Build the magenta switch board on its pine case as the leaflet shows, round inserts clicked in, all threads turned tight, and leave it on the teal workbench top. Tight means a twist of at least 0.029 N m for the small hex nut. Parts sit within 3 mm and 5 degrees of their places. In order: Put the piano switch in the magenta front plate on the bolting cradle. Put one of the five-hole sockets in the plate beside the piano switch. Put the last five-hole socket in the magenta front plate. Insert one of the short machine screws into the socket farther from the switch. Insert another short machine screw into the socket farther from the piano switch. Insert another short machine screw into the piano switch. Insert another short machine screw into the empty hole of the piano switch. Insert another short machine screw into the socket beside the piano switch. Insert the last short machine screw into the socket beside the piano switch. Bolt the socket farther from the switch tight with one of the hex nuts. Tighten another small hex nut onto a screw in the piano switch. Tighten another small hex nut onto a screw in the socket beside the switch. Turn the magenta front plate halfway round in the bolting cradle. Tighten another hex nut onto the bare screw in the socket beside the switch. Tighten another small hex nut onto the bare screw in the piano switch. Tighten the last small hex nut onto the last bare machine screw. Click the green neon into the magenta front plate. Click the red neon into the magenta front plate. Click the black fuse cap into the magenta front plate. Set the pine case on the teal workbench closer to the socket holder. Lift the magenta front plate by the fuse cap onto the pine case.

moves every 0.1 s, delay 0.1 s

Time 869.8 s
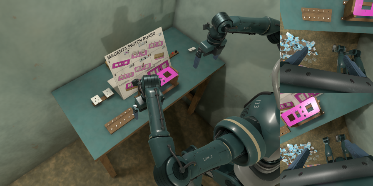C557 R578665402500600499588500547110e651628412 L510689348501600501588499547110e523641274

hold
B502502500
B507506501
B514512502
B521519504
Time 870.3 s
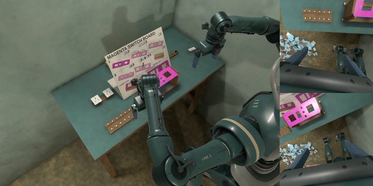C557 R576665403500600499588500547110e649628412 L508689349500600501588499547110e521641275

B527525505
B532529505
B536532505
B538534506
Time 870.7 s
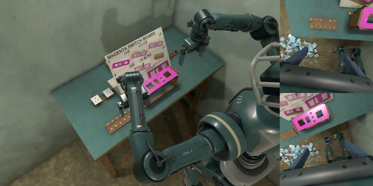C557 R559665408500600499588500548110e634628418 L491689352500600501588499548110e508641278

B538534506
B538534506
B537533506
B534531506
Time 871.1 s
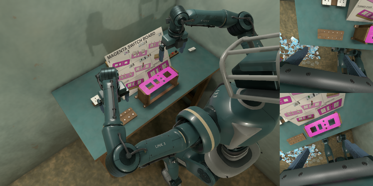C557 R536665414500600499587500550110e611628425 L469689357501600501587499550110e487641283

B530527505
B524522504
B518516503
B512510502
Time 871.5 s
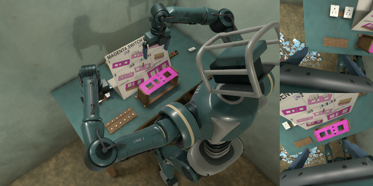C557 R518665418500600499586500551110e592628431 L453689361501600501586499551110e471641287

hold
hold
hold
hold
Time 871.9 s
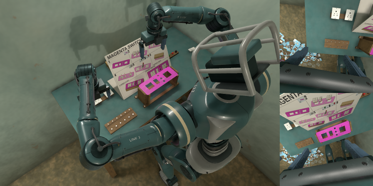C557 R516665419500600499586500551110e588628432 L451689361501600501586499551110e467641288

hold
hold
hold
R507499507500500500463
R514497516500501500500
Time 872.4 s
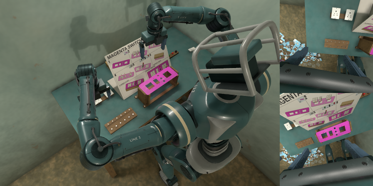C557 R516665419500600499586500551110e588628432 L451689361501600501586499551110e467641288

R521498525500505500500
R527500531500511500500
R532502536500522500500
R535505539500530500500
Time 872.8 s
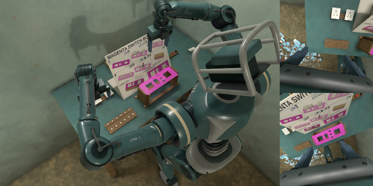C557 R523665427500600499589500547083e597628438 L451689361501600501586499551110e467641288

R536508540500535500500e539500515
R535509540500537500500e537500511
R534511539500539500500e535503510
R534513539499540500500e534505509
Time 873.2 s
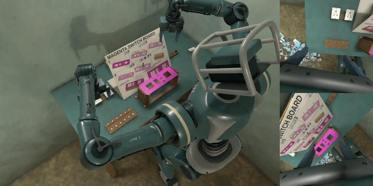C557 R540668446500600500600500495073e614629445 L451689361501600501586499551110e467641288

R534515539499540500500
R534516539500540500500
R533518538500541499500
R532519537500541499500
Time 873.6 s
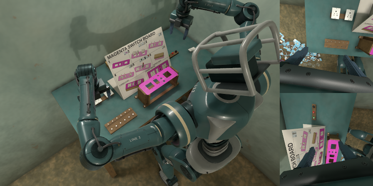C557 R555674463499600499579500438073e629632449 L451689361501600501586499551110e467641288

R532521537500541500500
R531522536501541500500e522508501
R531524536500541500500e518507501
R530526536500540500500
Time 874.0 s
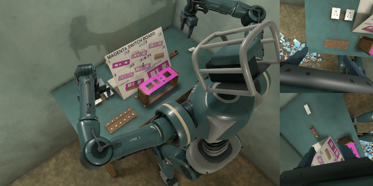C557 R570684479500600499528499404073e639636450 L451689361501600501586499551110e467641288

R529529534500540500500
R529531533500540500500
R528533532500538500500
R526536531500536500500
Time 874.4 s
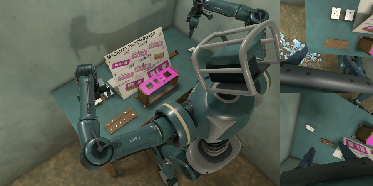C557 R583696494500600499467499405073e645641451 L451689361501600501586499551110e467641288

R523539528501534500500
R521541525501531500500
R519543522500527500500
R516546519500523500500
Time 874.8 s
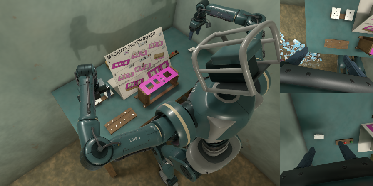C557 R594713506500600500425500434073e647649454 L451689361501600501586499551110e467641288

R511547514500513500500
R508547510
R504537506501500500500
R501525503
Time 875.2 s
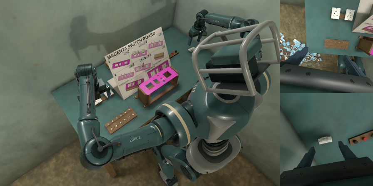C557 R600734513500600499412500452073e645659456 L451689361501600501586499551110e467641288

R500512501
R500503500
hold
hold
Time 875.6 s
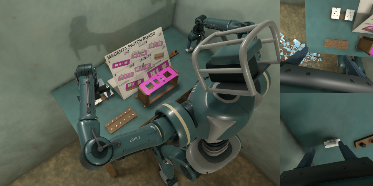C557 R600741513500600500412500452073e645662457 L451689361501600501586499551110e467641288

R498498499500496500500
R495496499500490500500
R494495499500478500500
R495497499500467500500
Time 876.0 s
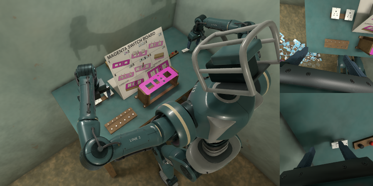C557 R599740513500600500416500446073e644662457 L451689361501600501586499551110e467641288

R495498499500462500500
R495498499501460500500
R495499499501460500500
R495499499500460499500
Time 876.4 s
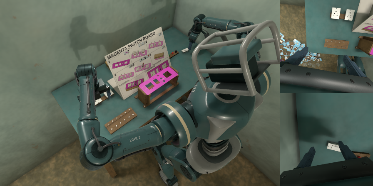C557 R597739513500600500456500410073e644663457 L451689361501600501586499551110e467641288

R495500499500461499500
R495500499500460500500
R496500499500460500500
R496499499501460500500e499499500
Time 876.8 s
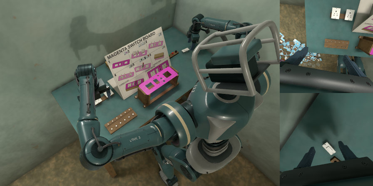C557 R595739512500600500515500401073e643664457 L451689361501600501586499551110e467641288

R496500499501460500500e499499500
R496500499500460500500e497501501
R496501499500460500500e497502501
R496501499500460500500
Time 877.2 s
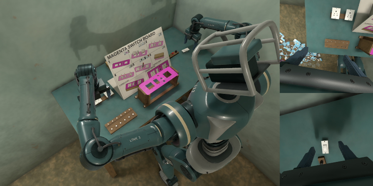C557 R593738512500600500569500427073e642664458 L451689361501600501586499551110e467641288

R496501499500460500500
R496501500501461500500
R496501499501460499500
R496501499500460499500
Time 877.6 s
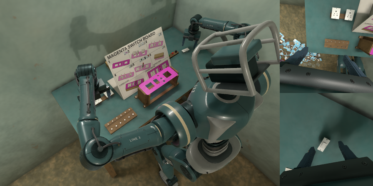C557 R591739512500600500598500479073e641666458 L451689361501600501586499551110e467641288

R496502499500461500500
R497503500500464500500
R497504500500473500500
R497505499500484500500
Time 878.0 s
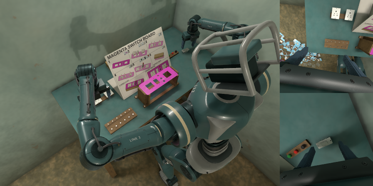C557 R590740511500600500593500536073e640667458 L451689361501600501586499551110e467641288

R499503500501493500500
R500501500
hold
hold
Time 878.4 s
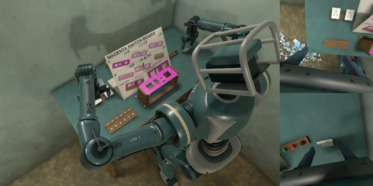C557 R589741511500600500587500550073e640668458 L451689361501600501586499551110e467641288

R498506499499500500500e495500501
R496512498
R497515499
R499513500
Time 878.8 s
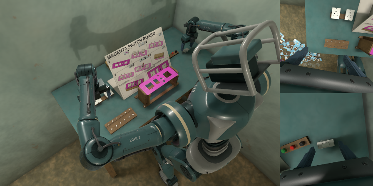C557 R588744511500600499587500550073e638668458 L451689361501600501586499551110e467641288

R500507500
hold
hold
R500499500500500500494
hold
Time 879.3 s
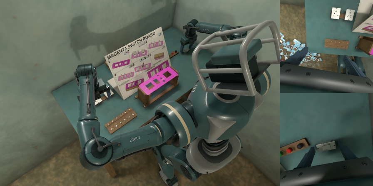C557 R588747510500600500587500550073e638670458 L451689361501600501586499551110e467641288

R500500500500500500494
R500500500500500500494
hold
R500500500500500500494
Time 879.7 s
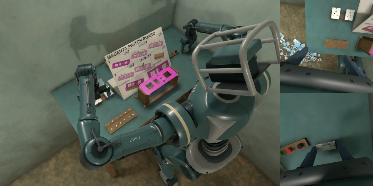C557 R588747510500600500587500550061e638670458 L451689361501600501586499551110e467641288

hold
R500500500500500500494
hold
R500500500500500500494
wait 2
R500492500
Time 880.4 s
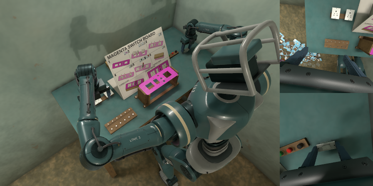C557 R588747511500600500587500550056e638670458 L451689361501600501586499551110e467641288

R499482499
R497469495
R494461490500503500500
R491461485500515500500
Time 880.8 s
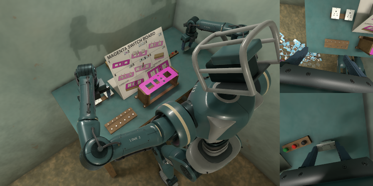C557 R587740510500600500587500550056e639667458 L451689361501600501586499551110e467641288

R489467481499528500500
R486472478499536500500e502481497
R485476476499540500500e501483497
R484479474499542500500e500485497
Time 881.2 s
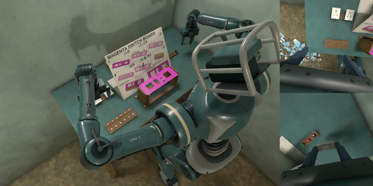C557 R582724502500600500599500516056e642658457 L451689361501600501586499551110e467641288

R483482474499542500500e498486497
R483485474499542500500e497486497
R483487474500542500500
R483488474500542501500
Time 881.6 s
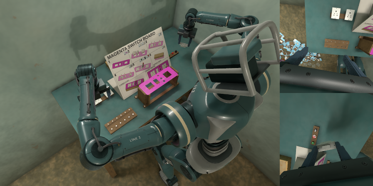C557 R575716491500600500589500454056e641652456 L451689361501600501586499551110e467641288

R483490474499543501500
R483491474499542500500
R483492474500542500500
R483493473500542500500e489485496
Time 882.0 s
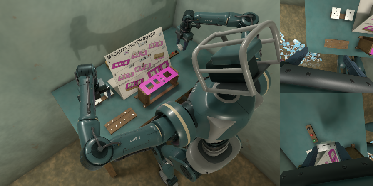C557 R567711480500600500545500411056e638647455 L451689361501600501586499551110e467641288

R483494473499542500500e487485496
R482495474499543500500e486487496
R482496474500543500500e485487495
R482496473500542500500e484486494
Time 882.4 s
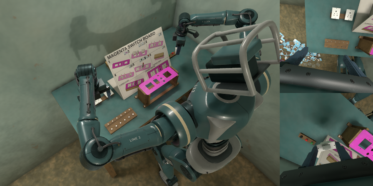C557 R559709468500600500483500401056e632641453 L451689361501600501586499551110e467641288

R483496473500542501500e483485493
R483498473500542501500
R482499472500542500500
R482499472500542500500
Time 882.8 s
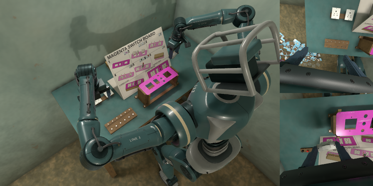C557 R551707456500600501428500431056e625635450 L451689361501600501586499551110e467641288

R482500473499542500500
R482500473499542500500
R481501472500543500500
R482502472500542500500e475484482
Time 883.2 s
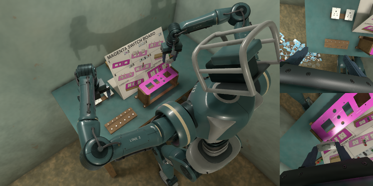C557 R543707444501600500401501487056e615629446 L451689361501600501586499551110e467641288

R481504472500542501500
R481505472500542501500
R481506471500541500500
R481508472500534500500
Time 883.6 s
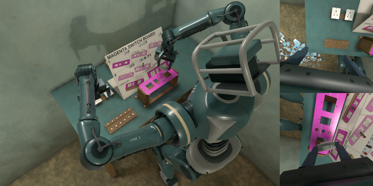C557 R535709431501600500412500548056e604623438 L451689361501600501586499551110e467641288

R483510474500526500500
R486511479500515500500
R489511485
R494507491
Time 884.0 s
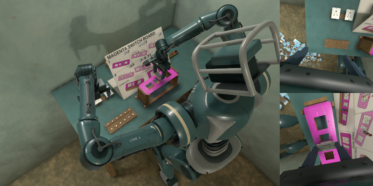C557 R527713420501600501438500578056e593621430 L451689361501600501586499551110e467641288

hold
hold
hold
R499506500500500501500
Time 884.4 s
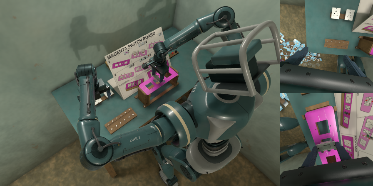C557 R526714418501600500438500579056e590622429 L451689361501600501586499551110e467641288

R498511501
R499511501
R500508500501500500500
R500505500
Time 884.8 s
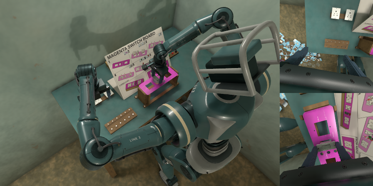C557 R525718418500600500438500579056e589624429 L451689361501600501586499551110e467641288

hold
hold
hold
R500502500
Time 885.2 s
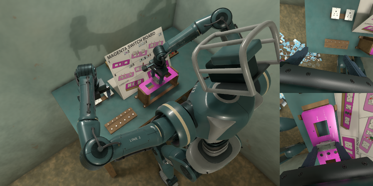C557 R525719418500600501438499578056e588624429 L451689361501600501586499551110e467641288

R500505500
R500507500
R500506500500500500510
R500504500500500500508
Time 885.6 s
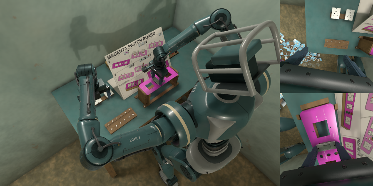C557 R525721418500600501438499579056e588625429 L451689361501600501586499551110e467641288

hold
hold
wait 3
L499501499500499500500
L496503498501498499500
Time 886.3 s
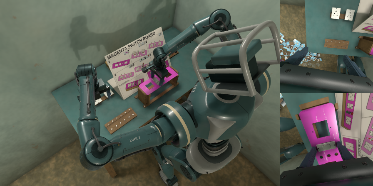C557 R525722418500600501438499579064e587625429 L451689361501600501586499551110e467641288

L494504496502497498500e499508495
L492506495503495498500e500509493
L490509495503494497500e500511492
L489512495503494496500e498516493
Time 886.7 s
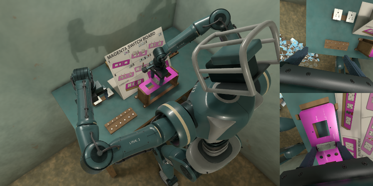C557 R525722418500600501438499579064e587625429 L448692359503600504582495556110e467644286

L488515495504493496500e498519492
L487518495504492496500e498520493
L488520497504493495500e497523495
L490523501504494494500e495527498
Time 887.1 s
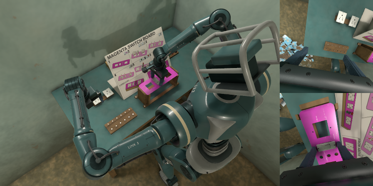C557 R525722418500600501438499579064e587625429 L442699358509599510575486564110e466652283

L491526504504494493500e494527501
L493528508503495494500e493526505
L494529512503496494500e491525509
L497529517502497494500e491526513
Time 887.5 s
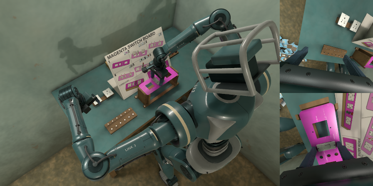C557 R525722418500600501438499579064e587625429 L439710360518597517568475569110e463664284

Re500500500 L499528521501498495500e491523518
L501527525500500496500e490520520
L501524528500502498500e489515525
R500500500 L502522529498503499500e490512527
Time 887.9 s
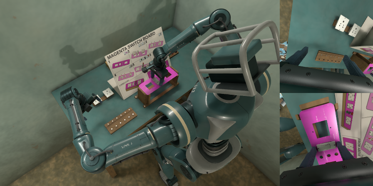C557 R525722418500600501438499579064e587625429 L439722370525595518565470569110e459674291

L502517529497503501500e491507528
L502513529497503503500e492503528
L500510527497503504500e493497527
L498506525496504505500e494495528
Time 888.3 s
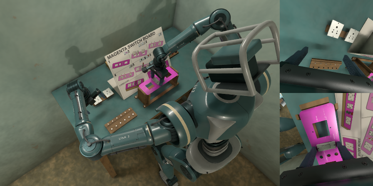C557 R525722418500600501438499579064e587625429 L440729383523596513569474567110e455677304

L496502523496504506500e495492527
L496500520496503507500e496490525
L494498518497503508500e497488522
L493496515497503508500e498488519
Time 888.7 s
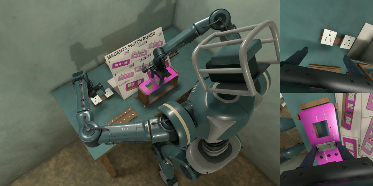C557 R525722418500600501438499579064e587625429 L438730392516599507574484565110e453674316

L492494512497502507500e499489516
Re499499499 L493494509497501506500e500489514
L493495507498501505500e500490512
L494495505498501504500e501492507
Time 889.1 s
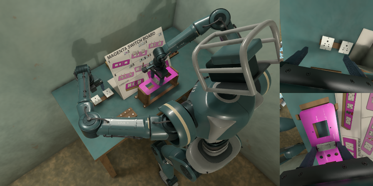C557 R525722418500600501438499579064e587625429 L435727398504600501578496563110e453669324

L496496504499501503500e501494504
L498498502500500502500
hold
hold
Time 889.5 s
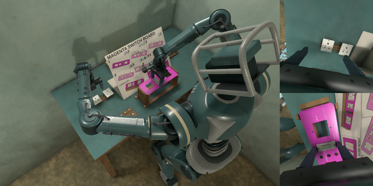C557 R525722418500600501438499579064e588625429 L433726399500600500578500562110e453666326

hold
R501491500 L501505500499500500460
R502481501 L501512500499500500460
R508471506500496500500 L501520500500500500460
R516465513500492500500 L500526500
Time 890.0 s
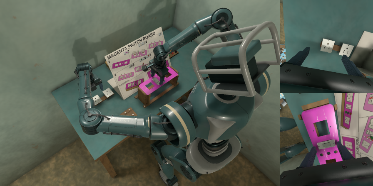C557 R526718418500600501438499579064e589623429 L434728399500600500578500562097e453667326

R526464521499486500500 L500524500
R534469526499482500500 L501517500
R539475530500480500500 L501508500
R540481531500480499500 L500502500
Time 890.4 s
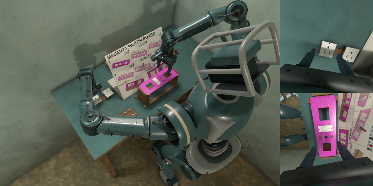C557 R536703427499600500424499565064e606618434 L434738399500600500578500562066e453671327

R540486531500481499500
R538490530500483500500
R530494524500489500500
R520497516
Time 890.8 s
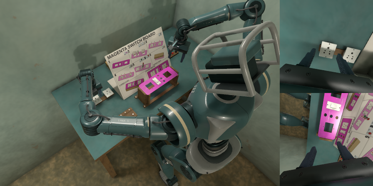C557 R554696440499600500409499541064e627620440 L434739399500600500578500562066e453671327

R509499508500499499500
hold
R500501500
hold
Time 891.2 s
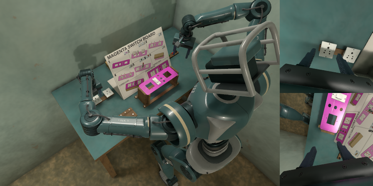C557 R559695445500600500407500537064e633622441 L434739399500600500578500562066e453671327

hold
hold
L501506501500501500500
L502512503500502500500
L502513502
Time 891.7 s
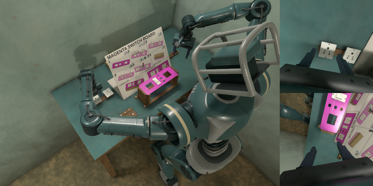C557 R559696445500600500407500538064e633622441 L434740399500600500579500561066e453671327

L501511501
L500507500
hold
hold
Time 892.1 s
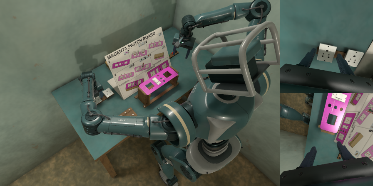C557 R559696445500600500407500538064e633622441 L434744400500600500579500561066e453673328

L500499500500500500494
hold
L500500500500500500494
L500500500500500500494
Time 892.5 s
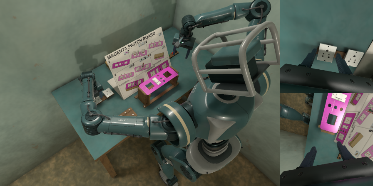C557 R559696445500600500407500538064e633622441 L434744400500600500579500561056e453673328

L500500500500500500494
L500500500500500500494
L500500500500500500494
hold
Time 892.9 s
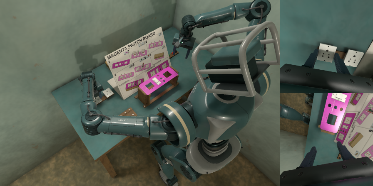C557 R559696445500600500407500538064e633622441 L434744400500600500579500561049e453673328

L500500500500500500494
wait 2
L501492500
L501482500
L503470501e501487497
L507460501e500484496
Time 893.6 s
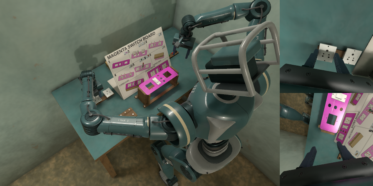C557 R559696445500600500407500538064e633622441 L435740400500600500580500561049e453672328

L514454502e500484497
L521453503e501484496
L528456504
L534462504
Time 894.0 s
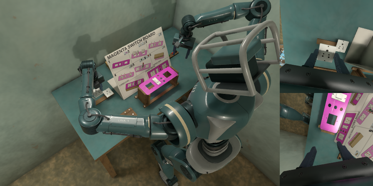C557 R559696445500600500407500538064e632621442 L440721401500600500579500561049e453665326

R500499500 L540467506
L544472507
L546479506
L549483506
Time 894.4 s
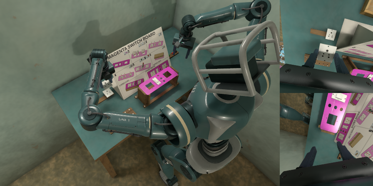C557 R559695445500600500407500538064e632621441 L457707403500600500579500561049e454660328

L551488507500499499500e503489515
L551493508e504489518
L551498508e505491521
L551502507500500500500
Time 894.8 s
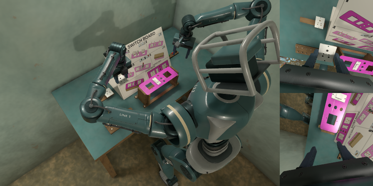C557 R559695445500600500407500538064e632621441 L479701405500600500579500562049e455655334

L551507507
L550512507
L546519507
L540524506500499499500
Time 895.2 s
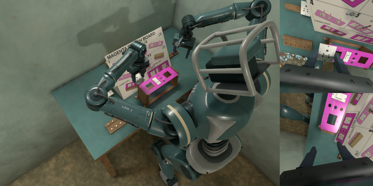C557 R559695445500600500407500538064e632621441 L502704408499600500579501562049e458654346

L528523504
L515518502500500500500
L506510501e502500505
hold
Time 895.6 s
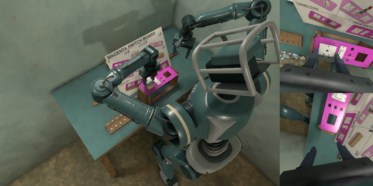C557 R559695445500600500407500538064e632621441 L515713410500600499578500562049e462657356

hold
hold
L502503500500501500500
L504505500
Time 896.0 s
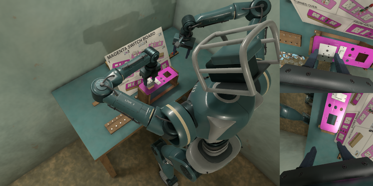C557 R559695445500600500407500538064e632621441 L515714410500600500578500562049e462656356

L503506500500501500500
L501506500
L500504500
hold
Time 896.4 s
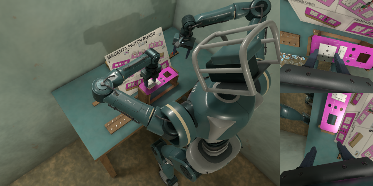C557 R559695445500600500407500538064e632621442 L516717410500600500579500561049e462657357

L500500500
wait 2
L500502500
L500504500500500499500
L500505500
L500504500
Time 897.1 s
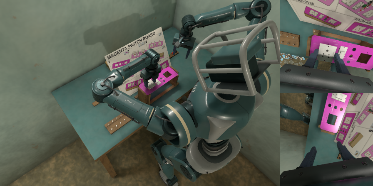C557 R559695445500600500407500538064e632621442 L516718410501600500579500561049e462658357

L500502500
L500501500
hold
hold
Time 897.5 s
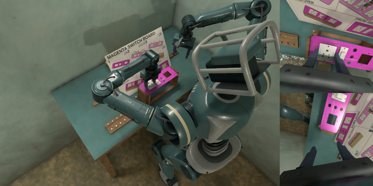C557 R559695445500600500407500538064e632621442 L516719410501600500579499561049e462659357

L500503500
L500505500
L500507500
L500506500500500500510
L500504500500500500508
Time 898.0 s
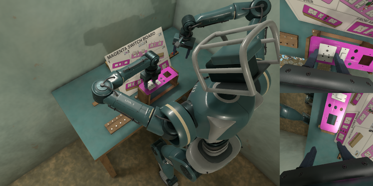C557 R559695445500600500407500538064e632621442 L516721410501600500579499561049e462660357

hold
hold
hold
hold
R502495507 L501493498500500500516
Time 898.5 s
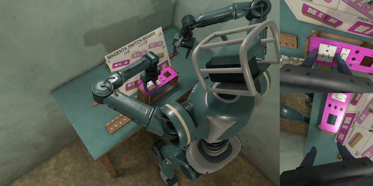C557 R559695445500600500407500538064e632621442 L516722410501600500579499561057e462660357

R504491517 L503484494
R507493531 L504475485500501500500
R510498543 L503469477500504500500
R512501550e508518511 L494467473501514499500
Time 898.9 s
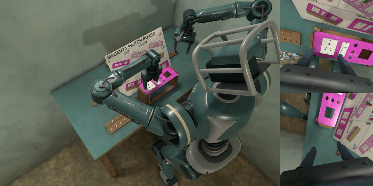C557 R562693455500600500407500538064e635623442 L517714405501600500580499560073e461657355

R512503551e506522514 L483468474502525498500
R511505550 L471474478503533498500
R511505547 L461483484503537498500
R509504537 L454493491504539498500e492512458
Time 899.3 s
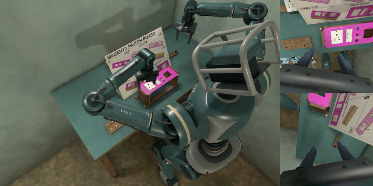C557 R567695477500600499407500538064e637631448 L508701395504600503597495524073e456655340

R506502525 L451501497505539498500e495512462
R502500512 L451509501505538499500
R500500504 L451515505505535500500
L453521509505532501500
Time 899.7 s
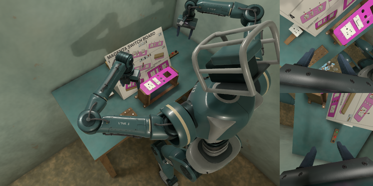C557 R569695486500600500407500538064e636634450 L487703394510599507594493467073e453661323

L456525512505529501500
L459529514505525501500
L462533516504521501500
L466536518504517501500
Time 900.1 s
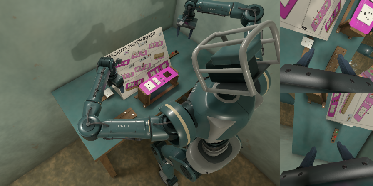C557 R569695486500600500407500538064e636634450 L468714400513599509574497433073e453667319

L469538520503513501500
L473540521502508501500e500509521
L478538520
L484530516
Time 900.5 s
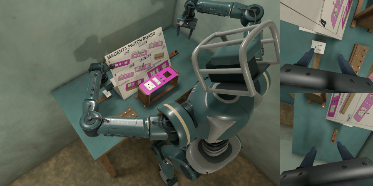C557 R569696486500600500407500538064e636634450 L455731408514599510562499421073e453672326

L491521511
L497511507
L499504503
hold
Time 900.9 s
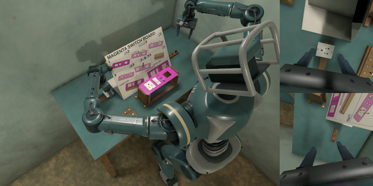C557 R569695486500600500407500538064e635634450 L451738412513599510562500421073e453675332

hold
L500505502
L500511504500501500500
L500513503
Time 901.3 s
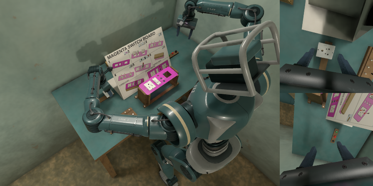C557 R569695486500600500407500538064e635634450 L451740413513599510562500421073e454675332

L500511501
L500506500
hold
hold
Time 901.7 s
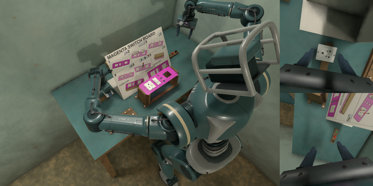C557 R569695486500600500407500538064e635634450 L451744413513599510561500421073e454677333

L500500500500500500494
hold
L500500500500500500494
hold
L500500500500500500494
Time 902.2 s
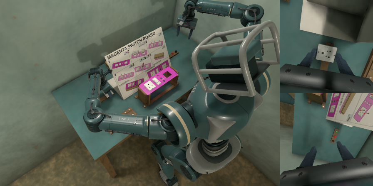C557 R569695486500600500407500538064e635634450 L451744413513599510561500421062e454677333

hold
L500500500500500500494
hold
L500500500500500500494
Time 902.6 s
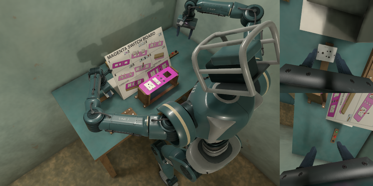C557 R569695486500600500407500538064e635634450 L451744413513599510561500421056e454677333

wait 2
L500492499
L501482497
L503470490
L506462482
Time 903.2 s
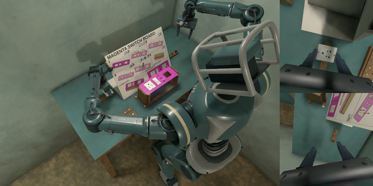C557 R569695486500600500407500538064e635634450 L452739412513599510561500421056e454676332

L512458477
Re500499500 L520459474e499484473
L529462478
L537467484
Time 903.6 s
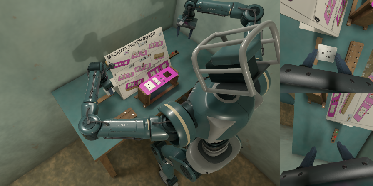C557 R569695486500600500407500538064e635634450 L458721402513599511561501421056e453670322

L544474494
L549481504
R500500500 L550488512
L550492518e501492531
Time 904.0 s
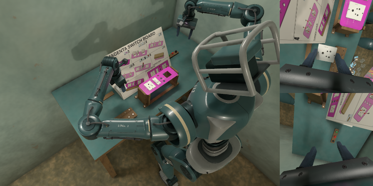C557 R569695486500600500407500538064e635634450 L478710400513599510561500421056e453667320

L549495522e503491537
L549498524e505493540
L549500525
L548500524
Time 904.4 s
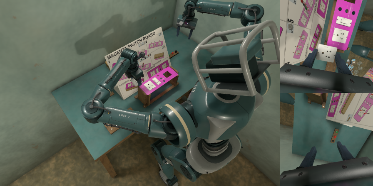C557 R569695486500600500407500538064e635634450 L499709410513599510561500421056e454663336

L548501524
L549502524e519494545
L548503524
L548504523
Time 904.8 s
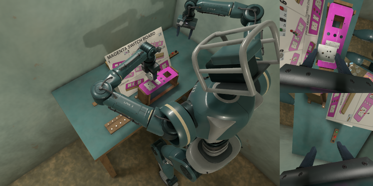C557 R569695486500600500407500538064e635634450 L521709420513599510561500421056e461661356

L546506523
L543508522
L533508517
L522508511e515501516
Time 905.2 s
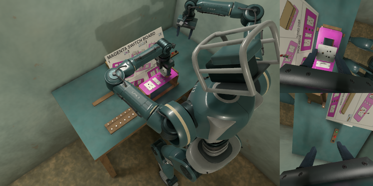C557 R569695486500600500407500538064e635634450 L540712429513599510561500421056e473661374

L509505505e507499507
L502501502
hold
hold
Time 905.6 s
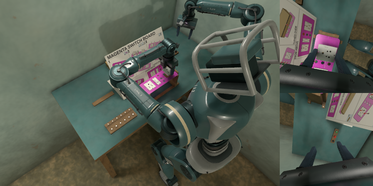C557 R569695486500600500407500538064e635634450 L544714431514599510561500421056e477661378

L499502500
L497505500
L498507500
L499506500
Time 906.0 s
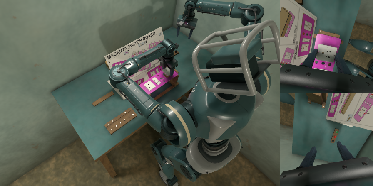C557 R569695486500600500407500538064e636634450 L544715431514599510561500421056e477662378

hold
L500501500
hold
hold
L500502500
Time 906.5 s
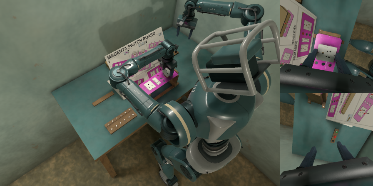C557 R569695486500600500407500538064e636634450 L544717431514599510561500421056e477663378

L500504500
L500505500
L500505500
hold
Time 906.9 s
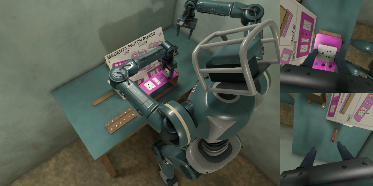C557 R569695486500600500407500538064e636634450 L544718431514599510561500421056e477664378

hold
hold
L500503500
L500506500
L500507500
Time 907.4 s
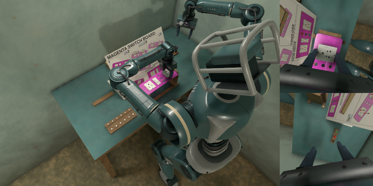C557 R569695486500600500407500538064e636634450 L544719431514599510561500421056e477665378

L500506500500500500510
L500503500500500500508
hold
hold
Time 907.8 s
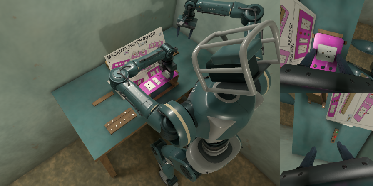C557 R569695486500600500407500538064e636634450 L544722431514599510561500421064e477666378

L500500500
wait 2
L500491500
L500482500
L500478500
L500480499
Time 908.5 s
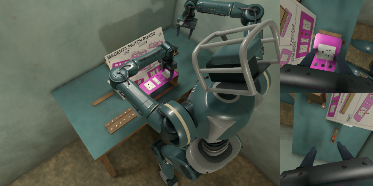C557 R569695486500600500407500538064e636634450 L544718431514599510561500421064e477664378

L500487500
L500496500
hold
hold
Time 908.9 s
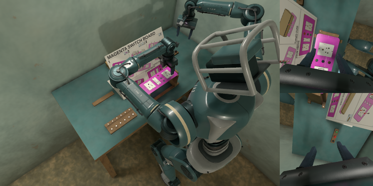C557 R569695486500600500407500538064e636634450 L544712431514599510561500421064e477661378

B495499503
B483498512
B468497524
B456496532
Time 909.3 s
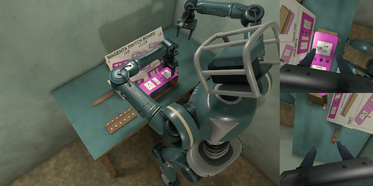C557 R569696482500600499407500536064e636634448 L544713427513599510563499422064e478661374

B452495534
B457495531
B469497522
B486499511
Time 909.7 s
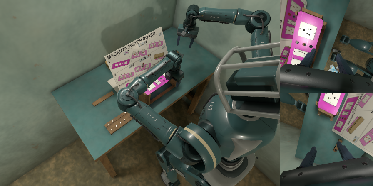C557 R567695464500600500404500526064e637634437 L549712406512599512570500429064e488661348

hold
hold
hold
hold
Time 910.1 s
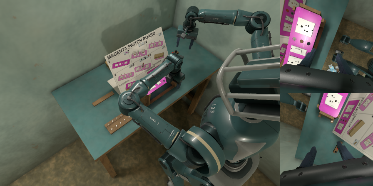C557 R567696463500600500403500525064e637634435 L548712405512599512571500430064e490661343

hold
hold
hold
hold
R507496505 L492498496500500500460
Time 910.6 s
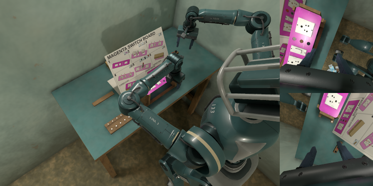C557 R567695462500600500403500525064e637634435 L549712405512599512571500429064e489661344

R515493512 L482496491500499500460
R525496520e519508504 L469496485499495500460
R532503526e524515506 L460498480498491500460
R529506523 L455500478497486499500
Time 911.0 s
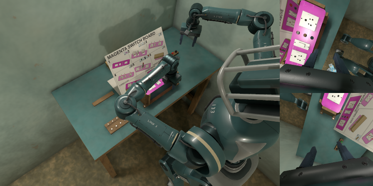C557 R573693467500600500403500525064e642635436 L541711401512599512573499432044e485661337

R520504516 L452502477496482499500
R509502508 L451504476496479500500
R503501503 L451506475496478500500e487499461
L452507476496477500500
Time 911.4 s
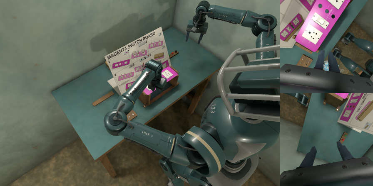C557 R582695475500600500403500525064e648639437 L520712392510599510588496453013e477663321

L453508477496477500500
L452510477495476501500
L452512476495476501500
L454513477496476501500
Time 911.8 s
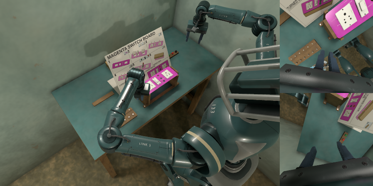C557 R583695475500600500403500525064e648639437 L499715381507600507599494487013e473664305

L454515477497475501500
L454516477497475501500e500502477
L455518478497475502500
L456521479497475502500
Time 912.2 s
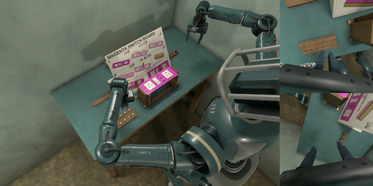C557 R583696475500600500403500525064e648639437 L478722371504600503597495525013e472666294

L458525479497476502500
L464528482498481502500
L472529486499486502500
L483526492499492501500
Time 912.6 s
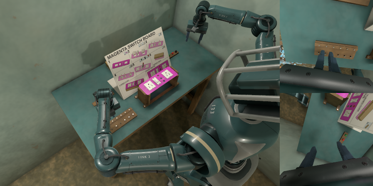C557 R582695475500600500403500525064e648640437 L460732363501600500583499556013e472670288

L491521496
L497512499
hold
hold
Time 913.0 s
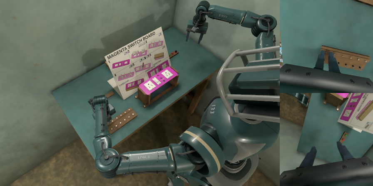C557 R583695475500600500403500525064e648640437 L455742361500600499578500562013e472673288

L500499500
hold
hold
L500504501
L499508501501500500500
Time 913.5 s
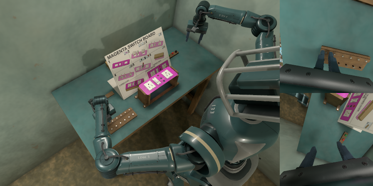C557 R583695475500600500403500525064e648640437 L455741361500600500579500562013e472673288

L499510500
L500508500
hold
L500501500
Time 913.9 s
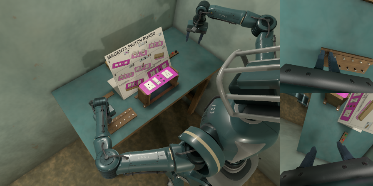C557 R583695475500600500403500525064e648640437 L455745361500600500579500562013e472675288

hold
hold
L500500500500500500487
hold
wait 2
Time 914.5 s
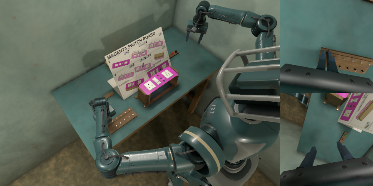C557 R583695475500600500403500525064e648640437 L455745361500600500579500562005e472675288

L500498500
L500494500
L500488501
L501482502
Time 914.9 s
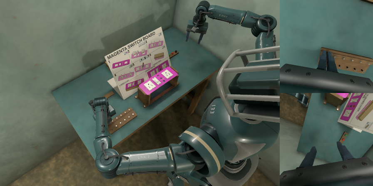C557 R583695475500600500403500525064e648640437 L455744361500600500579500562004e472674288

L506473505
L513462512
L521458520
L528462526e499485522
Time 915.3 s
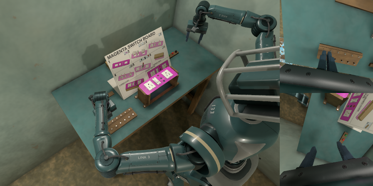C557 R582695475500600500403500525064e648640437 L458732363500600501579500562004e472671289

L532469530e500485527
L535475533e502486531
L537480535e503491534
L538482536e505492537
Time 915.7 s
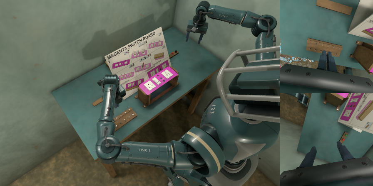C557 R583696475500600500403500525064e648640437 L472718376500600500579500562004e472665300

L539486536e508490540
L539490537
L539491538
L539493537
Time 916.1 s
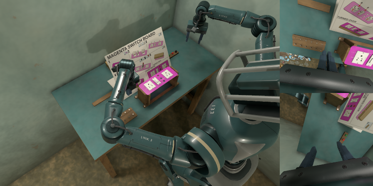C557 R583696475500600500403500525064e648640437 L489711392500600500579500562004e476661317

L540495537
L540497538
L540499538500500500500e526495540
L540501538
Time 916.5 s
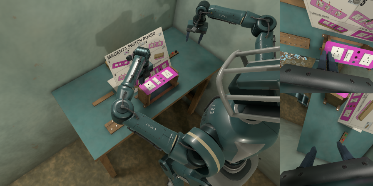C557 R583695475500600500403500525064e648640437 L506709408500600500579500562004e484660336

L540503538
L539506538
L539508537
L538511535
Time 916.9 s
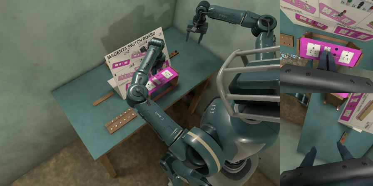C557 R583695475500600500403500525064e648640437 L524710425500600499578500562004e500660353

L532513530e540507527
L521513521e529506517
L511510511e516504509
L504505504
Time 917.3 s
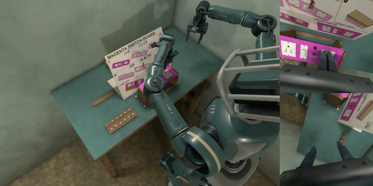C557 R583695475500600500403500525064e648639437 L538715437500600500579500562004e516663365

hold
hold
hold
L499504500
L498507500
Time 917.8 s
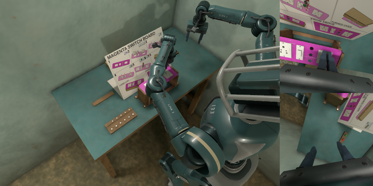C557 R583695475500600500403500525064e648640437 L539717438500600500579500562004e518663366

L498506499
L499503499
L500502500
hold
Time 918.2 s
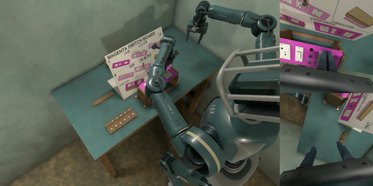C557 R583695475500600500403500525064e648640437 L539719438500600500579500562004e517665365

hold
hold
L500501500
L500503500
L500504500
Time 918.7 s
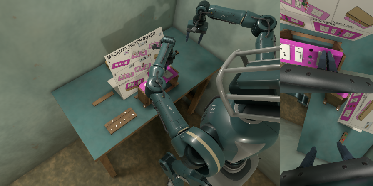C557 R583695475500600500403500525064e648640437 L539720438500600500579500562004e517665365

L500504500
L500503500
hold
hold
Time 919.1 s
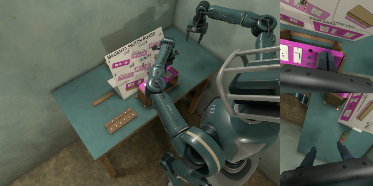C557 R583695475500600500403500525064e648640437 L539721438500600500579500562004e517666365

L500500500500500500510
L500500500500500500508
hold
hold
L500499500
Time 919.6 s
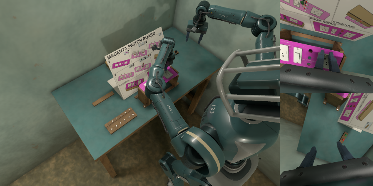C557 R583695475500600500403500525064e648640437 L539721438500600500579500562014e517666365

L497494498
L493488493
L482484483
L472484473
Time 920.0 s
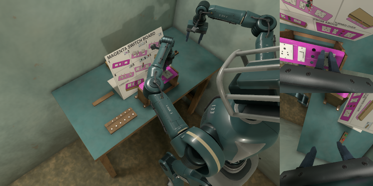C557 R583695475500600500403500525064e648640437 L537718436500600500579500562012e515665364

L464487466e457489468
L461490463
L460493462
L460497462
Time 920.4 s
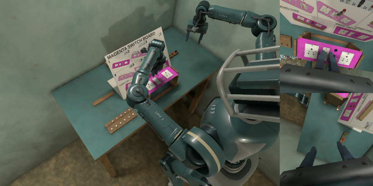C557 R583695475500600500403500525064e648639437 L521712421500600501579500562012e497660352

L460499462e470499461
L460501461e473499459
L460503462e476501457
L460505462
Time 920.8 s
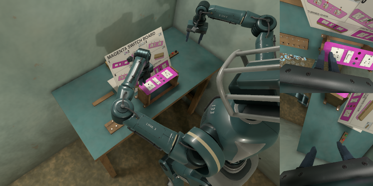C557 R583695475500600500403500525064e648640437 L503712404500600501579500562012e483660334

L461508462499501500500
L461510463
L461513463
L462515464e492507462
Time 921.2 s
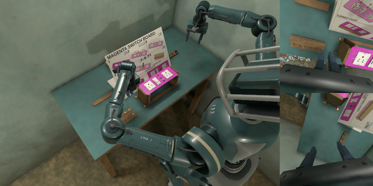C557 R583695475500600500403500525064e648640437 L485716388500600500579500561012e475663315

L463519465e495506464
L465524466500500500500e496509466
L467530469
L471536473
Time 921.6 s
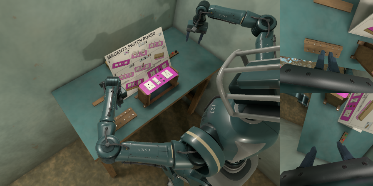C557 R582695475500600500403500525064e648639437 L469725373500600500579500561012e472667299

R501502500500500500500 L479541480
R500500500 L487539488
L494530494
L499519498
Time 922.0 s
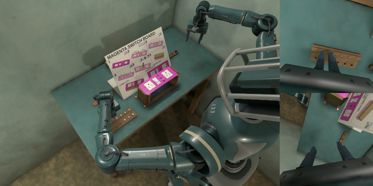C557 R583695475500600500403500525064e648639437 L461742366501600500579500561012e472673292

L500509500
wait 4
L500500501
hold
hold
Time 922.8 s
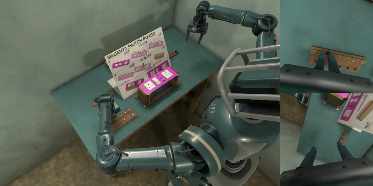C557 R583695475500600500403500525064e648639437 L461745366500600500579500561012e472675292

hold
L500500500500500500488
hold
hold
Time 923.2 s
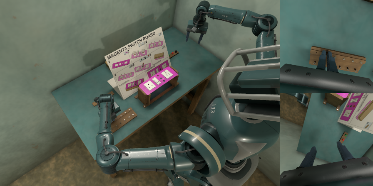C557 R583695475500600500403500525064e648639437 L461745366500600500579500561006e472675292

hold
L500498500
L500494500
L501488500
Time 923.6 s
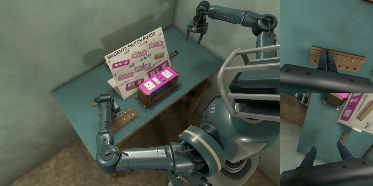C557 R583695475500600500403500525064e648639437 L461745366500600500579500561004e472675292

L501483501
L505474504
L512465509
L520460515
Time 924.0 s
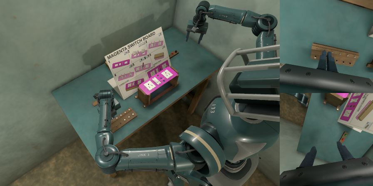C557 R583695475500600500403500525064e648639437 L463735367500600500579500561004e472673292

L527463520
L533469525e501485525
L536474528
L537479528
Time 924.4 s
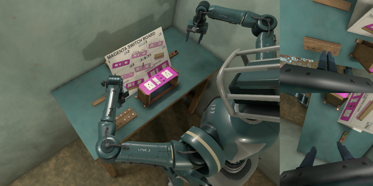C557 R583696475500600500403500525064e648639437 L475720376500600500579500561004e472667299

L539482529
L540486530
L541488531
L541491531
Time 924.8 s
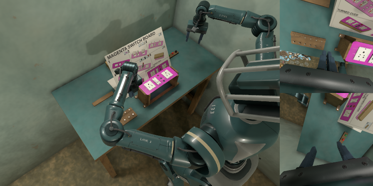C557 R583695475500600500403500525064e648640437 L493713389500600500579500561004e474663313

L541494531e514494538
L541496532e517494539
L541497532e520495538
L541499531500499500500e523496537
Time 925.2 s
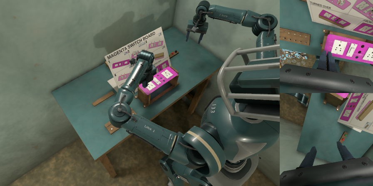C557 R583695475500600500403500525064e648638437 L511710402500600500579500561004e481661330

L542500531
L542503531
L541506531
L540509531
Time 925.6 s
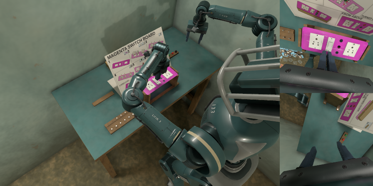C557 R583695475500600500403500525064e648639437 L529711416500600499579501562004e493660347

L538512529
L532513524e531504524
L522513516
L511509509
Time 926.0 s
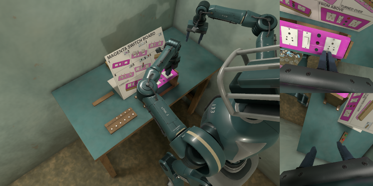C557 R583695475500600500403500525064e648639437 L545716427500600499579501562004e507663360

hold
hold
L500500500
hold
L500501500
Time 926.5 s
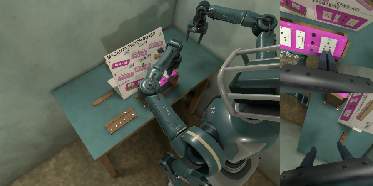C557 R583695475500600500403500525064e648639437 L547718428500600500579500562004e510664362

L500503499
L500504499
L500503500
L500502500
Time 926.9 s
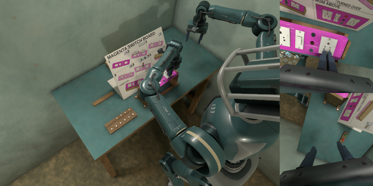C557 R583695475500600500403500525064e648639437 L547719428500600500579500562004e510664362

L500502500
hold
hold
hold
L500502500
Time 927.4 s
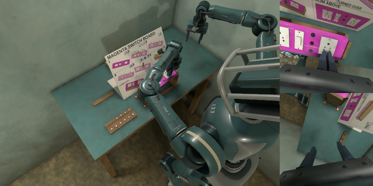C557 R583695475500600500403500525064e648639437 L547719428500600500579500562004e510665362

L500503500
L500504500
L500504500
hold
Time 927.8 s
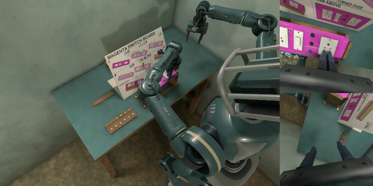C557 R583695475500600500403500525064e648639437 L547721428500600500579500562004e510665362

hold
hold
L500500500500500500510
L500500500500500500508
hold
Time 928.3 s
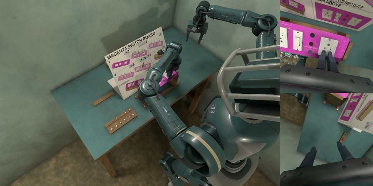C557 R583695475500600500403500525064e648639437 L547721428500600500579500562012e510666362

hold
L498497499
L496491497
L489486492
L477484483
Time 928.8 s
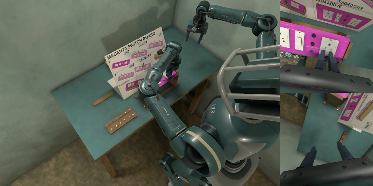C557 R583695475500600500403500525064e648639437 L546719428500600500579500562012e509665361

L466485475
L461488470e465490469
L460491469
L459495469
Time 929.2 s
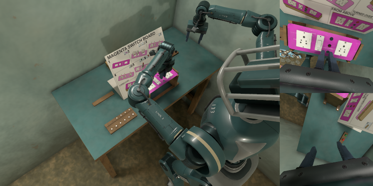C557 R582695475500600500403500525064e648639437 L533713418500600500579500562012e497661351

L458498468
L457500468
L458502469
L458505469e480503461
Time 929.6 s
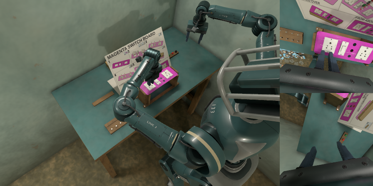C557 R583695475500600500403500525064e648639437 L514712404500600500579500562012e484662335

L459507468500501500500e483502461
L459509469e486503462
L459512469
L461515470
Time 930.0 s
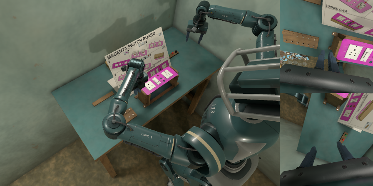C557 R583695475500600500403500525064e648639437 L496715391500600500579500561012e476663318

L462518471
L463522472
L465528474
L469535477
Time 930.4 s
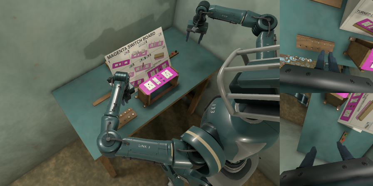C557 R583695475500600500403500525064e648639437 L479723378500600500579500561012e472668303

L476538482e500512484
L485539488e500509494
L492533494e500508500
L496523498e500508502
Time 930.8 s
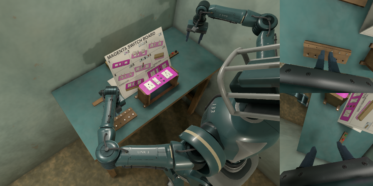C557 R583695475500600500403500525064e648638437 L468739370501600500579499561012e472673296

L499512500e500504502
Le500502502
hold
hold
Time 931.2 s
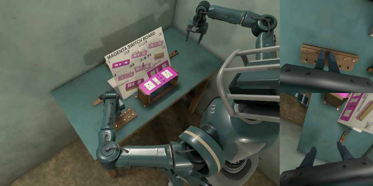C557 R583695475500600500403500525064e648639437 L467745370500600500579500561012e472675296

hold
L501500500500500500488
hold
L500500500
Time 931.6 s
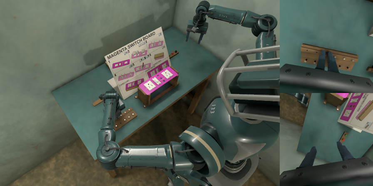C557 R583695475500600500403500525064e648639437 L467745370500600500579500561005e472675296

hold
L500498500
L500494500
L500489500
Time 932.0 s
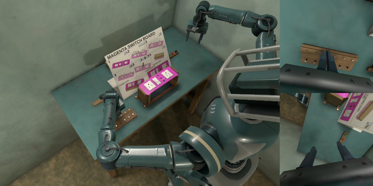C557 R583695475500600500403500525064e648639437 L467745370500600500579500561004e472675296

L500484501
L503475503
L508464508
L514459514
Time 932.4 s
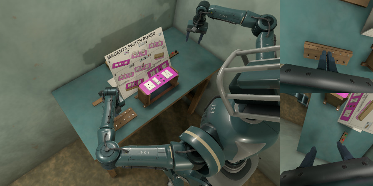C557 R583695475500600500403500525064e648639437 L468736371500600500579500561004e472673295

L519460520
L525465525
L528470529e504484531
L531476531
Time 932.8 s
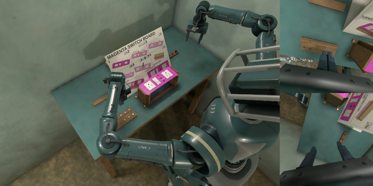C557 R583695475500600500403500525064e648639437 L477719380500600500579500561004e472667303

L532481533
L534486535
L535489536
L535493536500499500500
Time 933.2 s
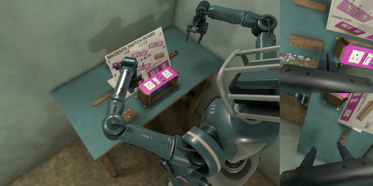C557 R583695475500600500403500525064e648639437 L492711395500600500579500561004e476662319

L535497536
L535500536e521497539
L535503536e523497536
L534508535e525502535
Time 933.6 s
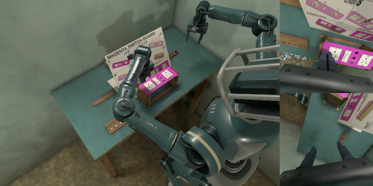C557 R583695475500600500403500525064e648639437 L508710410500600499579500562004e484661336

L532514533e526507532
L526515527e523507526
L517514517e515506515
L508510509
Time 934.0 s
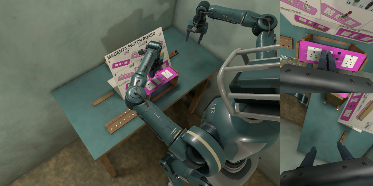C557 R583696475500600500403500525064e648639437 L521716423500600499579500562004e496663351

hold
hold
hold
hold
L501502500
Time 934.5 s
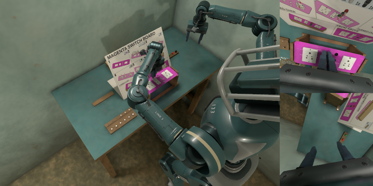C557 R583695475500600500403500525064e648639437 L522717424500600500579500562004e498664353

L501504499
L501505499
L500503500
L500502500
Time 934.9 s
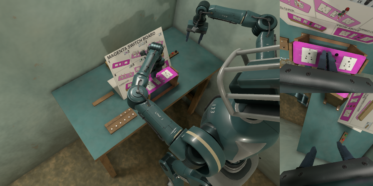C557 R583695475500600500403500525064e648639437 L522719424500600500579500562004e498665353

L500502499
hold
hold
hold
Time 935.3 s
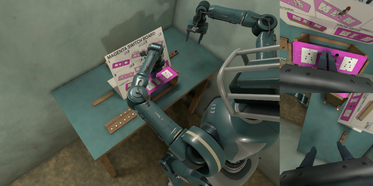C557 R583695475500600500403500525064e648639437 L522720424500600500579500562004e497665353

L500501500
L500502500
L500504500
L500504500
L500503500
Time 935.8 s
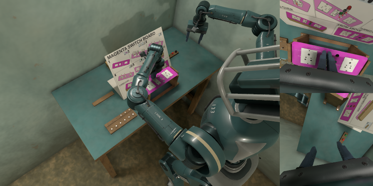C557 R583695475500600500403500525064e648639437 L522721424500600500579500562004e497665353

hold
hold
hold
L500500500500500500510
L500500500500500500508
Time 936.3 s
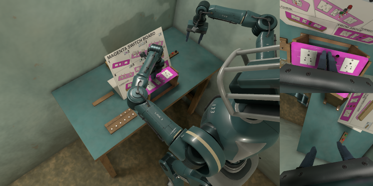C557 R583695475500600500403500525064e648639437 L522721424500600500579500562004e497666353

hold
hold
L499496499
L497490498
L491485491
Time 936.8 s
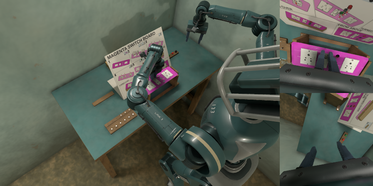C557 R583695475500600500403500525064e648639437 L522721424500600500579500562012e497666352

L481482480
L473483472
L468488467e474492467
L466494464
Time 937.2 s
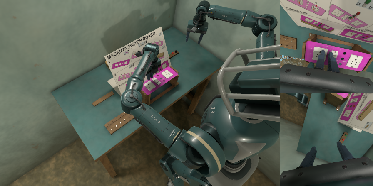C557 R583695475500600500403500525064e648639437 L514714416500600500579500562012e490663345

L465498463
L465502463
L465506464
L465511464e485504461
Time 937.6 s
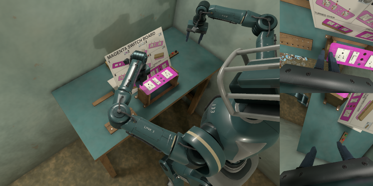C557 R583695475500600500403500525064e648639437 L499712401500600500579500562012e479662328

L467516466500501500500
L468521467
L470526469
L474532473
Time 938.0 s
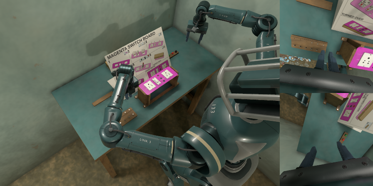C557 R583695475500600500403500525064e648639437 L484719386500600500579500561012e474666310

L479538478
L484541483
L490539490e500512494
L495532495e500507499
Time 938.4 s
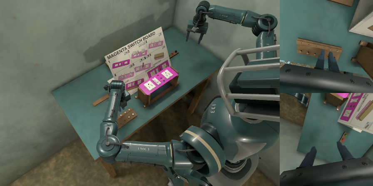C557 R583695475500600500403500525064e648639437 L474735376500600500579500561012e472673300

L498522499e501507501
L500512500e500505502
Le500501501
L500501500
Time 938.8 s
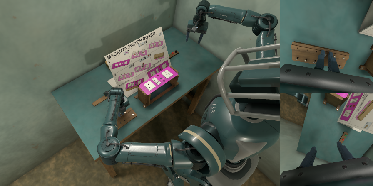C557 R583695475500600500403500525064e648639437 L473745375500600500579500561012e472675300

hold
hold
hold
L500500500500500500488
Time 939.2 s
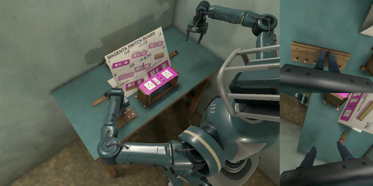C557 R583695475500600500403500525064e648639437 L473746375500600500579500561012e472676300

hold
hold
hold
L500499500
L500496500
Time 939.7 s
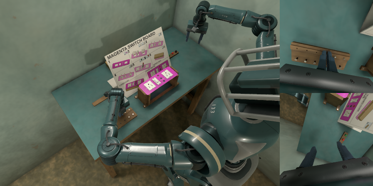C557 R583695475500600500403500525064e648639437 L473746375500600500579500561004e472676300

L500491500
L501485501
L502480501
L505473503499503500500
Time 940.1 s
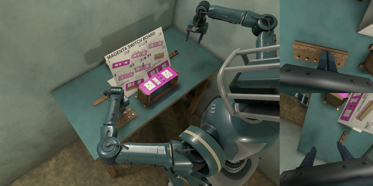C557 R583695475500600500403500525064e648639437 L473742375500600500579500561004e472674300

L509466506500508500500
L515464510500519500500
L518466512500530500500
L521470515500536500500e502487517
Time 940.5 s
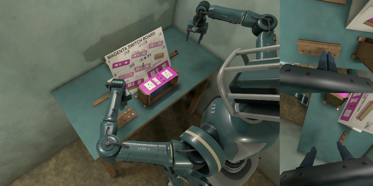C557 R583695475500600500403500525064e648639437 L477728377500600500587500549004e472670301

L523476515500538500500e503486519
L524481516500539500500
L524484516500540500500
L524487517500539499500
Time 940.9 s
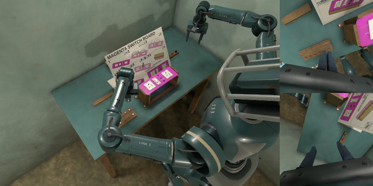C557 R583696475500600500403500525064e648639437 L487717384500600500600500494004e473665309

L524490516500539500500
L525492517500539500500
L525493517500539500500e507495522
L525495517500540500500e508494522
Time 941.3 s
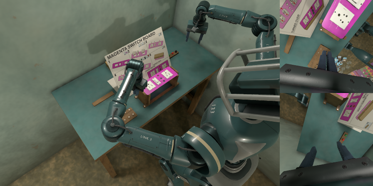C557 R583695475500600500403500525064e648639437 L498712391500600500579500439004e476663318

L525496517500540500500
L525498517500539500500
L526499517501539499500
L526501517501539499500
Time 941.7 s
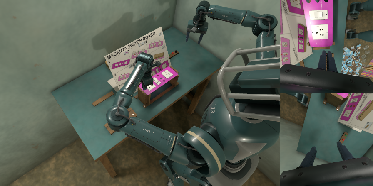C557 R583695475500600500403500525064e648639437 L509710398500600500531500405004e480662328

L525503517500539500500e513499523
L526505518500539501500
L526506518501538500500
L525509516500533500500
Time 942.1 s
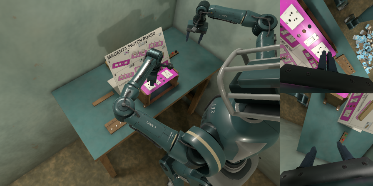C557 R583695475500600500403500525064e648639437 L520711405500600500473500404004e486663338

L521511514500525500500
L516513511500514500500
L512513508
L506508504
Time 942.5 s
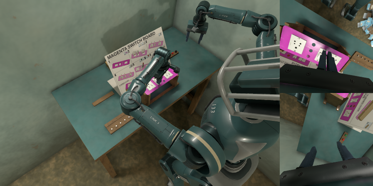C557 R583695475500600500403500525064e648639437 L530716411500600500439500421004e491666346

hold
L500500500
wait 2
L500501500
L500503501
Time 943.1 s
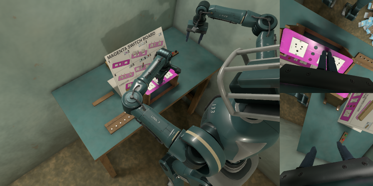C557 R583695475500600500403500525064e648639437 L531718413500600500439500421004e492667348

L500504501
hold
L499502500
hold
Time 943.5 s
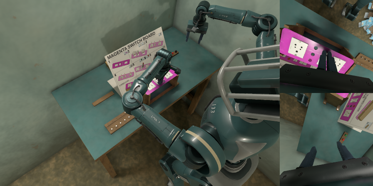C557 R583695475500600500403500525064e648639437 L532719413500600500439500421004e493667348

L500501500
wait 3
L500500499
hold
hold
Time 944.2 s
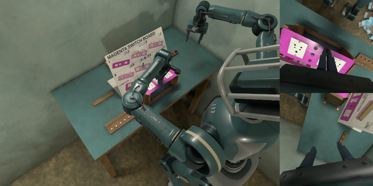C557 R583695475500600500403500525064e648639437 L531720413500600500439500421004e492668348

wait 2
L499500501
hold
L500500500
hold
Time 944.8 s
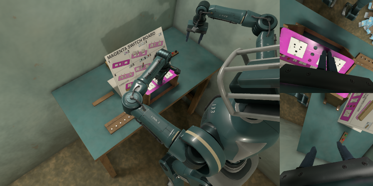C557 R583695475500600500403500525064e648639437 L531720413500600500439500421004e492668348

hold
L500501500
L500502500
L500503500
L500504500
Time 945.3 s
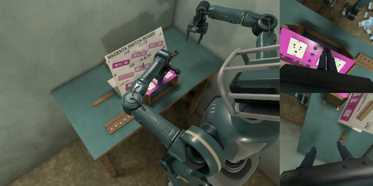C557 R583695475500600500403500525064e648639437 L531720413500600500439500421004e492668348

hold
hold
hold
L500500500500500500510
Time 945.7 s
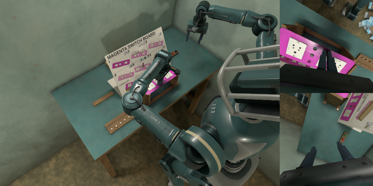C557 R583695475500600500403500525064e648639437 L531721413500600500439500421004e492668348

L500500500500500500508
hold
hold
L499496499
L496489497e497490496
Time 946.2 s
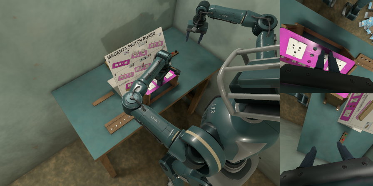C557 R583695475500600500403500525064e648639437 L531721413500600500439500421012e492668348

L491485494500496500500
L486485491500488500500
L480487487500478500500
L476489485500468500500
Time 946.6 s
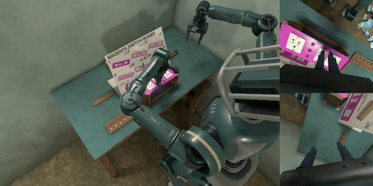C557 R583695475500600500403500525064e648639437 L528716410500600500445500416012e490665345

L475492484500461500500
L476495483500459500500
L475497483500458500500e487497478
L475499484500458500500e488495477
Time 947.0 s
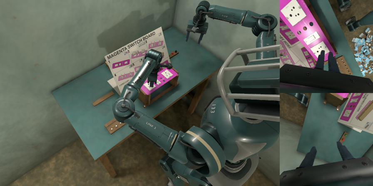C557 R583695475500600500403500525064e648639437 L517712403500600500497500400012e484664336

L476501484500458500500
L476503485500459500500
L476505485499459500500
L477506485499459500500
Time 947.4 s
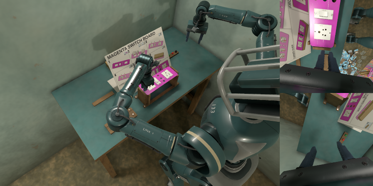C557 R583695475500600500403500525064e648639437 L506712397500600501557501418012e479663326

L477507484500458500500e493500480
L477509484500459500500
L477511485500459500500
L478515485500459500500
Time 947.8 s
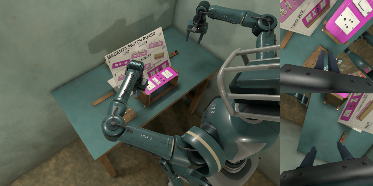C557 R583695475500600500403500525064e648639437 L496715390500600500594500467012e475664317

L478519485500458500500
L478522486500459500500
L479527487500462500500e497509485
L481532488500466500500e498508488
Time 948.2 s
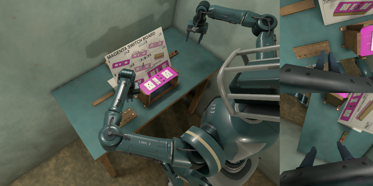C557 R583695475500600500403500525064e648639437 L486723384500600500596500528012e473668309

L486535491499475501500
L491537494500488500500
L494532497500497500500
L497524498
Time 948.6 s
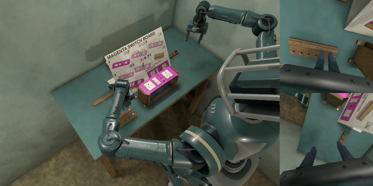C557 R583695475500600500403500525064e648639437 L480738380500600500579500561012e473673305

L500514500
hold
hold
hold
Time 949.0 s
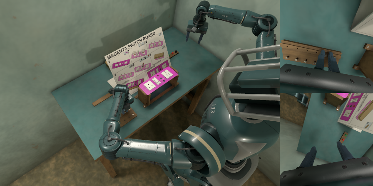C557 R583695475500600500403500525064e648639437 L479745379500600500579500561012e473676305

L500500500500500500488
hold
hold
hold
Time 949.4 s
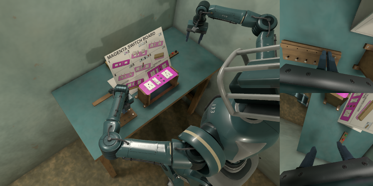C557 R583695475500600500403500525064e648639437 L479745379500600500579500561005e473676305

L500498500
L500494500
L500488500
L501482501
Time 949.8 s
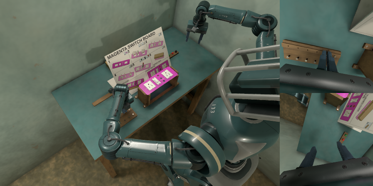C557 R583695475500600500403500525064e648639437 L479744379500600500579500561004e473676305

L504473504
L508463509
Re500500500 L514458516e502481515
L521459524
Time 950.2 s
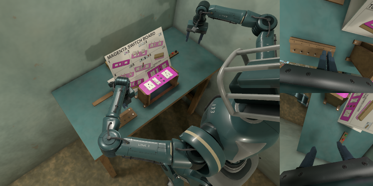C557 R583695475500600500403500525064e648639437 L481730382500600500579500561004e473672306

L526466530
L529473534
L531481537
L533488539e517493540
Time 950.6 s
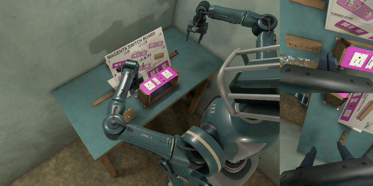C557 R583695475500600500403500525064e648639437 L493716396500600499579501561004e476665320

L534495539501499500500e520494540
L533502539e523497540
L527507532
L519510521
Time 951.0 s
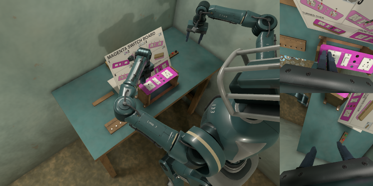C557 R583695475500600500403500525064e648639437 L508715412500600500579501562004e485663338

L510509511
hold
L500501501
L500500500
hold
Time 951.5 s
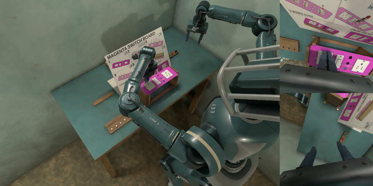C557 R583695475500600500403500525064e648639437 L511718416500600500579500562004e489664344

L500501500
L500503500
L500504499
L500503499
L499503500
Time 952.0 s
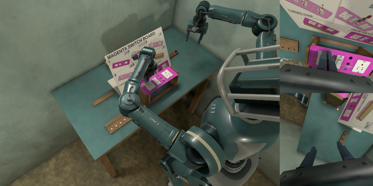C557 R583695475500600500403500525064e648639437 L512719416500600500579500562004e489665344

hold
L500501500
hold
hold
hold
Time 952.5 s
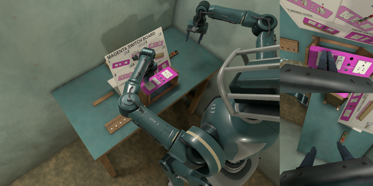C557 R583695475500600500403500525064e648639437 L511720416500600500579500562004e489665344

L500502500
L500503500
L500503500
L500503500
hold
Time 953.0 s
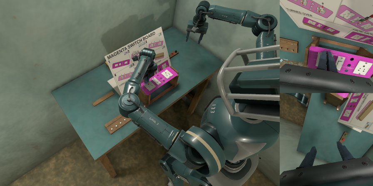C557 R583695475500600500403500525064e648639437 L511721416500600500579500562004e489666344

hold
hold
L500500500500500500510
L500500500500500500508
hold
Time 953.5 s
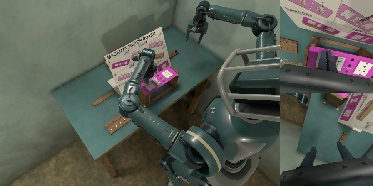C557 R583695475500600500403500525064e648639437 L511721416500600500579500562007e489666344

hold
L499496500
L498490498
L493483491
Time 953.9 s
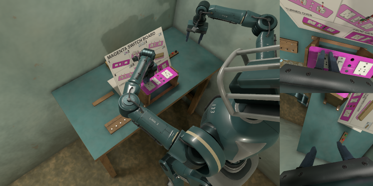C557 R583695475500600500403500525064e648639437 L511721416500600500579500562012e489666344

L485479480
L477483471
L472491465e479494463
L471501463500501499500
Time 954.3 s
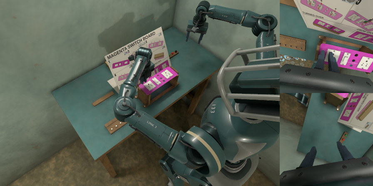C557 R583695475500600500403500525064e648639437 L505713408499600500579500562012e484663336

L471512463
L473523466
L476530471499500500500
L481537476
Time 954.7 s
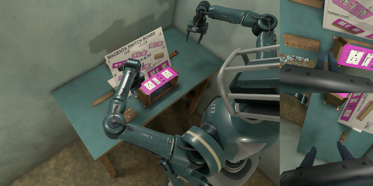C557 R583695475500600500403500525064e648639437 L492717393500600501579499561012e476665319

L486542482e496516483
L490544488e498515489
L494540493
L498531497
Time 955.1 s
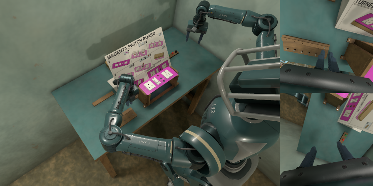C557 R583695475500600500403500525064e648639437 L486735385501600500579500561012e473672310

L499521499
L500512500
hold
hold
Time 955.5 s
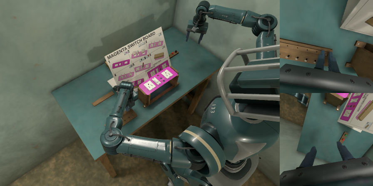C557 R583695475500600500403500525064e648639437 L485745384501600500579499561012e474677310

hold
L500500500500500500488
hold
hold
hold
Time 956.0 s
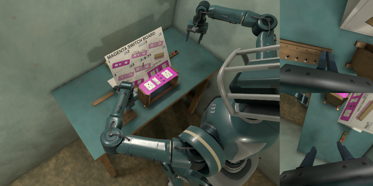C557 R583695475500600500403500525064e648639437 L485745384501600500579500561005e474677310

L500498500
L500494500
L500489500
L501484500
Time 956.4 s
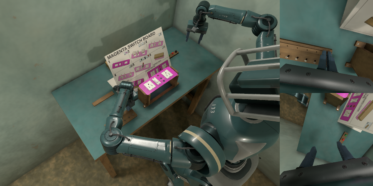C557 R583695475500600500403500525064e648639437 L485744384501600500579500561004e474676310

L503476502
L507466504
L513460508e501481510
Re499499500 L519460513e503480516
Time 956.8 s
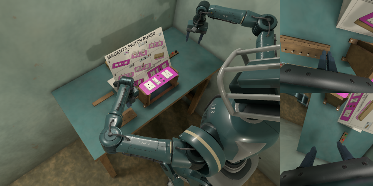C557 R583695475500600500403500525064e648639437 L487734385500600500579499561004e473672310

L525465518e506482523
L531471521
L535478523
L537485525500499500500
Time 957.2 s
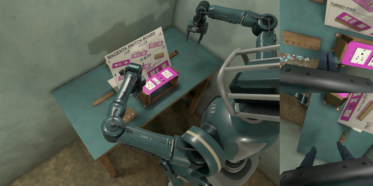C557 R583695475500600500403500525064e648638437 L497718392500600500579500561004e476665319

L538493526
L537502525
L531507521
L519510514
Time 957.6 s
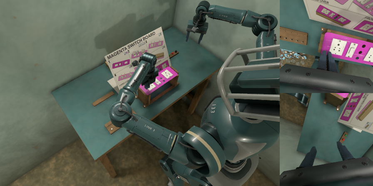C557 R583695475500600500403500525064e648638437 L514715402500600499579500562004e482663334

L510509507
hold
hold
L500500500
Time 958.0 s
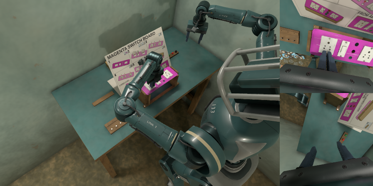C557 R583695475500600500403500525064e648638437 L519718406500600500579500562004e485665339

hold
L500501500
L500502499
L500503499
L500503500
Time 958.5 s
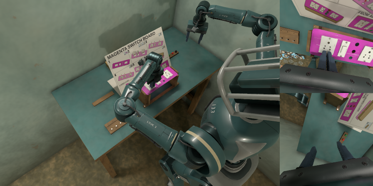C557 R583695475500600500403500525064e648638437 L520718406500600500579500562004e485665338

L500503500
L500502500
hold
L499501500
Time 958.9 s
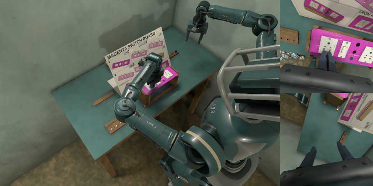C557 R583695475500600500403500525064e648638437 L520719406500600500579500562004e485666338

hold
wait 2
L500501500
L500502500
L500503500e500498500
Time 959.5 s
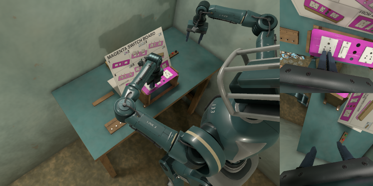C557 R583695475500600500403500525064e648638437 L519720406500600500579500562004e485666338

L500504500
L500505500
hold
hold
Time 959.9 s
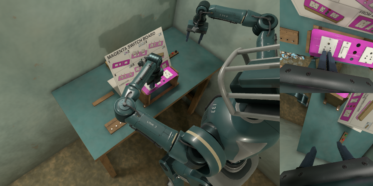C557 R583695475500600500403500525064e648638437 L519720406500600500579500562004e485665338

L500502500
L500499500
L500495500
L501493500
L501495500
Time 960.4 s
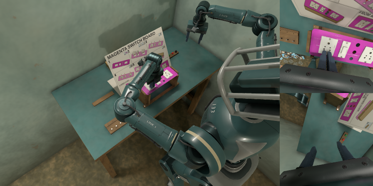C557 R583695475500600500403500525064e648638437 L519719406500600500579500562004e485665338

hold
hold
hold
L499502500
L499503501
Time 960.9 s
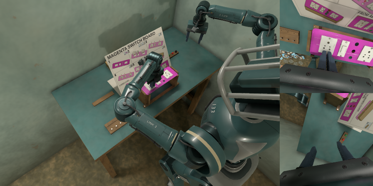C557 R583695475500600500403500525064e648638437 L520718406500600500579500562004e485664338

L499503501
L500503500
L501502500
L501502500
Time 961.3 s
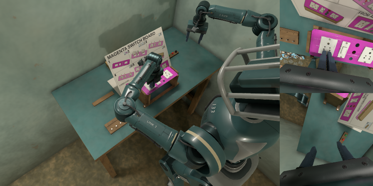C557 R583695475500600500403500525064e648638437 L519719406500600500579500562004e485665339

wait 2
L500499500
L500497500
L500496500
hold
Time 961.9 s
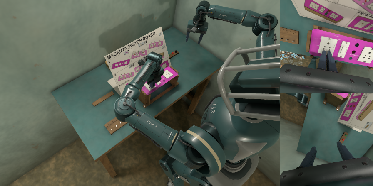C557 R583695475500600500403500525064e648638437 L519718406500600500579500562004e485665339

hold
hold
L500502500
L500503500
L500503500
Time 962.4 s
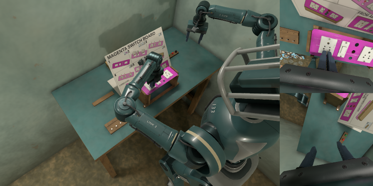C557 R583695475500600500403500525064e648638437 L519718406500600500579500562004e485665339

L500502500
L501502500
L501502500
hold
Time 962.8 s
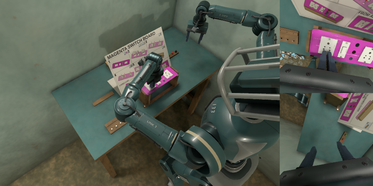C557 R583695475500600500403500525064e648638437 L520719406500600500579500562004e485665339

L500501500
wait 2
L500501500
L500502500
L500504500
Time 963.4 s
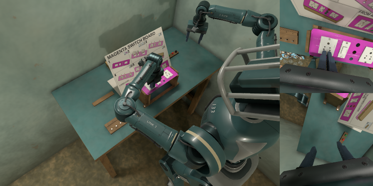C557 R583695475500600500403500525064e648638437 L520720406500600500579500562004e485666339

L500504500
hold
L500501500
hold
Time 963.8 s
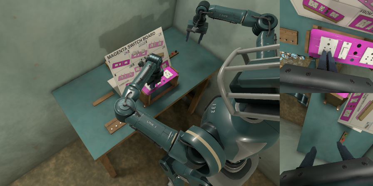C557 R583695475500600500403500525064e648638437 L520721406500600500579500562004e485666339

hold
L500500500500500500510
L500500500500500500508
hold
hold
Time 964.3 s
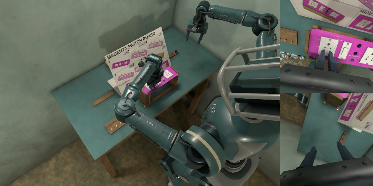C557 R583695475500600500403500525064e648638437 L520721406500600500579500562014e485666339

L500499499
L498493497
L495488494499501501500
L489487487496505503500
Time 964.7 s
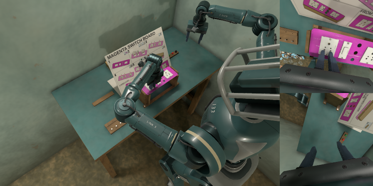C557 R583695475500600500403500525064e648638437 L519720406500600500579500562012e485666338

L483488479493511506500
L476490472487521510500e498486494
L472493468481528513500e502477497
L471494467479531515500e507463499
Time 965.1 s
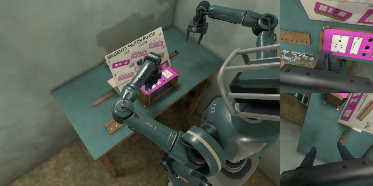C557 R583695475500600500403500525064e648638437 L512715397490599490588514546012e484661335

L471495469479532516500e510459499
L470497469478532516500e510466499
L470500470478532516500e509473498
L471501472479532515500e506481497
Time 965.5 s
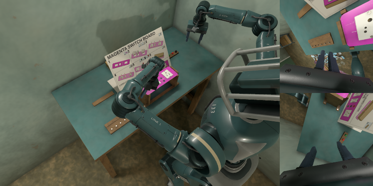C557 R583695475500600500403500525064e648639437 L498713383457586472590542492012e487646334

L471501474479531515500
L472503475479531516500
L473505476479532516500
L473507477478532516500
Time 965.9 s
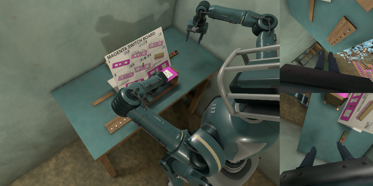C557 R583695475500600500403500525064e648638437 L485714371426563477561550439012e488640332

L474508478479531516500
L477511480480530515500e493506492
L479513482482528513500e477529474
L481517484483526512500e465551453
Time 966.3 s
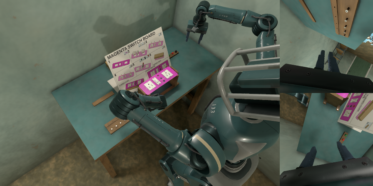C557 R583695475500600500403500525064e648638437 L474718362408539501513534407012e486640329

L482520484484524512500e467559437
L484521485485523512500e478554431
L486524487489518510500e490544443
Re500499500 L489529490492513507500e497534462
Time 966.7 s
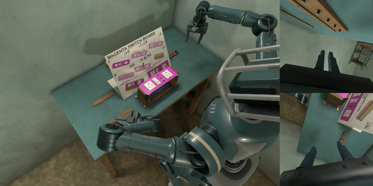C557 R582695475500600500403500525064e648639437 L467726355408526528473509404012e473663304

L493528494496507504500e500525481
L496523497e501521491
L499512499e501512498
L500504500500500500500e500504499
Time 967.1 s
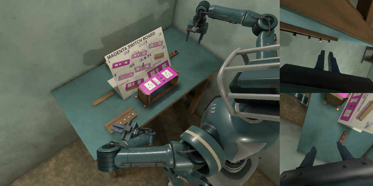C557 R583695475500600500403500525064e648638437 L463738352410522537462500408012e472675293

hold
hold
hold
Le501507489
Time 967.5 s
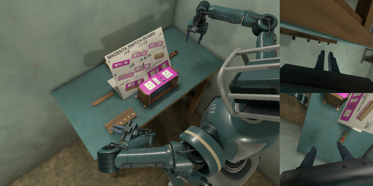C557 R583695475500600500403500525064e648639437 L463739352410522537462500408012e472676293

Le503516476
Le505519474
L499500499e506517478
Le506515480
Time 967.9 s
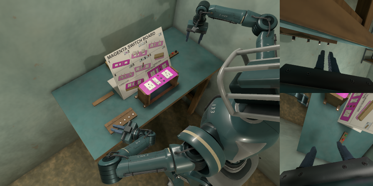C557 R583695475500600500403500525064e648638437 L464739352410523537462500408012e474682285

Le506514481
Le508516483
Le508515484
Le508514486
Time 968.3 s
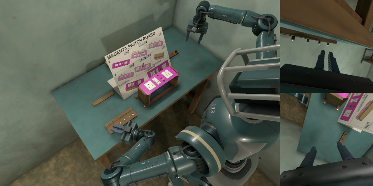C557 R583695475500600500403500525064e648638437 L463739352410523537462500408012e476688277

Le508513487
L500500500499500500500e509514487
Le509514488
Le509513488
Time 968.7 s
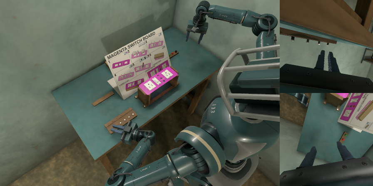C557 R583695475500600500403500525064e648638437 L463739352410523537462500407012e480694271

Le509512489
Le510513489
Le511514489
Le513515489
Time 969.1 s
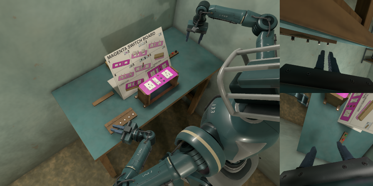C557 R583695475500600500403500525064e648638437 L463739352410523537462500407012e484700266

Le514516489
L500500500500501500500e515516490
Le517517490
L501500501e519519491
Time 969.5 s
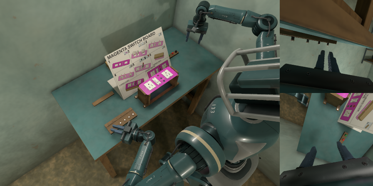C557 R583696475500600500403500525064e648639437 L463739352410523537462500408012e490707262

Le521520492
Le524521492
Le527523493
L500501500e530524494
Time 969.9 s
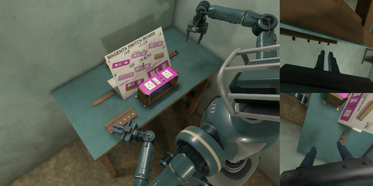C557 R583695475500600500403500525064e648638437 L463739352410523537462500408012e499716258

Le531523496
Le521514498
hold
hold
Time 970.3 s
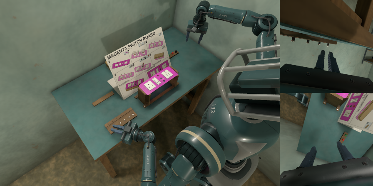C557 R583695475500600500403500525064e648638437 L463739352410523537462500408012e511724256

R495499493500500500460 L498504501
R490498486500497500460 L495508502
R488498483500487500460 L495509502
R488500483500475500460 L496507501
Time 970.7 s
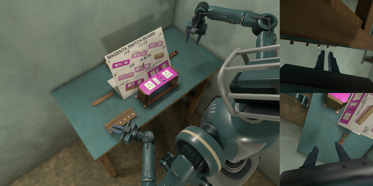C557 R580695471500600500402500521048e648638437 L462741352410522537462500408012e511725256

R488501483500467500500
R487502482500462500500
R488502483500461500500 L500501500
R489502484500461500500
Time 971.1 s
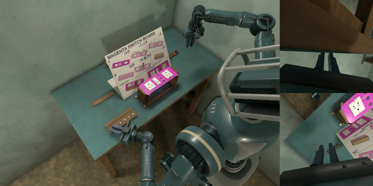C557 R574695463500600500405500470013e646638437 L461742353410522537462500408012e511725257

R489502484500461500500 L500500500
R489503484500461500500e494500500
R489503485501461500500
R489503485501460500500
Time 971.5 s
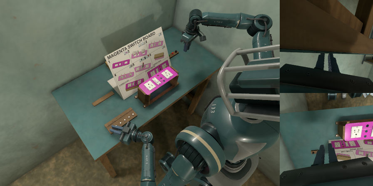C557 R569697456500600500437500422013e643640438 L461743353410522537462500408012e511725257

R490503485500460500500
R491504486500461500500
R490504486500461500500
R490504485500461500500e491502501
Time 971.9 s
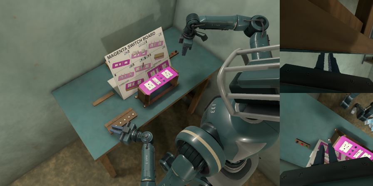C557 R565698450500600500493500400013e640641439 L461743353410522537462500408012e511725257

R490504486500460500500e491501500
R490504486500460500500
R490505486500460500500
R491505487500460500500
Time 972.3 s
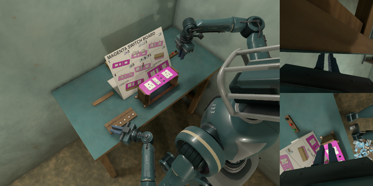C557 R560700444500600500550500414013e636643439 L461743353410522537462500408012e511725257

R491506487500460500500
R491506487500461500500e490502500
R491506487501461500500
R491506487501461500500
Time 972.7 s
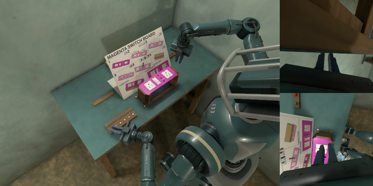C557 R556702438500600500591500458013e632645440 L461742353410522537462500408012e511725257

R491508487500461500500
R491509487500461499500
R491509488500460500500
R491510488500461500500
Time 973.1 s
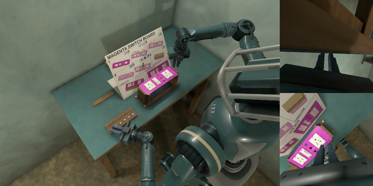C557 R552706432500600500599500516013e628648440 L461743353410522537462500408012e511725257

R492512489500465500500e489504499
R493513490500471500500e491504499
R495515492500483500500
R497516495500494500500
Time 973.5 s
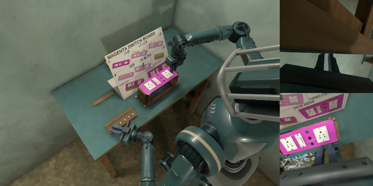C557 R549711427500600500580500560013e623651440 L461743352410523537462500408012e511725257

R498510498
hold
R500500500
hold
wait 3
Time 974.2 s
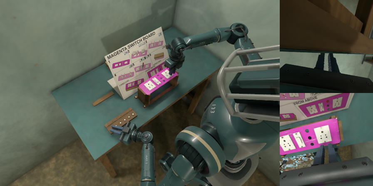C557 R548715426500600500579500562013e622653440 L461743352410522537462500408012e511725257

hold
L500501501
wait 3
L500500500500500500496
hold
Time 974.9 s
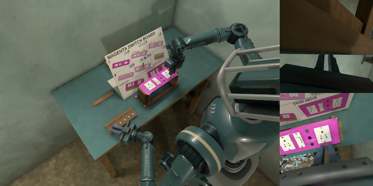C557 R548715427500600500579500562013e622653440 L461743353410522537462500408011e511726257

L500500500500500500497
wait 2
L500500500500500500504
Le497497501
Le490493501
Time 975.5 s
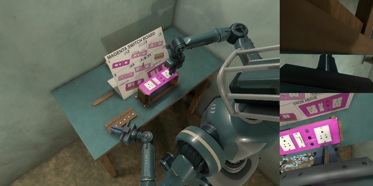C557 R548715427500600500579500562013e622653440 L461743353410522537462500408005e511726257

Le485489502
L499498500e486490502
L499495500e491493501
L503491500
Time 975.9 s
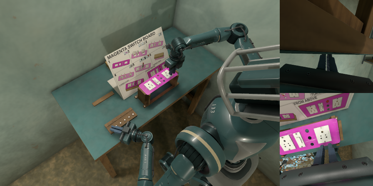C557 R548715427500600500579500562013e622653440 L461743353410522537462500408005e506722257

L510490502
L517490505502500500500
L524491510507499498500
L531492516515499495500
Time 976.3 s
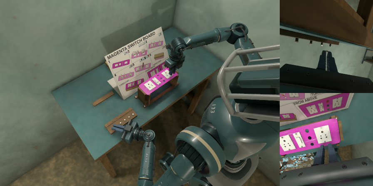C557 R548715426500600500579500562013e622653440 L465738354410522538462501408005e506722258

L538492523527499492500
L543493527536499488500
L545494528540499486500
L545495529542500484500
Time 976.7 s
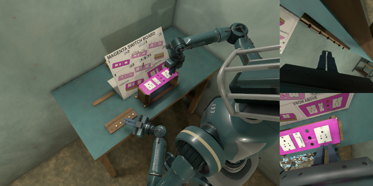C557 R548715427500600500579500562013e622653440 L481735363412519543466540415005e518734265

L545496531543501482500e537519520
L544496531542502481500e533515520
L544496531542503480500e517510522
L544497532542503478500e493505528
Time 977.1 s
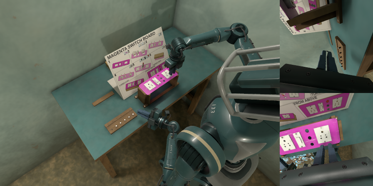C557 R548715427500600500579500562013e622653440 L501732376416511553485589457005e535743274

L543497532542504476500e484503533
L541497531540505475500e487503535
L542497531540506474500e494503535
L541498532539507473500e499501535
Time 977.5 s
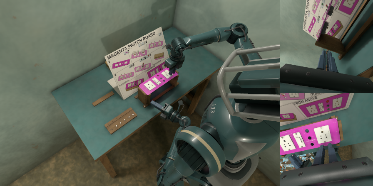C557 R548715427500600500579500562013e622653440 L521730389422504563519597518005e532745288

L540498532538508472500e502500535
L539498532537509471500e505499534
L538498533536510471500e512499531
L536498532533510471500e517499527
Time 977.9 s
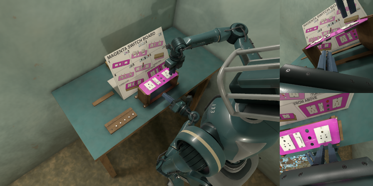C557 R548715427500600500579500562013e622653440 L539729403430496572557557559005e533745303

L530499528528509474500e511497525
L522499524521507481500e503495525
L513499521511504490500e502495521
L506500516503502496500
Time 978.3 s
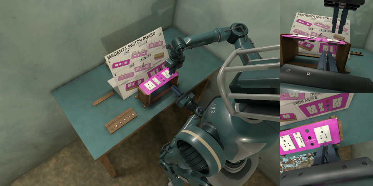C557 R548715427500600500579500562013e622653440 L552728415437490577577505563005e538744315

L502500507
hold
hold
hold
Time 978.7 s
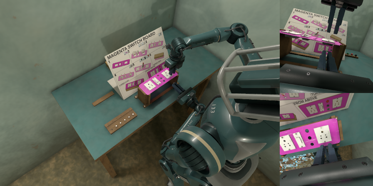C557 R548715426500600500579500562013e622653440 L554728419438490578579500562005e540743319

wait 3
L500501500
hold
hold
R500502500500490500500 L496499505
R499505500500478500500 L492498510
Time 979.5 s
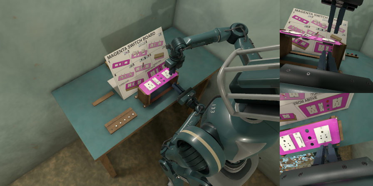C557 R548715427500600500579500562013e622653440 L554729419438490578578500562005e540743318

R498509501500464500500 L490496513
R497511501501454500500 L489494515
R497510501501454500500 L490494514
R497509501500462500500e496505500 L493494510
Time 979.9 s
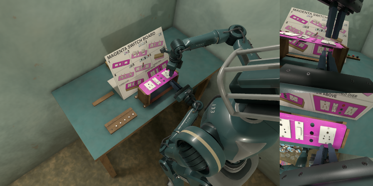C557 R547718427500600500539500592013e621656441 L550727425438490578578500562005e538742322

R498508500500476499500 L496496505
R499507500500490500496
R500504500500497500500
R501501501500499500497
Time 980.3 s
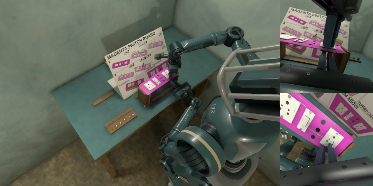C557 R546722427500600500501500600007e620658441 L548725428438490578578500562005e538741324

hold
R500500500
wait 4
L500499501
L500498501
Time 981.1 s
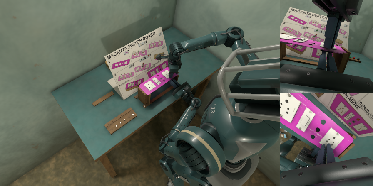C557 R547722427500600500501500600005e620658441 L548725427438490578578500562005e538741323

L500497500
R500500500500500500504 L500497500
R500499500500504500500 L500497500
R500499500500525500500
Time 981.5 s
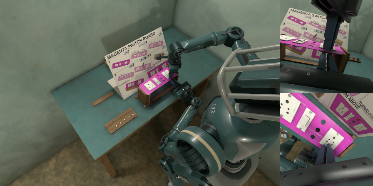C557 R547722427500600500501500600005e620658441 L548724428438490578579501562005e538741324

R500500500500547500500
R500501500500557500500
R500501500500558500500e500494499
R500501500500558500500
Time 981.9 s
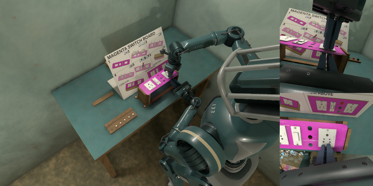C557 R547721427500600500565500576005e620658441 L548724428438490578578500562005e538741324

R500501500500559500500
R500501500500559501500
R500501500500558501500e501494499
R501501500499559500500
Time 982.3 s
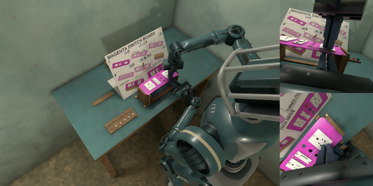C557 R546721427500600500600500499005e620655440 L548724428438490578579500562005e538741324

R500501500499559500500
R500501500500559500500
R500501500500559500500e499492498
R501501500500558500500
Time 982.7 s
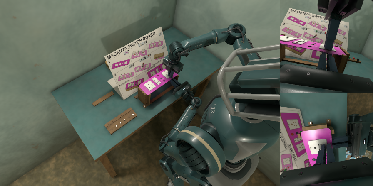C557 R546721427500600500562500422005e620653440 L548724428438490578579500562005e538741324

R501501500500559500500
R500502500500559500500
R500502500499559500500e498492497
R501501500499559500500
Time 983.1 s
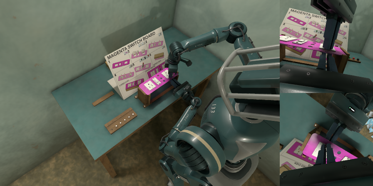C557 R546722427500600500479500402005e619650439 L548724428438490578579500562005e538741324

R501501500500559500500
R501501500500559500500
R500501500500559500500
R500501500499558499500
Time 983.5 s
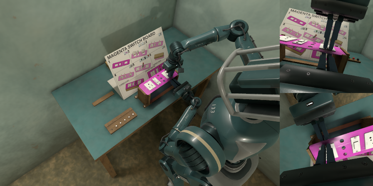C557 R547721427499600500416499446005e619647438 L548724428439490578579500562005e538741324

R500501500499559500500e496490495
R501501500500559500500
R501501500500558500500
R500502500500558500500
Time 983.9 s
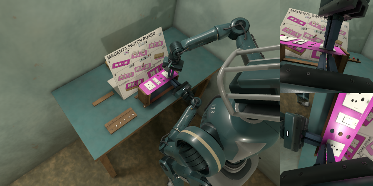C557 R547721427500600500409500541005e618642436 L548724428438490578579500562005e538741324

R500502500500555499510
R500501500500534500508
R500501500500512500500
R500500500500502500500
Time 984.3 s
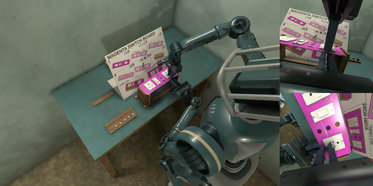C557 R547722427500600500451500587013e617639434 L548724428438490578578500562005e538741324

hold
hold
R500500500500475500500
R500500500500450500500
R500500500500442500500e503509505
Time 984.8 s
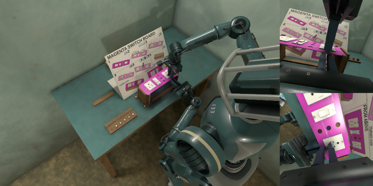C557 R547722427500600500439500579013e617640435 L548724428438490578578500562005e538741324

R500500500500442500500
R500500500500441500500
R500500500500441500500
R500500500501441500500e501505502
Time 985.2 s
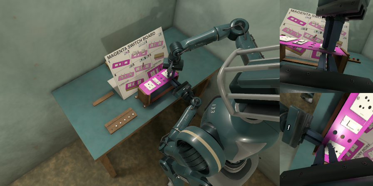C557 R547722427500600500400500504013e618645437 L548724428438490578578500562005e538741324

R500500500501442500500
R500499500500441500500
R500500500500441500500
R500500500500441500500
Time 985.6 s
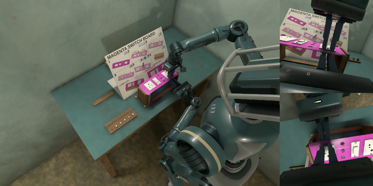C557 R547722427500600500434500425013e619648438 L548724428438490578578500562005e538741324

R500500500501441500500
R500500500501441500500e501503501
R500500500500442500500
R500500500500441500500
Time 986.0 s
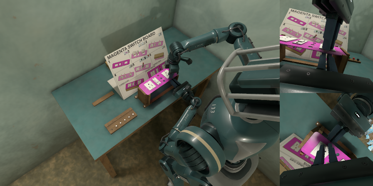C557 R547722427500600500517500401013e620651439 L548724428438490578578500562005e538741324

R500500500500441500500
R500500499500442500500
R500500500501441500500e500504501
R500500500501441500500
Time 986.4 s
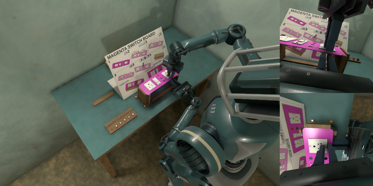C557 R547722427500600499587500451013e620654440 L548724428438490578578500562005e538741324

R500500500501441499500
R500500500500441499500
R499500500500442500500e499502500
R500500500500442500500
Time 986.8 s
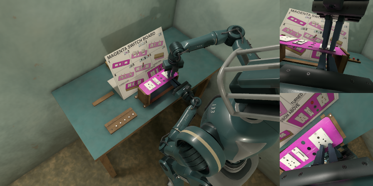C557 R547722427500600500593500537013e620657441 L548724428438490578578500562005e538741324

R500500500500442500500
R500501500501442500500
R500502500501446500495
R500501500500466500500
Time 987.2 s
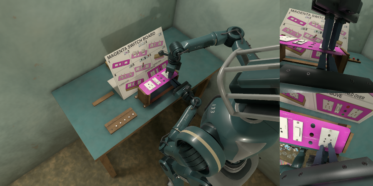C557 R547722427500600500531500595013e620658441 L548724428438490578578500562005e538741324

R500501501500487500495
R500501500500498500497
hold
hold
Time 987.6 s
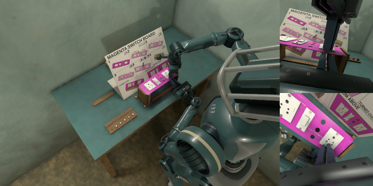C557 R547722427500600500500500600005e621659441 L548724428438490578578500562005e538741324

R500501500500504500500e498496499
R500501500500525500500
R500501500500547500500
R500501500499556500500
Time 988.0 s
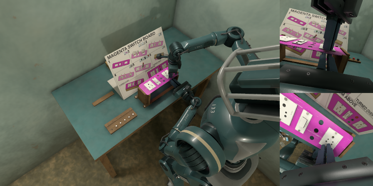C557 R547722427500600500516500599004e620658441 L548724428438490578578500562005e538741324

R500501500499559500500
R500501500500560500500e500494499
R500501500500559500500
R500501500500558500500
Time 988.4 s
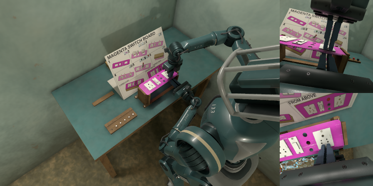C557 R547722427500600500586500551004e620657441 L548724428438490578578500562005e538741324

R500501500500559500500
R500501500500560501500e501494499
R500501500500560501500
R500501500500559500500
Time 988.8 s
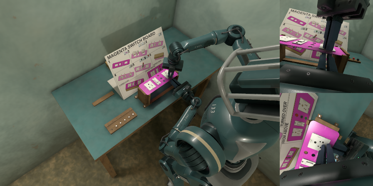C557 R547722427500600500594500466004e620655440 L548724428438490578579500562005e538741324

R500501500499558500500e499493498
R500501500499559501500
R500501500500559500500
R501501500500558500500
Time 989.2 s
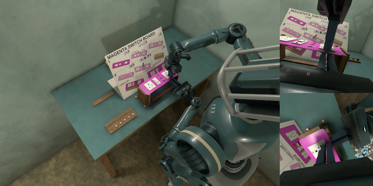C557 R546722427500600500533500405004e620652439 L548724428438490578579500562005e538741324

R501501500500559500500
R501501500500559500500e500492498
R500501500499559500500
R500501500499559500500
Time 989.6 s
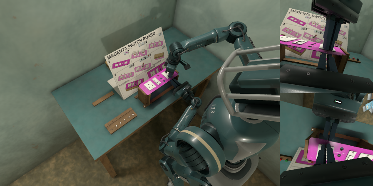C557 R547722427500600500448500415004e619649439 L548724428439490578579500562005e538741324

R500501500500559500500e498490496
R500501500500559500500
R500501500500559500500
R500501500500559500500
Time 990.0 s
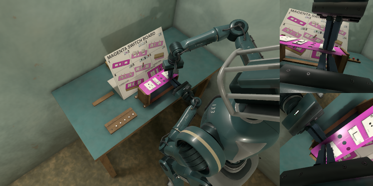C557 R547722427500600500401500487004e618645437 L548724428438490578579500562005e538741324

R500501500500559500500
R500501500500558500500
R500501500500555500510e497488494
R500501500500534500508
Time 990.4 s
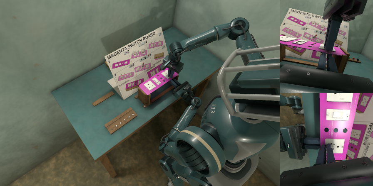C557 R547722427500600500427500568004e617642436 L548724428438490578579500562005e538741324

R500501500500512500500
R500501500
hold
hold
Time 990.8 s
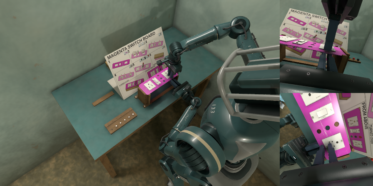C557 R546722427500600500451500587013e617639434 L548724428438490578578500562005e538741324

R500500500500475500500
R500499500500450500500
R500499499500441500500
R500499500500441500500
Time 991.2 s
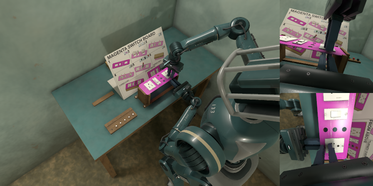C557 R547722427500600500417500555012e618642436 L548724428438490578578500562005e538741324

R500500500500441500500
R500500500501441500500e501507503
R500500500501441500500
R500499500500441500500
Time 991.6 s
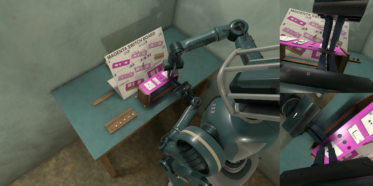C557 R547722427500600500404500471012e619646438 L548724428438490578578500562005e538741324

R500500500500441500500
R499500500500441500500e501506502
R500500500501441500500
R500500500501442500500
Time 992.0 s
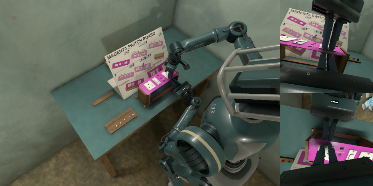C557 R547722427500600500462500407012e619649439 L548724428438490578578500562005e538741324

R500501500500441500500
R500500500500441500500e500504501
R500500500500442500500
R500500500500441500500
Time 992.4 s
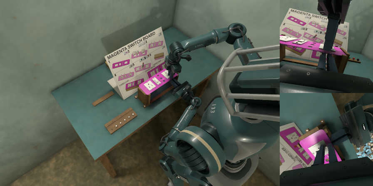C557 R547722427500600500548500412012e620652440 L548724428438490578578500562005e538741324

R500500500500441500500
R500500500501441500500
R500500500501441500500e498502500
R500500500500441499500
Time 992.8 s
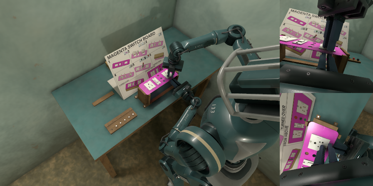C557 R547722427500600500598500482012e620655440 L548724428438490578578500562005e538741324

R500500500500441500500
R500500500500441500500
R500500500501441500500
R500500500501442500500e499502500
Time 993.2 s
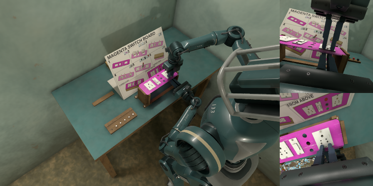C557 R547722427500600500576500564012e620657441 L548724428438490578578500562005e538741324

R500501500501441500500
R500501500500445500495
R500501500500465499500
R500501500500488500495
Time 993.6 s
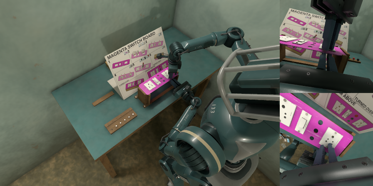C557 R547722427500600500505500600007e621659441 L548724428438490578578500562005e538741324

R500501500500498500497
hold
hold
R500500500500505500500
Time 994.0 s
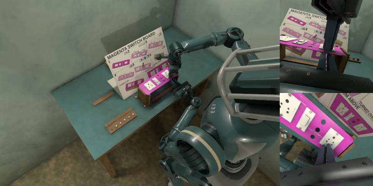C557 R547722427500600500500500600004e620659441 L548724428438490578578500562005e538741324

R500500500500525500500
R500501500500547500500e499495499
R500501500500557500500
R500501500500558500500
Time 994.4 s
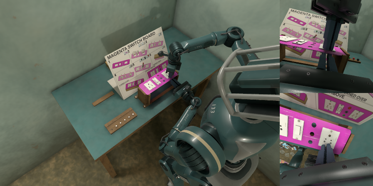C557 R547722427500600500547500588004e620658441 L548724428438490578579500562005e538741324

R500501500500558501500
R500501500500558501500e500494499
R500501500499559500500
R500501500499559500500
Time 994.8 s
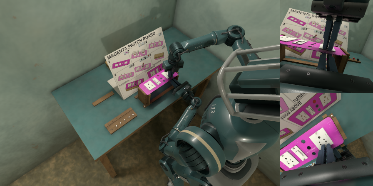C557 R547722427500600500598500520004e620656441 L548724428438490578579500562005e538741324

R500501500500558500500
R500501500500559500500e501494499
R500501500500559501500
R500501500500559501500
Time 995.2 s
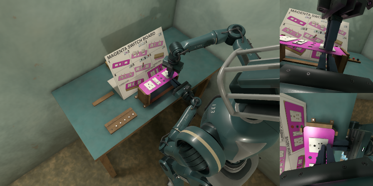C557 R546722427500600500578500437004e620654440 L548724428438490578579500562005e538741324

R501501500499559500500e499492498
R501501500499558500500
R500501500500559500500
R500501500500559501500
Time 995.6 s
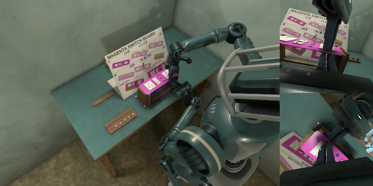C557 R547722427500600500501500400004e619651439 L548724428439490578579500562005e538741324

R500501500500559501500
R501501500499559500500
R501501500499559500500
R500501499500559500500e498490496
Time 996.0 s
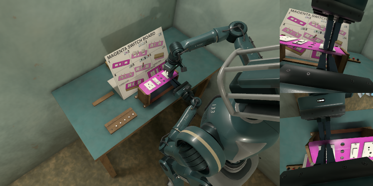C557 R547722427500600500423500436004e619649439 L548724428439490578579500562005e538741324

R500501499500559500500
R500501499499559500500
R500501500499559500500
R500501500500559500500
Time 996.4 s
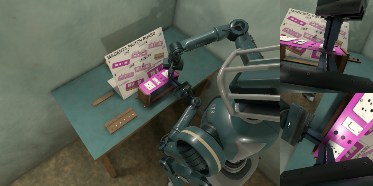C557 R547722427500600500402500519004e618645437 L548724428438490578578500562005e538741324

R500501500500559500500e497488495
R500501500500555500510
R500501500500535500508
R500501500500512500500
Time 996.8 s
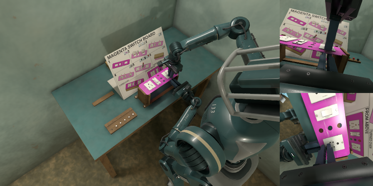C557 R547722427500600500447500585010e617641435 L548724428438490578578500562005e538741324

R500501499500502500500
hold
hold
R500500500500474500500
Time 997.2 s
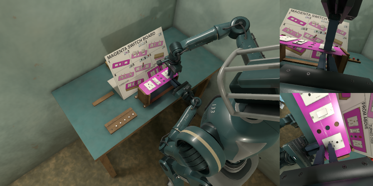C557 R546722427500600500451500587013e617640435 L548724428438490578578500562005e538741324

R500499500500450500500
R500499500500441500500
R500499500500441500500
R500500500500441500500
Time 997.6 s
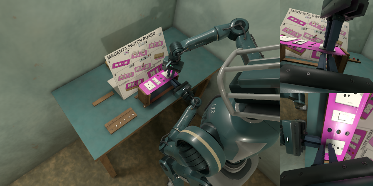C557 R547722427500600500407500536012e618643437 L548724428438490578578500562005e538741324

R500500500501441500500e501506502
R500500500501441500500
R500499500500441500500
R500500500500441500500
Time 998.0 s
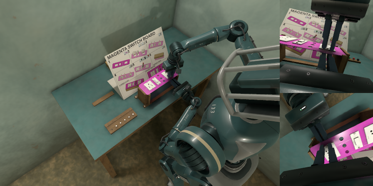C557 R547722427500600500413500451012e619647438 L548724428438490578578500562005e538741324

R500500500501441500500
R500500500501441500500e499504501
R500500500500441500500
R500500500500442500500
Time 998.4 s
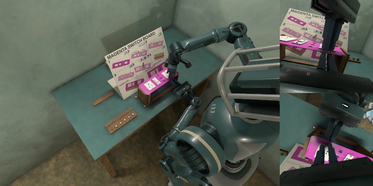C557 R547722427500600500484500401012e620650439 L548724428438490578578500562005e538741324

R500500500500442500500
R499500500500441500500
R500500500501441500500e500504501
R500500500501440500500
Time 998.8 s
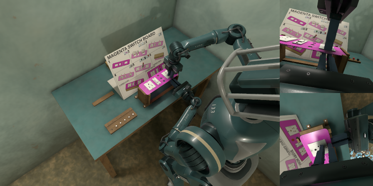C557 R547722427500600500566500425012e620654440 L548724428438490578578500562005e538741324

R500500500500441500500
R500501500500441499500
R500500500501441500500e498503500
R500500500501441500500
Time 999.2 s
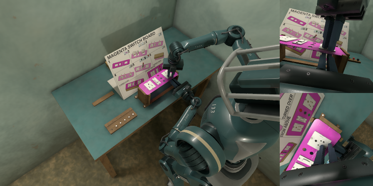C557 R547722427500600500600500504012e620656441 L548724428438490578578500562005e538741324

R500500500500441500500
R500500500500441499500
R500500500501442499500e499502500
R500501500500441500500
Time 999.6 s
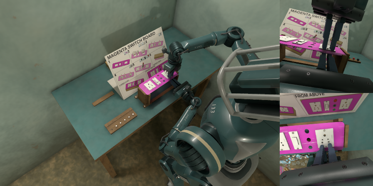C557 R547722427500600500560500580012e620658441 L548724428438490578578500562005e538741324

R500501500500445500495
R500501500500466500500
R500501500500488500495
R500500500500498500497
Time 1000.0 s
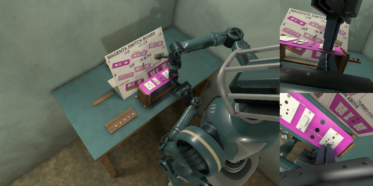C557 R547722427500600500501500600005e620660441 L548724428438490578578500562005e538741324

hold
hold
R500500500500504500500
R500500500500525500500e499495499
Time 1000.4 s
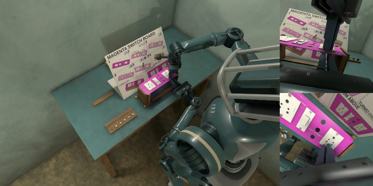C557 R547722427500600500501500600004e620660441 L548724428438490578578500562005e538741324

R500501500500547500500
R500501500500557500500
R500501500500558500500
R500501500500558500500
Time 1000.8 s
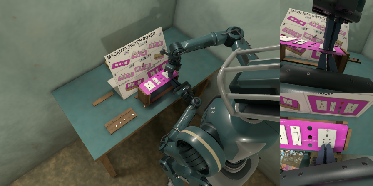C557 R547722427500600500564500577004e620658441 L548724428438490578579500562005e538741324

R500501500500559501500e500494499
R500501500500559501500
R500501500499559500500
R500501500499559500500
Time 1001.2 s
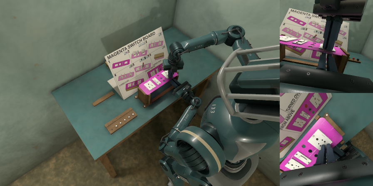C557 R547722427500600500600500498004e620656440 L548724428438490578579500562005e538741324

R500501500500559500500e501493499
R500501500500558501500
R501501500500559501500
R501501500499559500500
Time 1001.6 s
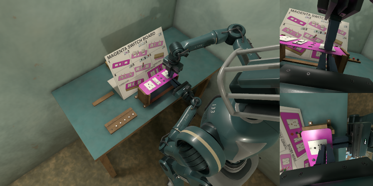C557 R546722427500600500562500422004e620654440 L548724428438490578579500562005e538741324

R500501500499559500500e499493498
R500501500500559500500
R500501500500559501500
R500501500500558501500
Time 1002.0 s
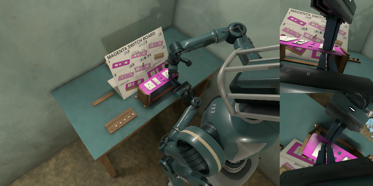C557 R547722427500600500478500402004e619651439 L548724428438490578579500562005e538741324

R500501500499559500500
R500501500499559500500e499491497
R500501500500559500500
R500501500500559501500
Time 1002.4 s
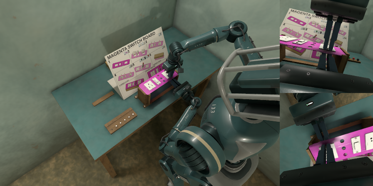C557 R547722427500600500411500454004e619648438 L548724428438490578579500562005e538741324

R500501500500560500500
R501501500500559500500
R500501500500558500500
R500501500499559500500e497489495
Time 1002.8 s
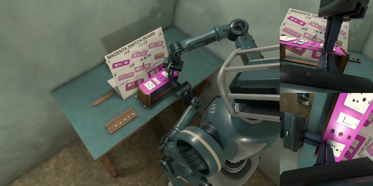C557 R547722427500600500408500540004e618645437 L548724428438490578579500562005e538741324

R500501500499555500510
R500501500500535500508
hold
R500501500500502500500
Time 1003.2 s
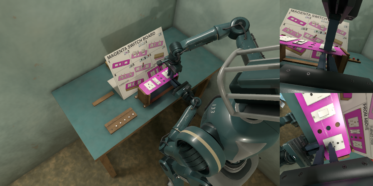C557 R546722427500600500451500587012e617641435 L548724428438490578578500562005e538741324

hold
hold
hold
hold
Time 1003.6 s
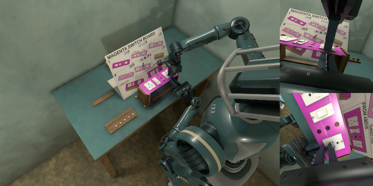C557 R546722427500600500451500587013e617641435 L548724428438490578578500562005e538741324

hold
R500500500500475500500
R500499500500450500500
R500499500500441500500
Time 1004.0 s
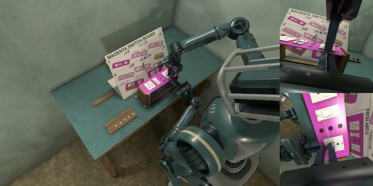C557 R547722427500600500431500573012e617642436 L548724428438490578578500562005e538741324

R500500500500441500500
R500500500500442500500
R500500500501441500500e501505502
R500499500501441500500
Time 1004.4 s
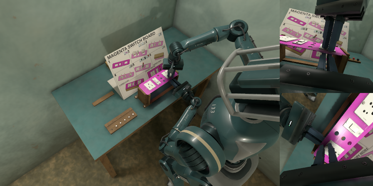C557 R547722427500600500400500493012e619647438 L548724428438490578578500562005e538741324

R500500500500441500500
R500500500500441500500
R500500500500441500500
R500500500500441500500e501506502
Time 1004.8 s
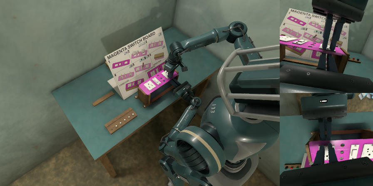C557 R547722427500600500443500418012e619650439 L548724428438490578578500562005e538741324

R500500500500441500500
R500500500501441500500
R500500500501441500500
R500500500500441500500e500504501
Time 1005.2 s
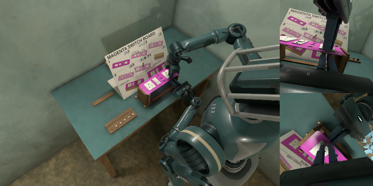C557 R547722427500600500528500404012e620653440 L548724428438490578578500562005e538741324

R499500500500441500500
R499500500500442500500
R500500500500441500500
R501500500501441500500e501504501
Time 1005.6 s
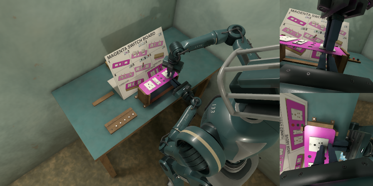C557 R546722427500600500592500460012e620655440 L548724428438490578578500562005e538741324

R500500500501441500500
R500500500500441499500
R500500500500441499500
R500500500500442500500e500501500
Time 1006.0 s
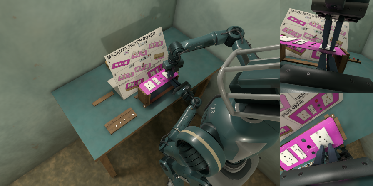C557 R547722427500600500589500546012e620657441 L548724428438490578578500562005e538741324

R500500500500441500500
R500501500501441500500
R500502500501445500495
R500501500500466500500
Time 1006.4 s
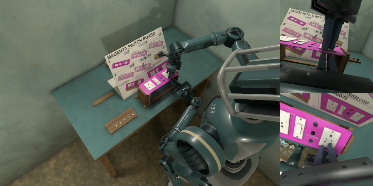C557 R547722427500600500521500598012e620659441 L548724428438490578578500562005e538741324

R500500500500488500495
R500500500500498500497
hold
hold
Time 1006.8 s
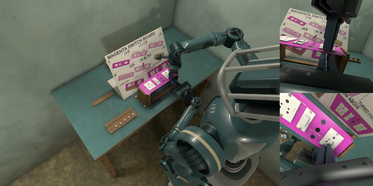C557 R547722427500600500500500600005e620660441 L548724428438490578578500562005e538741324

R500500500500504500500
R500500500500525500500
R500501500500547500500e499495499
R500501500499557500500
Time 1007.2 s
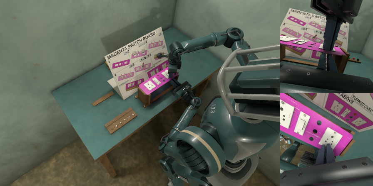C557 R547722427500600500526500597004e620660441 L548724428438490578578500562005e538741324

R500501500499558500500
R500501500500559500500
R500501500500559500500e500494499
R500501500500558501500
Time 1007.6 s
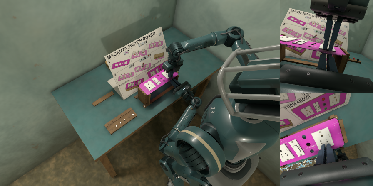C557 R547722427500600500591500541004e620658441 L548724428438490578579500562005e538741324

R500501500500558500500
R500501500499559500500
R500501500500559501500
R500501500500559501500e501493499
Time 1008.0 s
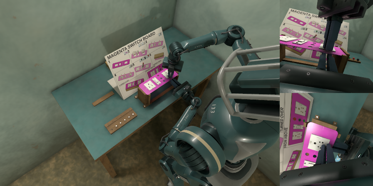C557 R547722427500600500590500456004e620656440 L548724428438490578579500562005e538741324

R500501500499559500500
R501501500499559500500
R501501500500559500500
R501501500500559501500e500492498
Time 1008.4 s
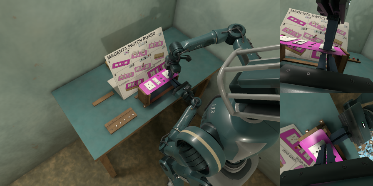C557 R546722427500600500523500403004e620653440 L548724428439490578579500562005e538741324

R500501500500559501500
R500501500499558500500
R500501500499559500500
R501501500500559500500
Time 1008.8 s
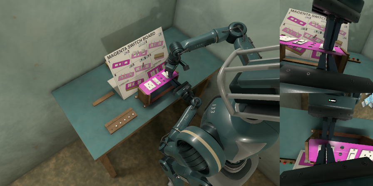C557 R547722427500600500439500420004e619650439 L548724428438490578579500562005e538741324

R501501500500560501500e499491497
R500501499500559500500
R500501499499559500500
R500501500499559500500
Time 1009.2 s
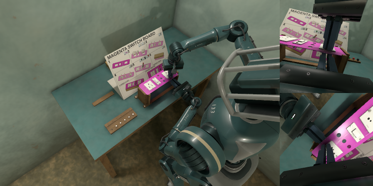C557 R546722427500600500400500497004e619647438 L548724427438490578578500562005e538741324

R501501500500559500500
R500501500500559500500e498490496
R500501500500555500510
R500501500500535500508
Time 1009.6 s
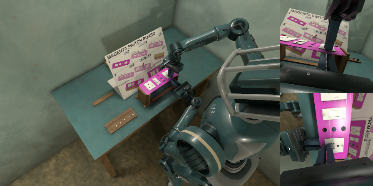C557 R547722427500600500434500575004e618644436 L548724428438490578578500562005e538741324

hold
hold
hold
hold
R500500500500476500500
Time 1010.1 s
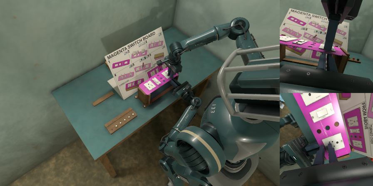C557 R547722427500600500451500587012e617642436 L548724428438490578578500562005e538741324

R500499500500452500500
R500499500500443500500
R500499500500442500500e502506503
R500500500500443500500
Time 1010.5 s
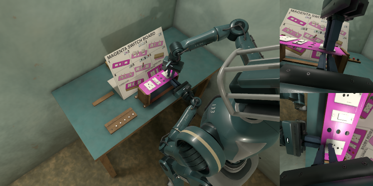C557 R547722427500600500407500538012e618645437 L548724428438490578578500562005e538741324

R500500500501443500500
R500500500501443500500
R500500500500444500500
R500500500500443500500
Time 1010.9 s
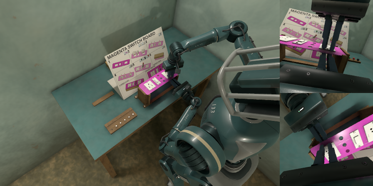C557 R547722427500600500411500455012e619648438 L548724428438490578578500562005e538741324

R500500500500443500500e500504501
R500500500501443500500
R499500500501443500500
R500500500500443500500
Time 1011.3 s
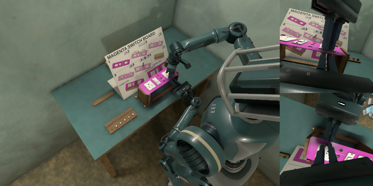C557 R547722427500600500476500403012e620651439 L548724428438490578578500562005e538741324

R500500500500443500500
R500500500500443500500
R500500500501443500500e499502500
R500500500501443500500
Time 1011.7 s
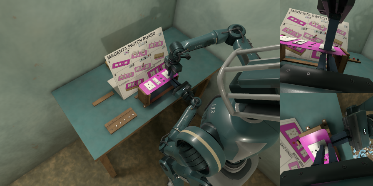C557 R547722427500600500558500418012e620655440 L548724428438490578578500562005e538741324

R500500499500443499500
R500501500500444499500
R500501500500447500495
R500501500500466500500
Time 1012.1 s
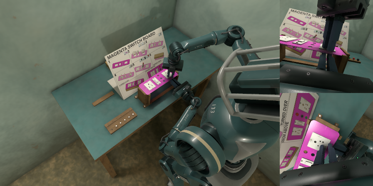C557 R547722427500600500599500489012e620656441 L548724428438490578578500562005e538741324

R500501500500488500497
R500501500500498500497
hold
hold
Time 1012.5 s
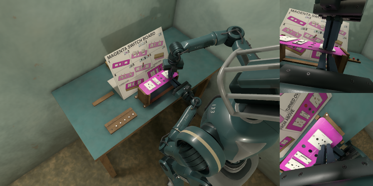C557 R547722427500600500600500510004e620657441 L548724428438490578579500562005e538741324

R500501500500504500500
R500501500500524500500e500494499
R500501500500546500500
R500501500500556500500
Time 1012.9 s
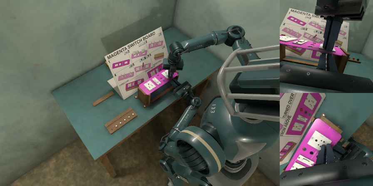C557 R547722427500600500599500485004e620656441 L548724428438490578579500562005e538741324

R500501500500557500500
R500501500499557500500
R500501500499557501500
R501501500500556500500e499492498
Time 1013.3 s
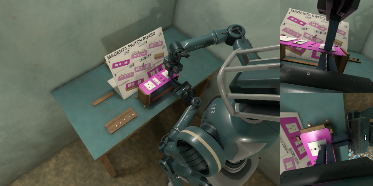C557 R546722427500600500554500416004e620655440 L548724428438490578579500562005e538741324

R501501500500557500500
R500501500500558500500
R500501500499557500500
R500501500499557501500
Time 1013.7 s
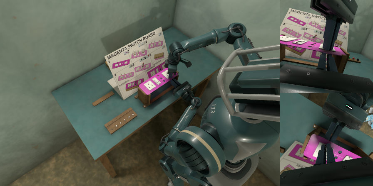C557 R547722427500600500471500404004e620652439 L548724428438490578579500562005e538741324

R500501500500557500500e499490497
R500501500500558500500
R500501500500557500500
R501501500500557500500
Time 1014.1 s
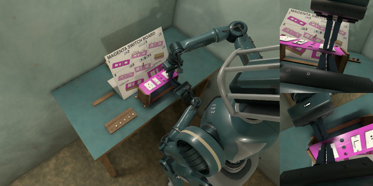C557 R546722427500600500409500459004e619649438 L548724428438490578579500562005e538741324

R500501500500557500500
R500501500500557500500
R500501500500558500500
R501501500500557500500e498490496
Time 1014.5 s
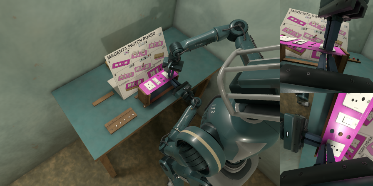C557 R546722427500600500409500542004e618646437 L548724428438490578579500562005e538741324

R501501500499553500500
R501501500500534500500
R500501500500512500510
R500501500500502500508
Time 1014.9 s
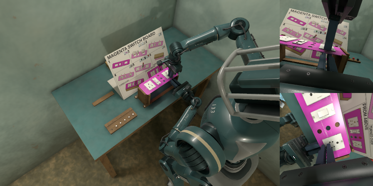C557 R547722427500600500451500587005e618642436 L548724428438490578579500562005e538741324

hold
hold
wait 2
R500500500500475500500
R500499500500450499500
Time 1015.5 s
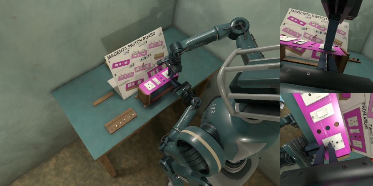C557 R547722427500600501451499587013e618642436 L548724428438490578579500562005e538741324

R500499500500442500500
R500500500500442500500e502507503
R500501500500442500500
R499501500500446500495
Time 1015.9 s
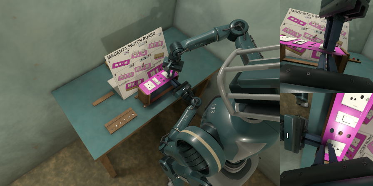C557 R547722427500600500403500525012e619646438 L548724428438490578578500562005e538741324

R500501501500466500500
R500501501501487500500
R500501501501498500497
hold
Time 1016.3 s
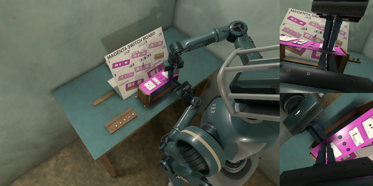C557 R547722427500600500404500473006e619648438 L548724428438490578579500562005e538741324

hold
R500501500500504500500
R500501500500525500500
R500501500500547500500
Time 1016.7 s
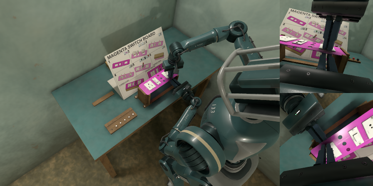C557 R547722427500600500403500475004e619648438 L548724428439490578579500562005e538741324

R501501500499557500500e498490496
R501501500500559500500
R501501500500559500500
R500501500499555500500
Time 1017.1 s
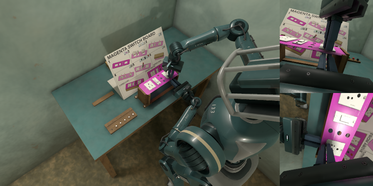C557 R547722427500600500413500550005e618645437 L548724428439490578579500562005e538741324

R500501500499534500500
R500501500500512500510
R500501500500502500508
hold
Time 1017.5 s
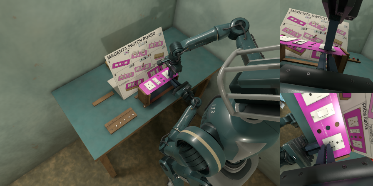C557 R547722427500600500451500587005e618643436 L548724428439490578579500562005e538741324

hold
R500501499500500500500
hold
hold
R499496499 L500500500500500500510
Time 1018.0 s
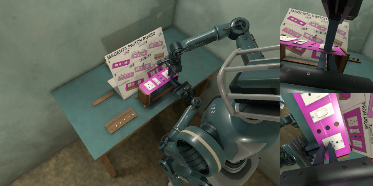C557 R547722427500600500451500587013e618642436 L548724428438490578579500562005e538741324

R499492498500497500500 L500501499500500500507
R497493498500486500500 L504504495
R497496498500475500500 L509508489
R497498498500467500500 L515507483
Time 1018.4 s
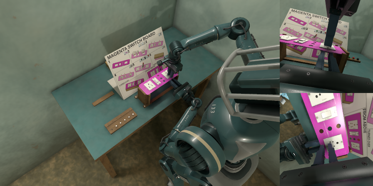C557 R546720426500600500439500579012e618642436 L549725426438490578578500562012e538741323

R496499497500462500500 L517504478e504505488
R496499497500460500500 L509501477499500501500
R496499497500459500500 L498501478496499504500
R496499497500460500500 L488501478488495512500
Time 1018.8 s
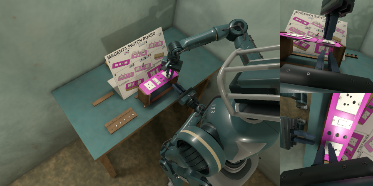C557 R545719425500600500409500541012e617645437 L554727418439490578579501562012e539743318

R496499497501459500500e496503500 L480502476480493519500
R496499497501460500500e495501499 L471503473473491524500
R495499496500460500500 L466503471467490528500
R496500497500460500500 L464503471465491529500e475497482
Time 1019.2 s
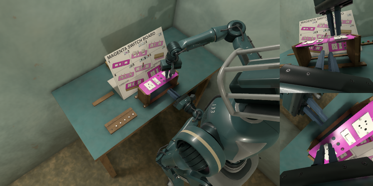C557 R543718424500600500404500474012e615646437 L543728406432495573564546562012e533744310

R496500497500459500500 L463503470464492528500e472494482
R496499497500459500500 L462503471462492527500e473492481
R496500497500460500500 L462503471462493526500e473491481
R496500497500460500500 L461503471461494525500e472489481
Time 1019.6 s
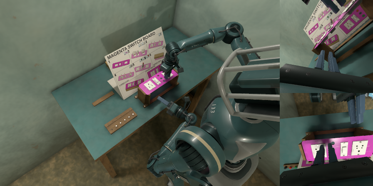C557 R541718422500600500437500423012e614649437 L527729393424503565528592528012e522742301

R496500496501460500500 L460504472460495524500e471486481
R496500496501459500500 L460504472460496523500e470483481
R495500496500460500500 L460504472460496522500e470480481
R495499497500460500500 L460504471458497521500e471477481
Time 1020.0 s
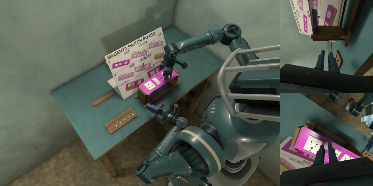C557 R539718421500600500493500400012e612651437 L509731380418510556491595470012e508735292

R496500497500460500500 L459505471458498519500e471474480
R496500497500460500500 L458506472458499518500
R495500497500459500500 L457506472457500517500
R495500496500459500500 L457507473458500515500
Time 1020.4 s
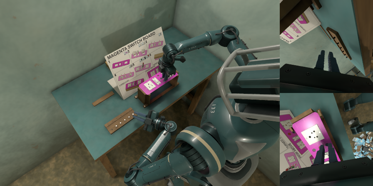C557 R537718419500600500551500414012e610653437 L491734368413517546469553421012e496724283

R496500496500460500500 L459507475462501512500
R496500497501460500500 L464508479472501509500
R495500496501460500500e493500497 L471509484484500505500
R495501496500460499500 L478510491493500502500
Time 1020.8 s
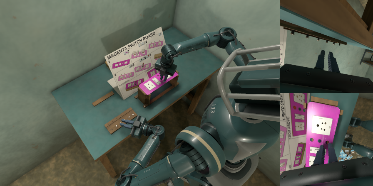C557 R535718418500600500591500459012e608656436 L474738358410522537462504407012e487711274

R495501496500460500500 L484509496
R495501496500460500500 L491506499
R495501496500460500500
R494501496500461500500 L500501500
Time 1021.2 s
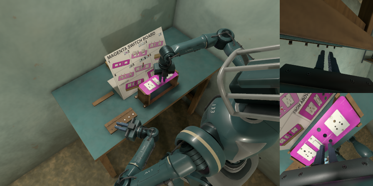C557 R533719416500600500598500518012e606657435 L468741357410522537462500407012e486707271

R494501496501463500500
R494502495501474500500
R494502494500486500500
R496502496
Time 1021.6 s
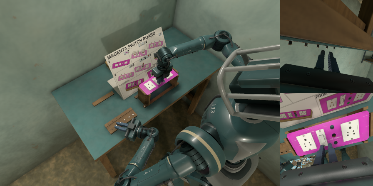C557 R530719414500600500580500560012e603659434 L468741357410522537462500407012e486707271

R498501499500499500500
hold
hold
L499502501
L498505502500501500500
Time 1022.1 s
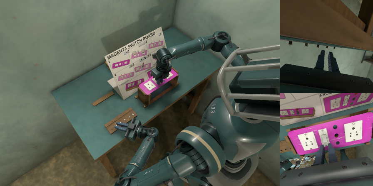C557 R529720413500600500579500562012e602659434 L468741357410522537462500407012e486707271

L498505502
L498504502
hold
hold
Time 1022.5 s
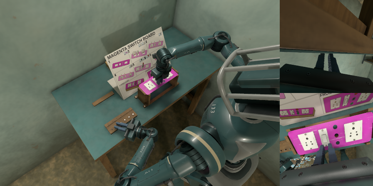C557 R529720413500600500579500562012e602659434 L467743357410522537462500408012e486708271

hold
L500500500500500500496
hold
L500500500500500500497
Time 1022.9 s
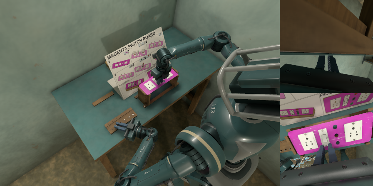C557 R529720413500600500579500562012e602659434 L467743358410522537462500408007e486708271

L500500500500500500497
hold
hold
L500498500500500500504
L500494500
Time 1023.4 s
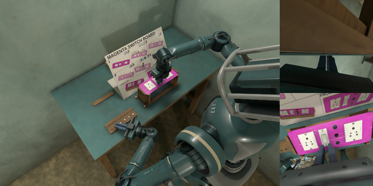C557 R529720413500600500579500562012e602659434 L467743358410522537462500408005e486708271

L503491500
L509489501
L516489503503500499500
L521490508509499497500
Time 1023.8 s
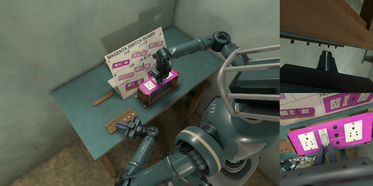C557 R529720413500600500579500562012e602659434 L469739358410522538461500408005e486708271

L526491513520499494500e506515512
L531492517532499490500e510520513
L534493520539499487500e514525513
L534493521541499485500
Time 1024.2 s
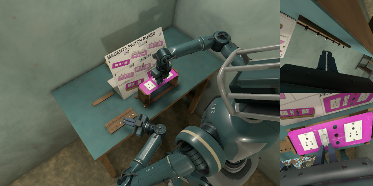C557 R529720413500600500579500562012e602659434 L480735363412520542464531412005e489714276

L534494522542500483500
L533495522542501482500
L533495522542502481500
L532495522542503480500e521520512
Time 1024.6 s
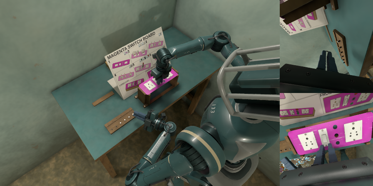C557 R529720413500600500579500562012e602659434 L495732372415513552481584449005e498726282

L532496523541504478500e520517513
L531496523540505477500e522517512
L531497522539506476500e522516511
L530497523538506475500e521514512
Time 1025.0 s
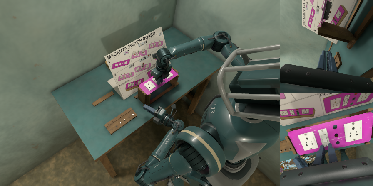C557 R529720413500600500579500562012e602659434 L509730382421505562512599508005e508735287

R500499500 L530497523537507474500e521512513
L529497523536508474500e520510512
L529497524536509472500e519509513
L528497524535509471500e518507514
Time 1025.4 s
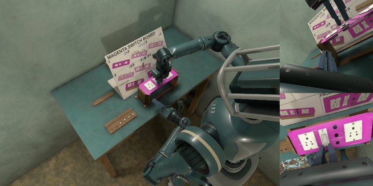C557 R529720413500600500579500562012e602659434 L523728392429498570550568553005e518740293

L524497523532509472500e515506514
L521498522528509475500
L514499519519507482500
L507499517509504491500
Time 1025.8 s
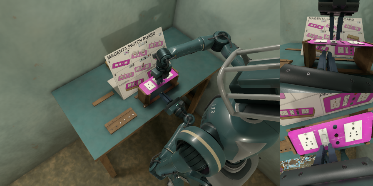C557 R529720413500600500579500562012e602659434 L534727402436491577576512564005e525743299

L503499512503502497500
L501500505
L500500501
hold
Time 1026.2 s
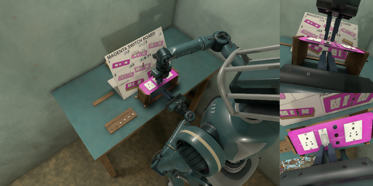C557 R529720413500600500579500562012e602659434 L536727407439490578579500562005e527744302

hold
R501501500500491500500 L496500504
R502501500500479500500 L493500508
R502501500500466500500 L491499511
R503502500500458499500e502500501 L490499513
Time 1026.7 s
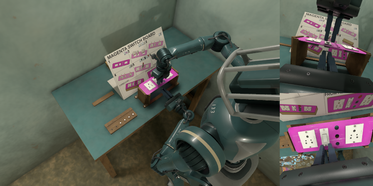C557 R530720413500600500568500573012e602660434 L534727409439489578579500562005e526743304

R503503500500458499500 L490498512
R502502500500464500500 L492497509
R501503499500478500500
R501505499500491500496 L499499501
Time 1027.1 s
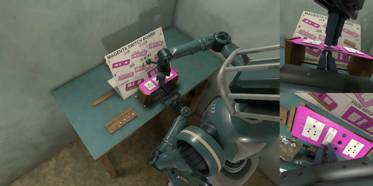C557 R531721413500600500516500599012e603660435 L530726414439490578579500562005e525742307

hold
hold
R500500500501500500497
hold
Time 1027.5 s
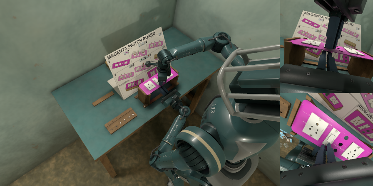C557 R531722413500600500507500600007e603661435 L530726414439490578579500562005e525742307

R500500500500500500500
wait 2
R500500500500500500504
L501499500
L501498500
L500497500
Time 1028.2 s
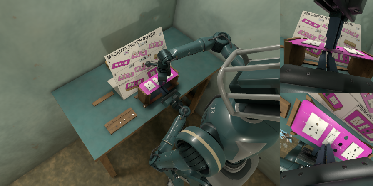C557 R531722413500600500507500600004e603661435 L530725414439490578579500562005e525742307

R500500500500500500504 L499497500
R500499500500504500500 L500498500
R499499499500523500500 L500498500
R499500498500544500500
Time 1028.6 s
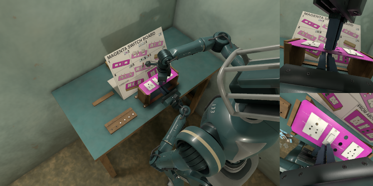C557 R531722413500600500509500600005e603661435 L530724414439490578579500562006e525742307

R499501498500554500500
R498501498500555500500
R498501499499556501500e497495498
R497501499500556501500
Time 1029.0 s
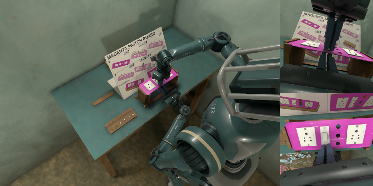C557 R530721412501600500574499567005e602660434 L530724414439490578579500562006e525742307

R497501500500555500500
R497501500500551500510
R499501501500533500508
hold
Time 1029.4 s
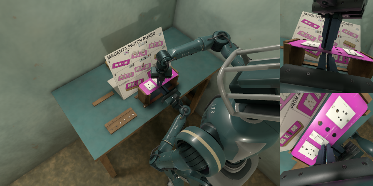C557 R529722412500600500600500493009e601658433 L530724414439490578579500562005e525742307

R500499500500502501500
R500499500500496501500
R501500500500476500500
R502501500500456499500
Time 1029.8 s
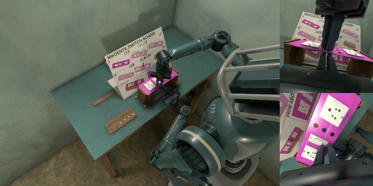C557 R529721412500600500599500484013e601658433 L530724414439490578579500562005e525742307

R503500500500446500500
R503499501500444500500
R503500502501445500500e501501501
R502500502501445500500
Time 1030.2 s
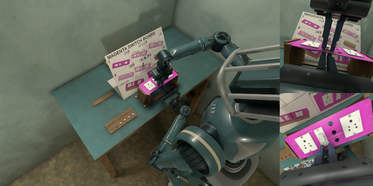C557 R530721412500600500584500555013e602660434 L530724414439490578579500562005e525742307

R501500502500444500500
R501501502500448499496
R500501502501467499500
hold
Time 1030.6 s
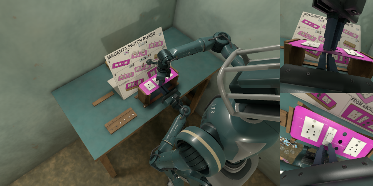C557 R531722413500600500518500598011e603662435 L530724414439490578579500562005e525742307

R500500500500498500497
hold
hold
R500500500500505500500
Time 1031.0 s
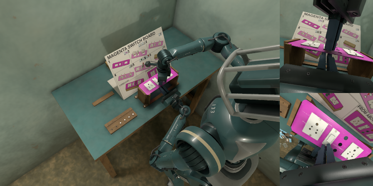C557 R531722413500600500507500600005e603662435 L530724414439490578579500562005e525742307

R500500499500524500500
R500500498500544500500e500494499
R499500497500553500500
R498500497500555500500 L500500500
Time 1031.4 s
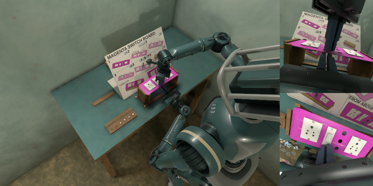C557 R531722413500600500540500591005e603661434 L530724414439490578579500562005e525742307

R498500498499556501500
R497500499499556501500
R497500500500556500500
R497500500500552500510
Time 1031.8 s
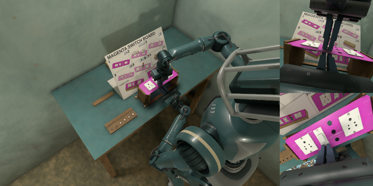C557 R530722412500600499595500531005e602659434 L530724414439490578579500562005e525742307

R498500500500532501508
hold
R500500500500502500500
R500499500500496500500
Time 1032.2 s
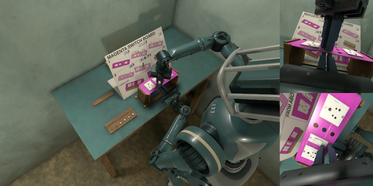C557 R529722412500600500598500482013e601659433 L530724414439490578579500562005e525742307

R501499500500476500500
R503500500500456500500e501500501
R503500500501446500500
R503499501501445500500
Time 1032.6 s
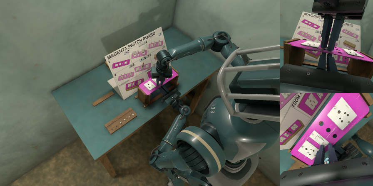C557 R530722412500600499599500516013e601659434 L530724414439490578579500562005e525742307

R503500502500445499500
R502501503500444499500
R501501503500444500500
R501500502500448500496
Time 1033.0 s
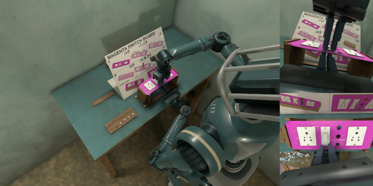C557 R531722412500600500554500584013e602661434 L530724414439490578579500562005e525742307

R501500501501467500500
R500500501501488500497
hold
R500500500500501500497
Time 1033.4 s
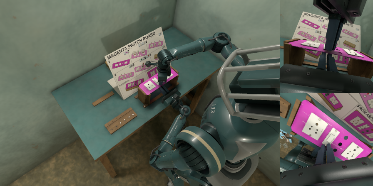C557 R531722413500600500507500600005e603662435 L530724414439490578579500562005e525742307

hold
R500500499500504500500
R499500499500523500504e500494499
R499500498499544500500
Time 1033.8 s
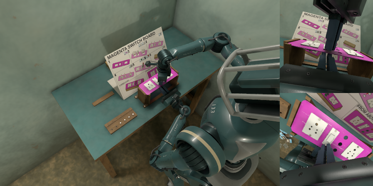C557 R531722413500600500510500600004e603662435 L530724414439490578579500562005e525742307

R499500497500554500500
R498500498500555500500
R498500498500556501500
R497500499500556501500
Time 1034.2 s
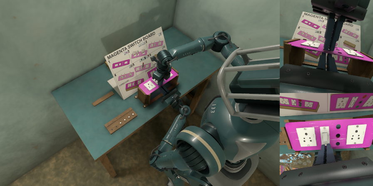C557 R530722412501600500567499575005e602660434 L530724414439490578579500562005e525742307

R497500500500556500500
R497500500500551500510
R498500500500532501508
R500500500500511501500
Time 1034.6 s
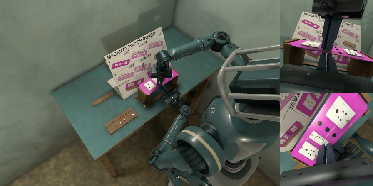C557 R529722412501600500600499492009e601659433 L530724414439490578579500562005e525742307

R500500500500502500500
R500500500
hold
hold
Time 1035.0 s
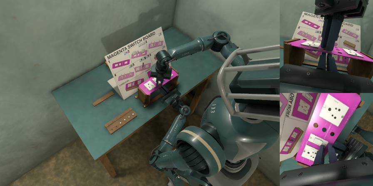C557 R529722412500600500598500482013e601659433 L530724414439490578579500562005e525742307

R501500500500476500500
R502499500500453500500e502499501
R503499501500445500500
R503500501500445500500
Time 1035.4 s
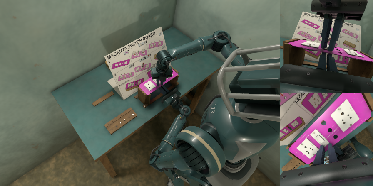C557 R530721412500600500597500526013e601659433 L530724414439490578579500562005e525742307

R502501502500444500500
R502500503501444500500
R502501502501445500500
R501502502500448499495
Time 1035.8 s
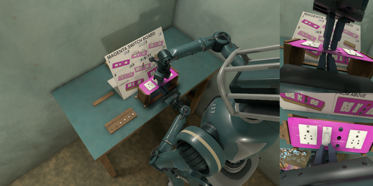C557 R531722413500600500545500589013e603661434 L530724414439490578579500562005e525742307

R500501502500467499500
R500500501500488500497
R500500500
R500500500500504500500
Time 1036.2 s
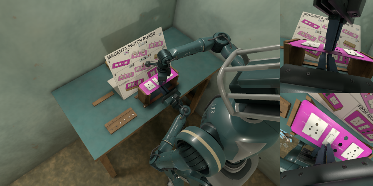C557 R531722413500600500507500600005e603662435 L530724414439490578579500562005e525742307

R499500499500524500500
R499500497500544500500e498493498
R499500497500554500500
R498500498500555500500
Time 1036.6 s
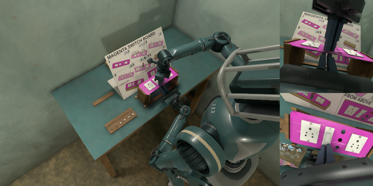C557 R531722412500600500549500587005e602661434 L530724414439490578579500562005e525742307

R498500498500556501500
R497500499500555501500
R497500500500555500500
R497500500500552500510
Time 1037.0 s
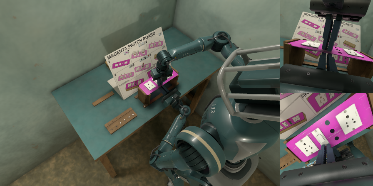C557 R530722412500600500598500522005e602659434 L530724414439490578579500562005e525742307

R498500500500533501508
R499500500500512501500
hold
R500500500500496500500
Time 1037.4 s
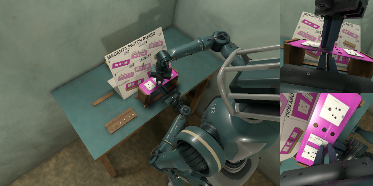C557 R529722412500600500598500482013e601659433 L530724414439490578579500562005e525742307

R502499500500476500500
R503499500500456500500
R503499501500446500500
R503500501500444499500e502500501
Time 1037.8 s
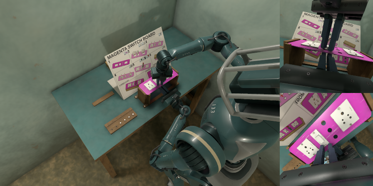C557 R530722412500600500597500526013e602659434 L530724414439490578579500562005e525742307

R502500501501444499500
R501500502501444500500
R502501503500445500500
R501502503500448500495
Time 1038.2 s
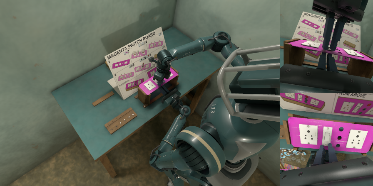C557 R531722412500600500545500589013e602660434 L530724414439490578579500562005e525742307

R500501502500468500500
R500500500500488500497
hold
R500500500500504500500
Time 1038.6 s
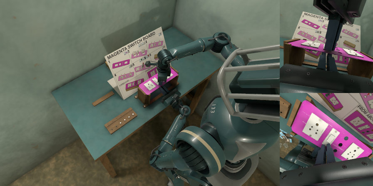C557 R531722413500600500507500600005e603662435 L530724414439490578579500562005e525742307

R500500499500524500497
R499500498500544500500
R499500497500553500500
R498500497499555500500e498494498
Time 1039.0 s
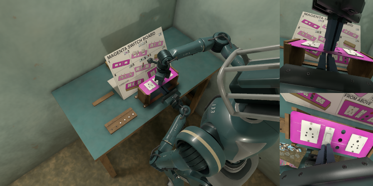C557 R531722412500600500549500587004e603661435 L530724414439490578579500562005e525742307

R498500498499556500500
R497500499500556500500
R497500499500556500500
R497500500500552501510
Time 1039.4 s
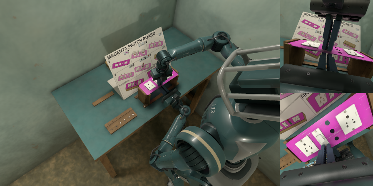C557 R530722412501600500598499521004e601659433 L530724414439490578579500562005e525742307

R498500500500533501508
hold
hold
R500500500500496500500
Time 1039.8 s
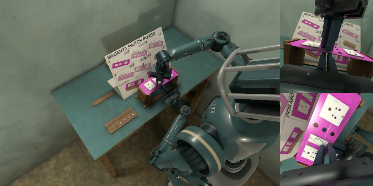C557 R529722412500600500598500482012e601659433 L530724414439490578579500562005e525742307

R501499500500477500500
R503499500500456500500
R503499501500446500500
R503500502500445500500e501500501
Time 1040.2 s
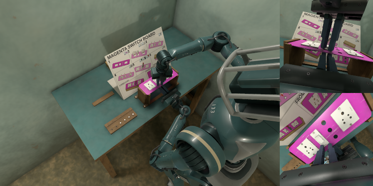C557 R530722412500600500597500526012e601660434 L530724414439490578579500562005e525742307

R502500502501444500500
R502500502501444500500
R502501502500444499500
R501502502500448499495
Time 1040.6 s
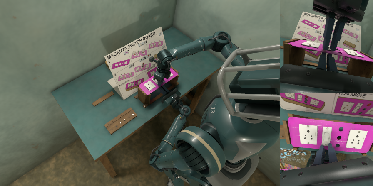C557 R531722412500600500545500589012e603660434 L530724414439490578579500562005e525742307

R500501502500467500500
hold
R500500500500498500497
hold
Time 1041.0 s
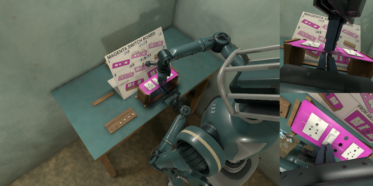C557 R531722413500600500507500600005e603662435 L530724414439490578579500562005e525742307

hold
R500500500500504500500
R500500499500524500500
R499500498500545500500
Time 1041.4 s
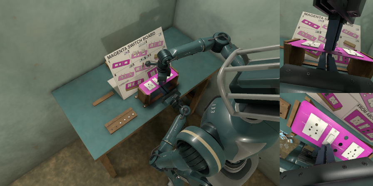C557 R531722413500600500513500599004e603662435 L530724414439490578579500562005e525742307

R499500497500554500500
R498500497500555500500
R498500498500555500500e498494498
R497500499500556501500
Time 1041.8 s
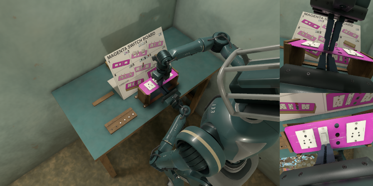C557 R530722412501600500580499560004e602661434 L530724414439490578579500562005e525742307

R497500499500557501500
R497500500499552501510
R498500500499532500508
R500500500500511500500
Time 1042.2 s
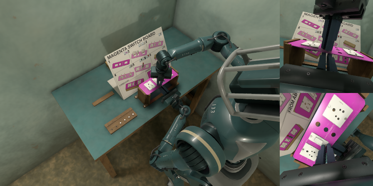C557 R529722412500600499599500486010e601659433 L530724414439490578579500562005e525742307

R500500500
hold
R500500500500500500500
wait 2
R501499500500477500500
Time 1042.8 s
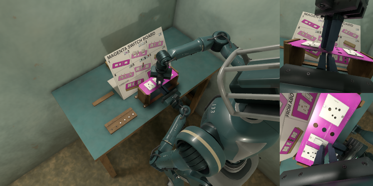C557 R529722412500600500598500482012e601659433 L530724414439490578579500562005e525742307

R502499500500453500500
R503499501500444500500
R503500502501444500500e504500502
R502500502501445500500
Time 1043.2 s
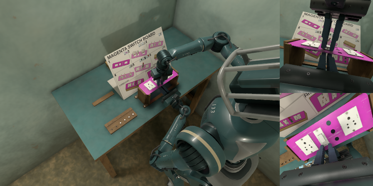C557 R530722412500600500589500546012e602660434 L530724414439490578579500562005e525742307

R502500502500444499500
R502501502500444499500
R501502502500448500495
R501501502500467500500
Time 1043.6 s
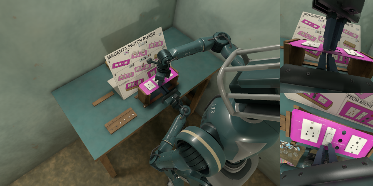C557 R531722413500600500526500597012e603661434 L530724414439490578579500562005e525742307

R500500501500489500497
hold
R500500500501504500500
R499500499500523500497
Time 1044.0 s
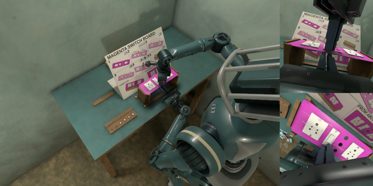C557 R531722413500600500508500600005e603662435 L530724414439490578579500562005e525742307

R499500497500544500500
R499500497500554500500e498494498
R498500498500555501500
R498500498499555501500
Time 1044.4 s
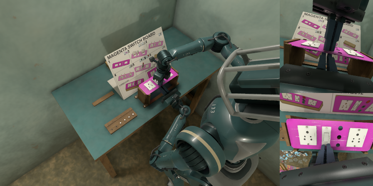C557 R530722412501600500566499575004e602661434 L530724414439489578579500562005e525742307

R497500499499556501500
R497500499500556500500
R497500500500553500510
R498500500500532500508
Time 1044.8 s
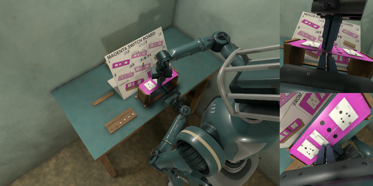C557 R529722412500600500600500501004e601660433 L530724414439490578579500562005e525742307

R499500500500511500500
R500500500
R501500500500496500500
R502499500500477500500
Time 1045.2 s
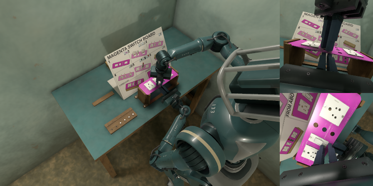C557 R529722412500600500598500483012e601659433 L530724414439490578579500562005e525742307

R502499500500456500500e504500502
R503499501500446500500
R503500502500445500500
R502500502500444500500
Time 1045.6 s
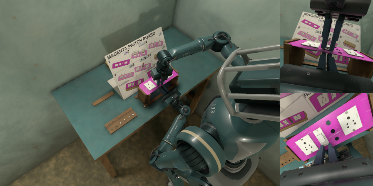C557 R530721412500600500589500546012e602660434 L530724414439490578579500562005e525742307

R502500502500444500500
R501501502501445500500
R501502502501448500495
R500501501500468499500
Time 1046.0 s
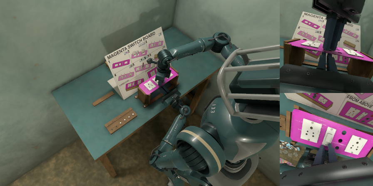C557 R531722413500600500526500596012e603662435 L530724414439490578579500562005e525742307

R500500501500488499500
R500500500500498500497
hold
hold
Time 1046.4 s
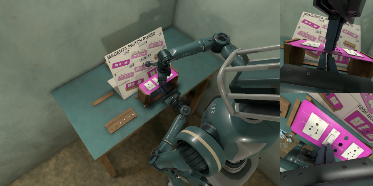C557 R531722413500600500507500600005e603663435 L530724414439490578579500562005e525742307

R500500500500504500500e499495499
R500500499500524500500
R499500498500544500500
R498500497500554500500
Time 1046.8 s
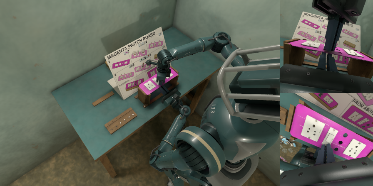C557 R531722413500600500531500595004e603661435 L530724414439490578579500562005e525742307

R498500498500555501500
R498500498500556501500
R498500499499556501500
R497500499499556500500
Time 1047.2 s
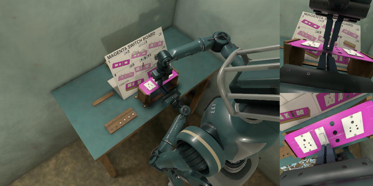C557 R530722412500600500591500541004e602660434 L530724414439490578579500562005e525742307

R497500500500552500510
R498500500500532500508
hold
R500500500500502500500
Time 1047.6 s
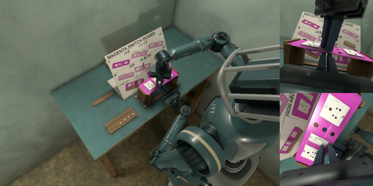C557 R529722412500600499598500482012e601659433 L530724414439490578579500562005e525742307

R500500500500496500500
R501500500501476500500e501497500
R503499500501456500500
R503499501500447500500
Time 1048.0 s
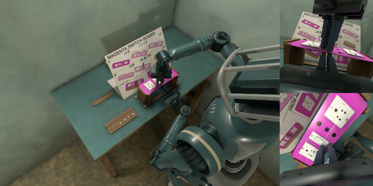C557 R529722412500600500600500506012e601659433 L530724414439490578579500562005e525742307

R503499502500444500500
R502500502500444500500
R502500502500444499500
R501501502500444499500
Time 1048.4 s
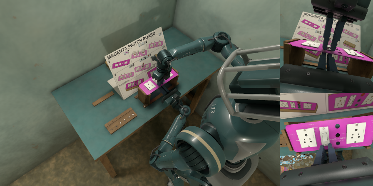C557 R530722412500600500563500578012e602661434 L530724414439490578579500562005e525742307

R501502503500448500495
R501501502500467500500
R500500500501488500497
R500500500501499500497
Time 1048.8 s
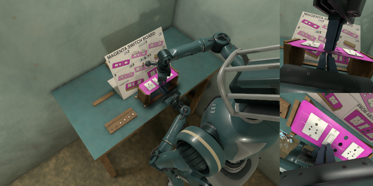C557 R531722413500600500507500600005e603663435 L530724414439490578579500562005e525742307

R500500500
hold
R500500500500504500500
R499500498499523500500e499496499
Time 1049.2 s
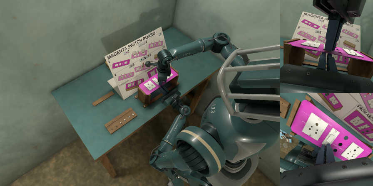C557 R531722413500600500508500600004e603662435 L530724414439490578579500562005e525742307

R499500497499544500500
R499500497500554500500
R498500498500555501500
R498500498500556501500
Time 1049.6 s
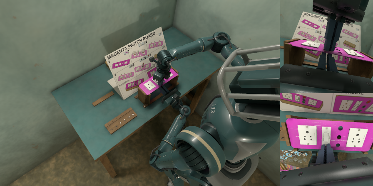C557 R530722412501600500566500575004e602661434 L530724414439490578579500562005e525742307

R497500499500556500500
R497500499499555500500
R497500500500552501510e498494498
R498500500500533501508
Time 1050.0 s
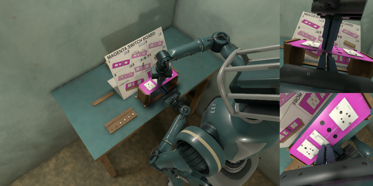C557 R529722412500600499600500502004e601660433 L530724414439490578579500562005e525742307

R499500500500512500500
hold
hold
hold
R502499500500476500500
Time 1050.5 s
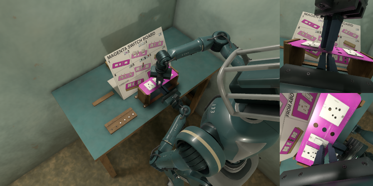C557 R529722412500600500598500482012e601659433 L530724414439490578579500562005e525742307

R503499500500453500500
R503499501500445500500
R503500502501444500500
R502500502501445500500
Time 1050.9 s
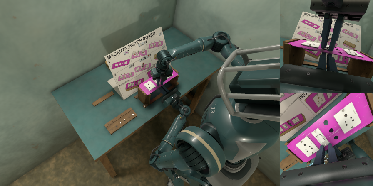C557 R530722412500600500593500537012e602660434 L530724414439490578579500562005e525742307

R502500502500444500500
R502501503500445499500e502500501
R501502503501449499495
R500501501501467500500
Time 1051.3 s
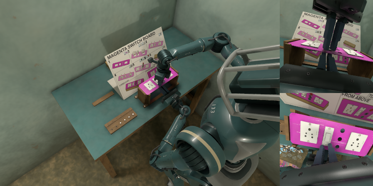C557 R531722413500600500536500593012e603661435 L530724414439490578579500562005e525742307

R500500500500488500500
R500500500500498500497
hold
hold
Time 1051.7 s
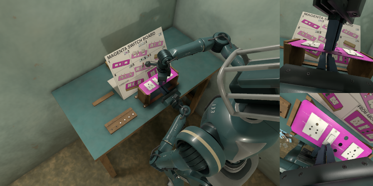C557 R531722413500600500507500600005e603662435 L530724414439490578579500562005e525742307

R500500500500504500500
R500500499499524500500
R499500498499544500500
R499500497500553500500
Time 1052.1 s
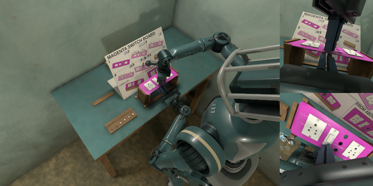C557 R531722413500600500522500598004e603662435 L530724414439490578579500562005e525742307

R498500498500556500500
R498500498500556501500
R497500499500555501500
R497500499500556500500e499494498
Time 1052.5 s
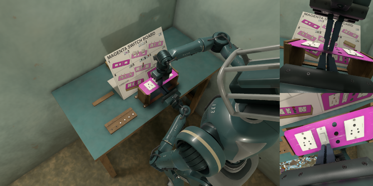C557 R530722412500600500586500551004e602661434 L530724414439490578579500562005e525742307

R497500500499552500510
R498500500500533501508
hold
R500500500500502500500
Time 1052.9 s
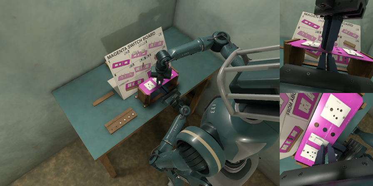C557 R529722412500600500599500483013e601659433 L530724414439490578579500562005e525742307

R500500500500496500500
R501500500500476500500
R503499500500456500500
R503499501500446500500
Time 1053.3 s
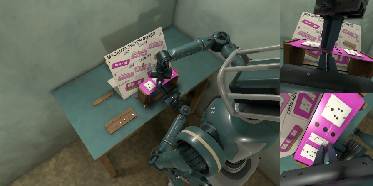C557 R529722412500600500600500496012e601659433 L530724414439490578579500562005e525742307

R503500501501444500500
R502500501501445499500
R502500502500444499500e502500501
R501501503500444500500
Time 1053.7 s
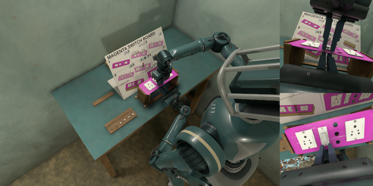C557 R530722412500600500571500571012e602661434 L530724414439490578579500562005e525742307

R501501503501448500495
R501501502501468500500
R500500501500489500500
R500500500500498500497
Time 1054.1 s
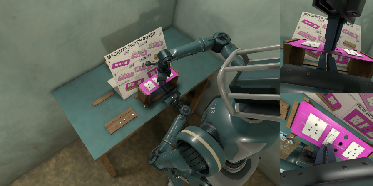C557 R531722413500600500509500600005e603662435 L530724414439490578579500562005e525742307

hold
hold
R500500500500504500500
R500500499499524500500
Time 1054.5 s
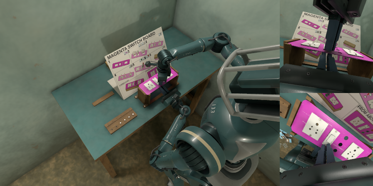C557 R531722413500600500507500600004e603662435 L530724414439490578579500562005e525742307

R499500498499544500500
R499500497500553500500
R498500497500556500500
R498500498500556500500
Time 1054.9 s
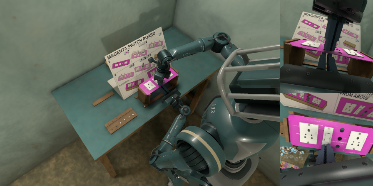C557 R530722412500600500558500582004e602661434 L530724414439490578579500562005e525742307

R497500499499555500500e498494498
R497500500499556501500
R497500500500552501510
R498500500501533500508
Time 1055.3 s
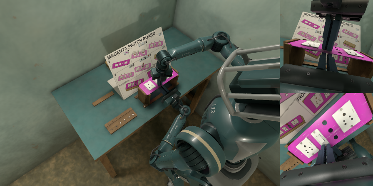C557 R529722412500600499599500511004e601660434 L530724414439490578579500562005e525742307

R499500500500512500500
hold
R501500500500496500500
R501500500500476500500
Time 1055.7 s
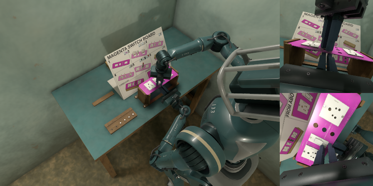C557 R529722412500600500598500482012e601659433 L530724414439490578579500562005e525742307

R502499500500456500500
R503499501501447500500
R503500501501444500500
R502500501500443500500
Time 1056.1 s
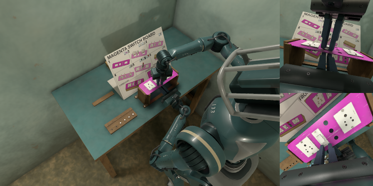C557 R530722412500600500594500535012e602660434 L530724414439490578579500562005e525742307

R502500502500444499500
R502501503501445499500e502501501
R501501503500448500495
R500501502500468500500
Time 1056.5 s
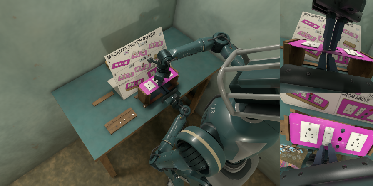C557 R531722413500600500535500594012e603662434 L530724414439490578579500562005e525742307

R500500501500489500497
R500500500500498500500
R500500499500504500500
R500501498500524500500
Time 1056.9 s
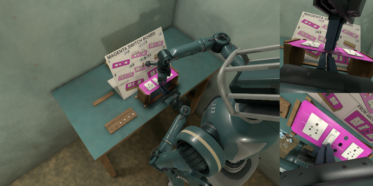C557 R531722413500600500507500600004e603662435 L530724414439490578579500562005e525742307

R499501497500544500500
R499500497500554500500
R498500498499555500500e498494498
R498500498499555501500
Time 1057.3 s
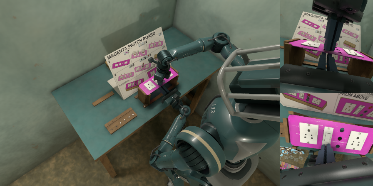C557 R530722412500600500558499581004e602662434 L530724414438490578579500562005e525742307

R497500499500556501500
R497501499500556500500
R497501500499552500510
R498500500500533501508
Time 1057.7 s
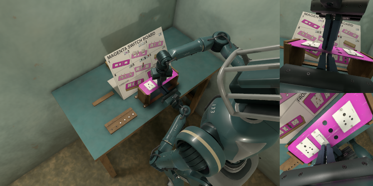C557 R529722412500600500599500511004e601660433 L530724414439490578579500562005e525742307

hold
R500500500500501500500
hold
R500500500500500500500
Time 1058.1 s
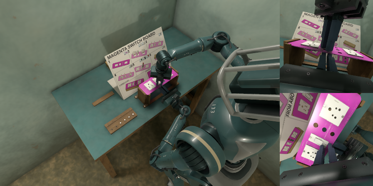C557 R529722412500600500598500482012e601659433 L530724414439490578579500562005e525742307

hold
hold
R501499500500477500500
R503499500500453500500
R503499501500445500500
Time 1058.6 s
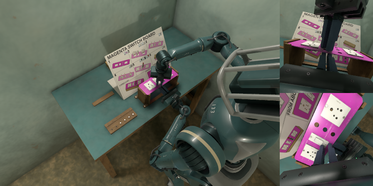C557 R529722412500600500600500495012e601660433 L530724414439490578579500562005e525742307

R503500501500445500500
R502500502501444499500e502500501
R502500502501444499500
R501501502500444500500
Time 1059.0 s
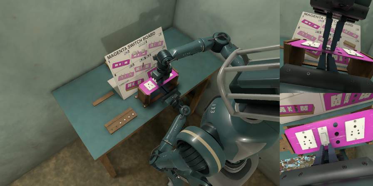C557 R530722412500600500571500571012e602661434 L530724414439490578579500562005e525742307

R501502503500448500495
R501501502500468500500
R500500500500488500495
R500500500500498500497
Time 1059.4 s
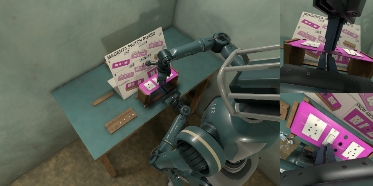C557 R531722413500600500509500600005e603662435 L530724414439490578579500562005e525742307

hold
hold
R500500500500504500500
R500500499500524500500
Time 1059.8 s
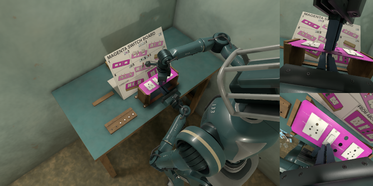C557 R531722413500600500507500600004e603662435 L530724414439490578579500562005e525742307

R499500498500544500500
R499500497500554500500
R498500498500555500500e498494498
R498500498500555500500
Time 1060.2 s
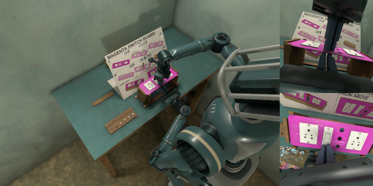C557 R530722412500600500559500581004e602662434 L530724414439490578579500562005e525742307

R497500499500556500500
R497500499499556501500
R497500500500552501510
R498500500500533500508
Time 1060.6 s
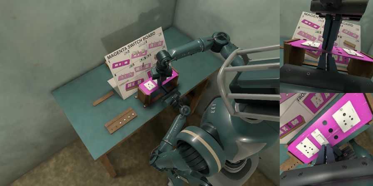C557 R529722412500600500599500511004e601660434 L530724414439490578579500562005e525742307

R499500500500512500500
hold
R501500500500496500500
R502500500500476500500
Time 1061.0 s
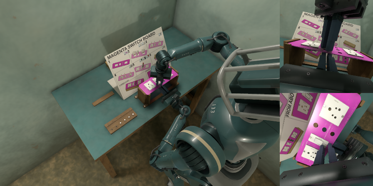C557 R529722412500600500598500482012e601660433 L530724414439490578579500562005e525742307

R502499500500455500500
R503499501500446500500
R503499501500445500500e504500502
R502500502500444500500
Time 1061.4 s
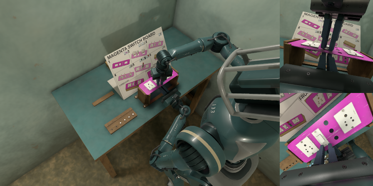C557 R530722412500600500593500536012e602661434 L530724414439490578579500562005e525742307

R502500502501444500500
R502501502501444500500
R501501503501448500495
R500501502500467499500
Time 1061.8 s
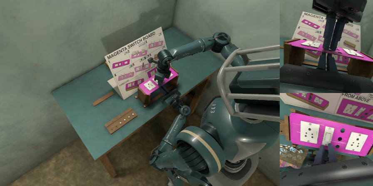C557 R531722413500600500535500593012e603662435 L530724414439490578579500562005e525742307

R500501500500489499497
hold
R500500500500504500500
R500500499500523500497
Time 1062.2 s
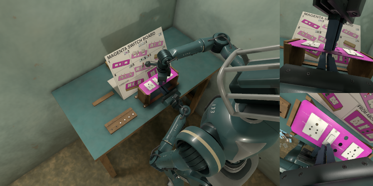C557 R531722413500600500507500600005e603663435 L530724414439490578579500562005e525742307

R499500498500544501500
R498500497500554501500e499496499
R498500498499556500500
R498501498499555500500
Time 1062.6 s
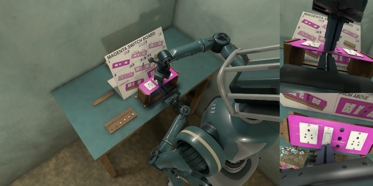C557 R530722412500600500558500581004e602662434 L530724414439490578579500562005e525742307

R497501499500555501500
R497500499500556501500e498494498
R497500500500552500510
R498500500500532500508
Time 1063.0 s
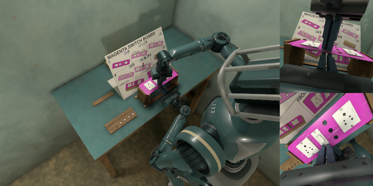C557 R529722412500600500599500511004e601660434 L530724414439490578579500562005e525742307

R499500500500511500500
hold
R501500500500496500500
R502499500500477500500
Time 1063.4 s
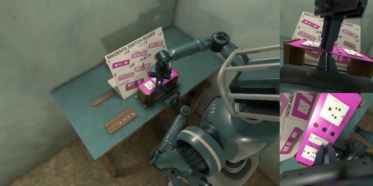C557 R529722412500600500598500482012e601659433 L530724414439490578579500562005e525742307

R503499501500456500500
R503499501500446500500
R502500501500444500500
R502500501500444500500
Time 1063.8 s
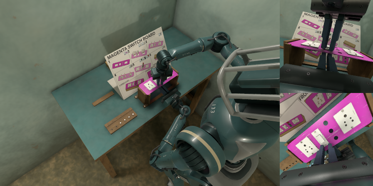C557 R530722412500600500593500536012e602661434 L530724414439490578579500562005e525742307

R502500502501444500500e502499501
R502501503501444500500
R501501503500448499495
R500501502500468499500
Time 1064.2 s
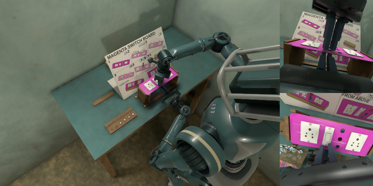C557 R531722413500600500535500594012e603661435 L530724414439490578579500562005e525742307

R500500500500488500500
R500500500500498500497
hold
hold
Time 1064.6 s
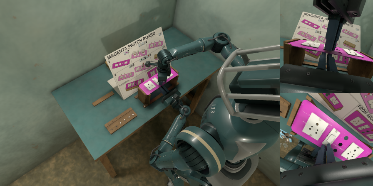C557 R531722413500600500507500600005e603662435 L530724414439490578579500562005e525742307

R500501500500504500500
R500500499500524501500
R499500498500544501500
R499500497500553500500
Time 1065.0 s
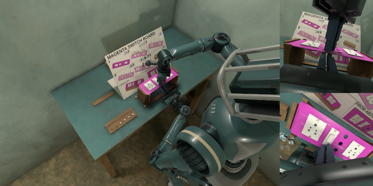C557 R531722413500600500522500597004e603662435 L530724414439490578579500562005e525742307

R498500498500555500500
R498500498500555500500
R497500499499556500500
R497501500500556501500e498494498
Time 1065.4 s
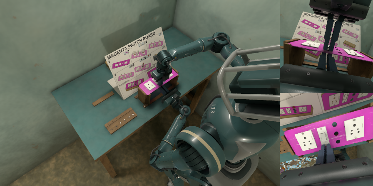C557 R530722412500600500586500551004e602661434 L530724414439490578579500562005e525742307

R497501500500552501510
R498501500500533500508
R499500500500512500500
hold
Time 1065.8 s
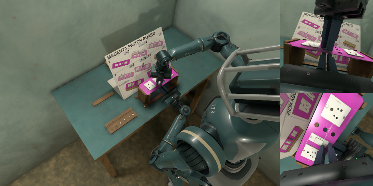C557 R529722412500600500599500484014e601659433 L530724414439490578579500562005e525742307

hold
hold
hold
hold
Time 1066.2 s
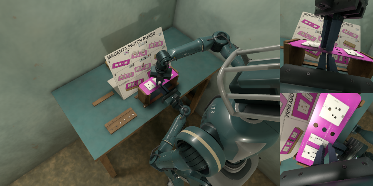C557 R529722412500600500598500482012e601659433 L530724414439490578579500562005e525742307

hold
R502499500500476500500
R503499500500453500500
R503499501500446500500
R502500501500444500500
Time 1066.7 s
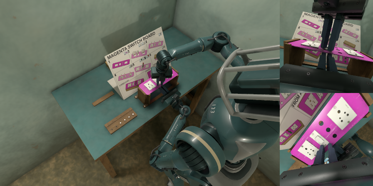C557 R530722412500600500599500516012e602660434 L530724414439490578579500562005e525742307

R502500502501444500500
R502500502501445500500
R502501503501445499500e502500501
R501502503500448499495
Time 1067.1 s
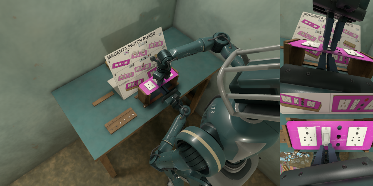C557 R530722412500600500554500584012e603662435 L530724414439490578579500562005e525742307

R500501501500468500500
R500500500500489500497
R500500500500498500500
R500500500500504500500
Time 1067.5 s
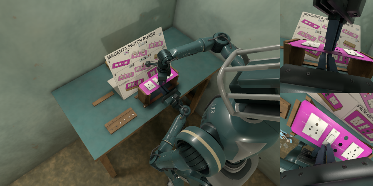C557 R531722413500600500507500600005e603662435 L530724414439490578579500562005e525742307

R500500499500524500500
R499500498500544500500
R498500497500553500500
R498500498500555500500
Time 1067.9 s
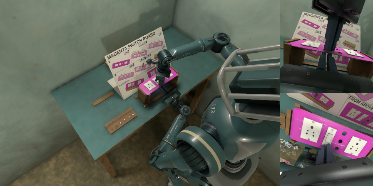C557 R531722413500600500541500591004e603662434 L530724414439490578579500562005e525742307

R498500498500556501500
R498500499500556501500e500494499
R497500499499556501500
R497500500499552500510
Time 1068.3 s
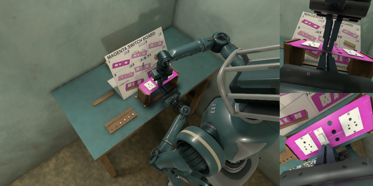C557 R530722412500600500595500531004e602661434 L530724414439489578579500562005e525742307

R498500500500532500508
hold
hold
R500500500500496500500
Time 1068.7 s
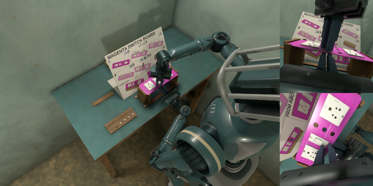C557 R529722412500600500598500482012e601660433 L530724414439489578579500562005e525742307

R501499500500477500500
R503499501500456500500
R503499501500447500500
R502500501500444500500
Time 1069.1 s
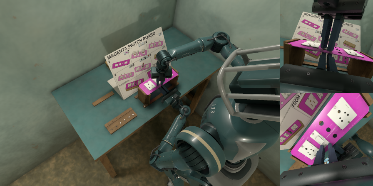C557 R530722412500600500599500516012e602660434 L530724414439490578579500562005e525742307

R502500501501444500500
R502500502501445500500e502499501
R502501503500445499500
R501501503500448499495
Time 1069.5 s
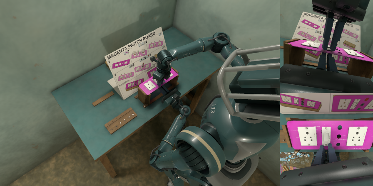C557 R530722412500600500554500584012e603662434 L530724414439490578579500562005e525742307

R501501502500467500500
hold
R500501500500498500497
hold
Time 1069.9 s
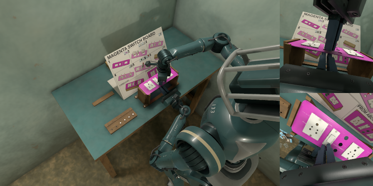C557 R531722413500600500507500600005e603662435 L530724414439490578579500562005e525742307

hold
R500500500500504500500
R499501499500524500500
R499501498500544500500
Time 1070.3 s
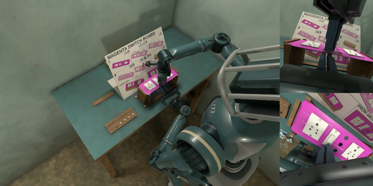C557 R531722413500600500509500600004e603662435 L530724414439489578579500562005e525742307

R498501498500554500500
R498501498500556500500
R498501498500556501500
R497501499500555501500e498493498
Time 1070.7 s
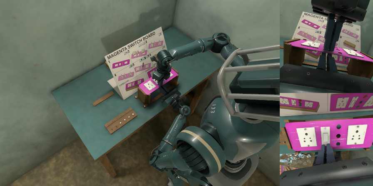C557 R530722412501600500574500567004e602662434 L530724414439490578579500562005e525742307

R497500500499556500500
R497500500499552500510
R498501500500532501508
R499500500501511501500
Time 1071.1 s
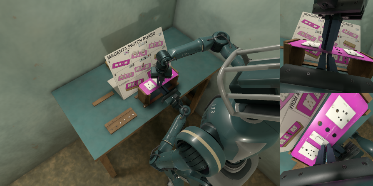C557 R529722412501600499600499492010e601660433 L530724414439489578579500562005e525742307

hold
R500500500500496500500
R501499500500476500500
R503499500500456500500
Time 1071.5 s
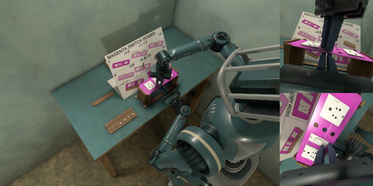C557 R529722412500600500599500484012e601659433 L530724414439489578579500562005e525742307

R503499501500447499500
R503500501500445499500
R502500501500444500500
R502500502500444500500
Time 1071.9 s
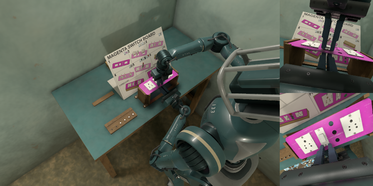C557 R530722412500600500584500555012e602661434 L530724414439489578579500562005e525742307

R501501503501444500500
R501502503501448500495
R501501502500467500500
hold
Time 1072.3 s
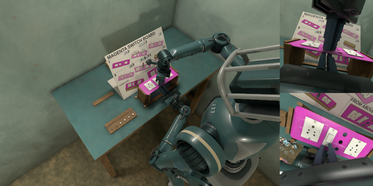C557 R531722413500600500518500598011e603663435 L530724414439489578579500562005e525742307

R500500500500499500497
hold
hold
R500500500500504500500
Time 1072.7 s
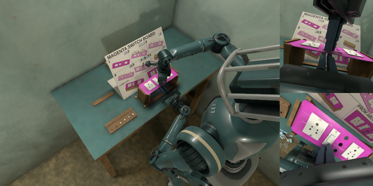C557 R531722413500600500507500600004e603663435 L530724414439489578579500562005e525742307

R499500499500523500500e499496499
R499500498500544500500
R499500498500554500500
R498500498500555500500
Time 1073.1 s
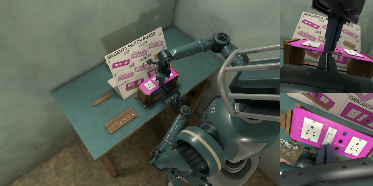C557 R531722412500600500540500591004e603662435 L530724414439490578579500562005e525742307

R498500498499556500500
R497500499499556501500
R497500500500556501500e498493498
R497500500500552500510
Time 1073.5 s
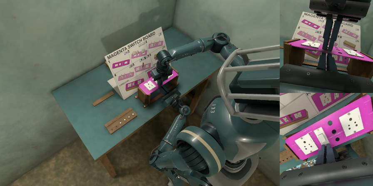C557 R530722412500600499595500532004e602661434 L530724414439489578579500562005e525742307

R498500500500533500508
hold
hold
hold
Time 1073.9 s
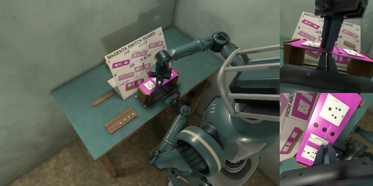C557 R529722412500600500598500482012e601660433 L530724414439489578579500562005e525742307

hold
R501500500500477500500
R503499500500453500500
R503499501500444500500
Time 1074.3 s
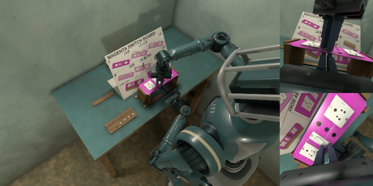C557 R529722412500600500600500506012e601660433 L530724414439489578579500562005e525742307

R502499501500445500500
R502500502501444500500
R502500503501445500500
R502501503500445499500
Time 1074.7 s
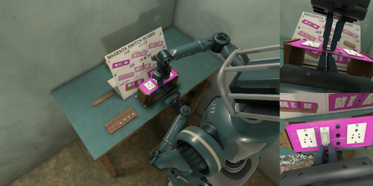C557 R530722412500600500562500578012e602662434 L530724414439489578579500562005e525742307

R501502502500448499495
R500502501500467500500e500499500
R500500500500489500497
hold
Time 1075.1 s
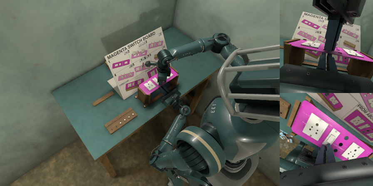C557 R531722413500600500507500600005e603663435 L530724414439489578579500562005e525742307

R500500500500504500497
R500500499500523500500
R500500498500544500500
R499500498500554500500
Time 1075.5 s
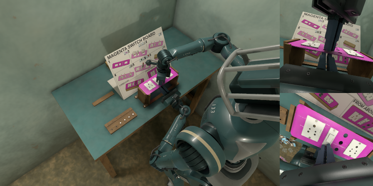C557 R531722413500600500530500595004e603662435 L530724414439489578579500562005e525742307

R498500498500556500500
R498500498500556500500
R497500499500556501500
R497500500500556501500
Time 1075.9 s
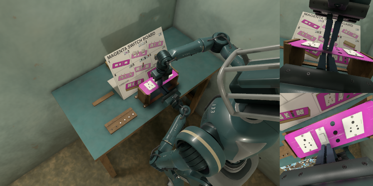C557 R530722412500600500591500541004e602661434 L530724414439489578579500562005e525742307

R497500500500552500510
R498500500500532500508e500496499
R499500500500512501500
hold
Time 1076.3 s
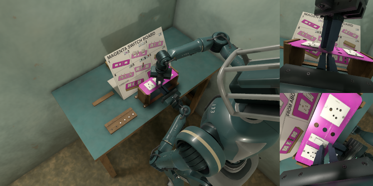C557 R529722412500600500598500482012e601660433 L530724414439489578579500562005e525742307

R501500500500496500500
R502500500500476499500
R502499500500455499500
R502499500500447500500
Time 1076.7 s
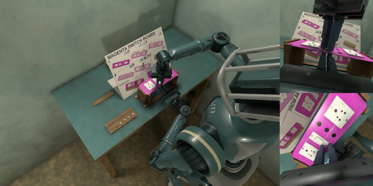C557 R529722412500600500600500506012e601660433 L530724414439489578579500562005e525742307

R503499501500445500500
R503500502500445500500
R502500503500443500500e501501501
R501501503501444500500
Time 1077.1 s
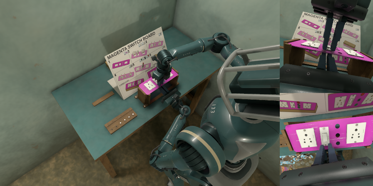C557 R531722412500600500563500578012e602662434 L530724414439489578579500562005e525742307

R501501502501448500495
R501501501500468499500
R500501501500489500500
R499501501500498500497
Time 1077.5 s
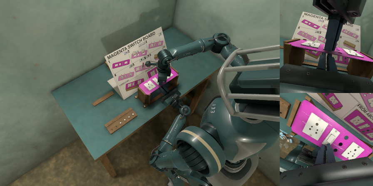C557 R531722413500600500507500600005e603663435 L530724414439489578579500562005e525742307

R500500500500500500500
hold
R500500500500504500500
R499500499500524500500
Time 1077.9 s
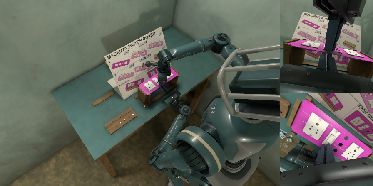C557 R531722413500600500507500600004e603663435 L530724414439489578579500562005e525742307

R499500498500545500500
R498501498500553500500
R498501498500555500500e497496498
R498501499500556501500
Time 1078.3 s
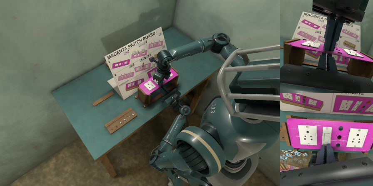C557 R530722412501600500566500575005e602662434 L530724414439489578579500562005e525742307

R498500499500556501500
R497500500499556500500
R497500500499552500500
R498500500500533500500
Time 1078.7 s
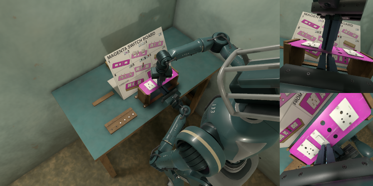C557 R529722412500600499600500502004e601661434 L530724414439489578579500562005e525742307

R499500500500512500510
R500500500500502500508
hold
hold
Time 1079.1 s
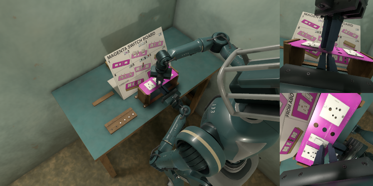C557 R529722412500600499598499482012e601661433 L530724414439489578579500562005e525742307

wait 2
R501500500500475500500
R503499500500451500500e502498501
R503499501501442500500
R503499501501441500500
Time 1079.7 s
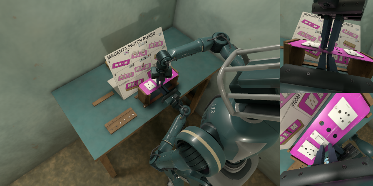C557 R530722412500600499598500518012e601661434 L530724414439489578579500562005e525742307

R503501502500441500500
R502502503500445500495
R501501502500466499500
R500501500500488499497
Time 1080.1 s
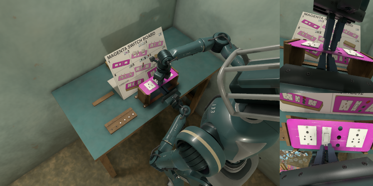C557 R531722412500600500550500586007e603662435 L530724414439489578579500562005e525742307

hold
R500501500500504500500
R499501499500525500500
R499501498500547500500
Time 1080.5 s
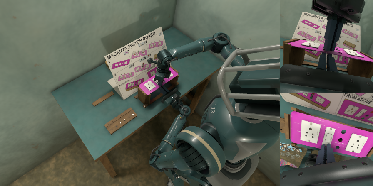C557 R531722412500600500543500590005e603662435 L530724414439489578579500562005e525742307

R498501498500557500500
R497501499500558500500
R497500500500559501500e498493498
R497500500500555501500
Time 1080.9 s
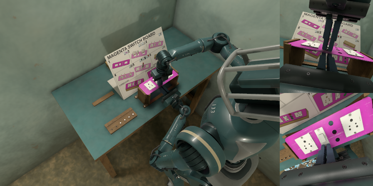C557 R530722412501600500594500534005e601662434 L530724414439489578579500562005e525742307

R498500500500535500500
R499500500500512500510
R500500500500502500508
hold
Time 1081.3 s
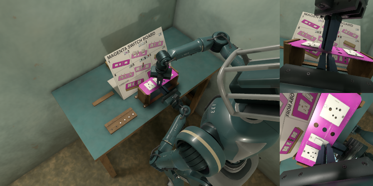C557 R529722412500600500598500482009e601660433 L530724414439489578579500562005e525742307

hold
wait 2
R499496500 L500500500500500500510
R498492499500497500500 L501501499500500500507
R496493497500488500500 L505505494
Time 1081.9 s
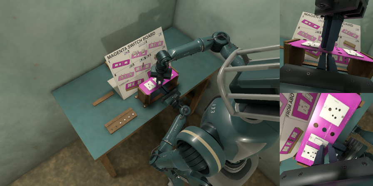C557 R529721412500600500598500482013e601660433 L530724414439489578579500562009e525742307

R493496495500478500500 L510508488e502502493
R489497493500469500500 L515506481e504503489
R487498492500464500500 L517503477499500500500e506503485
R486499491500462500500 L509502477497499503500e502502485
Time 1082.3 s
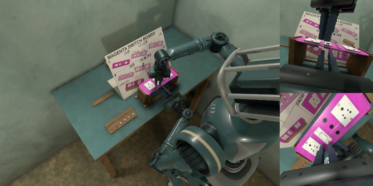C557 R526719410500600500599500512013e598659431 L534727409439490578579500562012e526743304

R486500491500465500500 L498501480493497508500e496500485
R488502492500475500500 L488502480483494516500e492498486
R492502494500486500500 L481502478473491525500e489496487
R496502497500494500500 L476503477466490529500e486495487
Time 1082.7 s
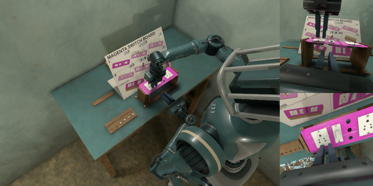C557 R520719406500600500582500558013e592661428 L534727399436492576574519564012e525743297

L473503477464490530500e484493488
R500500500 L472503478462491530500e483492489
L472503478461492528500e482491490
L471503478461493527500e481490490
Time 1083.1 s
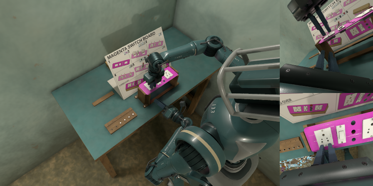C557 R519719405500600500579500562013e591661427 L523729389428499569543578546012e518740292

L470504479460494527500e480488490
L470504479458495526500e479487491
L469504479457495524500e478485492
L469505479456496523500e478483492
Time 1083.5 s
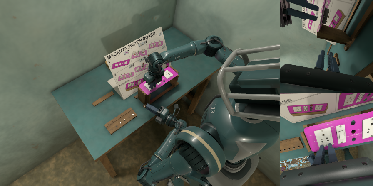C557 R519719405500600500579500562013e591661427 L510731380420507560503600492012e508735287

L469505480456497522500e478481491
L468506479455498520500e477479490
L467506479455499518500e477478490
L466507480455501517500e478476490
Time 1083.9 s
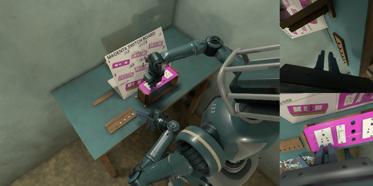C557 R519719405500600500579500562013e591661427 L496733371414515549474569433012e498726283

L466508481457501516500e480476490
L470509484466501511500
L475509488477501507500
L479510493488501504500
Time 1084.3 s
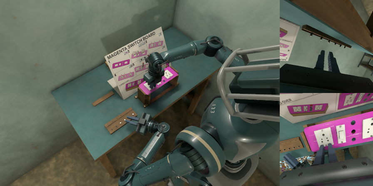C557 R519719405500600500579500562013e591661427 L481737363411521539462511408012e490716279

L484511497496500501500
L491507500
hold
hold
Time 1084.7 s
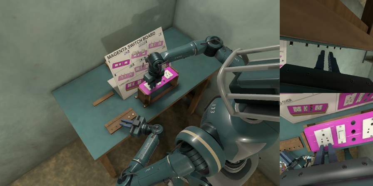C557 R519719405500600500579500562013e591661427 L474741361410522537461499408012e488713276

hold
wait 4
L499502501
L498504502
L497504502
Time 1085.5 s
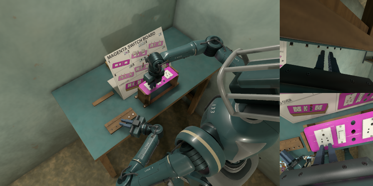C557 R519719405500600500579500562013e591661427 L474741362410522537461500408012e488713276

L498503501
L499502500
hold
hold
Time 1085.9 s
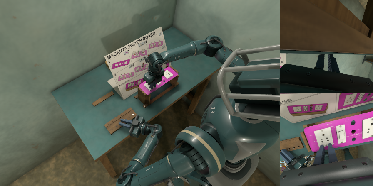C557 R519719405500600500579500562013e591661427 L473743362410522537462500408012e488714276

hold
L499500500
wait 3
L500500500500500500496
hold
L500500500500500500497
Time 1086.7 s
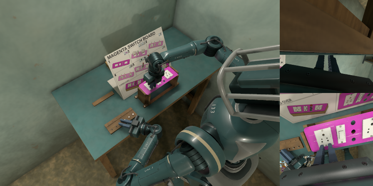C557 R519719405500600500579500562013e591661427 L473743362410522537462500408010e488714276

L500500500500500500497
hold
hold
L500498500
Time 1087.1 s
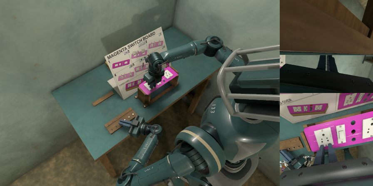C557 R519719405500600500579500562013e591661427 L473743362410522537462500408005e488714276

L500494500500500500504
L504490500
L510488500
L516488502506500499500
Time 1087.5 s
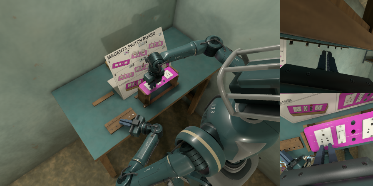C557 R519719405500600500579500562013e591661427 L474740362410523537461500408005e488713276

L520489506515499496500
L524491510526499491500
L527492515538499487500
L528492517544499485500
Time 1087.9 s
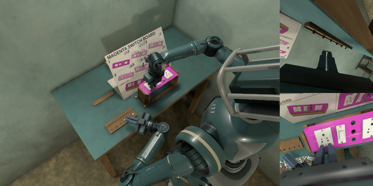C557 R519719405500600500579500562013e591661427 L484735365412520543464531412005e491717278

L529493517546500483500e517519506
L529494517546501480500
L527495517544502479500
L526495518545503478500
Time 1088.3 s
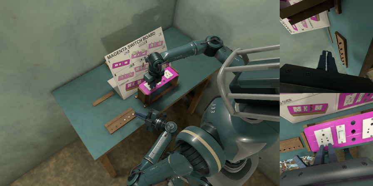C557 R519719405500600500579500562013e591661427 L496732373416512553483587454005e499726281

L526496518544504477500e518515505
L526496518543505475500e517513506
L526496519542506474500e518513506
L525496519541507473500e518512506
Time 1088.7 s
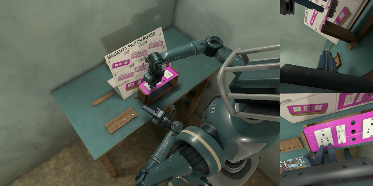C557 R519719405500600500579500562013e591661427 L508730380423504563518597517005e507733283

L524496519540508472500e516510506
L524497519539509470500e515509507
L524497520538510469500e514508508
L521497520536510469500e513507509
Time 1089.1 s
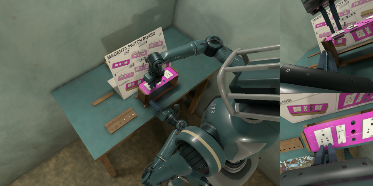C557 R519719405500600500579500562013e591661427 L519728389431496572559555559005e515738286

L518498519532510471500e510506508
L513499518524508478500e507504509
L506499516513505488500
L502499512505502495500
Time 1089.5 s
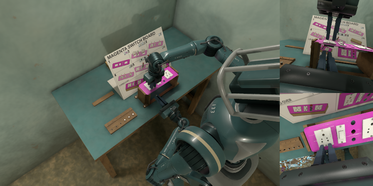C557 R519719405500600500579500562013e591661427 L526727397438490578578503563005e520741290

hold
L500500501
hold
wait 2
R499500500500492500500 L496500504
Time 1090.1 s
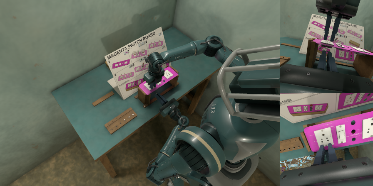C557 R519719405500600500579500562013e591661427 L526727399438490578578500562005e520741292

R499501500500483500500 L493500508
R500501500501472500500 L491499511
R501501500501463500500 L489498513
R500502499500458500500 L490497512
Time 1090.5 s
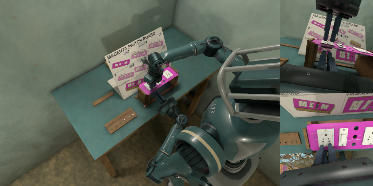C557 R519720405500600500561500579013e591661427 L523727402438490578578500562005e520741294

R500503500500457500500 L493498508
R500502500500463500500 L496499504
R500501500500473500500 L498500501
R500503500500485500500
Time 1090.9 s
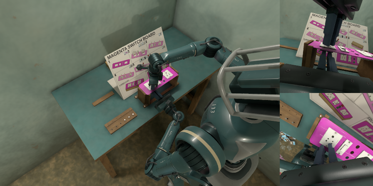C557 R519721405500600500505500600013e591663427 L520726406438490578579500562005e518741297

R500505500500494500496
hold
R500501500501500500497
hold
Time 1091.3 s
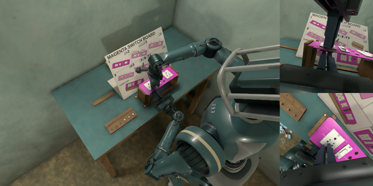C557 R519722405500600500490500600007e591664427 L520726406438490578578500562005e518741297

L500500500
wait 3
L500499500
L501498500
L500498500
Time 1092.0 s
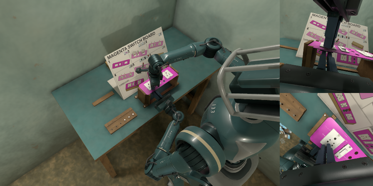C557 R519722405500600500491500600005e591664427 L520726406438490578578500562005e518741297

L500497500
R500499500 L500497500
R500499500499504500500 L500497500
R500499500499524500500
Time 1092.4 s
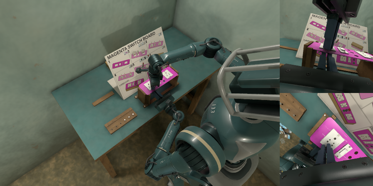C557 R519722405500600500491500600005e591664427 L520724406438490578578500562005e518741297

R500500500500546500500
R500500500500557500500
R500500500500559500500
R500501500499558500500
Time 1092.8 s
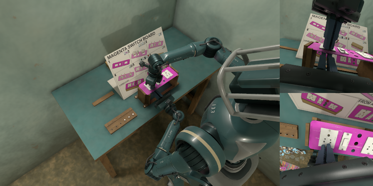C557 R519721405500600500556500583005e591663427 L520724406438490578578500562005e518741297

R500501500499559501500e501493500
R500501500500559501500
R500500500500558500500
R500500500500558500500
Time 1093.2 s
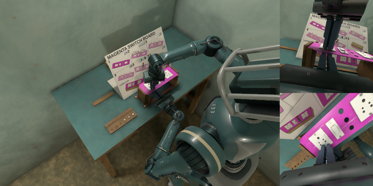C557 R519722405500600500600500508005e591661427 L520724406438490578579500562005e518741297

R500500500500559501500
R500501500500559501500
R500501500499558500500
R500500500499558500500
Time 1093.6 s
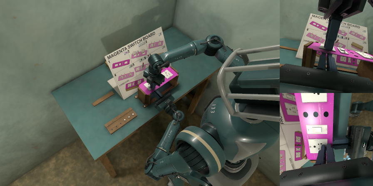C557 R519722405500600500570500428005e591659427 L520724406438490578578500562005e518741297

R500500500500558500500
R500500500500558500500
R500501500500559500500
R500501500500560500500
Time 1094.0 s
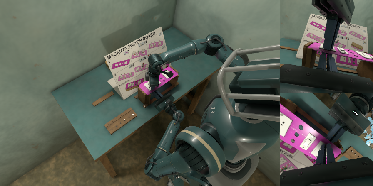C557 R519722405500600500501500400005e591658426 L520724406438490578579500562005e518741297

R500501500500559500500
R500500500500558500500
R500500500500558500500
R500500500500558501500
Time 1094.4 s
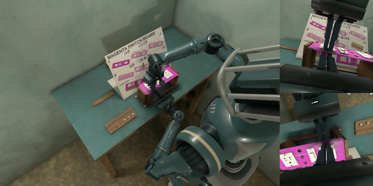C557 R519722405500600500416500446005e591656426 L520724406438490578578500562005e518741297

R500501500500558501500
R501501500500559500500
R500501500500559500500
R500500500500559500500e499490496
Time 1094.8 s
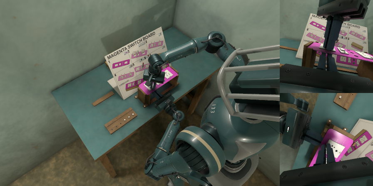C557 R519722405500600500405500531005e591653425 L520724406438490578578500562005e518741297

R500500500499555500510
R500501500500535500508
R500501500500512500500
hold
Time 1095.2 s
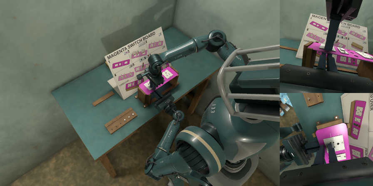C557 R519722405500600500442500581013e590650424 L520724406438490578578500562005e518741297

hold
hold
R500500500500475500500
R500500500500451500500
R500500500501442500500
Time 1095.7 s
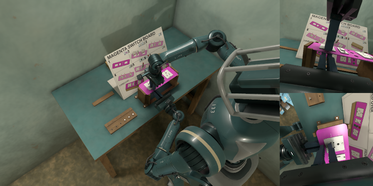C557 R519722405500600500431500572013e590651424 L520724406438490578578500562005e518741297

R500500500501442500500
R500499500500441500500
R500500500500441500500
R500500500500441500500
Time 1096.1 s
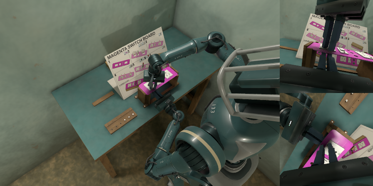C557 R519722405500600500400500493013e591654425 L520724406438490578578500562005e518741297

R500500500501442499500
R500500500501441500500
R500500500500441500500
R500500501500441500500
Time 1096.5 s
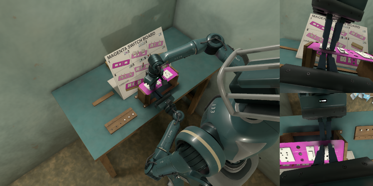C557 R519722405500600500442500418013e591657426 L520724406438490578578500562005e518741297

R499500500500441500500e500501500
R500500499500441500500
R500500499501441500500
R500500500501441500500
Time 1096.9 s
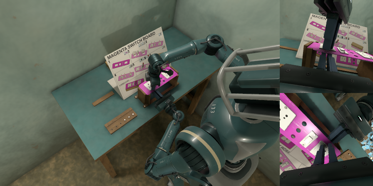C557 R519722405500600500527500404013e591658426 L520724406438490578578500562005e518741297

R500500500500441499500
R500500500500441499500
R500500500500441500500
R500500500500442500500
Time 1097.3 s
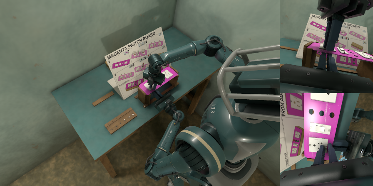C557 R519722405500600500592500460013e591661427 L520724406438490578578500562005e518741297

R500500500501442500500
R500500500501441500500
R500500500500441500500
R500500500500441499500
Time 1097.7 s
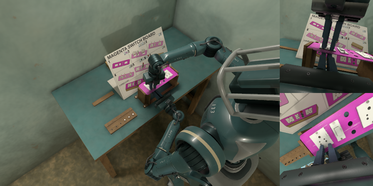C557 R519722405500600500589500546013e591662427 L520724406438490578578500562005e518741297

R500500500501441499500
R500501500501441500500
R500501500500446500495
R500501500500466500500
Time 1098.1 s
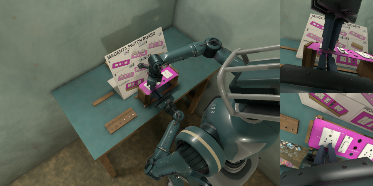C557 R519722405500600500520500598013e591664427 L520724406438490578578500562005e518741297

R500501500500487500497
R500501500500498500497
hold
hold
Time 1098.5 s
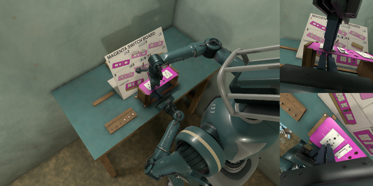C557 R519722405500600500490500599004e591664427 L520724406438490578578500562005e518741297

R500500500500505500500
R500500500500525500500e499495499
R500500500500547500500
R500501500500557500500
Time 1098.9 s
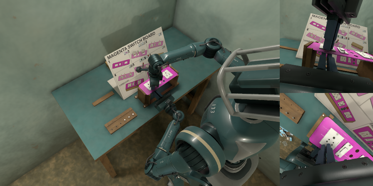C557 R519722405500600500506500600004e591664427 L520724406438490578578500562005e518741297

R500501500499558500500
R500501500499558501500
R500500500500559501500
R500500500500559500500
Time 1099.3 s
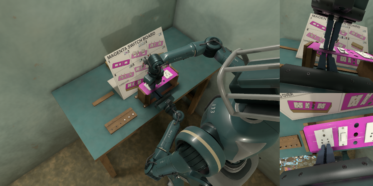C557 R519722405500600500580500560004e591663427 L520724406438490578578500562005e518741297

R500501500500559500500
R500501500500559501500
R500500500500559501500
R500500500500559500500
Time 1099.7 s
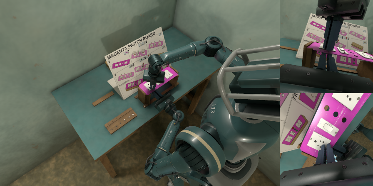C557 R519722405500600500597500476004e591661427 L520724406438490578578500562006e518741297

R500501500500559500500
R500501500500558501500e500492499
R500501500500559501500
R500501501500559500500
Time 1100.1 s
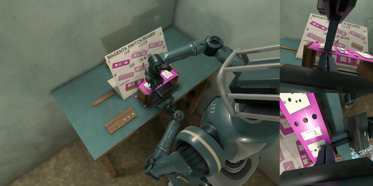C557 R519722405500600500543500410004e591659426 L520724406438490578578500562006e518741297

R500501501500559500500
R500501501500559501500
R500501500500558501500
R500501500500558500500
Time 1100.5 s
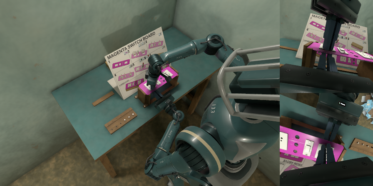C557 R519722405500600500457500410004e591657426 L520724406438490578579500562005e518741297

R500501500500559500500
R500501500500559500500
R500501500499559500500
R500501500499559500500
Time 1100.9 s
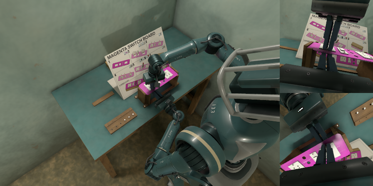C557 R519722405500600500403500476004e591655425 L520724406438490578578500562005e518741297

R500501500500559500500
R500501500500559500500
R500501500500555500510
R500501500500534500508
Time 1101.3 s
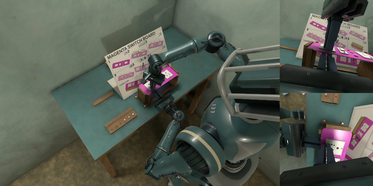C557 R519722405500600500420500560004e590653424 L520724406438490578579500562005e518741297

R500501500500512500500
hold
hold
hold
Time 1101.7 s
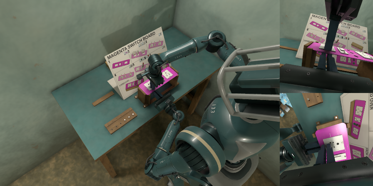C557 R519722405500600500442500582004e590651424 L520724406438490578578500562005e518741297

hold
hold
hold
hold
R500500499500475500500
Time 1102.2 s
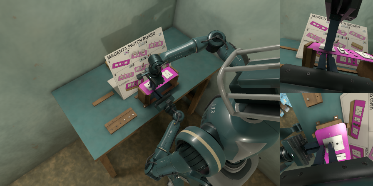C557 R519722405500600500442500582013e590651424 L520724406438490578578500562005e518741297

R501499499500450500500
R500499500500441500500
R500499500500442500500
R500500500500442500500
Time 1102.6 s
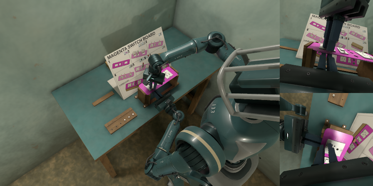C557 R519722405500600500407500536012e591654425 L520724406438490578578500562005e518741297

R500500500501441500500e500503501
R500500501501442500500
R500500500500441500500
R500500500500441500500
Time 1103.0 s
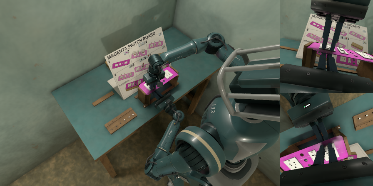C557 R519722405500600500419500441012e591656426 L520724406438490578578500562005e518741297

R500499500501442500500
R500500500501442500500
R500500500500441499500
R500500500500441499500
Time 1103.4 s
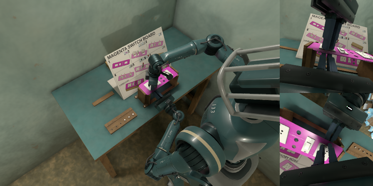C557 R519722405500600500494500400012e591658426 L520724406438490578578500562005e518741297

R499500499500441500500
R500500500500441500500
R500500500500441500500
R500500500500442500500
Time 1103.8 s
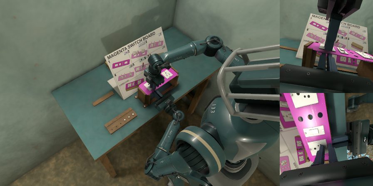C557 R519722405500600500574500433012e591661427 L520724406438490578578500562005e518741297

R500500500501442500500
R500500500501441500500e501498500
R500500500500440500500
R500500500500442499500
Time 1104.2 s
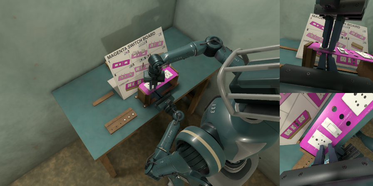C557 R519722405500600500599500515012e591661427 L520724406438490578578500562005e518741297

R500500500501442499500
R500500500501442500500
R500500500500441500500
R500501500500441499500
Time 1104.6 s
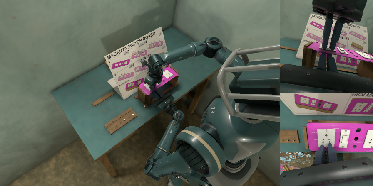C557 R519722405500600500552500586012e591663427 L520724406438490578578500562005e518741297

R500502500500446499495
R500501500500466500500
R500500500500487500497
R500500500500498500497
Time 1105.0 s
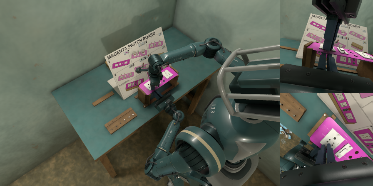C557 R519722405500600500490500600005e591664427 L520724406438490578578500562005e518741297

hold
hold
R500500500500505500500
R500500500500525500500
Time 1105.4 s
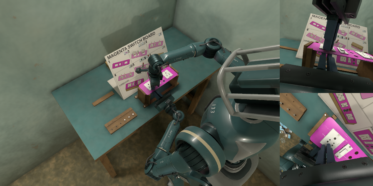C557 R519722405500600500491500600004e591664427 L520724406438490578578500562005e518741297

R500500500500546500500
R500500500500556500500
R500500500500559501500
R500500500500559501500
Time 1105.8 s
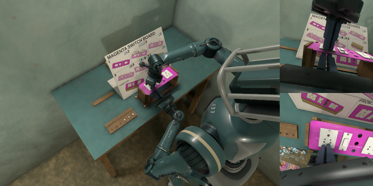C557 R519722405500600500556500583004e591664427 L520724406438490578578500562005e518741297

R500500500500559500500
R500501500499559500500e499495499
R500500500500559501500
R500500500500559500500
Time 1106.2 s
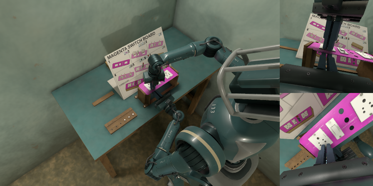C557 R519722405500600500600500509004e591662427 L520724406438490578578500562005e518741297

R500501500500559500500
R500500500500559500500
R500500500500559501500
R500500500500559501500
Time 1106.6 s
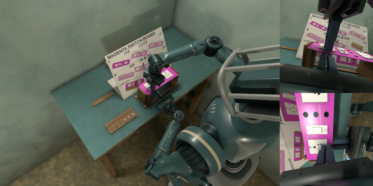C557 R519722405500600500570500429004e591661427 L520724406438490578578500562005e518741297

R500500500500559500500
R500501500500559500500
R500501500500559501500
R500501500500559501500
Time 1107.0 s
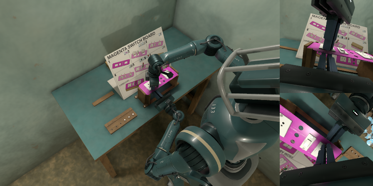C557 R519722405500600500489500401004e591659426 L520724406438490578578500562005e518741297

R500501500499559500500e500492498
R500501500499558500500
R500501500500559500500
R500501500500559500500
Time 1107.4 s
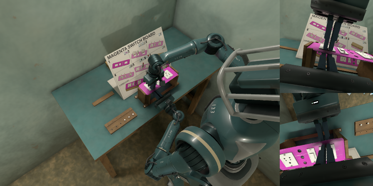C557 R519722405500600500416500445004e591656426 L520724406438490578578500562005e518741297

R500501500500559501500
R500501500500559500500
R500501500500559500500
R500501500500559500500
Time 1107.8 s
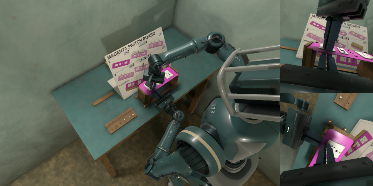C557 R519722405500600500405500531004e591654425 L520724406438490578578500562005e518741297

R500501500500554500510
R500501500500535500508
hold
hold
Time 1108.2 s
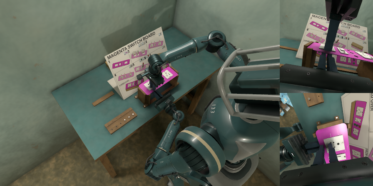C557 R519722405500600500442500581014e590652424 L520724406438490578578500562005e518741297

hold
hold
hold
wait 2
R500500500500475500500
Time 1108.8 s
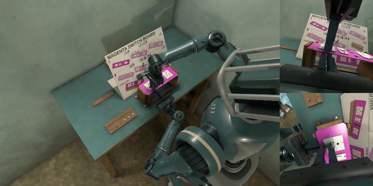C557 R519722405500600500442500582012e590651424 L520724406438490578578500562005e518741297

R500499500500450500500
R500499500500442500500
R500499501501441500500
R500500500501441500500
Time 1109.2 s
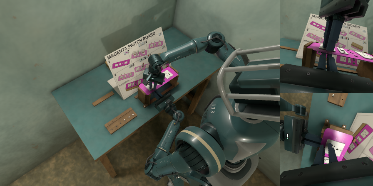C557 R519722405500600500403500526012e591654425 L520724406438490578578500562005e518741297

R500500500500441500500
R500500500500441500500
R500500500500441500500
R500500500501441500500
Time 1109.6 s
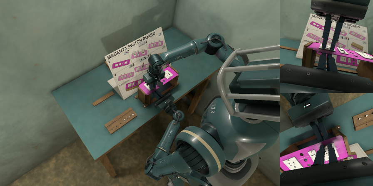C557 R519722405500600500419500441012e591657426 L520724406438490578578500562005e518741297

R500499501501441500500
R500500500500441499500
R500501500500441499500e500501500
R500500499500442500500
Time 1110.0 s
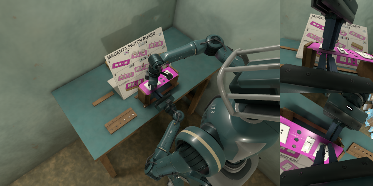C557 R519722405500600500494500400012e591659426 L520724406438490578578500562005e518741297

R500499500501441500500
R500500500501442500500
R500500500500441500500
R500500500500441500500
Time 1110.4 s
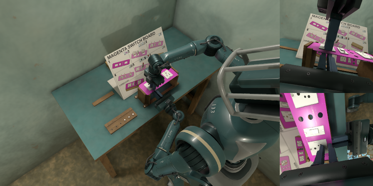C557 R519722405500600500573500432012e591660427 L520724406438490578578500562005e518741297

R500500500500441500500
R500500500500441499500
R500500500501441499500
R500500500501441500500
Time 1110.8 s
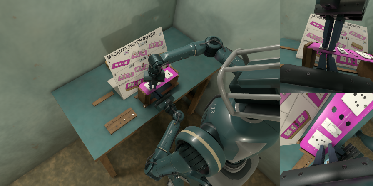C557 R519722405500600500599500514012e591662427 L520724406438490578578500562005e518741297

R500500500500441500500
R500500500500442499500
R500500500500442499500
R500501500500441500500
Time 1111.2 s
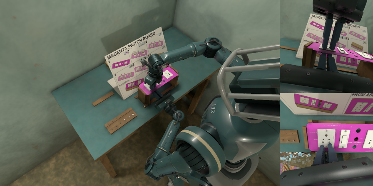C557 R519722405500600500552500585012e591663427 L520724406438490578578500562005e518741297

R500502500500445500495
R500501500501466500500
hold
R500500500500498500497
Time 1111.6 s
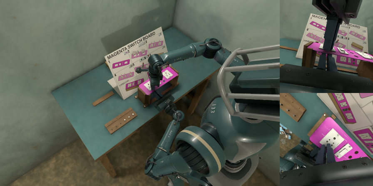C557 R519722405500600500491500600005e591665427 L520724406438490578578500562005e518741297

hold
hold
R500500500500504500500
R500500500500525500500
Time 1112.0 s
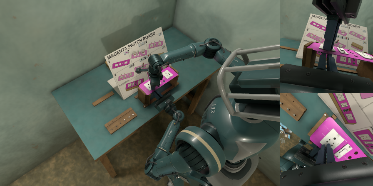C557 R519722405500600500491500600004e591665427 L520724406438490578578500562005e518741297

R500500500500547500500e499496499
R500500500500557501500
R500500500500559501500
R500500500499558500500
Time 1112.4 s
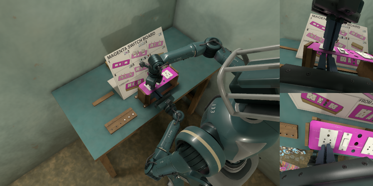C557 R519722405500600500557500582004e591663427 L520724406438490578578500562005e518741297

R500500500499558500500
R500500500500559500500
R500500500500559501500
R500501500500559501500
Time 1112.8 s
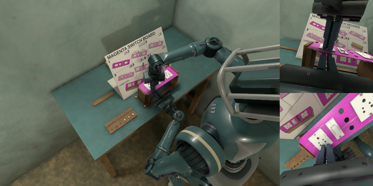C557 R519722405500600500600500509004e591663427 L520724406438490578579500562005e518741297

R500500500500559500500e500494499
R500500500500559500500
R500501500500558501500
R500500500500559501500
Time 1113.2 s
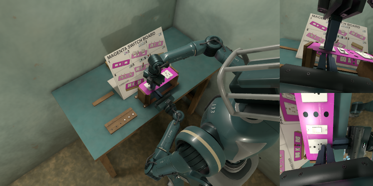C557 R519722405500600500570500429004e591661427 L520724406438490578579500562005e518741297

R500500500499560500500
R500501500499559500500
R500501500500559500500
R500501500500559500500
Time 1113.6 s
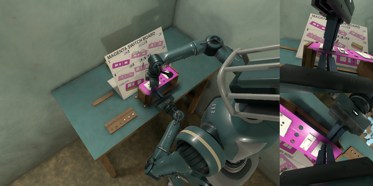C557 R519722405500600500489500401004e591660426 L520724406438490578579500562005e518741297

R500501500500559501500
R500501500500559501500e501492499
R500501500500559500500
R500501500499559500500
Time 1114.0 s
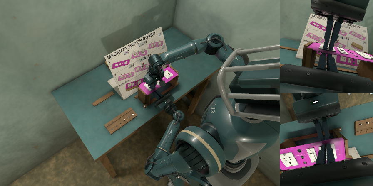C557 R519722405500600500416500446004e591657426 L520724406438490578578500562005e518741297

R500501500499559501500
R500501500500559500500
R500501500500559500500
R500501500500559500500
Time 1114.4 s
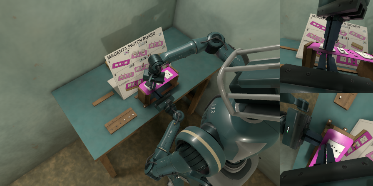C557 R519722405500600500405500531004e591655425 L520724406438490578578500562005e518741297

R500501500500555500510
R500501500500534500508
R500501500500512500500
hold
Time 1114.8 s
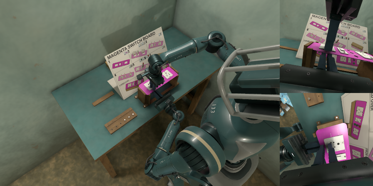C557 R519722405500600500442500581012e590652424 L520724406438490578578500562005e518741297

hold
hold
R500500501500475500500
R500499501500450500500
R500499500500441500500
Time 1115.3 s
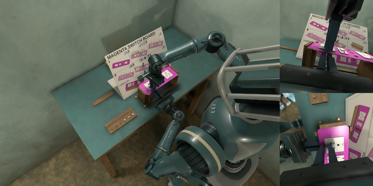C557 R519722405500600500424500565012e591653425 L520724406438490578578500562005e518741297

R500499500500441500500
R500500500501442500500
R500500500501442500500
R500500500500441500500
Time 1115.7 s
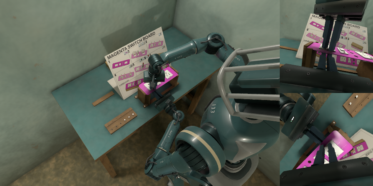C557 R519722405500600500402500482012e591656426 L520724406438490578578500562005e518741297

R500500500500441500500
R500500500501441500500
R500500499501441500500
R499500500500442499500e499501499
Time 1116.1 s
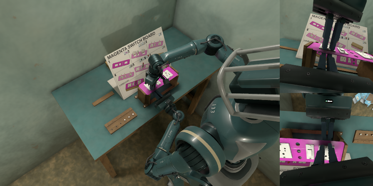C557 R519722405500600500452500412012e591658426 L520724406438490578578500562005e518741297

R499500500500441499500
R500499500500441500500
R501500500500441500500
R500500500500441500500
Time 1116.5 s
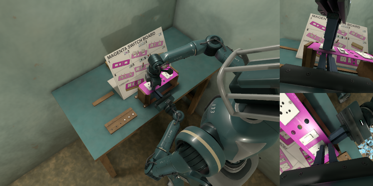C557 R519721405500600500537500407012e591660426 L520724406438490578578500562005e518741297

R500500500500441500500
R500500500501442500500
R500500500501442500500
R500500500500442499500
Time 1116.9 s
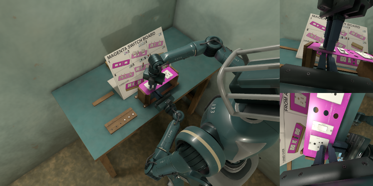C557 R519722405500600500595500470012e591662427 L520724406438490578578500562005e518741297

R500500500500440499500
R499500500500440500500
R500500500500442500500
R500500500501442500500
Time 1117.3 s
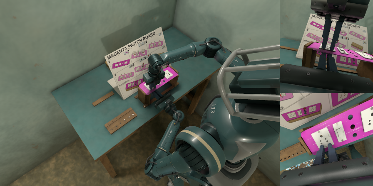C557 R519722405500600500583500555012e591663427 L520724406438490578578500562005e518741297

R500500500501441500500
R500501500500440500500
R500502500500445499495
R500501500501467499500
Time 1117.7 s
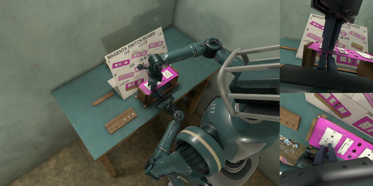C557 R519722405500600500510500599012e591665427 L520724406438490578578500562005e518741297

R500500499500488500497
hold
R500500500500504500500e501496500
R500500500500525500497
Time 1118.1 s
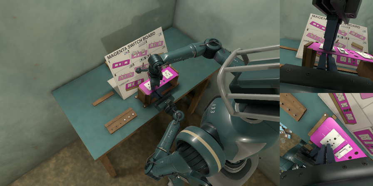C557 R519722405500600500491500600004e591665427 L520724406438490578578500562005e518741297

R500500500500547500500
R500500500500557500500
R500500500500558501500
R500500500499558501500
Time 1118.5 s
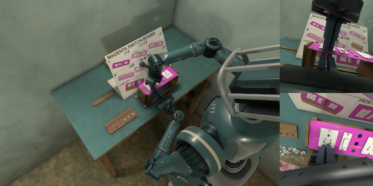C557 R519722405500600500557500582004e591663427 L520724406438490578578500562005e518741297

R500500500499558500500
R500500500500559500500
R500500500500560501500
R500500500500559501500
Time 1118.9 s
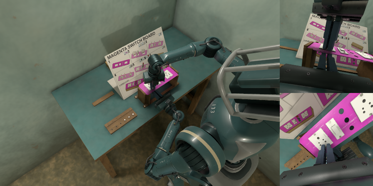C557 R519722405500600500600500509004e591663427 L520724406438490578578500562005e518741297

R500500500499559500500
R500501500499559500500
R500500500500558500500
R500500500500558501500e499493499
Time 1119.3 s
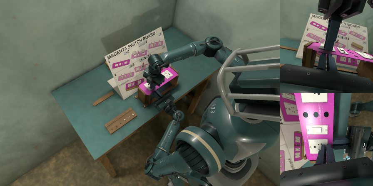C557 R519722405501600500570499429004e591662427 L520724406438490578578500562005e518741297

R500500500500559501500
R500500500500560500500
R500501500500559500500
R500501500500559501500
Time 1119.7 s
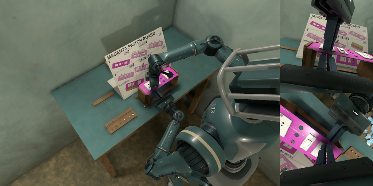C557 R519722405500600500489500401004e591659426 L520724406438490578578500562005e518741297

R500501500500559501500
R500501500500559500500
R500501500499559500500
R500501500499558501500
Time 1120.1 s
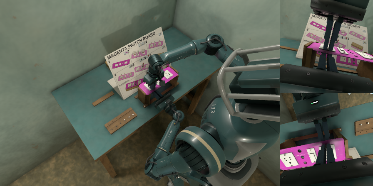C557 R519722405500600500416500446004e591658426 L520724406438490578578500562005e518741297

R500501500500559500500
R500501500500560500500
R500501500500559501500
R500501500500559500500
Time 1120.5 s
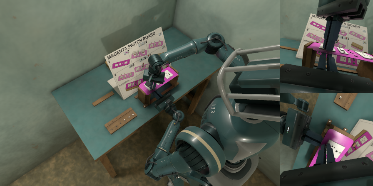C557 R519722405500600500405500531004e591656425 L520724406438490578578500562005e518741297

R500501500499555500510e499491497
R500501500499535500508
R501501500500512500500
hold
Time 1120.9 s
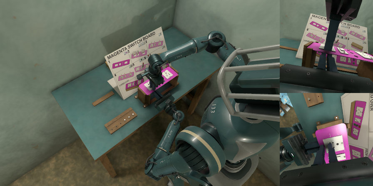C557 R519722405500600500442500582013e591652425 L520724406438490578579500562005e518741297

hold
hold
R500500500500475500500
R500499500500451500500
R500499500500443500500
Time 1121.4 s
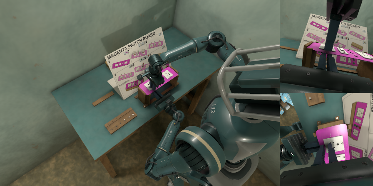C557 R519722405500600500431500572012e591653425 L520724406438490578578500562005e518741297

R500500500501442499500
R500500500501441500500
R500499500500441500500
R500499500500442500500
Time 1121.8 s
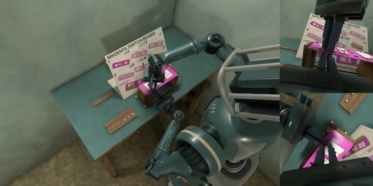C557 R519722405500600500400500493012e591656426 L520724406438490578578500562005e518741297

R500500500501442500500
R500500500501442500500
R500500500500442499500
R500500500500441499500
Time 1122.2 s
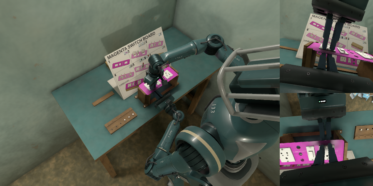C557 R519722405500600500441500419012e591658426 L520724406438490578578500562005e518741297

R500500500500442500500
R500500500500442500500
R500500500500442500500
R499500499501442500500
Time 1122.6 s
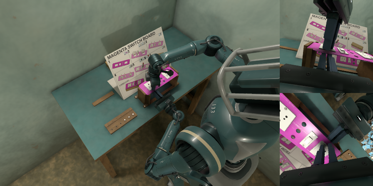C557 R519722405500600500525500403012e591661427 L520724406438490578578500562005e518741297

R500500500501442500500
R500500500500442500500
R500500500500441500500
R500501500500441499500
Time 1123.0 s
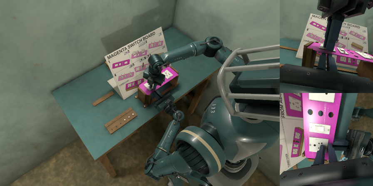C557 R519722405500600500590500457012e591662427 L520724406438490578578500562005e518741297

R500502500501445499495
R500501500500466500500
R500500500500488500497
R500501500500499500497
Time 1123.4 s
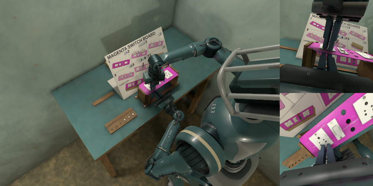C557 R519722405500600500596500529005e591664427 L520724406438490578578500562005e518741297

hold
R500500500500500500500
R500500500500504500500
R500500500500524500500e499496499
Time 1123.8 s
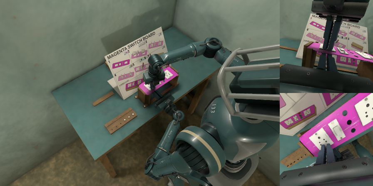C557 R519722405500600500595500530004e591664427 L520724406438490578578500562005e518741297

R500500500500546500500
R500501500500556500500
R500501500500558501500
R500501500500559501500
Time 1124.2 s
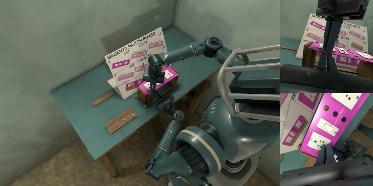C557 R519722405500600500596500474004e591662427 L520724406438490578578500562005e518741297

R500501500499559500500
R500501500499559500500
R500501500500558500500
R500501500500558500500e501492499
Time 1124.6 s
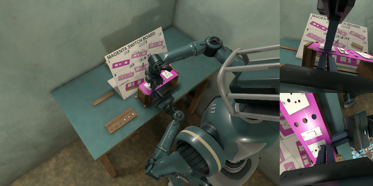C557 R519722405500600500540500409004e591661427 L520724406438490578578500562005e518741297

R500501500500559501500
R500501500500559501500
R500501500500558500500
R500501500499558500500
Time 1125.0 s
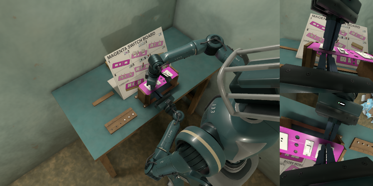C557 R519722405500600500455500411004e591658426 L520724406438490578578500562005e518741297

R500501500500559501500
R500501500500559500500
R500501500500558500500
R500501500500558500500
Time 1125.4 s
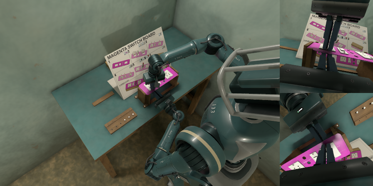C557 R519722405500600500403500477004e591656426 L520724406438490578578500562005e518741297

R500501500500558500500
R501501500500559500500
R501501501500555500500
R501501500500534500500
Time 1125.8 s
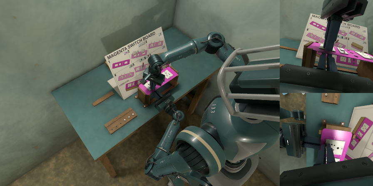C557 R519722405500600500420500560004e591654425 L520724406438490578579500562005e518741297

R500501500500513500510
R500501500500502500508
hold
hold
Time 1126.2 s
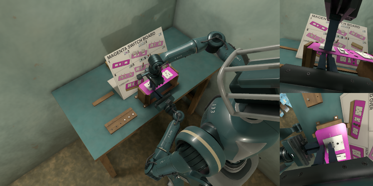C557 R519722405500600500442500582012e591653425 L520724406438490578579500562005e518741297

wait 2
R501500500500475500500
R500499500500451499500
R500499500500442499500
R500499499500441500500
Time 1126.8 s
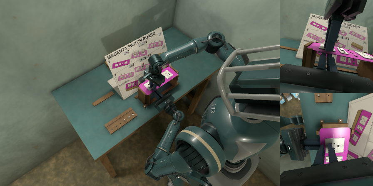C557 R519722405500600500417500556012e591654425 L520724406438490578578500562005e518741297

R500500500500441500500
R499501500500445500495
R500501500500466500500
R500501501500487500497
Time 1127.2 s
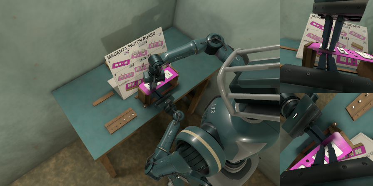C557 R519722405500600500404500474009e591657426 L520724406438490578578500562005e518741297

R500501501500498500497
hold
hold
R500501500501504500500
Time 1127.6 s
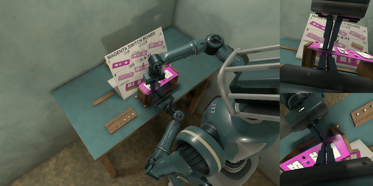C557 R519722405500600500407500463004e591658426 L520724406438490578579500562005e518741297

R500501500500525500500
R500501500500547500500
R500501500500557500500
R500501500500559500500
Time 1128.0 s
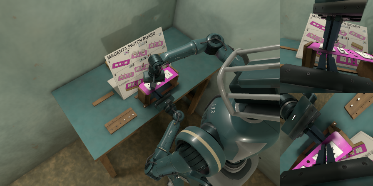C557 R519722405500600500400500498004e591657426 L520724406438490578579500562005e518741297

R500501500500559500500e500491497
R501501500500555500500
R501501500500535500500
R501501500500513500510
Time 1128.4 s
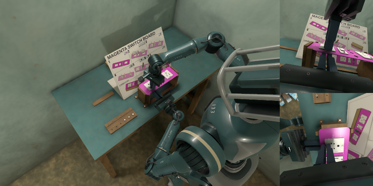C557 R519722405500600500433500574005e591653425 L520724406438490578579500562005e518741297

R500501500500502500508
hold
hold
hold
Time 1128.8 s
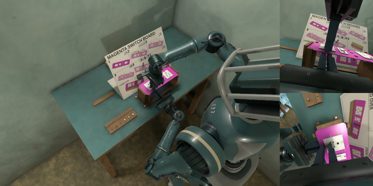C557 R519722405500600500442500582012e591653425 L520724406438490578578500562005e518741297

hold
R500497500 L500500500500500500510
R501494501500499500540 L501501499500500500507
R504491506500499500540 L505504495
R509491514500499500540 L510508489
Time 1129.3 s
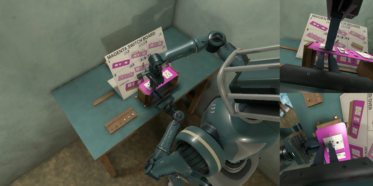C557 R519720405500600500442500581019e591652425 L520724405438490578578500562012e518741297

R516494526499498500540 L515507481e503501487
R521497534499497500540 L517504477499500501500
R519501530500497500540 L511502478497499504500
R512504520501498500540 L502501481492497508500
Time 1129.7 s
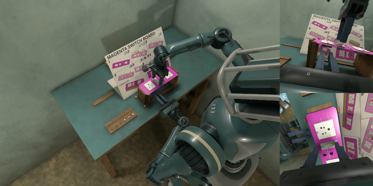C557 R527718417500600500439500580055e599651430 L527727397438490578578502562012e520741291

R505504509500500500540 L492501483482494517500
R502501503500500500533 L486503483473491525500
L482503483467490529500e490495495
L481503483464490530500e488493497
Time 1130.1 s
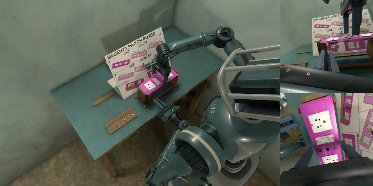C557 R529719421500600500439500579091e603652433 L523728389433494574565543563012e519740286

L480503484462491529500e488493497
R500502499 L479504484461492528500e488493497
R500506500 L478503485461493527500e486493498
R499510500 L478504485460494526500e485491498
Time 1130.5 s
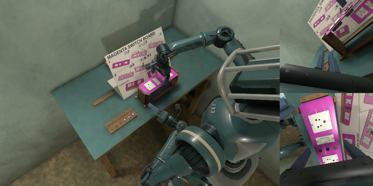C557 R529720421500600500439500579102e603652433 L514730382425502566528592529012e513737284

R499512500 L478504485459495525500e485490499
R500511500 L478504485458496524500e485490499
R501507500 L477505486457496523500e484489499
R500503500 L476505486456497522500e483487500
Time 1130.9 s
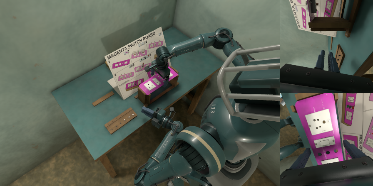C557 R529724421500600500438500579102e602654433 L504732376418510556490595469012e506733283

L476506486456498520500e482486499
L476506486455499519500e482485499
L475507487455500517500e482484499
L474508487456501515500e482483498
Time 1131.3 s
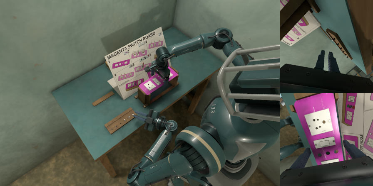C557 R529725421500600500439500579102e602654433 L493734370412517545467548419012e499727283

L477508489465501511500e486485497
L480509492475501508500
L483511497487501504500
L486512500496500501500
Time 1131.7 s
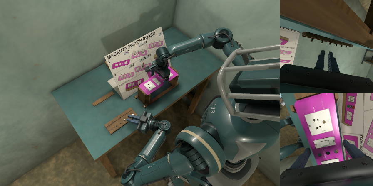C557 R529725421500600500439500579102e602654433 L483738366410522538462501408012e492720282

L492508500
hold
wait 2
R500500500500500500492
hold
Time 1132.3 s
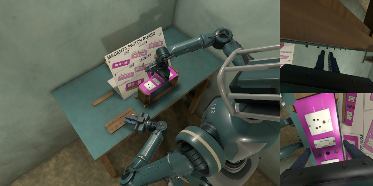C557 R529725421500600500439500579102e602654433 L480741366410522537462500408012e492719281

hold
R500500500500500500492
hold
R500500500500500500492
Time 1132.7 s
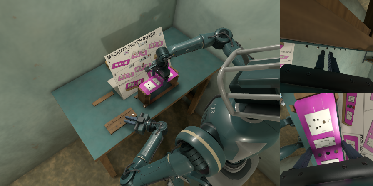C557 R529725421500600500438500579088e602654433 L480741366410522537462500408012e492719281

hold
R500500500500500500492
R500497500
R500492500
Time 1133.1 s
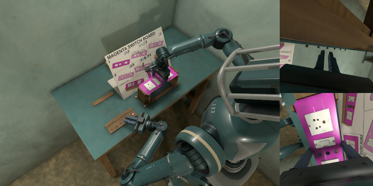C557 R529725421500600500438500579087e602654433 L480741366410522537462500408012e492719281

R501490499500494500500
R502494498500483500500
R502498498500472499500
R502499498500464499500
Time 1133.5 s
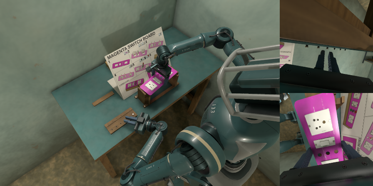C557 R530722420500600500426500567087e603653433 L480741366410522537462500408012e492719281

R502499497500460500500
R502500498500459500500
R501500498501459500500
R501500498501458500500
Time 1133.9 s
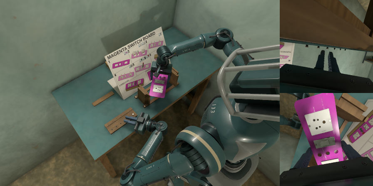C557 R530722419500600500401500513087e603655434 L480741366410522537462500408012e492719281

R501500499500458500500
R501500499500459500500
R500499499500459500500
R500499500500459500500
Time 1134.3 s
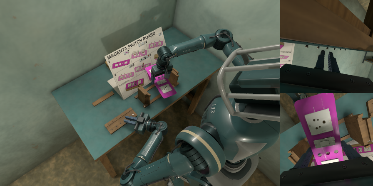C557 R531722419500600500412500452087e604657435 L480741366410522537462500408012e492719281

R499500501501459500500
R499500501501459500500e498499499
R499500500500458499500
R499499501500458499500
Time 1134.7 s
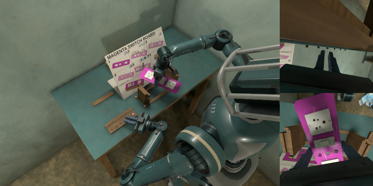C557 R530722419500600501457500410087e604658435 L480741366410522537462500408012e492719281

R498499502500459500500
R498500502500458500500
R498500502500459500500
R498499503500460500500
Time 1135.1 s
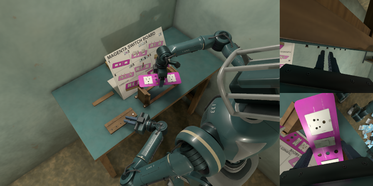C557 R530722420500600500519500402087e603659435 L480741366410522537462500408012e492719281

R498500503501466500500
R498502502501475500500
R499502501500486500500
R500501500
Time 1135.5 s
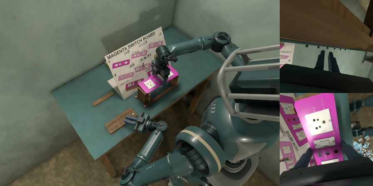C557 R529722421500600500560500420087e603661435 L480741366410522537462500408012e492719281

R500500500500499500500
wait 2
R500500500
R500502500
R500504499
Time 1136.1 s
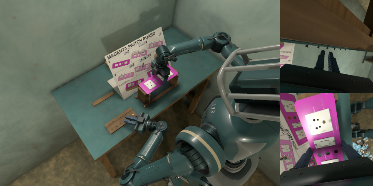C557 R529723421500600500562500421087e603661435 L480741366410522537462500408012e492719281

R500505499
R500504500
R500502500
R500501500
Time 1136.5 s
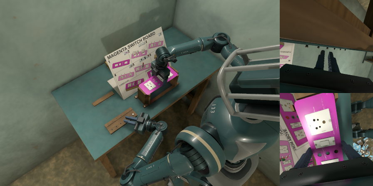C557 R529724420500600500562500421087e603662435 L480741366410522537462500408012e492719281

hold
hold
R500501500500500501511 L499501501
R500499500 L497503502
R500493500 L497504502
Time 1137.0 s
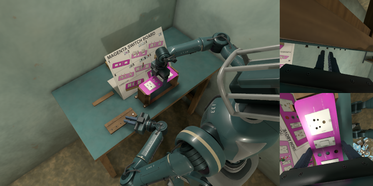C557 R529725420500600500562500421087e603662435 L480741366410522537462500408012e492719281

R500487501500500500460 L497503501
R502487501500496500460 L499502500500501500500
R504491501500490500460
R508495502500479500460 L500500500
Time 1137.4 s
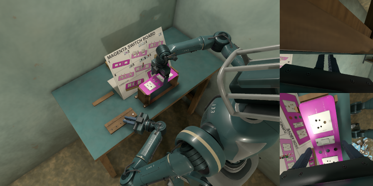C557 R529720421500600500564501423089e603660435 L479743367410522538461500408012e492719281

R510496503500468500460
R512497504500463499460
R512499504500462499460
R513499505500461500460e514499506
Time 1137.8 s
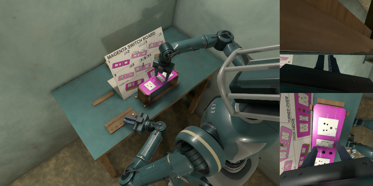C557 R533718422500600500590500456053e607660437 L479743367410522538461500408012e492719281

R514499505500460500468e513497505
R514499505500460500500
R514500505500461500500
R514501505501463500500
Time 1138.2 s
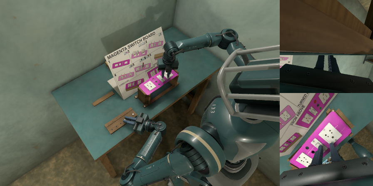C557 R539718424499600500599501514017e613660439 L479743367410522538461500408012e492719281

R514502505501466499500
R513502504500476499500
R510502503500488500500
R506502502500495500500
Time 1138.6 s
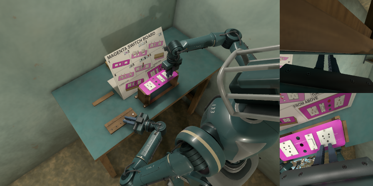C557 R545719426500600500581500559012e619661441 L479743367410522538461500408012e492719281

hold
hold
hold
hold
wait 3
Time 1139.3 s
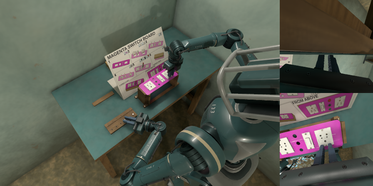C557 R547719427500600500578500562012e621662441 L479743367410522538461500408012e492719281

hold
hold
L500501500
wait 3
L500500500500500500496
hold
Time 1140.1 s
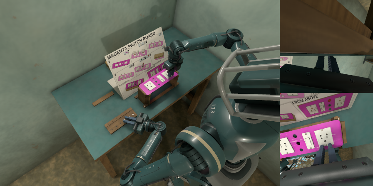C557 R547719427500600500578500562012e621662441 L479743367410522538461500408012e492719281

L500500500500500500497
hold
hold
hold
L500498500
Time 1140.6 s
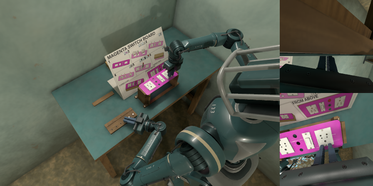C557 R547719427500600500578500562012e621662441 L479743367410522538461500408005e492719281

L500494500500500500504
L503491499
L511489498
L519489500503500499500
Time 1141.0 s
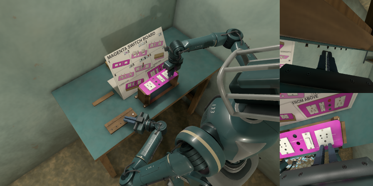C557 R547719427500600500578500562012e621662441 L480740366410522538461500408006e491719281

L525491504508499498500
L532492510519499494500e520522511
L537492516531499490500e533531507
L540492519539499487500e541534505
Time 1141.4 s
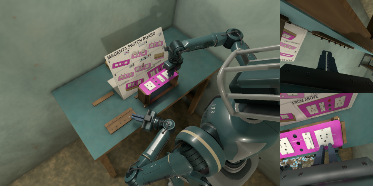C557 R547719427500600500578500562012e621662441 L492736369411521541463522410006e496725284

L541493521543499484500
L539493523544500483500
L539494524543501482500
L538495524543502480500
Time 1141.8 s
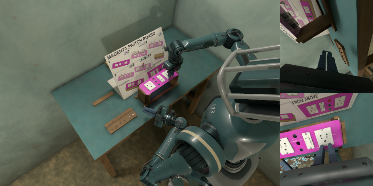C557 R547719427500600500578500562012e621662441 L510732378415513551478579443006e513738288

L537496524542503478500e526511514
L536496524542504477500e524509514
L535496525541505477500e523508514
L535497525540506475500e519506517
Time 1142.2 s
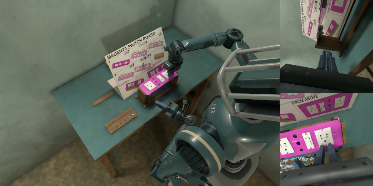C557 R547719427500600500578500562012e621661441 L526730389421506561508600502006e525743294

L535497526540507473500e512502522
L532496527539507473500e510500523
L531496528538508472500e510499525
L530497528536509471500e511499523
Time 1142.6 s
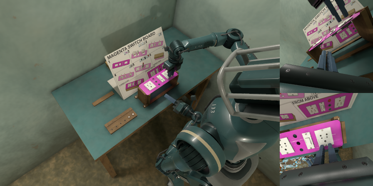C557 R547719427500600500578500562012e621661441 L541728400428498569548571552006e533745304

L529497530535510470500e514499520
L524497529531510472500e510498521
L517498526525509477500e505496520
L509499524517506484500e504496517
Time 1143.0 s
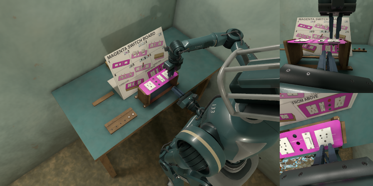C557 R547719427500600500578500562012e621662441 L553727413436491577575514564006e538744313

L502500520e503496515
L499500514501501498500
L498500507
hold
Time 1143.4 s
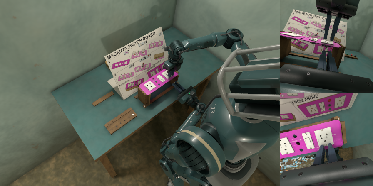C557 R547719427500600500578500562012e621662441 L554727420438490578578500562006e539743320

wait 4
L500500499
hold
hold
hold
R500501500500490500500 L496500504
R500501500500478500500 L493500508
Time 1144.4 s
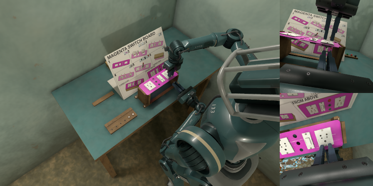C557 R547719427500600500578500562012e621662441 L554727420438490578579500562006e539743320

R500502500500464500500 L490499512
R500503500501454500500 L488497513
R500503500501455499500 L489496511
R500503499500461499500 L492497508
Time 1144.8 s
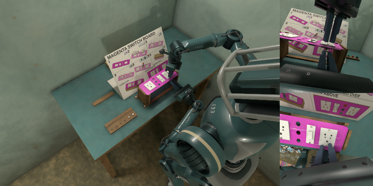C557 R547720427500600500539500592012e621663442 L550726425438490578578500562006e538741322

R499504499500476500500 L496498505
R500505500500489500496
R500503500500496500500
hold
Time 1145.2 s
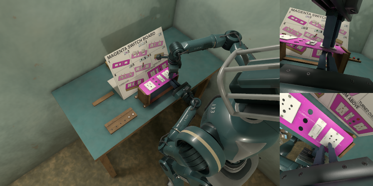C557 R547722426500600500501500600012e620665442 L548725427438490578579500562006e537741324

R500500500
hold
hold
R500500500500500500497
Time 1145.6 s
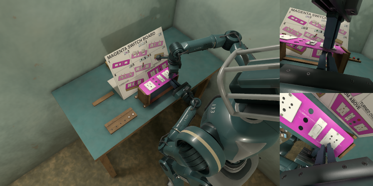C557 R547722426500600500500500600007e620665442 L548725427438490578579500562006e537741324

hold
hold
hold
hold
R500500500500500500504
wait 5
L500499500
L500498500
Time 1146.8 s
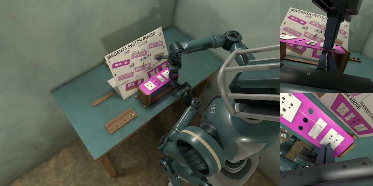C557 R547722426500600500500500600005e620665442 L548725427438490578579500562006e537741324

L500497500
R500499500 L500497500
R500499500500505500500 L500498500
R500499500500525500500e501496500
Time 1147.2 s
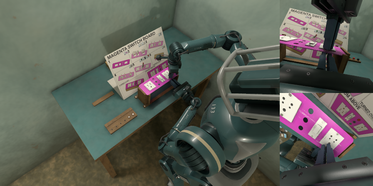C557 R547722426500600500501500600005e620665442 L548724427438490578579500562006e537741324

R500500500500546500500 L501499500
R500501500500556500500
R500501500500558500500
R500501500500559501500e502495500
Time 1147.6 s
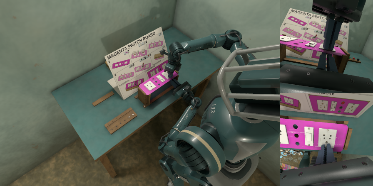C557 R547722426501600500563500577005e620663442 L548724427438490578578500562005e537740324

R500500500500559501500
R500500500499559501500
R500500500499559500500
R500501500499558500500
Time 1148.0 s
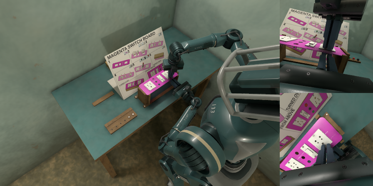C557 R547722426500600500600500499005e621662441 L548724427438490578579500562005e537741324

R500501500500559500500
R500501500500559500500
R500500500500559500500e499494499
R500500500500558501500
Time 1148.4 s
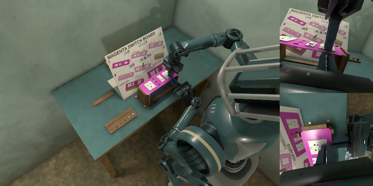C557 R547722426500600500563500422005e620662441 L548724427438490578579500562005e537741324

R500500500500559501500
R500501500500559500500
R500501500499559500500
R500501500499558500500
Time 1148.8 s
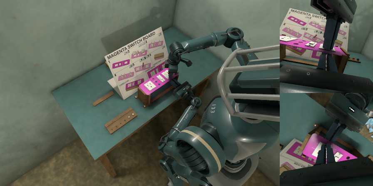C557 R547722427500600500479500402005e620660441 L548724427438490578579500562005e537741324

R500501500500558500500
R500501500500558500500e500493499
R500500500500559500500
R500500500500559500500
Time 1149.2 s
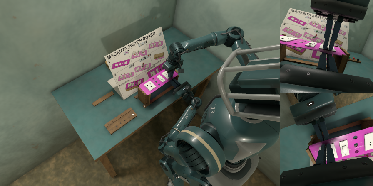C557 R547722427500600500411500454005e620658441 L548724427438490578579500562005e537741324

R500501499500559500500
R500501500499559501500
R500501500499559501500
R500501500500559500500
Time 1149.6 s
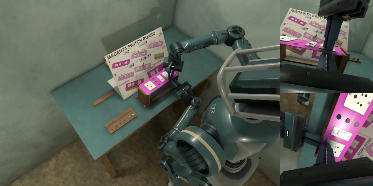C557 R547722427500600500408500540005e620657441 L548724427438490578579500562005e537741324

R500501500500555500510e498493498
R500500500500534500508
R500500500500512500500
hold
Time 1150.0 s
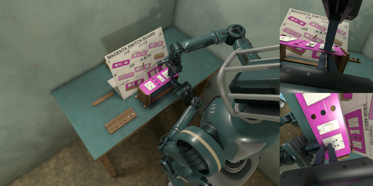C557 R547722427500600501450500587013e620654440 L548724427438490578579500562005e537741324

hold
hold
R500500499500475500500
R500500499500451500500
R500500500500442500500
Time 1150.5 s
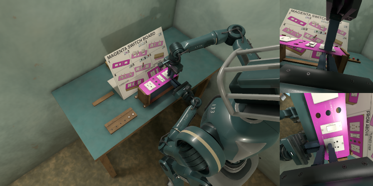C557 R547722426500600500430500571013e620655440 L548724427438490578579500562005e537741324

R500499500500441500500
R500499500501442500500
R500500500501441500500e499501500
R500501500501441499500
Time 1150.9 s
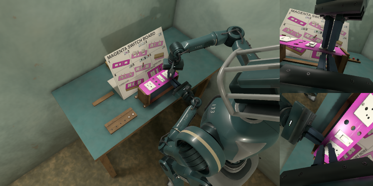C557 R547722426500600500400500492013e620658441 L548724427438490578579500562005e537741324

R500500500500441500500
R500500500500442500500
R500499501501441500500
R500500500501440500500
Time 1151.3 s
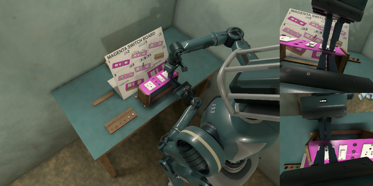C557 R547722426500600500443500418013e620659441 L548724427438490578579500562005e537741324

R500500500500441500500
R500500500500442500500e500500500
R500500500501442500500
R500500500501441500500
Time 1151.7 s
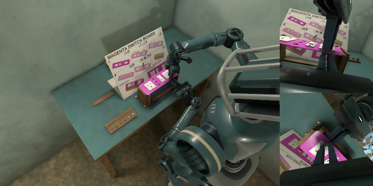C557 R547722426500600500528500404013e621660441 L548724427438490578579500562005e537741324

R500500500500441499500
R500500500500441499500
R500500500500441500500
R500500500500441500500
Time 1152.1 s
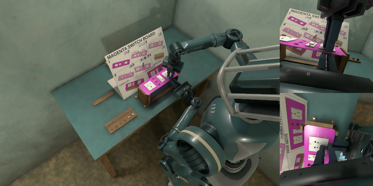C557 R547722426500600500592500461013e620662441 L548724427438490578579500562005e537741324

R500500500501441500500e500500500
R500500500501441500500
R500500500500441500500
R500500500500441499500
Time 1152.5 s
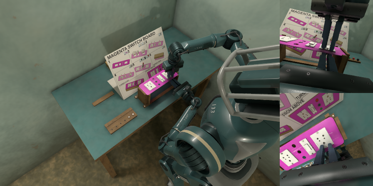C557 R547722426500600500588500547013e620663442 L548724427438490578579500562005e537740324

R500500500501442500500
R500501500501442500500e501498500
R501501500500445500495
R500500500500466499500
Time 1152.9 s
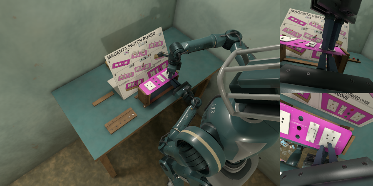C557 R547722427500600500530500595012e621664442 L548724427438490578579500562005e537741324

R500501500500488500500
R500501499500498500500
hold
hold
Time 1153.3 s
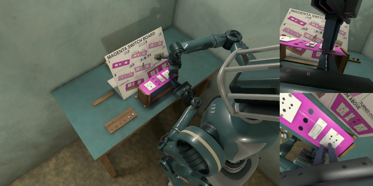C557 R547722426500600500500500600013e621664442 L548724427438490578579500562005e537741324

R500500500
R500500500500500500497
hold
hold
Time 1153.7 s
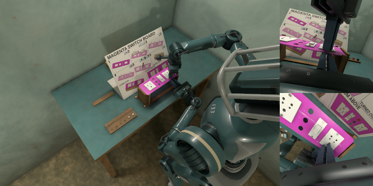C557 R547722426500600500500500600005e620664442 L548724427438490578579500562005e537741324

R500500500500504500500
R500500500500525500500
R500500500500547500500
R500500500500556500500
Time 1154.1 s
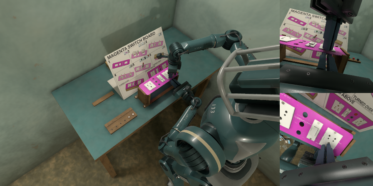C557 R547722426500600500526500597004e620664442 L548724427438490578579500562005e537741324

R500501500499558501500
R500501500499558501500
R500500500500559500500
R500501499500559500500e498494499
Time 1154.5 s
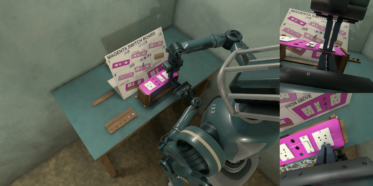C557 R547722427500600500591500542004e621664442 L548724427438490578579500562005e537741324

R500500499500559500500
R500501499499558501500
R500501499499559501500
R500501499499559500500
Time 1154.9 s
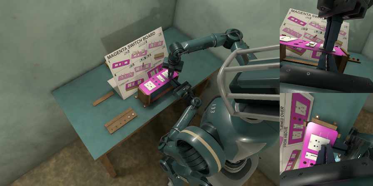C557 R547722427500600500590500457004e620662441 L548724427438490578578500562005e537741324

R500501499499559500500
R500501499500559500500
R500501500500559501500e499494499
R500501499499558501500
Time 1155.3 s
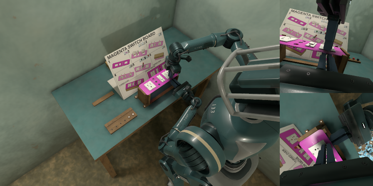C557 R547722427500600500523500403004e620661441 L548724427438490578578500562005e537741324

R500501500499558500500
R500501500499559500500
R500501500500559500500
R500501500500559500500
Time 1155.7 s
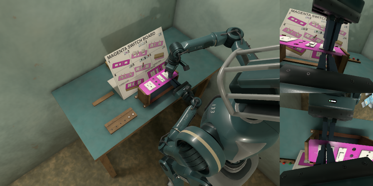C557 R547722426500600500440500420004e620659441 L548724427438490578579500562005e537741324

R500501500500559500500
R500501500500559501500
R500501500500559501500e500494499
R500501500499559500500
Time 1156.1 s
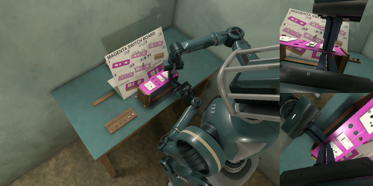C557 R547722426500600501400500497004e620658441 L548724427438490578579500562005e537741324

R500501500499559500500
R500501500499559500500
R500501500500555500510
R500501500500534500508
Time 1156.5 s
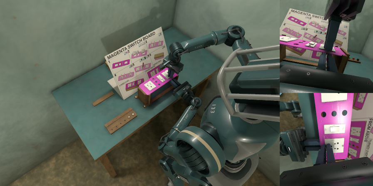C557 R547722426500600500434500575005e620656440 L548724427438490578579500562005e537741324

R500501500500512500500
hold
hold
hold
R500500501500475500500
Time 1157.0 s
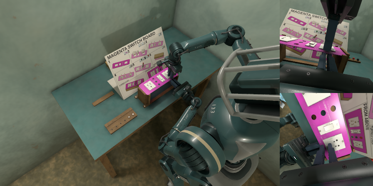C557 R547722426500600500450500587012e620656440 L548724427438490578579500562005e537741324

R500499501500450500500
R500499500500442500500e502502501
R500499500501442500500
R500500500501441500500
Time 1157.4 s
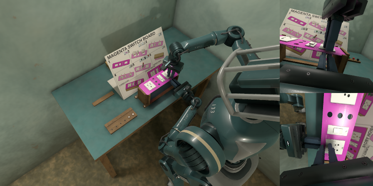C557 R547722426500600500411500545012e620657441 L548724427438490578579500562005e537741324

R500500500500441500500
R500500500500441500500
R500500500500441500500e500501500
R500500500501441500500
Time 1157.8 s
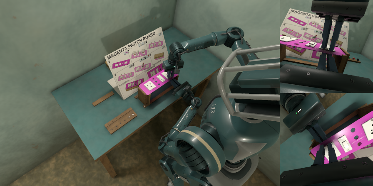C557 R547722426500600500409500460012e620659441 L548724427438490578579500562005e537741324

R500500500501441500500
R500500500500442500500
R500500500500442500500
R500500500500441500500
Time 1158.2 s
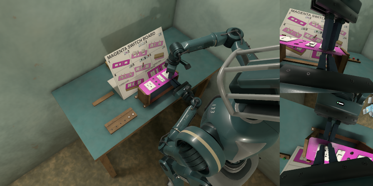C557 R547722426500600500474500404012e620660441 L548724427438490578579500562005e537741324

R500500500501441500500e499501500
R500500500501441500500
R500500500500441500500
R500500500500441499500
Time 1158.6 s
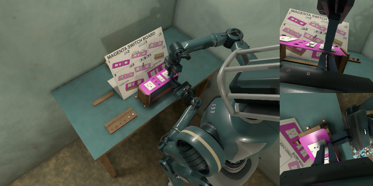C557 R547722426500600500558500418012e621661441 L548724427438490578579500562005e537741324

R500500500501441500500
R500500500501442500500e500500500
R500500500500441500500
R500500500500441499500
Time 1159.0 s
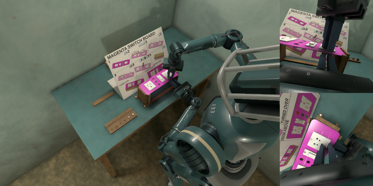C557 R547722426500600500600500493012e621663442 L548724427438490578579500562005e537741324

R500500500501441499500
R500500500501441500500
R500500500500441500500e500500500
R500501500500441499500
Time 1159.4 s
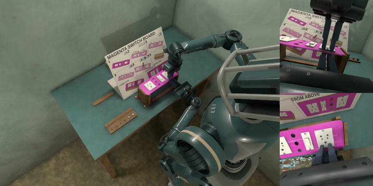C557 R547722426500600500568500573012e620664442 L548724427438490578579500562005e537741324

R500501500500445500495
R500501500500466500500
R500501500500488500497
hold
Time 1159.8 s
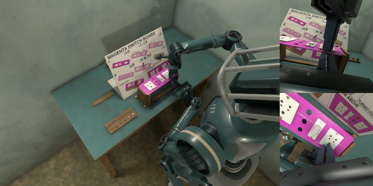C557 R547722426500600500502500600005e621664442 L548724427438490578579500562005e537741324

R500501500500504500497
R500501500500525500500
R500501500500547500500
R500501500500557500500
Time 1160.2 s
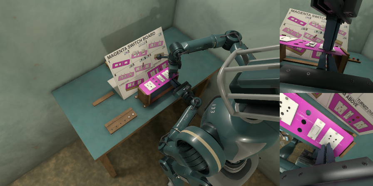C557 R547722426500600500515500599004e620664442 L548724427438490578579500562005e537741324

R500501500500559500500e501497500
R500501500499559501500
R500501500499559501500
R500501500500559500500
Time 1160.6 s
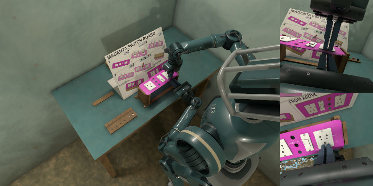C557 R547722427500600500585500552004e620664442 L548724427438490578579500562005e537741324

R500501499500558500500e498494499
R500501499499558500500
R500501500499559501500
R500501500500559500500
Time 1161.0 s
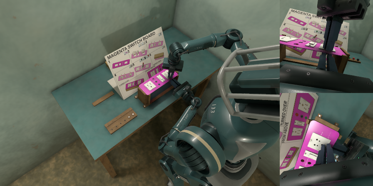C557 R547722427500600500594500467004e620662441 L548724427438490578578500562005e537741324

R500501500500558500500
R500501499499558501500
R500501499499559501500
R500501499499559500500e499494499
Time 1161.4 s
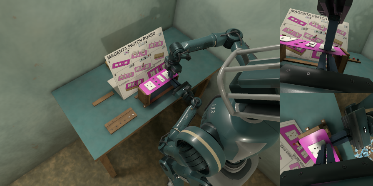C557 R547722427500600500534500406004e621662441 L548724427438490578579500562005e537741324

R500501500500559500500
R500501500500558500500
R500501500499559500500
R500501500499559500500
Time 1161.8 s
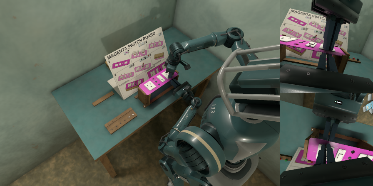C557 R547722426500600500449500414004e620659441 L548724427438490578579500562005e537741324

R500501500500559500500
R500501500500559500500
R500501500500559501500
R500501500500559500500e500494499
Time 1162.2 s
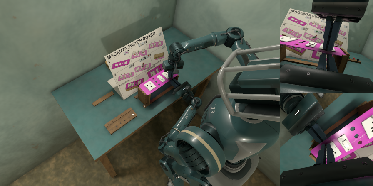C557 R547722426500600500401500485004e620659441 L548724427438490578579500562005e537741324

R500501500499559500500
R500501500499560500500
R500501500500555500510
R500501500500534500508
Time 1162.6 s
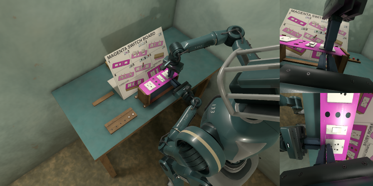C557 R547722426500600500427500568004e620657441 L548724427438490578579500562005e537741324

hold
hold
R500501500500500500500
hold
hold
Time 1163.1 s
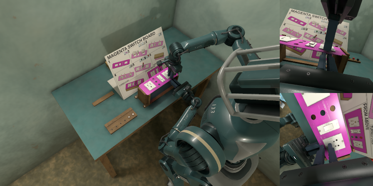C557 R547722426500600500451500587012e620656440 L548724427438490578579500562005e537741324

R500500501500475500500
R500499501500450500500
R500499500500441500500
R500499500501441500500e500500500
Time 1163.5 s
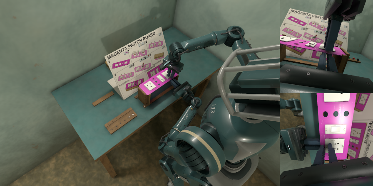C557 R547722427500600500416500555012e620657441 L548724427438490578579500562005e537741324

R500500500501441500500
R500500500500441500500
R500500500500441500500
R499499500500441500500
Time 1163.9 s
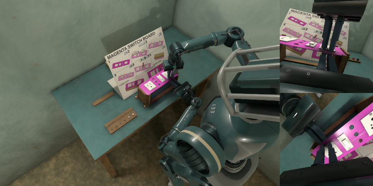C557 R547722426500600500405500470012e620658441 L548724427438490578579500562005e537741324

R500500500501441500500
R500501500501441500500
R500500500500442500500e500500500
R500500500500442500500
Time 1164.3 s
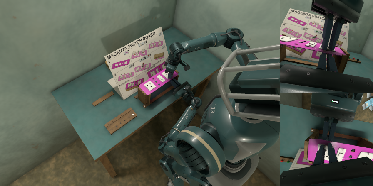C557 R547722426500600500463500407012e620661441 L548724427438490578579500562005e537741324

R500500500500441500500
R500500500500441500500
R500500500501441500500
R500500500501442500500
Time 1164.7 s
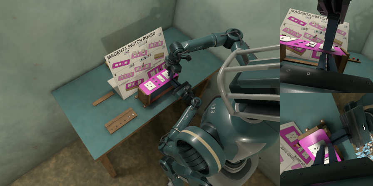C557 R547722426500600500549500413012e621661441 L548724427438490578579500562005e537741324

R500500500500441499500
R500500500500441499500e500500500
R500500500500441500500
R500500500501441500500
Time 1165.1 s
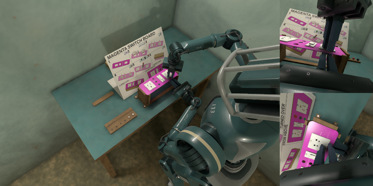C557 R547722426500600500599500483012e620663441 L548724427438490578579500562005e537741324

R500500500501442500500
R500500500500441500500
R500500500500441499500e500500500
R500500500500442499500
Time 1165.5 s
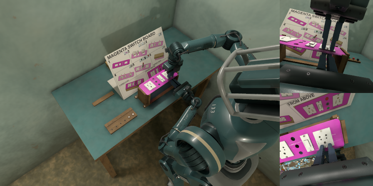C557 R547722426500600500576500565012e621664442 L548724427438490578579500562005e537741324

R500500500501441500500
R500502500501445500495
R500501500500466500500
R500501500500488500497
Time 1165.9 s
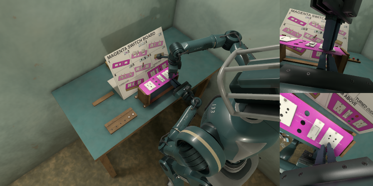C557 R547722426500600500504500600005e620665442 L548724427438490578579500562005e537740324

hold
R500501500500505500500
R500501500500525500497
R500501500499547500500e501497500
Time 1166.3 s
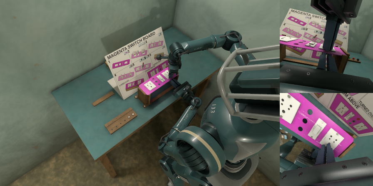C557 R547722426500600500507500600004e620665442 L548724427438490578579500562005e537740324

R500501500499557500500
R500501500499559500500
R500501499500559500500
R500501499500559500500
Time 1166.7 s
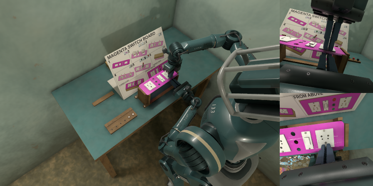C557 R547722427500600500579500562004e620664442 L548724427438490578579500562005e537741324

R500501499500559501500e501497500
R500501499499558501500
R500501499499559500500 L500500500
R500501499499559500500
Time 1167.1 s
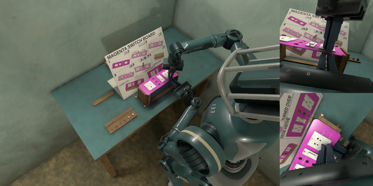C557 R547722427500600500598500478004e621663442 L548724427438490578579500562005e537741324

R500501499499559501500e502495500
R500501499499558501500
R500501500500558500500
R500501500500559500500
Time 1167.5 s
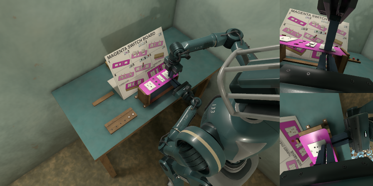C557 R547722427500600500544500410004e621661441 L548724427438490578579500562005e537741324

R500501500499559500500
R500501500499559500500
R500501500500559500500
R500501500500559500500
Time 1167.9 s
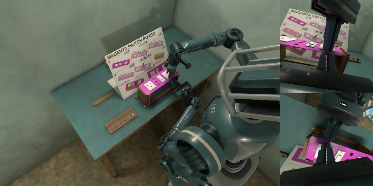C557 R547722426500600500458500409004e620661441 L548724427438490578579500562005e537741324

R500501500500558501500e499494499
R500501500500559501500
R500501500499559500500
R500501500499559500500
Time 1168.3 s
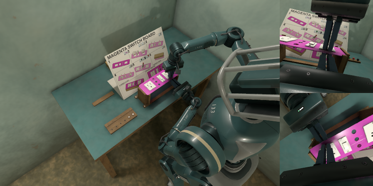C557 R547722426500600500403500475004e620659441 L548724427439490578579500562005e537741324

R500501500500559500500
R500501500500559500500
R500501500499558500500
R500501500499554500510e500494499
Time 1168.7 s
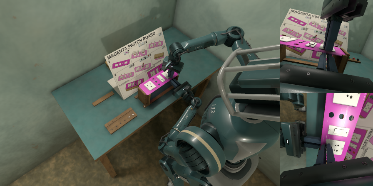C557 R547722426500600500419500559004e620658441 L548724427438490578579500562005e537741324

R501501500500535500508
R501501500500513500500
hold
hold
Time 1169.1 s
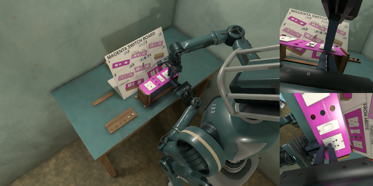C557 R547722426500600500450500587012e620656441 L548724427438490578579500562005e537741324

hold
R500500500500475500500
R500499500500450500500
R500499500501441500500
R500499500501441500500
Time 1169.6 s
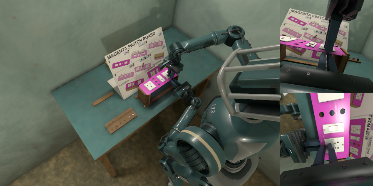C557 R547722426500600500423500564012e620657441 L548724427438490578579500562005e537741324

R500500500500442500500
R499500501500441500500
R500500500501441500500e500501500
R500500500501441500500
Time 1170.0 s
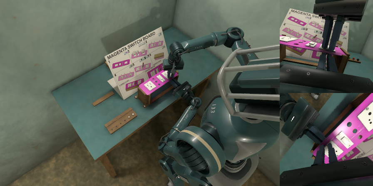C557 R547722426500600500402500480012e620659441 L548724427438490578579500562005e537741324

R500499500500441500500
R500500500500442499500
R500500500501441500500
R500500500501440500500e499501500
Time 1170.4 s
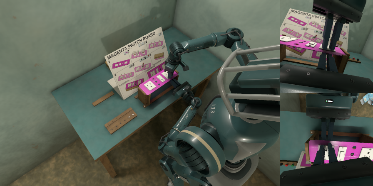C557 R547722426500600500452500412012e620661441 L548724427438490578579500562005e537741324

R500500500500441500500
R500500500500441500500
R500501500500442500500
R500500500500442500500
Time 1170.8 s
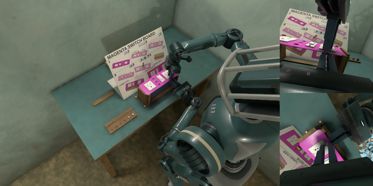C557 R547722426500600500539500408012e621662441 L548724427438490578579500562005e537741324

R500500500501442500500e500500500
R500500500501441500500
R500500500501440499500
R500500500500440499500
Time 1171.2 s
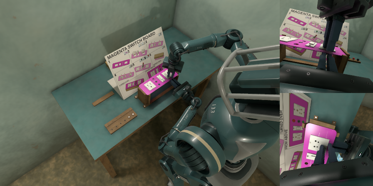C557 R547722426500600500596500471012e621663442 L548724427438490578579500562005e537741324

R500500500500441500500
R500500500500442500500
R500500500501442500500e500500500
R499500500501441500500
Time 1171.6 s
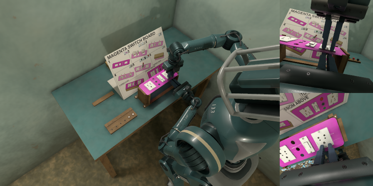C557 R547722426500600500583500556012e621664442 L548724427438490578579500562005e537741324

R500501500500442499500
R500501500500445499495
R500501500500466500500
R500501500500488500500
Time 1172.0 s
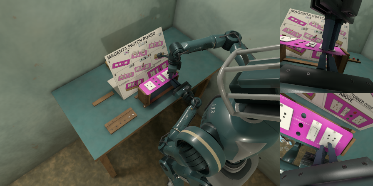C557 R547722426500600500511500599010e620665442 L548724427438490578579500562005e537741324

R500501500500498500497
hold
hold
R500501500500504500500
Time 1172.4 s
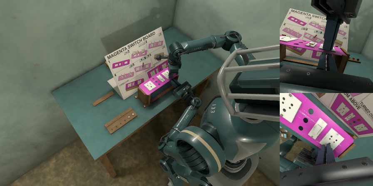C557 R547722426500600500500500600004e620665442 L548724427438490578579500562005e537741324

R500501500500525500500e501497500
R500501500500547500500
R500501500500556500500
R500501500499558500500
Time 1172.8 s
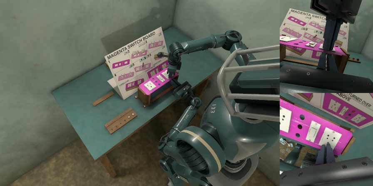C557 R547722427500600500535500594004e620664442 L548724427438490578579500562005e537741324

R500501500499559501500
R500501500500559501500e501496500
R500501499500560500500
R500501499499559500500
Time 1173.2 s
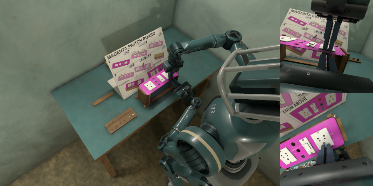C557 R547722427500600500595500532004e621664442 L548724427438490578579500562005e537741324

R500501500499559500500
R500501500499559500500
R500501499500559500500
R500501499500559501500e502495500
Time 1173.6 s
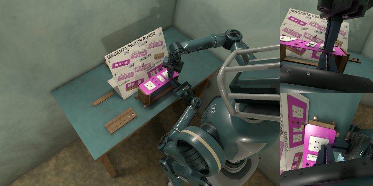C557 R547722427500600500585499447004e620663442 L548724427438490578579500562005e537741324

R500501500500559501500
R500501500499559500500
R500501500499559500500
R500501500500558500500
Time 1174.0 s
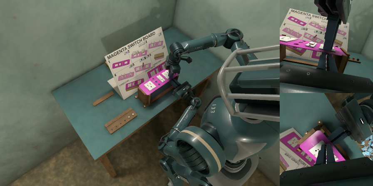C557 R547722426500600500512500401004e621661441 L548724427438490578579500562005e537741324

R500501500500558500500
R500501500500558500500e499495499
R500501500500560501500
R500501500500559501500
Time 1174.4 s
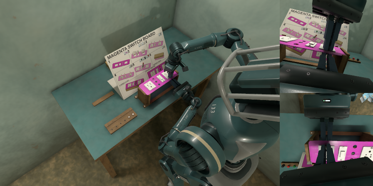C557 R547722426500600500431500428004e620660441 L548724427438490578579500562005e537741324

R500501500499558500500
R500501500499558500500
R500501500499559500500
R500501500500559500500e499494499
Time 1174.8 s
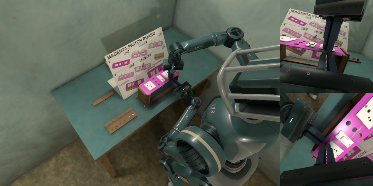C557 R547722426500600500400500508004e620659441 L548724427438490578579500562005e537741324

R500501500500559500500
R501501500499555500510
R500501500499535500508
hold
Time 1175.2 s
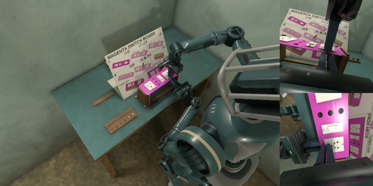C557 R547722426500600500441500580005e620657441 L548724427438490578579500562005e537740324

hold
hold
hold
R500500500500476500500
R500499500501453500500
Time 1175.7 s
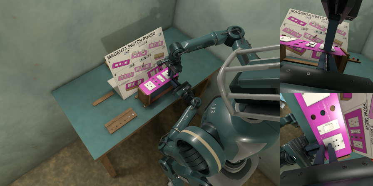C557 R547722426500600500450500587012e620657441 L548724427438490578579500562005e537740324

R500499501501444500500
R500499501500444500500
R500500500500444500500e500501500
R500500500500444500500
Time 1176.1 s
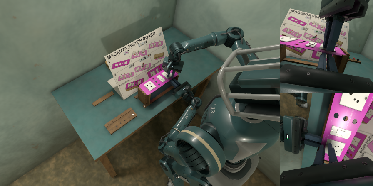C557 R547722426500600500404500528012e620659441 L548724427438490578579500562005e537740324

R500500500501444500500
R500500500501444500500
R500500500500444500500
R499500500500444500500
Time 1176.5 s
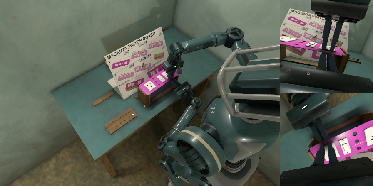C557 R547722426500600500415500447012e620660441 L548724427438490578579500562005e537741324

R500500500501445500500e500500500
R500500500501444500500
R500500500500444500500
R500500500500444499500
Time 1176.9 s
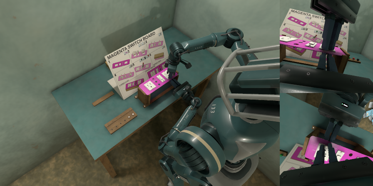C557 R547722426500600500483500402012e621661441 L548724427438490578579500562005e537741324

R500500500500444499500
R500500500500444500500
R500500500500444500500e500500500
R500500500501444500500
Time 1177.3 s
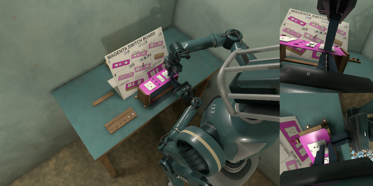C557 R547722426500600500562500422012e620663442 L548724427438490578579500562005e537741324

R499500500501445500500
R500500500500444500500
R500501500500444500500
R500502500500448500495
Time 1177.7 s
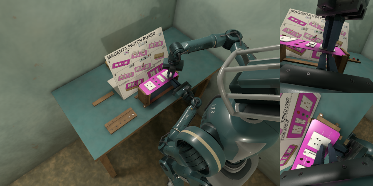C557 R547722426500600500600500495012e620663442 L548724427438490578579500562005e537741324

R500501500500468499500
R500501501500489500497
R500501500500498500500
R500501500500504500500
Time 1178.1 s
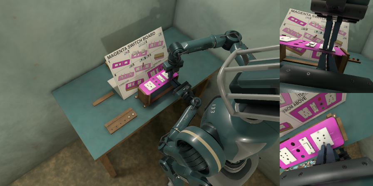C557 R547722426500600500590500543005e620664442 L548724427438490578579500562005e537741324

R500501500500524500500e501496500
R500501500500545500500
R500501500500554500500
R500501500500555500500
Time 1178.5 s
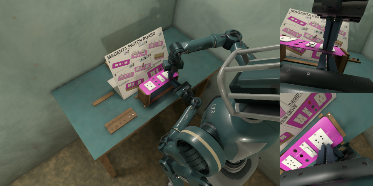C557 R547722426500600500600500510004e620663442 L548724427438490578579500562005e537740324

R500501500499555500500
R500501500499557501500
R500501500500557501500e502495500
R501501500500555500500
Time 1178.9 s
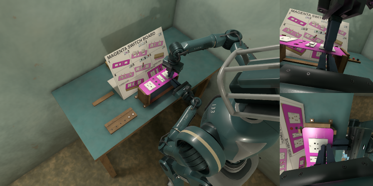C557 R546722426500600500574500432004e620663442 L548724427438490578579500562005e537740324

R501501500499555500500
R501501500499556500500
R501501500500556500500
R501501500500556500500
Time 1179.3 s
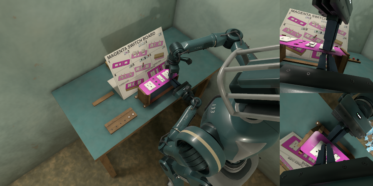C557 R546722427500600500499500400004e620662441 L548724427439490578579500562005e537741324

R501501499499556500500
R500501499499556500500e499495499
R500501500500556500500
R500501500500556500500
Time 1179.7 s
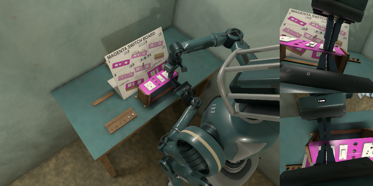C557 R547722426500600500425500434005e620660441 L548724427438490578579500562005e537741324

R500501500499556501500
R500501500500556500500
R500501500500557500500
R500501500499556500500
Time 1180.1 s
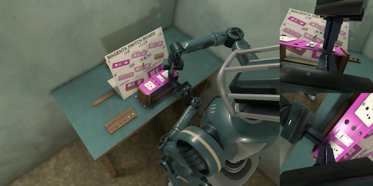C557 R547722426500600500401500512005e620659441 L548724427438490578579500562005e537741324

R500501500499556500500
R500501500500552500500e500494499
R500501500500533500500
R500501500500512500510
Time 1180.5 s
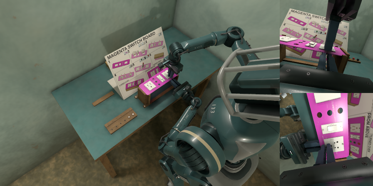C557 R547722426500600500441500581005e620657441 L548724427438490578579500562005e537741324

R500501500500502500508
hold
hold
hold
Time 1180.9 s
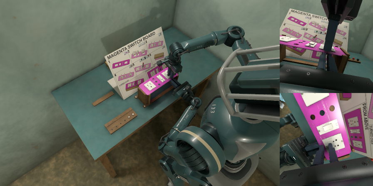C557 R547722427500600500451500587015e620657441 L548724427438490578579500562005e537741324

hold
hold
hold
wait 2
R500500499500475500500
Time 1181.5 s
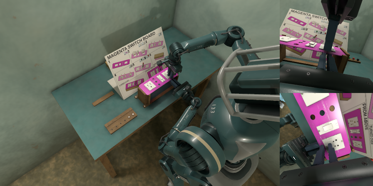C557 R547722427500600501450500587013e620657441 L548724427438490578579500562005e537741324

R500499499500450500500
R500499500500441500500
R500499501500441500500
R500500501501441500500
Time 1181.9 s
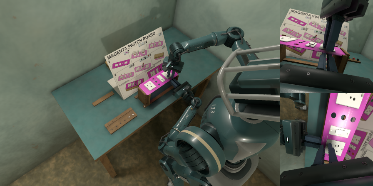C557 R547722426500600500406500535013e620659441 L548724427438490578579500562005e537741324

R500502500501445500495e499501500
R500501500500466500500
hold
R500501500500498500497
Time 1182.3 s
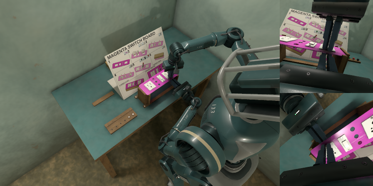C557 R547722426500600500404500472005e621659441 L548724427438490578579500562005e537741324

hold
hold
R500501500500504500500
R500501500500525500500
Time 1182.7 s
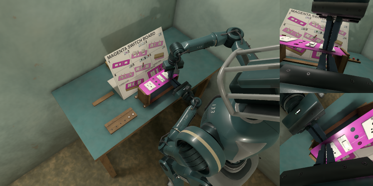C557 R547722426499600500404500473004e621659441 L548724427438490578579500562005e537741324

R500501500500547500500
R500501500499557500500
R500501500499559500500
R500501500499558500500
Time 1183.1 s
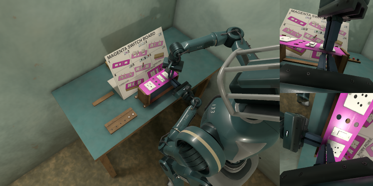C557 R547722426500600500408500540004e620659441 L548724427438490578579500562005e537741324

R501501500499555500500e499494499
R500501500500534500500
R500501500500512500510
R500501500500502500508
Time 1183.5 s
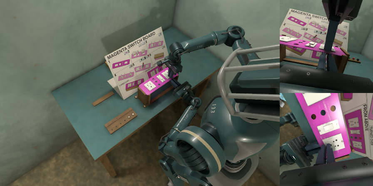C557 R547722427500600501450500586005e620657441 L548724427438490578579500562005e537740324

hold
hold
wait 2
R500500499500475500500
R500499499500450499500
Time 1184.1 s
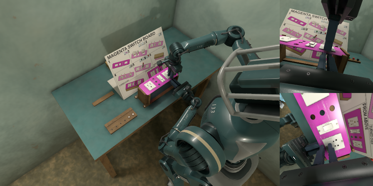C557 R547722427500600501451499587012e620657441 L548724427438490578579500562005e537740324

R500499500500441499500
R499499501500441500500
R500500501500442500500
R500502500500446500495
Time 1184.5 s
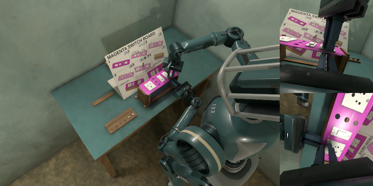C557 R547722426500600500403500524012e620659441 L548724427438490578579500562005e537740324

R500501500500465500500
R500501500500487500495
R500501501500498500497
hold
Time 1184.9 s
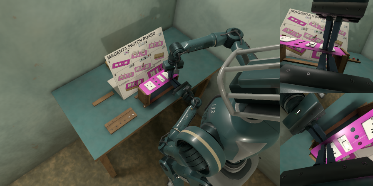C557 R547722426500600500404500472005e620660441 L548724427439490578579500562005e537740324

hold
R500501501501505500500
R500501501500525500500e500495499
R500501500500547500500
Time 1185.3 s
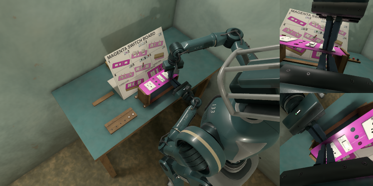C557 R547722426500600500404500472004e620660441 L548724427439490578579500562005e537740324

R500501500500557500500
R500501500500559500500
R500501500500559500500
R500501500500555500500
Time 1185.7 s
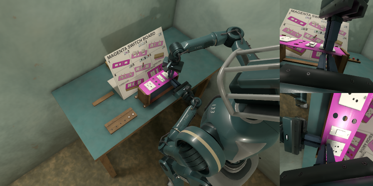C557 R547722427500600500413500550004e620658441 L548724427439490578579500562005e537741324

R500501499500534500500
R500501499500513500510
R500501499500502500508
hold
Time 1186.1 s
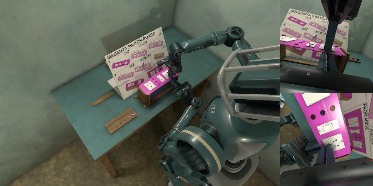C557 R547722427500600501450500587005e620657441 L548724427438490578579500562005e537741324

hold
hold
hold
R500496500499499500500 L500500500500500500510
R499493499499497500500 L501501499500500500507
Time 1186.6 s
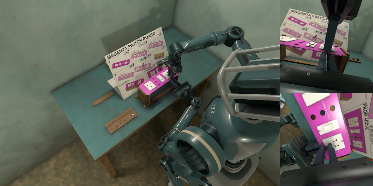C557 R547722426500600500450500587012e620657441 L548724427438490578579500562005e537741324

R498493499500487500500 L504505494
R498497499500475500500 L509509488
R498498499500466500500 L517510479
R498499498501462500500 L518503475e505505486
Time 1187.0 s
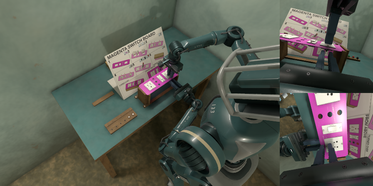C557 R546720426500600500429500570012e620657441 L550726424439490578579500562012e538742322

R498499498501461500500 L507501474e497504484
R497499498500460500500 L493501474e488503479
R497499499500460500500 L479501471e478502473
R497499499500460500500 L469502469499499502500e471500468
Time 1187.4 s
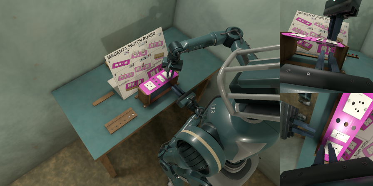C557 R545719425500600500402500518012e619658440 L551727412439490578579500562012e536744314

R498500498500460500500 L465503471491496509500e472498471
R498500498500460500500 L465503473482493518500e475495476
R498500498501460500500 L465504474473491525500e477493479
R498499498501460500500 L465504475468490528500e478492482
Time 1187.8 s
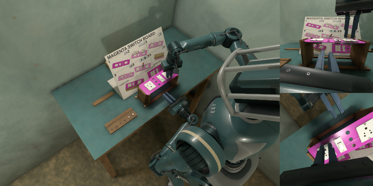C557 R544719424500600500409500459012e618659440 L536728399435492576572527564012e524743302

R498499498500460500500 L466504477465491529500e479492485
R497500498500460500500 L468504479463491529500e479491488
R497500498500460500500 L470504480462492528500e481490491
R497500498500460500500 L471505480462493526500e481489491
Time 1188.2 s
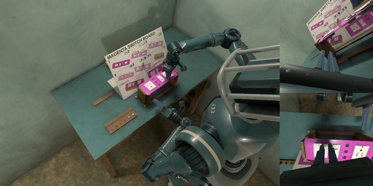C557 R543719423500600500449500414012e617660440 L521730390427500568539582542012e514739295

R498500498500461500500 L471505481461494525500e481488493
R498500499501460500500 L472505482459494525500e481487495
R497500499501460500500 L473505483459495524500e482487496
R497500498500460500500 L473505484458496523500e482486496
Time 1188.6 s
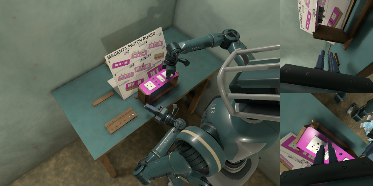C557 R542719423500600500506500400012e616661440 L509733382420508559501599487012e506733291

R497500498500460499500 L474506484457498521500e482485496
R498499498500460500500 L476506485457499520500e483485497
R498499497500460500500 L475506486456499519500e490490494
R497500498500460500500 L476507487456500517500e492492494
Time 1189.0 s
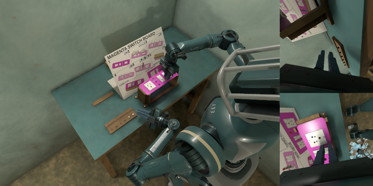C557 R541719422500600500562500421012e614662440 L497735375414515549472567431012e497727289

R497500498501459500500 L478509488457501516500e489489498
R497500498501460500500 L480509492461501514500
R497500498500460500500 L485509495472501509500
R497501498500460499500 L490508498485501504500
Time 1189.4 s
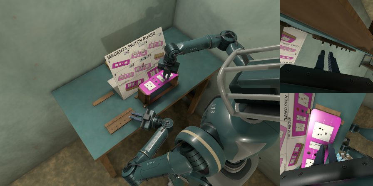C557 R539718421500600500596500471012e613663439 L488739371410521539462509408012e493722288

R497501498500460499500 L495505500494500501500
R497500498500460500500e498498499
R497500498500461500500
R497500497501463500500
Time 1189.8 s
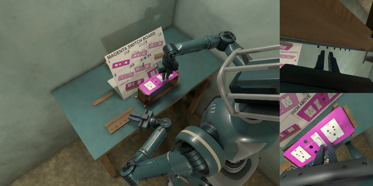C557 R538719420500600500595500531012e611663439 L486741371410523537461500408012e492721289

R496502497500473500500
R496502497500484500500
R497501498
hold
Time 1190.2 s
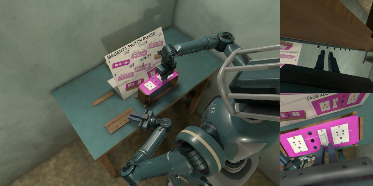C557 R536719419500600500579500562012e609664438 L486741371410523538461500408012e492721289

R500500500500500500500
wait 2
L498502501
L497504501
L497504501
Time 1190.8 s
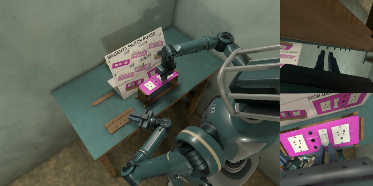C557 R536719419500600500579500562012e609664438 L486741371410523538461500408012e492721289

L497503500
L498502500
hold
hold
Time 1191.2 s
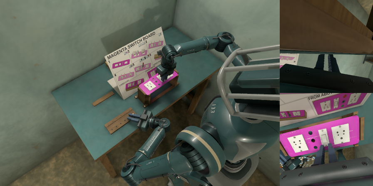C557 R536719419500600500579500562012e609664438 L485743371410523538461500408012e492721288

hold
L500500501
L501500501
hold
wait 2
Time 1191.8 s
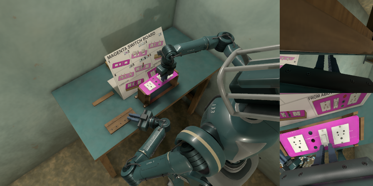C557 R536719419500600500579500562012e609664438 L485743371410523538461500408012e492721289

L500500500500500501496
hold
L500500500500500500497
hold
hold
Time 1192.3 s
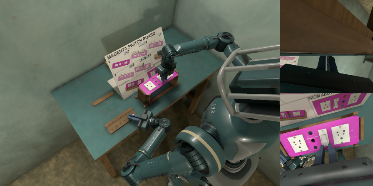C557 R536719419500600500579500562012e609664438 L485743371410522538461500408006e492721289

hold
L500498500
L500494500
L503491499
L510489497
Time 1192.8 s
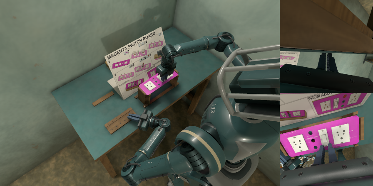C557 R536719419500600500579500562012e609664438 L485742371410522538461500408005e492721289

L517489498503500499500e509510500
L522490501509500497500e517518499
L526492506520499494500e528526497
L531492511532499490500e542533493
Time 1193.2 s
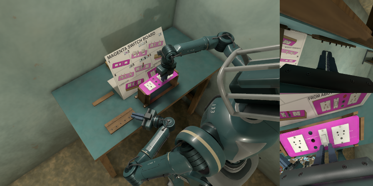C557 R536719419500600500579500562012e609664438 L492737371411522539461506408005e496725289

L532492513539499487500e545531493
L531493514542499485500
L531494516544500483500
L531494517543501481500
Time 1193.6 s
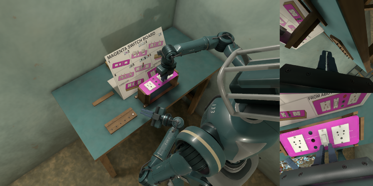C557 R536719419500600500579500562012e609664438 L505733376413516547471561426005e513738287

L530495517542502480500
L528496518542503479500e519508506
L527496518541504478500e516506507
L527496518541505476500e517506507
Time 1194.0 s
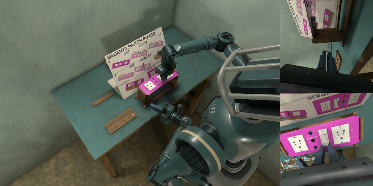C557 R536719419500600500579500562012e609664438 L518731383418508557496598479005e523742289

L527497519540506475500e513505510
L525497520539506474500e507502514
L524496521538507473500e504501516
L524496521537508472500e505501516
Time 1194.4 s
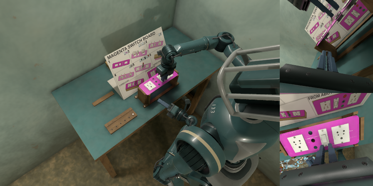C557 R536719419500600500579500562012e609664438 L530729391425501566533587536005e529745294

L522497522536509471500e503500516
L521497524536510470500e504500516
L518498524531509473500e506501514
L512498522525508477500e510502510
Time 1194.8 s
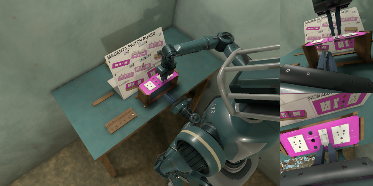C557 R536719419500600500579500562012e609664438 L540727401433493574568535564005e531745301

L505498520517506484500e509501508
L500500518507503492500
L497500514502501498500
hold
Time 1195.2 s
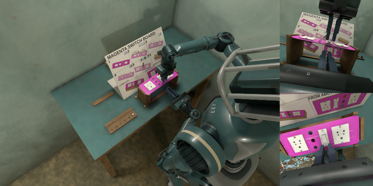C557 R536719419500600500579500562012e609664438 L543727410438490578578500562005e535745306

hold
hold
R501501500500490500500 L497500504
R501501500500479500500 L493500508
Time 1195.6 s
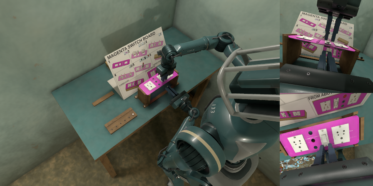C557 R536719419500600500579500562012e609664438 L543726412438489578578500562005e535745307

R502502499500466500500 L491499511
R503502498500456500500 L490499513
R503502499500457500500 L491498512
R503503500501465500500 L494498509
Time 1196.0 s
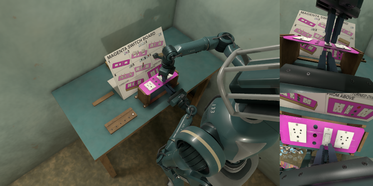C557 R537720418500600500541500591012e610665438 L539726416438489578578500562005e534744310

R502504500501478500500 L496498505
R501505500500490500496
R500504500 L500500500
hold
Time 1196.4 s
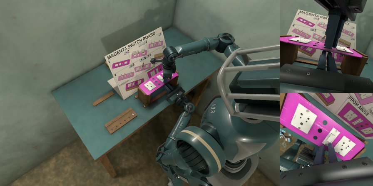C557 R538722418500600500506500600011e611666439 L537725419438489578578500562005e533744312

R500500500500500500497
hold
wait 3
R500500500500500500504 L500499500
L500498500
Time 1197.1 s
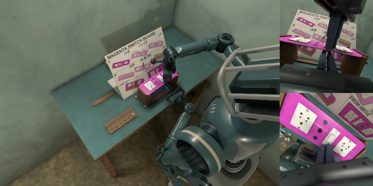C557 R538722418500600500506500600005e611666439 L537726419438489578578500562005e533744312

L500497500
L500497500
L500497500
R500499500500504499500 L500497500
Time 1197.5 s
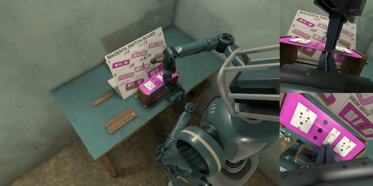C557 R538722418500600500506500600004e611666439 L537725419438490578578500562006e533744312

R500500499500524499500
R499501497500545500500
R499501497500554501500e498495499
R498501498500555500500 L500499500
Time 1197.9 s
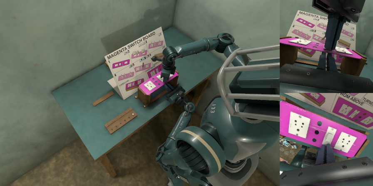C557 R538721418500600500540500592005e610666438 L537724419438490578578500562006e533744312

R498501498499556500500
R497502499499556501500
R497502499500555501500
R498502499500552500510
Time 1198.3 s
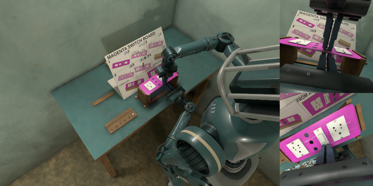C557 R537721417500600500595500532004e609664438 L537724419438490578578500562005e533744312

R499502500499533500508
hold
hold
R500499500500496500500
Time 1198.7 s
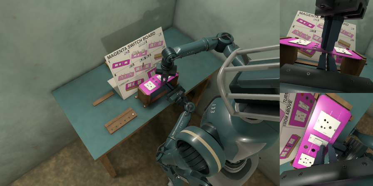C557 R536722417500600500598500483012e609664438 L537724419438489578578500562005e533744312

R501499500500477500500
R502500500501456500500
R503501500501446500500
R503500501500444499500
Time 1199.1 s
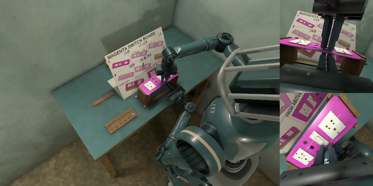C557 R537722417500600500599500516012e609665438 L537724419438489578578500562005e533744312

R502500502500444499500
R501500502500444500500
R501500502501444500500e503498501
R501500503501448500496
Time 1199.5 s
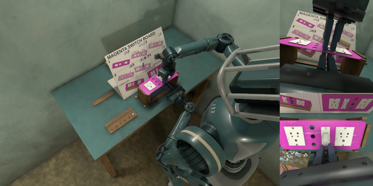C557 R538722417500600499553500585012e610666438 L537724419438489578578500562005e533744312

R501500502500467500500
R500500501500489500500
R500500500500498500497
hold
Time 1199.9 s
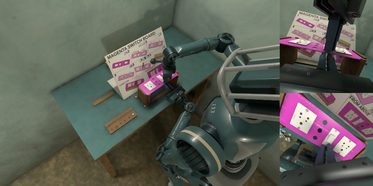C557 R538722418500600500506500600007e611666439 L537724419438489578578500562005e533744312

hold
R500500500500505500500
R500500499500524500500
R499500498500544500504
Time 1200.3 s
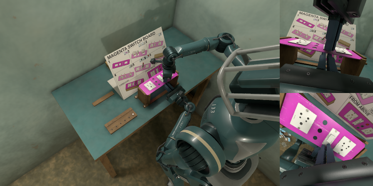C557 R538722418500600500509500600005e611666439 L537724419438490578578500562005e533744312

R499500497500554500500
R498500497500556500500
R498500498499555500500
R497500499499555501500
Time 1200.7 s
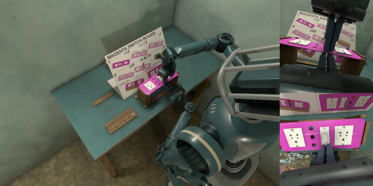C557 R537722417500600500574499567005e610665438 L537724419438489578578500562005e533744312

R497500499500556501500
R497500500500552500510e499495499
R498500500500532500508
R500500500500511500500
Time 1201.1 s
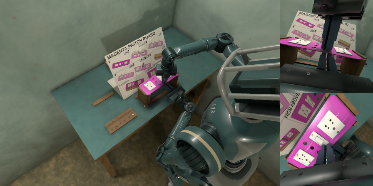C557 R536722417500600500600500493008e609664438 L537724419438489578578500562005e533744312

hold
R500500500500496500500
R501499500500477500500
R502499500500456500500
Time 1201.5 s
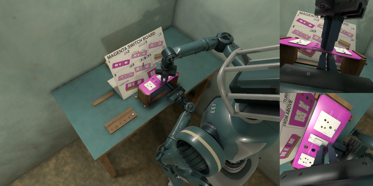C557 R536722417500600500599500485013e608664438 L537724419438490578578500562005e533744312

R503500501500446500500
R503501501500444500500
R503500501500444500500
R502500502501444500500
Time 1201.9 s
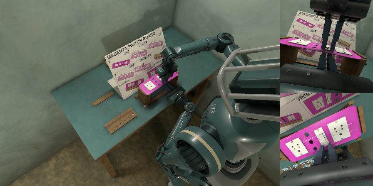C557 R537722417500600500583500555013e610665438 L537724419438490578578500562005e533744312

R501500503501444500500
R501500503501448499496
R501500502500468499500
R500500500500489500497
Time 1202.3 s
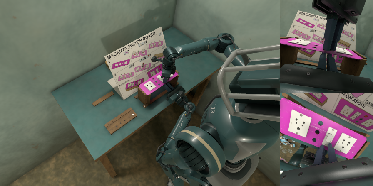C557 R538722418500600500516500599008e610666439 L537724419438489578578500562005e533744312

hold
R500500500500500500500
hold
R500500500500504500500
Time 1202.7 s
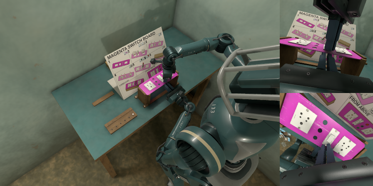C557 R538722418500600500506500600005e611666439 L537724419438490578578500562005e533744312

R499500499500523500500
R499500498500544500500e498496499
R499500497500554501500
R498500498500556501500
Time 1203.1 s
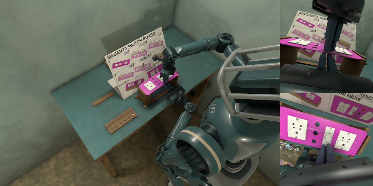C557 R538722418500600500548500587005e610666438 L537724419438490578578500562005e533744312

R498501498499556500500
R497500499499556500500
R497500499500555501500
R497500500500552501510
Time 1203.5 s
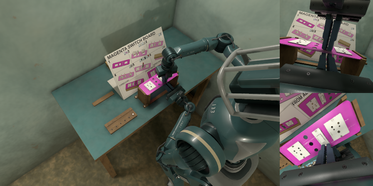C557 R537722417500600500598500522005e609665438 L537724419438490578578500562005e533744312

R498500500500533500508
hold
hold
hold
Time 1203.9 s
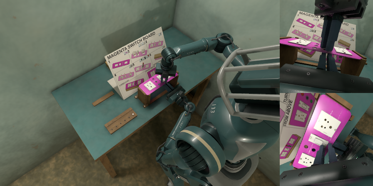C557 R536722417500600500599500483013e608665438 L537724419438490578578500562005e533744312

hold
R502500500500477500500
R503500500500454500500e503497501
R503500501500445500500
R502499502500444500500 L500500500
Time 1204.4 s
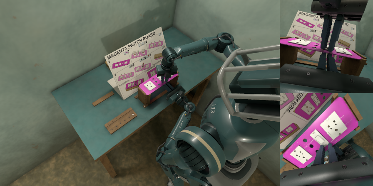C557 R537722417500600500597500526013e609665438 L537724419438489578578500562005e533744312

R502500502500443500500
R502501502501445500500
R502501502501445500500
R501501502501448499495
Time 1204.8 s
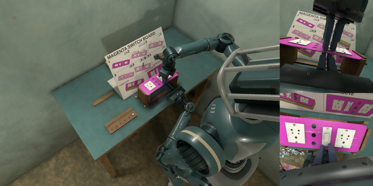C557 R538722418500600500545500589013e610665438 L537724419438489578578500562005e533744312

R500501502500467499500
hold
R500501500500499500497
hold
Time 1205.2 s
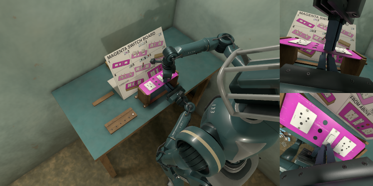C557 R538722418500600500506500600005e610666438 L537724419438489578578500562005e533744312

hold
R500500500500504500500
R500500499500523500500
R499501498500544500500
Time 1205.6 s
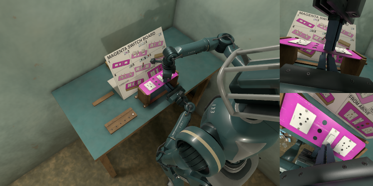C557 R538722418500600500513500599004e610666438 L537724419438489578578500562005e533744312

R499501497500554500500
R498501498500555501500e498495499
R498501498500555501500
R497501499499556500500
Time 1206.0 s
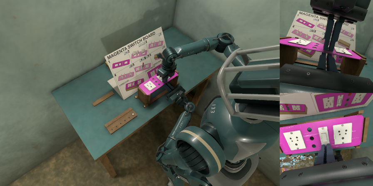C557 R537722417500600500580500560004e610665438 L538724419438490578578500562005e533744312

R497501499499556500500
R497501500500552500510
R498501500500533501508
R499501500500512501500
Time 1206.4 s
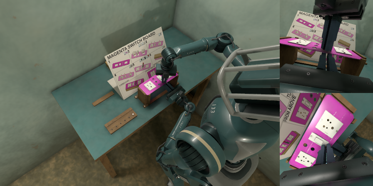C557 R536722417501600500599499487010e608665438 L537724419438489578578500562005e533744312

hold
R501500500500496500500
R502500500500476500500
R502499500500455500500
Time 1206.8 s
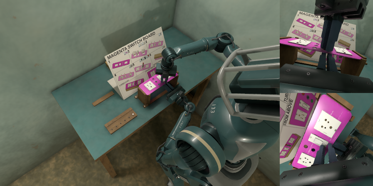C557 R536722417500600500599500489012e609664438 L537724419438489578578500562005e533744312

R502499501500446499500
R503500501501445499500
R503500502501444500500
R502500502500444500500
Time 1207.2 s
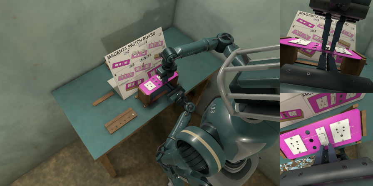C557 R537722417500600500577500564012e609665438 L537724419438489578578500562005e533744312

R501500502500444500500
R501501503500448500495
R501501502500468500500
R500501501500489499497
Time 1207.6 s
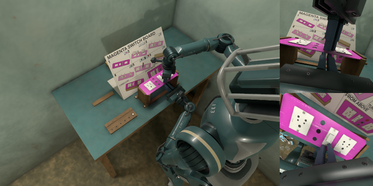C557 R538722418500600500511500599005e611667439 L537724419438489578578500562005e533744312

hold
R500501500501504500497
R500501499500523501500e500497500
R499501498500544500500
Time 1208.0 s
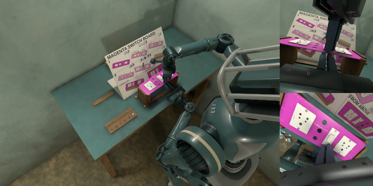C557 R538722418500600500513500599004e610667439 L537724419438490578578500562005e533744312

R498501497500554500500
R498501498500556500500
R498501498499556501500
R497501499500555501500
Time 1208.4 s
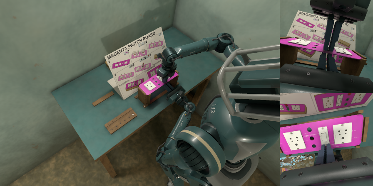C557 R537722417500600500580500560004e610666438 L538724419438490578578500562005e533744312

R497501500500555500500
R497501500500552500510e499495499
R498501500500533500508
R499501500500512500500
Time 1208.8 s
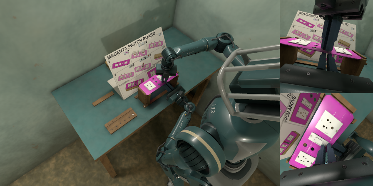C557 R536722417500600500599500487012e609665438 L537724419438489578578500562005e533744312

hold
R500500500500496501500
R501500500500476501500
R502499500500455500500
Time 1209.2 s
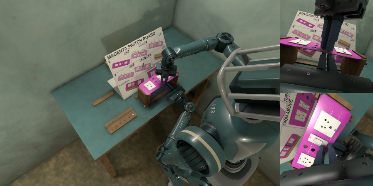C557 R536722417500600500599500489012e609664438 L537724419438489578578500562005e533744312

R503499501500446499500
R503499501500444499500
R502500502500444500500
R502500502501444500500
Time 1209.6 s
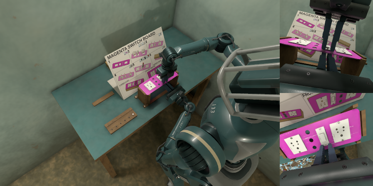C557 R537722417500600500577500564012e610665438 L537724419438489578578500562005e533744312

R501501503501444500500
R501501503500448500495
R501501502500468500500
R500501500500489500497
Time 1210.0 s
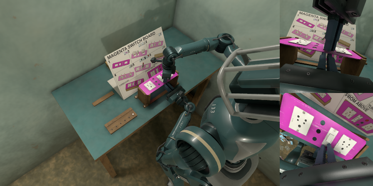C557 R538722418500600500511500599005e611666439 L538724419438489578578500562005e533744312

hold
R500501500500504500500
R500501499500523500497
R500501498500544500500
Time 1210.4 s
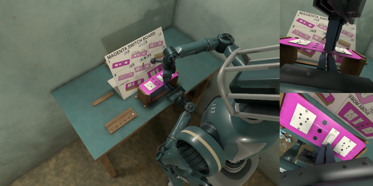C557 R538722418500600500513500599005e611666439 L537724419438489578578500562005e533744312

R499501497500554500500e498497499
R498501497499555500500
R498501498499556500500
R497501499500556500500
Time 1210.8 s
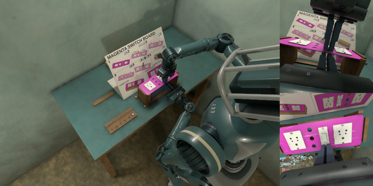C557 R537722417500600500580500560004e610666438 L537724419438489578578500562005e533744312

R497501499500555500500
R497501500500552501510
R498500500500532501508
R499500500500512500500
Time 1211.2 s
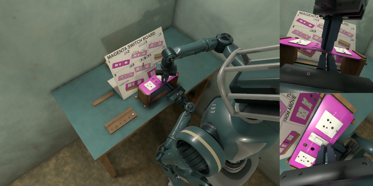C557 R536722417500600500599500487012e609665438 L537724419438489578578500562005e533744312

hold
hold
hold
R501500500500477500500e503498501
R502499501500453500500
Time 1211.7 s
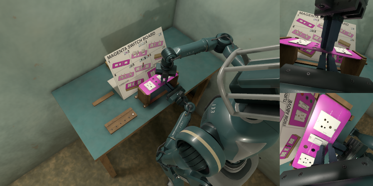C557 R536722417500600500599500483012e608665438 L537724419438489578578500562005e533744312

R503499501500445500500
R503500501500445500500
R502500502500445500500
R502500502501444500500
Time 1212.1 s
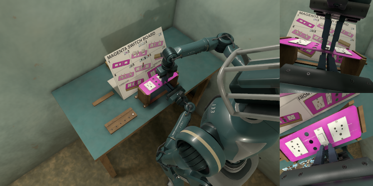C557 R537722417500600500583500555012e610666438 L537724419438489578578500562005e533744312

R502501502501444500500
R501501502500449499495
R500501502500468499500
R500501501500488500497
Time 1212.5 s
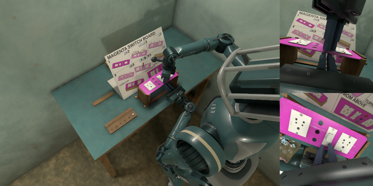C557 R538722418500600500517500599007e610667439 L537724419438489578578500562005e533744312

hold
R500500500500504500500
R500501499500524500497e498495499
R499501498500544500500
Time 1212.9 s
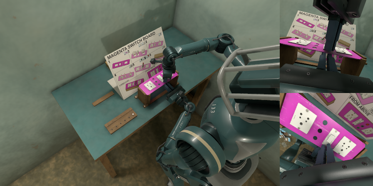C557 R538722418500600500508500600005e611667439 L537724419438489578578500562005e533744312

R499501497500554500500
R498501498500556500500
R498501498500556500500
R497501499499556501500
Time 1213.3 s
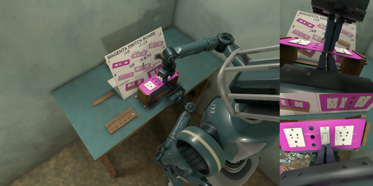C557 R537722417500600500573500568004e610665438 L537724419438489578578500562005e533744312

R497501499499555501500
R497501500500552500510
R498501500500533500508
hold
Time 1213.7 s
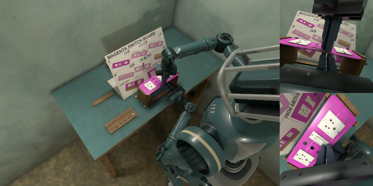C557 R536722417500600500600500493004e608665438 L537724419438489578578500562005e533744312

hold
R500501500500500500500
hold
R501500500500496500500
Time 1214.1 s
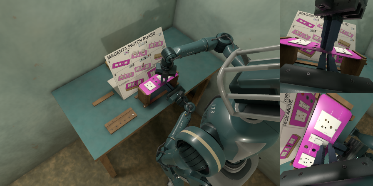C557 R536722417500600500598500483012e608665438 L537724419438489578578500562005e533744312

R502500500500477500500
R503499500500456500500
R503499501500446500500
R502499501501444500500
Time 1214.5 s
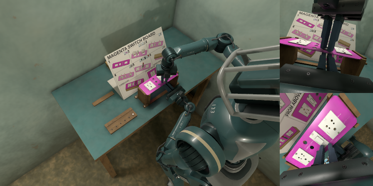C557 R537722417500600500599500516012e609665438 L537724419438489578578500562005e533744312

R502500502501444500500
R502500502500444499500
R502501503500444499500e500497500
R501501502501448500495
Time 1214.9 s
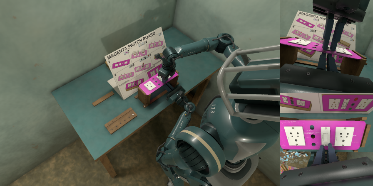C557 R538722418500600500553500585012e610666438 L537724419438489578578500562005e533744312

R500500502501468500500
R500501501500489500500
R500501500500499500497
R500500500500500500500
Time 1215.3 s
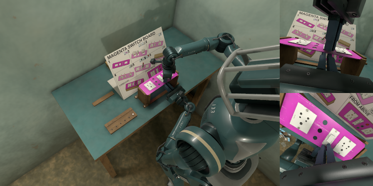C557 R538722418500600500506500600006e610666439 L537724419438489578578500562005e533744312

hold
R500500500500504500500
R499501499500524500500
R499501498500544500500
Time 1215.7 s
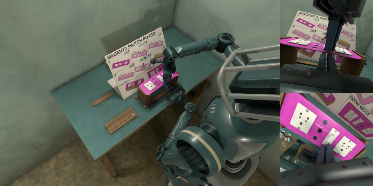C557 R538722418500600500508500600004e611666439 L537724419438489578578500562005e533744312

R498501498500554500500
R498501498500556501500
R498501498500555501500
R497501499499556501500
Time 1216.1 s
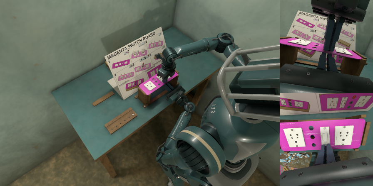C557 R537722417500600500573500568004e610665438 L537724419438490578578500562005e533744312

R497501500499556500500
R497501500500552500510
R498501500500533500508
hold
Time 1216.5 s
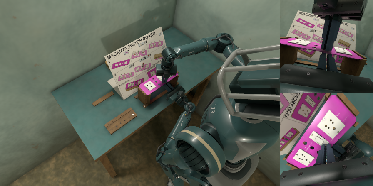C557 R536722417500600500600500493004e608665438 L537724419438489578578500562005e533744312

hold
hold
hold
R501500500500496500500
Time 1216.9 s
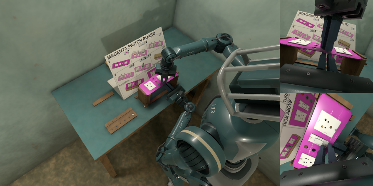C557 R536722417500600500598500483012e608665438 L537724419438489578578500562005e533744312

R502500500500477500500
R503499500500456500500
R503499501500446500500
R502499502501444500500e503497501
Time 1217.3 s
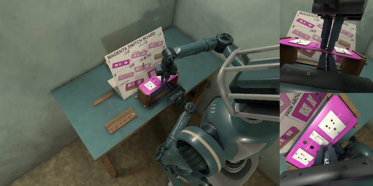C557 R537722417500600500599500516012e609666438 L537724419438489578578500562005e533744312

R502500502501444500500
R502500502500444500500
R501501502500445499500
R501501502501449500495
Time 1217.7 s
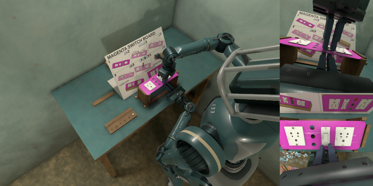C557 R538722418500600500553500585012e610666438 L537724419438489578578500562005e533744312

R500501501500468500500
R500500501500488500500
R500501500500498500497
hold
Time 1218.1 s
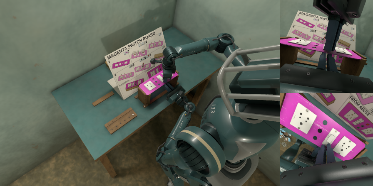C557 R538722418500600500506500600005e611666439 L537724419438489578578500562005e533744312

hold
R500501500500504500500
R500500499500523500500
R499501498500544500500
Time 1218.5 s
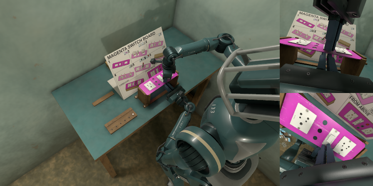C557 R538722418500600500508500600004e611666439 L537724419438489578578500562005e533744312

R499501498500554500500
R498501498499556500500
R498501498499555500500e498496499
R497501499500556500500
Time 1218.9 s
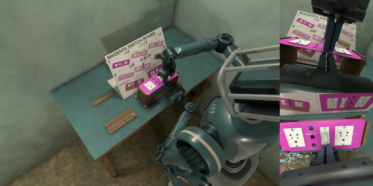C557 R537722417500600500573500568004e610666438 L537724419438489578578500562005e533744312

R497501499500557501500
R497501500500552501510
R498501500500532500508
hold
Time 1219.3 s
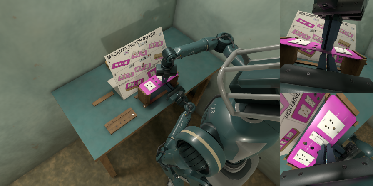C557 R536722417500600500600500493009e609665438 L537724419438489578578500562005e533743312

hold
hold
hold
R502500500500477500500
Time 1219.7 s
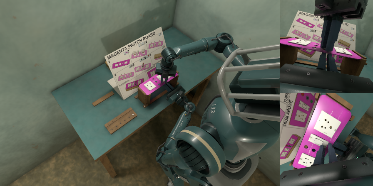C557 R536722417500600500599500483013e608665438 L537724419438489578578500562005e533743312

R503499500500454500500
R503499501500445500500
R502499501500445500500
R502500502500444499500
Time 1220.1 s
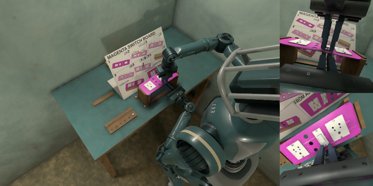C557 R537722417500600500589500546012e609665438 L537724419438489578578500562005e533743312

R502500502501443499500
R501500503501444500500
R501501502500448500495
R501501501500468500500
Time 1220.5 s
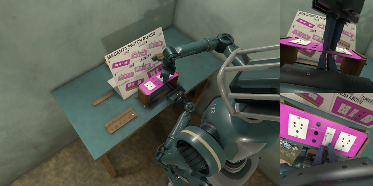C557 R538722418500600500525500597012e610666438 L537724419438489578578500562005e533743312

R500501501500488500497
R500501500500499500497
hold
hold
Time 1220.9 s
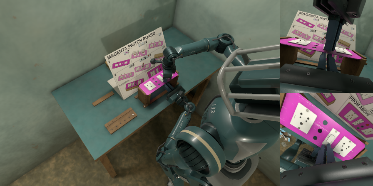C557 R538722418500600500507500600005e611667439 L537724419438489578578500562005e533743312

R500501500500504500500
R500501499500523500500
R499501498500544500500e498497499
R499501497499554500500
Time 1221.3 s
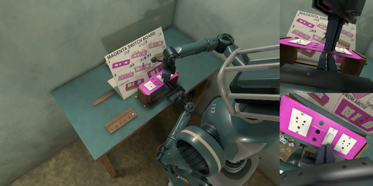C557 R538722418500600500530500595004e610667439 L537724419438489578578500562005e533743312

R498501498499555500500
R498501498499556500500
R497501499500556500500
R497501499500556500500
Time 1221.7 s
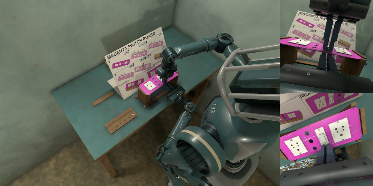C557 R537722417500600500591500542004e609666438 L538724419438489578578500562005e533743312

R497501500500552501510e498497499
R498501500500532501508
R499501500500511500500
hold
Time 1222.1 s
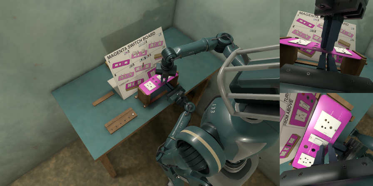C557 R536722417500600500599500483012e609665438 L537724419438489578578500562005e533743312

R500500500500496500500
R501500500500476500500
R503499500500455500500
R503499501500446500500
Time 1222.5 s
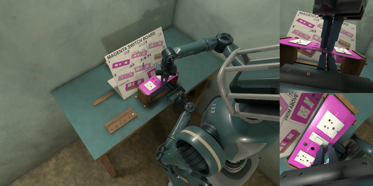C557 R536722417500600500600500507012e609665438 L537724419438489578578500562005e533743312

R502499502500445500500
R502500502500444500500
R502500502501444500500
R502501502501445500500
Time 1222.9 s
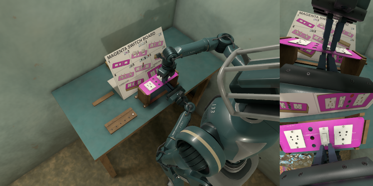C557 R538722418500600500562500579012e610666438 L537724419438489578578500562005e533743312

R501501502500448499495
R500501502500467499500
R500501500500489500497
hold
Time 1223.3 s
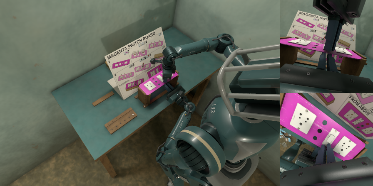C557 R538722418500600500507500600005e610667439 L537724419438490578578500562005e533743312

R500501500500504500500
R500501499500523500497e498495499
R499501498500544500500
R499501497500554500500
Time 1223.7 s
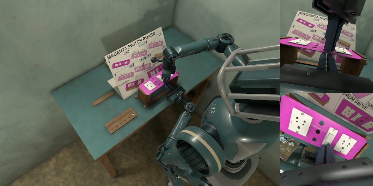C557 R538722418500600500530500596004e610666439 L537724419438489578578500562005e533744312

R498501498500556500500
R498501498499556500500
R497501499499556501500
R497501499500555501500
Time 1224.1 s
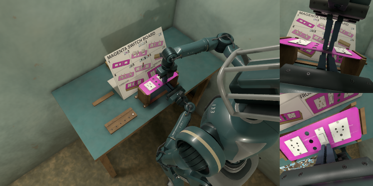C557 R537722417500600500591500542004e609665438 L537724419438490578578500562005e533744312

R497501500500552500510
R498501500500532500508
R500501500500512500500
hold
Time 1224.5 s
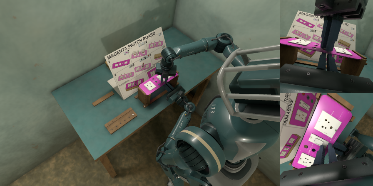C557 R536722417500600500599500483012e608665438 L537724419438489578578500562005e533744312

R500500500500496500500
R501500500500476500500
R503499500500455500500
R503499501500446500500
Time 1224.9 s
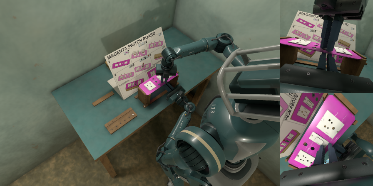C557 R536722417500600500600500507012e609665438 L537724419438489578578500562005e533744312

R502499501500445500500
R502500502501445500500
R502500502501444500500
R502501502500444499500
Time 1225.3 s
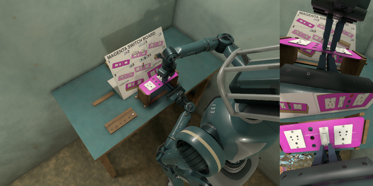C557 R538722417500600500562500578012e610666438 L537724419438489578578500562005e533744312

R501501503500448499495e500498500
R500501502500467500500
R500501501500488500495
R500501500500498500497
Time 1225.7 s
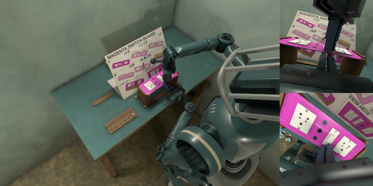C557 R538722418500600500506500600005e611666439 L537724419438490578578500562005e533744312

hold
hold
R500501500500505500500
R500501499500524500500
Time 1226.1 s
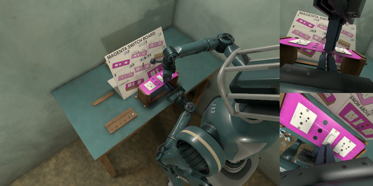C557 R538722418500600500506500600004e611666439 L537724419438489578578500562005e533744312

R499501498500544500500
R499501497500554500500
R498501498500557500500
R498501498500556500500
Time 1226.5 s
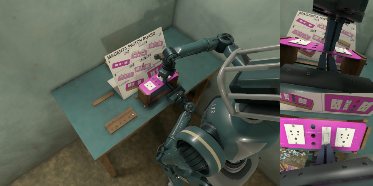C557 R538722417500600500566500575004e610666438 L537724419438489578578500562005e533744312

R497501499500556501500
R497501499500556501500
R497501500499552500510
R498501500499533500508
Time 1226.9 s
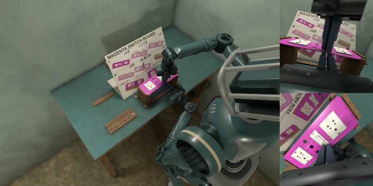C557 R536722417500600500600500502005e609666438 L538724419438489578578500562005e533744312

hold
hold
hold
hold
R502500500500476500500
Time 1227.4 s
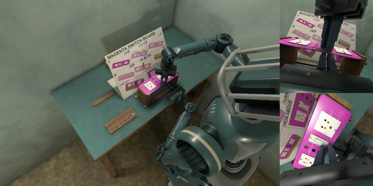C557 R536722417500600500598500482012e608666438 L537724419438489578578500562005e533744312

R503499500500453500500e503497501
R503499501500445500500
R502499501501444500500
R502500501501444500500
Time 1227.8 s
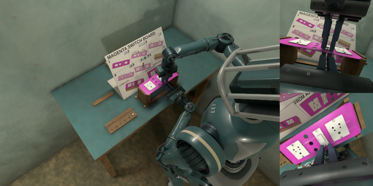C557 R537722417500600500593500537012e609665438 L537724419438489578578500562005e533744312

R502500502500445500500
R502501503500444499500
R501502503501448499495
R500501501500467500500
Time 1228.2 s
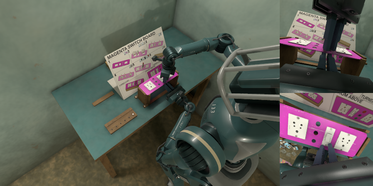C557 R538722418500600500525500597012e610666439 L537724419438489578578500562005e533744312

R500501500500489500495
R500501500500499500497
hold
hold
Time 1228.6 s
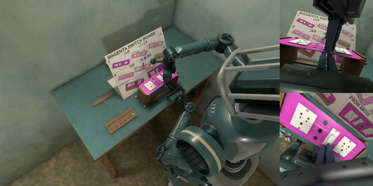C557 R538722418500600500506500600005e610667439 L537724419438489578578500562005e533744312

R500501500500504500500
R500501499500523500500
R499501498500544500500
R499501497500554500500
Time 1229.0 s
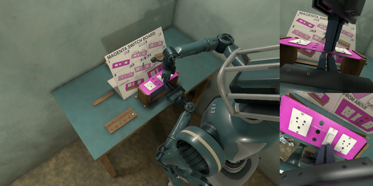C557 R538722418500600500529500596004e610667439 L537724419438489578578500562005e533744312

R498501498499556500500e498497499
R498501498499556501500
R497501499500556501500
R497501499500556500500
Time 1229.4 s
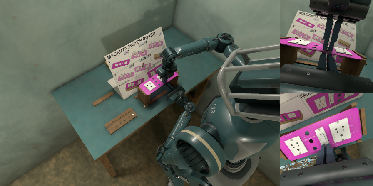C557 R537722417500600500591500542004e610666438 L538724419438489578578500562005e533743312

R497501500499552500510
R498501500500533500508
R500501500500512500500
hold
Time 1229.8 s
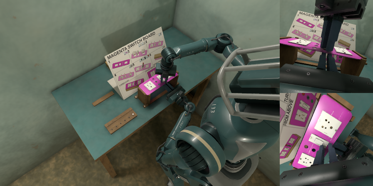C557 R536722417500600500599500483013e608666438 L537724419438489578578500562005e533743312

R501501500500496500500
R502500500500476500500
R503499500500455500500
R503499501500446500500
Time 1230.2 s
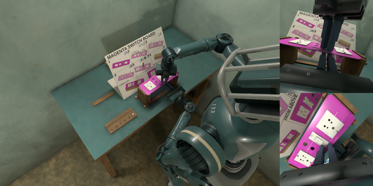C557 R537722417500600500600500506012e609666438 L537724419438489578578500562005e533743312

R502499501501444500500
R502500502501444500500
R502500502500444499500
R501501502500444499500e500499500
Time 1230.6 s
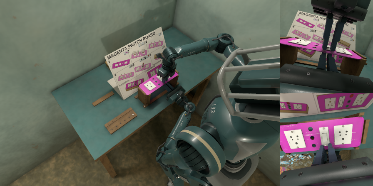C557 R538722417500600500562500579012e610666438 L537724419438489578578500562005e533743312

R501502502500448500495
R501501502500468500500
R500501501500489500497
R500501500500498500497
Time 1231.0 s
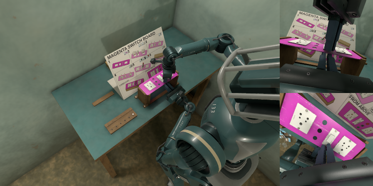C557 R538722418500600500507500600005e611666439 L538724419438490578578500562005e533743312

hold
hold
R500501500500504500500
R500501499500524500500
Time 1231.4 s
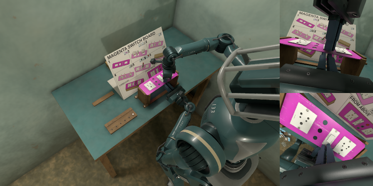C557 R538722418500600500507500600004e611666439 L537724419438489578578500562005e533743312

R499501498500545500500
R498501497500554500500
R498501498500555500500
R498501498499556501500
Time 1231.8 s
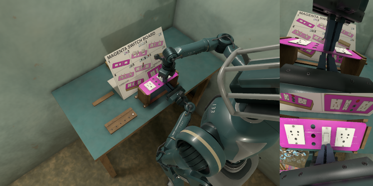C557 R538722417500600500566500575004e610666438 L537724419438489578578500562005e533743312

R497501499499557501500e498497499
R497501500500555500500
R497501500500552500510
R498501500500532501508
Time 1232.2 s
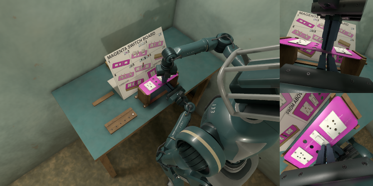C557 R536722417500600500600500502004e609665438 L537724419438489578578500562005e533744312

R499501500500511500500
hold
R501501500500496500500
R502500500500476500500
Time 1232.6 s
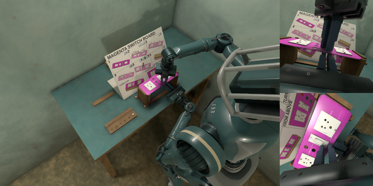C557 R536722417500600500599500483012e608665438 L537724419438489578578500562005e533744312

R503499500500455500500
R503499501500445500500
R502499502500444500500
R502500502500444500500
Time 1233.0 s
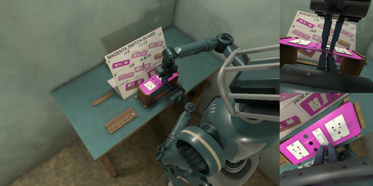C557 R537722417500600500589500546012e609666438 L537724419438489578578500562005e533744312

R502500502501444500500
R501501502501445500500
R501501502501448499495
R501501502500467499500
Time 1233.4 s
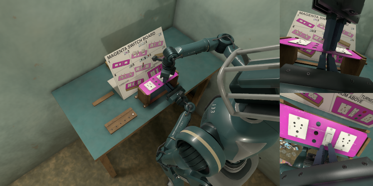C557 R538722418500600500525500597012e610667439 L537724419438489578578500562005e533744312

R500501501500489500497
hold
R500501500500504500500
R499501499500523500497e498495499
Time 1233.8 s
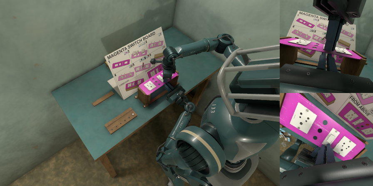C557 R538722418500600500507500600005e611667439 L537724419438490578578500562005e533744312

R499501498500544500500
R499501498500554500500
R498501498500557500500
R497501498500557501500
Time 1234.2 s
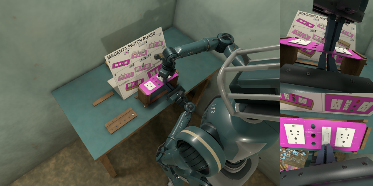C557 R538722417500600500566500575004e610666438 L538724419438489578578500562005e533744312

R497501499500556501500
R497501500499556501500
R497501500499552500510
R498501500500533500508
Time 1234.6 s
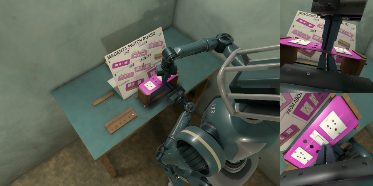C557 R536722417500600499600500503004e609666438 L537724419438489578578500562005e533744312

hold
hold
R500501500500500500500
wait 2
R502500500500476500500
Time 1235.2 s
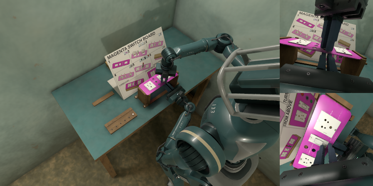C557 R536722417500600500598500482012e608666438 L537724419438489578578500562005e533744312

R503499500500453500500
R503499501500444500500
R502499501500444500500
R502500502501444500500
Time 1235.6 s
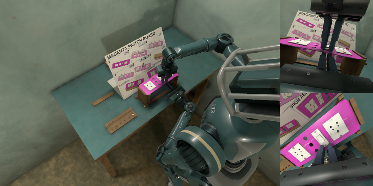C557 R537722417500600500593500537012e609666438 L537724419438489578578500562005e533744312

R502500502501445500500
R502501502500444499500e500498500
R501502502500448499495
R500501502501467500500
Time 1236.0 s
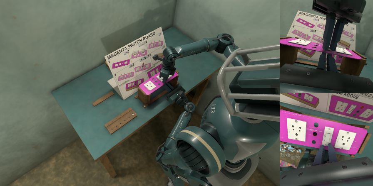C557 R538722418500600500535500594012e610666438 L537724419438489578578500562005e533744312

R500501501500489500497
R500501500500499500500
R500501500500504500497
R500501499500523500500
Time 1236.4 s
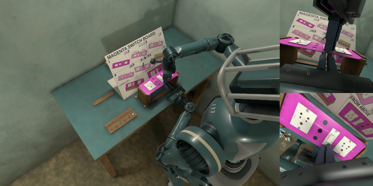C557 R538722418500600500506500600005e610666439 L537724419438489578578500562005e533744312

R499501498500544500500
R499501498500554500500
R498501498500556501500
R498501498500557501500
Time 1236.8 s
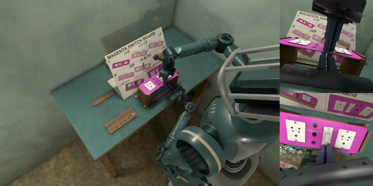C557 R538722417500600500557500582004e610666438 L538724419438489578578500562005e533744312

R497501499499556500500
R497501499499556500500
R497501500500552500510
R498501500500532501508
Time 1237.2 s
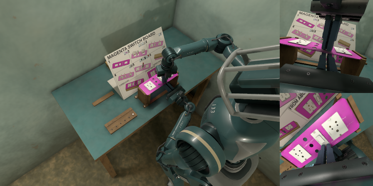C557 R537722417501600500599500512004e609666438 L538724419438489578578500562005e533744312

R499501500500511501500
hold
R500500500500496500500
R501500500500476500500e500497500
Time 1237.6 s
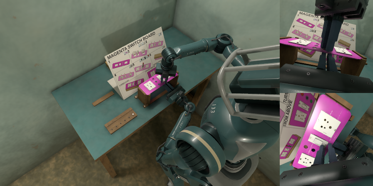C557 R536722417500600500598500482013e609666438 L537724419438489578578500562005e533744312

R502499500500455500500
R503499501500447500500
R503499502501445500500
R502500502501444500500
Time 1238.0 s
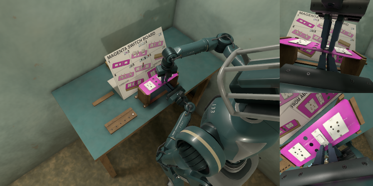C557 R537722417500600500593500536012e609666438 L537724419438489578578500562005e533743312

R502500502500444499500
R502501502500444499500
R501502502500448500495
R500501501500468500500
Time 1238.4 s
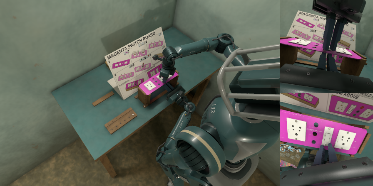C557 R538722418500600500535500594012e610667438 L537724419438489578578500562005e533743312

R500501501501489500500
R500501500501498500497
R500501500500500500500
hold
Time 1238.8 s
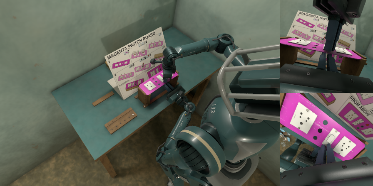C557 R538722418500600500506500600005e610667439 L537724419438489578578500562005e533743312

R500501500500504500500
R500501499500524500500
R499501498500545500500
R498501498499554500500e498497499
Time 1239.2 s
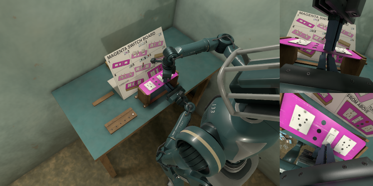C557 R538722418500600500521500598004e610667439 L537724419438489578578500562005e533743312

R498501498499555501500
R498501498500556501500
R497501499500556500500
R497501499499556500500
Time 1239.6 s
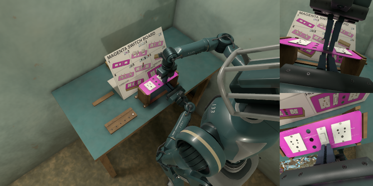C557 R537722417500600500586500551004e610666438 L537724419438489578578500562005e533743312

R497501500500552500510
R498501500500533500508
hold
R500501500500502501500
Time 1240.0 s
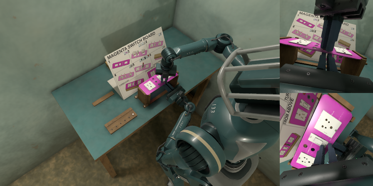C557 R536722417501600500599499484014e608666438 L537724419438489578578500562005e533743312

R500500501500496500500
R501500501500476500500
R502499500500456500500
R503499501500446500500
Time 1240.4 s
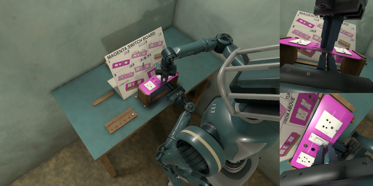C557 R536722417500600500600500497013e609666438 L537724419438489578578500562005e533743312

R503499501500444500500
R503500502501444500500
R502500502501444500500e503498501
R501501502500444499500
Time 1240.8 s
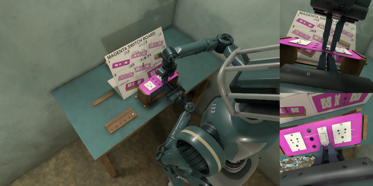C557 R538722417500600500570500571012e610667438 L537724419438489578578500562005e533743312

R501501502500448499495
R500501502500467500500
hold
R500501500500499500497
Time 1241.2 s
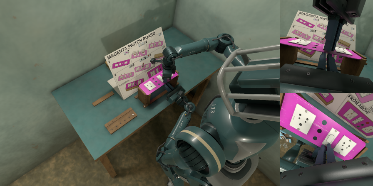C557 R538722418500600500508500600006e610667439 L537724419438489578578500562005e533744312

hold
hold
R500501500500504500500
R500501499500523500500
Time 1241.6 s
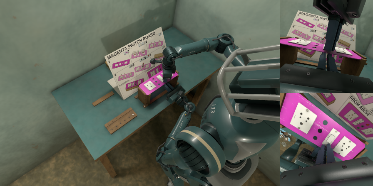C557 R538722418500600500507500600005e610667439 L537724419438490578578500562005e533744312

R499501498500544500500
R499501497500554500500
R498501498500556500500
R498501498500556500500
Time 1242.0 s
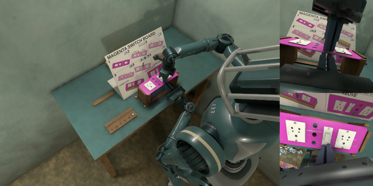C557 R538722417500600500558500582005e610667438 L537724419438489578578500562005e533744312

R497501499500556501500e498496499
R497501499500555501500
R497501500499551500510
R498501500499532500508
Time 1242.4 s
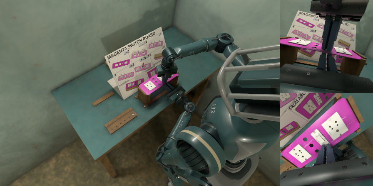C557 R537722417500600500599500512005e609666438 L537724419438490578578500562005e533743312

R499501500500512500500
hold
hold
hold
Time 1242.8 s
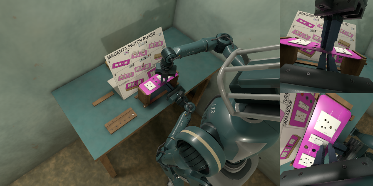C557 R536722417500600500598500482012e608666438 L538724419438489578578500562005e533744312

R502500500500476500500
R503499500500452500500
R503499501500444500500
R503499501500444500500
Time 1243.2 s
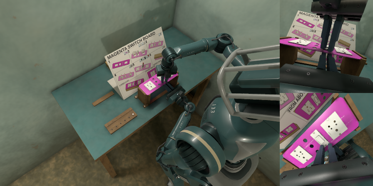C557 R537722417500600500596500527013e609666438 L537724419438489578578500562005e533744312

R503500502500444500500
R502500502501444500500
R501501502501444500500
R501502502500449499495
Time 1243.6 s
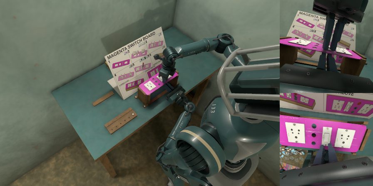C557 R538722418500600500544500590013e610667438 L537724419438489578578500562005e533744312

R500501502500467499500
hold
hold
hold
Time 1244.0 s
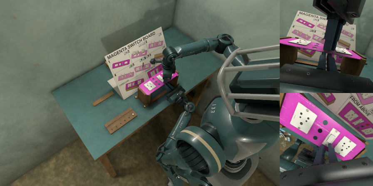C557 R538722418501600500506500600013e610667438 L537724419438489578578500562005e533744312

hold
R500501500500500500497
hold
R500501500500504500497
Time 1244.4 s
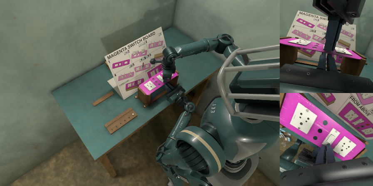C557 R538722418500600500506500600005e610667438 L537724419438489578578500562005e533744312

R500501499500523500500
R500501498500544500500e501495500
R499501498500554501500
R498501498500556500500
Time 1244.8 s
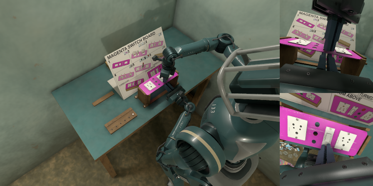C557 R538722418500600500549500587004e610666438 L537724419438489578578500562005e533744312

R498501498499555500500
R497501499500556500500
R497501499500556500500
R497501500500552501510
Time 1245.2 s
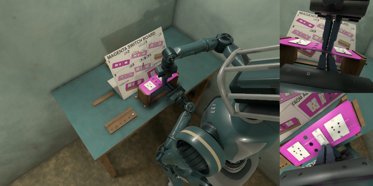C557 R537722417501600500598499522004e609666438 L537724419438489578578500562005e533744312

R498501500500532501508
R500501500500512500500
hold
R501501500500496500500
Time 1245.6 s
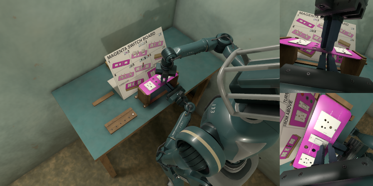C557 R536722417500600500598500482012e608666438 L537724419438489578578500562005e533744312

R502500500500476500500
R503499500500455500500
R503499501500446500500
R502499501500444499500
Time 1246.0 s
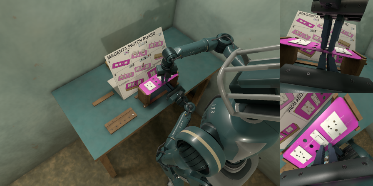C557 R537722417500600500596500526012e609666438 L537724419438489578578500562005e533744312

R502500502501444499500
R502500502501444500500
R502501503500444500500
R501502502500448500495
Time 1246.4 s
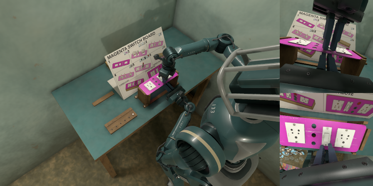C557 R538722418500600500544500590012e610667438 L537724419438489578578500562005e533744312

R500501501500468500500
R500501500500489500500
R499501500500498500497
hold
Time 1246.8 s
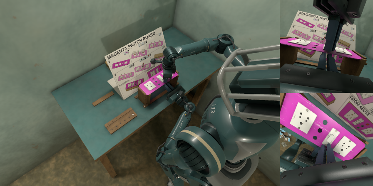C557 R538722418500600500506500600005e611667439 L537724419438489578578500562005e533744312

hold
R500501500500504500500
R499501499500524500500e498496499
R499501498500545500500
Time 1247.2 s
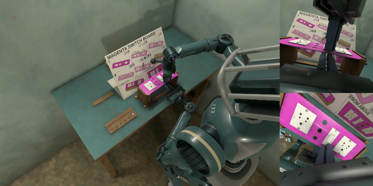C557 R538722418500600500513500599004e611667439 L537724419438489578578500562005e533744312

R498501498500554500500
R498501498500556501500
R498501499500556501500
R498501499499557500500
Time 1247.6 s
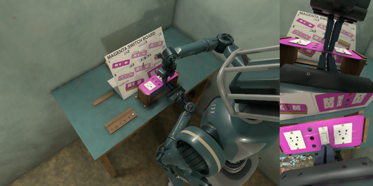C557 R537722417500600500580500560004e610666438 L537724419438489578578500562005e533744312

R497501499499556500500
R497501500500552500500
R498501500500532501500
R499501500500512501510
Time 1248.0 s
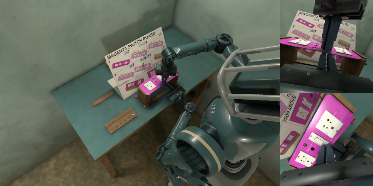C557 R536722417500600500599500487004e608666438 L538724419438489578578500562005e533744312

R500501500500502500508
hold
hold
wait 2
R502500500500476500500
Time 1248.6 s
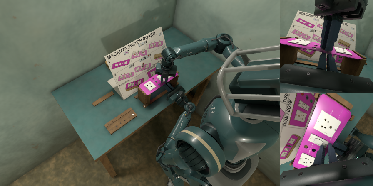C557 R536722417500600500598500483012e608666438 L538724419438489578578500562005e533744312

R503499500500453500500
R503499502500445500500
R503499502501444499500
R502500501501444499500e503498501
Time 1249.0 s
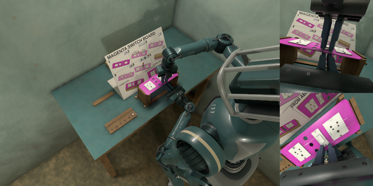C557 R537722417500600500593500537012e610667438 L538724419438489578578500562005e533744312

R502500501500445500500
R501501503500445500500
R501502503500448500495
R501501502500467500500
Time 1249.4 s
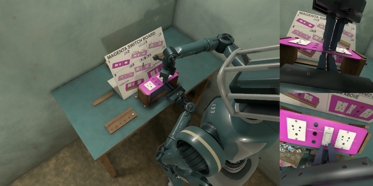C557 R538722418500600500535500594012e610667439 L537724419438489578578500562005e533744312

R500501500500488500497
R500501500501499500497
hold
R500501500500500499500
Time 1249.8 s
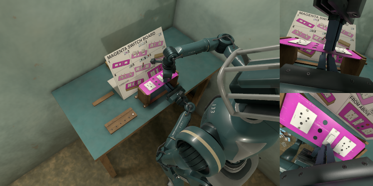C557 R538722418500600500506500600004e611667439 L538724419438489578578500562005e533744312

R500501500500504499500
R500501499500523500500
R499501498500544501500
R499501498499554501500
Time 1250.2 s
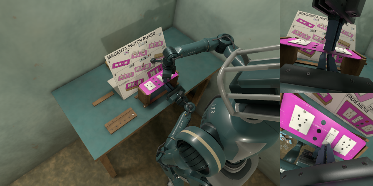C557 R538722418500600500521500598004e610667438 L538724419438489578578500562005e533744312

R498501498499556500500
R498501498499556500500e498497499
R497501499500556500500
R497501499500556500500
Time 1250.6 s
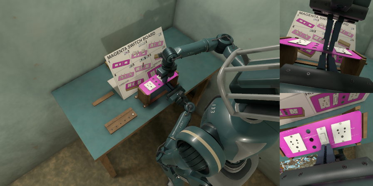C557 R537722417500600500586500551004e610666438 L537724419438489578578500562005e533744312

R497501500500551501500
R498501500500533501500
R500501500500512500510
R500501500500502500508
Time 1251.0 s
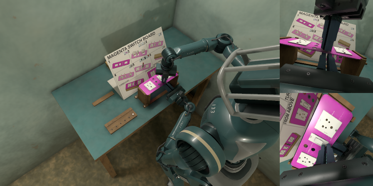C557 R536722417500600500599500485004e609666438 L537724419438489578578500562005e533744312

hold
hold
hold
hold
R502500500500475499500
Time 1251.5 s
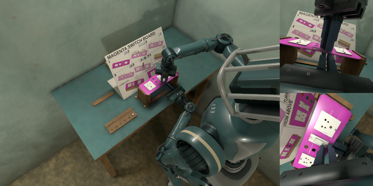C557 R536722417500600500598500482012e608666438 L538724419438489578578500562005e533744312

R504499500500450499500
R504499501500441500500
R503499502500441500500
R502501502500441499500
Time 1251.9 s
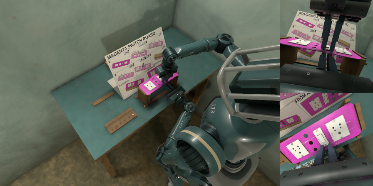C557 R537722417500600500587500550012e610666438 L537724419438489578578500562005e533744312

R501502502500446499495
R501501501500465500500
R500501501500488500497
hold
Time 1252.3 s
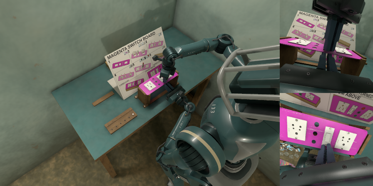C557 R538722418500600500540500592005e610667438 L537724419438489578578500562005e533744312

R500501500500504500500
R499501499500525500497e501495500
R498501498500547500500
R498501498500557500500
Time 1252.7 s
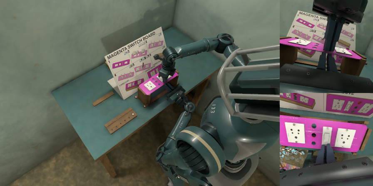C557 R538722417500600500562500579004e610666438 L537724419438489578578500562005e533744312

R498501499500559501500
R497501499500559501500
R497501500500556500500
R498501500499535500500
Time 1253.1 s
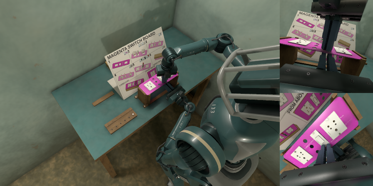C557 R536722417500600500600500503005e609666438 L538724419438489578578500562005e533744312

R500501500499512500510
R500501500500502500508
hold
hold
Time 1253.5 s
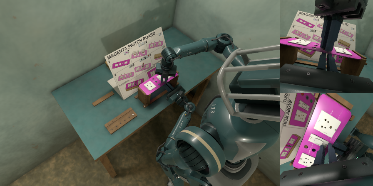C557 R536722417500600500598500483012e608666438 L538724419438489578578500562005e533744312

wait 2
R500496499 L500500500500500500510
R498492498500497500500 L501501499500500500507
R492491495500487500500 L505505494
R487494491500477500500 L510508488
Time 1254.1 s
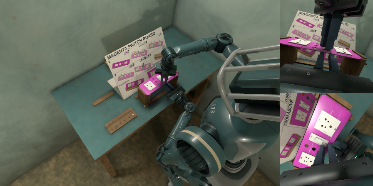C557 R536720416500600500599500484012e608665437 L538724419438489578578500562012e533744312

R481496487500468500500 L515506480e504503487
R477498484500462500500 L519503475499500500500e504503485
R476500483500462500500 L513501474496499503500e497501487
R477502484501465500500 L504502475492497508500e489499491
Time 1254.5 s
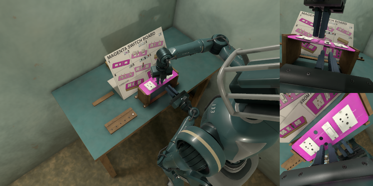C557 R528718411500600500596500529012e600664433 L544726411438490578578500562012e535745307

R481503487501476500500 L495502476482494517500e488498491
R487503491500489500500 L488502477472491526500e492499490
R493502496500496500500 L483503478466490530500e493499489
L480504479464490530500e496500487
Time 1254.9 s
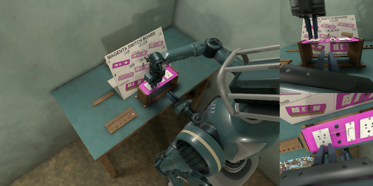C557 R520719405500600500579500561012e592665428 L542727400434494575569535564012e531745302

L478504480462491529500
L477504481460492529500
L476504482459493528500
L475504482459494527500e485495495
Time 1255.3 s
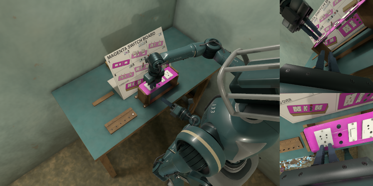C557 R519720405501600500578500562012e591665427 L533729391425502567533588534012e528744297

L475504483458495525500e482494497
L474504484457496524500e482493497
L473504485457497523500e484493495
L472505485456498522500e489495491
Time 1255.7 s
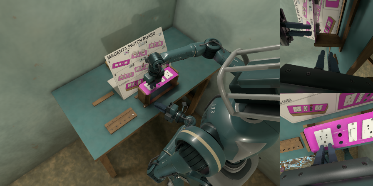C557 R519720405500600500579500562012e591665427 L522731384418510557494596474012e520742295

L472506485455499520500e495498488
L471508486454500519500e497498487
L470508487454501518500e493496489
L470508488457501516500
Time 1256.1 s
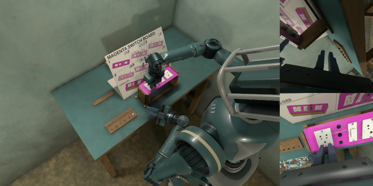C557 R519720405500600500579500562012e591665427 L509734378413517546469553421012e517740290

L471509491467501511500
L475509496479501507500
L479510501489501503500
L484511504
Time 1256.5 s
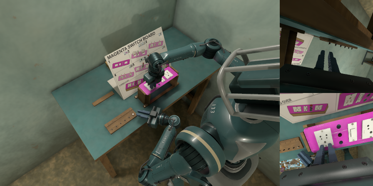C557 R519720405500600500579500562012e591665427 L497738374410522538461503408012e510736287

L491507503500500500500
L497502501
hold
L500500500
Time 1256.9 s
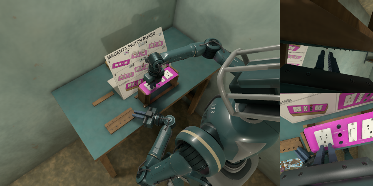C557 R519720405500600500579500562012e591665427 L492741375410522538461500408012e508735287

hold
L498501501
L497503502500499500500
L496503502
L498503501
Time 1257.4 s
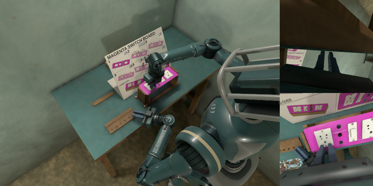C557 R519720405500600500579500562012e591665427 L491742376410522537462500408012e508735287

L499502500
hold
hold
L500500500500500500496
hold
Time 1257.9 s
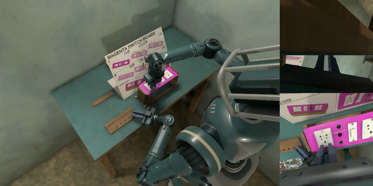C557 R519720405500600500579500562012e591665427 L491743376410522537462500408012e508735287

L500500500500500500497
hold
hold
hold
L500498500
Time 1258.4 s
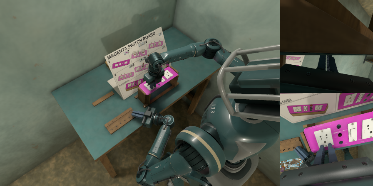C557 R519720405500600500579500562012e591665427 L491743376410522537462500408006e508735287

L500494500
L503490499
L508488498
L513488500506500498500
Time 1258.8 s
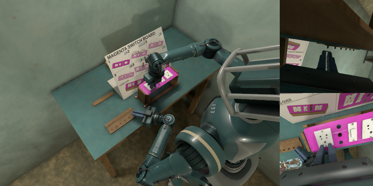C557 R519720405500600500579500562012e591665427 L492739376410522537462500408006e508735288

L515489502517499495500
L517491505529499491500
L519491508539499488500
L520492509544499485500
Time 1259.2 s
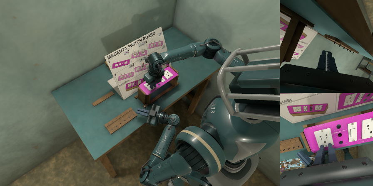C557 R519720405500600500579500562012e591665427 L498735377412519543465533412006e512737288

L520493509545500482500e516506495
L519494510545501480500e514505495
L518495510545502479500e514505495
L518495510544502478500e514505495
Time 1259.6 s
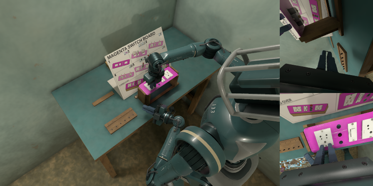C557 R519720405500600500579500562012e591665427 L507732381416512553483587454006e520741286

L518495510543503477500e513504496
L517496511542505476500e511504496
L516497511542506475500e510503496
L516496511541506473500e509502497
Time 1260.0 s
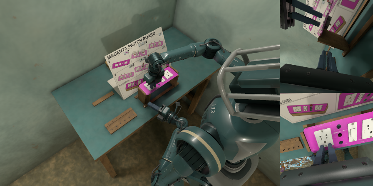C557 R519720405500600500579500562012e591665427 L515730385423504563518597516006e526743284

L516496512540508471500e508502498
L515497513539509471500e506502499
L514497513538509470500e505502501
L514497513535510470500e504501502
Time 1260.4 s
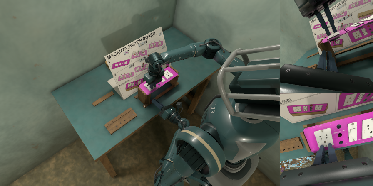C557 R519720405500600500579500562012e591665427 L521728391431496572558556559006e529744283

L512498513532510471500e502501503
L507499513524508477500
L502499513513505488500
L499499510505502495500
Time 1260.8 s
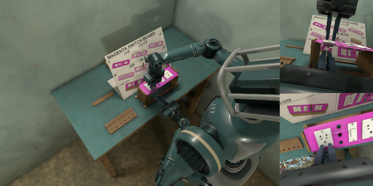C557 R519720405500600500579500562012e591665427 L526727396438490578578504563006e531744285

hold
L500499501
hold
hold
R500500500500492500500 L497500504
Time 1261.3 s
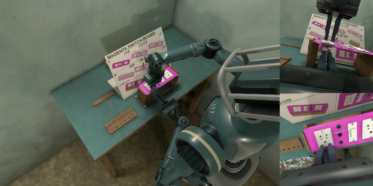C557 R519720405500600500579500562012e591665427 L526727398438490578578500562006e531745287

R500501500500483500500 L493500508
R500501500500471500500 L490499512
R500501499500462500500 L489499514
R500502499500457500500 L490498512
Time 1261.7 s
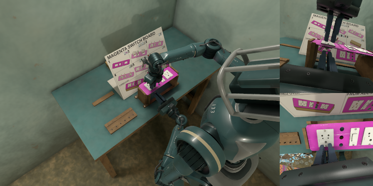C557 R519720405500600500560500580012e591666427 L523726402438490578578500562006e530745289

R500502499500456500500 L493498509
R500501499500464500500 L497498505
R500501499500473500500 L499499501
R500504500500485500500
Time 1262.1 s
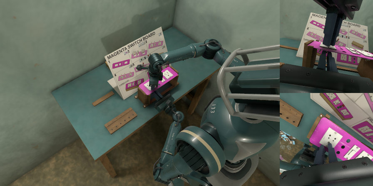C557 R519721405500600500504500600012e591666427 L520726406438490578578500562006e529744293

R500505500500494500496
R500504500
R500501500500500500497
hold
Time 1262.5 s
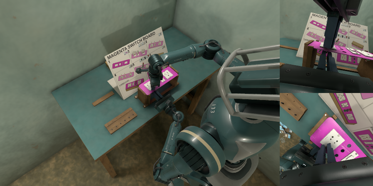C557 R519722405500600500489500599007e591667427 L520726406438490578578500562006e529744293

R500501500
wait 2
R500501500500500500504
L500499501
L500498501
L500497500
R500500500 L500497500
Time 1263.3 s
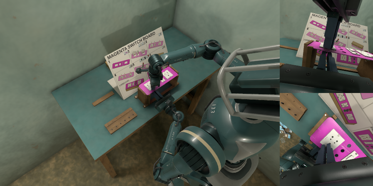C557 R519722405500600500490500599005e591667427 L520725406438490578578500562006e529745293

R500499500500504500500 L500497500
R500499500500525500500
R500500500500547500500 L500498500501500500500
R500501500500556500500
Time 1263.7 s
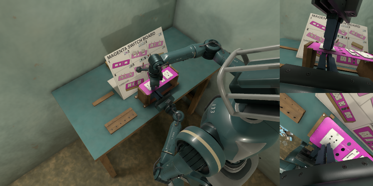C557 R519722405500600500506500600005e591667427 L520724406438490578578500562006e529745293

R500501500499558500500
R500501500499558500500
R500501500500558500500 L500500500
R500501500500559500500
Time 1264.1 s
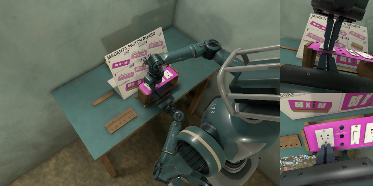C557 R519722405500600499579500561005e591667427 L520724406438490578578500562006e529745293

R500501500500559501500
R500501500500559501500
R500501500500558501500
R500501500500559500500
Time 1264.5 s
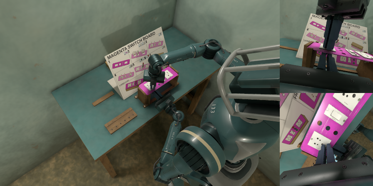C557 R519722405500600500597500476005e591666427 L520724406438490578578500562006e529745293

R500501500499559500500
R500501500499559501500
R500501500500559501500
R500501500500558500500
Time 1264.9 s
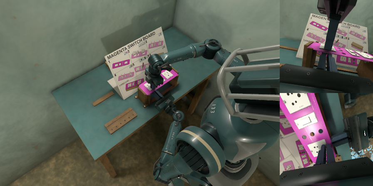C557 R519722405500600500543500410005e591666427 L520724406438490578578500562006e529745293

R500501500500559500500 L500499500
R500501500500559500500
R500501500500559500500
R500501500500558500500
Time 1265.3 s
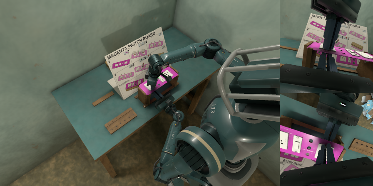C557 R519722405500600500457500410005e591666427 L520724406438490578578500562006e529745293

R500501500500558501500
R500501500500559501500e500496500
R500501500499559500500
R500501500499559500500
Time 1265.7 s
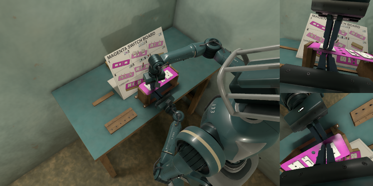C557 R519722405500600500403500475005e591664427 L520724406438490578578500562006e529744293

R500501500500559500500
R500501500500559500500
R500501500500555500510
R500501500500534500508
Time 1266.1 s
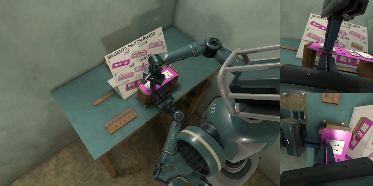C557 R519722405500600500420500560005e591663427 L520724406438490578578500562006e529744293

R500501500500512500500
hold
hold
hold
R500500500500476500500
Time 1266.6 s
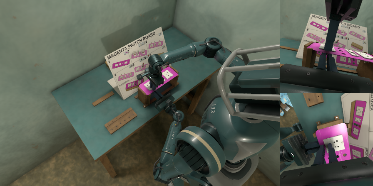C557 R519722405500600500441500581013e591663427 L520724406438490578578500562006e529744293

R500500500500451500500
R500500500500442500500
R500500500501441500500
R500500500501441500500
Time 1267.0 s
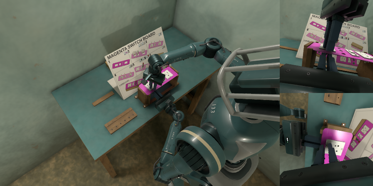C557 R519722405500600500407500536013e591664427 L520724406438490578578500562006e529744293

R500500500500441500500
R500500500500441499500
R500500500501441500500
R500500500500441500500
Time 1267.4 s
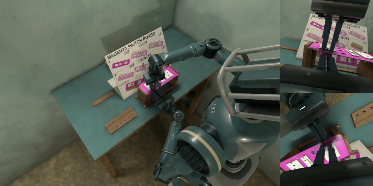C557 R519722405500600500413500450013e591665427 L520724406438490578578500562006e529744293

R500500500500441500500
R500500500501441500500
R500500500501441500500
R500500500500441499500
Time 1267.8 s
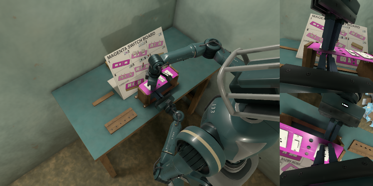C557 R519722405500600500484500401013e591666427 L520724406438490578578500562006e529744293

R500499500500441499500
R500499500500441500500
R500500500500441500500
R500501500501441500500
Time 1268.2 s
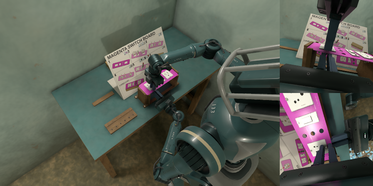C557 R519722405500600500566500425013e591666427 L520724406438490578578500562006e529744293

R500500500501441500500
R500500500500441500500
R500500500500441499500
R500500500500441499500
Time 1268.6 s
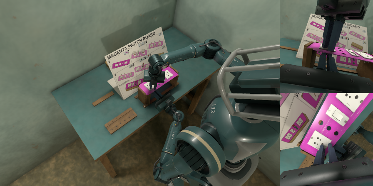C557 R519722405500600500600500503013e591667428 L520724406438490578578500562006e529744293

R500500500500441500500
R500500500500441500500
R500500500501441500500
R500501500501441500500
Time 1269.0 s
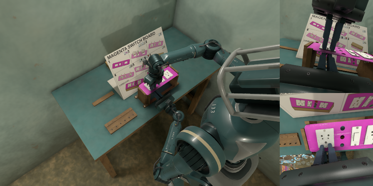C557 R519722405500600499560500580013e591667427 L520724406438490578578500562006e529744293

R500502500501445500495
R500501500500466500500
R500501500500488500500
R499501500500498500497
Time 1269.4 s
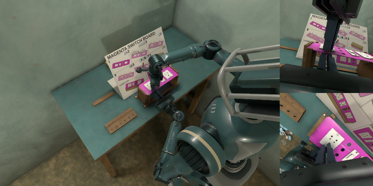C557 R519722405500600500491500600005e591667428 L520724406438490578578500562006e529744293

hold
hold
R500501500500505500500
R500501500500525500500
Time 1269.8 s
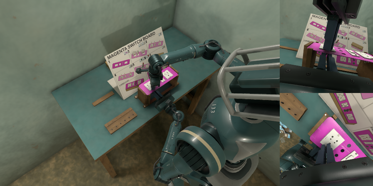C557 R519722405500600500489500599004e591667427 L520724406438490578578500562006e529744293

R500501500500547500500
R500501500500557500500
R499501500499559501500
R499501500499560501500
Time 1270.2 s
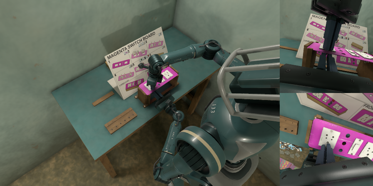C557 R519722405500600500545500589004e591667427 L520724406438490578578500562006e529744293

R500501500500559500500
R500501500500559500500
R500501500500559501500
R500501501500558501500
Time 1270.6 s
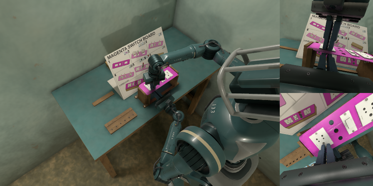C557 R519722405500600500598500520004e591667427 L520724406438490578578500562006e529744293

R500501501499559500500
R500501501499559500500
R500501500500559500500e501496500
R500501500500559501500
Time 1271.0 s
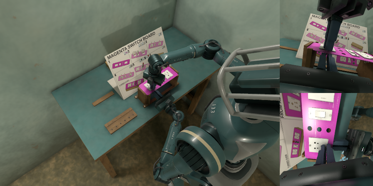C557 R519722405500600499578499437004e591667427 L520724406438490578578500562006e529744293

R500501500500558501500
R500501500500558500500
R501501500500559500500
R501501500500559500500
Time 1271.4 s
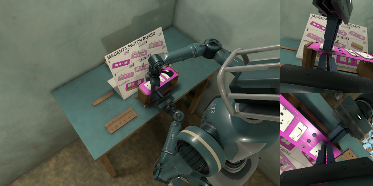C557 R519722405500600500501500400004e591665427 L520724406438490578578500562006e529744293

R500501500499559500500
R500501500499559500500
R500501500500558500500
R500501499500559500500
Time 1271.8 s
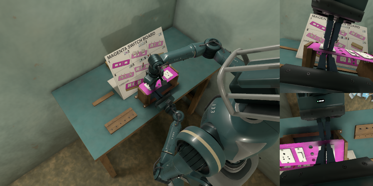C557 R519722405500600500423500436004e591665427 L520724406438490578578500562006e529744293

R500501499500559501500
R500501500500559501500
R500501500500559500500
R500501500499559500500
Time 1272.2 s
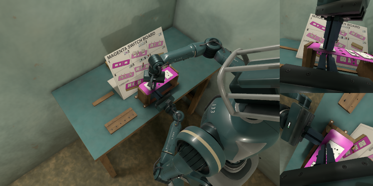C557 R519722405500600500402500519004e591664427 L520724406438490578578500562006e529744293

R500501500500554500510
R500501500500535500508
R500501499500513500500
hold
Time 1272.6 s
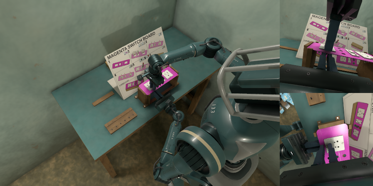C557 R519722405500600500440500580014e591664427 L520724406438490578578500562006e529744293

hold
hold
hold
hold
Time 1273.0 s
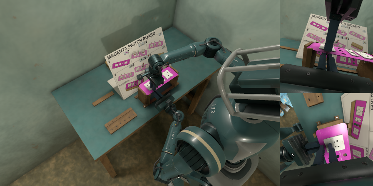C557 R519722405500600500442500581012e591663427 L520724406438490578578500562006e529744293

hold
R500500500500475500500
R500500500500450500500
R500499500500442500500
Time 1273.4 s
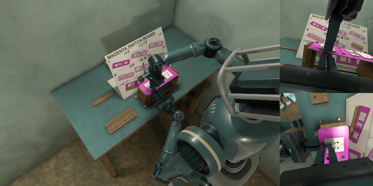C557 R519722405500600500423500564012e591664427 L520724406438490578578500562006e529744293

R500499500500441500500
R500500500501441500500
R500500500501441500500
R500500500500441499500
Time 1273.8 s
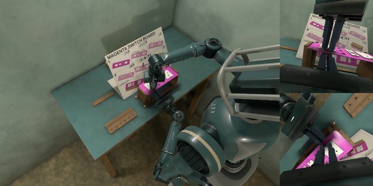C557 R519722405500600500402500481012e591665427 L520724406438490578578500562006e529744293

R500500500500442499500
R500500499500442500500
R500500500500441500500
R500500500501441500500
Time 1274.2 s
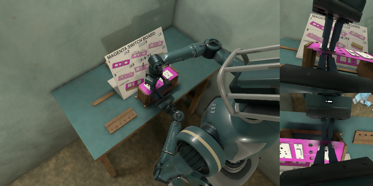C557 R519722404500600500453500412012e591665427 L520724406438490578578500562006e529744293

R500500500501441500500
R500500500500442500500
R500500500500442500500
R500500500500441500500
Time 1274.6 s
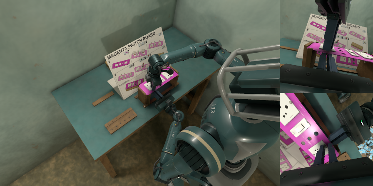C557 R519722405500600500538500407012e591666427 L520724406438490578578500562006e529744293

R500500500500441500500
R500500501501442499500
R500500500501441499500
R500500499500441500500
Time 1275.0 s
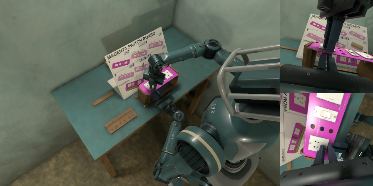C557 R519722405500600500596500471012e591667427 L520724406438490578578500562006e529744293

R500500500500441500500
R500500500500441500500
R500500500500441500500
R500500500501441500500
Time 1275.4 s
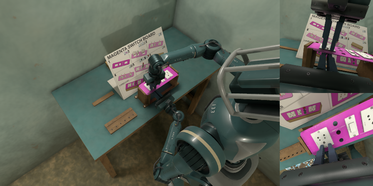C557 R519722404500600500583500556012e591667428 L520724406438490578578500562006e529744293

R500500500501442499500
R500501500501441499500
R499502500500445500495
R500501500500465500500
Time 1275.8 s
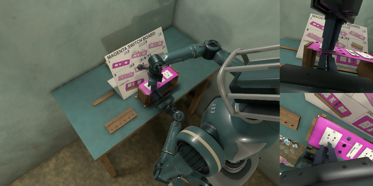C557 R519722405500600500510500599012e591667427 L520724406438490578578500562006e529744293

R500501500500487500497
R500501500500498500497
hold
hold
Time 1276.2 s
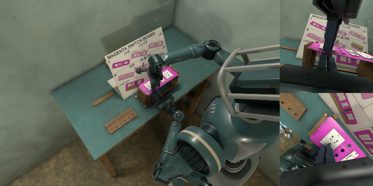C557 R519722405500600500489500599004e591667427 L520724406438490578578500562006e529744293

R500501500500505500500
R500501500500525500500
R500501500500547500500
R500501500500558500500
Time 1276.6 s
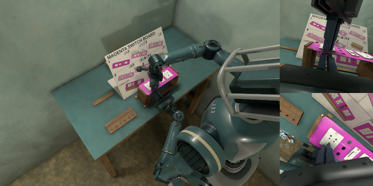C557 R519722405500600500515500599004e591667427 L520724406438490578578500562006e529744293

R500501500499559500500
R500501500499559501500
R500501500500559501500
R500501500500559500500
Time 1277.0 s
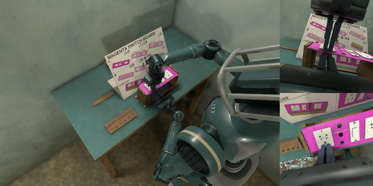C557 R519722405500600500586500552004e591667427 L520724406438490578578500562006e529744293

R500501500499559500500
R500501500499559500500
R500501500500559500500
R500501500500559500500
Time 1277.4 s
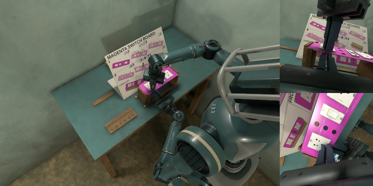C557 R519722405500600500594500466004e591667427 L520724406438490578578500562006e529744293

R500501500500558501500
R500501500500559501500e502497501
R500501500500559500500
R501501500499559500500
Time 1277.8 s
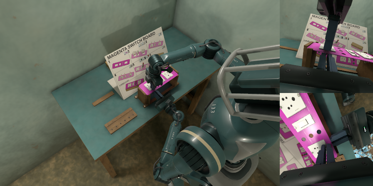C557 R519722405500600500533500406004e591666427 L520724406438490578578500562006e529744293

R501501500499559500500
R500501500500558500500
R500501500500558500500
R501501500500559501500
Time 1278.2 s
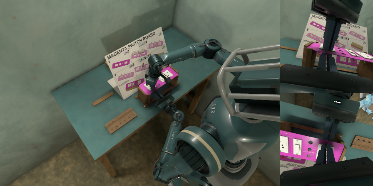C557 R519722405500600500448500415004e591666427 L520724406438490578578500562006e529744293

R500501500500559500500
R500501500499559500500
R500501500500559500500
R500501500500559500500
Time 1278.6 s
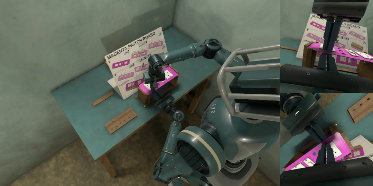C557 R519722405500600500401500487004e591665427 L520724406438490578578500562006e529744293

R500501499500558501500
R500501500500559500500
R500501500499555500510
R500501500500534500508
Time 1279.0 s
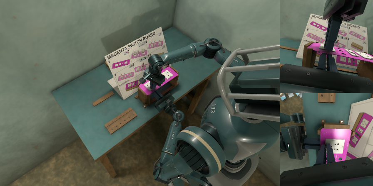C557 R519722405500600500426500568005e591665427 L520724406438490578578500562006e529744293

R500501499500512500500
R500501500
hold
hold
R500500500500475500500
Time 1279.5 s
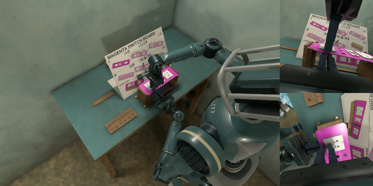C557 R519722405500600500442500581012e591664427 L520724406438490578578500562006e529744293

R500499500500450500500
R500499500500442500500
R500500500501442500500
R500500500501441500500
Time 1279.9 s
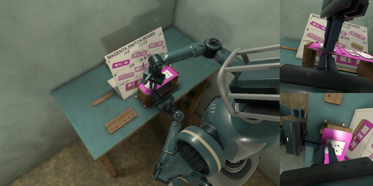C557 R519722405500600500407500536012e591665427 L520724406438490578578500562006e529744293

R500500500500441499500
R500500500500441499500
R500500500500442500500
R500499500501441500500
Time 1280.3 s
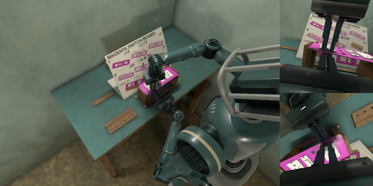C557 R519722405501600500413500451012e591666427 L520724406438490578578500562006e529744293

R500500500501441500500
R499500500500441500500
R500500500500441500500
R500500500500441500500
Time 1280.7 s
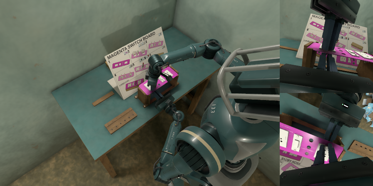C557 R519722405500600500484500401012e591666427 L520724406438490578578500562006e529744293

R500500500500442500500
R500500500501442500500
R500500500501441500500
R500500500500441499500
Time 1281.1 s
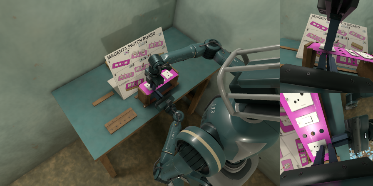C557 R519722405500600500566500425012e591667428 L520724406438490578578500562006e529744293

R500500500500441499500
R500500499500441500500
R500500500501441500500
R500500500501442500500
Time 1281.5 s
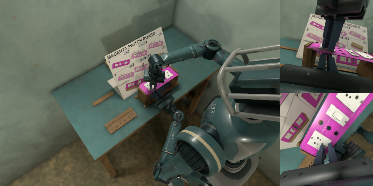C557 R519722404500600500600500504012e591667427 L520724406438490578578500562006e529744293

R500500500500442499500
R500500500500441499500
R500500500500441500500
R500501500501441500500
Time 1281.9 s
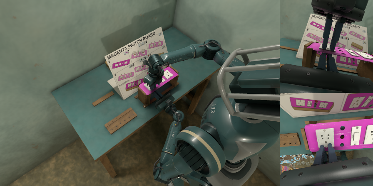C557 R519722405500600500560500580012e591667427 L520724406438490578578500562006e529744293

R500502500501445500495
R500501500500466500500
R500501500500488500497
hold
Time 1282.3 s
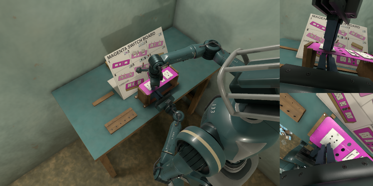C557 R519722405500600500491500600005e591668427 L520724406438490578578500562006e529744293

R500501500500504500500
R500501500500525500497
R500501500499547500500
R500501500499557500500
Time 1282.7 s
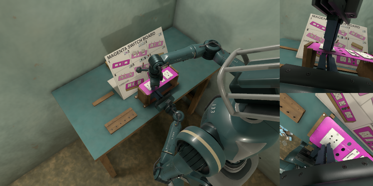C557 R519722405500600500505500600004e591668427 L520724406438490578578500562006e529744293

R500501500500559500500
R500501500500559500500
R500501500500559501500
R500501500499559501500
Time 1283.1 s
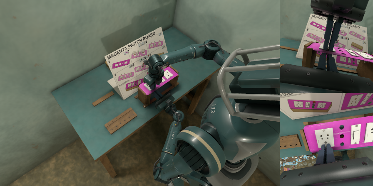C557 R519722404500600500580500561004e591667427 L520724406438490578578500562006e529744293

R500501500499559500500
R500501500499558500500
R500501500500558500500
R500501500500558500500
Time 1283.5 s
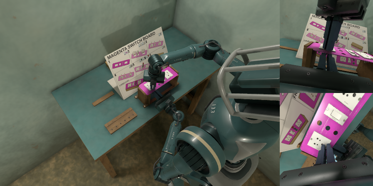C557 R519722405500600500597500476004e591667427 L520724406438490578578500562006e529744293

R501501500500559501500e501497501
R501501500500559501500
R501501500499559500500
R501501500499559500500
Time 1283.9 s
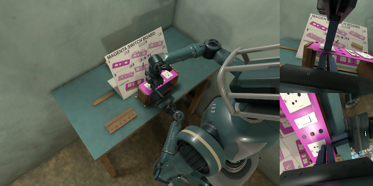C557 R519722405499600500544501410004e591666427 L520724406438490578578500562006e529744293

R501501499500559500500
R501501499500560500500
R501501499499559500500
R501501499499558500500
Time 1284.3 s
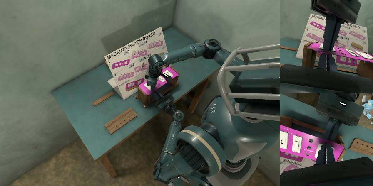C557 R519722405500600501457500410004e591666427 L520724406438490578578500562006e529744293

R501501499499558500500
R501501499500558500500
R500501499500559500500
R500501499499559500500
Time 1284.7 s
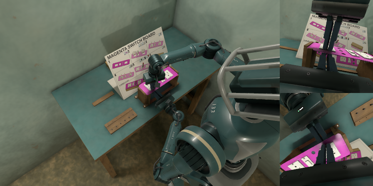C557 R519722405500600500403500476004e591666427 L520724406438490578578500562006e529744293

R500501499499559500500e501497500
R500501499500559500500
R500501499500555501510
R500501499500534500508
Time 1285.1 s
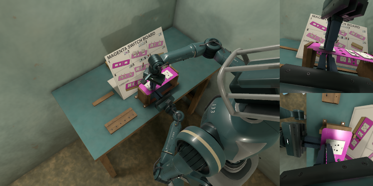C557 R519722405500600500420500560004e591665427 L520724406438490578578500562006e529744293

hold
R500501501500502500500
hold
hold
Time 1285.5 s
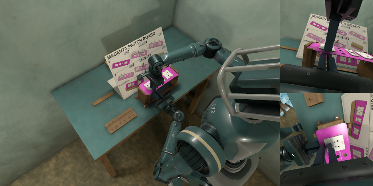C557 R519722404500600500442500581012e591664427 L520724406438490578578500562006e529744293

R500500501500475500500
R500499501500450500500
R500499500500442500500
R500500500501441500500
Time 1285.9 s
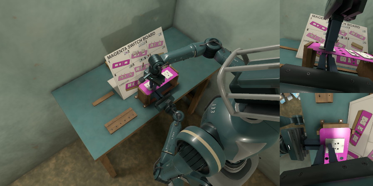C557 R519722405500600500417500555012e591665427 L520724406438490578578500562006e529744293

R500500500501441500500
R500500500501441499500
R500500500500441499500
R499500500500441500500
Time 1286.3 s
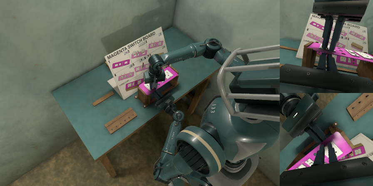C557 R519722405500600500404500470012e591665427 L520724406438490578578500562006e529744293

R499499500500441500500
R500499500501442500500
R500500500501442500500
R500500500500441500500
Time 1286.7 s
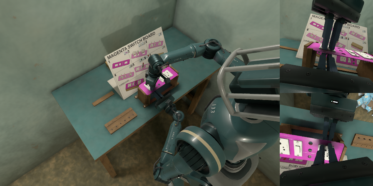C557 R519722405500600500462500407012e591666427 L520724406438490578578500562006e529744293

R500500500500441499500
R500500500500441499500
R500501500500441500500
R500501500500441500500
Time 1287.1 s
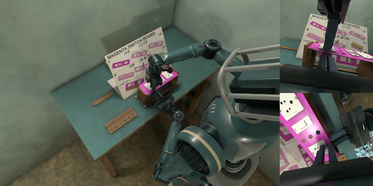C557 R519722405500600500548500412012e591666427 L520724406438490578578500562006e529744293

R500500500501441500500
R500500499501442500500
R500500500500441500500
R500500500500441499500
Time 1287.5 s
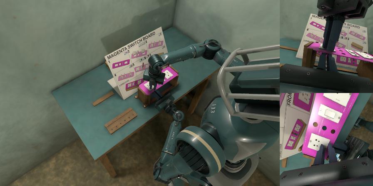C557 R519722404500600500598500482012e591667427 L520724406438490578578500562006e529744293

R500500500500441499500
R500500500500441500500
R500500500500441500500
R500500500501441500500
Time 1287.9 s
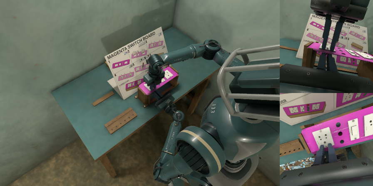C557 R519722404500600500576500565012e591667427 L520724406438490578578500562006e529744293

R500501500501441500500
R500501500500446500495
R500501500500466500500
R500501500500487500500
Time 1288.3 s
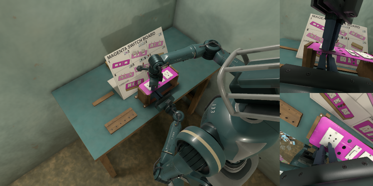C557 R519722404500600500501500600011e591668427 L520724406438490578578500562006e529744293

R500501500500498500497
hold
hold
R500501500500504500500
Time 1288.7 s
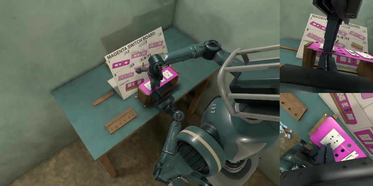C557 R519722405500600500489500599004e591668428 L520724406438490578578500562006e529744293

R500501500500525500500
R500501500500547500500
R500501500500557500500
R500501500499559500500
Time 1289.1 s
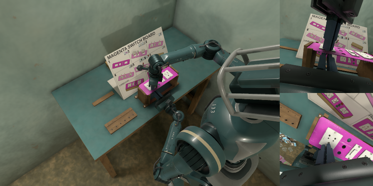C557 R519722405500600500525500597004e591667427 L520724406438490578578500562006e529744293

R500501500499560500500
R500501500500558500500
R500501500500558500500
R500501500500559501500
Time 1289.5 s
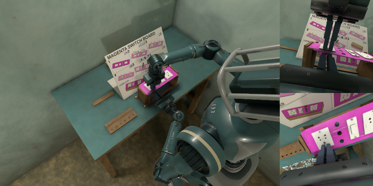C557 R519722405500600500591500541004e591667427 L520724406438490578578500562006e529744293

R500501500500559501500
R500501500499558500500
R500501500499559500500
R501501500500559500500
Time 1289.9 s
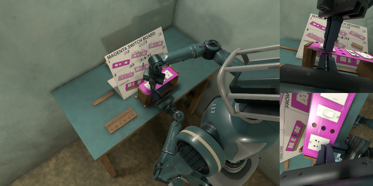C557 R519722405500600500590500456004e591667427 L520724406438490578578500562006e529744293

R501501500500559501500
R501501500500559501500
R501501500499559500500
R501501499499559500500
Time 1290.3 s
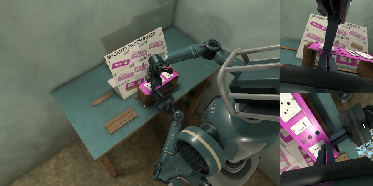C557 R519722405499600500523500403004e591667427 L520724406438490578578500562006e529744293

R501501499500558500500e501496500
R501501499500559500500
R501501499499559500500
R500501499499558500500
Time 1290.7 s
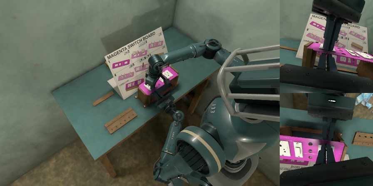C557 R519722405500600501438500421004e591666427 L520724406438490578578500562006e529744293

R500501499499559500500
R500501499500559500500
R500501499500559500500
R500501500500559501500
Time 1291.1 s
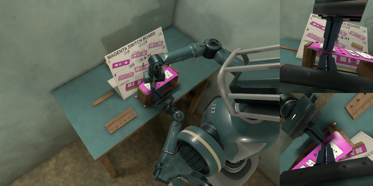C557 R519722405500600500400500497004e591665427 L520724406438490578578500562006e529744293

R500501500500559500500
R500501500499555500510
R500501500499534501508
R500501499500513500500
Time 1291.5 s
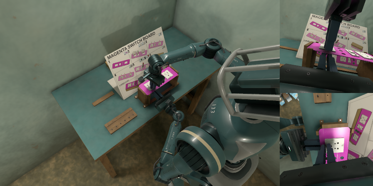C557 R519722405500600500433500574010e591665427 L520724406438490578578500562006e529744293

hold
hold
hold
R501500500500477500500
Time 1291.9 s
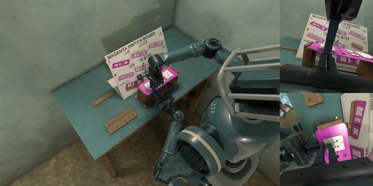C557 R519722405500600500442500581013e591665427 L520724406438490578578500562006e529744293

R501499500500454500500
R500499500500446500500
R499500500500445499500
R500500500501445499500
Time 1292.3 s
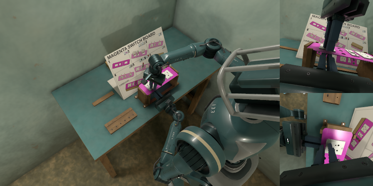C557 R519722404500600500408500539012e591665427 L520724406438490578578500562006e529744293

R500500500501446500500
R500499500500445500500
R500500500500446500500
R500500500500445500500
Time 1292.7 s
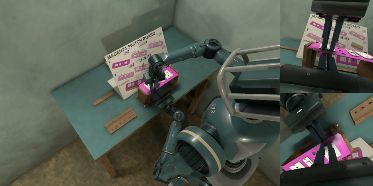C557 R519722404500600500409500459012e591666427 L520724406438490578578500562006e529744293

R500500500500446500500
R500500501501446500500
R500500501501445500500
R500500500500445499500
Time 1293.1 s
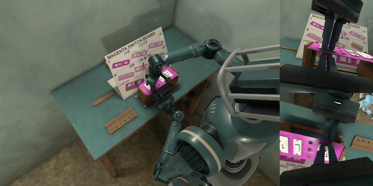C557 R519722405500600500468500405012e591666427 L520724406438490578578500562006e529744293

R500500500500445499500
R500500499500445500500
R500500499500446500500
R500500500500446500500
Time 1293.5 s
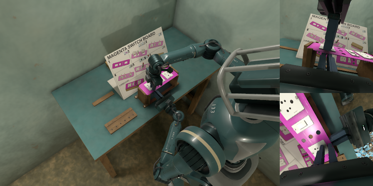C557 R519722405500600500548500412012e591667427 L520724406438490578578500562006e529744293

R499500500500445500500
R500500500501446500500
R500500500501445500500
R500500500500445500500
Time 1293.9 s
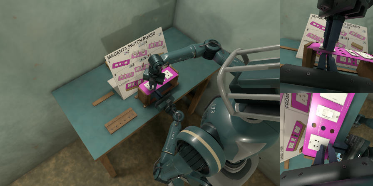C557 R519722404500600500597500475012e591667427 L520724406438490578578500562006e529744293

R500500500500445499500
R500501500501445499500
R500502500500449500495
R500501500500468500500
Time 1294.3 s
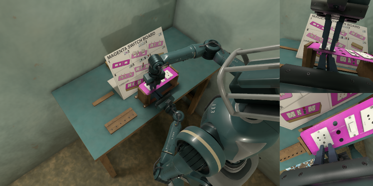C557 R519722404500600500584500554012e591667427 L520724406438490578578500562006e529744293

R500501500500489500497
R499501500500498500497
hold
hold
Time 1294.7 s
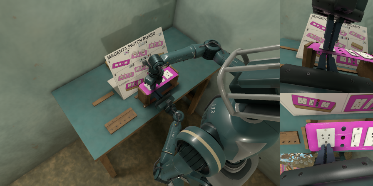C557 R519722404500600500565500576005e591667427 L520724406438490578578500562006e529744293

R500501500500504500500
R500501500500523500500
R500501500500544500500
R500501501500553500500
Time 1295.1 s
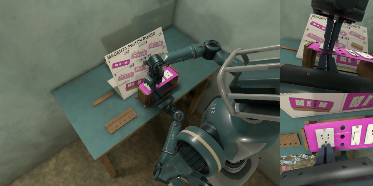C557 R519722404500600500575500566004e591667427 L520724406438490578578500562006e529744293

R500501501500556501500
R500501501500555501500
R500501500500554500500
R500501500499555500500
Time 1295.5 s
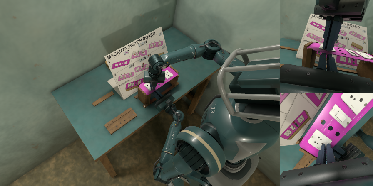C557 R519722404500600500600500491004e591667427 L520724406438490578578500562006e529744293

R501501500499555500500
R501501500500554500500
R501501500500555500500
R501501500500555500500
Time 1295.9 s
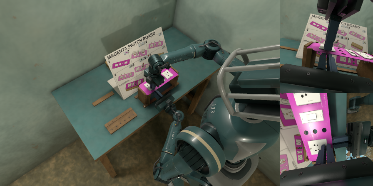C557 R519722405500600500561500421004e591667427 L520724406438490578578500562006e529744293

R501501500499555500500
R501501499499554500500
R501501499500555500500
R501501499500555500500
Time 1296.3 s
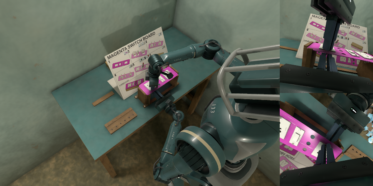C557 R519722405500600500484500401004e591667427 L520724406438490578578500562006e529744293

R501501499499555500500
R501501499499555500500
R501501498499555500500
R501501498500555500500
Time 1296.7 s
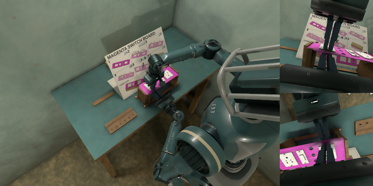C557 R519722405500600500416500445004e591667427 L520724406438490578578500562006e529744293

R501501499499555500500
R500501499499555500500e501495500
R500501500500555500500
R500501499500554500500
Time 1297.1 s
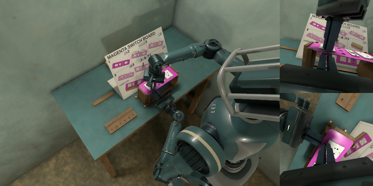C557 R519722405500600500403500525004e591665427 L520724406438490578578500562006e529744293

R501501500499551500500
R501501500499532500500
R501501500500512500510
R501501499500502500508
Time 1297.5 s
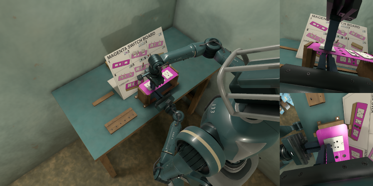C557 R519722405500600500440500580004e591664427 L520724406438490578578500562006e529744293

hold
hold
hold
hold
R500500500500475499500
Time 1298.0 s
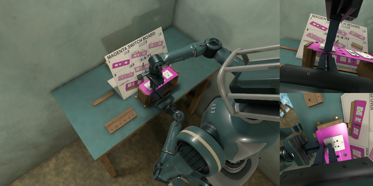C557 R519722405500600500442500581012e591664427 L520724406438490578578500562006e529744293

R500499500500450499500
R499499500500441500500
R499500500501441500500
R500501500501441500500
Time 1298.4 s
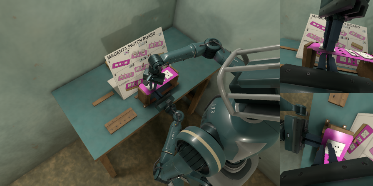C557 R519722405500600500403500525012e591665427 L520724406438490578578500562006e529744293

R500501500500446500495
R500501500500466500500
R500501500500488500497
R500501500500498500497
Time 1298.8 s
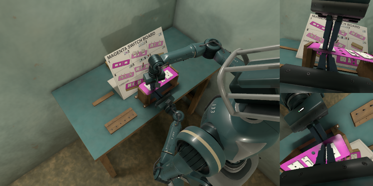C557 R519722404500600500407500463005e591666427 L520724406438490578578500562006e529744293

hold
hold
R500501500500505500500
R500501500500525500500
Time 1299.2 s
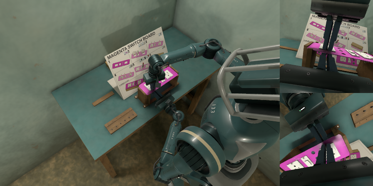C557 R519722404500600500407500463004e591666427 L520724406438490578578500562006e529744293

R500501500500547500500
R500501500500558500500
R500501500499560500500
R501501501499560500500
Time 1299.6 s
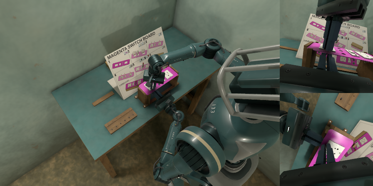C557 R519722404500600500404500529004e591665427 L520724406438490578578500562006e529744293

R501501500500556500500
R501501500500535500500
R501501500500512500510
R501501500500502500508
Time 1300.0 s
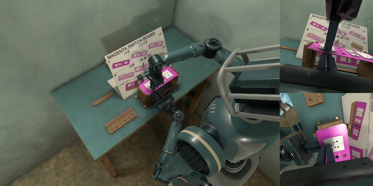C557 R519722405500600500441500581005e591665427 L520724406438490578578500562006e529744293

hold
hold
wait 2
R500493500 L500500500500500500510
R501487500 L500500500500500500507e495499501
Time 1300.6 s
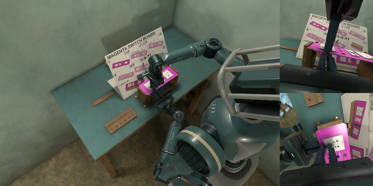C557 R519722405500600500441500581013e591665427 L520724406438490578578500562006e529744293

R500489499 Le481494506
R500496500 L500499500e468489512
Le463485515
L499500500e464483517
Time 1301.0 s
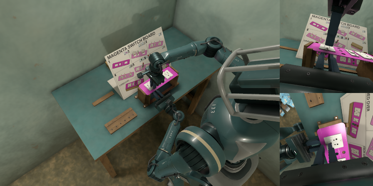C557 R519718405500600500441500581012e591663427 L520724406438490578579500562013e521742296

Le467481519
L499499500e470480520
Le473478521
L499499500500499500500e475477522
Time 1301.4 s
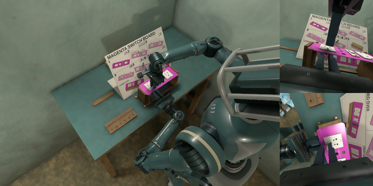C557 R519718405500600500441500581012e591663427 L520724406439490578579500562013e507734303

Le478476523
Le480475524
L500499501e483475524
Le485474524
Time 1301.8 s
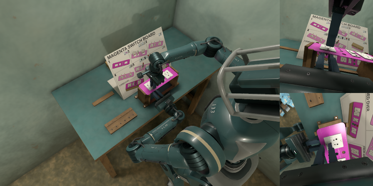C557 R519718405500600500441500581012e591663427 L520724406438490578578500562013e497723314

Le487473525
R502496499500499500500 L501501499501500500500e492477522
R508484499500495500500 L505505494e498490512
R516473498500489500500 L510508487e503503502
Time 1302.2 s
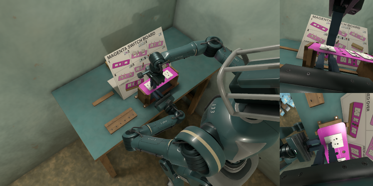C557 R520717404500600500440500580012e592662427 L520725405438489578578500562013e491712324

R528469496500479499500 L516506481e506510497
R539470495500470499500 L517502480498500498500e505508496
R546475495500465499500 L510501485491500493500e500502495
R549480494500463499500 L501500490485500488500e493496493
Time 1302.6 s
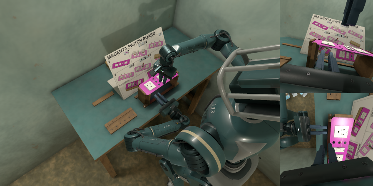C557 R534704403500600500416500554012e600656432 L526727397438493578579500562013e493715323

R551484493500462499500 L493499489479499482500e488492489
R551487493500464499500 L490498486474499479500e486489486
R547491494500469499500 L489497483473500478500e485486485
R540495495500477499500 L488497481473500478500e485484485
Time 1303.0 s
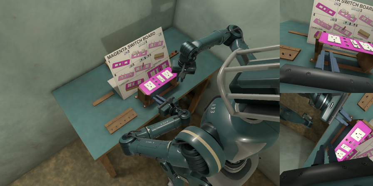C557 R555697400499600501400499503012e616655439 L523726392442536573578500562013e489711319

R530498496499488499500 L487496479472500477500e486483486
R520499498499496499500 L487494477472500477500e486482486
R509500499 L486493474473500477500e488482486
L485490472473500478500e485473485
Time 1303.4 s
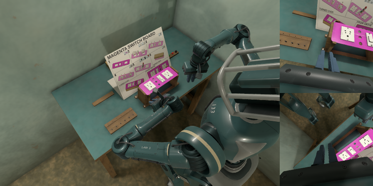C557 R567695398500600500401500486012e626655442 L517723382461578549578500562013e482704312

L483487470473500478500e482460483
R500500500 L481483468474500478500e482454477
L479480467477500480500e486457473
L477477467482499484500e491459472
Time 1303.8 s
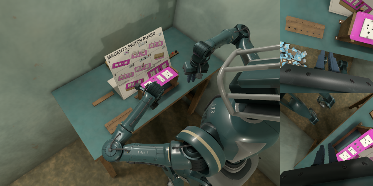C557 R567696398500600500401500486012e626655442 L509717369490599513579500562013e475689304

L474475468490499492500e495462466
L471472469497500497500e499471460
L472470472e502482465
L475469476e502487475
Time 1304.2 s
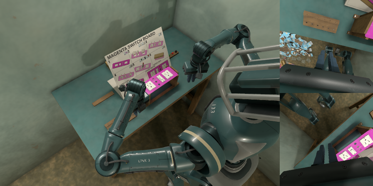C557 R567695398500600500401500486012e626655442 L496706356501600501578499562013e472673289

L484474484e503487484
L493482492e502487493
L497491498
L499498500
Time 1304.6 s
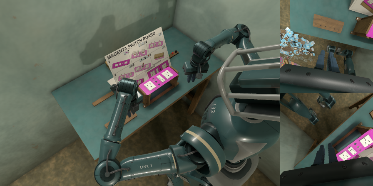C557 R567696398500600500401500486012e626655442 L490696350500600500578499562013e473667281

hold
hold
B501501499
B506505494
B514511486
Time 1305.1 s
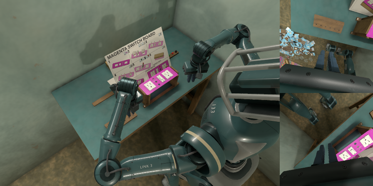C557 R567695398500600500401500487012e626655442 L490695350500600500578500562013e473667281

B524518478
B531524471
B537529465
B540531461
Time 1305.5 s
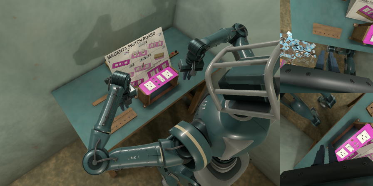C557 R560695403500600500400500493012e622655443 L481695360500600500582500557013e460667292

B541531460
B540530461
B537528465
B531525469
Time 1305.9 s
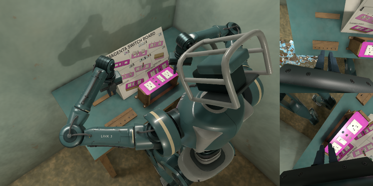C557 R549696414500600500400500505012e615655446 L464696380500600500588500547013e436667315

B525520475
R501500499 B517513483
B508506492
hold
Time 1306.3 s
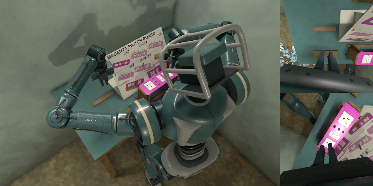C557 R542696421500600500401500512012e611655448 L455696394500600500592500540013e422667332

hold
hold
hold
hold
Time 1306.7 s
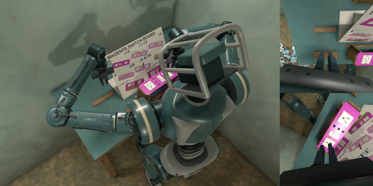C557 R542696421500600500401500513012e611655448 L455695395500600500592500540013e421667332

hold
R504502508500500500511
R508504518
R512510530
R516516539499500500500
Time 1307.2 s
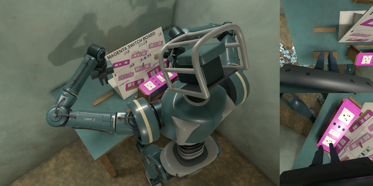C557 R544696425500600500401500513023e614656448 L455695395500600500592500540013e421667332

R518520544
R519521545
R519521545499500501500
R519521545
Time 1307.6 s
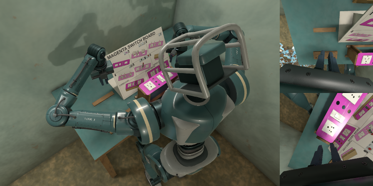C557 R551705443500600498401500513023e625663446 L455695395500600500592500540013e421667332

R518521545499500500500
R517521544
R517521545499500500500
R516522546
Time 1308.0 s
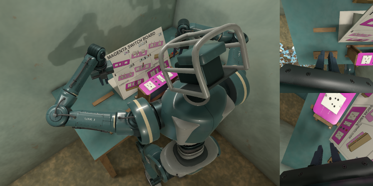C557 R560714462500600496401501513023e632669444 L455695395500600500592500540013e421667332

R513523546499499501500
R508524545
R501526544499500500500
R492529541499500500500
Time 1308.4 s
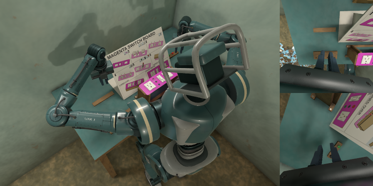C557 R566725482499600494401500512023e630673445 L455695395500600500592500540013e421667332

R479528530
R469526517500500501500
R471520505
R478514498500500500500
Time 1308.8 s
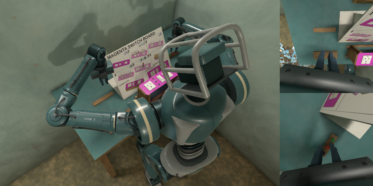C557 R560737495499600491401500512023e614678448 L455695395500600500592500540013e421667332

R489506497
hold
hold
R501506500
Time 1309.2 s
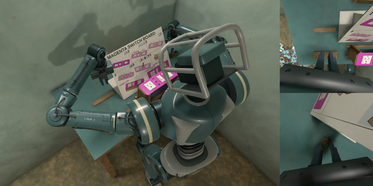C557 R554741495499600491401500512023e609679449 L455695395500600500592500540013e421667332

R502511500
R502513500
R501510500501500501476
R500506500
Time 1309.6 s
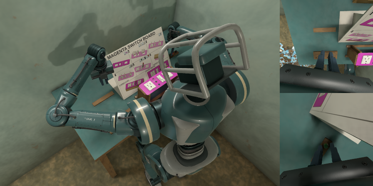C557 R555745495499600491401500512023e610681448 L455695395500600500592500540013e421667332

R500502500500500500500
hold
hold
R500497500
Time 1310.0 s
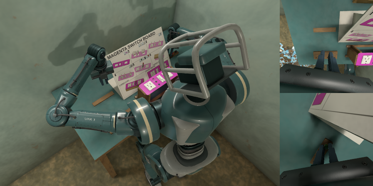C557 R555746495499600492401500512013e610682448 L455695395500600500592500540013e421667332

R500493500
R500491500
R501491500
R507489501
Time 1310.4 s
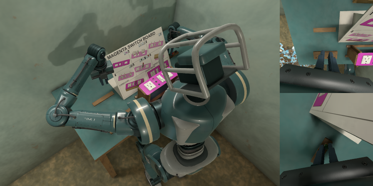C557 R555744495499600492401500512013e610681448 L455695395500600500592500540013e421667332

R514486502
R521481499500497500500
R525477495500492501500
R527474489501480502500e534485494
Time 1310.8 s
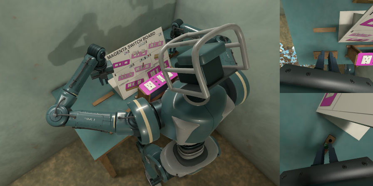C557 R560738495499600492401499510013e616678448 L455695395500600500592500540013e421667332

R525474483501469502500
R521475478502462502500
R516476475502460503500
R512478474502460502500
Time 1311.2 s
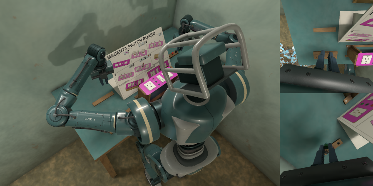C557 R571726488498600494405496469013e630672445 L455695395500600500592500540013e421667332

R508480473502461502500
R504482472502460502500
R501483471502460502500
R497484470502460501500
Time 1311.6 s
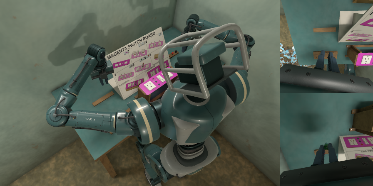C557 R574717476497600496440495420013e640670440 L455695395500600500592500540013e421667332

R493486470502460501500
R490487471502459501500
R487489471502460501500e498494501
R484491471503460501500e494494503
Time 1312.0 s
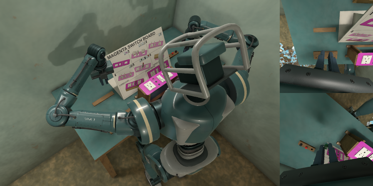C557 R572710464497600498498498400013e643669439 L455695395500600500592500540013e421667332

R481492471503460500500e489496506
R479493472502461500500e484497508
R476494472502460500500e481495509
R473496473503460500500e476496510
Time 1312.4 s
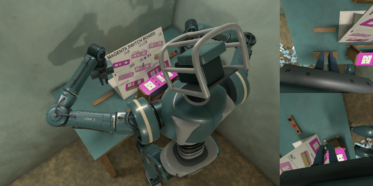C557 R563706451497600500555502417013e638666441 L455695395500600500592500540013e421666332

R471497473503460500500
R469499474503460499500
R467500475503460499500
R465503477503461499500
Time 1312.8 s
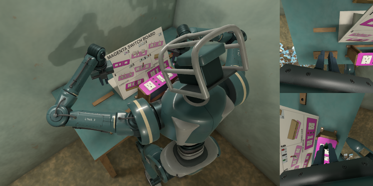C557 R551705439496600502593504464013e626665446 L455695395500600500592500540013e421667333

R463505478503460499500
R462507479503460499500
R463509480504461499500
R466511483504465499500
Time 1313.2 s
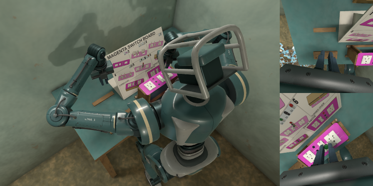C557 R534707429496600504597503524013e607666449 L455695395500600500592500540013e421667333

R471513487503472499500
R480515491501484499500
R488514495500494500500
R494509498
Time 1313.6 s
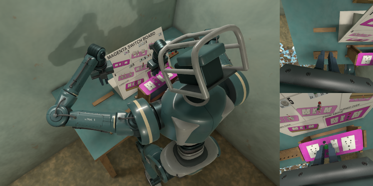C557 R522713423496600507579499561013e593668449 L455695395500600500592500540013e421667333

hold
hold
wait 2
R501504499
R502509499
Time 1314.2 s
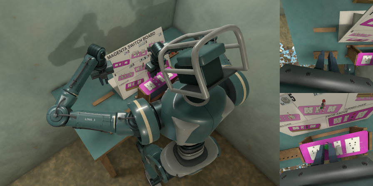C557 R520715423495600507579500562013e592669449 L455695395500600500592500540013e421667333

R502510500
R501507500
R500504500
hold
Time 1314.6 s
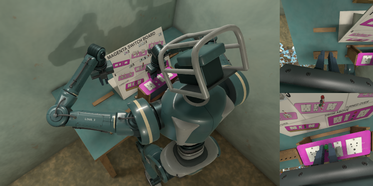C557 R521718422495600506579500562013e592671449 L455695395500600500592500540013e421667333

hold
hold
R500504500
R500509500
R500511500
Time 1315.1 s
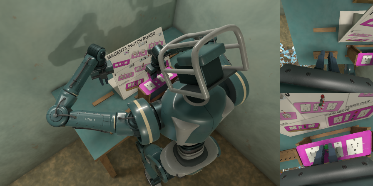C557 R521719422495600507579500562013e592671449 L455695395500600500592500540013e421667333

R500510500
R500512500
R500514500
R500514500
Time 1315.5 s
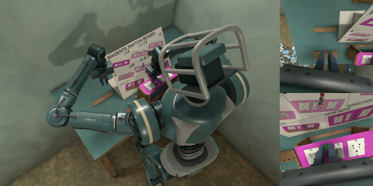C557 R521721422494600507579500562013e593672449 L455695394500600500592500540013e421667332

hold
R501510500
R501506500
R501501500
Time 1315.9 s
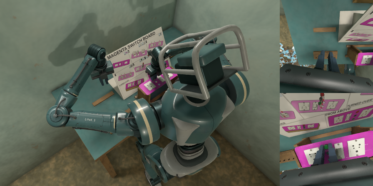C557 R521721422494600507579500562013e593673449 L455696395500600500592500540013e421667332

R501498500
R500497500
hold
hold
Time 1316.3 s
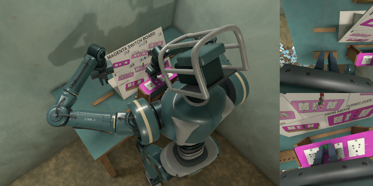C557 R521721422495600507579500562013e593672449 L455695395500600500592500540013e421667333

hold
R500501500
R500502500500500500510
R500501500500500500509
hold
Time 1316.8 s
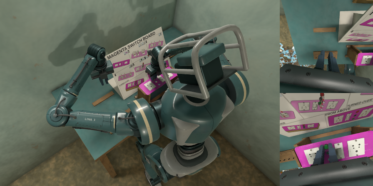C557 R521721422495600507579500562019e593672449 L455695395500600500592500540013e421667333

hold
hold
R501494499
R504486498
R514481496e510486501
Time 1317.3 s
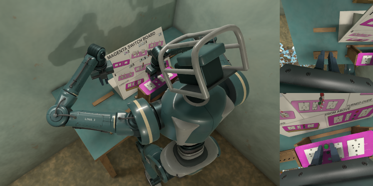C557 R521720422495600507579500562022e593672449 L455695395500600500592500540013e421667333

R524479494500502500500
R529481497499512500500
R530483504498522501500
R530485512498531501500
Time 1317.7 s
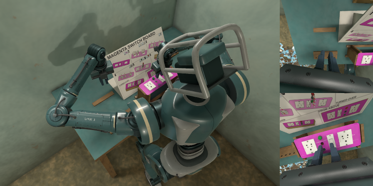C557 R530711421495600507583500556022e600666449 L455695395500600500592500540013e421667332

R529487517498537502500
R528490521497540502500
R526493523497540501500
R523496526497541501500
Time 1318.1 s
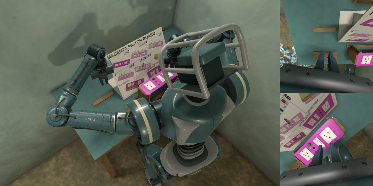C557 R543706427495600506600504506022e615665448 L455695395500600500592500540013e421667332

R520498527497540501500
R520500528498540501500
R519502529498540501500
R517503530498540501500e520498493
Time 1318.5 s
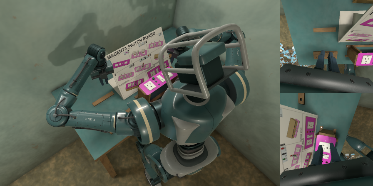C557 R553704439497600504585504447022e627665446 L455695395500600500592500540013e421667332

R516505531498540501500e515500494
R515507533499540501500e513504495
R514509534499540501500e509503496
R512511535499540500500
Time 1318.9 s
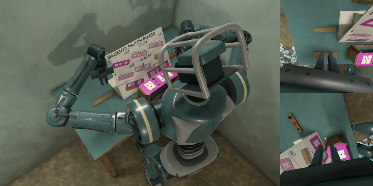C557 R560707453498600502538503408022e635666443 L455695395500600500592500540013e421666332

R511513536499540500500
R509516537499539501500
R508519539499539501500
R505524541499538500500
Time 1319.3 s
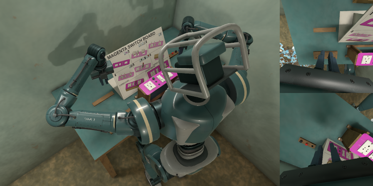C557 R565713469499600501478501402022e636668442 L455695395500600500592500540013e421667332

R502528542499537500500
R498532540500532500500
R495535537500525500500
R491537533500515500500
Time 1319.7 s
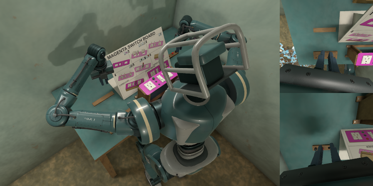C557 R567725486500600500430500428022e630673445 L455695395500600500592500540013e421667332

R489536529
R489530521
R491520513
R494510506
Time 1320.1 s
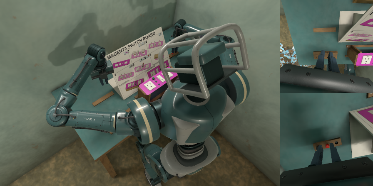C557 R564740499500600499421499439022e618679447 L455695395500600500592500540013e421667332

hold
hold
hold
R499503501
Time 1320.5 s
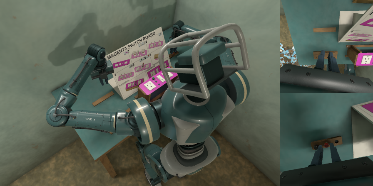C557 R562743500500600500421500438022e616680448 L455695395500600500592500540013e421667332

R499507501501500500500
R499509500
R500507500500500500478
R500504500
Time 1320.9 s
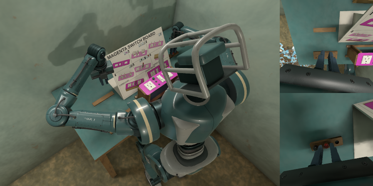C557 R562745500500600500421500438022e615681448 L455695395500600500592500540013e421667332

R500502500
hold
R500500500
R500497500
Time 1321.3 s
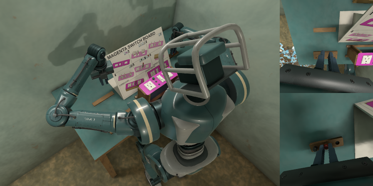C557 R562746500500600500421500438014e615681448 L455695395500600500592500540013e421667332

R500494500
R500492500
R500491499
R503487495
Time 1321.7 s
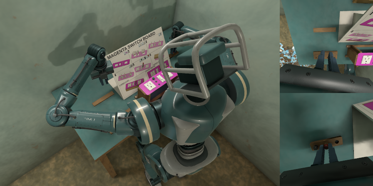C557 R562744500500600500421500438013e615680448 L455695395500600500592500540013e421667332

R507482489
R511475479500499500500
R512469470500496500500
R510467463499486500500
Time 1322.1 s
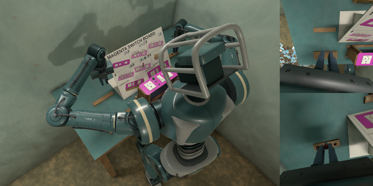C557 R565734494500600501422500437013e622677447 L455695395500600500592500540013e421667332

R507468458499475499500e526484492
R504471456500467499500
R501474454499463499500
R497479454499461500500
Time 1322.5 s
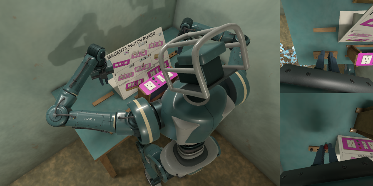C557 R568721476500600501453501412013e634671443 L455695395500600500592500540013e421666332

R495483455499459500500
R493486456499458499500
R491487459500459499500
R490490460500459499500
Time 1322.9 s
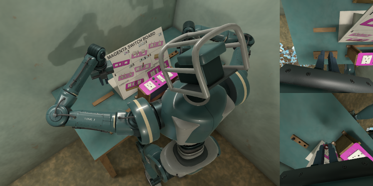C557 R565713457500600500512500401013e638669441 L455695395500600500592500540013e421667332

R489492461499459500500e493494503
R488493462499459500500
R487494464500459499500
R486496465500459499500
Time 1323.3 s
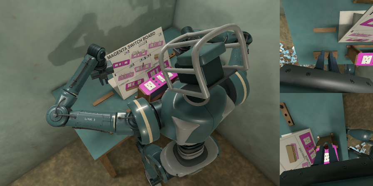C557 R560710442499600500561500421013e635667443 L455695395500600500592500540013e421667332

R484498467499460500500
R483500467499459500500
R482501469500459500500
R480502470500459500500e467498507
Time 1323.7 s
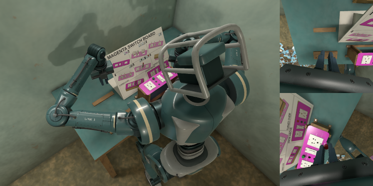C557 R552709425500600500598500480013e625667446 L455695395500600500592500540013e421667332

R477503472500460500500
R474506475500459500500
R472509479500462499500
R471510486500471500500
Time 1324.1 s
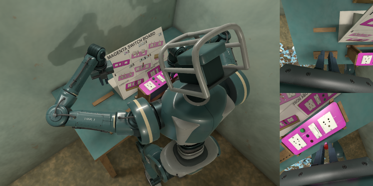C557 R542710413500600500591500541013e609667449 L455695395500600500592500540013e421666332

R472511493500481500500
R476511501500490500500
R481509505
R490505504
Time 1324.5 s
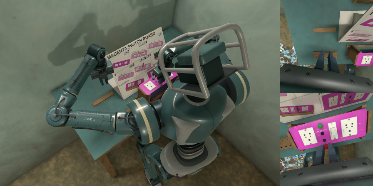C557 R530715411501600500578499562013e595670449 L455695395500600500592500540013e421666332

R497502502
hold
hold
R501503500
R501506500
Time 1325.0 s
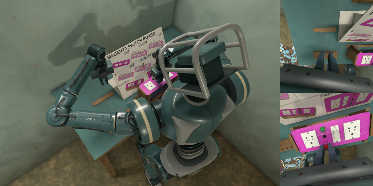C557 R529716412500600500579500562013e594671449 L455695395500600500592500540013e421666332

R500506500
R500505500
hold
hold
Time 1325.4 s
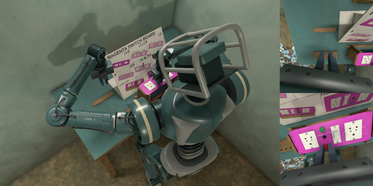C557 R529719412500600500579500562013e594672449 L455695395500600500592500540013e421666332

hold
R500505500
R500509500
R500510500
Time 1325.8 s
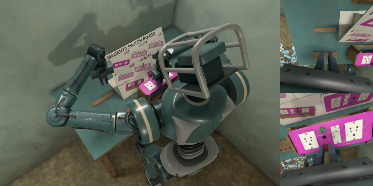C557 R529720412500600500579500562013e594672449 L455695395500600500592500540013e421666332

R500509500
R500512500
R500514500
hold
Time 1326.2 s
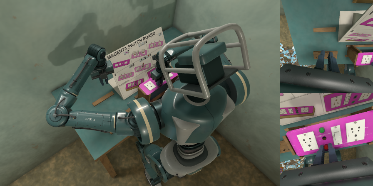C557 R529721412500600500579500562013e594673449 L455695394500600500592500540013e421666332

hold
R500510500
R500506500
R500502500
R500498500
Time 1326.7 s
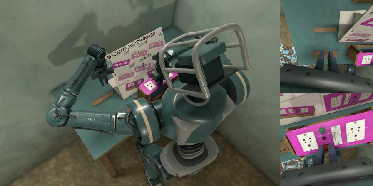C557 R529721412500600500579500562013e594673449 L455696395500600500592500540013e421667332

hold
R500498500
hold
hold
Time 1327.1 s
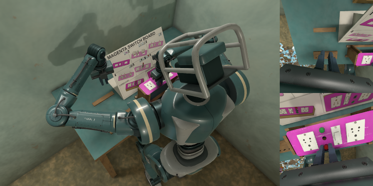C557 R529721412500600500579500562013e594673449 L455695395500600500592500540013e421666332

R500500500
R500501500500500500510
R500502500500500500509
R500501500
hold
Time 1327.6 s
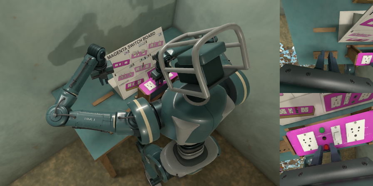C557 R529721412500600500579500562022e594673449 L455695395500600500592500540013e421666332

R500499500
R500492501
R502483503
R506473512
R509467522500501500500
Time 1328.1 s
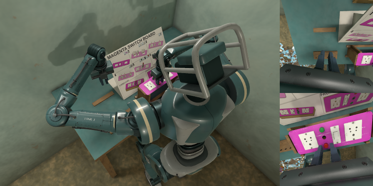C557 R529719413500600500579500562022e595671449 L455695395500600500592500540013e421666332

R514468533500505500500e528476501
R517473539500509500500e533473499
R518478544500511500500e533483498
R519484546500511500500e529492497
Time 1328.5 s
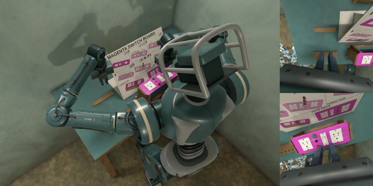C557 R535704426500600500583500556022e606662449 L455695395500600500592500540013e421666332

R520489548500512500500
R520493548500512500500
R520497548501512500500
R520500549501513500500
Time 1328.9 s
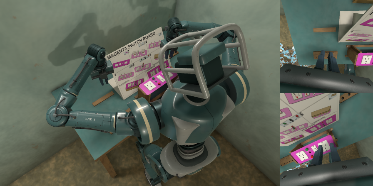C557 R544699447500600499591501540022e617660448 L455695395500600500592500540013e421667332

R520504549500513500500
R520508549500513500500
R520512548501513500500
R519515547501512500500
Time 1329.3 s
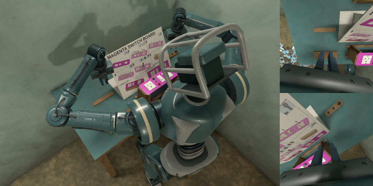C557 R553700468500600499598500522022e623662447 L455695395500600500592500540013e421667332

R518520546501512500500
R517524544501512500500
R516529540501511500500
R514534537501510500500
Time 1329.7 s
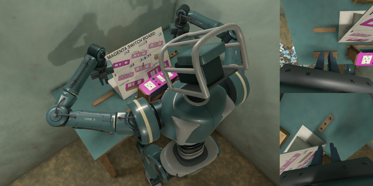C557 R562709488500600499600500503022e623665447 L455695395500600500592500540013e421667332

R511540532501509500500
R509544527501507501500
R506547520501504501500
R503546513
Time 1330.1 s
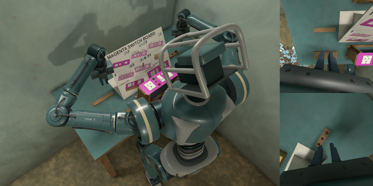C557 R568726502500600500599500490022e620672448 L455695395500600500592500540013e421667332

R501537507
R500525503500500500500
R500513500
hold
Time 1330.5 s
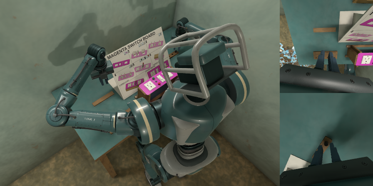C557 R569742506500600500599500488022e616679448 L455695395500600500592500540013e421667332

hold
hold
R499503500
R499506500
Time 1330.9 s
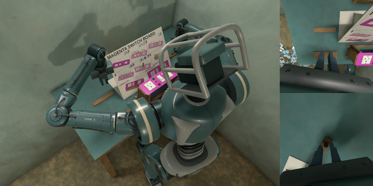C557 R569743506500600500599500488022e617679448 L455695395500600500592500540013e421667332

R499508500
R499507501
R500504500
R500502500
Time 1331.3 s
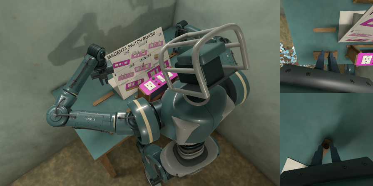C557 R569746506500600500599500488022e616681448 L455695395500600500592500540013e421667332

hold
R500500500500500499478
hold
hold
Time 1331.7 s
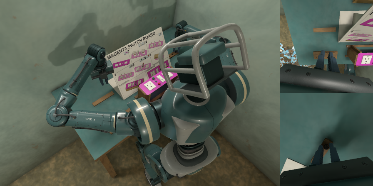C557 R569746506500600500599500488016e615681448 L455695395500600500592500540013e421667332

hold
R500499500
R500496500
R500493500
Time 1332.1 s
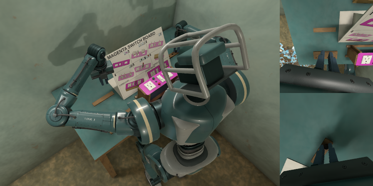C557 R569746506501600500599499488014e615681448 L455695395500600500592500540013e421667332

R500492500
R500491500
R500486499
R499480497
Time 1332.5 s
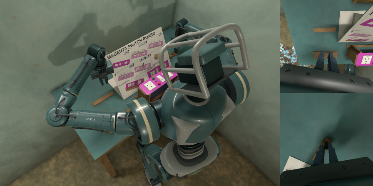C557 R569742506501600500599499488014e616679448 L455695395500600500592500540013e421667332

R497468493
R495458488500499500500
R491456480500495500500
R488459473500492500500
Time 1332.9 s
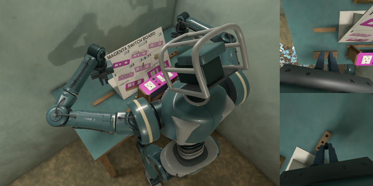C557 R567727502500600500599500490014e619674448 L455695395500600500592500540013e421667332

R485464468500491500500
R482468463499489500500
R480474459499488499500
R480479457499488500500
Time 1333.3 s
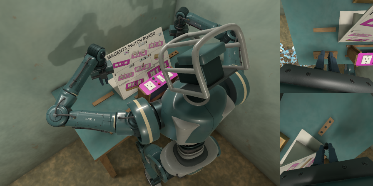C557 R560711487500600501600500505014e623668447 L455695395500600500592500540013e421667332

R479483455499487500500
R478487455499487500500
R477490454500487500500
R477493454500487500500
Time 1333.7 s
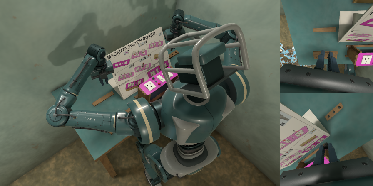C557 R550704468500600500597500524014e621665447 L455695395500600500592500540013e421667332

R477497452499487500500
R477500453499488500500
R477503453499488500500
R477505453500487500500
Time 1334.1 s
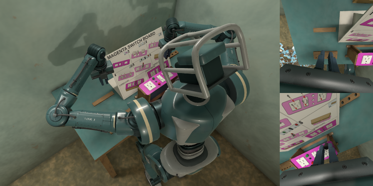C557 R540703447500600500591500542014e615664448 L455695395500600500592500540013e421667332

R478509454500487500500
R479514456499489500500
R479519459499491500500e469503499
R481522464500493500500e473506499
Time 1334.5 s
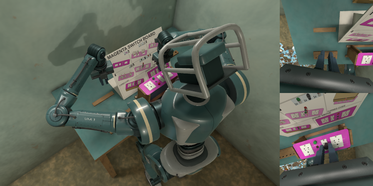C557 R530708427500600500582500558014e602665449 L455695395500600500592500540013e421667332

R487521474
R493518485
R497510494
hold
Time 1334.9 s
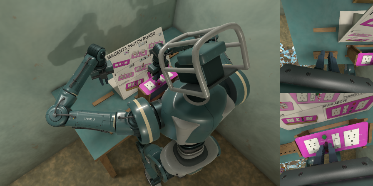C557 R525716417500600500579500562014e593668449 L455696395500600500592500540013e421666332

hold
hold
R501503500
R501506500
R501507500
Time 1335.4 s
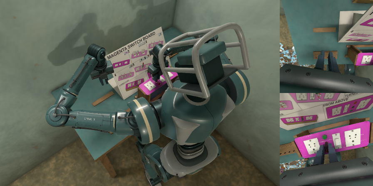C557 R525717417500600500579500561014e593669449 L455695395500600500592500540013e421666332

R500505500
hold
R500501500
hold
hold
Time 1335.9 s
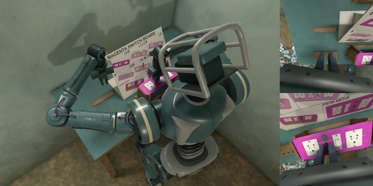C557 R525719417500600500579500561014e593670449 L455695395500600500592500540013e421666332

R500504500
R500509500
R500511500
R500510500
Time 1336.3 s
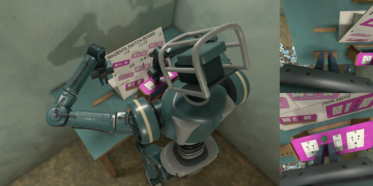C557 R525721417500600500579500561014e593671449 L455695395500600500592500540013e421666332

R500510500
R500513500
hold
hold
R501509500
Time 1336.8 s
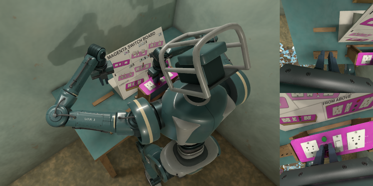C557 R525721417499600501579500561014e593672449 L455695394500600500592500540013e421666332

R501505500
R501501500
R500497500
hold
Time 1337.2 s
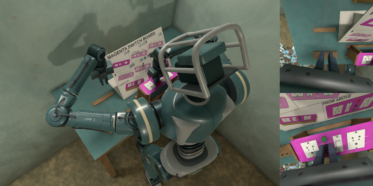C557 R525721417499600500579500561014e593672449 L455696395500600500592500540013e421666332

hold
hold
R500500500 L495504505501494498523
R500501500500500500510 L490509510503487495500
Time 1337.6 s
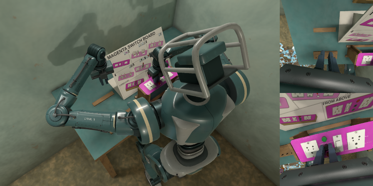C557 R525721417500600500579500561014e593671449 L455695395500600500592500540013e421666332

R500501500500500500508 L485514516505478490500
R500499500 L482518521506470486500
R500492500 L482518523506465483500
R502483501 L484517524504464481500
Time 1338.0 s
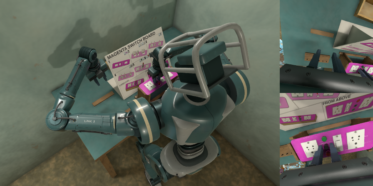C557 R525721417500600500579500561022e593671449 L449701402513599508574485566036e421669328

R506475508500503500500 L486516525502464479500
R512470518500506500500 L488515525500466478500
R519472529500511500500 L489515525498467477500
R524476538500516500500 L490515526497468476500
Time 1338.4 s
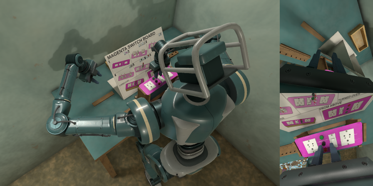C557 R528711421500600500582500558022e597666449 L443708412535591524522468592036e421673325

R527480542500518500500 L491516528495469474500
R529484543500518500500e537486496 L492517531493471473500
R529487544499518500500e535485494 L494519534492474473500
R529489545500517500500e531490493 L496520536492477475500e504513527
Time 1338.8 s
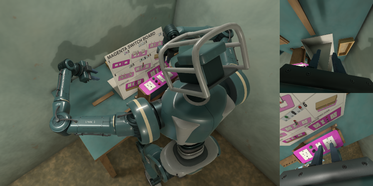C557 R539702439500600500594500535022e613661448 L439715425554576537466479592036e421678330

R529491545500516500500 L500521537494485483500
R529492545500516500500 L505520537497493493500
R529494545500515500500 L512521538
R527496542500512499500 L518520539
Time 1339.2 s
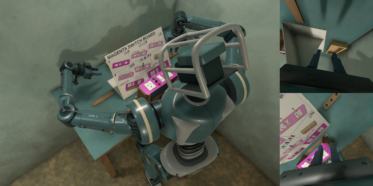C557 R552697459499600499599501511022e625659446 L439724441563564544442500581036e424684343

R521497532500507499500 L525518538
R514498522501502500500 L529516535
R507499511 L533513531
R502500503 L535511527
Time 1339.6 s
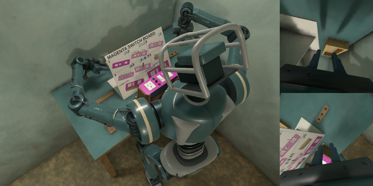C557 R562696473500600499600500499022e629659444 L450732457562564544442500581036e431689359

L530508520e510501517
L521505514
L510501507
hold
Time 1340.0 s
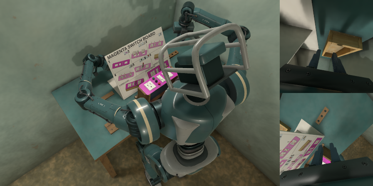C557 R563696474500600500600500499022e630660444 L463736466562565545442500581036e436690367

hold
hold
L500500500
hold
L500503499500500499500
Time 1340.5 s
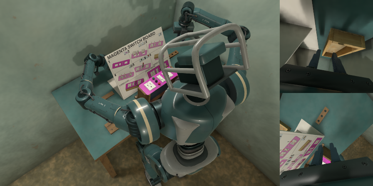C557 R563696474500600500600500499022e629660444 L464736467562565545442500581036e436691368

L500509499
L500513499500501499500
L500513500500501500500
L500513500
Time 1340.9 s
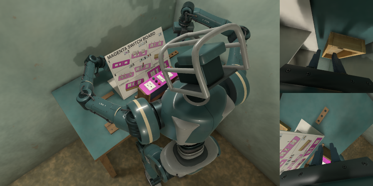C557 R563696474500600500600500499022e629660444 L463739467563564544442500582036e437693368

L500512500
L500509500
hold
hold
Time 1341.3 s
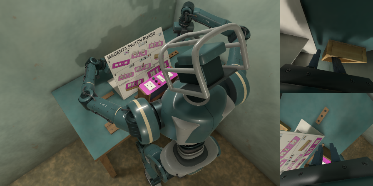C557 R563696474500600500600500499022e629660444 L463744467563564544442500582036e438695369

L500500500500500500464
hold
hold
hold
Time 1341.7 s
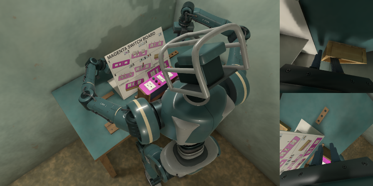C557 R563696474500600500600500499022e629660444 L463744467563564544442500582022e439695369

hold
hold
hold
L500497500
L500494500
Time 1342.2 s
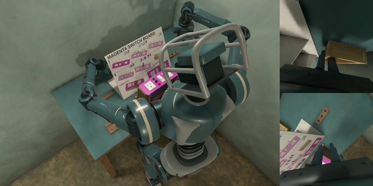C557 R563696474500600500600500499022e629660444 L463744467563564544442500582010e438695369

L500493500
L500494500
L500495500
hold
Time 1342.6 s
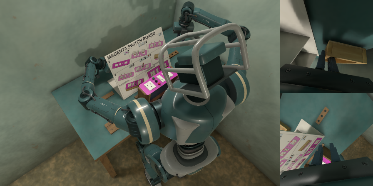C557 R563696474500600500600500499022e629660444 L464742466563564544442501582010e438694368

hold
hold
L492499494
L482498487
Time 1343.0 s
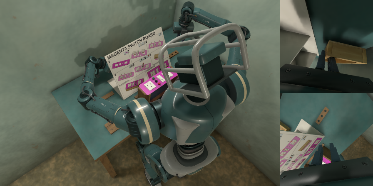C557 R563696474500600500600500499022e629660444 L463742466563564544442500582010e438694368

L473497480501500499500
L467497474
L464497471
L464497470e487494477
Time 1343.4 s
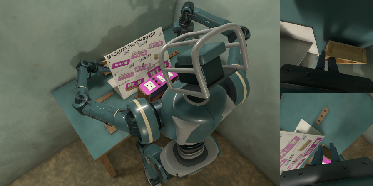C557 R563696474500600500600500499022e629660444 L450741457563564544442500582010e433693361

L465498469e488493477
L465498468
L466498466500498500500
L467498466501496500500
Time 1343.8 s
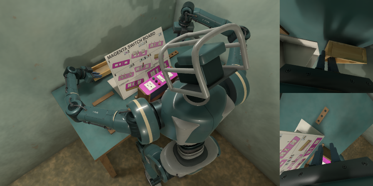C557 R563696474500600500600500499022e629660444 L435740443563564544442500582010e428691351

L469499465501494500500
L471499465500493500500
L473499463500492500500
L474499461500490500500
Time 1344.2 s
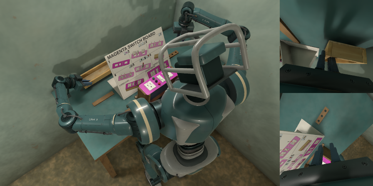C557 R563696474500600500600500499022e629660444 L421740428558564550435500576010e424690337

L477500460500489500500
L481501459500488500500
L486502458501487500500
L492503459501487499500
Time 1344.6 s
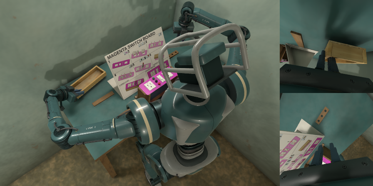C557 R563696474500600500600500499022e629660444 L412740410548564560422500563010e423684318

L498505468500491499500
L502508480500496500500
L502510491
L501509497500500500500
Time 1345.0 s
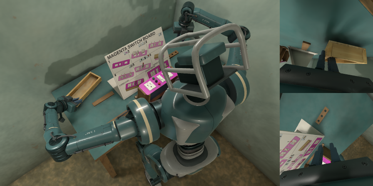C557 R563696474500600500600500499022e629660444 L411743398541564565415500553010e424676304

L500505500
hold
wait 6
L501500500500500500513
hold
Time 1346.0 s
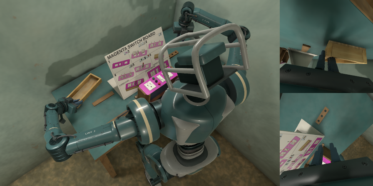C557 R563696474500600500600500499022e629660444 L411745398541564565415500553010e424677304

L500500500
hold
L500495500
L500487500
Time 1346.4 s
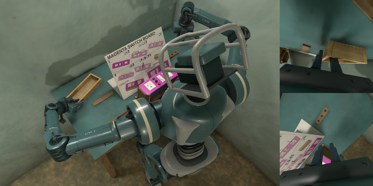C557 R563696474500600500600500499022e629660444 L411745398541564565415500553023e424677304

L503478499
L507471498
L516469495500501502500
L529469491500504506500
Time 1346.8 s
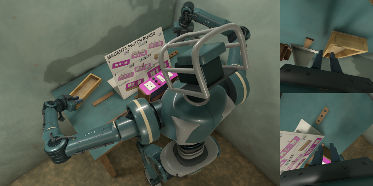C557 R563696474500600500600500499022e629660444 L412736397541564565415500553023e425673301

L540471489500508511500e511476476
L545475491500512514500e512479478
L547480493499514516500e510483484
L549483494498515516500
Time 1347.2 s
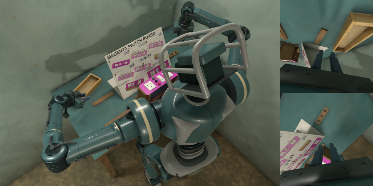C557 R563696474500600500600500499022e629660444 L428723393538570561422487562023e430662291

L550484496499516516500
R500500500 L551486499498518517500
L551488502497519517500
L551489504497520516500
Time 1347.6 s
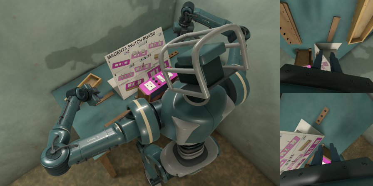C557 R563696474500600500600500499022e629660444 L450716391532580551445472579023e431658289

L550491506497521516500
L550492509497522515500e478550559
L549493512497522515500e484549580
L549494514496523515500e493535594
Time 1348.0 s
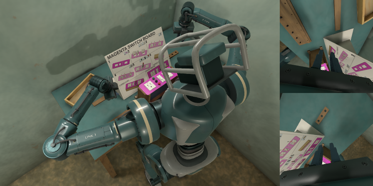C557 R563696474500600500600500499022e629660444 L472712393525589539480465592023e424674306

L549496515494524514500
L549497517493526514500
L549499519493527513500e528497592
L549500522493527511500e531477578
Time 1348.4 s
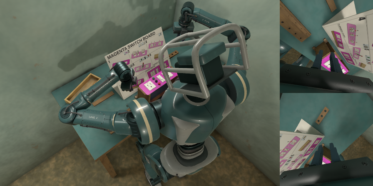C557 R563696474500600500600500499022e629660444 L493710400516596524522473594023e426685348

L547501523492527510500e535470566
L545503525491528509500e541470558
L541507525491527508500e542481548
L535510523492522505500e541490537
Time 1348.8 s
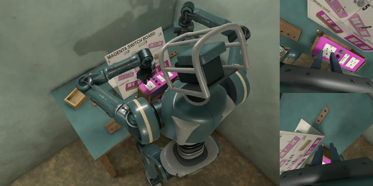C557 R563696474500600500600500499022e630659444 L514710410505600508562490578023e442674379

L527512518495515503500e529490524
L517514512e516493512
L509512507500501499500e506501504
hold
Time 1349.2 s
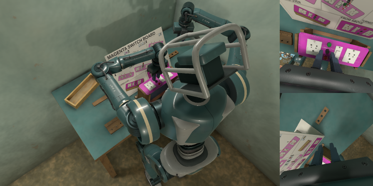C557 R563696474500600500600500499022e629660444 L526716417499600499578501562023e456670391

hold
L500501500
hold
L500502499
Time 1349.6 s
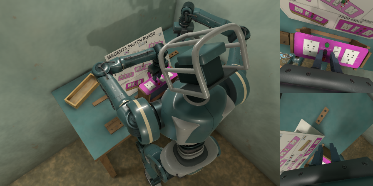C557 R563696474500600500600500499022e629660444 L526717418500600500578500562023e456670391

L500505496
L500509495
L500510498
L500508500
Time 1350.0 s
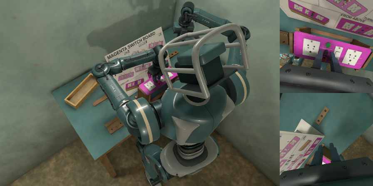C557 R563696474500600500600500499022e629660444 L526719417500600500578500562023e456671391

hold
hold
L500500500500500500477
hold
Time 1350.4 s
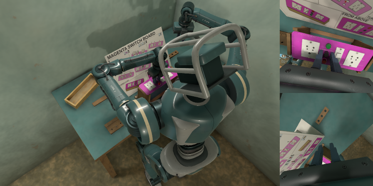C557 R563696474500600500600500499022e630660444 L526721417500600500578500562023e455673391

hold
hold
hold
hold
L500494500
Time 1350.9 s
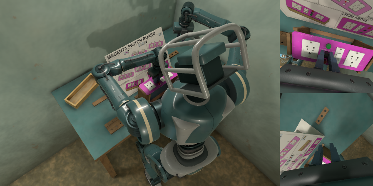C557 R563696474500600500600500499022e630660444 L526721417500600500578500562014e455673391

L500489499
L500487500
L500486500
L497484498
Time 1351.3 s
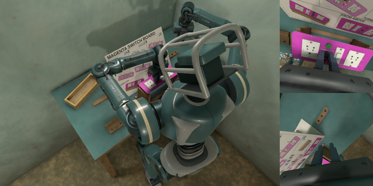C557 R563696474500600500600500499022e629660444 L526717417500600500578500562014e456671391

L492481494
L482480488
L473480482
L468484479e472483474
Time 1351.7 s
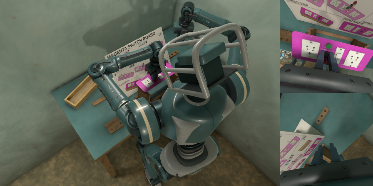C557 R563696474500600500600500499022e630660444 L521709413500600500578500562014e452667388

L466488477e469481468
L466491476e469489465
L465493476
L464495477
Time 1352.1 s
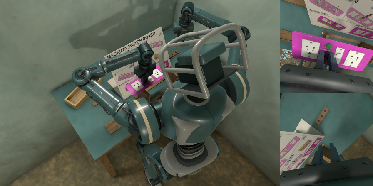C557 R563696474500600500600500499022e630660444 L506704403500600500578500562014e439661375

L464496477
L463497477
L463499477
L464500477
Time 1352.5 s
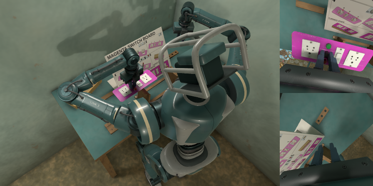C557 R563696474500600500600500499022e630660444 L489703393500600500578500562014e427663357

L463500478
L462500479
L462502480
L462503482
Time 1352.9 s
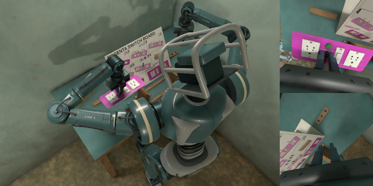C557 R563696474500600500600500499022e630660444 L473703384500600500578500562014e421666335

L461504484
L459505486
L459506490
L459508495
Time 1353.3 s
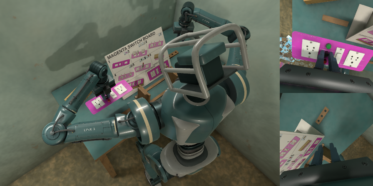C557 R563696474500600500600500499022e630660444 L458705378500600500578500562014e422668314

L459509501
L460511507
L463512514500499500500
L465513520500496500500
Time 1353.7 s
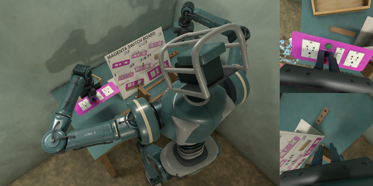C557 R563696474500600500600500499022e630660444 L440709378500600500578500562014e423669306

L468514524500493500500
L471514527500492501500e495501523
L473514530501492501500e495502527
L475515533501491500500e496503530
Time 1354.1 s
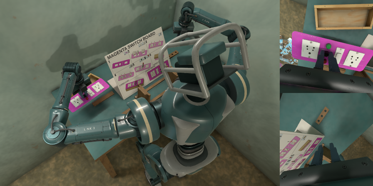C557 R563696474500600500600500499022e630659444 L424716390500600499572501570014e422670314

L476515534500491500500
L478515534501491500500
L480517535501491501500
L481518535501492501500
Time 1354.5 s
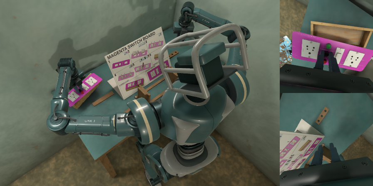C557 R563696474500600500600500499022e629660444 L413723404501600499561500579014e421672327

L482518533500492500500
L486516526500494500500
L492512518501496500500
L497506510
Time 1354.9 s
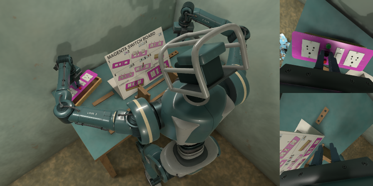C557 R563696474500600500600500499022e629660444 L406731416501600499553501584014e423675342

hold
hold
hold
hold
L506504498
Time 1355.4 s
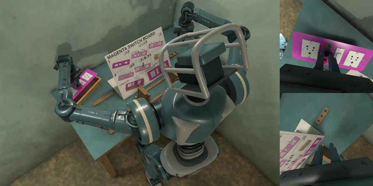C557 R563696474500600500600500499022e629660444 L405732417501600500553500585014e423676344

L511510495500500501500
L510515494
L506516496
L503514498
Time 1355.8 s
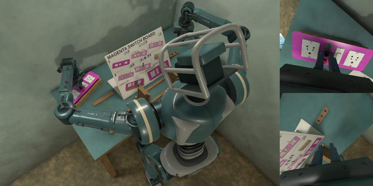C557 R563696474500600500600500499022e629660444 L409737415500600500553500585014e423677341

L501509500
L500504500
hold
hold
L500501500499500501510
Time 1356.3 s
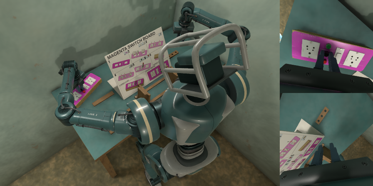C557 R563696474500600500600500499022e629660444 L409740415500600500553500585014e423679341

L500501500499500501509
L500501500500500500500
hold
L500496500
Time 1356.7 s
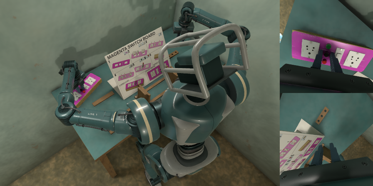C557 R563696474500600500600500499022e629660444 L409740415500600499553501585023e423679341

L500488500
L502477498
L505467494
L509461489
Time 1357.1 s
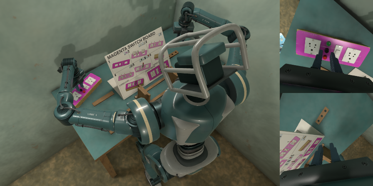C557 R563696474500600500600500499022e629660444 L410733414499600499552501585023e422677341

L514461483
L514467483
L511477487
L507487492
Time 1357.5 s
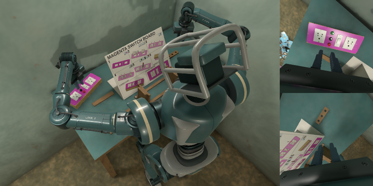C557 R563696474500600500600500499022e629660444 L415718408499600500552501585023e421673334

hold
L500499499
hold
hold
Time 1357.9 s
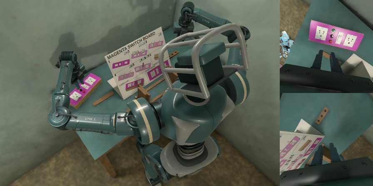C557 R563696474500600500600500499022e629660444 L416715407499600499553501585023e421672332

hold
hold
hold
hold
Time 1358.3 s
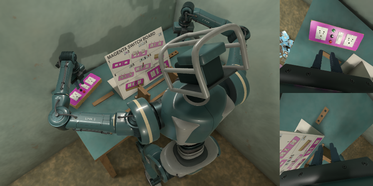C557 R563696474500600500600500499022e629660444 L416715406499600499552501585023e421672332

hold
hold
hold
hold
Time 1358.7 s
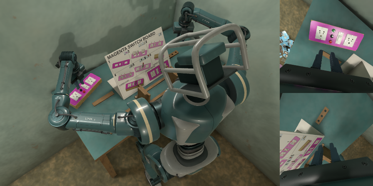C557 R563696474500600500600500499022e629660444 L416715406499600499552501585023e421672332

done
